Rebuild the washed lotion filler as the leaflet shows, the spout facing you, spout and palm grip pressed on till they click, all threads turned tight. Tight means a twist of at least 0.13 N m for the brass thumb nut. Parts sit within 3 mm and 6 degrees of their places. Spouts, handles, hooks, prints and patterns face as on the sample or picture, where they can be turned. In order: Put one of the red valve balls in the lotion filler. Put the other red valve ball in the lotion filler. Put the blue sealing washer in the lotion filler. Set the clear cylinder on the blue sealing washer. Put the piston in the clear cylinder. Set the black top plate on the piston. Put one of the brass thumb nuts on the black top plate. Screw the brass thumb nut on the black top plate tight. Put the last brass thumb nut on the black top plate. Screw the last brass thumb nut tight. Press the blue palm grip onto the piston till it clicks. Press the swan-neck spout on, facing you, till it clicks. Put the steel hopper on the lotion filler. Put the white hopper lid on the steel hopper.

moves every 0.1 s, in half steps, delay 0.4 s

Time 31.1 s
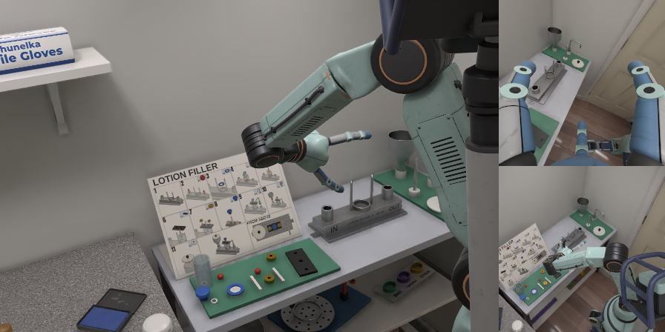C525 R543615504572539557554520418142t500418647i571541647m429541647e557540427

hold
B501498499
B503494495
B505489490
B507483485
B509477481
B511473477
B513470474
B514468471
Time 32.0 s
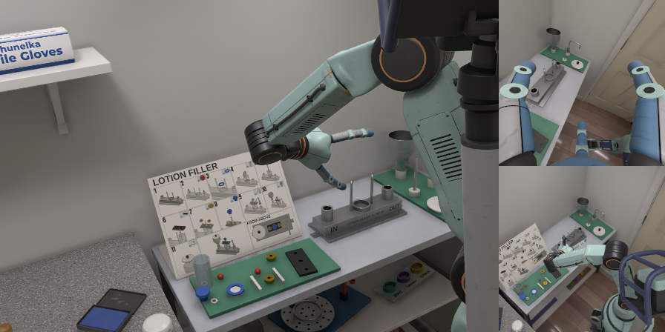C525 R545615508574538556552520417142t500418647i571541647m429541647e558540430

B515465470
B515464469
B514464469
B514465470
B514467471
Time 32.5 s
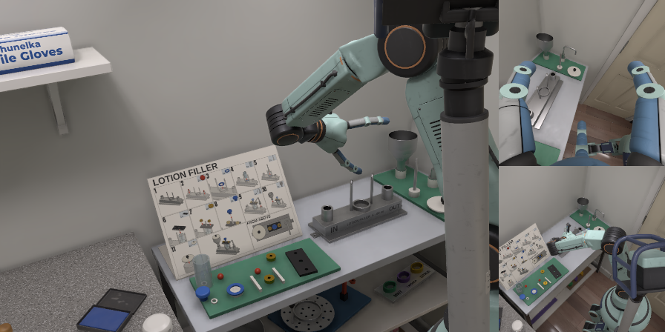C525 R561615528579539548544520412142t500418647i571541647m429541647e565540448

B513470474
B511474477
B509478481
B507483485
B505489490
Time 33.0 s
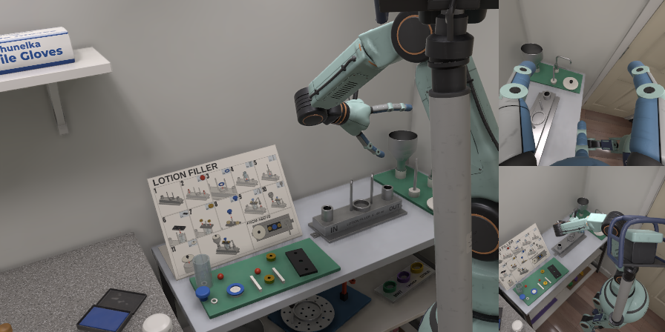C525 R582615550584539539533520408142t500418647i571541647m429541647e577540470

B502495495
hold
hold
hold
hold
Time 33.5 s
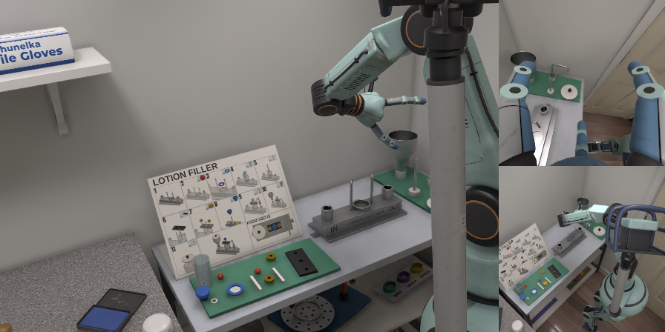C525 R594615560586539534528520406142t500418647i571541647m429541647e585540482

hold
hold
hold
E510503
E536510
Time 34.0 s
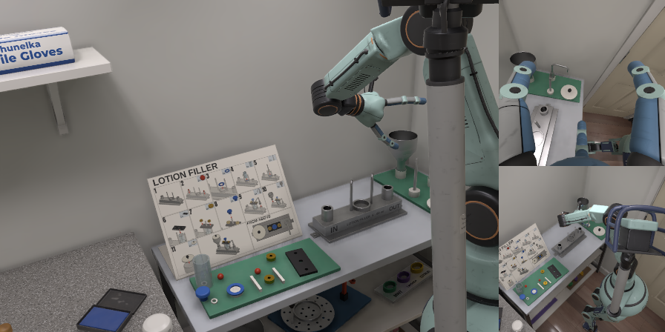C525 R593615560586539534528520406142t500418647i571541647m429541647e585540482

E569519
E598527
E609530
E602528
E574520
hold
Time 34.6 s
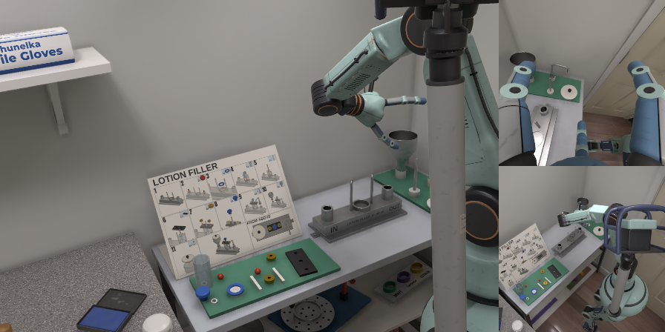C525 R593615559586539534528520406142t500418647i571541647m429541647e585540482

hold
hold
hold
hold
hold
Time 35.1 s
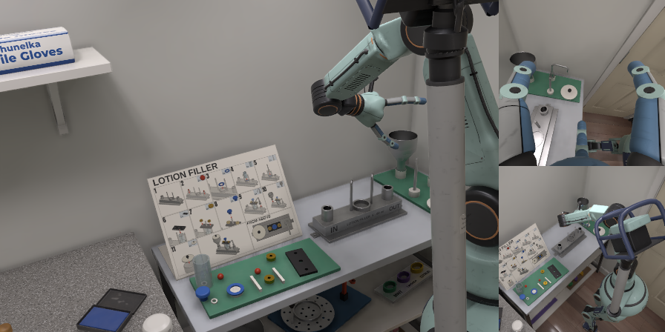C525 R593615559586539534528520406142t500418647i571541647m429541647e585540482

hold
R494500499493504507500t500512500i490494500m510494500
R488500498485508514500
R488502498483510517500t500511499i491495499m509495499
R488502498483510517500t500507499i491495499m509495499
R488500498483512517500t500506500i490495500m510495500
R485502495485510516500t500505500i490494500m510494500
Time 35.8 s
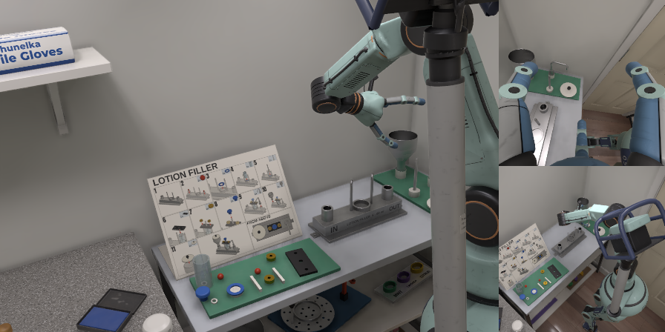C525 R592615559585543530525517405134t500425647i565538647m435538647e585540482

R476508489500506510500t500506500i489494500m511494500
R464512483515502505500t500507500i490494500m510494500
R459514482522500502500t500508500i490494500m510494500
R457514482524500502500t500508500i490494500m510494500
R457518482522500504500t500509500i490494500m510494500
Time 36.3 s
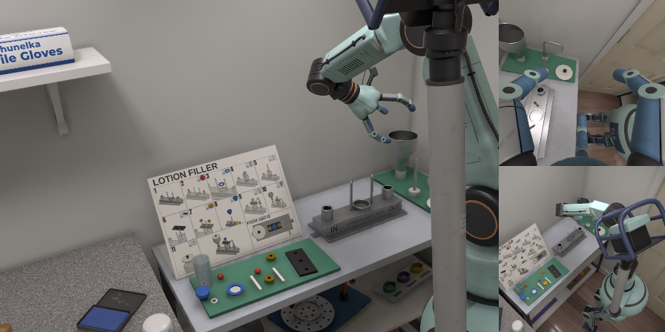C525 R588616558580559515514506401104t500437647i551529647m449529647e585540484

R455518481519502508500t500509500i490494500m510494500
R455520481519502510500t500510500i490494500m510494500
R451520479518504511500t500512500i489494500m511494500
R434528474515508519500t500512500i489494500m511494500
R418536469511512528500t500512500i491495500m509495500
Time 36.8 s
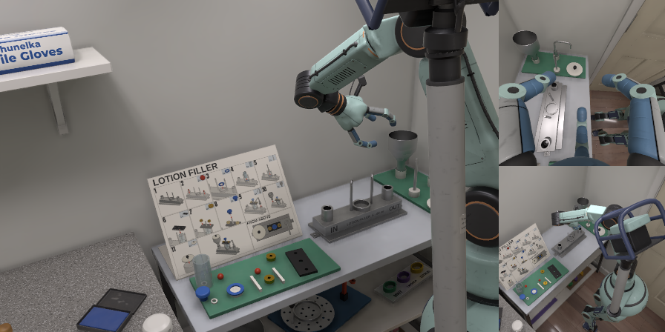C525 R577620553578557527513527405073t500449647i536521647m464521647e582541482

R411538465510516532500t500512500i495497500m505497500
R411540465510516532500t500512500i497498500m503498500
R411542465508518532500t500503499i494496498m506496498
R411542465506518534500t500512495i482490491m518490491
R409544465506518534500t500504499i496498498m504498498
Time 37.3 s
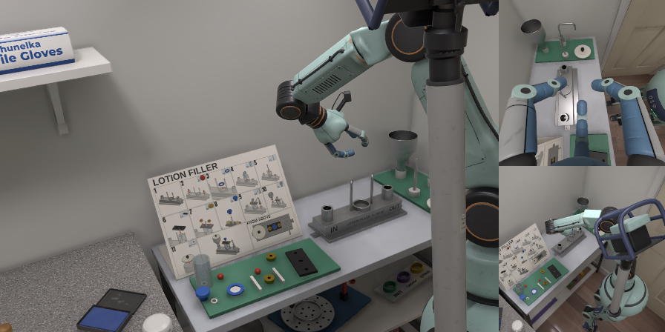C525 R558628546569566530500542409039t500467647i521512647m479512647e577542481

R413544466506520532500t500510497i491495495m509495495
R413544466504520531500t500496502i507504504m493504504
R413546466502520533500t500497502i509505504m491505504
R413546466502522533500t500496503
R414548468502522531500
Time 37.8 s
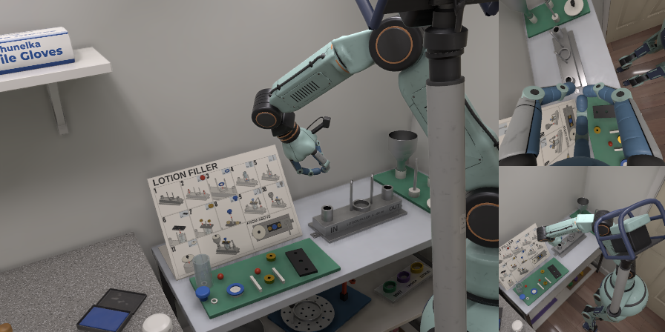C525 R533640535552581526472545415013t500480644i510506642m490506642e569546481

R414548468500522531500
R414548468500522531500
R414552468498524532500
R414552468496524532500
R416554470497522530500
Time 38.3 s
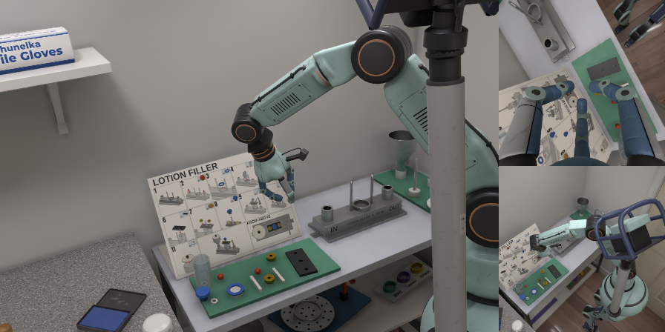C525 R509654526532592521444536426027t500478647i518511646m482511646e560551481

R416556470497522530500
R418558471495524530500
R422560473493524529500
R429564477491522527500
R436562482491520525500
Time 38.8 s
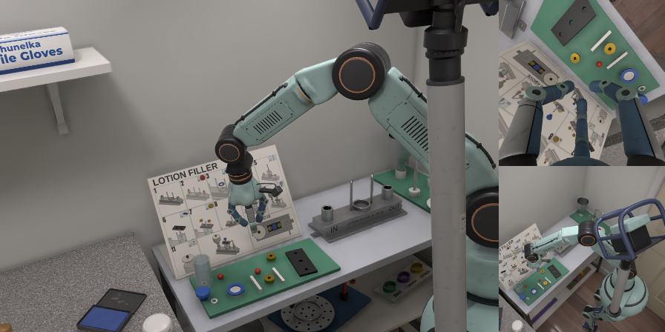C525 R485669516510598514421516441028t500478647i519511646m481511646e550559481

R455554490494516521500
R476540496495512515500
R492522501
hold
hold
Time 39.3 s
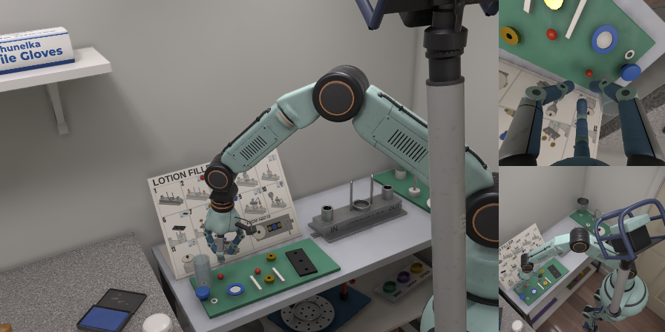C525 R465686509489599508409493459028t500478647i519511646m481511646e540570482

hold
hold
R505510493
R509522485
R506532487
R503536494500498500500
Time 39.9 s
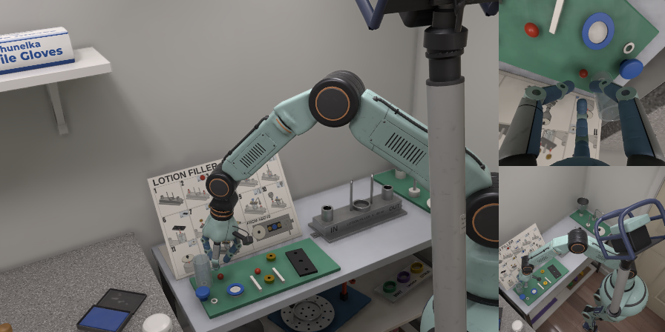C525 R463690509484599507408488462028t500478647i519511646m481511646e538573483

R498534500
R496528501
R498516500
R500504500
R500500500
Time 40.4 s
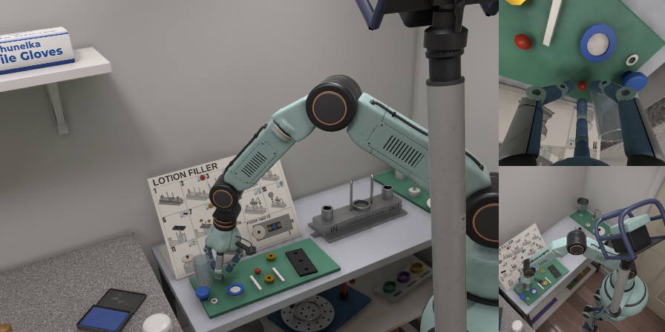C525 R464697506484599507408488462028t500478647i519511646m481511646e537575483

hold
Rt500505500i496498500m504498500
hold
Rt500505500i496498500m504498500
Rt500505500i496498500m504498500
Rt500505500i496498500m504498500
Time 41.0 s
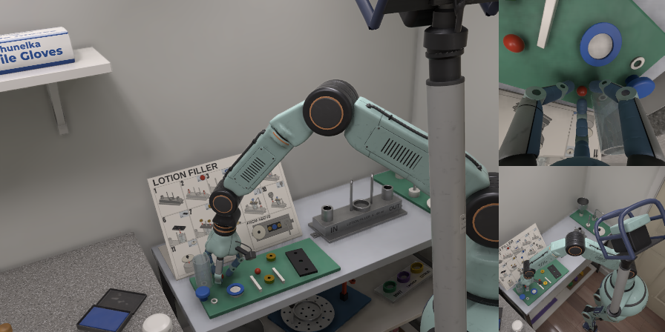C525 R464700506484599507408488462027t500478647i519511646m481511646e535577483

Rt500505500i496497500m504497500
Rt500501500i496497500m500499500
Rt500503498i497498498m504497498
Rt500507496i493496495m508495495
Rt500506497i495497496m507497496
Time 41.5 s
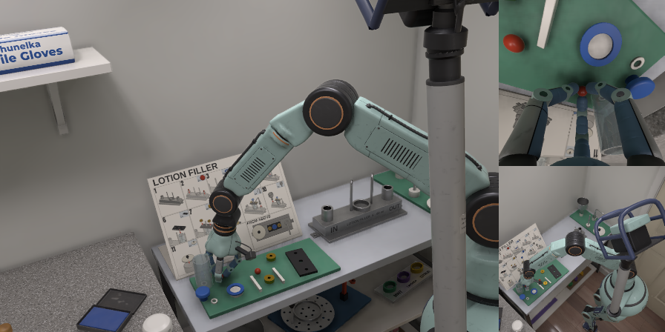C525 R464700506484599507408488462014t500486647i513508647m487508647e535577483

Rt500505498m506497497
hold
R500496500t500504498i495497498
R500482500
R506468503500502500500
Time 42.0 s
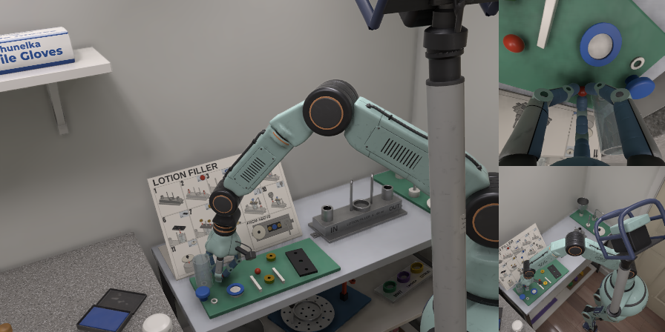C525 R464700506484599507408488462012t500487646i512507646m488508646e535577483

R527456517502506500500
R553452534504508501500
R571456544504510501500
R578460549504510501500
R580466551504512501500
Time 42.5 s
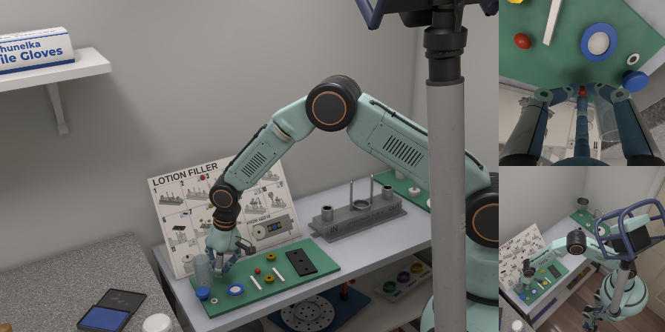C525 R465695507484599507408488463012t500487646i512507646m488508646e537575483

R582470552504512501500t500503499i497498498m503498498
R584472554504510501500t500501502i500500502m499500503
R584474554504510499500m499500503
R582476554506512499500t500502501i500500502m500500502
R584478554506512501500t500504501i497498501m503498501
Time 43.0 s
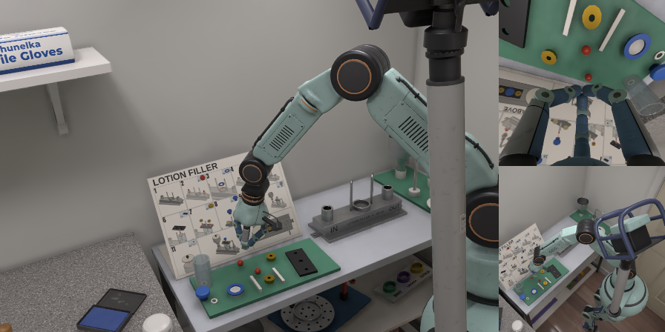C525 R485683520484598512405488472002t500491645i508505644m492505644e551561486

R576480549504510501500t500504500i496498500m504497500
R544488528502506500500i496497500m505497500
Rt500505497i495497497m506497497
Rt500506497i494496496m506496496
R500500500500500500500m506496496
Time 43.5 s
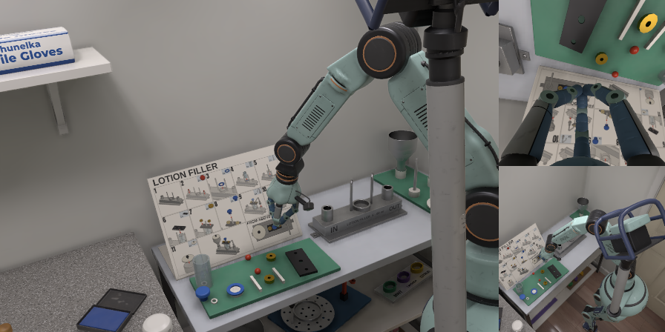C525 R508677535484597518403487481001t500493647i508505647m492505647e565551488

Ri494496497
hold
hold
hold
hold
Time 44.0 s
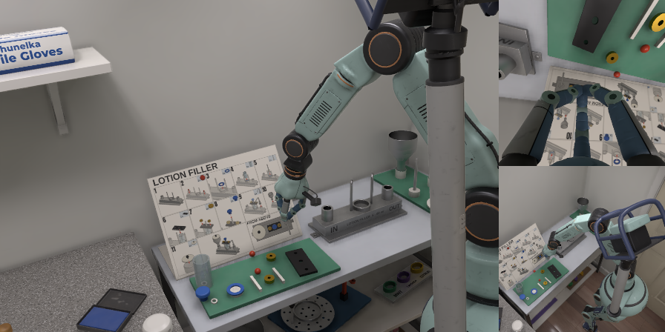C525 R511675538483597519402487483000t500494647i507504647m493504647e569550489

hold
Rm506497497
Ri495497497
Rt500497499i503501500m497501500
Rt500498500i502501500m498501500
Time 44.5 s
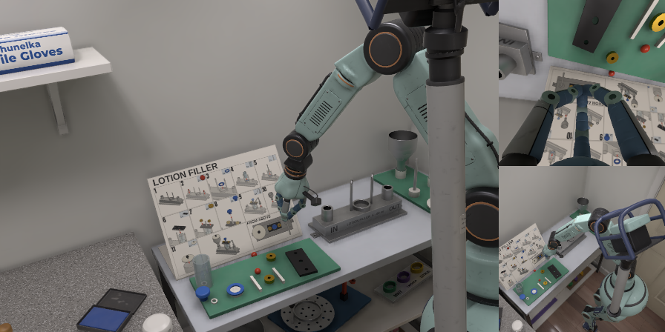C525 R511675538483597519402487483000t500494647i507504647m493504647e569550489

Rt500498500i502501500m498501500
Rt500498500i502501500m498501500
Rt500498500i502501500m498501500
Rt500498500i502501500m498501500
Rt500497500i502501500m498501500
Ri502501500m498501500
Rt500497500i502501500m498501500
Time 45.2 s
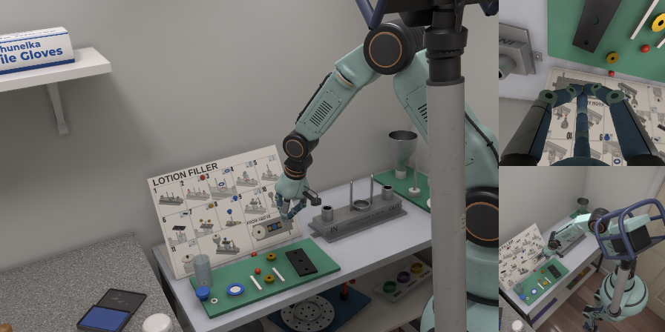C525 R511675538483597519402487483005t500490647i509506647m491506647e569550489

Rt500497500i502501500m498501500
Ri502501500m498501500
Rt500497500i502501500m498501500
Ri502501500m498501500
Rt500497500i502501500m498501500
R494502497498496498500i502501500m498501500
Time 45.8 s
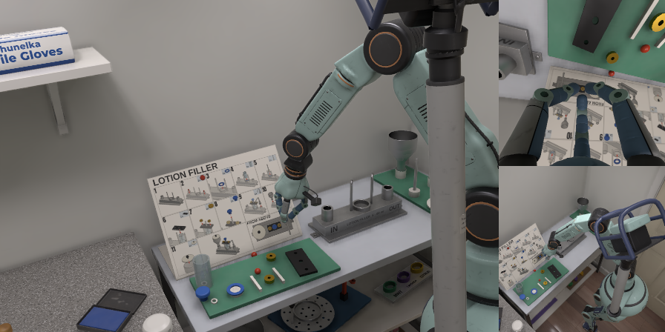C525 R511675538483597519402487483012t500486647i512507647m488507647e569550489

R489504496497490495500t500497500i502501500m498501500
R479506492494482491500i502501500m498501500
R474508489492474488500t500497500i502501500m498501500
R470508488490472488500i502501500m498501500
R469508490488472488500t500498500i502501500m498501500
R469512490488472488500t500498499i502501500m498501500
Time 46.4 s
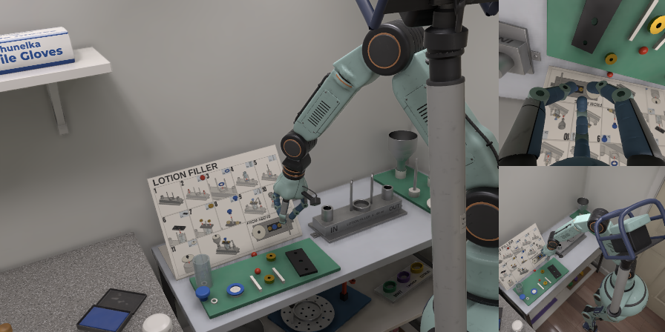C525 R510676537484597517403488479020t500481647i515509647m485509647e568550489

R471516491490472490500t500498499i503501500m498501500
R471518491489474492500t500497499i503502500
R473518493489476494500t500496500i503502500m498501499
R474522495489476494500i503502501
R474524495489476494500i504502501m498501500
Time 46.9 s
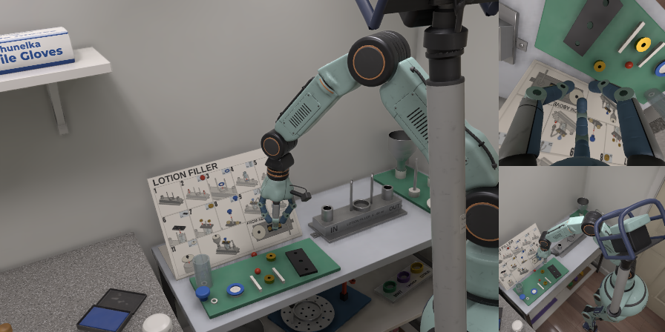C525 R502678534493600504410496456026t500478647i518510647m482510647e560557492

R472524495491478494500m497501500
R474526495491478496500i503502500m497501500
R474526495489480496500i503502500m498501500
R474526497489480496500i503502500
R478524498490482498500i503502500
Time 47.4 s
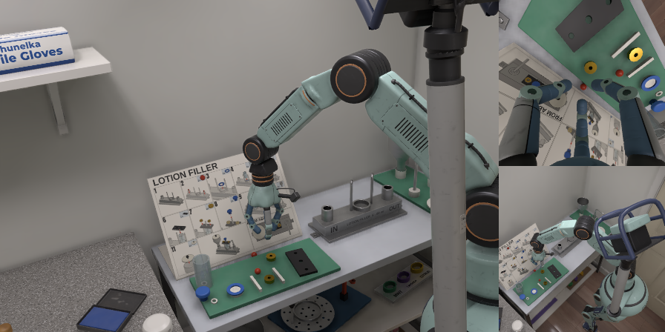C525 R495684531500600493423496436034t500474646i522513648m480512647e552567496

R484518497492486499500i503502500
R490510498496490499500i504502500
Ri504502500
R500500500500500500500i504502500
Ri504502500
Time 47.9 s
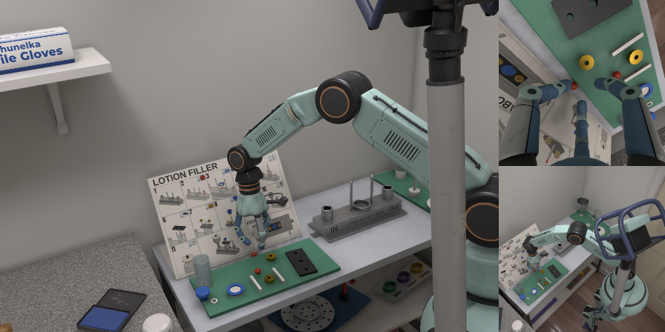C525 R489691530507598483437491423039t500473646i527515648m478513647e545578500

Ri504502500
Ri504502500
Ri504502500
Ri504502500
Ri504502500
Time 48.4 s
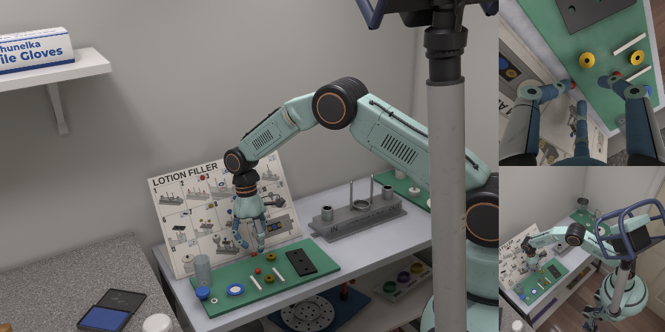C525 R487692529508598482440490420044t500473646i532518648m478513647e543581500

R499510504i504502500
R497522508498500500500i504502500
R497528508i503502500
R497528508498500500500i503502500
R499524504i503502499
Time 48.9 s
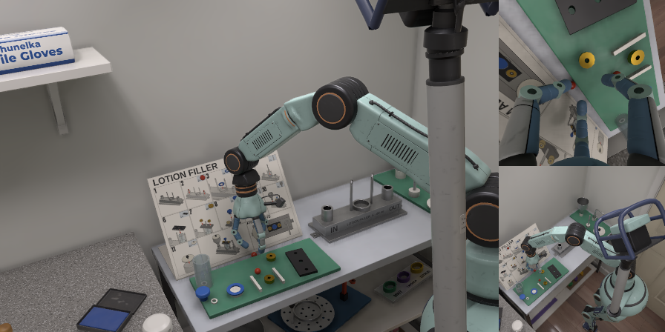C525 R487692530508598482440490420048t500473646i537521648m478513647e543581500

R500520502
R500518502i503502499
R500518502i504502500
R498510500i504503500
Ri504502499
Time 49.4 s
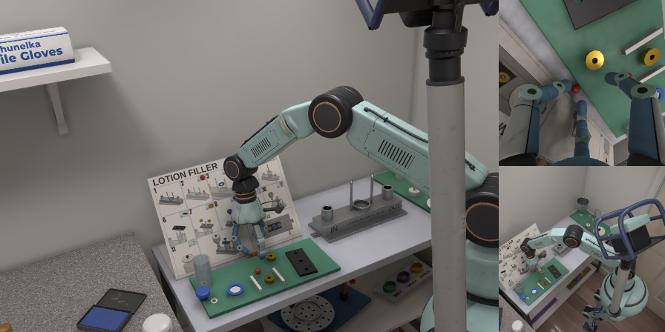C525 R487699531508598480440489421051t500473646i542524648m478513647e541587503

R500500500i503502499
hold
Rt500503501m502499500
hold
hold
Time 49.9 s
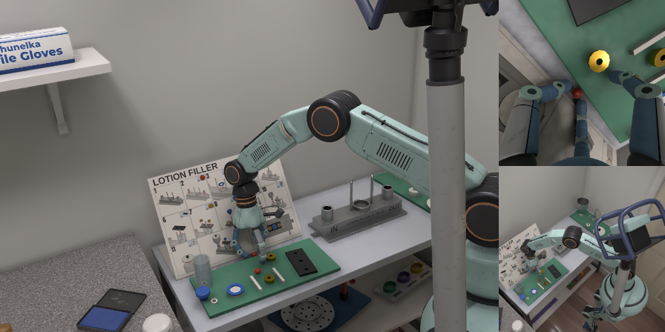C525 R487702531508598480440489421055t500473646i547527647m478513647e540589503

Rt500503500m502499500
Rt500503500
Rm502499500
Rt500503500m502499500
hold
Rt500503500m502499500
Rt500503500m502499500
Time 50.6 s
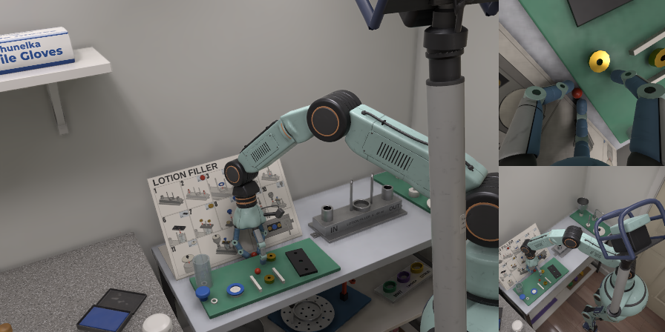C525 R487702531508598480440489421051t500478647i549528646m480511647e540589503

Rt500504500
Rt500504499m502499500
Rm502499500
Rt500505498
Rt500504499m502499500
Rm502498500
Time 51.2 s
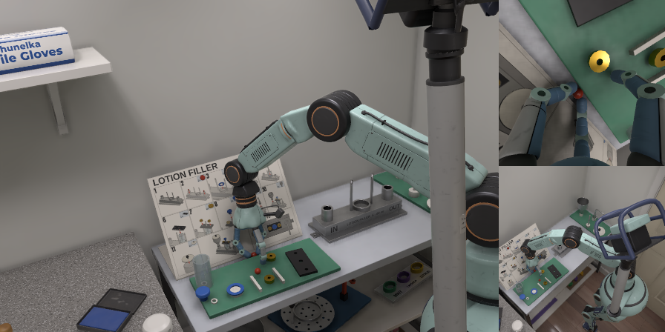C525 R487702531508598480440489421046t500483647i549528646m483510647e541589503

R500494498t500503500m501498500
R500484498m501497500
R500478498
R500478498
R500480500
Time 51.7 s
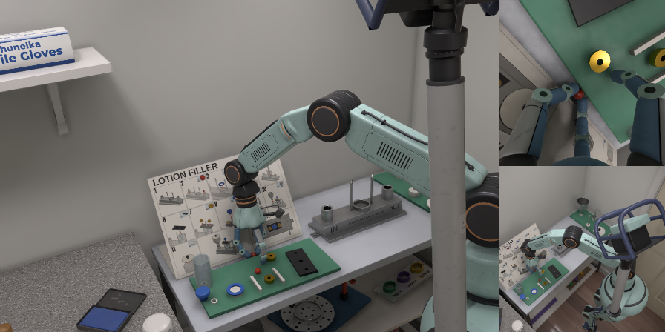C525 R487702531508598480440489421044t500486647i549528646m483510648e541589503

R500480500
R500486500
hold
hold
R514488503
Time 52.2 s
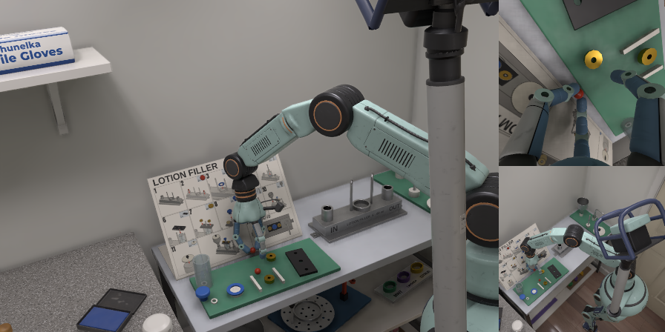C525 R487697531508598480440489421044t500487647i549528646m482510649e542586502

R529474507502502500500
R541464510504504501500
R549458511504504501500
R552456514504502501500
R554456516506502501500
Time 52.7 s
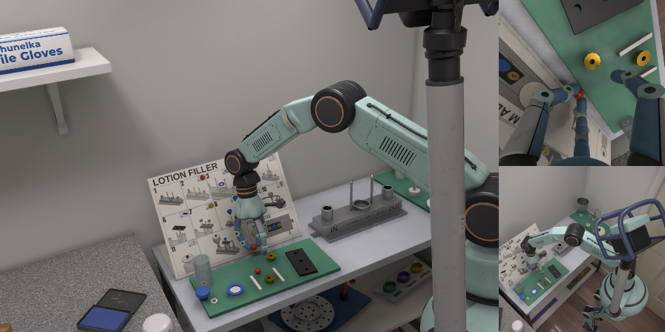C525 R489694532508598481440489421044t500487647i549528646m482510649e543583502

R560460519506504501500
R565464524506504501500
R566470530506504501500
R569474535508506501500
R570480539508506501500
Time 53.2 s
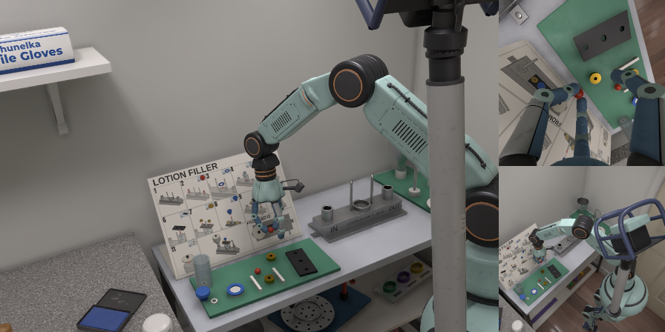C525 R502682536506599485438492422044t500487647i549528646m482510649e553569500

R572484540508504501500
R570488541508504501500
R566490539506506501500
R563496534506506499500
R555502531506504501500
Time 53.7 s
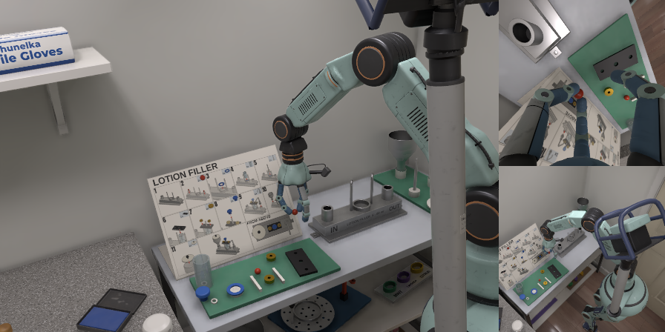C525 R521675545503600491434495425044t500487647i549528646m482510649e565558500

R548508525506502501500
R543512522506502501500
R538514517504502501500
R532512514502502500500
R517506509502502500500
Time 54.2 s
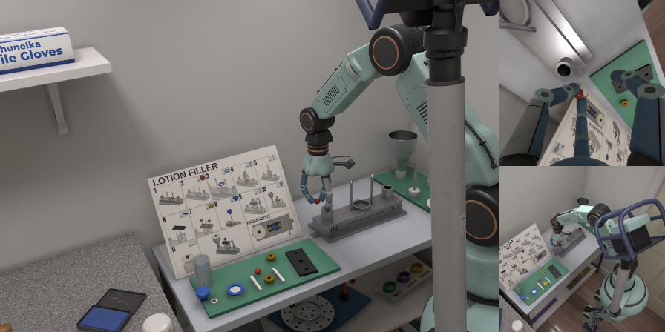C525 R538674555500600497431498428044t500487647i549528646m482510649e575554501

R506502503
hold
hold
hold
R496510501
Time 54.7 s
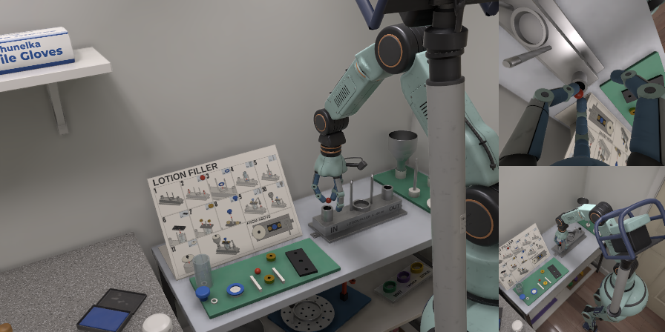C525 R546676559500600500430499429044t500487647i549528646m482510649e578554503

R494520501
R496524501
R498520500
R500512500
hold
hold
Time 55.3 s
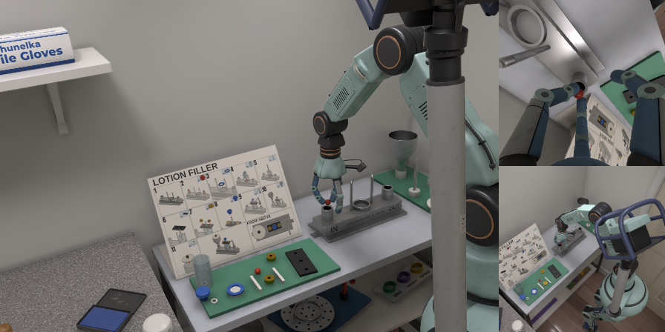C525 R545679559500600500430500429044t500487647i549528646m482510649e577555504

hold
Rt500498499m498501499
hold
Rt500498499
Rt500498499m497502500
Rt500497500m498501500
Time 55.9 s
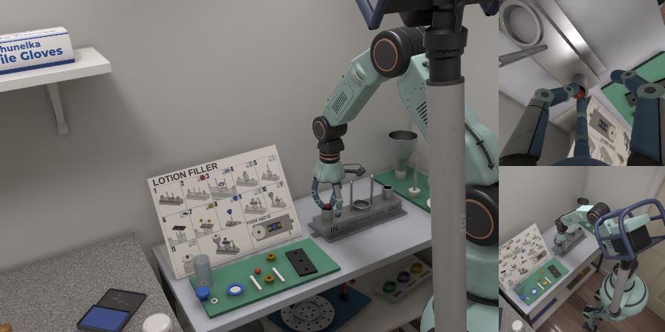C525 R545681559500600500430500429044t500487647i549528646m482510649e577556505

Rt500496500m498501499
Rt500495501m498501499
hold
Rm498501499
Rm498501499
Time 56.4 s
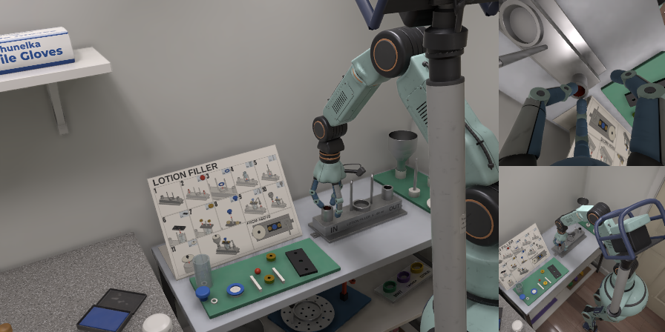C525 R545681559500600500430500429049t500484646i549528646m479512648e577556505

Rm498502500
Rm497502500
R500498500t500499500i494497500m504498500
R500484500i489494500m504498500
R495470495i489494500
R476466477501504504500i490494500m503498500
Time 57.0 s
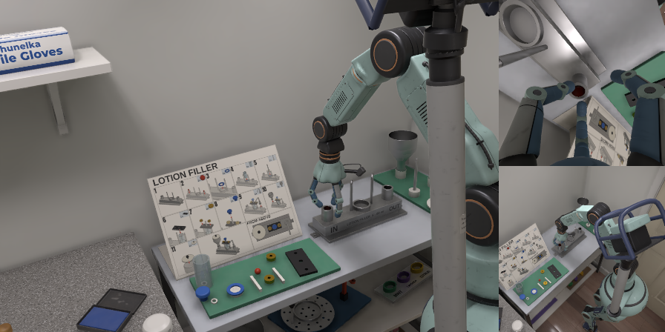C525 R545681559500600500430500429054t500479647i549528646m476514646e577556505

R453472455503506507500i490494500
R438484440502508509500i490494500
R429494434500508510500i490494500
R429504434500508510500i490494500
R427508432502508511500i490494500
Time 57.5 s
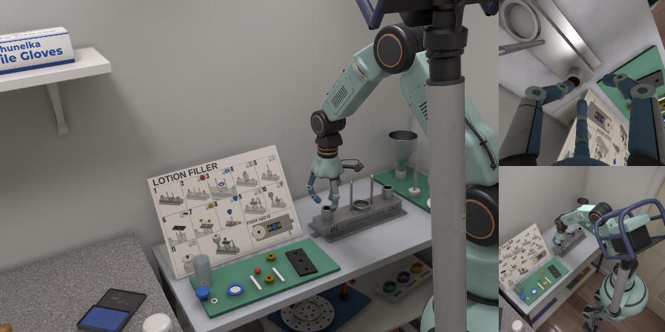C525 R541676556498600501428499430042t500478647i537521646m480512646e577553502

R427512434502508511500t500505498i496498498m506497498
R429514434500508510500t500501500i497498500m500500501
R429516434500508510500t500499500i498499500
R428520436500508510500m498501501
R428524438500508512500m499501500
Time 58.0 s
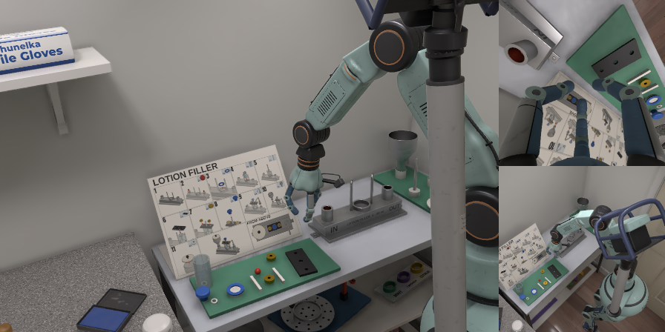C525 R522675537490599504423494436030t500478647i522513647m481511646e573549492

R428526438500508512500
R431528443500508510500
R440532450501506508500
R456532465501504508500
R473526483
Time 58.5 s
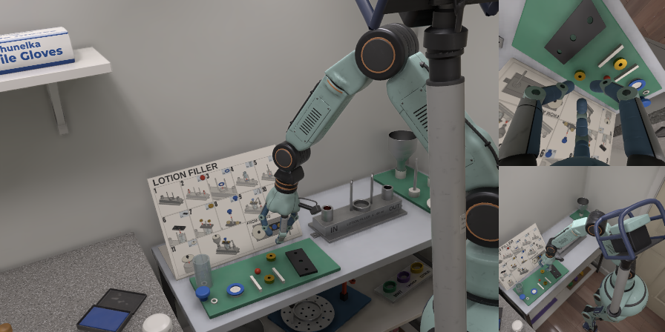C525 R502681520481598506419488442028t500478646i520511646m481511647e564551487

R487516494499502504500
hold
hold
hold
hold
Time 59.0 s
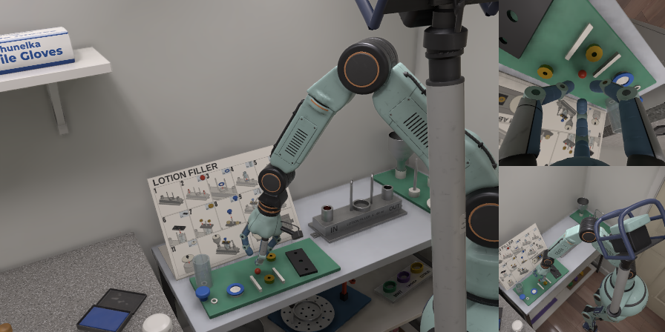C525 R489689510476597508418484446028t500478646i519511646m481511647e554557484

R505514497
R509528496
R505534497
R498536500
R494534501
R494528501
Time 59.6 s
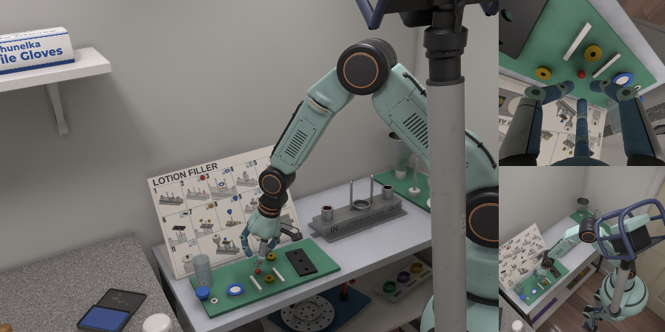C525 R489690510475596508417483446028t500478646i519511646m481511647e553558485

R496516501
hold
hold
hold
Rt500504500i497498500m504497500
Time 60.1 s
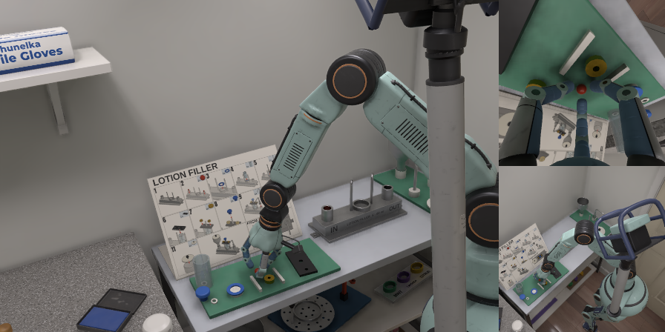C525 R489699509475597508417483446028t500478646i519511646m481511647e548564487

hold
Rt500504500i496498500m504497500
Rt500504501i496498501m505497500
Rt500504501m505498500
Rt500505500i496498500m505498500
Rt500501500i495497500m501500500
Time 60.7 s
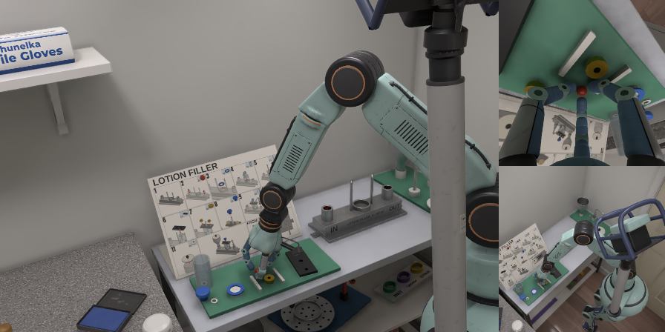C525 R489700509475597508417483446022t500482646i517510646m484509647e548564487

Rt500502499i497498499m502498499
Rt500505497i494496496m507495496
Rt500507497i493495495m509494495
Ri494496497m508496496
Rt500505498
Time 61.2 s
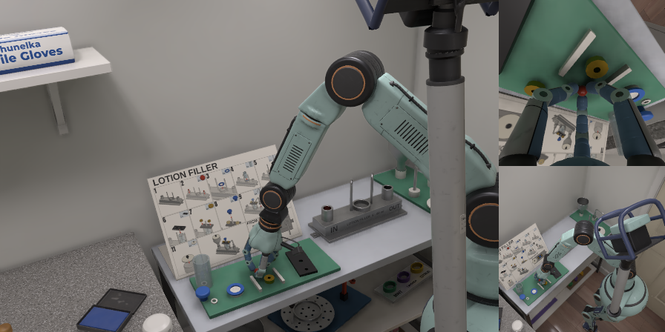C525 R489700509475596508417483446014t500485647i514508648m487508648e548564487

hold
Rt500505498i494496497
R502492498
R502474498
R520460500500502498500
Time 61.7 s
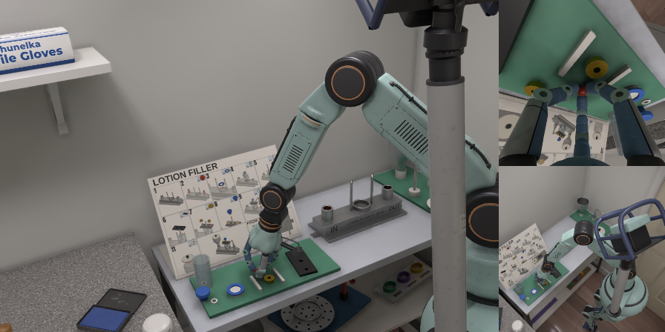C525 R489700509475596508417483446013t500486647i513508647m488507647e548564487

R550452503501508496500
R573450511503512496500
R583452521503514496500
R588456530503516496500t500506497i492496496m508495496
R589460535503516496500t500507497i491496495m508494495
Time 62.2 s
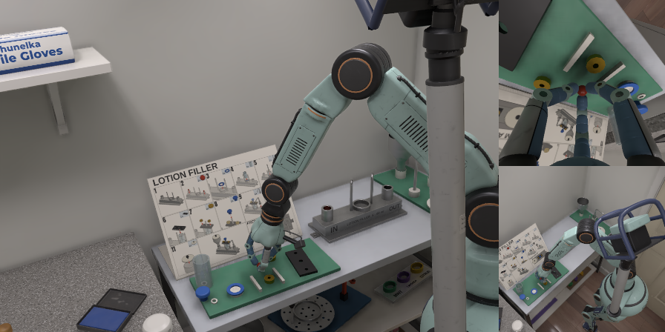C525 R492693509476597508416484447013t500486647i513508647m489507647e551560486

R588460539503514496500i491495495m509494495
R588462543503514494500
R587464545503516494500
R585466546503516496500
R586468550503514496500
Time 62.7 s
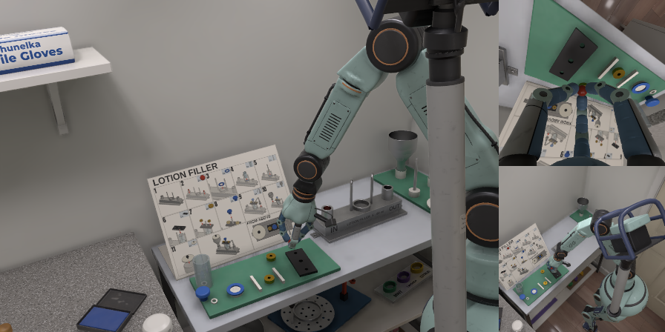C525 R516681517480597514410487459012t500486647i513508647m488507647e568547483

R586470552503514494500
R583470556505516495500
R583470558505516497500
R583474560505514497500
R582476562505514497500
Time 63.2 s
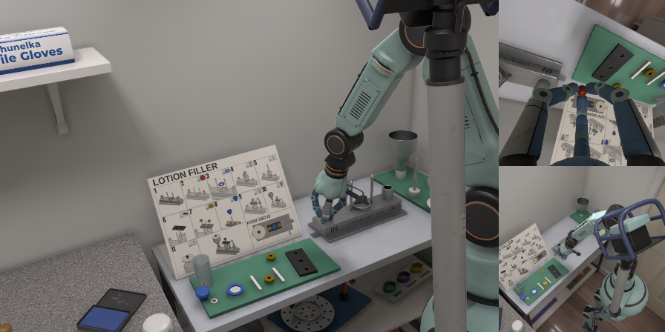C525 R539671530484597518405490471012t500486647i513508647m488507647e584540480

R580478564505516497500
R579482565505516497500
R579486567505514497500
R574490571507514497500
R574494573507516497500
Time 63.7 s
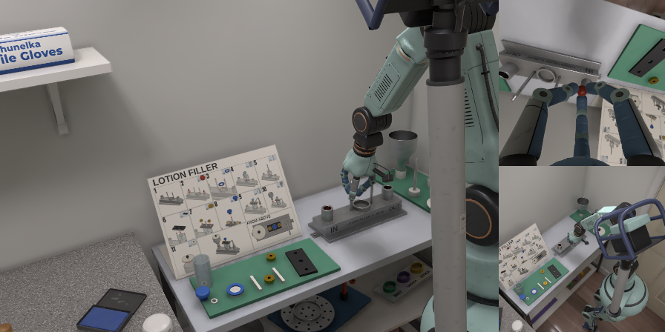C525 R562664546489597524401492485012t500486647i513508647m488507647e593537478

R572502574507516497500
R567512577507514497500
R561524578506514499500
R548536570506514499500
R532548557504512499500
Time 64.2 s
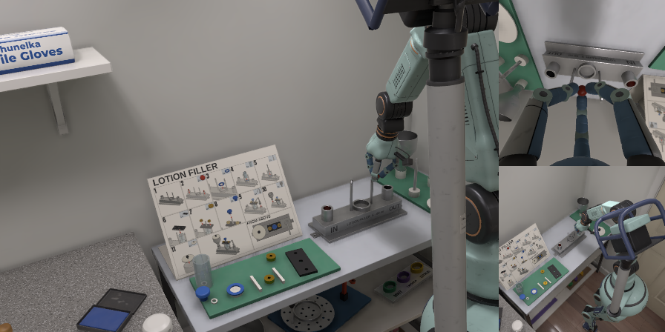C525 R583661565494595529400494499012t500486647i513508647m488507647e597538484

R517552538504510499500
R508546522504508499500
R502530511
R500514502t500505498i495497498m507496497
R498504500502500500500
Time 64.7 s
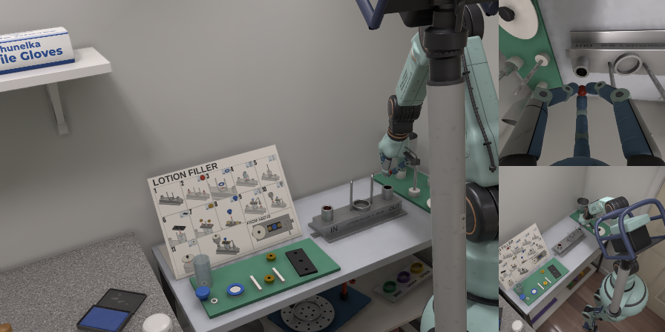C525 R596670583498594533401495511012t500486647i513508647m488507647e599546500

hold
Ri494496497m507496496
hold
hold
R500512502
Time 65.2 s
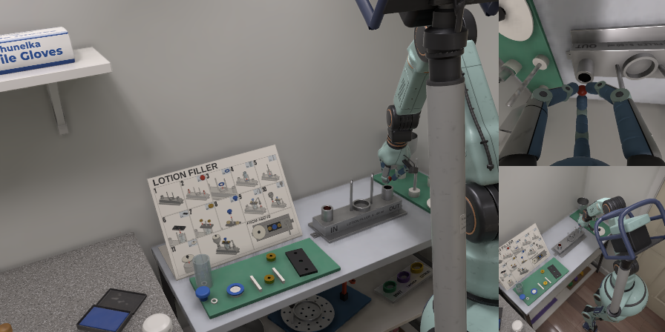C525 R597676585500594535401495513013t500486647i513508647m488507647e599550506

R497524506
R497526506
R500522502
R500514500
hold
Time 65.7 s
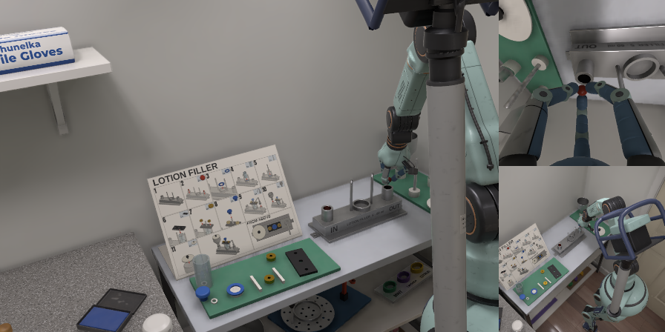C525 R597678586500594535401495513013t500485647i514507647m489507647e599550506

hold
Rt500504498i495498497m505497497
Rt500501499i498499499m502499499
Rt500499500i501501500m499501500
Rt500497500i503501500m497502500
Rt500495500i505502500m496502500
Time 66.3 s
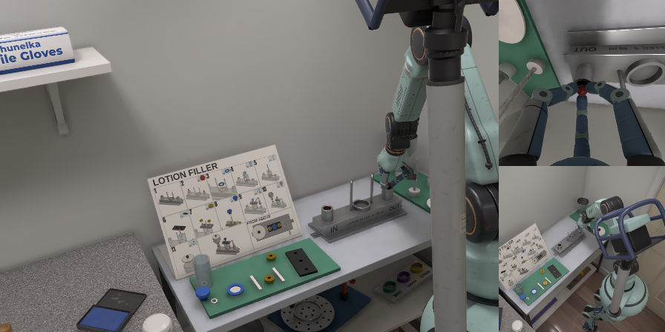C525 R596681586500594535401495513013t500485647i514507647m489507647e598553509

Rt500495500i504502500m495503500
Rt500497500i502501500m496502500
Ri501501500m498501500
Rt500501500
Ri500501500
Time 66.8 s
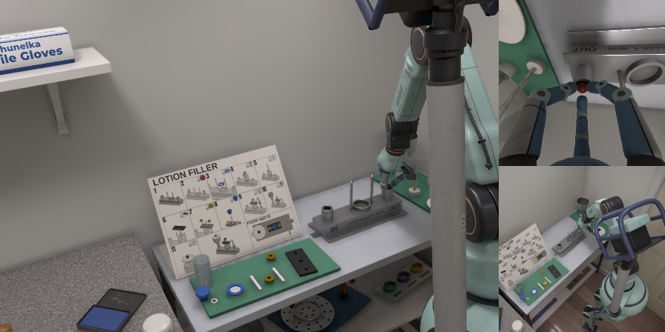C525 R596681586500594535401495513019t500482647i516509647m486508647e598553509

hold
hold
R499482496500502500500t500496500i504502500m496502500
R498462487500506502500t500484500i514508500m486508500
R493444470497514506500t500483500i515508500m485508500
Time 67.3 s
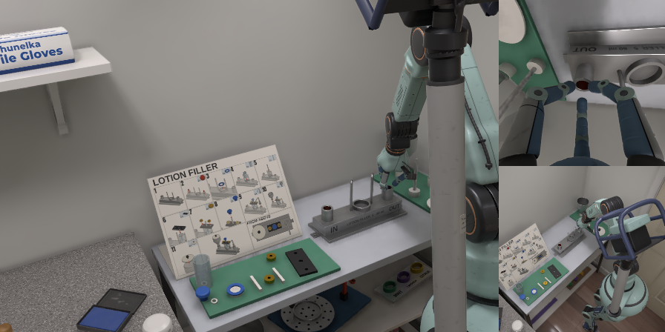C525 R596681586500594535401495513024t500480647i517510647m483510647e598553509

R485432450494524509500
R470440433494530511500
R453454422492534513500
R442468420492534513500
R436480419492534511500
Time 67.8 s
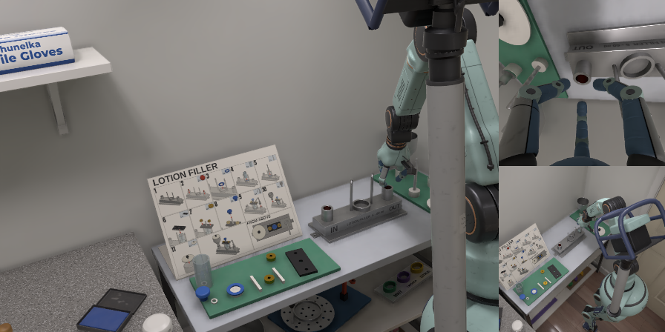C525 R596674583500594535402493519047t500468647i527516647m473516647e598548503

R429490420492534511500
R425496421492534513500
R423502423492534513500
R420506426492534511500
R417510430490534510500
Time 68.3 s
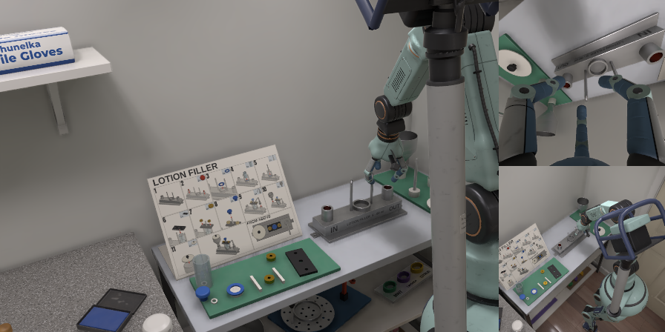C525 R583662562500596529414486548059t500463647i533519647m467519647e596538484

R417512432490534510500
R415514431492534509500
R415516433492534509500
R412520437490534508500
R412522439490534508500
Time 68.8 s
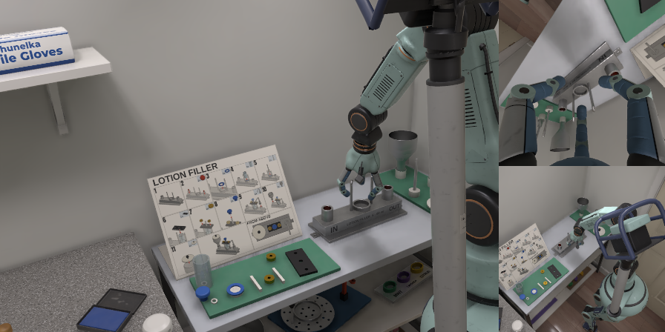C525 R562662542500597523436483575059t500463647i533519647m467519647e593536476

R411522441490536508500
R409524441490536508500
R409526445493534507500
R408526446493534507500
R408528448491536506500
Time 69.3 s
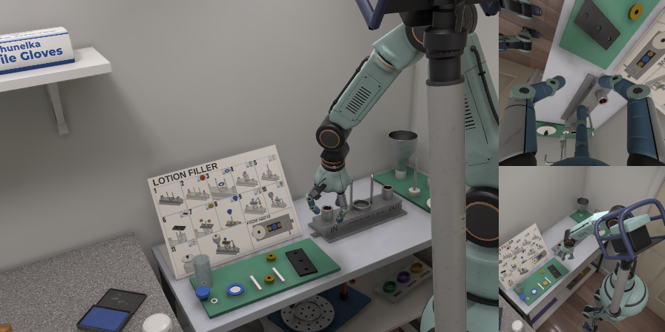C525 R539666524501599517465485592059t500463647i533519647m467519647e584538476

R407530450491536506500
R407530454493534505500
R404532456493534505500
R404534458491536504500
R405536462491536502500
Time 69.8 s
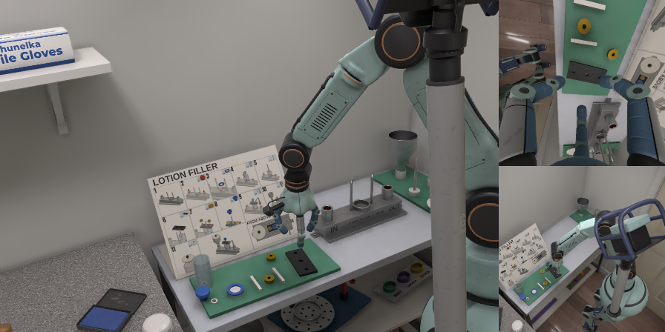C525 R514673508501599510499490599059t500463647i533519647m467519647e568545478

R410538471493532503500
R418538479493530503500
R439534489495524503500
R462528497495516503500
R482514501498508502500
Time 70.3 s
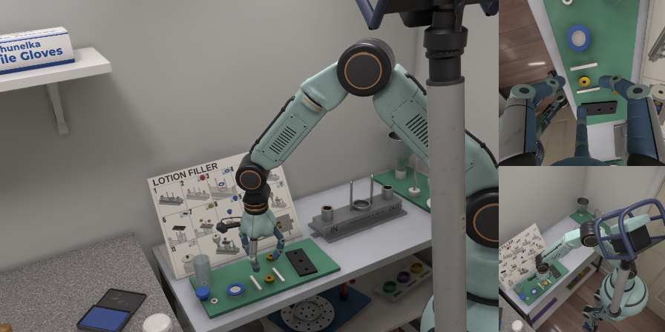C525 R489682496501600504532496595059t500463647i533519647m467519647e549558477

hold
R500500500
hold
hold
R498512498
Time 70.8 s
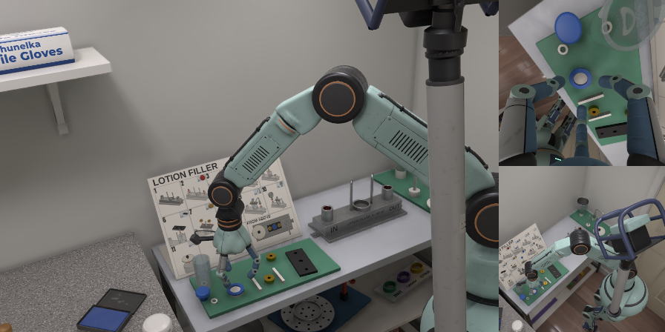C525 R475690493501600500550500587059t500463647i533519647m467519647e539569478

R497524495
R494530497
R496532499
R500530500
R500524500
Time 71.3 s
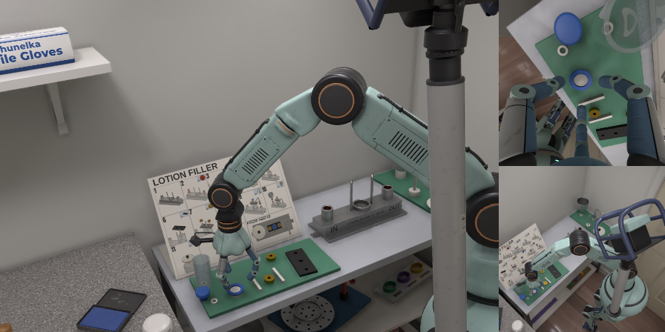C525 R474692492500600500550500587059t500463647i533519647m467519647e538569478

R500512500
hold
hold
hold
Rt500506500i496498500m505497500
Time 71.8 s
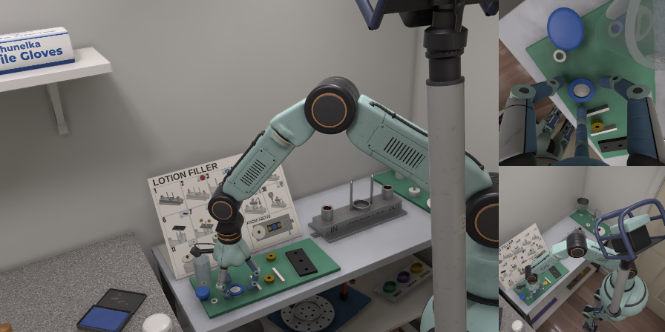C525 R474699492500600500550500587059t500463647i533519647m467519647e535574478

hold
Rt500506500i496498500m505497500
Rt500505500i496498500m505497500
Ri496498500
Ri499500500m502499500
R500502500t500505498i495497498m505497498
Rm506497498
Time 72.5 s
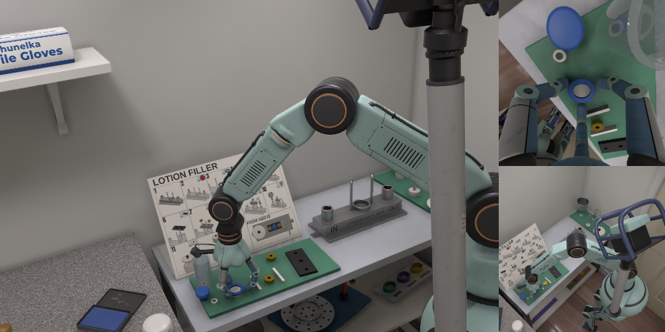C525 R474699492500600500550500587049t500468647i529517647m472516647e535574478

R500500500t500504499i496497499
hold
R500490500
R502472502
R518456513i498500500m501499500
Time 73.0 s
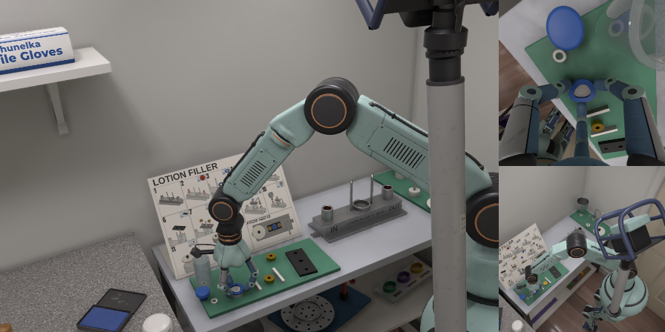C525 R474700492500600500550500587039t500474646i525514646m476514646e535575478

R542446534i499500500
R564444552500502500500t500501500
R572448560m501499500
R576452563500502500500
R577456565
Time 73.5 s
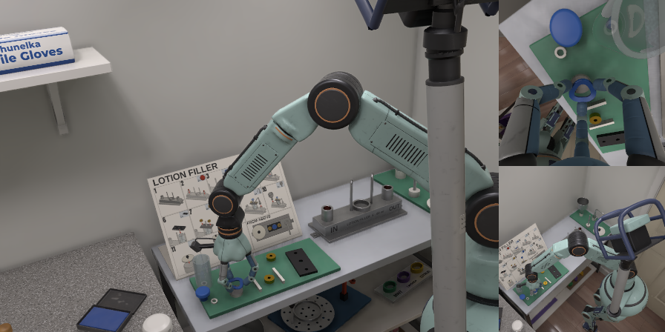C525 R475694493500600500550500587037t500474646i525514646m478513646e538571478

R579458565500502498500
R579460565
R579462565500502498500
R579462565
R581464568500502498500i499500500
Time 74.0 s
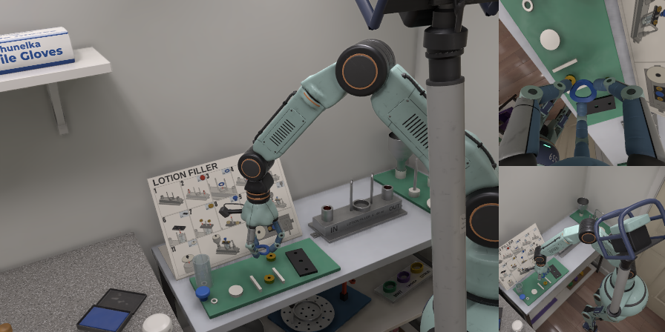C525 R494680510499600500551501586039t500474647i525514646m477514647e554557484

R581468566
R581468568502502498500
R579468567i500499500
R581472568500502498500
R583474568500502498500
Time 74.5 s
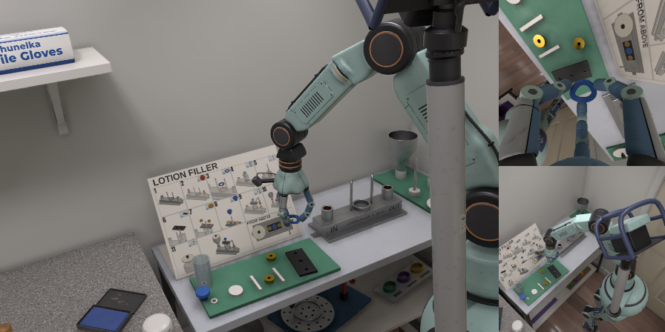C525 R516669528499600499553501585039t500474647i525514646m477514647e569548487

R583476570
R581478570502502498500
R583484570
R585488570500502498500
R583500568500502498500
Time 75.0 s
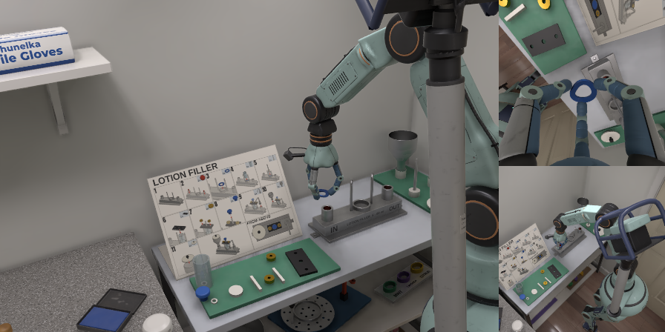C525 R539661547499600499554501584039t500474647i526514647m477514647e581545490

R581514568500502498500
R567538557
R540570536502502498500
R517584517
R505578507
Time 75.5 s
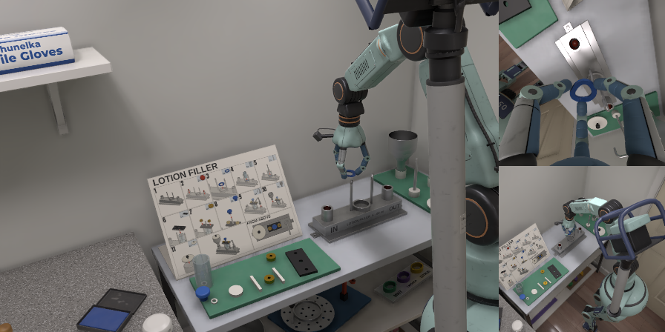C525 R562657566499600499555501583039t500474647i526514647m477514647e588546497

R500566500
R498554498
R500534500
R500514500
R500502500
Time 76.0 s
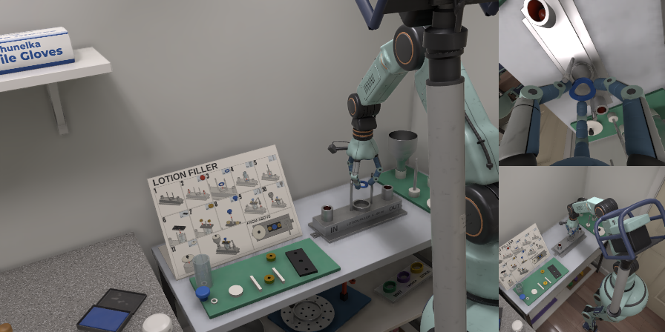C525 R572675575500600500557500582039t500474647i526514647m477514647e589555510

hold
hold
hold
hold
hold
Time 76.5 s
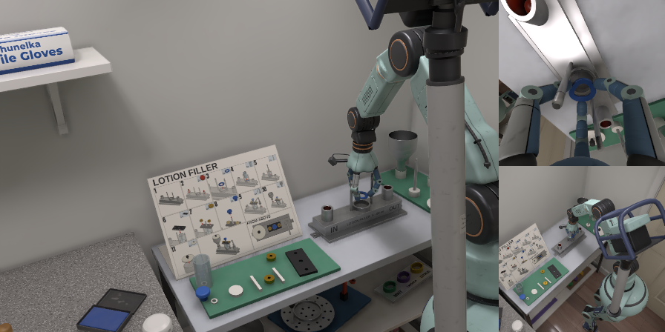C525 R572683575500600500557500582039t500474647i526514647m477514647e588559513

R502514500
R502526500
R502528500
R502524500
R500516500
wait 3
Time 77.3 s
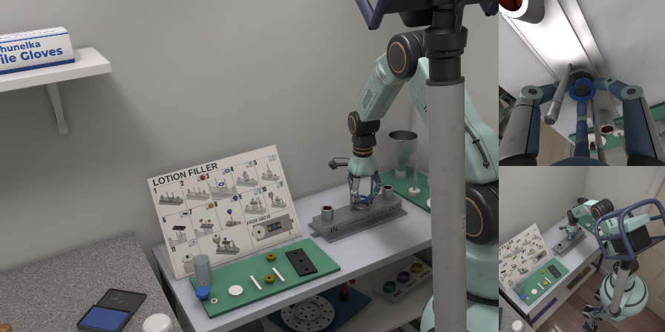C525 R573687575500600500557500582039t500474647i526514647m477514647e588561515

Rt500501500i499500500m500500499
Rt500497500i501501500m498501500
Rt500494500i503502500m495502500
Rt500493500i503502500m495503500
hold
Rt500498500m498501500
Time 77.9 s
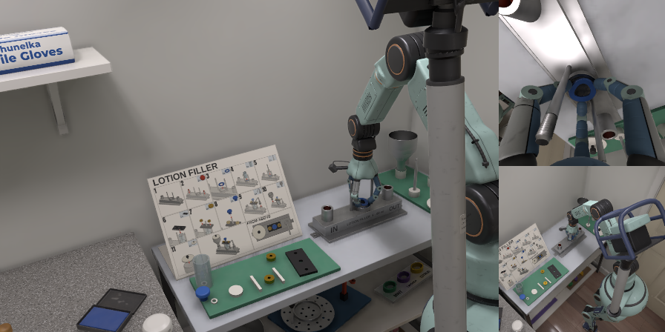C525 R573689575500600500557500582040t500474647i526515647m476514647e587562516

hold
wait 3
R500482500t500494500i505503500m495503500
R498458498500498500500
R495432495500492502500t500496500
R486416489501488504500
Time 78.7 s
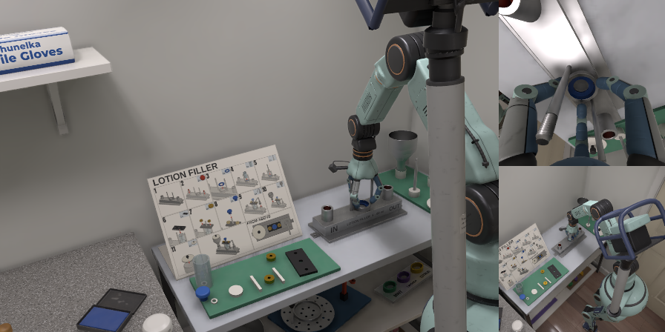C525 R573689575500600500557500582051t500466647i529517647m471517647e587562516

R469410478501484504500
R452416465501482504500
R435430455503482507500
R426446452503482507500
R418460446501482504500
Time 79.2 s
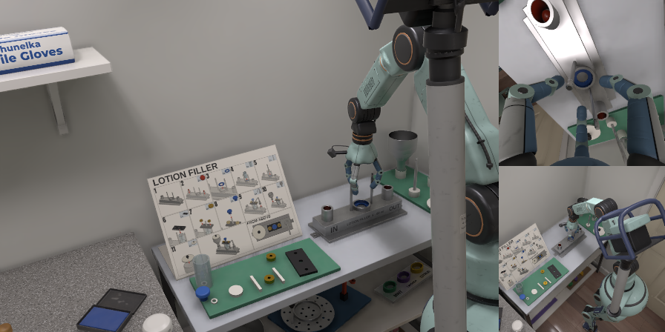C525 R570673574498600501551500586062t500461647i534519647m466519647e589555509

R415470444501482506500
R411478443503482507500
R411486443503482507500
R411492443503482507500
R411496441503482507500
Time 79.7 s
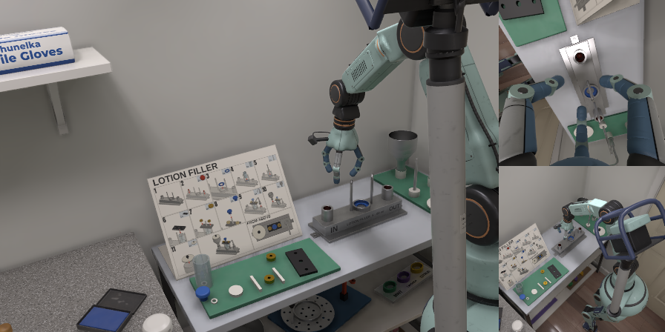C525 R550657561493600503535500594062t500461647i534519647m466519647e587545494

R411502441503482505500
R409506441505482505500
R411508443505482507500
R411510443503482507500
R411512445505482507500
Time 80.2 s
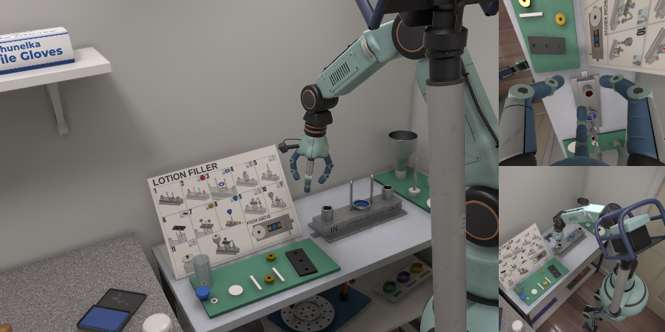C525 R526654545487599505519497598062t500461647i534519647m466519647e582542486

R411516445505482507500
R411518443505482505500
R411520443505482505500
R410522445505482507500
R411524445505482505500
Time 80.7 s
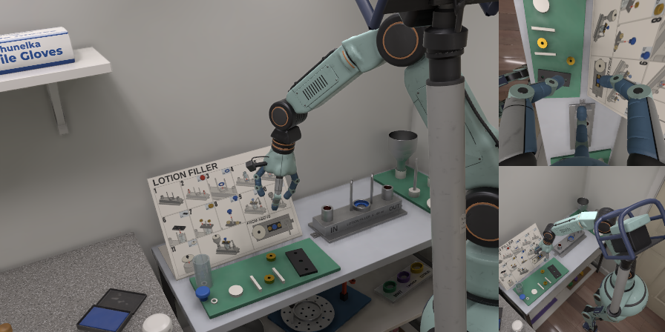C525 R501657529482598507502493600062t500461647i534519647m466519647e573544483

R412528445507482505500
R412530447507482505500
R417532452505484505500
R424534458505484505500
R445532469505488505500
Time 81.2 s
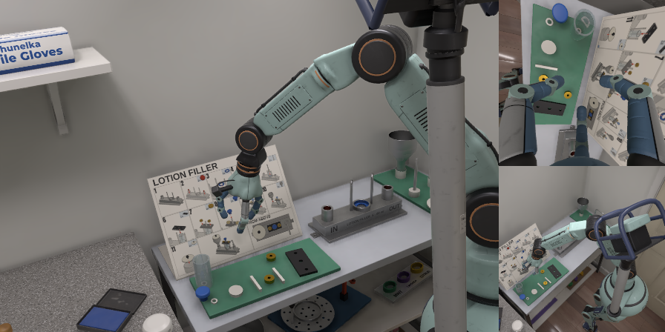C525 R476663513477597509485487598062t500461647i534519647m466519647e560551480

R465528481503492505500
R483516493
hold
hold
hold
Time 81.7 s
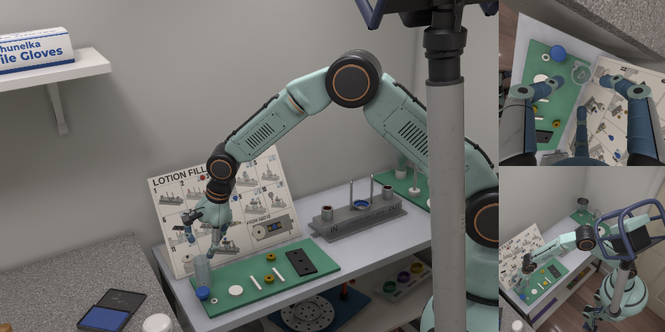C525 R457672502472595511473481594062t500461647i534519647m466519647e546561477

hold
R500518498
R498536498500498500500
R494542501
R489540504500500500500
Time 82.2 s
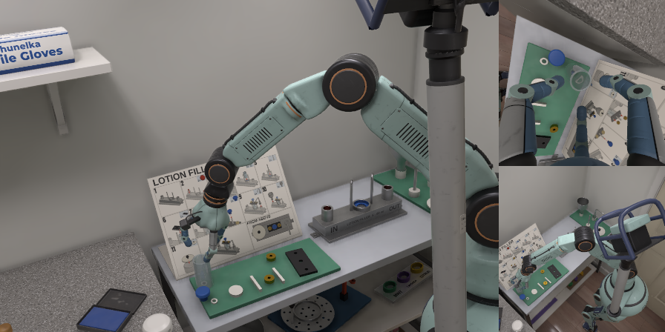C525 R455673501471595511472481594062t500461647i534519647m466519647e544563477

R489538504
R489530504
R493518503
hold
hold
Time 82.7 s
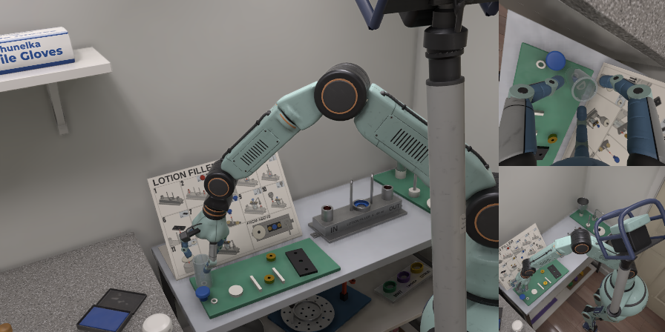C525 R454683501471595510471481594062t500461647i534519647m466519647e540568478

hold
Rt500506500i495497500m505498500
hold
Rt500506500i495497500m505497500
Rt500506500i495497500m504497500
Rt500506500i495497500m504497500
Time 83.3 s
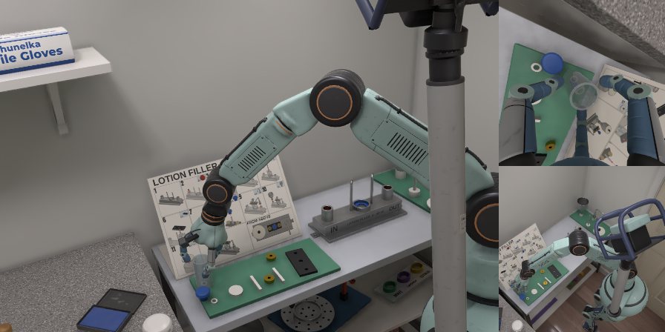C525 R453686502471595510471481594062t500461647i534519647m466519647e538571479

Rt500506500i495497500m504497500
Rt500500499i499499500m505497500
Rt500502499i497498499m502499499
Rt500508497i491494496m507496497
Rt500514496i484491494m513493495
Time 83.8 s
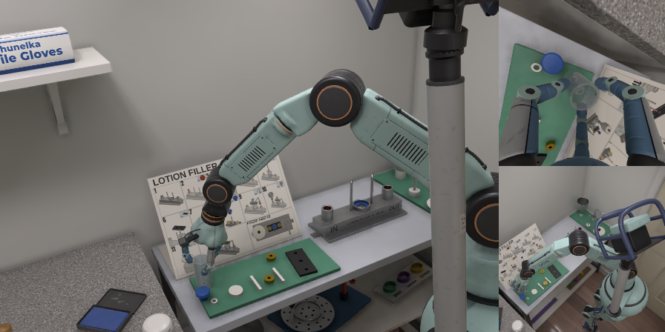C525 R453686502471595510471481594045t500471647i527516647m473515647e538571479

Rt500516495i481489492m516491493
Ri482489492
Rt500514495m516490493
hold
R502490498i484488493
R505472497500502500500
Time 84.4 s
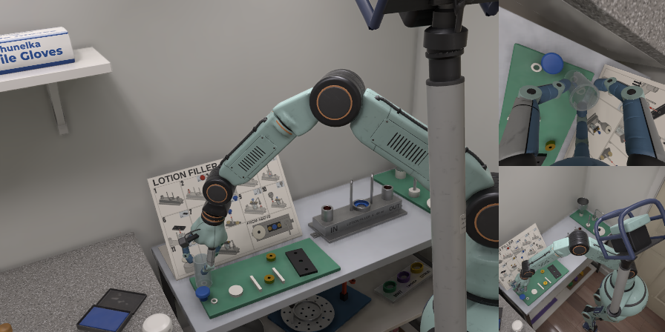C525 R453686502471595510471481594041t500473647i525516647m475515646e538571479

R518452491498506500500
R544438482496510497500
R569436478496514497500
R586442483496516497500
R597450493497516495500
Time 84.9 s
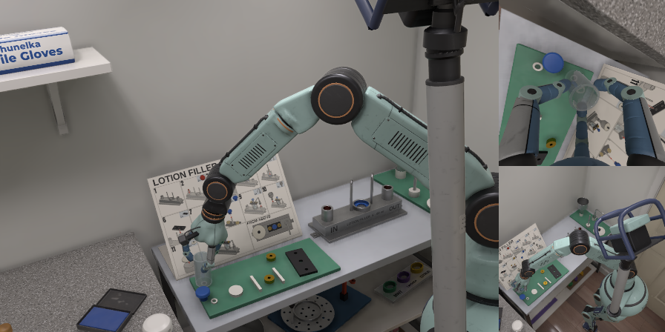C525 R453683502471595511472481594041t500473647i525515646m475515646e539569478

R601454502497516495500
R602460509497516495500
R603464517497516495500
R605468523497518495500
R604472529497518495500
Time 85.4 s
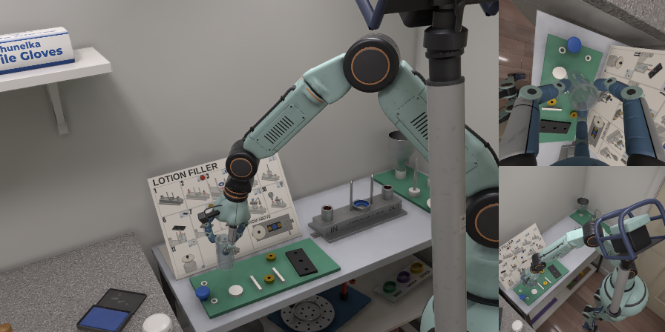C525 R472667498474596512484484597041t500473647i525515646m475515646e556552474

R601474535497516495500
R602476541497516495500
R600480545497518495500
R596482550499518496500
R595486556499518496500
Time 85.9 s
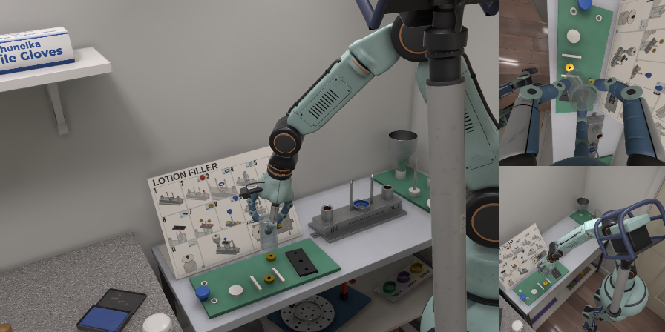C525 R500657503478597513499487599041t500473647i525515646m475515646e577539471

R593488560499518496500
R590490563499516494500
R587494569499516494500
R586498575499518496500
R581502578501518496500
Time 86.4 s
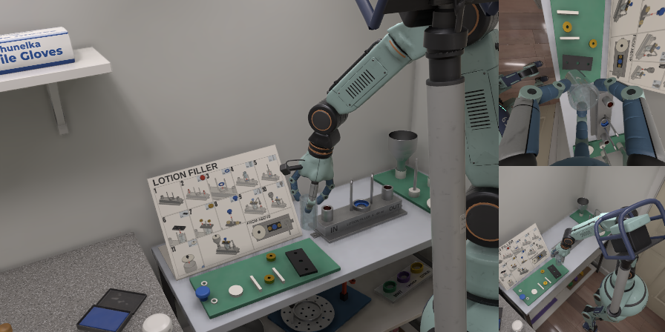C525 R527651516483598513514490598041t500473647i525515646m475515646e593534467

R577506581501518496500
R574510587501518496500
R567516590501518496500
R560524592501518494500
R552532595501516496500
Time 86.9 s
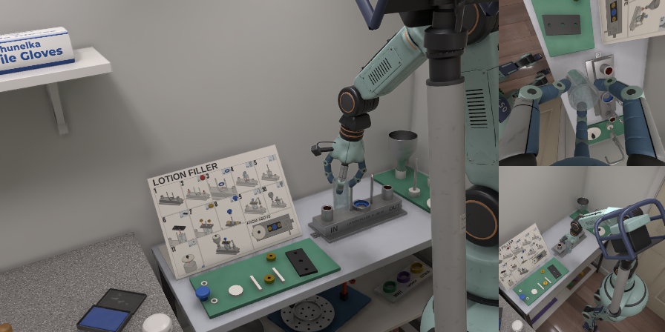C525 R551650535487598514530491595041t500473647i525515646m475515646e597534468

R541542595501516496500
R529550587501516496500
R517554572503514496500
R508554554502512498500
R502546533502510498500
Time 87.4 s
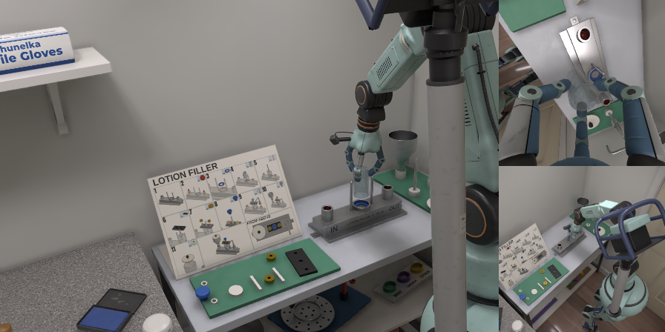C525 R568656559492599514544491589041t500473647i525515646m475515646e594539484

R499532516
R497514506502502500500
hold
hold
hold
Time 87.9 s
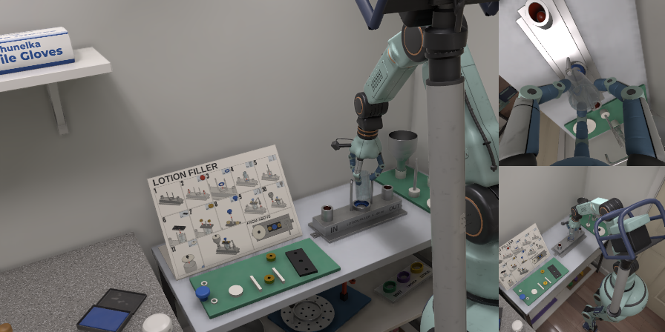C525 R573669575497599515555489583041t500473647i525515646m475515646e591549502

hold
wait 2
R500508502498500502500
R500514502496500501500
R500514502
R498510502i485488494m516490493
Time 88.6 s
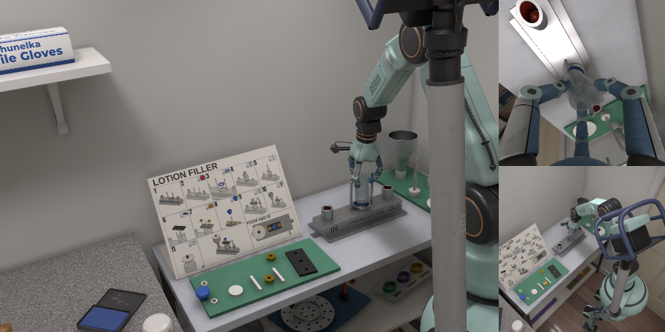C525 R572671576497599516556489582041t500473647i525515646m475515646e591550503

R497506506
R497504508502500502500
R500506500507500505500
R504508491511500506500
R504508489513500505500
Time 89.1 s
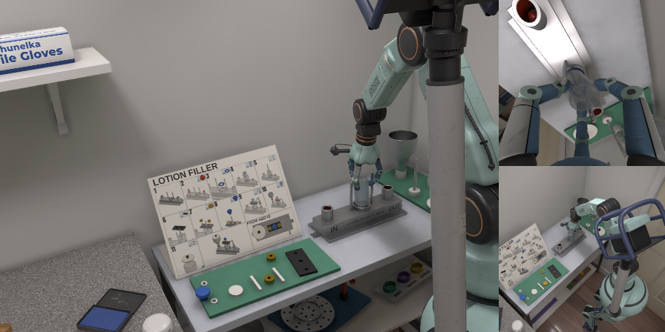C525 R572674577496599514556491583041t500473647i525515646m475515646e590551505

R506510491511500504500
R503508494
hold
hold
Rt500512495i486490494m513491494
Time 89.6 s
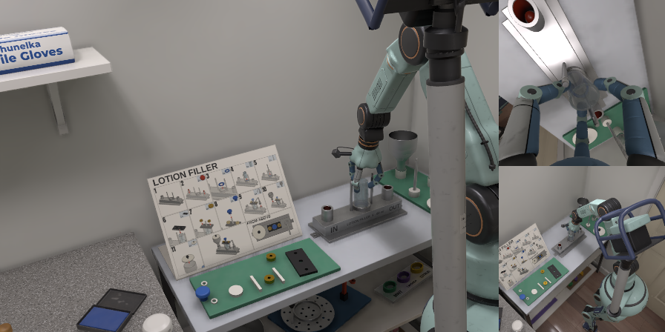C525 R572676576492597521556487582041t500473647i525515647m475515646e591550504

Rt500505498i494496498m506496498
Rt500499500i501500500m499500500
Rt500498500i502502500m498502500
Rt500496500i504502500m496502500
Rt500493500i505503500m494503500
R500500500i504502500
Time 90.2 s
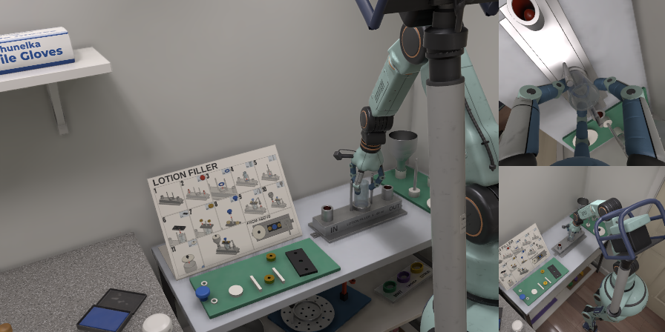C525 R573677575491597523556486581042t500472647i526515647m475515646e591550503

Rt500497500i502501500m498501501
hold
hold
hold
hold
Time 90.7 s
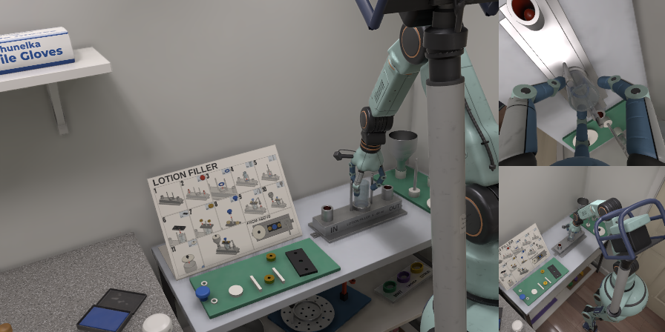C525 R572677575491597523556486581056t500464647i531518647m469518647e591550504

R503484496
R505464495
R511444494498498500500
R523432498496496497500
R548438517493494495500
R571456535491492494500
R585470548489490494500
R588478551489488494500
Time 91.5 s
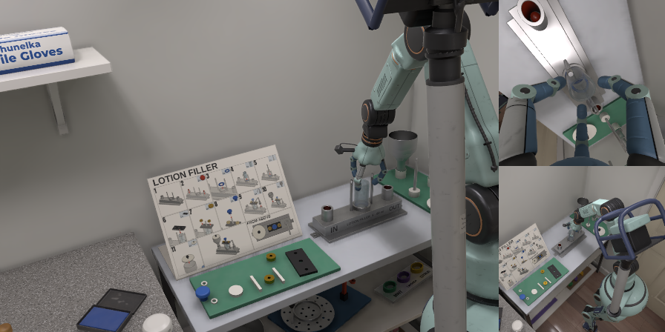C525 R574670574491597523556486582056t500464647i531518647m469518647e593546499

R586486550489488492500
R584492550491490492500
R586496552491490494500
R586500552491488494500
R580508549491490494500
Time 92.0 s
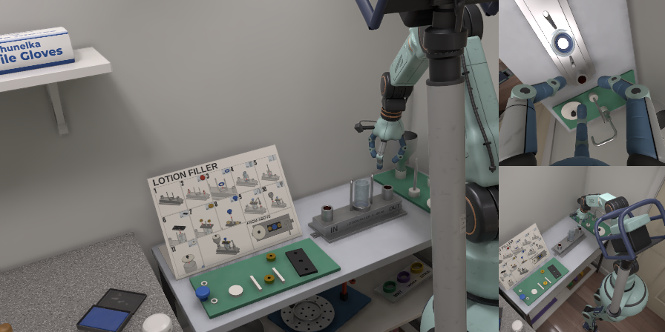C525 R593658584494599514548491587056t500464647i531518647m469518647e600547501

R571516544491490494500
R551524532493492495500
R527524517496496497500
R511514508
hold
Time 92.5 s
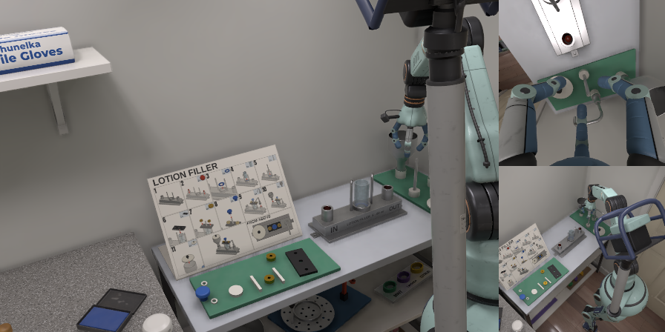C525 R616657597498600504538497592056t500464647i531518647m469518647e609557515

R500500500
hold
hold
hold
hold
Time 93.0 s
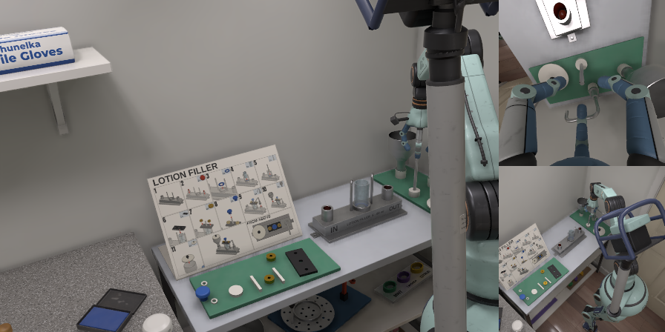C525 R624662602500600500534500594056t500464647i531518647m469518647e612564522

hold
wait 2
R498512500t500503500i497498500m503498500
R496526499t500513500i489493500m511493500
R498532500i489494500
R498532498t500503499i496498499m504498499
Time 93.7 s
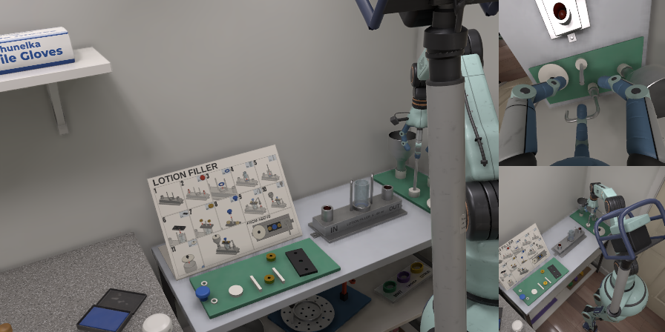C525 R624662602500600500534500594056t500464647i531518647m469518647e612564521

R498532498t500507497i490495496m510495496
R500526500t500504499i496498498m505498498
R500514502t500509498i490494497m510494497
R500504500t500510497i488493495m512493495
Rt500497502i503502502m497502502
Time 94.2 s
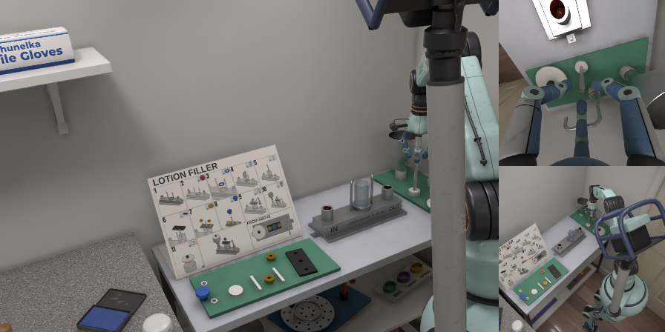C525 R623668602500600500534500594034t500475647i522513647m478512647e612566523

Rt500495502i506504503m493504503
Rt500499503i507504504m493504504
hold
Rt500504500
Rt500505500
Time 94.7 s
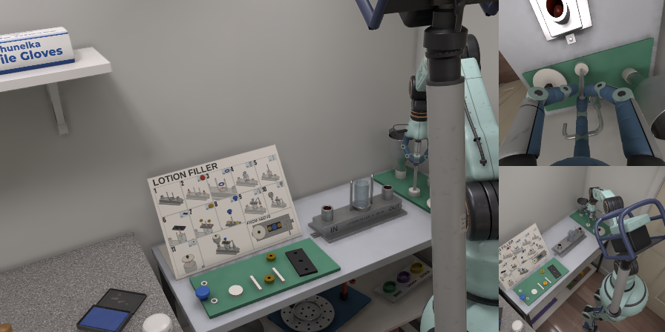C525 R623672601500600500534500594011t500484644i511507643m489506643e612567524

Rt500505500
Rt500505500
Rt500505500
Rt500505500
Rt500505500
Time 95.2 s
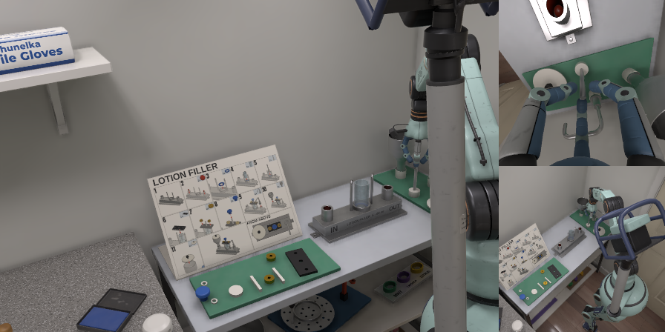C525 R623671601500600500534500594023t500484647i518511647m482510647e612567524

Rt500505500
Rt500506497i491495496m509495496
Rt500514491i480488489m521488488
Rt500521485i471483480m530483479
Rt500519486i474485481m526485480
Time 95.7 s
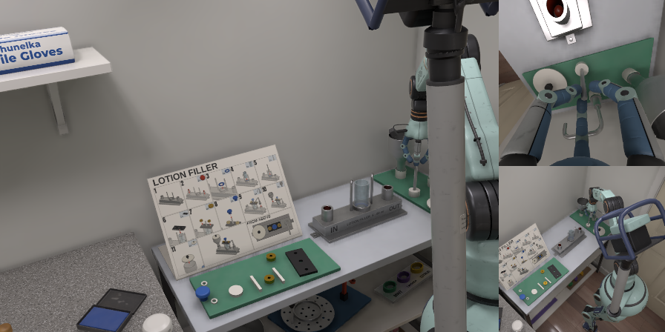C525 R623671601500600500534500594017t500492647i518511647m482510647e612567524

Ri478488483m522487482
Ri478488484
R500498500t500495504i503503505m497502505
R500484500
R498464500500498500500t500497503i500502503m500501503
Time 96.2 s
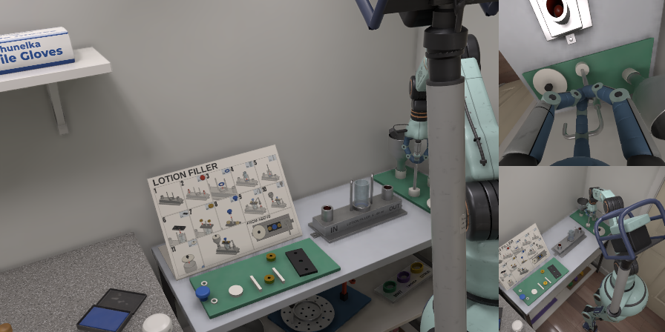C525 R623671601500600500534500594000t500500643i508504642m492504642e612567524

R487442494500494500500i496500501m504499501
R472426485500492500500i495498500m505498500
R456422476500492500500i495497500m506497500
R444422471498490500500i494497499m506497499
R439428468498490500500t500504498i494497497m507496496
R433432465500492500500m507497496
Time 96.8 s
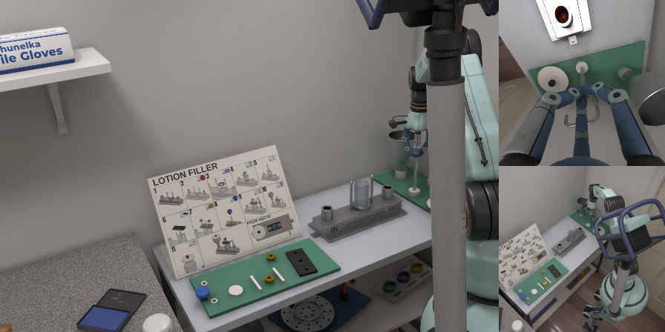C525 R621662601500600500532500595002t500496647i510506647m490505648e611564521

R430438463500490500500
R426442460498490500500i494497496m507497496
R422448459498490502500i494497497
R420454459500490502500
R418468458500490502500m506497496
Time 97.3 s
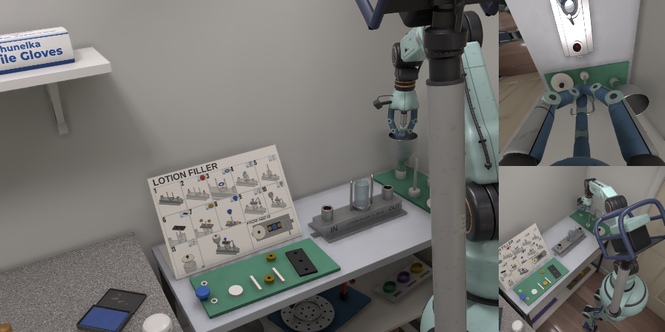C525 R605641592500600501523499597000t500495647i508505647m492504648e604552509

R418482458498490502500m506497497
R429508465498492500500
R444532473500492500500t500503498i495497497
R468542484
R487538494500496502500
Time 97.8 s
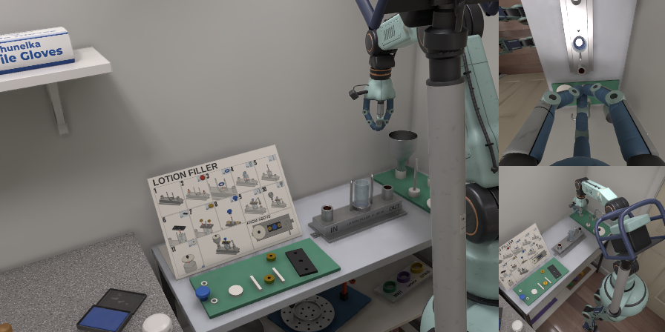C525 R583629581500600500514500599000t500495647i508505647m492505647e597544497

R496524499t500503498
Rm505497497
Ri495498497m505498497
hold
Rt500503498
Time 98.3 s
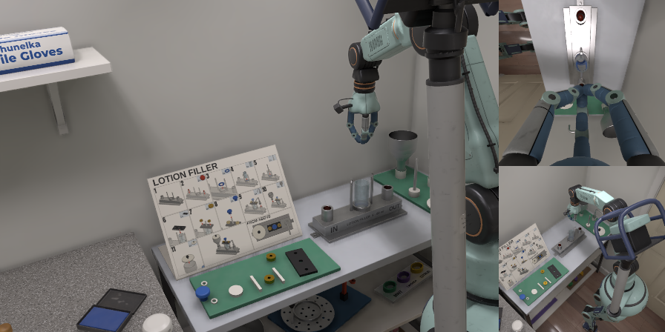C525 R572637575500600500508500600000t500495647i508505647m492505648e593544495

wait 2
R517502507t500501499i497499498m503499498
R536504517500498500500t500493500i503502499m497503499
R557508531t500484500i510506500m490507500
R574514540500498500500t500483500i512507500m488508500
R585520544500496498500m490505500
R591522545500496498500m495502500
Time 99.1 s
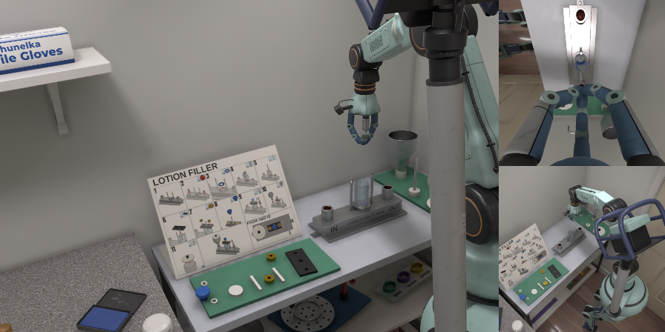C525 R574638576500600500508500600000t500495646i508505647m492505647e594544495

R589528545500496498500i502501500
R591532547500496498500t500500501
R587538547500496498500
R585544544t500501500i499499500
R576550538502496500500t500501500m501499500
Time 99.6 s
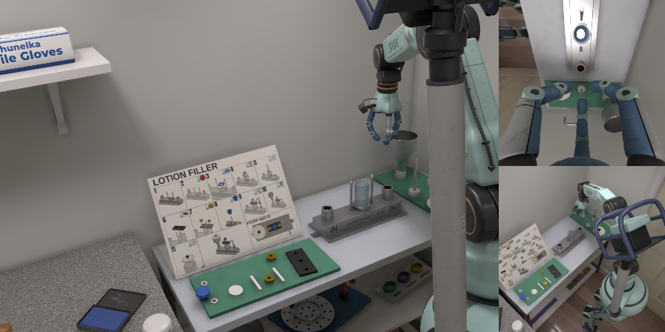C525 R594642586500600500505500600029t500477646i519512646m481512646e600549504

R565552532
R541548522500498498500
R520538512500498498500
R507520505
R502506500
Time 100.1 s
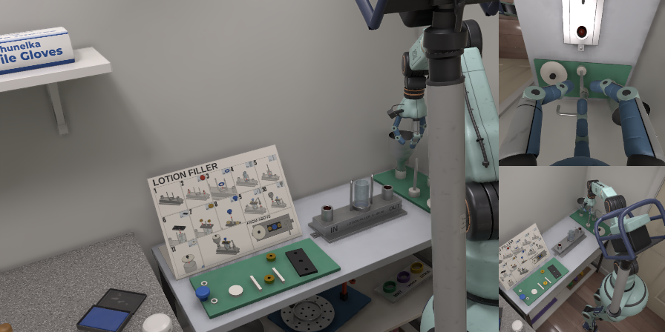C525 R618653599499600500501500600029t500477647i519511646m481512647e609559517

hold
hold
hold
R498512500
R496526497
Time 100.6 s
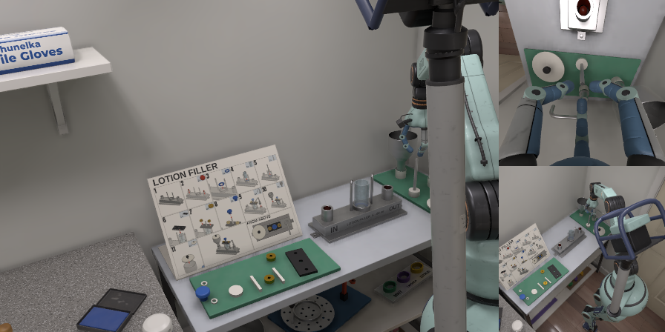C525 R624662602500600500500500600028t500478647i519511646m481511646e612564522

R496532499
R498534500
R500532500
R500526500
R500514500
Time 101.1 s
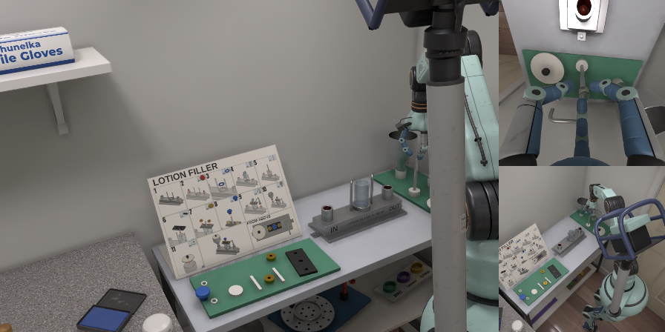C525 R623665601500600500500500600028t500478647i519511646m481511646e612565522

hold
hold
hold
Rt500505500i497498500m504497500
hold
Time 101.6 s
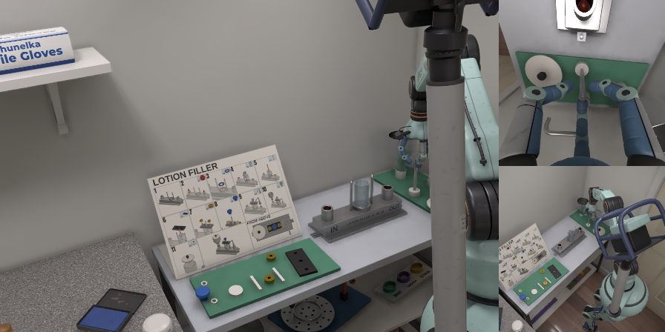C525 R623672601500600500500500600028t500478647i519511646m481511646e612567524

Rt500505500i496498500m504497500
Rt500505500i496498500m504498500
Rt500505500i496498500m504498500
Rt500505500i496498500m504498500
Rt500505500i496498500m505497500
Rt500505500i496498500m505497500
Rt500505500i496497500m505497500
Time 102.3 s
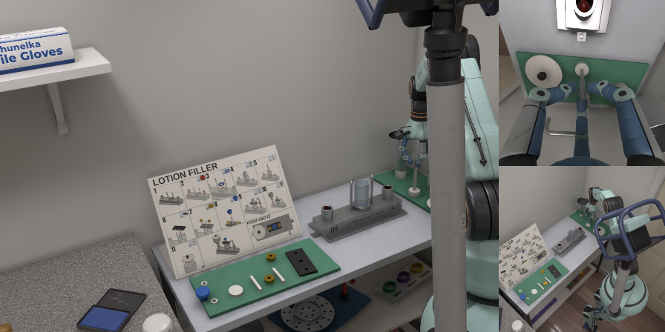C525 R623672601500600500500500600017t500484647i515509646m486508647e612567524

Rt500505497i494496497m507496496
Rt500514491i482489487m519489486
Rt500523484i472484476m529483475
Rm528484476
Rt500517490i479488485m522488484
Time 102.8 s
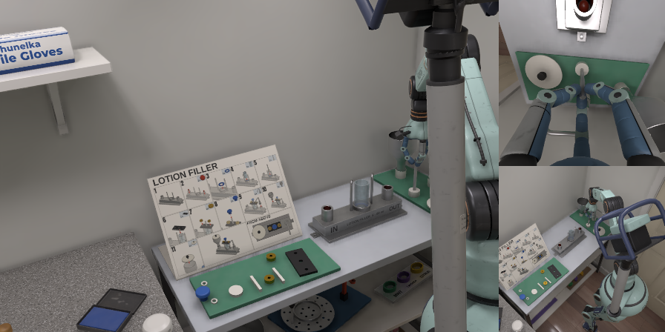C525 R623672601500600500500500600007t500490648i511507647m490506648e612567524

R500490500m523489483
R500474500
R492452497
R480428488500502500500
R465420479t500519488i476487482m525487480
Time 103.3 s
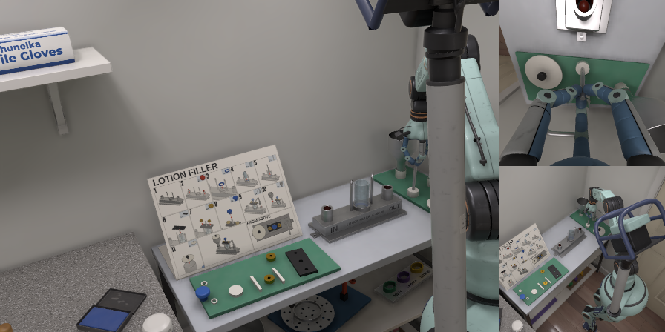C525 R623672601500600500500500600003t500492646i510505646m491504646e612567524

R450418474500502500500t500521486i473486479m528485477
R441424469500504500500t500523484i471484476m530484474
R435430466498504500500
R429434465
R427438464500502502500
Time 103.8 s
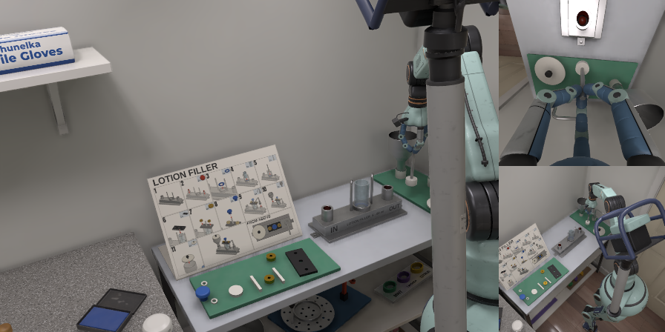C525 R619657599500600500501500600003t500492646i510505646m491504646e610560518

R424444462500504502500
R422450459
R418458458498504500500
R415472456
R420494461500502502500
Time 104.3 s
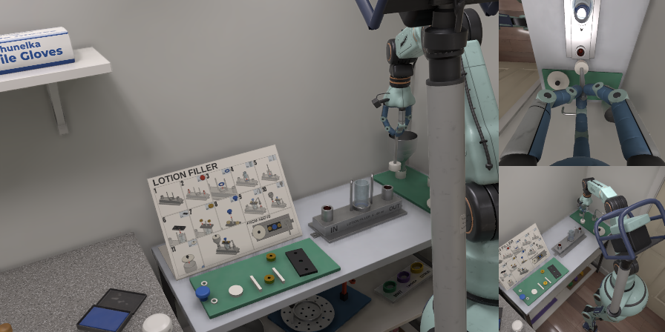C525 R601638590500600500503500600003t500492645i510506646m491504646e602549505

R437522468500502502500
R459538480t500522485i470484475m531485474
R477540490500502500500
R492530497
hold
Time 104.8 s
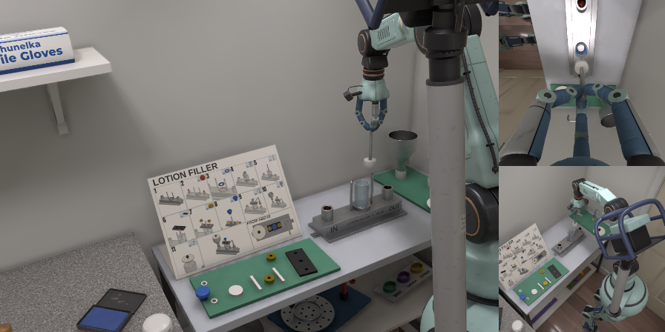C525 R578629579501600500507500600003t500492645i510506646m491504646e595544495

R500502500500500502500
hold
hold
hold
hold
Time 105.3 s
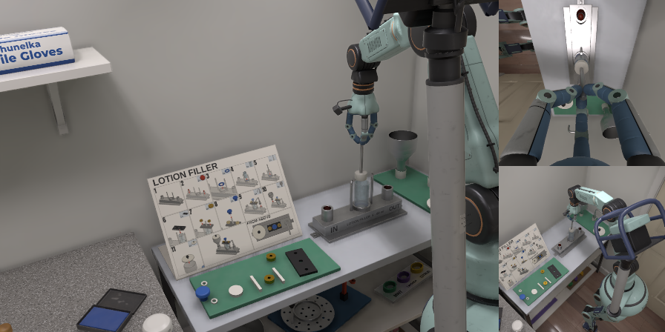C525 R572638576501600500508500600003t500492645i510506646m491504646e593544495

hold
R502502498502500498500
R505506497505500497500
R502512498505500497500m532486473
R502516500
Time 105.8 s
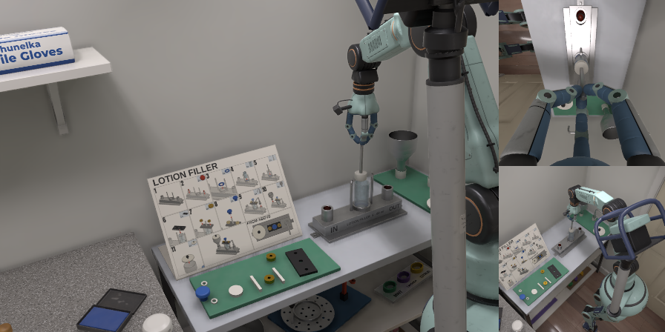C525 R572638576500600500508500600003t500492645i510506646m491504646e593544496

R502516500
R500514500
R500514500
R500514500
hold
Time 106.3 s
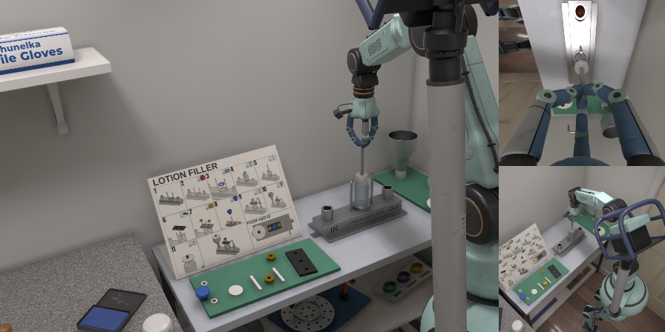C525 R573640575502600502508497600003t500492645i510506646m492505646e593544495

R500502500
hold
hold
hold
R500512500
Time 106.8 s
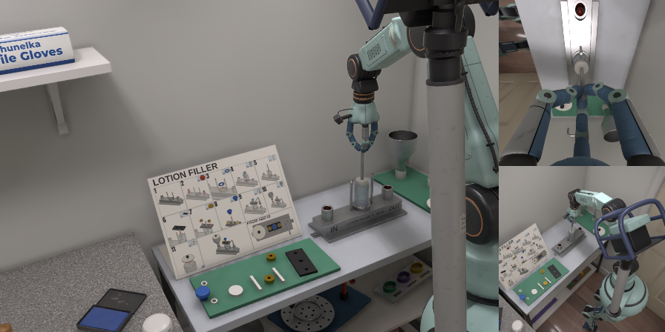C525 R573644576502600502508497600003t500492645i510506646m492505646e593545496

R500528500
R500538500
R500544500t500521486i469485475
R500546500
R500544500
R500540500
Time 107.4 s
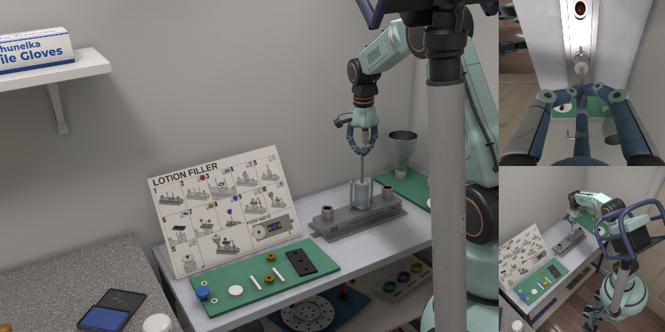C525 R573648575502600502508497600003t500493645i510506646m492505646e592545497

R500536500
R500528500
R500520502
hold
R500504500
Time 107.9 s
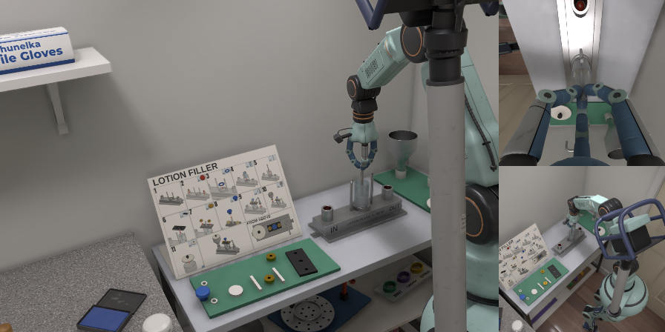C525 R573659575502600502508498600003t500492645i509506646m492505646e591549502

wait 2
Rt500518489i473486479m529486477
Rt500513493i482492488m520492487
Rt500488505i501502501m500503501
Rt500455508i533519507m469519507
Rt500432503i557533502m445532503
Rt500442497i552529500m445530499
Ri535519494
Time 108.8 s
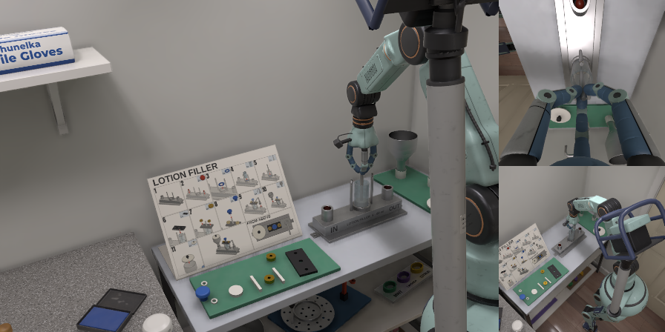C525 R573663576502600503508497600003t500492645i510506646m492505646e590550503

Rt500488496i515508495m482510494
Rt500494498
hold
Rt500498499
Rt500503500i498499500m502498500
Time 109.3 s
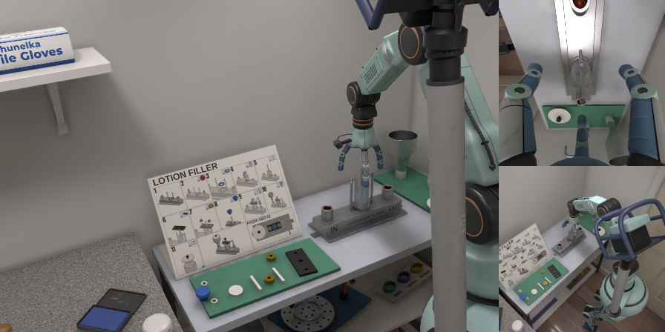C525 R573663576502600502508497600133t500423649i564537650m437536650e590550504

R500486498t500513500i490494500m510494500
R498466498m510494500
R484452479500496500500t500510499i491495499m509495499
R463450457500492500500t500506499i491495499m509495499
R447466435498490500500t500505500i491495500m510495500
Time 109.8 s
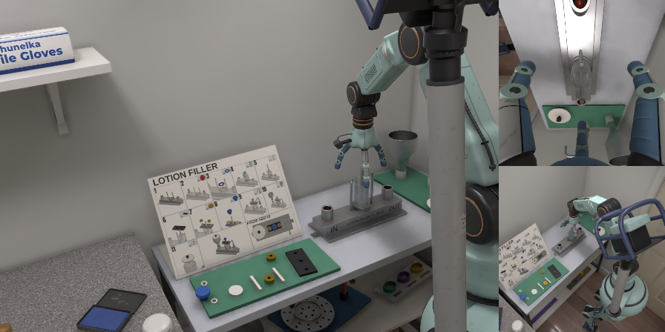C525 R573663576502600502508497600142t500418647i570540647m430541647e590550504

R435488423498488502500t500505500i490494500m510494500
R430506418498488502500t500506500i490494500m511494500
R430516418498488502500t500508500i490494500m510494500
R432524418498488502500t500508500i490494500m510494500
R431530420498490502500t500509500i490494497m509494497
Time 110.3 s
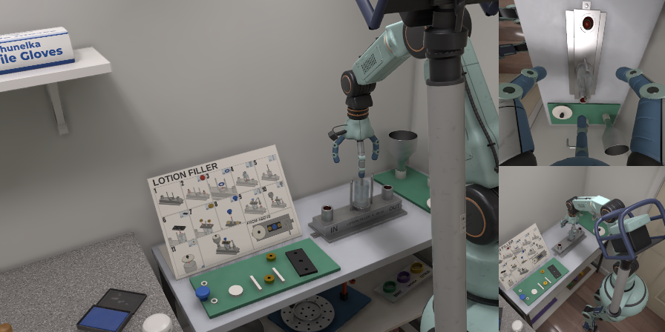C525 R566653567502600503503497600112t500434647i554531647m446531646e590544494

R433536423498490502500t500508500i496498500m504497500
R433540423498488502500t500509500i496498497m504498497
R436544425498488502500t500511497
R436550425498488502500t500504500i491495497m508496497
R442556430500488502500t500502500i500500499m500500499
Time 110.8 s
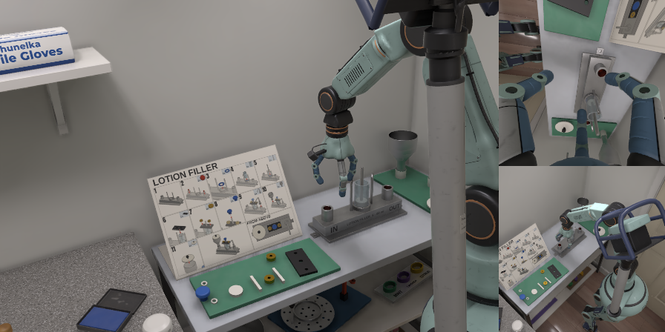C525 R547657544502600502492498600081t500445647i540523646m461523646e586541485

R443564435500488502500t500502498
R451572444497490504500i503502500
R461576456497490504500
R474568473500492502500
R488550486500494502500
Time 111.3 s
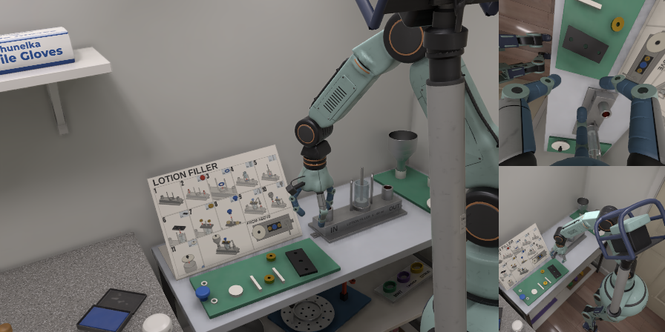C525 R529670524501600502481499598064t500456646i533519643m467519643e576544484

R497528495
R500510498
hold
hold
hold
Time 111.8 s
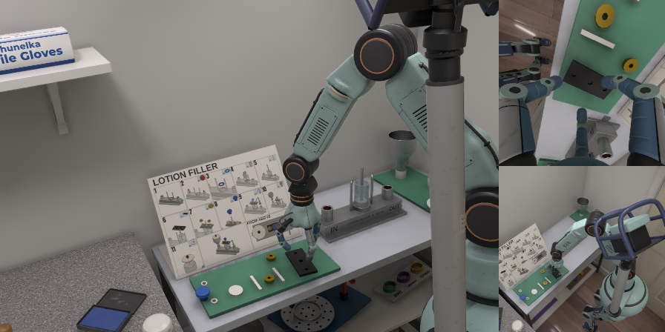C525 R520688513500600501472499596066t500459643i535521643m465520643e563552487

R502516500498500498500
R504530501
R502538500
R502538500
R500536500
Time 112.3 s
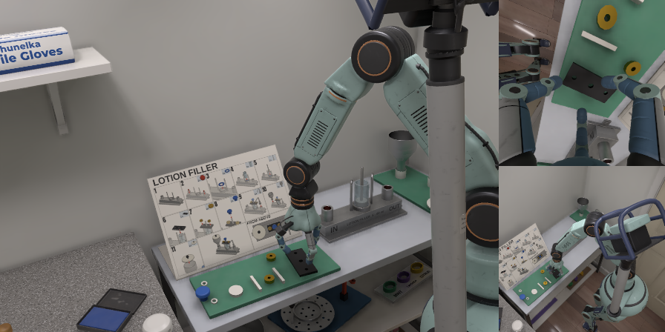C525 R520690513500600500472499596066t500459643i535521643m465520643e562553488

R500528500
R500516500
R500506500
hold
hold
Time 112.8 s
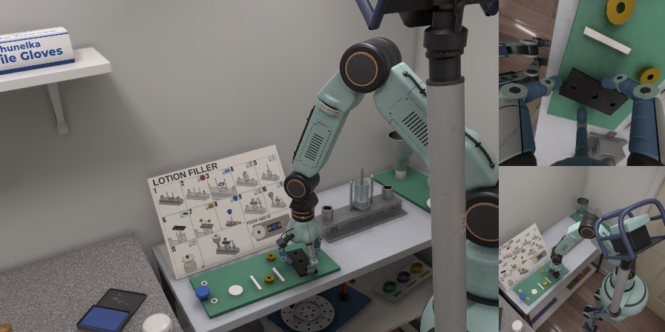C525 R521700513501600500472500596066t500459643i535521643m465520643e557559491

Rt500506496i490494490m510494490
Rt500512491
Rt500512490i491494491m509495491
Rt500507497i499500501m501501501
Rt500501503i496498502m504498502
Rt500500504i494497501m506497501
Rt500500501i494497498m506496498
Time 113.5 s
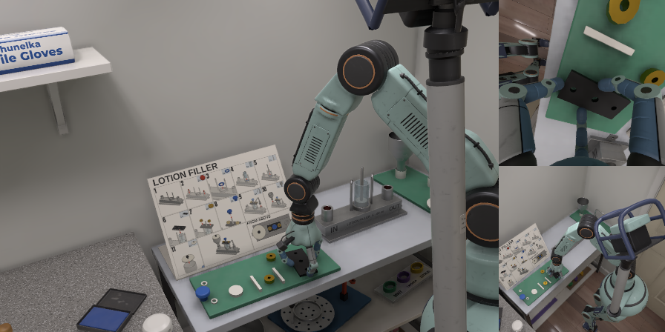C525 R521702513501600500472500596055t500463640i531517637m469517637e556560492

Rm506497497
hold
Rt500502499i495499498m506499498
R500490500
R500474500500502500500
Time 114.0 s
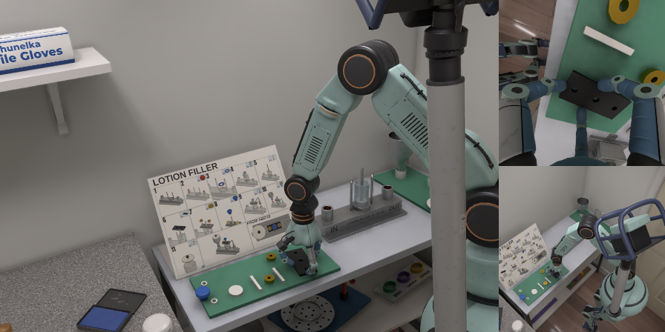C525 R521701513500600500472500596053t500466639i531516638m469517638e556560492

R505454505500510500500t500501500i494498498m506498498
R510436512500522502500
R518428522498532502500t500499501
R529426532498536500500t500499500
R533430541498536500500
R536436547500536500500
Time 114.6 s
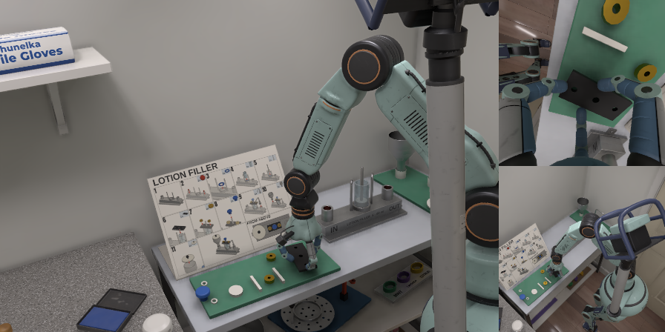C525 R521696513500600500475500597052t500468638i531516638m469517637e559556490

R541440552500536500500
R543444555498536500500
R542448557498536500500
R544452557500538500500
R546454559500538500500
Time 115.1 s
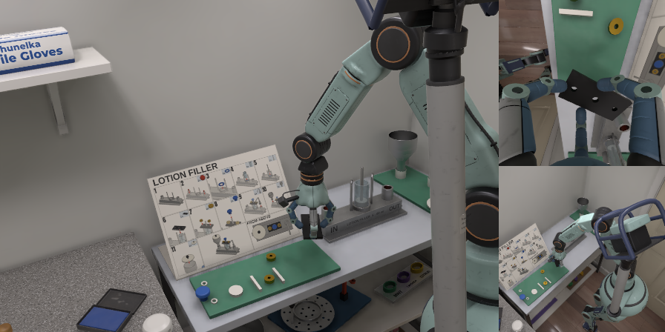C525 R528676523499600499508501600052t500467638i531516637m469516637e573546486

R550456562498536500500
R549460564498536500500
R547464564500536500500
R549466564500536500500
R551468564498536500500
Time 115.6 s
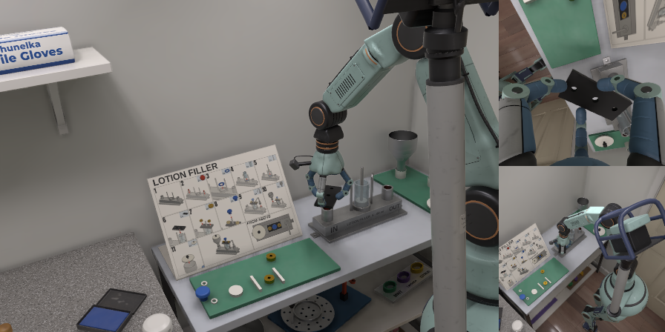C525 R540662538498600498542503591052t500467638i531516637m469516637e583542486

R551474564498536500500
R551482566500536498500
R547492564500532498500
R540504556498528500500
R531514540498524500500
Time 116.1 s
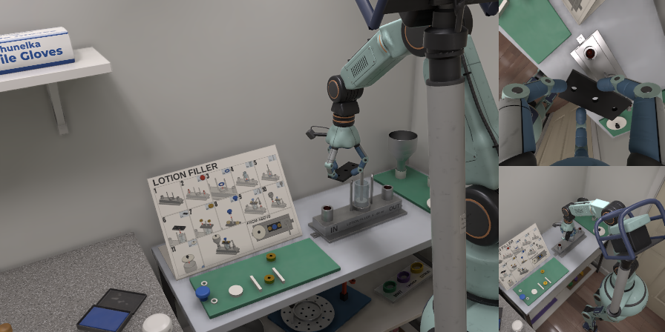C525 R554652556496600497570505571052t500467638i531516637m469516637e588542490

R520524526500518500500
R508522510502512500500
R502510502
hold
hold
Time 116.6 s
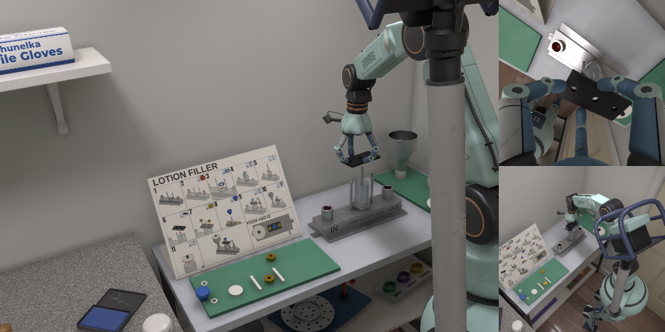C525 R566651572496600496588505547052t500467638i531516637m469516637e591547499

hold
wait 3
R498502498500500498500
R499506496500498498500
R498510498
R500510500
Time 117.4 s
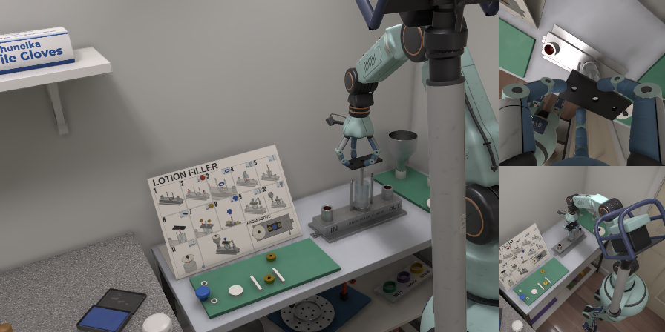C525 R567654573496600497590505542052t500467638i531516637m469516637e591548501

R500512500
R500512500
R500510500
R500508500
hold
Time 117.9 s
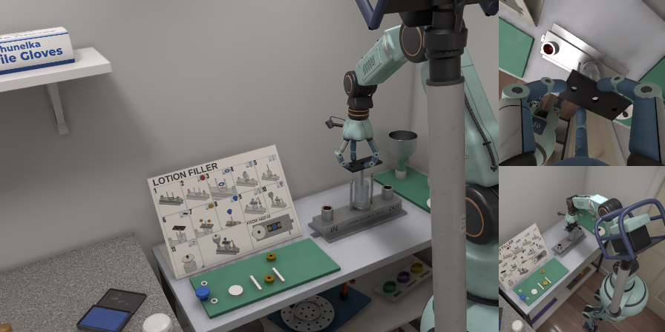C525 R567656573496600497590504543052t500467638i531516637m469516637e590548501

hold
hold
R500512500
R500524500
R500528500
R500528500
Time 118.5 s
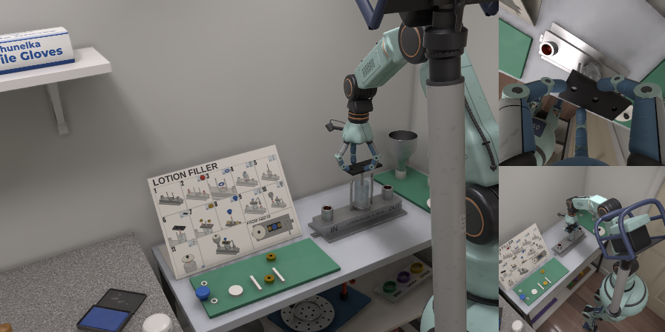C525 R567658573496600497590504543052t500467638i531516637m469516637e590549502

R500524500
R500520500
R500518500
R500518500
R500518500
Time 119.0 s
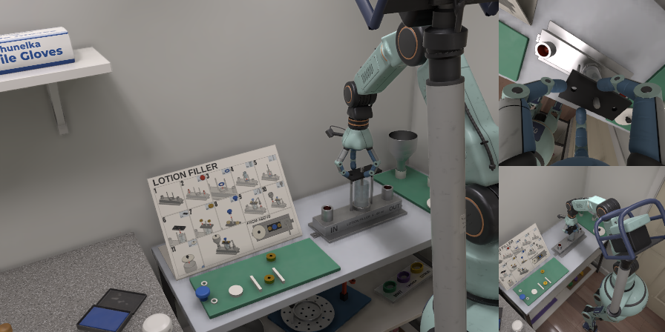C525 R567664572496600497590504543052t500467638i531516637m469516637e589551504

R500516500
R500508500
R500502500
hold
hold
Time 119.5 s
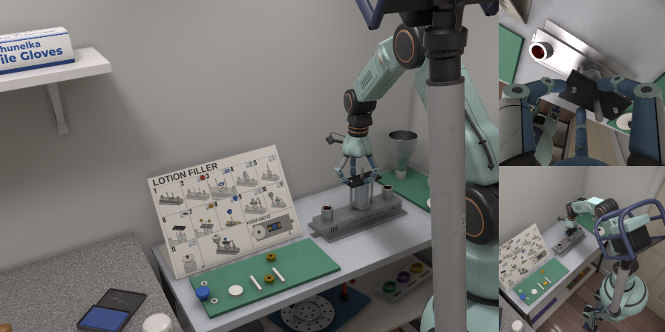C525 R567670572496600497590504543052t500467638i531516637m469516637e589553507

R500500500t500498502i496500500m504499500
Rt500488507i505505506m495504506
Rt500471510i523515511m477515511
Rt500462507i532520509m467520509
Rt500466501i530518503m469518503
Ri518511499
Ri511507498m489507498
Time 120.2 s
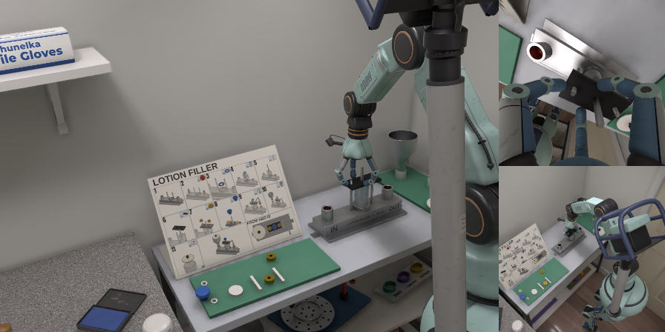C525 R567671573496600497590504543055t500463641i531517639m469517639e588553507

Rt500496500
Rt500499500
Rt500498500
R500498500t500504500i496497500m504497500
R500482500t500512500i490494500m511494500
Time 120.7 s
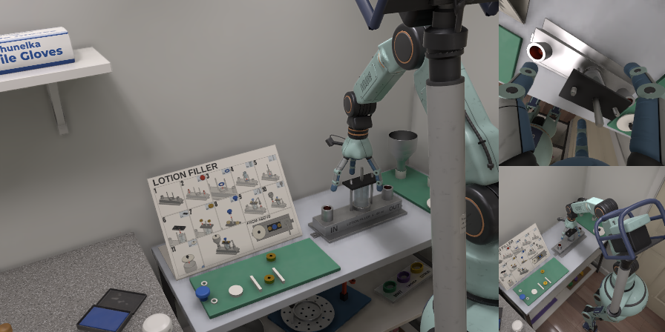C525 R567671573496600497590504543142t500421647i568539647m432539647e588553507

R498464498i490494500m510494500
R486450485t500509499i491494499m509495499
R471444468t500506500i491494500m510494500
R451464446500498498500t500505500i490494500m510494500
R434498429t500505500i489494500m511494500
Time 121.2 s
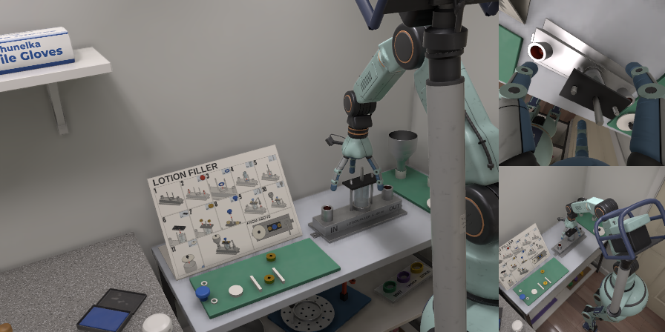C525 R567669573496600497590504543137t500424647i566538647m434538647e589553507

R425516421500498500500t500506500i490494500m510494500
R425520421500498500500t500507500i490494500m510494500
R425522423500498500500t500508500i490494500m510494500
R425526423500498500500t500509500i489494500m510494500
R427528421500498500500t500509500i489494500m510494500
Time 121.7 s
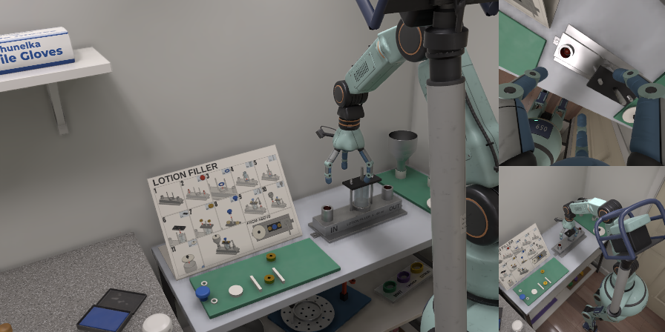C525 R557660562498600498590503544104t500436647i550529647m449529647e587546496

R427530421500496500500t500509500i489494500m510494500
R427532423t500511500i489494500m511494500
R429532424500498502500t500512500i491495500m510494500
R427534423500498502500t500512500i495497500m505497500
R428536426t500513500i497498500m504498500
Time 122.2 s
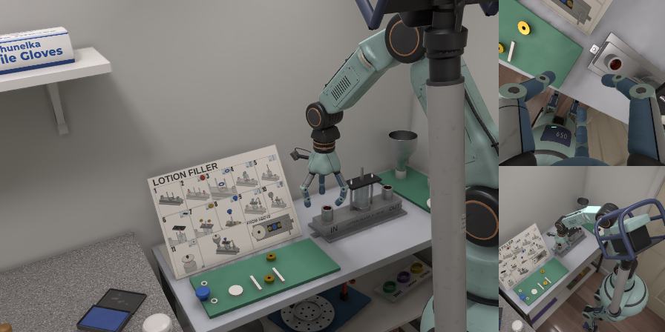C525 R536666540499600499589501546073t500448647i535520647m464521647e579545489

R428538426498498500500t500502499i497499499m503499499
R428540426500496500500t500504499i493496498m507496498
R431542430i499499500m501499500
R439544436t500507499i496498499m504498499
R455540455t500507498i496498498m504498498
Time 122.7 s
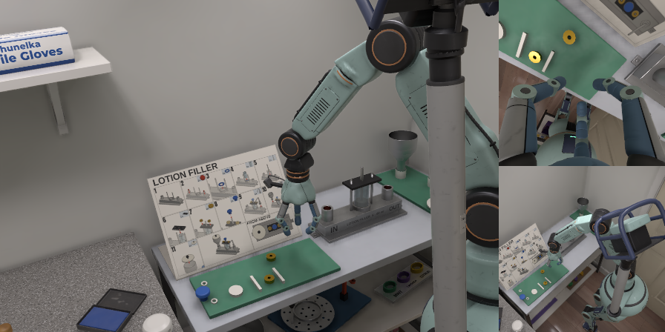C525 R516676519499600500588501548044t500466647i524514647m476514647e567548485

R474534473498498502500t500499500i502501500m498501500
R488520488t500500501i504502501m496502501
Ri505503502
R500500500500500500500
hold
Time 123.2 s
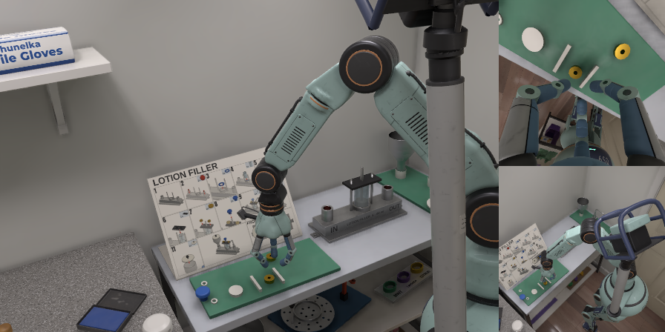C525 R500687501500600501587500549031t500473645i519511645m481511645e553557482

hold
R497510504
R493522507
R493532507
R495534503
R498530502
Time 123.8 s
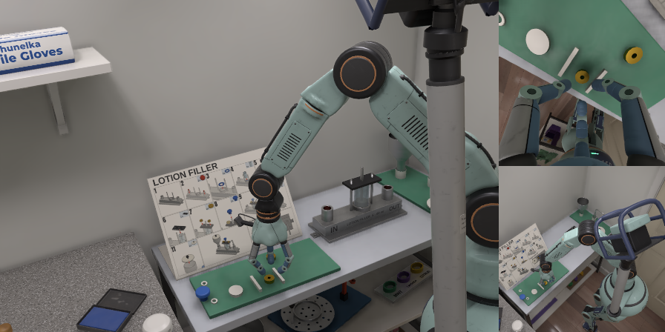C525 R498690499500600500587500550037t500473646i523513647m478513646e551558482

R500526500
R500516500
hold
hold
hold
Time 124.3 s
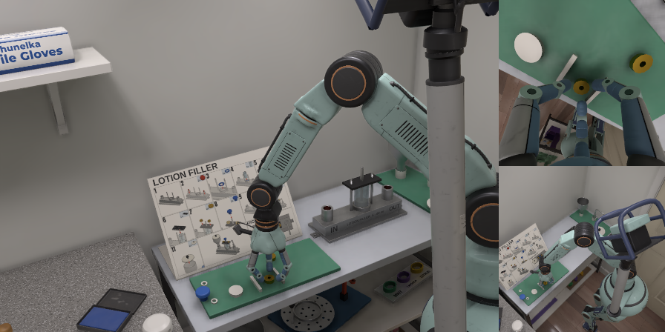C525 R497698500500600500587500550037t500473646i523513647m478513646e546564484

Rt500510500i496497500m508496500
hold
Rt500505500i496497500m504498500
Rt500498500i495498500m503498500
Rt500503499i496498499m503498499
Rt500510496i489494495m510494495
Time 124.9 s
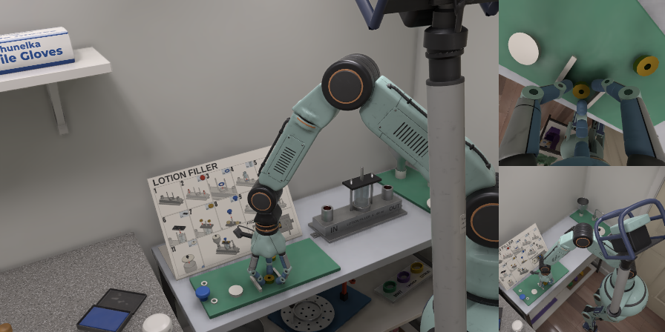C525 R497700500500600500587500550030t500478647i521512647m480512646e546565484

Rt500512496i489494494m511494494
Rt500511495i487492493m513493493
Rt500511495i486492492m514492492
Rt500511495
Rm515492492
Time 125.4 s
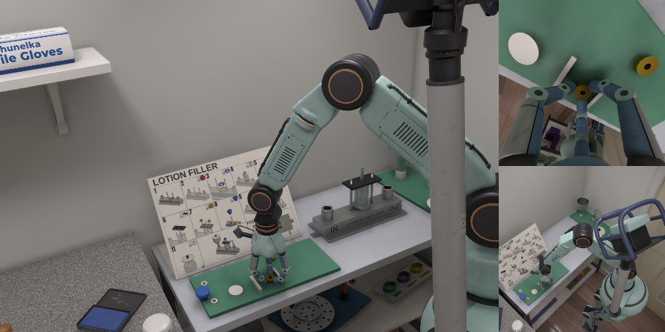C525 R497700500500600500587500550022t500481646i518510647m484509646e546565484

Rt500512495i486491492
R502490500i485491492
R502472500500498500500m516492492
R516452513500492500500t500513494m516491491
R537438533500482500500i484491491m517491491
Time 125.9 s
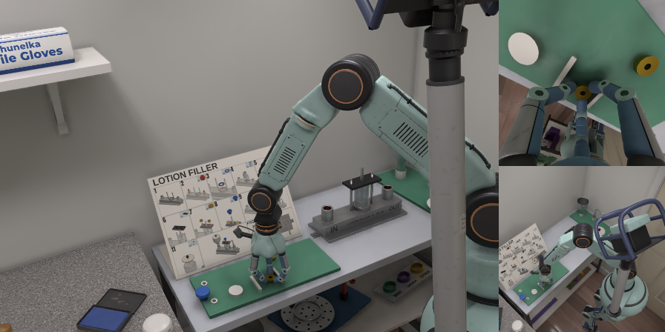C525 R497700500500600500587500550021t500482646i517510646m484509646e546565484

R554434549500474500500
R564436559500472498500t500514493i482490490m518491490
R568440563500472498500t500515492i481489489m520490489
R570442564500470498500
R570446564502470498500
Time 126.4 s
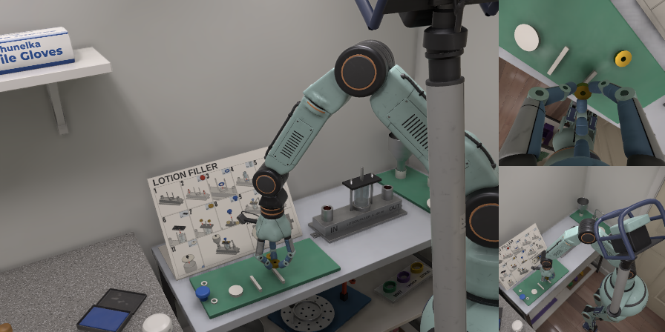C525 R502688505499600500581501558021t500482646i517510646m484509646e552558484

R571446566502472498500
R573448566500472498500
R573452566500470498500
R573454568500470498500
R573454568500470498500
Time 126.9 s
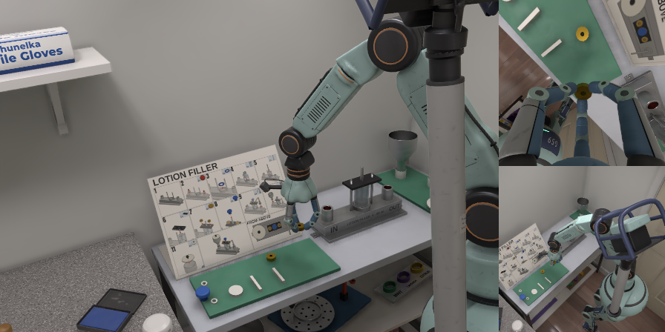C525 R521672523499600500562501578021t500483646i517510646m485509646e570547485

R575456569500470498500
R575460569501472496500
R574462571503472496500
R576466571502470498500
R578472571500470498500
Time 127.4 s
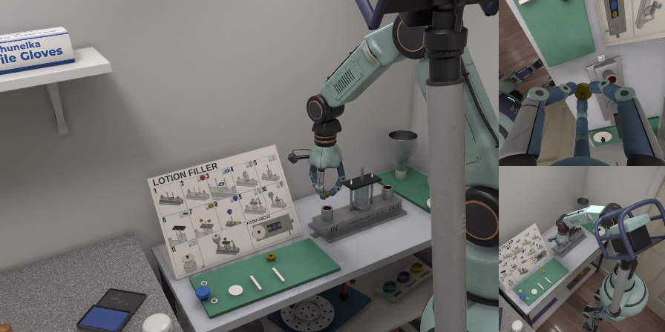C525 R541659542499600499538501592021t500483646i517510646m485509646e582542486

R578478573500472498500i481490489m520490488
R578488573500472498500
R580500574500470498500
R569520566500472498500
R553542553500476498500
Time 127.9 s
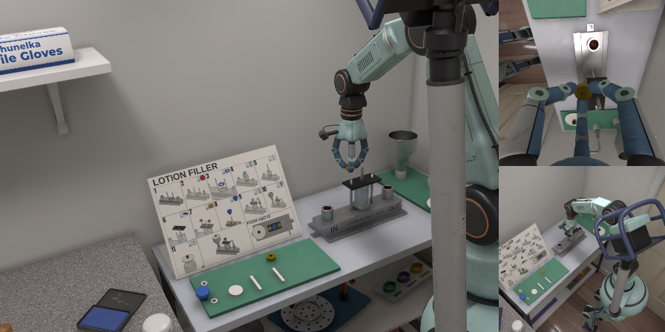C525 R562649561500600499512501599021t500483646i517510646m485509646e590542490

R534552535500480498500
R517550517502484498500
R505534505502490498500
R502514500
R500502500
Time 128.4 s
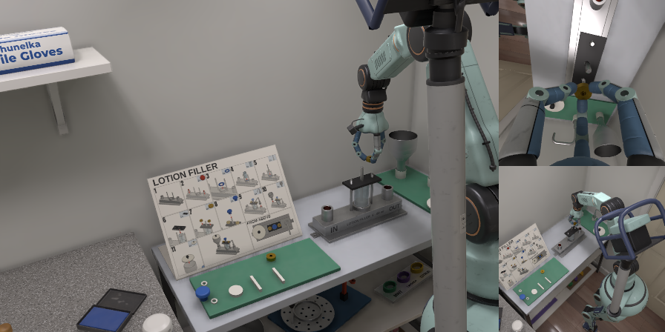C525 R581655579500600498486502599021t500483646i517511646m485510646e594548502

hold
hold
hold
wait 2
R500502498502500502500
R499506496t500514493i481490489m521491488
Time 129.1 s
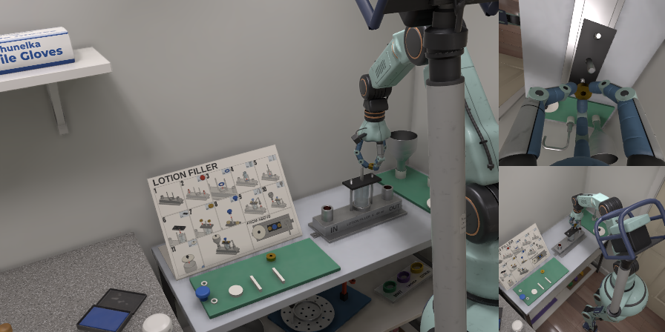C525 R582661580501600499480501598021t500483646i517511646m485509646e594551506

R499510496
R500514498502500500500
R500516500
R500514500
R500514500
R500514500
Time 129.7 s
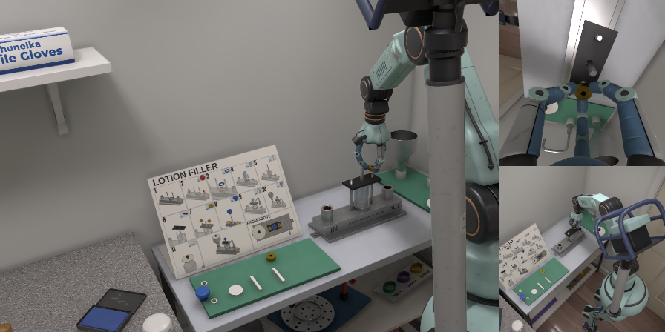C525 R582663579500600500480500598021t500483646i517511646m485510646e594551506

R500510500
hold
hold
Rt500510495i484493492m516493491
Rt500503499i494497498m506497498
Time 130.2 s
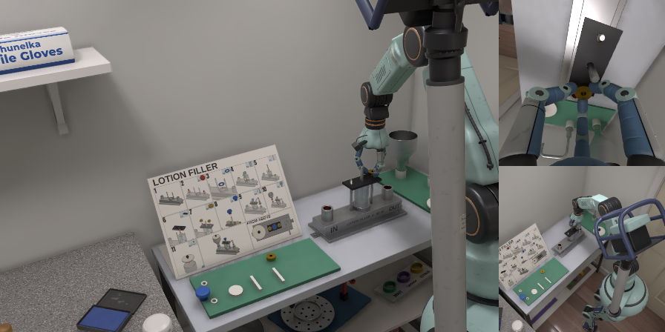C525 R582666579500600500480500598021t500483646i517511646m485510646e594552508

Rt500499500i501500500m499500500
Rt500497500i503501500m498501500
Rt500495500i504502500m496502500
Rt500492500i505502500m494503500
Ri503501500
Rm497501500
R498500498500502500500t500499501
R493504482500516500500
R489508472500530502500
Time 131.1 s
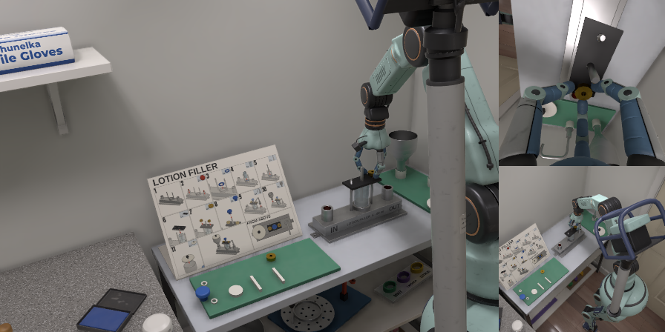C525 R582667579500600500480500598031t500477646i521513646m481513646e594553508

R502504490500536502500
R520502514498534500500m501498500
R530502526500520500500
R527500527
R504500521
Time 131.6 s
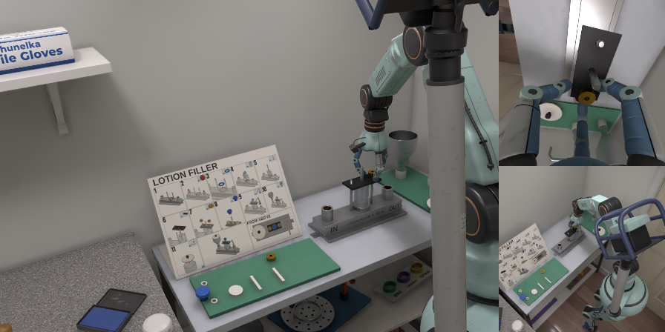C525 R581667576500600501492499600038t500474647i523514646m476515647e594551506

R477500516i495500500
R463500514500500500500i498499500
R461500511
R479500494
R497500471t500503499
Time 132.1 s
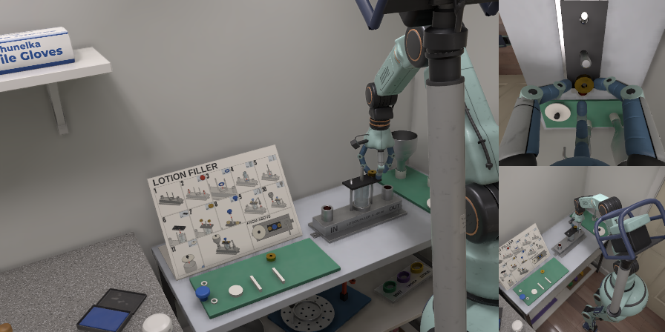C525 R585668581499600500508500600038t500474647i524514647m477514647e595554509

R507500461t500501499
R511500461
R519500485m502495499
R526500513m503495499
R529500528m501498500
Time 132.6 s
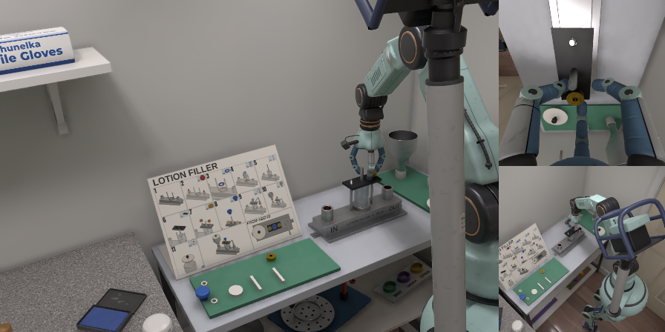C525 R579668580500600500508500600037t500473647i523513647m477515647e593554509

R527502527m501500500
R504502521i496502499m500501500
R477500516i495501499
R463498514
R462500509i500499500
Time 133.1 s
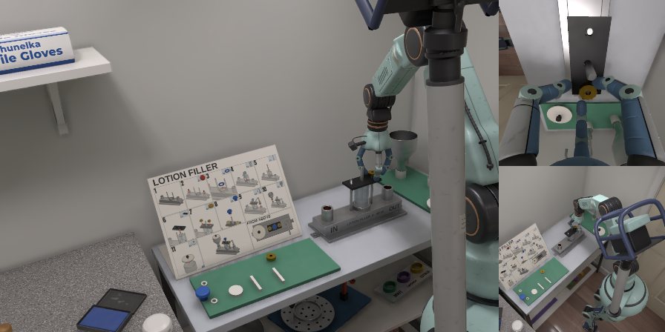C525 R584667579499600500508500600038t500474646i527512647m477512647e595552508

R479500494t500503500
R497500473
R507500461
R511500461
R517500485m501495499
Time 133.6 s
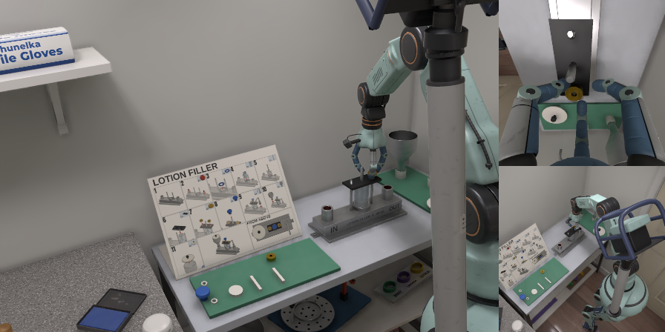C525 R579668583500600500508500600038t500471647i522514647m477513647e593555511

R526502513t500499500m502495499
R531500528m501498500
R527500527m501500500
R502500521i495502499m500501500
R477500516i495501499
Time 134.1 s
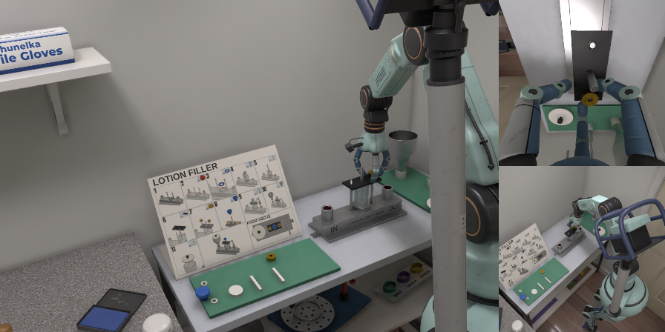C525 R581668576500600501508499600038t500474647i523513647m476514647e594551506

R463500514
R462500509i500499500
R479500494t500503499
R497502473t500504499
R507500461t500502500
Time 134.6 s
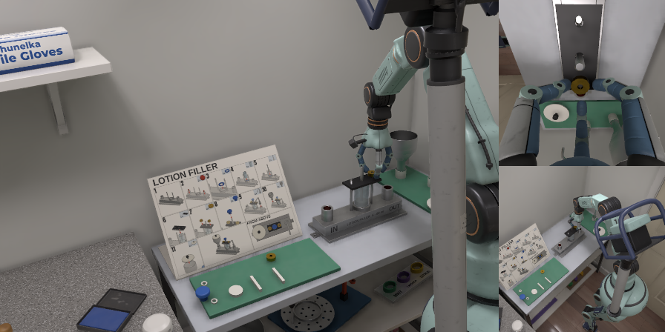C525 R584668582499600500508500600038t500472647i523514647m477513647e594554510

R511500461t500501500
R519500485t500499500m502495499
R526500511
R529500528
R527500527m501500500
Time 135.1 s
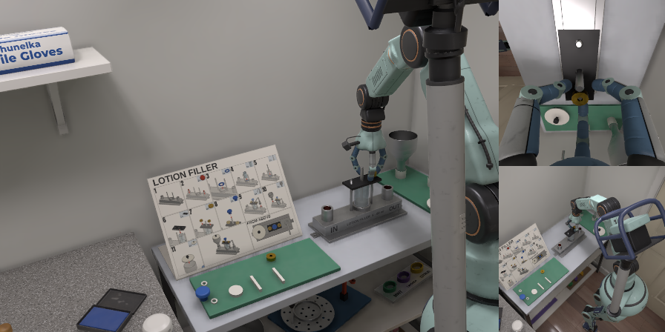C525 R579668578500600501508499600039t500474647i523513647m476517647e593553508

R504500521i495502499m500501500
R477500516
R463500515
R461500511i500499500
R479502494t500504499
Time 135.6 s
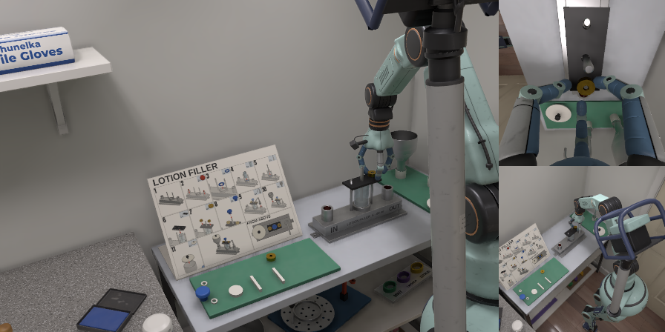C525 R585668580499600500508500600039t500473647i527513647m477513646e595553509

R499502471
R508500459
R509500461t500500501m500499500
R517500487t500499500
R526500513m502495499
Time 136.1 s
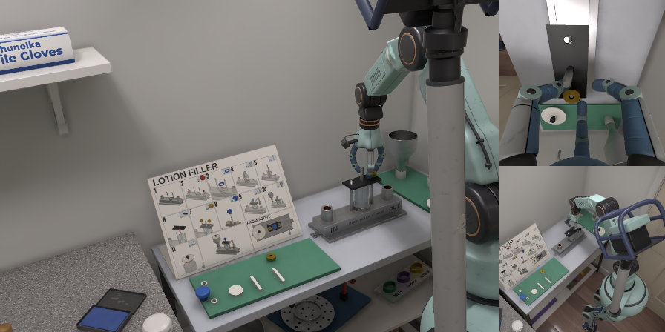C525 R579668582500600500508500600038t500473647i523513646m477514646e592555510

R532500526m501498500
R527500527
R504500523i495501499m500501500
R477500516
R461500513
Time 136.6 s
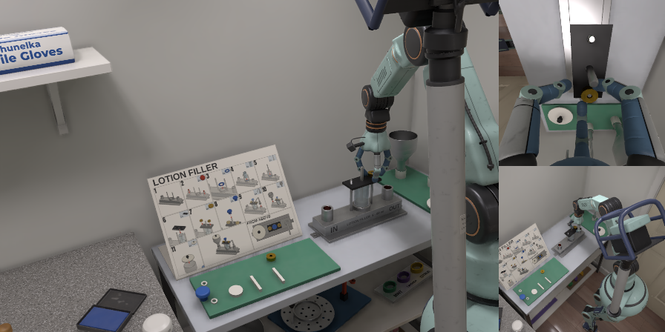C525 R583668577499600501508500600038t500473647i524512647m477513647e594552507

R462500509t500501500i499500500
R479500494t500503499i501500500
R499500473t500504499i501500500
R507500461t500501500
R511500461m500499500
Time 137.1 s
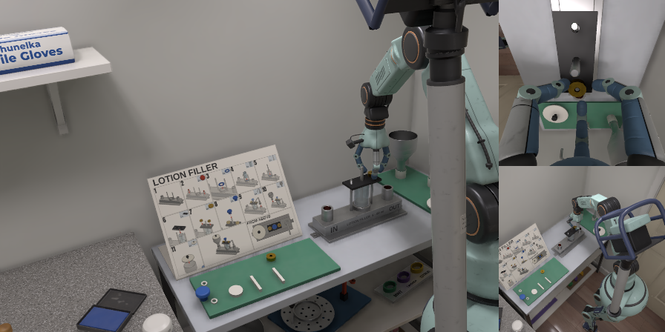C525 R581668583500600500508500600039t500471647i523513646m477513647e594555511

R517500485
R526500513m502495499
R529500528m501498500
R527502527i498501500m501500500
R504502521
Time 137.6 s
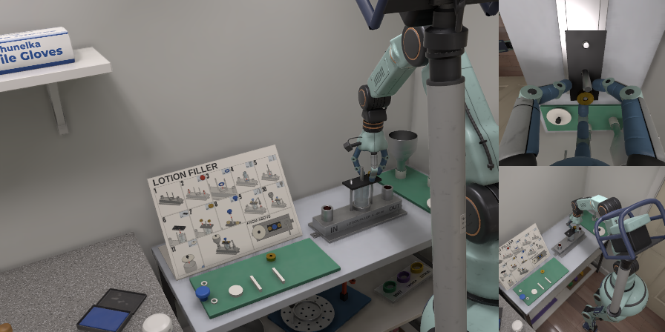C525 R580668576500600501508499600039t500474646i523513646m475517647e593552506

R477500516i495500500
R461498513i498500500
R461500511
R479500494i501500500
R497500473t500504499
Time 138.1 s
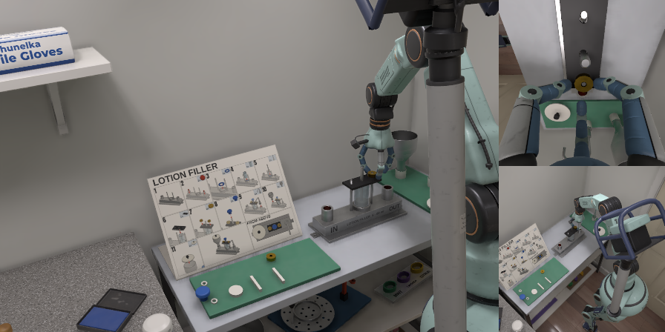C525 R585668582499600500508500600038t500473647i524514647m477513647e595554510

R507500461
R509500463500498500500t500501500
R512500490498486500500m500495499
R515502517498472500500t500499500
R508500522500464498500m501494499
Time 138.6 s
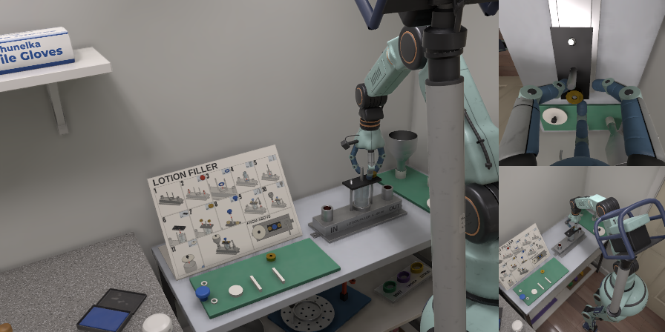C525 R579668581500600500508500600037t500473647i523514647m477514647e593554509

R502500511500466498500m500498500
R500500502500480500500
hold
hold
R500500500500500500500t500505500i495497500m504498500
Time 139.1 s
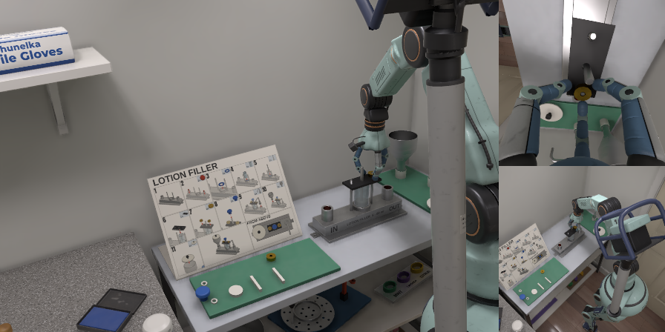C525 R582668580500600500490500599037t500473647i523514647m477514646e594553509

R500500500
Rt500505500i495497500m504498500
Rt500505500i495497500m504498500
Rt500505500i495497500m504498500
Rt500501500i495497500m504498500
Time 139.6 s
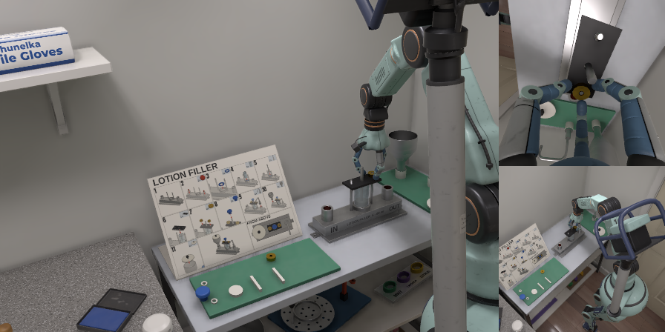C525 R582668580500600500481500598033t500476647i521512647m479512647e594553509

Rt500499500i500500499m504497500
Rt500511495i487492493m512493494
Rt500521490i475485484m523487485
Rt500522488i474484482m524486483
R500500500500506500500t500520490i477485485m521487486
R500498500500540500500
R500498500500570500500
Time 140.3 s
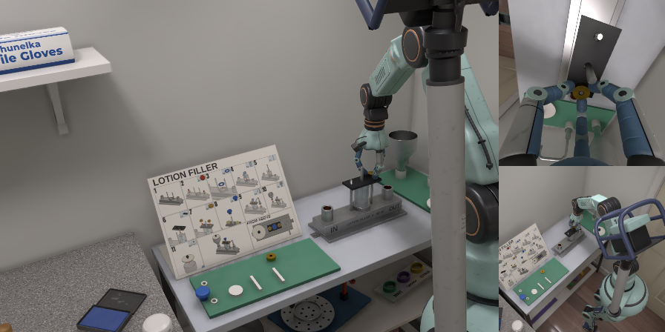C525 R582668580500600500481500598023t500480647i517510647m484509647e594553509

R500500500500556502500t500520490i475486484m521484485
R498498500500528502500t500523487i471485480m522481482
R498498500500514500500t500525486i468485477m524479480
R498498500500512500500t500526485i466484475m525478478
R498498500500512500500
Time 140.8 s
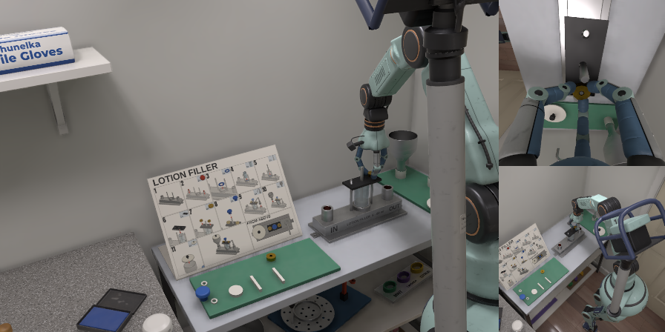C525 R582668580500600500508500600020t500481646i517508647m487511646e594554509

R498498500500512500500i467484476
R498498500500512500500
R498498500500512500500m524477479
R498498500500512500500
R498498500500512500500i466486476m523475479
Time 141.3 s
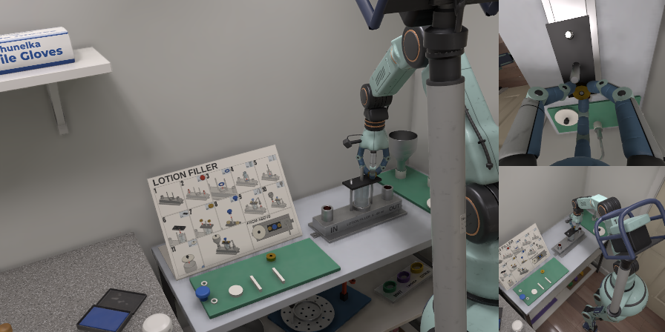C525 R582668580500600500527500596020t500481646i516508646m487511646e594554509

R498498502500512500500
R498498502500512500500
Rt501526485i464488475m521474479
hold
Rt501526485m520472479
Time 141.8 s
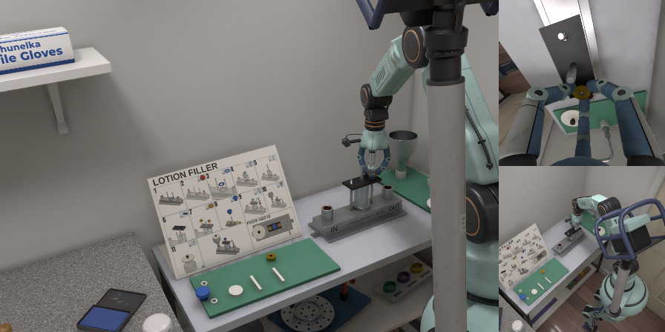C525 R582668580500600500537500593020t500481646i517506647m488512645e594554509

hold
Rt501520489i473488483m518479484
Rt500507497i489497496m506493496
Rt500499500i501501500m499501500
Rt500497500i502502500m497502500
Rt500495500i503503500m496502500
R498500500t500489499i509509499m487503500
Rt500490500i507508500m486502501
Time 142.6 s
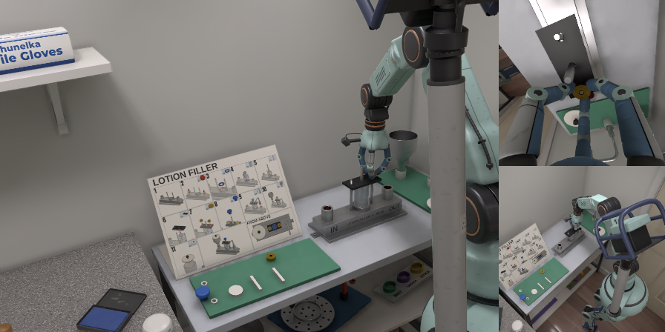C525 R582668580500600500541501591021t500480646i519506647m489512645e594554509

Rt500495500m490501501
hold
Ri500501500
hold
hold
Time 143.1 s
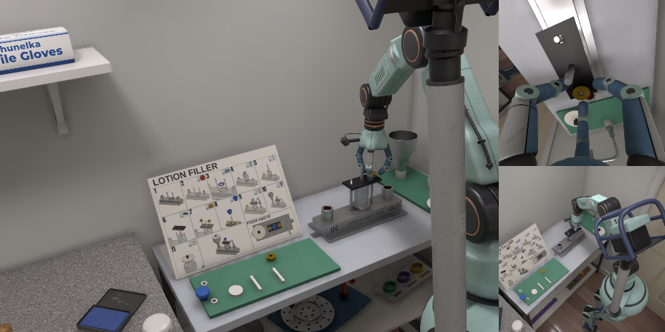C525 R582668580500600500542500591044t500469646i526514646m476516646e594554509

R500482500
R498462500
R491440492502502500500
R477428482500504500500
R452440465500506500500
R427464452500508500500
R417490444498508500500
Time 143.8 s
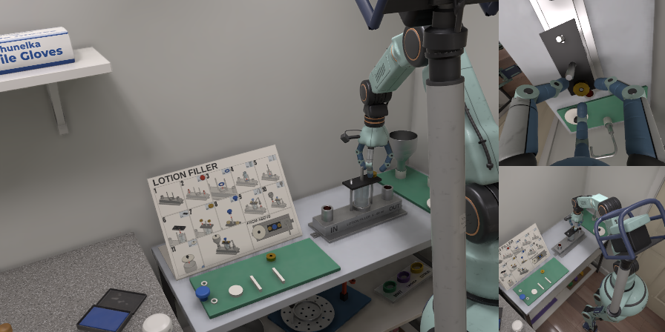C525 R582664580500600500541500591045t500469646i527515647m474516647e594552507

R413506441498506502500
R413516441500506502500
R415520442500508502500
R417526444500508502500
R417530444500506502500
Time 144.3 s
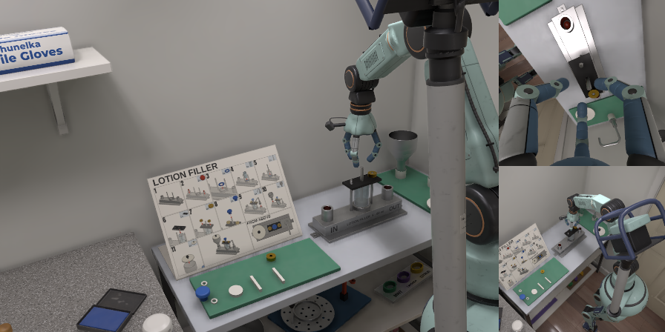C525 R567651570500600500547499588045t500469646i527515647m474516647e591545496

R419534444498506502500
R417536444498506502500
R420540447500506502500
R420542447500508502500
R422546447500508502500
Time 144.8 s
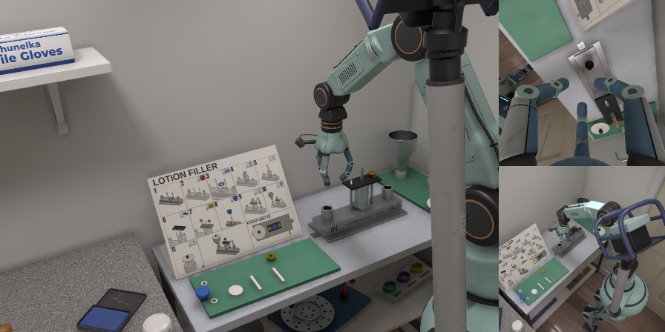C525 R544657554500600501552499585045t500469646i527515647m474516647e583545491

R424548449500506502500
R426552452500506502500
R429554454498506502500
R435558457498506502500
R446560464500506502500
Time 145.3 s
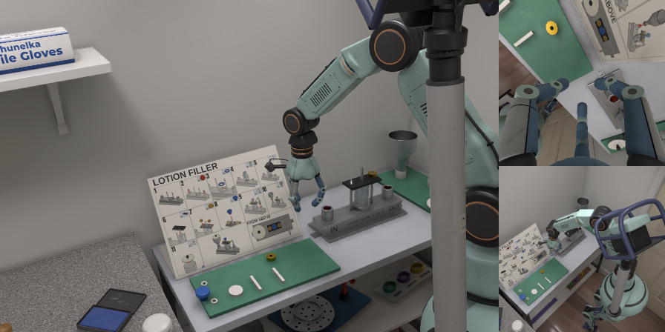C525 R522669539500600500558500581045t500469646i527515647m474516647e571550491

R464554475500506502500
R482540489
R493520495
hold
R500500500
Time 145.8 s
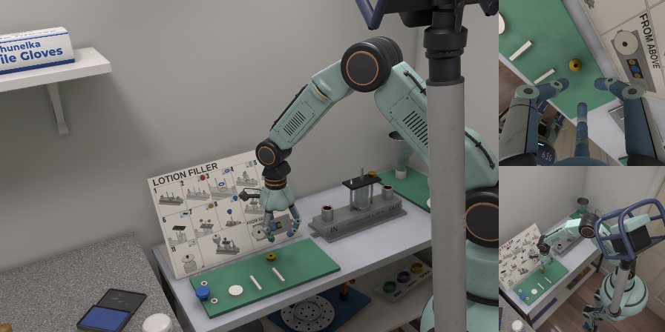C525 R503684526500600500563500578045t500469646i527515647m474516647e556560492

hold
hold
hold
R493512503
R487524504
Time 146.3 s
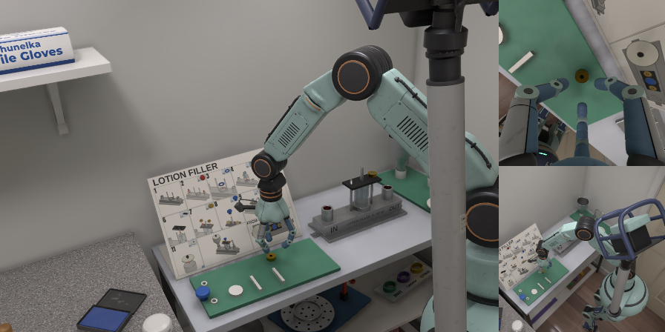C525 R501690524500600500564501577045t500469646i527515647m474516647e553563493

R487532504
R491534502
R496532501
R500526500
R500516500
hold
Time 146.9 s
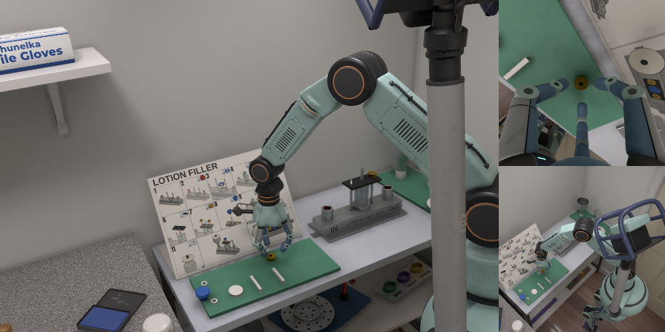C525 R499694525500600500564501577045t500469646i527515647m474516647e550567494

hold
hold
Rt500505500i496498500m504497500
hold
Rt500505500i496498500m504497500
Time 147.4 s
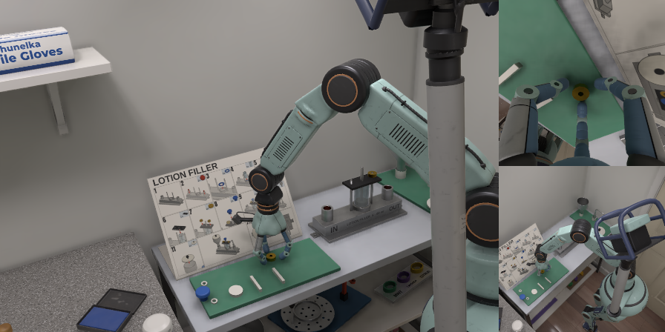C525 R498700525499600500564501577045t500469646i527515647m474516647e548570496

Rt500505500i496497500m504497500
Rt500505500i496497500m504497500
Rt500505500i496498500m504497500
Rt500505500i495498500m505498500
Rt500505500i495498500m505498500
Rt500499500i495497500m501500500
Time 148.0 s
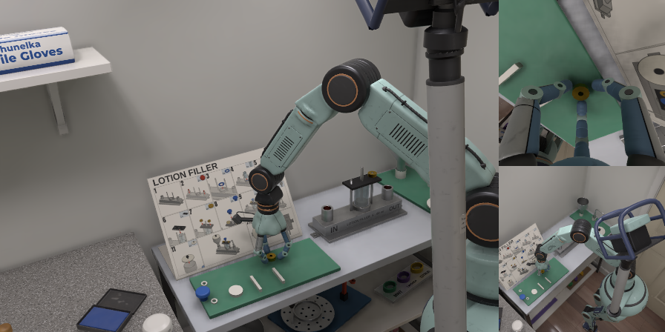C525 R498700525499600500564501577035t500475646i522513647m478513647e548570496

Rt500501499i499499499m502498499
Rt500507497i492495496m509494496
Rt500514494i486492492m517490491
Rt500515493i483491490m519489489
hold
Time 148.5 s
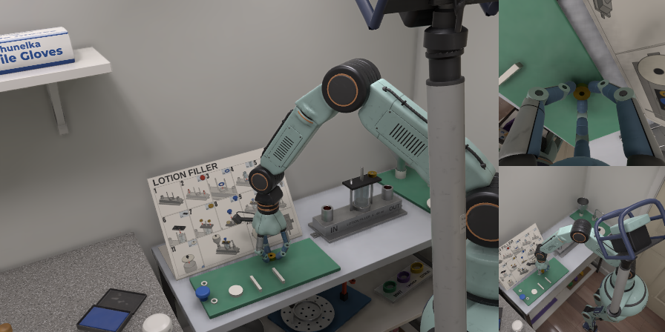C525 R498700525499600500564501577024t500480647i517510647m482511647e548570496

hold
Rt500514494i483491491m519488489
R500490500
R502474500
R515458509500502500500
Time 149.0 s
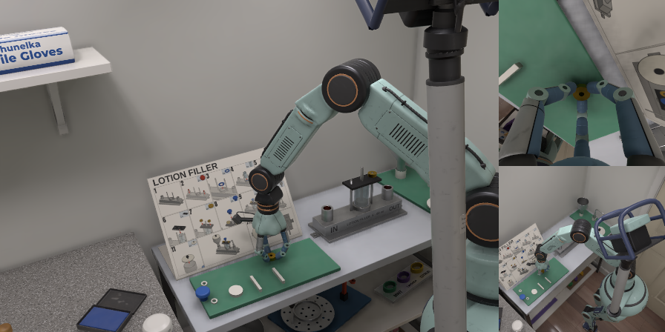C525 R498700525499600500564501577021t500482646i515508646m483510647e548570496

R534446523500504498500
R552440536500504498500t500515493m519488488
R565444546500504500500t500516492i481491489m520487487
R572448550500506500500
R574450552500506500500
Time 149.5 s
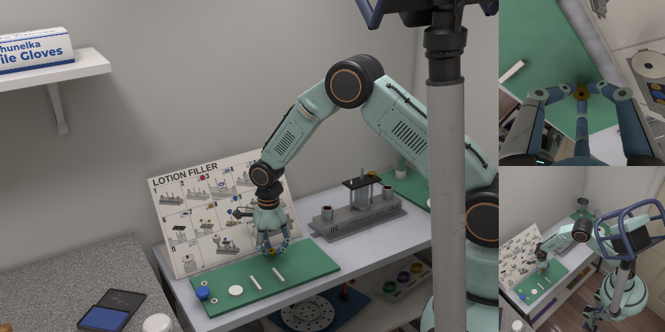C525 R499695526499600500564501577021t500482646i515508646m483510647e551567495

R574452552498504498500
R574456550498504498500
R576458553500506500500
R575460555500506498500
R575460555500504498500
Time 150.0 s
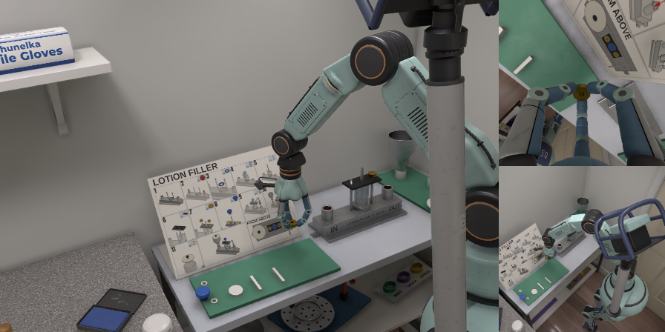C525 R517679539499600500568501573020t500482646i515509646m484510646e565556495

R577462555500504498500
R577464555500506498500
R577468555
R572474552500504500500
R569480547498504500500
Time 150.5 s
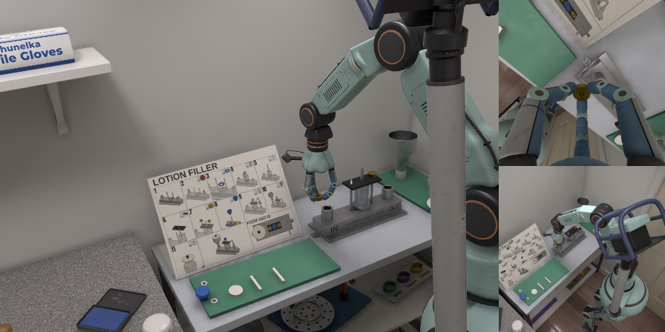C525 R537668553499600499571501570020t500482646i515509646m483510646e577550497

R556492539500504498500
R538506527
R521510516500502498500
R509506508
hold
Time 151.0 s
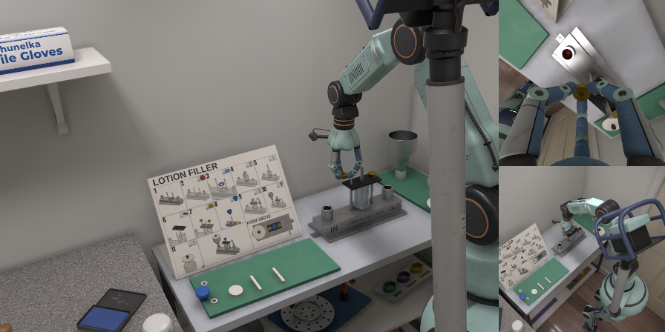C525 R558659568499600498574502567020t500482646i515509646m483510646e586549500

Ri481492490m520486487
hold
hold
hold
hold
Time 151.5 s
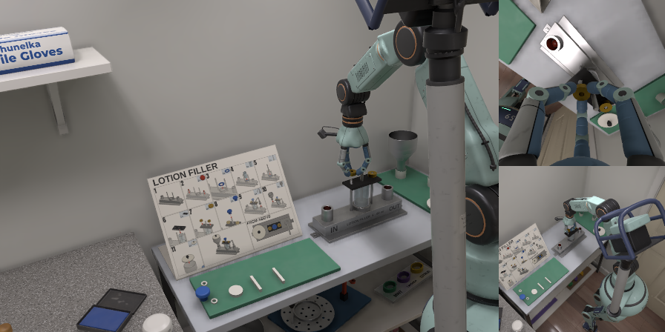C525 R564661572500600498575501566020t500482646i515509646m483510646e588550503

R498502498502500500500
R497506495504500501500
R499510496
R500514500
R500516502
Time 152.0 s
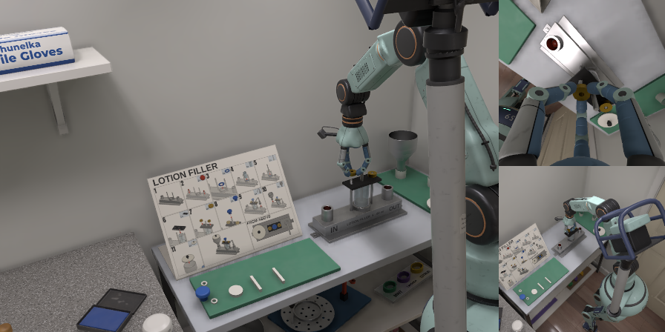C525 R564661572500600499575501566020t500482646i515509646m483509647e588550503

R500514500
R500514498
R500516500i483491490m521487487
R500512502
hold
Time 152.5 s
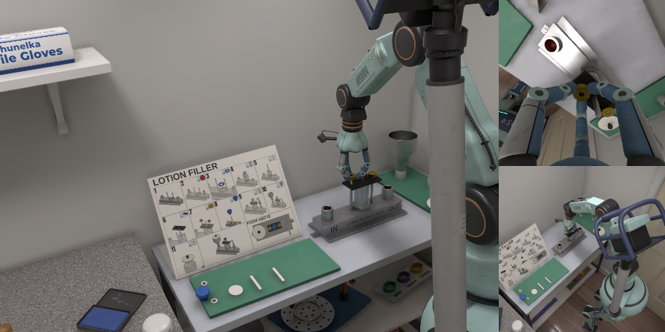C525 R563664572500600500575500566020t500482646i515509646m483509646e587550503

R500500500
hold
Rt499512494i487493493m517490491
Rt500504498i495498498m506497497
Rt500499500i501500500m499500500
Rt500497500i503501500m497501500
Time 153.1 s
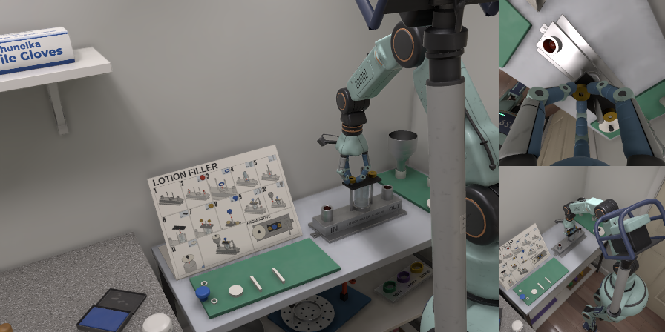C525 R563667571500600500575500566020t500482646i515509646m483509646e587551504

Rt500495500i504502500m496502500
Rt500493500i507504500m495503500
Ri505503500
Rm498502500
R498500500500502500500
R482504497500516500500
R469506492500528500500i501500501
R490504488500534500500
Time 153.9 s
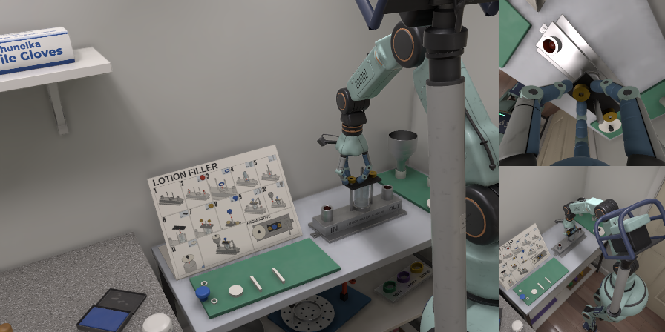C525 R563667571500600500575500566035t500474646i521513646m477513647e587551504

R521502488500534502500m503497499
R537502486500522502500
R538500491500508500500m501499500
R521500508i497501499
R501500529i496500498
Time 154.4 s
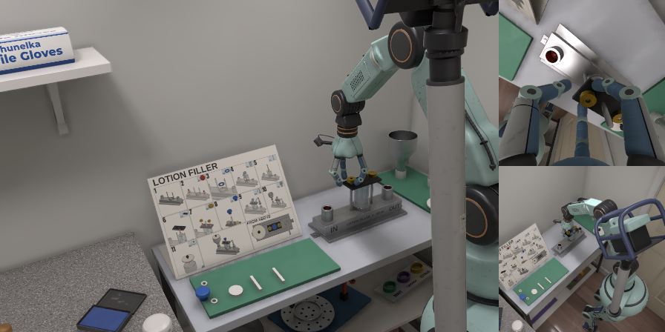C525 R560667570500600500586500552039t500473646i523513647m475515647e586552504

R491500539i498500499
R489500539t500502500
R483500515
R476500487t500503500
R470500474
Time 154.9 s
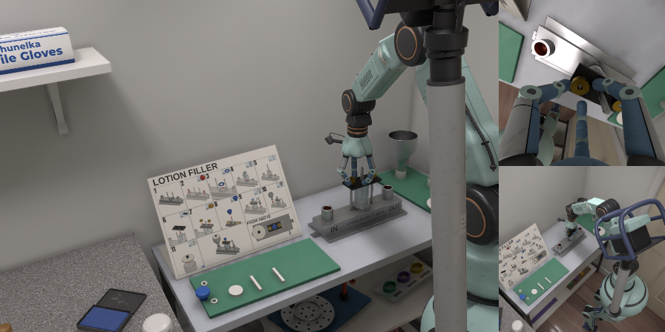C525 R567668571500600500590500543039t500472647i523513647m477513647e588551504

R473500473
R496500479
R523500484t500499500m503495499
R537500486
R536500490m501499500
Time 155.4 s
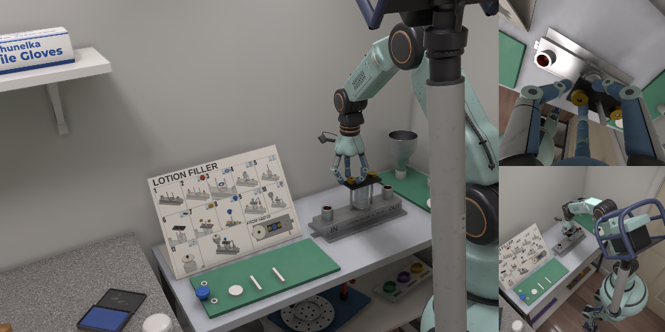C525 R561668572500600500590500543039t500474647i523513646m476517647e586553505

R521502508
R503500529m500501500
R493500539
R489500539t500502499
R483500515t500504499
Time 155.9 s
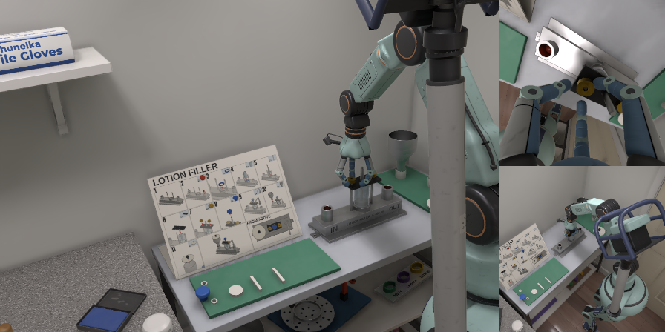C525 R566668568500600500590500543038t500473647i525513647m477513647e588550502

R474500487t500504499
R468498474
R473500473t500501500
R496502477t500499500m501495499
R523500484t500499500m503494498
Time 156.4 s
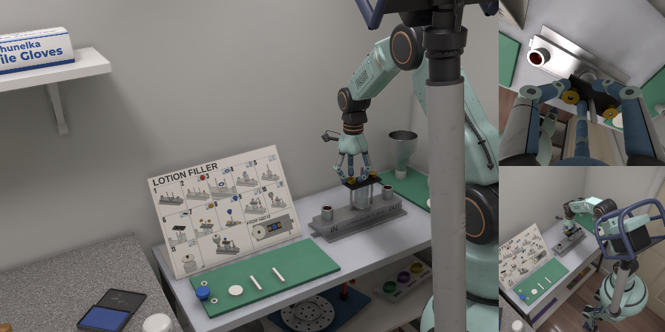C525 R564668575500600500590500543037t500473647i523514646m477513647e587554507

R537500486m501497499
R538500491m500499500
R521500508m500501500
R501500529
R493500539
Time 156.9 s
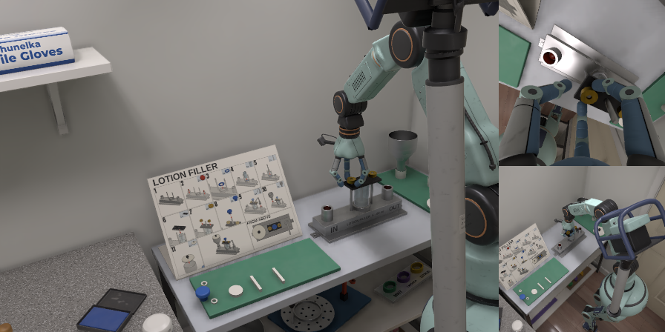C525 R562668569500600500590500543037t500474647i523513646m477514647e586551503

R491500539
R483502515t500504499
R474500487t500504499
R468498474
R474500473t500500501
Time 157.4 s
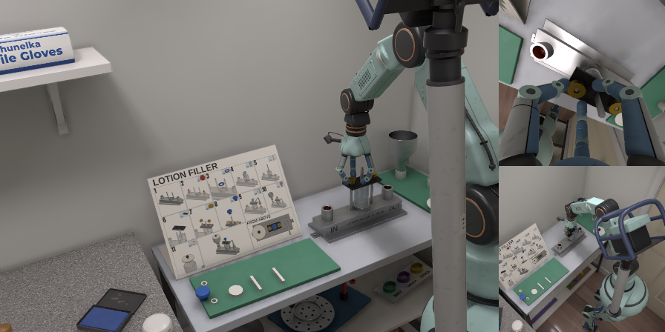C525 R566667573500600500590500543039t500470647i523514646m477513646e588552505

R496500477t500499500m501495499
R523500484m503494499
R537500486m501498500
R538502491i499501500
R521502508
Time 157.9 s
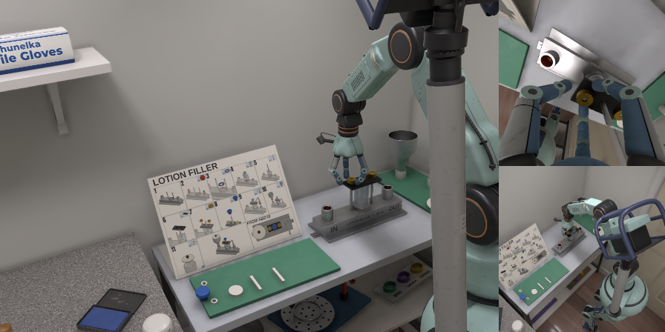C525 R560668571500600500590500543039t500474646i523514646m475517647e585552504

R503500529
R493500539
R489500539t500502500
R483500515
R474500489t500504499
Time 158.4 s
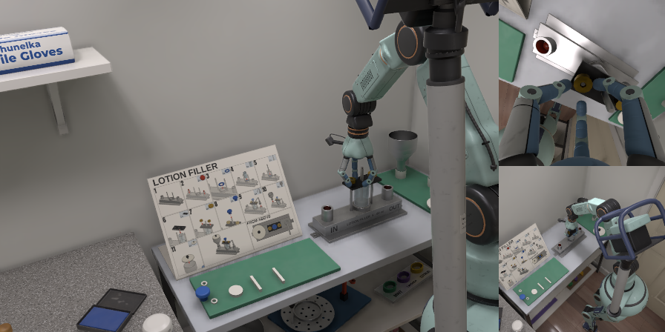C525 R567668569499600500590500543038t500473646i524514647m477513646e588550503

R468498474
R473500473t500501500
R496500477t500499500
R523500484t500499500m503495499
R539500487m502498499
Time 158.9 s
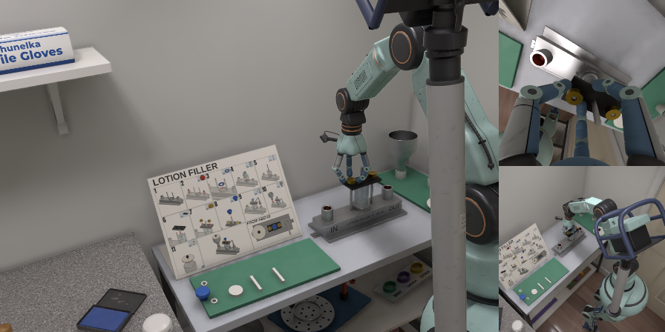C525 R563668574500600500590500543038t500473647i523514646m477514647e586553506

R538502491m501500500
R521502508
R501500529
R491500539
R488498541t500502500
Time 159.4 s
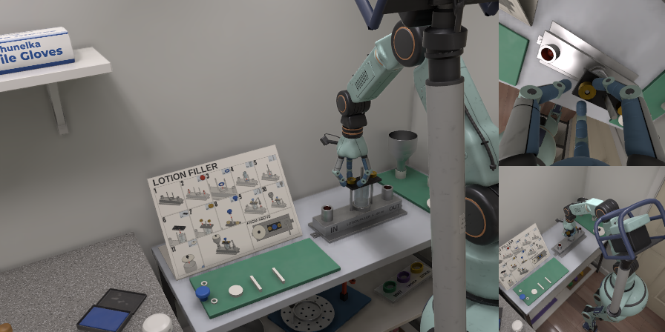C525 R564668569500600501590500543038t500473646i526513647m477512647e587550502

R485500516
R476500487t500504499
R468498474t500502500
R473500473t500501500
R496502479t500499500
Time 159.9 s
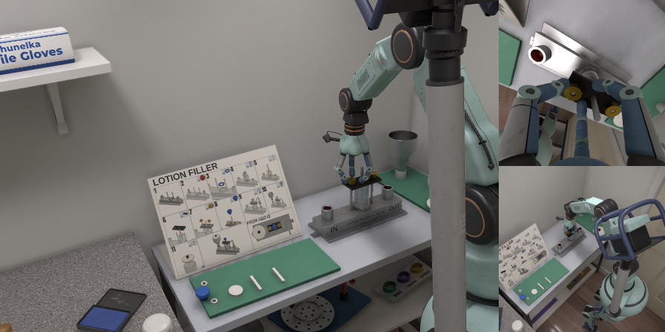C525 R565668575500600500590500543039t500471647i523514646m477513647e587553507

R523502484m503495498
R537500486m501498499
R536500490
R521500508
R503498529
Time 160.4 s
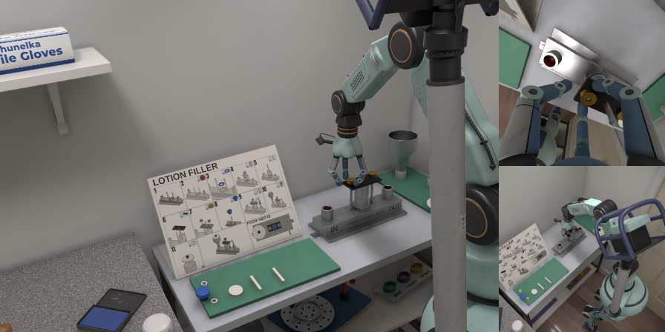C525 R560668570500600500590500543038t500474647i523514646m476515647e586552504

R493500539
R489500539
R483500515t500505499
R476500489
R470500474
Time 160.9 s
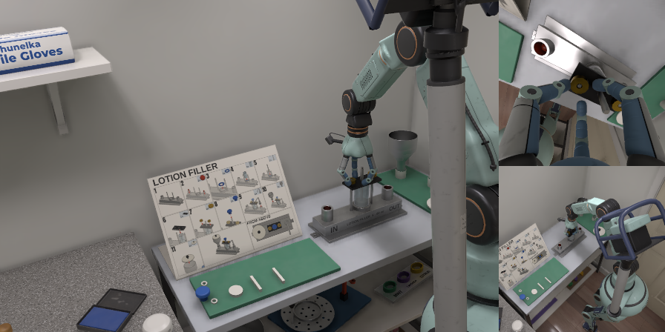C525 R567668571500600500590500543039t500471647i523514647m477513646e588551504

R473500473500498500500t500499500
R498500487500484500500t500499500m501496500
R526500503500470500500m502495499
R526500505500466500500m503496499
R510500502500466500500m501499500
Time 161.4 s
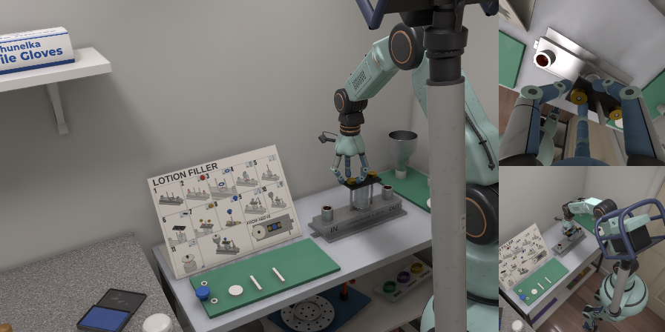C525 R562668573500600500590500543039t500474646i523514646m476517647e586553505

R500500500500478500500
Rm500501500
hold
hold
Rt500505500i496497500m504498500
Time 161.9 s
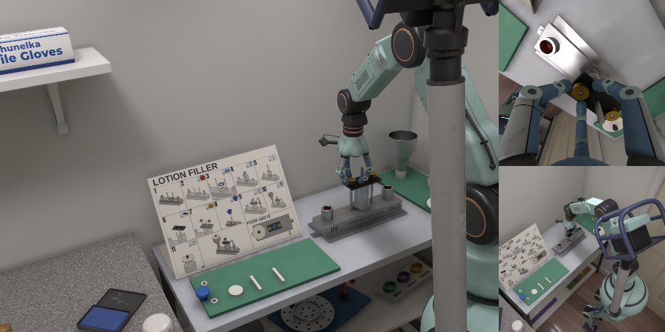C525 R564668572499600500577500564037t500473647i523514646m477512646e587552504

hold
Rt500505500i496497500m504498500
Rt500505500i496497500m504498500
Rt500501500i496498500m504498500
Rt500499500i496498500m504497500
Ri496498500m500500499
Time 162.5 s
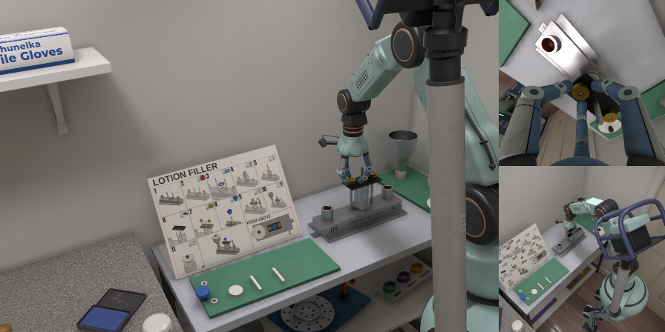C525 R564668572499600500575500566031t500477647i520512647m480512647e587552504

Rt500501500i499500500m501499500
Rt500512495i488493493m513492493
Rt500520491i479488486m523487486
R500500500500516500500t500520491i477487485m525486485
R500500500500544500500m523486486
R500500500500564500500t500518491
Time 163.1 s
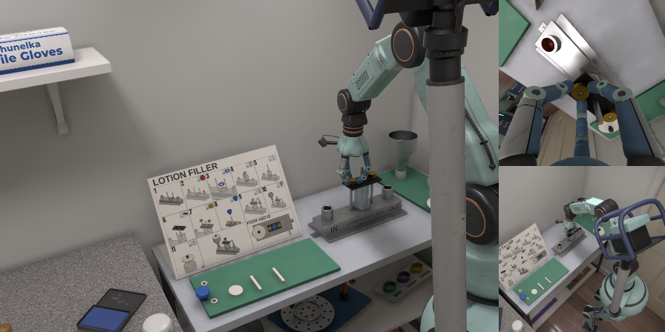C525 R564668572499600500575500566025t500478647i516509647m482510647e587552504

R500500500500570502500m521485486
R500500502500558502500t500521489i475486483m523482483
R500498502500536500500t500523487i472485480m525480480
R500498502500518500500t500526485i469484477m528478477
R500500502500512500500i469485477m527478478
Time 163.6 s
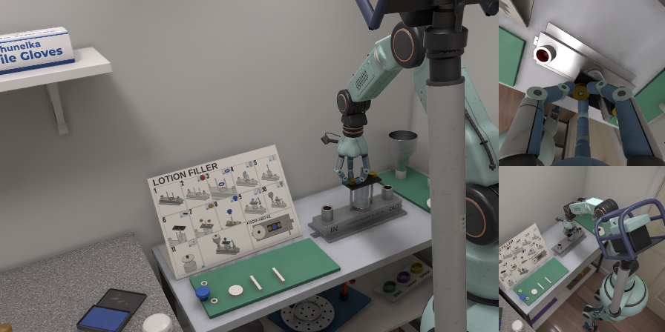C525 R564668571500600500593500536020t500480646i515508646m486511646e587552504

R500498502500512500500m526477478
R500498502500512500500i468486477m525476478
R500498502500512500500
R500498502500512500500
R500498502500512500500i468488478m524474478
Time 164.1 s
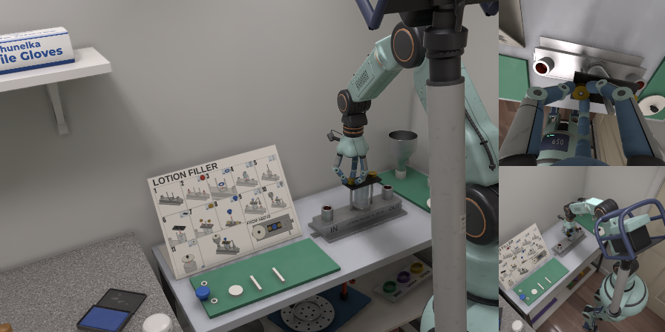C525 R564668571500600500599500510020t500480646i516507646m488513646e587552504

R500498502500512500500
R500498500500512500500i468489478m523472477
R500498500500512500500
R498498500500510500500t501525485i468491478m523471477
hold
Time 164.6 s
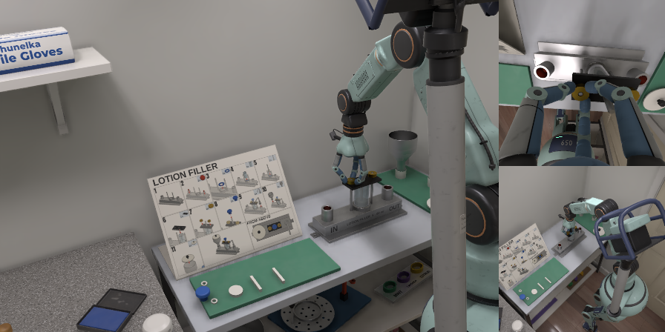C525 R564668572500600500600500500020t500481646i515505645m488513646e587552505

Rt501525486i467492479m523469477
hold
Rt501525486i467493478m522468476
Rt500513494i483494491m514483490
Rt500500499i499500500m502501500
Rt500498500i502501500m500503500
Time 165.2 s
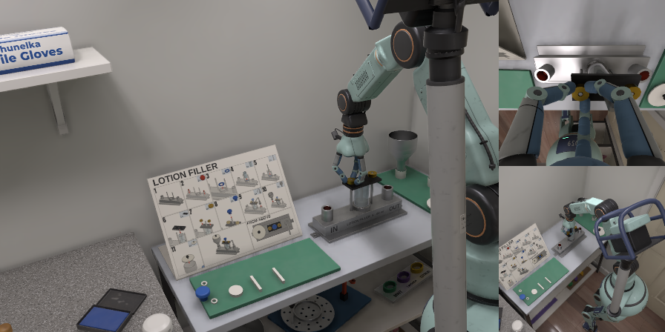C525 R564668572500600500600500493019t500481646i515505645m487513646e587552505

Rt500496500i503502500m497502500
Rt500490500i510508499m490503499
Ri510509500m488502499
Ri507508501m490500500
Ri503504501m495499501
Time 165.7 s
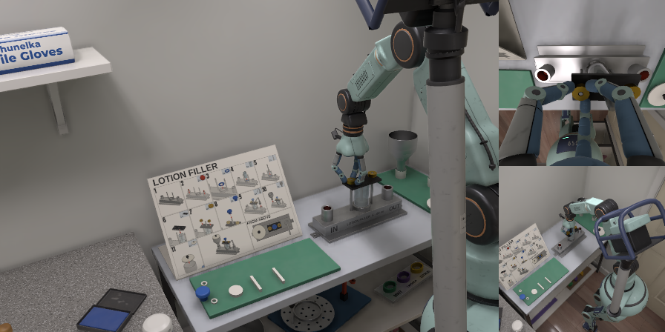C525 R564668572500600500600500492025t500479646i517505646m485516647e587552505

Rt500500501
hold
Rm500499500
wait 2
R500482500
R496464497
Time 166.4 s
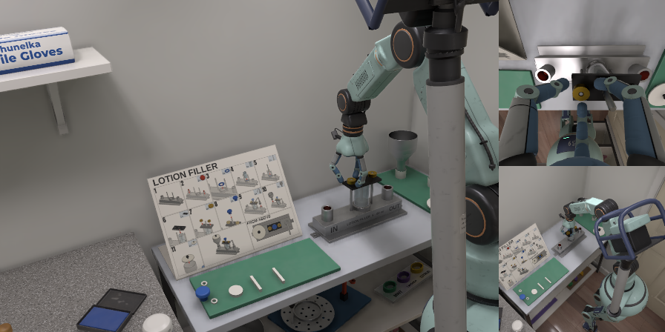C525 R564668572500600500600500492045t500469647i526515646m473516647e587552505

R479456482502492500500
R456460465500484500500
R432478449500476500500
R419498440500472500500
R412508437500472500500
R414512437500472500500
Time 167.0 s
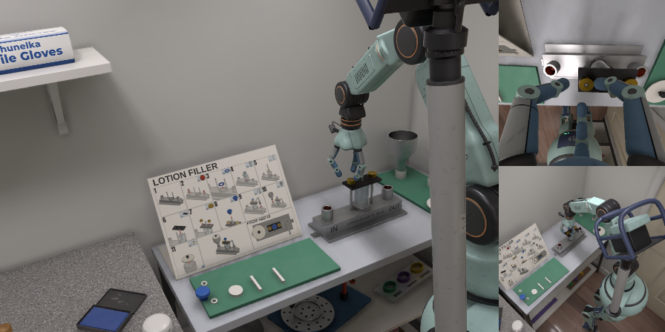C525 R561660569499600500600501496045t500470647i526515646m473515647e587549501

R416514436498472500500
R414514435498472500500
R414516437500472502500
R414518437500472502500
R416518438500472502500
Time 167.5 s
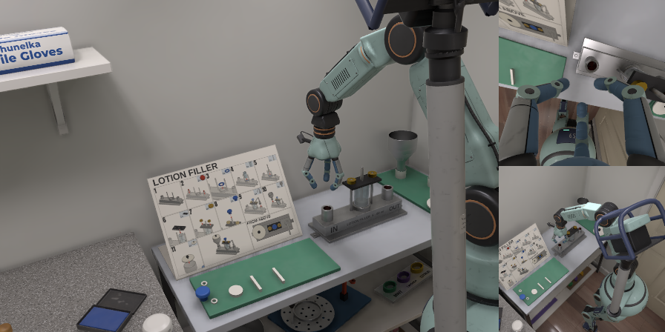C525 R538660552500600501598500522045t500470647i526515646m473515647e581546493

R416520438500472502500
R416520438498472500500
R414520437498472500500
R416522438500472502500
R417524440500472502500
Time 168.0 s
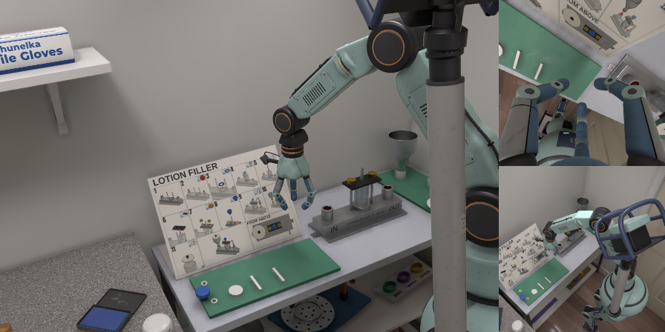C525 R515665535500600501588500547045t500470647i526515646m473515647e570549489

R416524440500472502500
R416524440500472502500
R416526438500472502500
R416526438500472500500
R417528440500472500500
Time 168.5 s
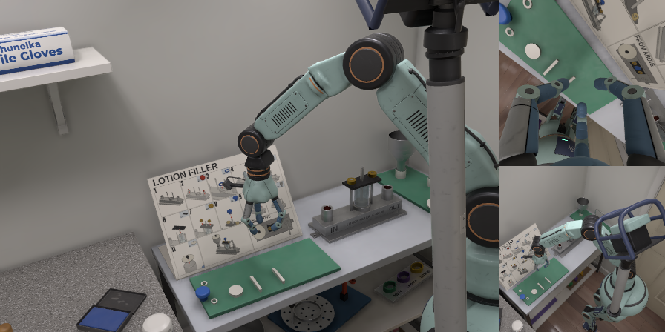C525 R492671517500600500572499569045t500470647i526515646m473515647e557555486

R419532440500472502500
R423534443500474502500
R430534449500476502500
R448532462500480502500
R467528478500486502500
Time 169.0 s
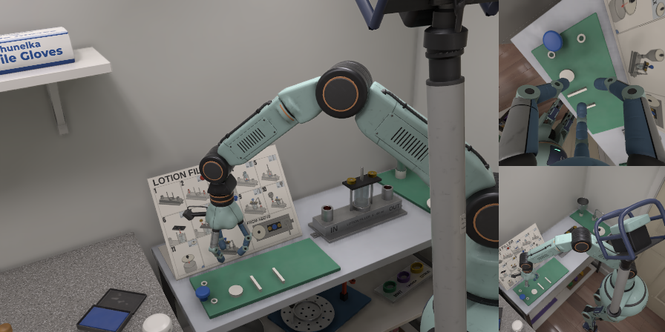C525 R469679500501600500551499586045t500470647i526515646m473515647e541567480

R485516491
hold
R500500500500500500500
hold
hold
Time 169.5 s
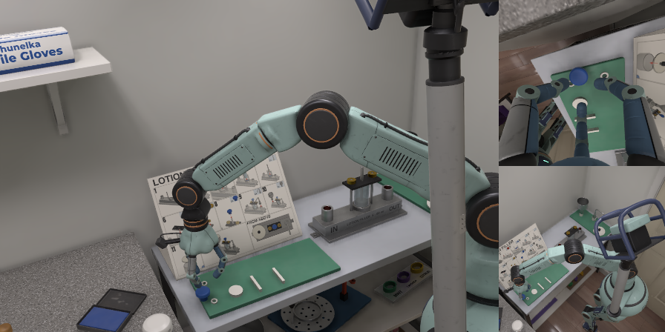C525 R454687490500600500534500594045t500470647i526515646m473515647e530580475

hold
R499510496t500495500i504503500m497502500
R495522493
R495532493m497502500
R496534497
R496530499
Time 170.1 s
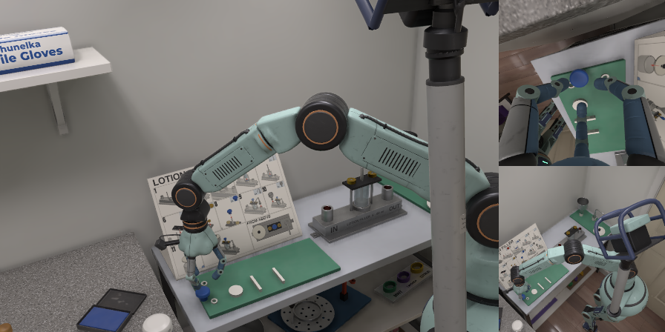C525 R454688489500600500534500594045t500470647i526515646m473515647e530581475

R498524500
R500514500
hold
hold
hold
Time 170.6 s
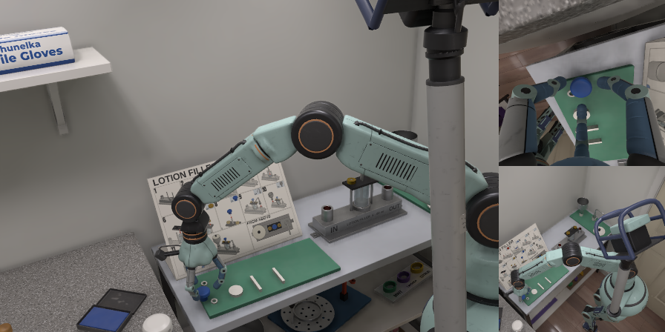C525 R453695488500600500534500594054t500465647i530517647m470517647e527586474

Rt500506500i496498500m505497500
hold
Rt500506500i496498500m505497500
Rt500506500i496497500m505497500
Rt500506500i496497500m505497500
Rt500506500i496497500m505497500
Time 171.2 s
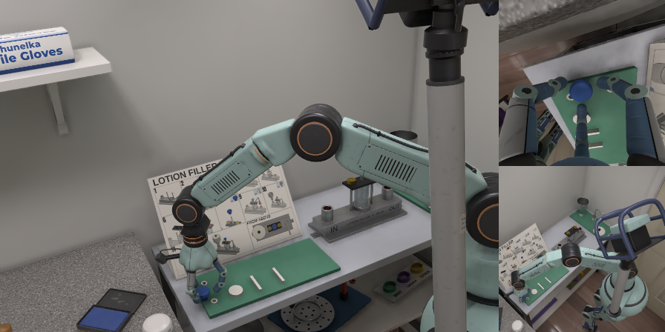C525 R453697488500600500534500594050t500468647i529517647m472516647e527587474

Rt500506500i496498500m505497500
Rt500500499i498499500m501500499
Rt500513494i485492493m516491492
Rt500524487i472484483m529483481
Rt500532481i463479472m537478471
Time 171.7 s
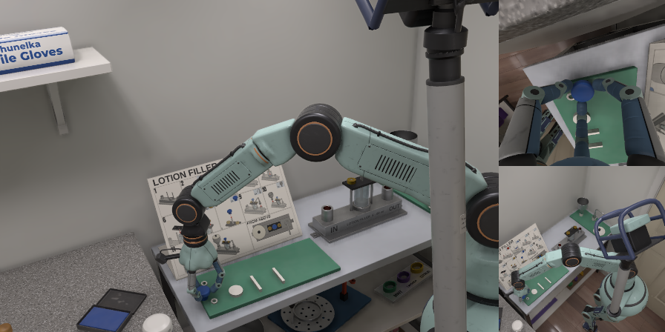C525 R453697488500600500534500594035t500476647i523513647m478513647e527587474

Rt500526486i470482480m531481478
Rt500522490i474485485m527483484
hold
R500490500
R502472500
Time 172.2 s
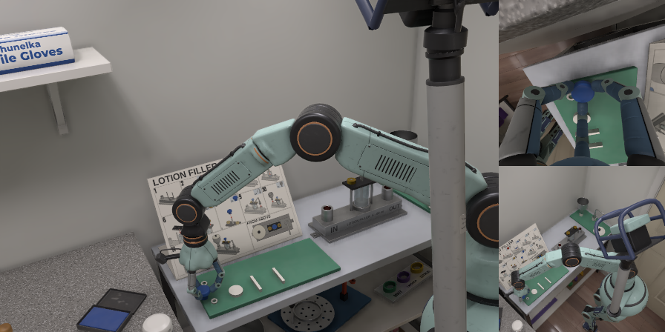C525 R453697488500600500534500594031t500478646i521512645m480513646e527587474

R516454511500498500500
R540442528500496500500t500522489m527482483
R561438542500496500500
R574444552500496500500
R579450557500494498500t500523488i472484483m529481481
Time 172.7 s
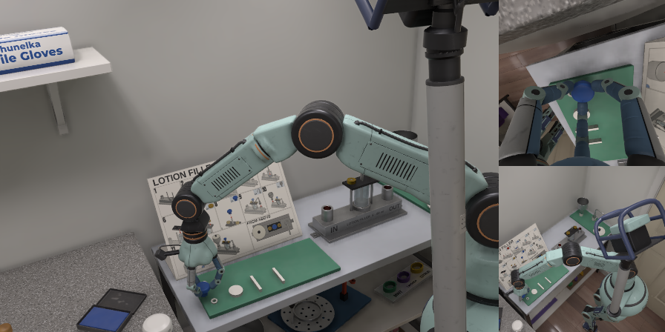C525 R454693489500600500534500594031t500478646i521512646m480513646e527585474

R581456558498494498500t500526486i469482480m532479478
R581460560500494498500t500529483i466481476m535478474
R583462560500494498500t500530482i465480474m536477472
R583464558500496498500
R584464560500496498500
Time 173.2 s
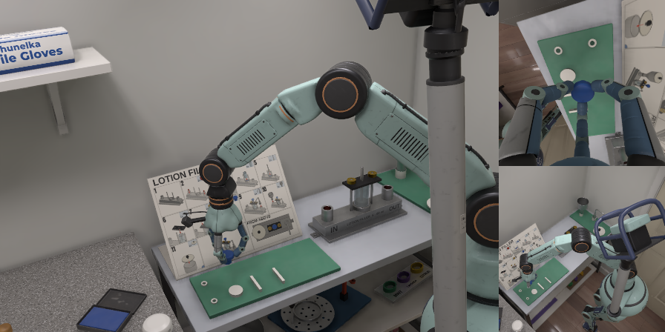C525 R472678502499600500529500596031t500478646i521512646m480513646e541567479

R584466562500494498500
R584468562500494498500
R584468562500496498500
R584468560500496498500t500527485i468481478m534478475
R584470560500494498500t500528484i467480477m534477474
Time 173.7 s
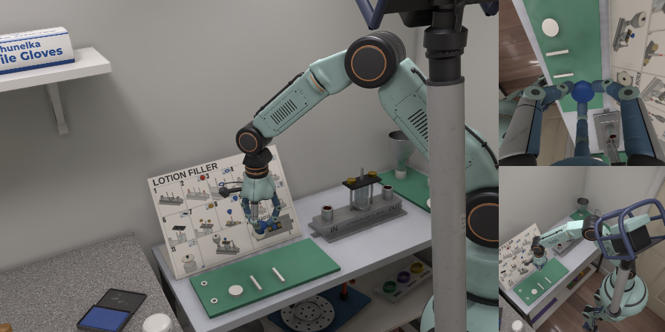C525 R495667518499600500525500597031t500478646i521513645m480513646e557554484

R586472563500494498500t500530483i465479475m536476472
R584474562500494498500
R584472562t500527485i468481478m533478476
R584474560500496498500t500530483i465480475m536476472
R586476563500494498500
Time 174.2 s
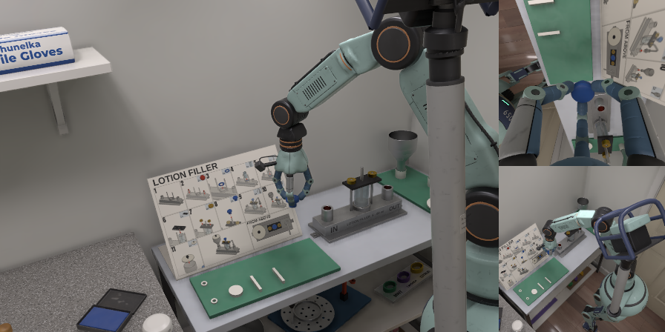C525 R518658536499600499520501598031t500478646i521512645m480513646e572547487

R586476563500494498500
R586476565502494498500
R584480562501496496500
R584482562501496496500
R581486558500494498500
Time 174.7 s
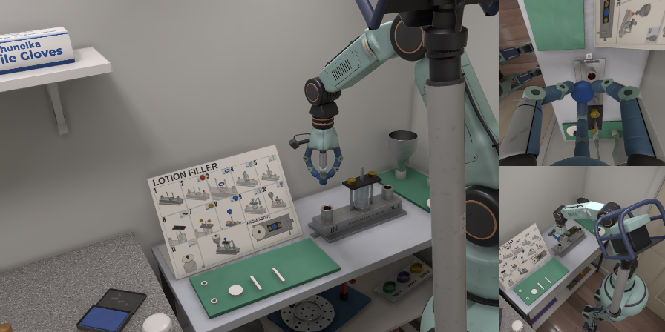C525 R542651553500600499515501599031t500478646i521513645m480513646e583544489

R573490554t500527485i468480478m534477475
R559498545500496498500t500525487i471482481m531479478
R543508532t500521490i475485485m527481483
R525510519
R511504508
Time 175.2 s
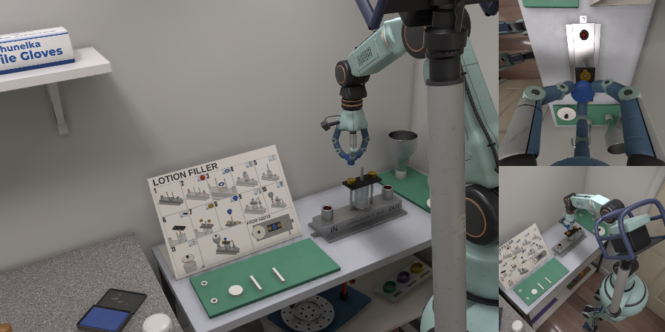C525 R565646570500600499510501600031t500478646i521513645m480513646e590545495

R502502500t500522489
hold
hold
hold
hold
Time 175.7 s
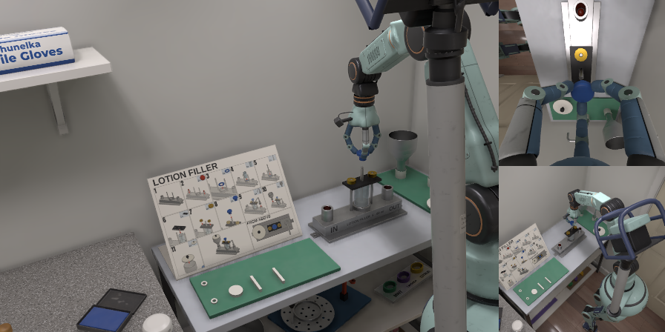C525 R573647576501600499508501600031t500478646i521512645m479512646e592547500

hold
R497508495
R495518493
R497522495
R498522500
R500516500
R500512500
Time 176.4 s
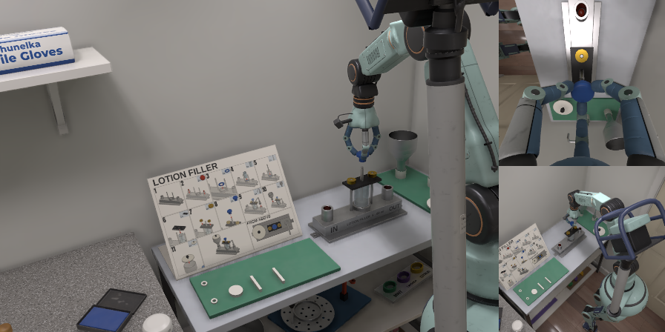C525 R573649576501600499508501600031t500478646i521512645m479512646e592547500

R500510500
R500508500
hold
hold
hold
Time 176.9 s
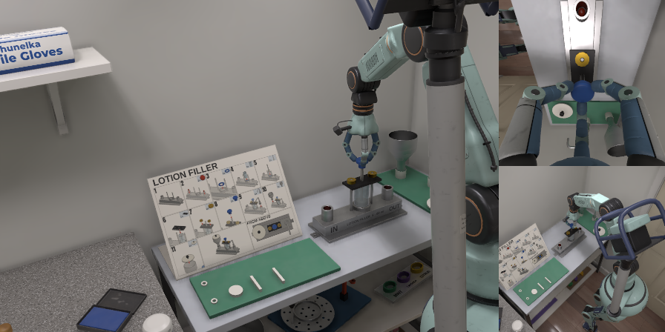C525 R572654575501600499508501600031t500478646i521512645m479512646e591548501

R500506500
R500514500
R500518500
R500518500i475484486
R500524500t500525487i472482482m530480479
R500526500500500500500t500528484i468481478m534480476
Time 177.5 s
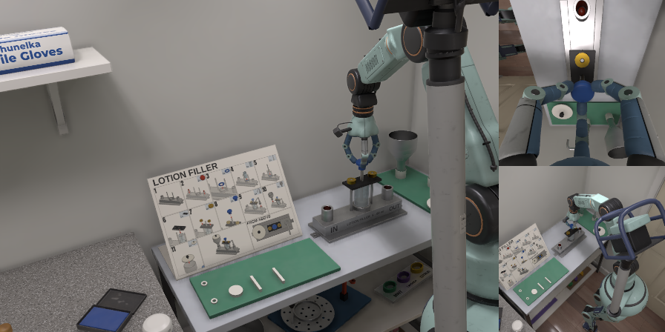C525 R572655575501600499508501600031t500478646i521512645m479512646e591548502

R500526502t500531482i465480475m537479473
hold
Rt500530483
hold
hold
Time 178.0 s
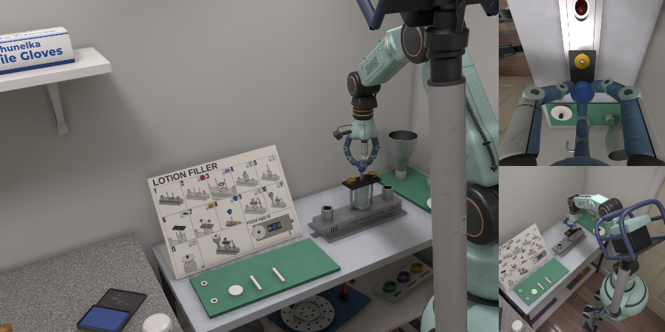C525 R572657575501600500508500600030t500478646i521512645m480512646e591549502

R500514500
R500502500
R500494502
R500484500
R500484500t500528485i467481478m534479476
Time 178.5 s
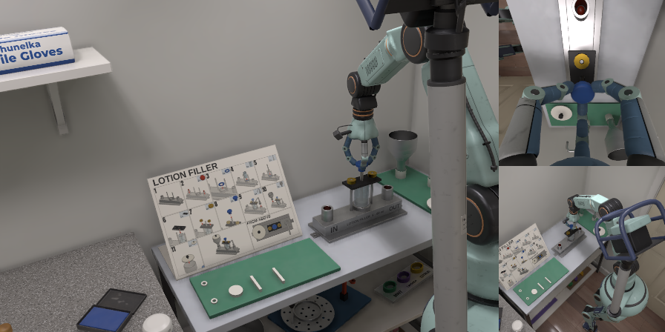C525 R572657575501600500508500600030t500478645i520513645m480513646e591549502

Rt500522489i474485484m528483482
Ri474485485m527483483
hold
Rt500522489
R500504498
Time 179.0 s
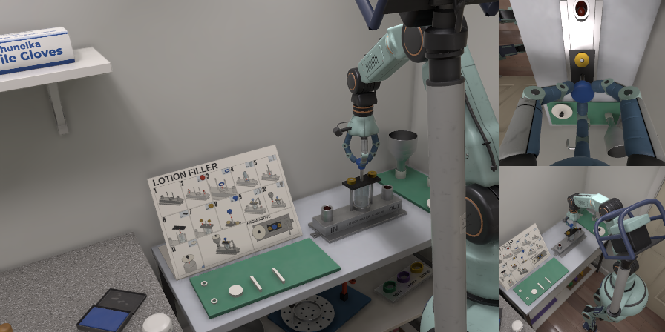C525 R572654575501600499508501600031t500478646i521512645m480513646e591548501

R500510500
R500512500
R500510500t500525487i471483481m530481480
Rt500528485i467481478m533479476
Rt500530482i465480474m536478472
hold
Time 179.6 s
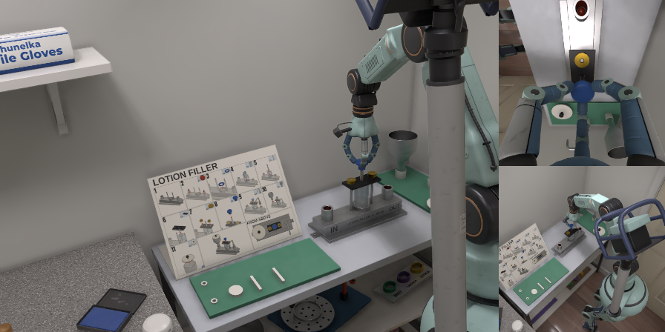C525 R572655575501600499508501600031t500478646i521512646m480513646e591549502

hold
R500504500t500516493i480489490m520487489
Rt500499500i500500501m500499500
Rt500498500i502501500m498501500
Rt500496500i503502500m497502500
Rt500493500i506503500m495503500
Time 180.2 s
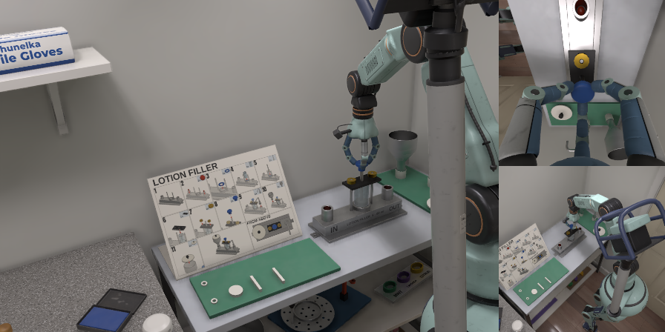C525 R572656575501600499508501600031t500478646i521512645m480513646e591549502

Rt500492500i506503500m494503500
Rt500495500i503502500m496502500
Rm498500500
Rt500500501i500500501
hold
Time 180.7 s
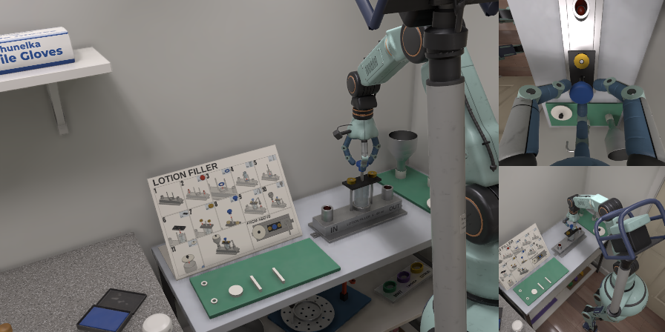C525 R572657575501600499508501600042t500471646i526515646m475515646e591549502

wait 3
R502482500
R508464503
R534460516
R563464534
R585478548
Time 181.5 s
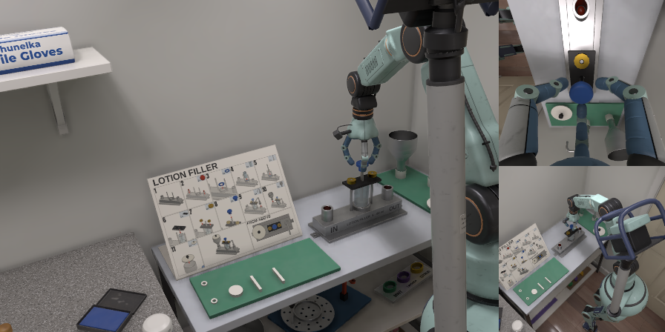C525 R572656575501600499508501600048t500468647i528516647m472516646e591549502

R594492554
R596502554
R596506554
R596510554502498498500
R594512554
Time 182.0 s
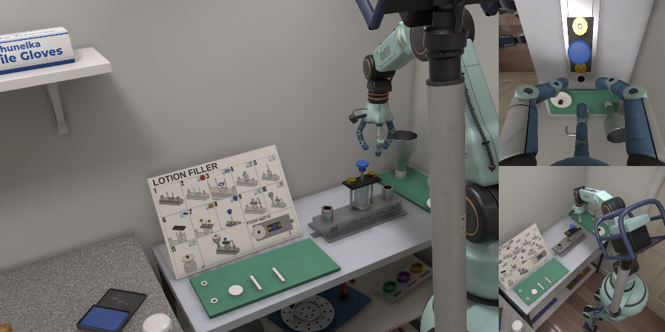C525 R587648584500600499508501600048t500468647i528516647m472516646e596548503

R596514554
R594516554
R594520554
R592524552
R589528549502500500500
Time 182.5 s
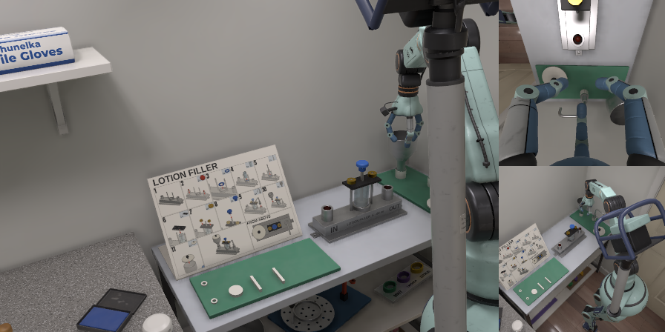C525 R614650599500600499507501600048t500468647i528516647m472516646e606557515

R579532545
R557532533
R535530521
R515516509
R504506503
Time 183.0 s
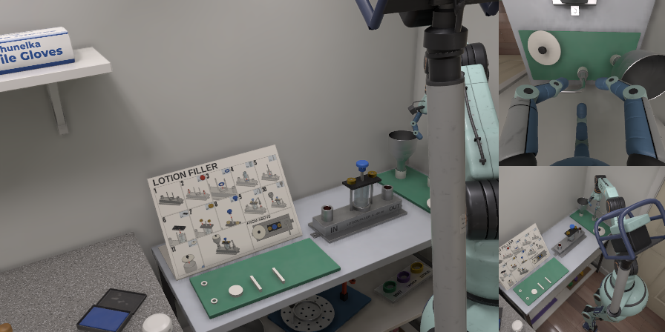C525 R639657613499600500507501600048t500468647i528516647m472516646e619573528

hold
hold
hold
R498514500500498500500t500506500i495497500m504498500
R496530501500496500500
R494546501500496500500
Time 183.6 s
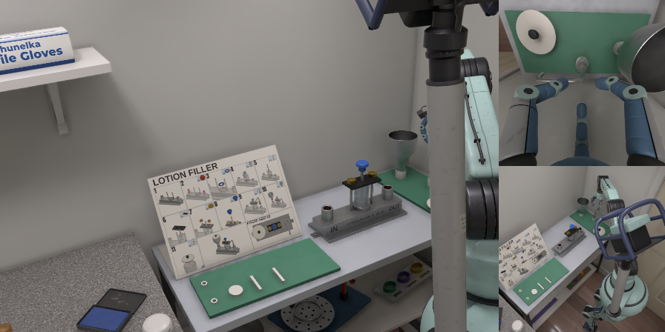C525 R645662616500600500507500600048t500468647i528516647m472516646e625583533

R496556501500496500500t500503499i497498499
R498558502t500506498i492496497m507496498
R500558500t500500499i499500500m502499500
R500558500t500498501i501501501
R500556500t500497501
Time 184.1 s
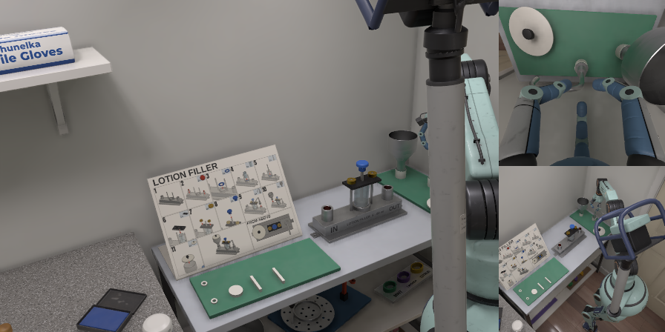C525 R644669616500600500505500600038t500474647i523514647m475514646e624585533

R502546500
R502536500i501500500
R500520502
hold
hold
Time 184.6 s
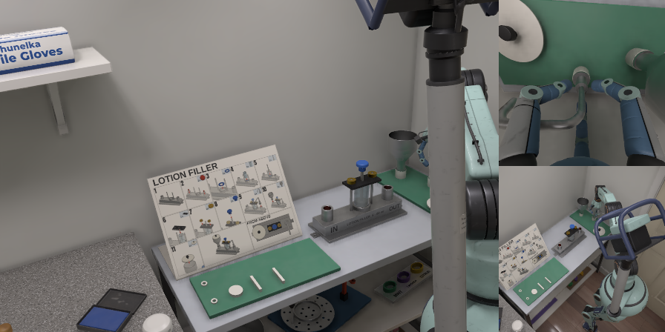C525 R644685616500600500504500600035t500474647i522513647m478513646e625591536

hold
Rt500505500i496497500m503498500
hold
Rt500505500i496498500m504498500
Rt500505500i495498500m504498500
Rt500505500i495498500
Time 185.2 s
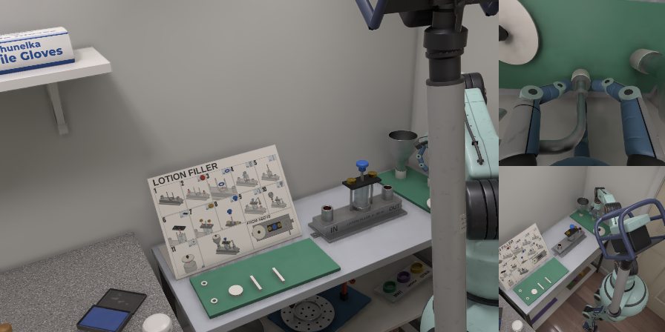C525 R644689617500600500504500600035t500474647i522513647m478513646e625594537

Rt500505500i496497500m504498500
Rt500499500i495497500m504498500
Rt500499500i495497500m504498500
Rt500507497i493496496m506496497
R500502498t500520491i479488486m521488487
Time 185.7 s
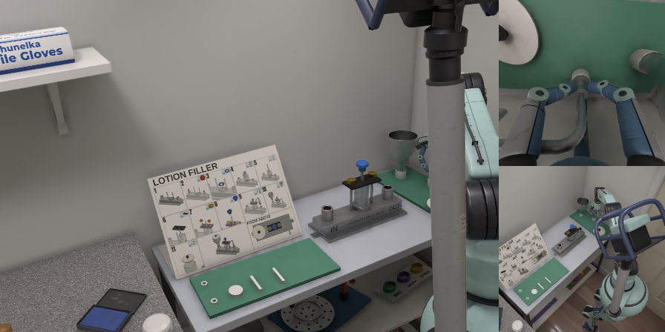C525 R644689617500600500504500600021t500482647i515509647m483510646e625594537

Rt500529483i468482473m532482474
Rt500530480i465480468m535480469
hold
Rt500529481i466480469m534479470
R500490500
R500476500
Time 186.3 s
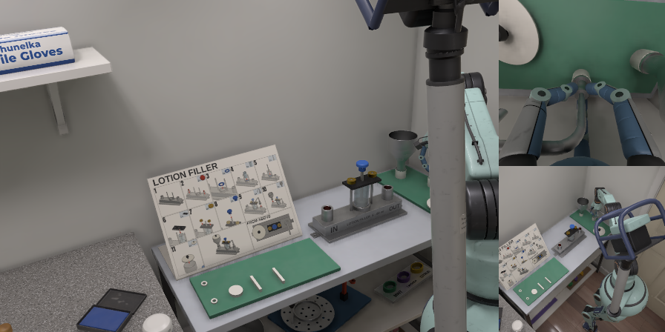C525 R644689616500600500504500600015t500485646i512507646m486509646e625594537

R491458494
R474442485
R454440473
R436450460
R425462454498502500500
R422466451
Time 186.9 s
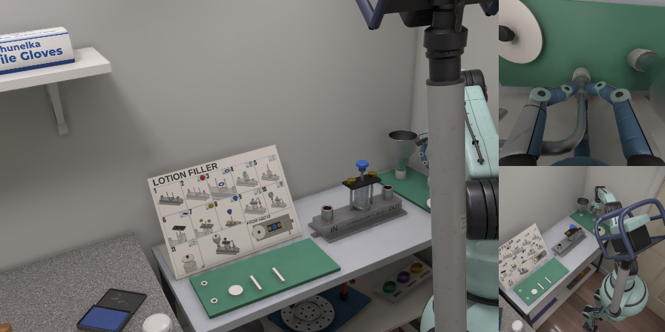C525 R644684616500600500504500600014t500485646i512508646m486509646e624590536

R420472451
R420478449500502502500
R418482448
R420486451498500502500
R423494453498500502500
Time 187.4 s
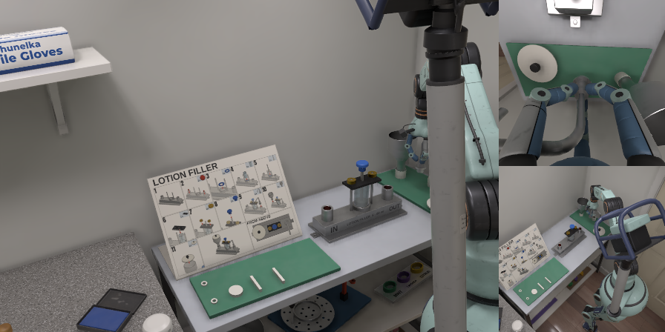C525 R627671606500600500505500600014t500485646i512508646m486509646e614571527

R432502459i466481470
R447510468
R465518479
R482518489498502502500
hold
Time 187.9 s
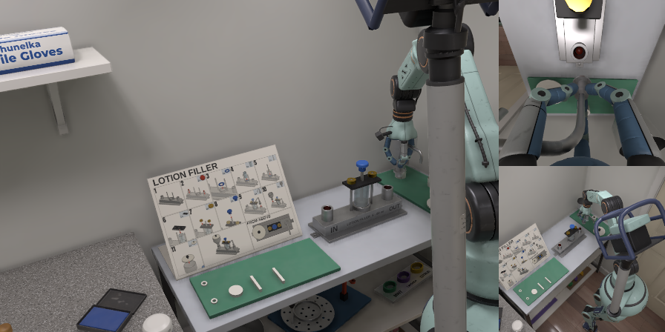C525 R605667592499600500506500600014t500485646i512508646m486509646e603559516

hold
hold
hold
hold
hold
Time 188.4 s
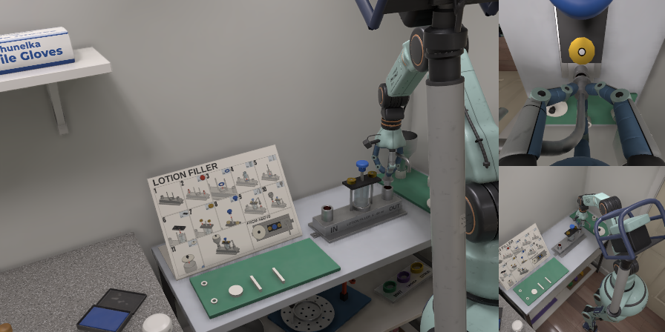C525 R596671587499600499507501600014t500485646i512508646m486509646e600558515

hold
R500500500498496498500
R498502500499494496500
R498504500499494496500
R498502500497494495500
R500500500
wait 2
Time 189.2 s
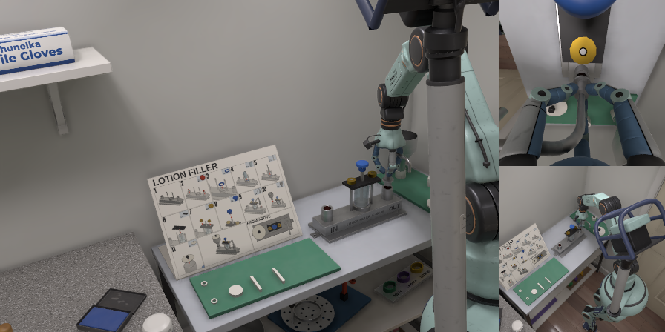C525 R596671587500600499504501600014t500485646i512508646m486509646e599558515

hold
Ri466481471m535480470
hold
hold
R500500500
R500504500502500502500
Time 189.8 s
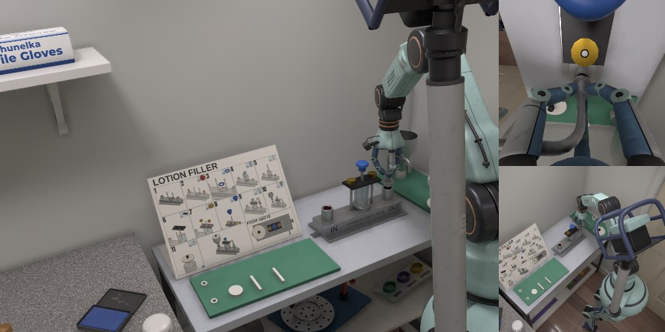C525 R596672587502600497502503600014t500485646i512508646m486509646e599559516

R500504500
R500504500500500500500
R500508500
R498510500
R500508500
R500506500
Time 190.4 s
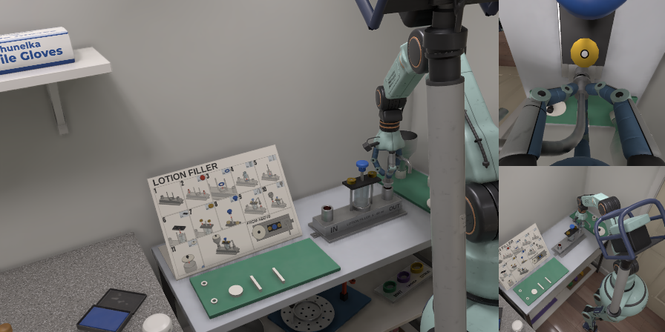C525 R596673587501600498502502600014t500485646i512508646m486510646e599559516

hold
hold
hold
R500504500
R500512500
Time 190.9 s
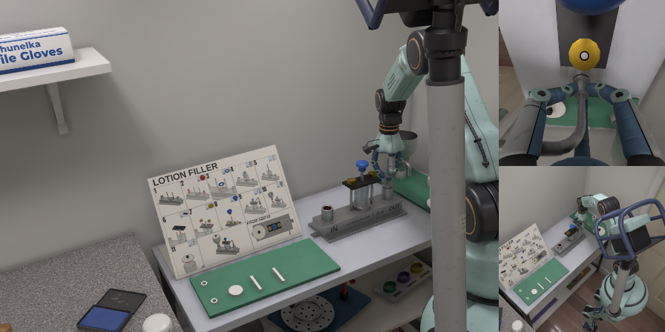C525 R596675587501600498502502600014t500485646i512508646m486510646e599560517

R500518500
R500516500
R500520500t500529481i466482472
R500524500
Ri467480470m534479471
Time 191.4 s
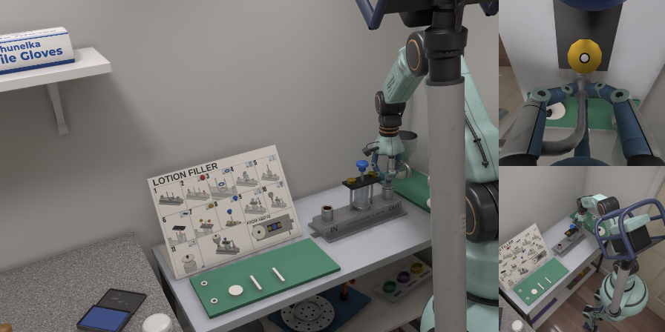C525 R596677587501600498502502600014t500485646i512508646m486510646e599561518

R500524502
hold
hold
R500516500
R500508500
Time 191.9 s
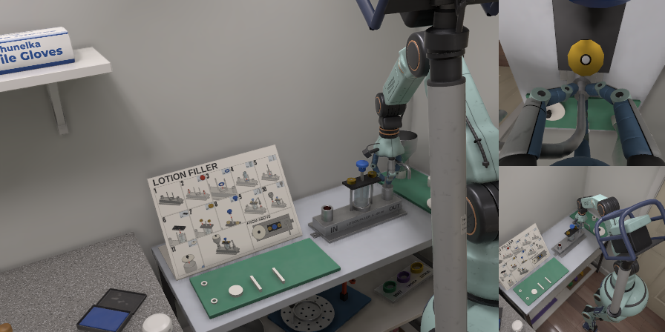C525 R596678587502600499502501600014t500485646i511508645m486509645e599561518

R500500500
R500494500
hold
hold
Rt500523486i473484479m527484480
Rt500508496i490494495m510494495
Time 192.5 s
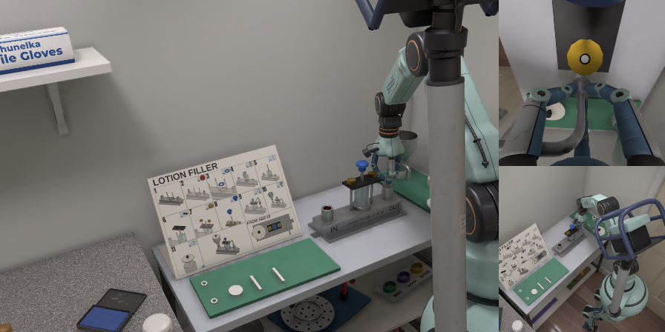C525 R596678587502600498502502600014t500485646i512507645m486509645e599561518

Rt500499500i501500500m499500500
Rt500497500i502501500m498501500
Rt500496500i504502500m496502500
Rt500491500i510505500m492504500
Ri509505500
Rm496502500
hold
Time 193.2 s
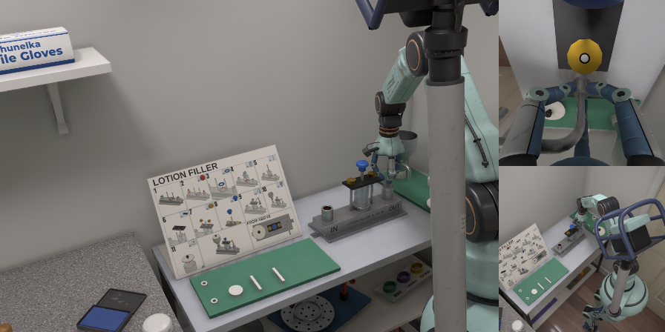C525 R596677587501600498502502600020t500482646i514509646m483510646e599561518

hold
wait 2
R500482500t500487500i511506500m489506500
R500460500t500475500i521512500m479512500
R500432498t500466500i530517500m470517500
R500412500t500469500i529516500m471516500
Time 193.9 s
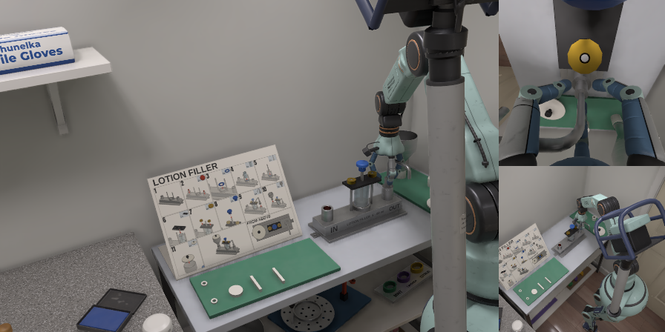C525 R596677587502600498502502600038t500473646i523514646m477514646e599561518

R505402505504500501500
R512404514508500499500
R529428542514502499500
R548456570520502500500t500499500i501501500m499501500
R559478586524502500500
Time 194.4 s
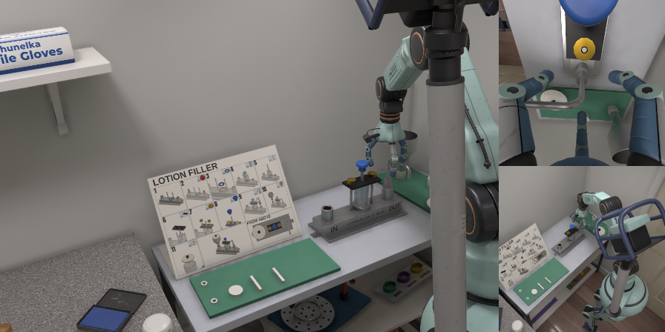C525 R596663587501600498502502600103t500439647i551529647m449529647e599555512

R559490588527502499500
R557496588527502499500
R557504590527500499500
R555514587527500499500
R546522580524502500500
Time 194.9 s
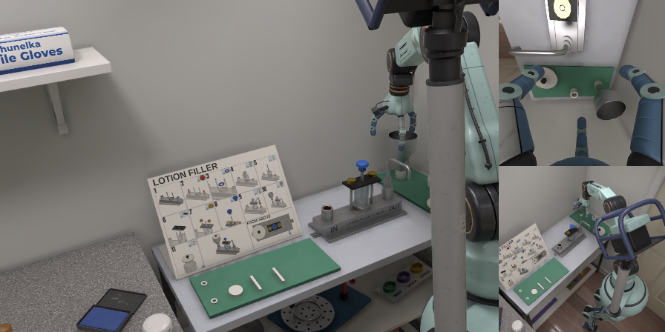C525 R605646601501599514503486599124t500430647i561535647m439535647e603553510

R532528559520502500500
R518528536514500499500
R507516518508500499500
hold
R500502500
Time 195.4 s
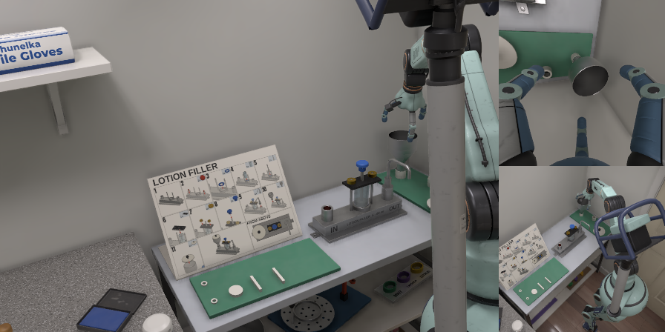C525 R620648625502593536504464593124t500430647i561535647m439535647e610562520

hold
hold
hold
R497512504
R497524508
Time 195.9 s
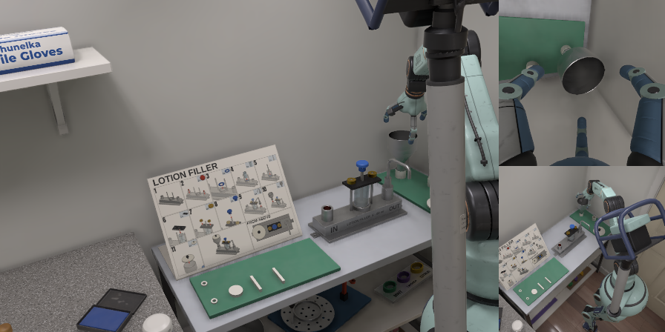C525 R623652631502591542505458591124t500430647i561535647m439535647e611565522

R496538511
R497546516
R498548520
R500544522
R501538518
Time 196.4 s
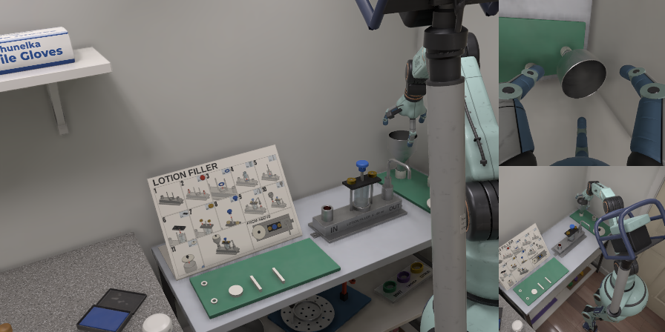C525 R622655632502591542505458591124t500430647i561535647m439535647e611566523

R500528512
R501514506
R500504502
hold
hold
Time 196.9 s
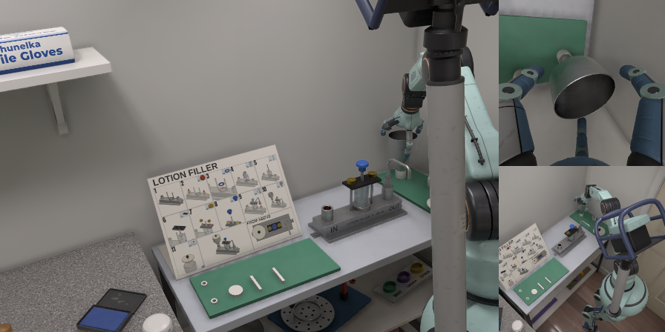C525 R622667637502591542505458591124t500430647i561535647m439535647e612575529

Rt500506500i496498500m504498500
hold
Ri496498500m504498500
Ri496498500m504498500
Ri496498500m504498500
Rt500501500i496498500m504497500
Rt500502500i496497500m504497500
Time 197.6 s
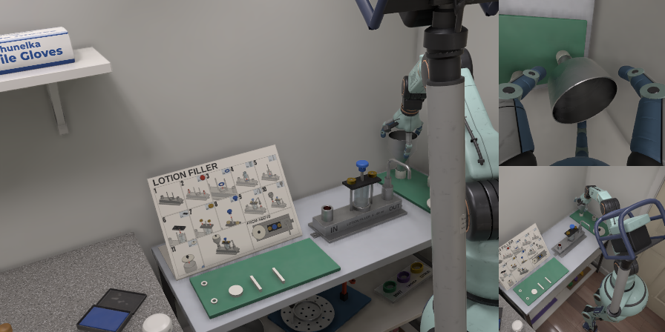C525 R622668637502591542505458591117t500434647i558534647m442534647e612576530

Rt500503500i496497500m504497500
Rt500503500i496497500m504498500
Rt500503500i495498500m501500500
Rt500504500i495498500m499500500
Rt500500499i498499500m502499500
Rt500506500i492495500m512494500
Rt500512500i484490499m520489499
Rt500517500i478487498m524487498
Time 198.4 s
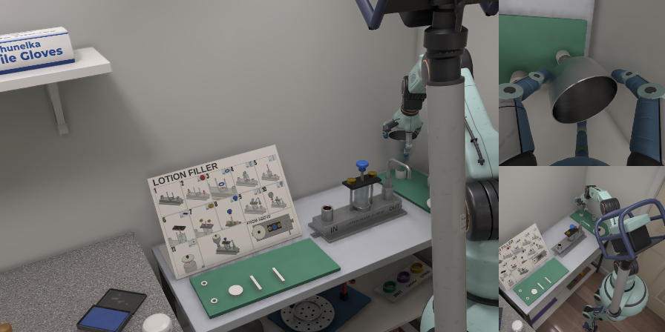C525 R622668637502591542505458591102t500439647i550529646m448530646e612576530

Rm522488498
R500498500
R500482500i479489498
R496460497502498500500
R483438483502494500500
R466424465500492500500
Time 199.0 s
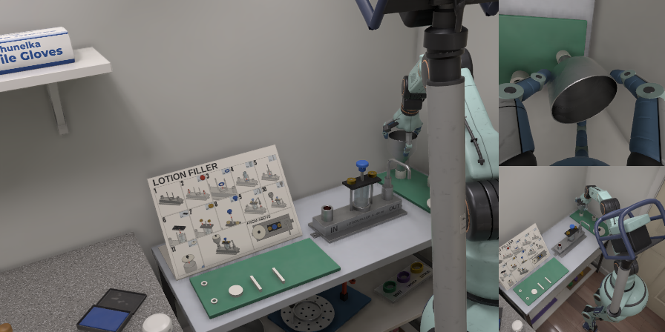C525 R622668637502591542505458591098t500441647i548527647m451528647e612576530

R450422450498490500500
R442428440498488500500
R438432438498486500500
R436436437498486500500
R435440435498488500500
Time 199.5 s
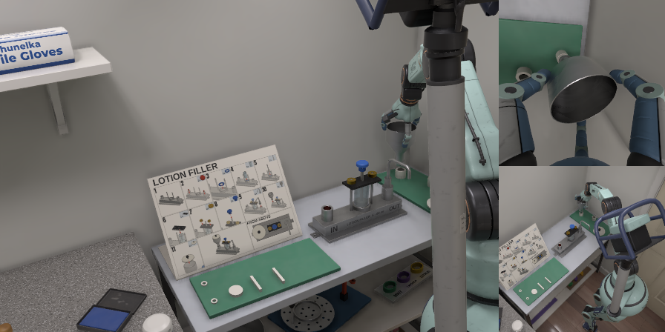C525 R618656633500590543501457590098t500441647i548526647m450527647e610568524

R433442435498488500500
R433444433498488502500i478491498
R431448432498486502500
R429452432498486500500
R428454430498488500500
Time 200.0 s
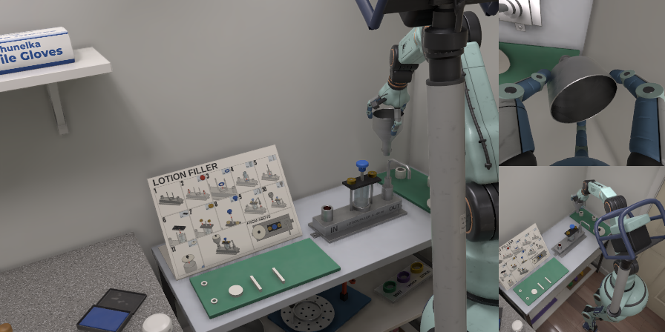C525 R601638617496591542490458590098t500441647i548526647m451527647e603551507

R428460428500488502500
R426466427500486502500
R424474427498486500500
R422482427498488500500
R424496427500488502500
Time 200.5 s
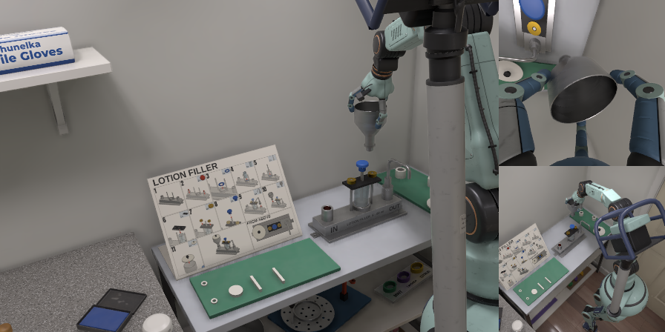C525 R582624598491591540479459589098t500441647i548527647m450527647e598540489

R424512425500486502500m523490498
R429536432500486502500
R438558442500486502500
R449578454500488502500
R465586467500488500500
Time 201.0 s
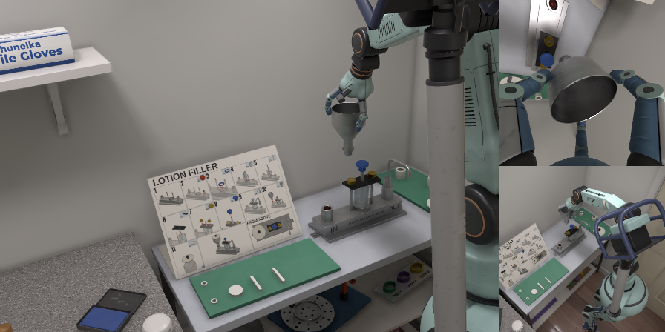C525 R560618578486591539469459586098t500441647i548527647m450527647e597535474

R481582480500488500500
R490574490500490502500
R497556495500494502500
R498544498500496500500
R500522498
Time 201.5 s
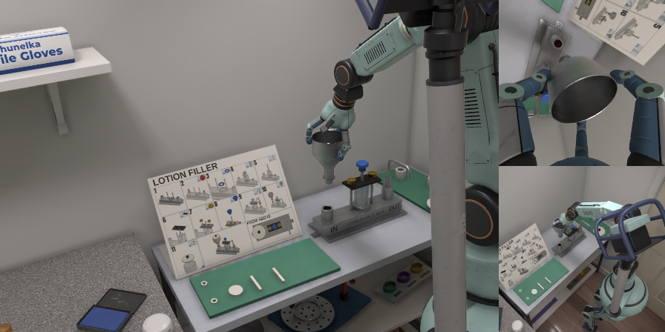C525 R545635563481591538459458581098t500441647i548527647m451528647e595535472

R500506500
hold
hold
hold
hold
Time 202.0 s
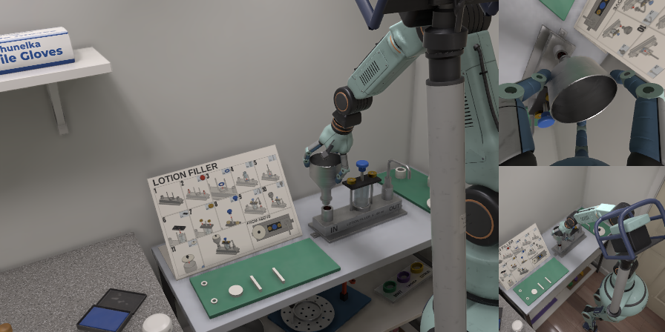C525 R543650561479591536455458579098t500441647i548527647m451528647e591537479

hold
R501500496498498500500
R501504494494498499500
R503510496
R502514498
R500514498
R500512500
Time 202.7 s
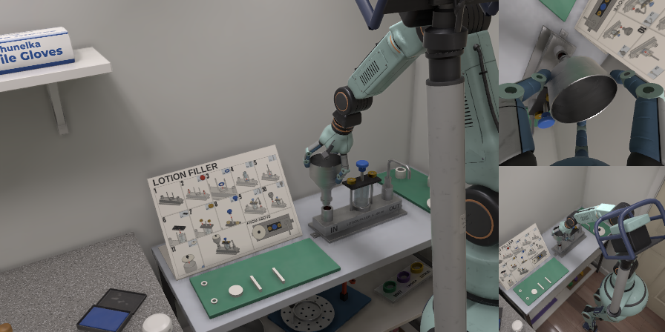C525 R543650561479591535454459579098t500441647i548527647m451528647e591537479

R500508500
R500504500
hold
hold
R500504500
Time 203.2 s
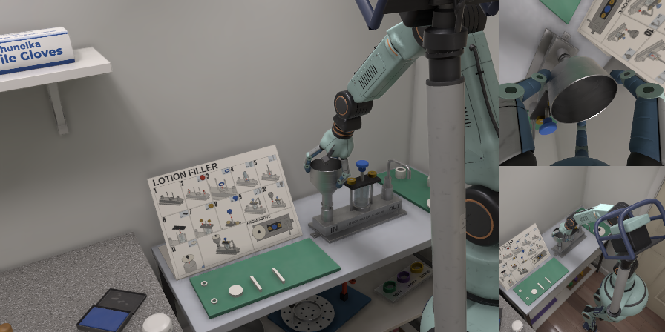C525 R544654560479592534454460579098t500441647i548527647m451528647e590538481

R500510500
R500512498
R500510498
hold
hold
R500500500
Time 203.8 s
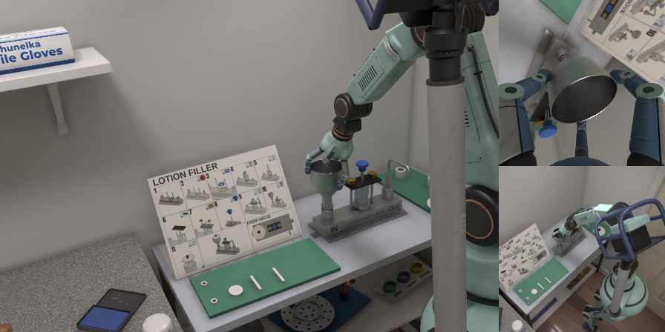C525 R544655561479592534454460579098t500441647i548527647m451528647e590539482

hold
Rt500512500i483492499m517493499
Rt500504500i494497500m506497500
Rt500499500i501500500m499500500
Rt500497500i503502500m497501500
Rt500495500i504502500m496502500
Rt500489500i511507500m490506500
Rt500492500i509506500m492505500
hold
Rm499501500
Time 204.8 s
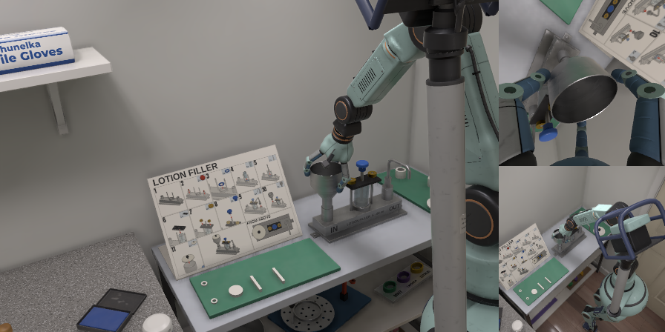C525 R544657560479592534454460579103t500439647i551528647m448529647e589539483

Rt500501500
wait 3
R501486496
R504466491
R509446485
R511434484
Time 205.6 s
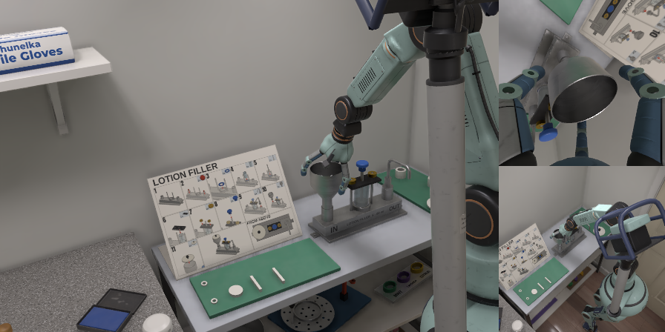C525 R544657560479592534454460579122t500431647i560534647m440534647e589539483

R508440489
R503456494
R500476500
hold
hold
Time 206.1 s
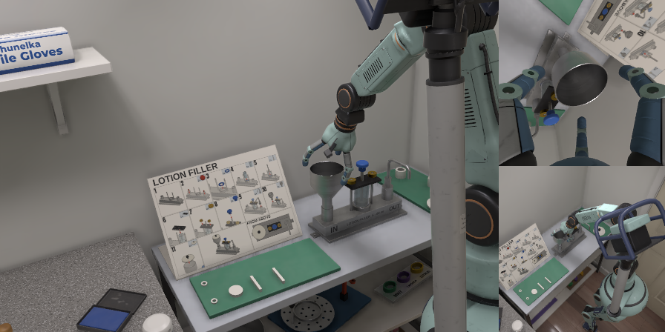C525 R545646558479592534454460579122t500431647i560534647m440534647e594536475

hold
R518502503498504498500t500512500i490495500m510494500
R539506507498508498500
R567508512496512499500i491495500m510494500
R590510517494516499500t500504500i491494500m510494500
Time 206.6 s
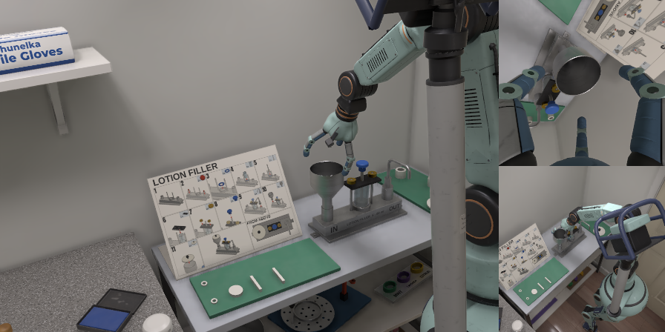C525 R546640557479592534454460579122t500431647i560534647m440534647e596534471

R601510517494518497500t500503500i491494500m510494500
R603512515494520497500t500504500i490494500m510494500
R605512515495520495500t500507500i490495500m510494500
R607512516495520495500t500508500i490494500m511494500
R609514516497522495500t500508500i489494500m511494500
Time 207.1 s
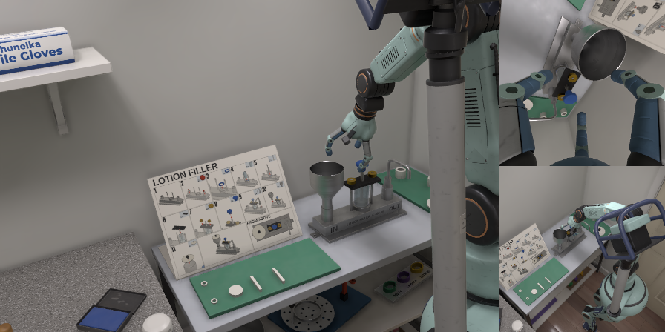C525 R562642560483593532462464585094t500443647i548527647m454526647e598534471

R605516513497522495500t500511500i489494500m511494500
R605520513497520495500t500512500i489494500m511494500
R605524513497520495500t500512500i495497500m505497500
R605530515497522495500t500513500i495497500m504498500
R603536515497522495500t500502499i496498499m503498499
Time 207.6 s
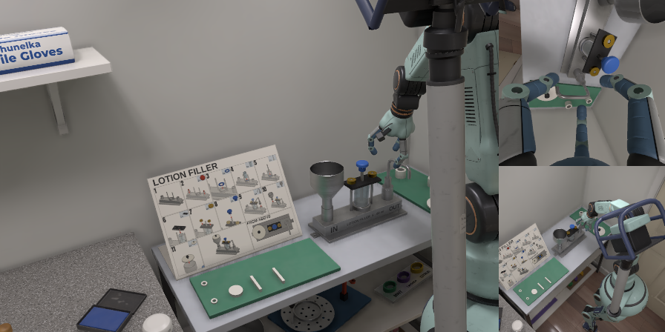C525 R592645564491595531479468592064t500454647i533519647m469518647e601534473

R596546518497520495500t500506497i489493496m510494496
R588556518497520493500t500503499i497498499m502499499
R580570521499520494500t500509498i493496497m507496497
R565580522499520496500t500512497i489494495m511494495
R551588524499520496500t500498501i501501501m498501501
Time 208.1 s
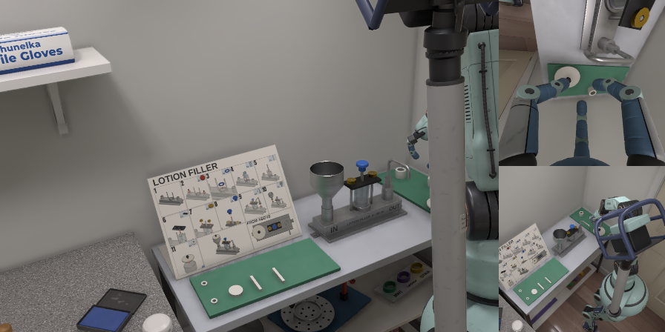C525 R621653568500596528496472596039t500469647i523513647m478513646e605537482

R534584525501518496500t500497502i507504503m492505503
R519568520501514496500
R507550516501510496500m495503502
R501526506
R500508502
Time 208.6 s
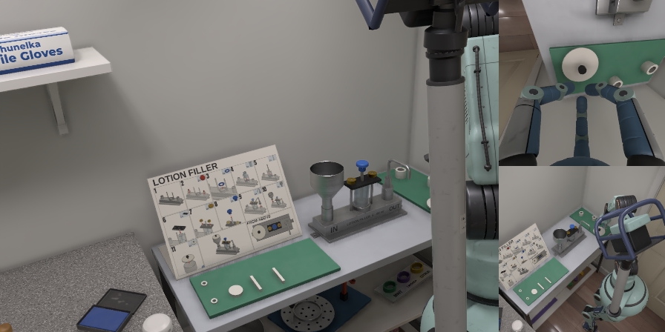C525 R639674574508596525513474596022t500477645i514508644m486508643e614546501

hold
hold
hold
R495510503
R491520506
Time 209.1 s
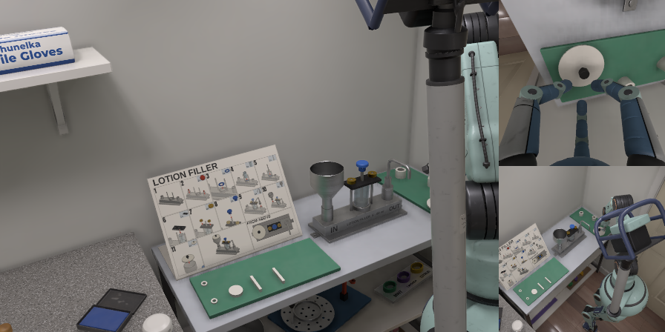C525 R641683576512596525518473595034t500474646i521512646m478513646e616553510

R490530510
R494534511
R498534510
R501532508
R502526509
R503522507
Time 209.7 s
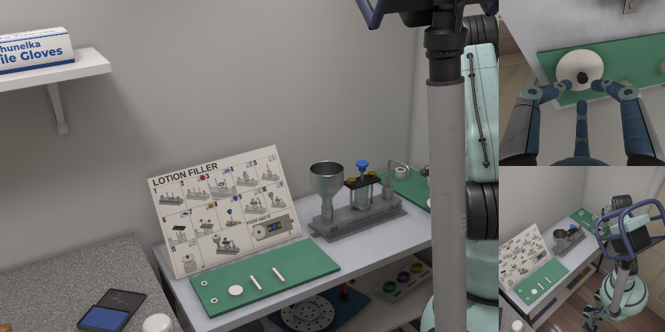C525 R640687577512596525518473595034t500474646i521512646m478513646e616555513

R502514502
hold
R500500500
hold
Rt500504500i496498500m504498500
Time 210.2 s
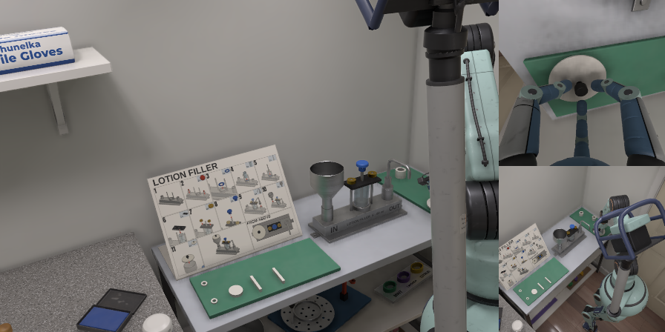C525 R640695580512596525518473595034t500474646i521512646m478513646e617561518

hold
Rt500504500m504498500
Rt500504500i496498500m504497500
Rt500504500i496498500m504497500
Rt500504500i496498500m504497500
Rt500504500i496498500m505498500
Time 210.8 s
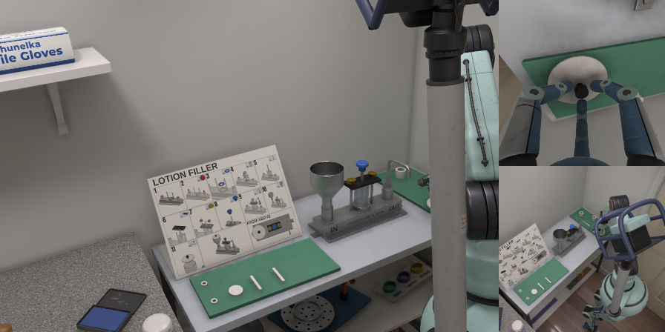C525 R640696580512596525518473595029t500477646i519511646m481511647e617561519

Rt500501500i498498499m503498499
Rt500506497i491495495m509495495
Rt500510494i485491491m515491490
Rt500512494i484491491m516491490
hold
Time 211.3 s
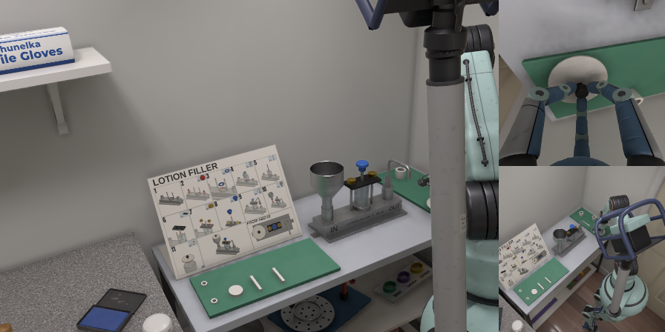C525 R640696580512596525518473595020t500482647i515509647m485509648e617561519

R500496500
R500480500500498500500
R498460500500496500500
R496432497500490500500
R492410497498484500500
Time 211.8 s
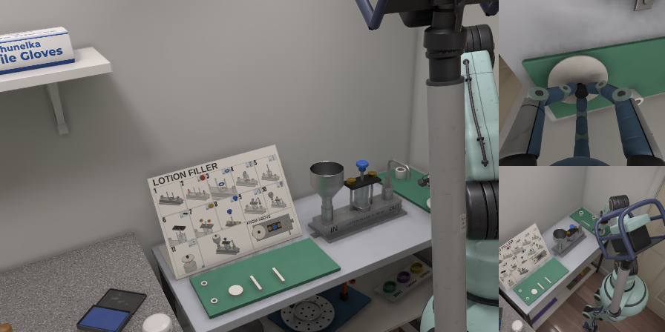C525 R640696580512596525518473595017t500483646i514508646m486508646e617561519

R485400495496482499500
R474398495496480499500
R463398493496478499500
R453402489496478501500
R441410487496478501500
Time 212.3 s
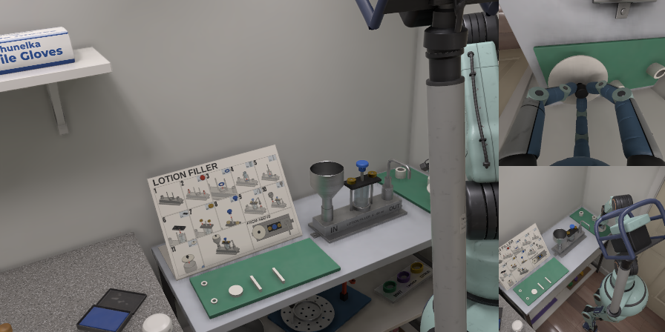C525 R639679579509596525509474596017t500483646i514508646m486508646e615553510

R433420488496480499500
R423426486498478500500
R415436484498478502500
R410444481498478502500
R406454483498478502500m514492492
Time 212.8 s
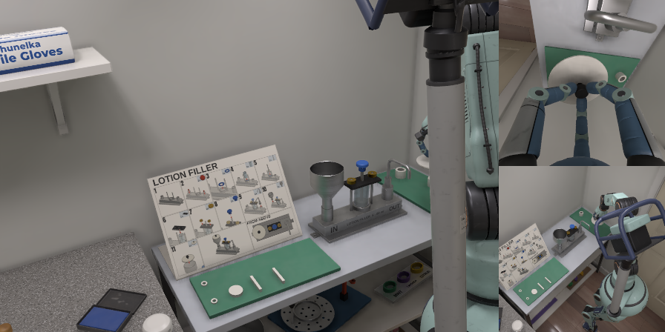C525 R626652577504597524489477597017t500483646i514508646m486508646e609541493

R400462482498478502500
R400470482498480502500
R396478481498478502500
R396484481498478502500
R394490480499478504500
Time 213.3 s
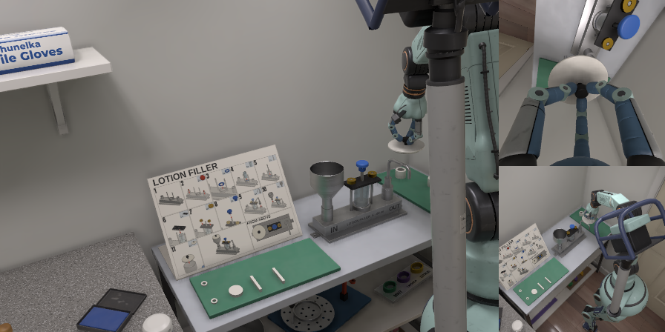C525 R601636572500597522469479593017t500483646i514508646m486507646e602536480

R394498480499478504500
R396504479500478502500
R398510481500480502500
R408518483499482504500
R419522485499482504500
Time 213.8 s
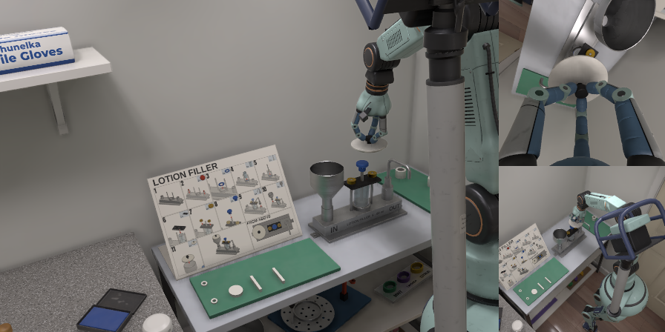C525 R572631566495598521451479585017t500483646i514508646m486507646e598535475

R441526489500486502500
R465526493500490502500
R484516497
hold
R500500500
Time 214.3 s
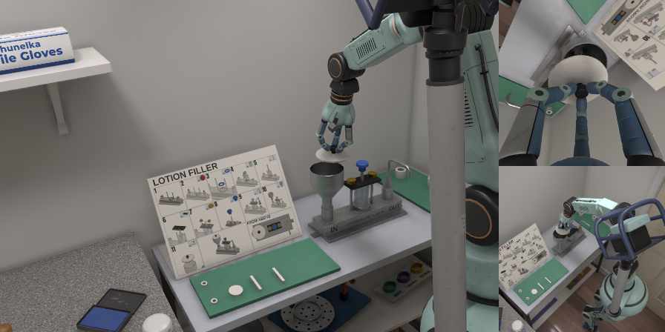C525 R547635561490598519437479575017t500483646i514508646m486507646e593537479

hold
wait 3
R500508502502500500500
R499516504502500502500
R497518504
R500520500
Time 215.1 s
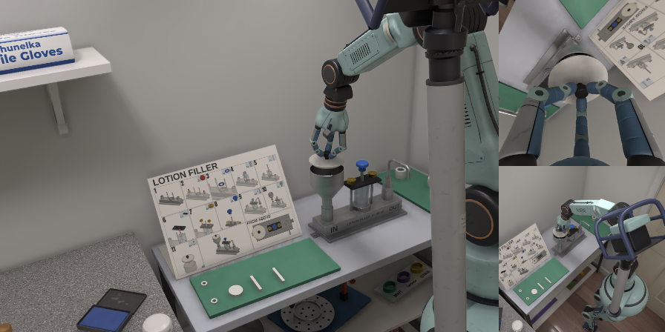C525 R544639561489598518435479573017t500483646i514508646m486507646e591538481

R500518500
R500514500
R500512500
R500512500
hold
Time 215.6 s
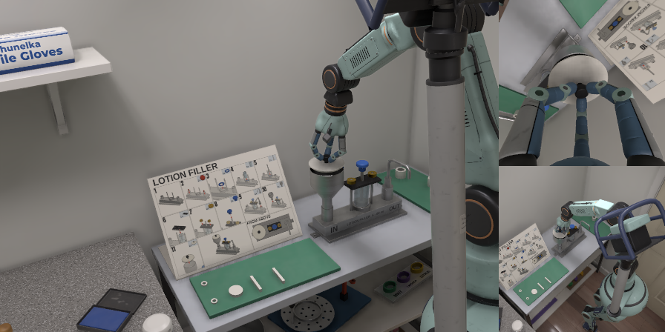C525 R543642561488597519435478573017t500483646i514508646m486507646e590539482

hold
hold
R500502500t500509496i488494494m510494495
Rt500503498i496498498m504498498
Rt500499500i501500500m499500500
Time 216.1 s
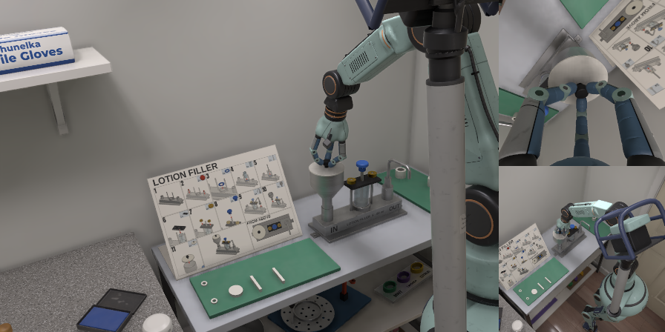C525 R543646561488597519435477573017t500483646i514508646m486507646e589539483

Rt500497500i503501500m498501500
Rt500495500i504502500m496502500
Rt500492500i507504500m493505500
Rt500494500
Rt500497501
hold
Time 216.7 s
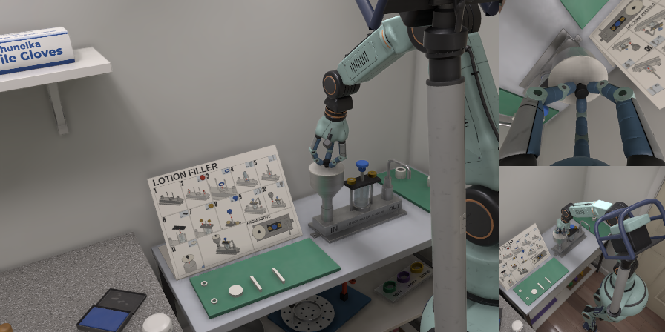C525 R543646561488597519435477573021t500480646i516509646m484509646e589539483

hold
R500484498t500487500i511507500m489506500
R503468494t500475500i521513500m479512500
R506448491t500466500i530518500m470517500
R508434489t500463500i533519500m466519500
R509420485t500469500i530517500m469518500
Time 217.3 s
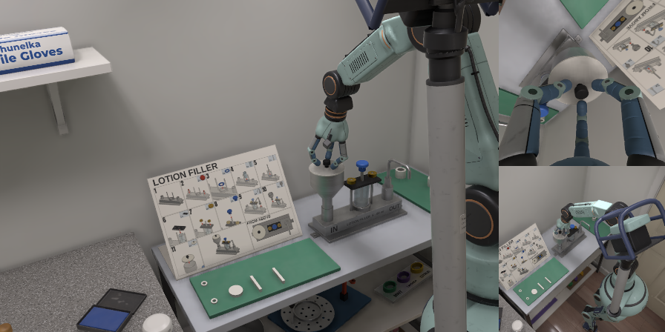C525 R543646561488597519435478573036t500474647i523513646m477513646e589539483

R509414483t500482500i520511499
R509416483t500491499
R509424485t500495499
R506444489t500497499
R505462495t500499500
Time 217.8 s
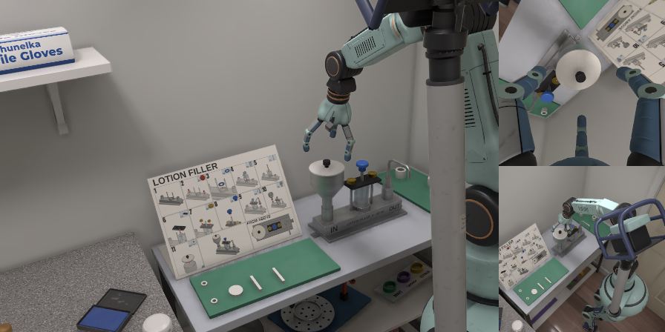C525 R545630559488597519435477573127t500427648i561536648m438536648e594536476

R502480498
hold
hold
hold
hold
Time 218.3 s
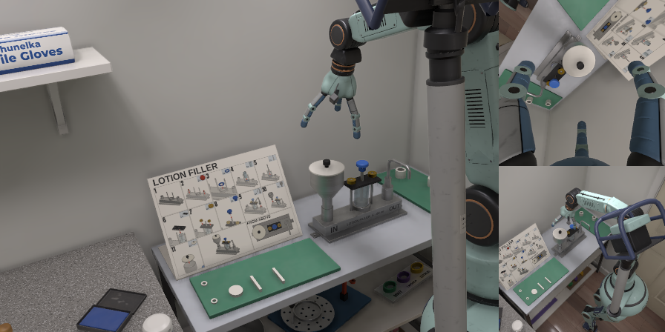C525 R547612555488597519435477573142t500417646i571541646m428541647e598533468

hold
hold
hold
hold
hold
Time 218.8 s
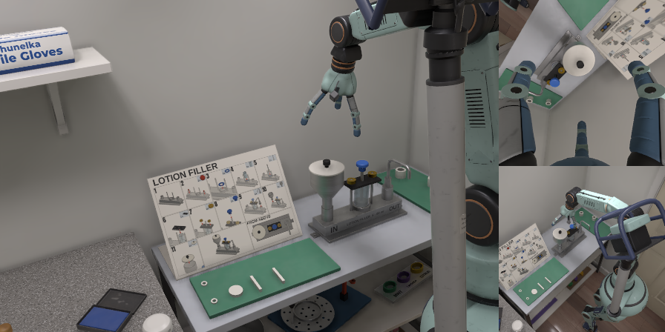C525 R547612556488597519435477573142t500418647i571541646m428541647e598533468

hold
hold
hold
hold
hold
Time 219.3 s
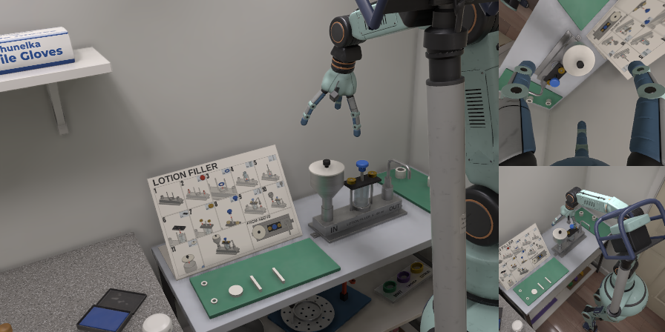C525 R547612556488597519435478573142t500418647i571541646m428541647e598533468

done
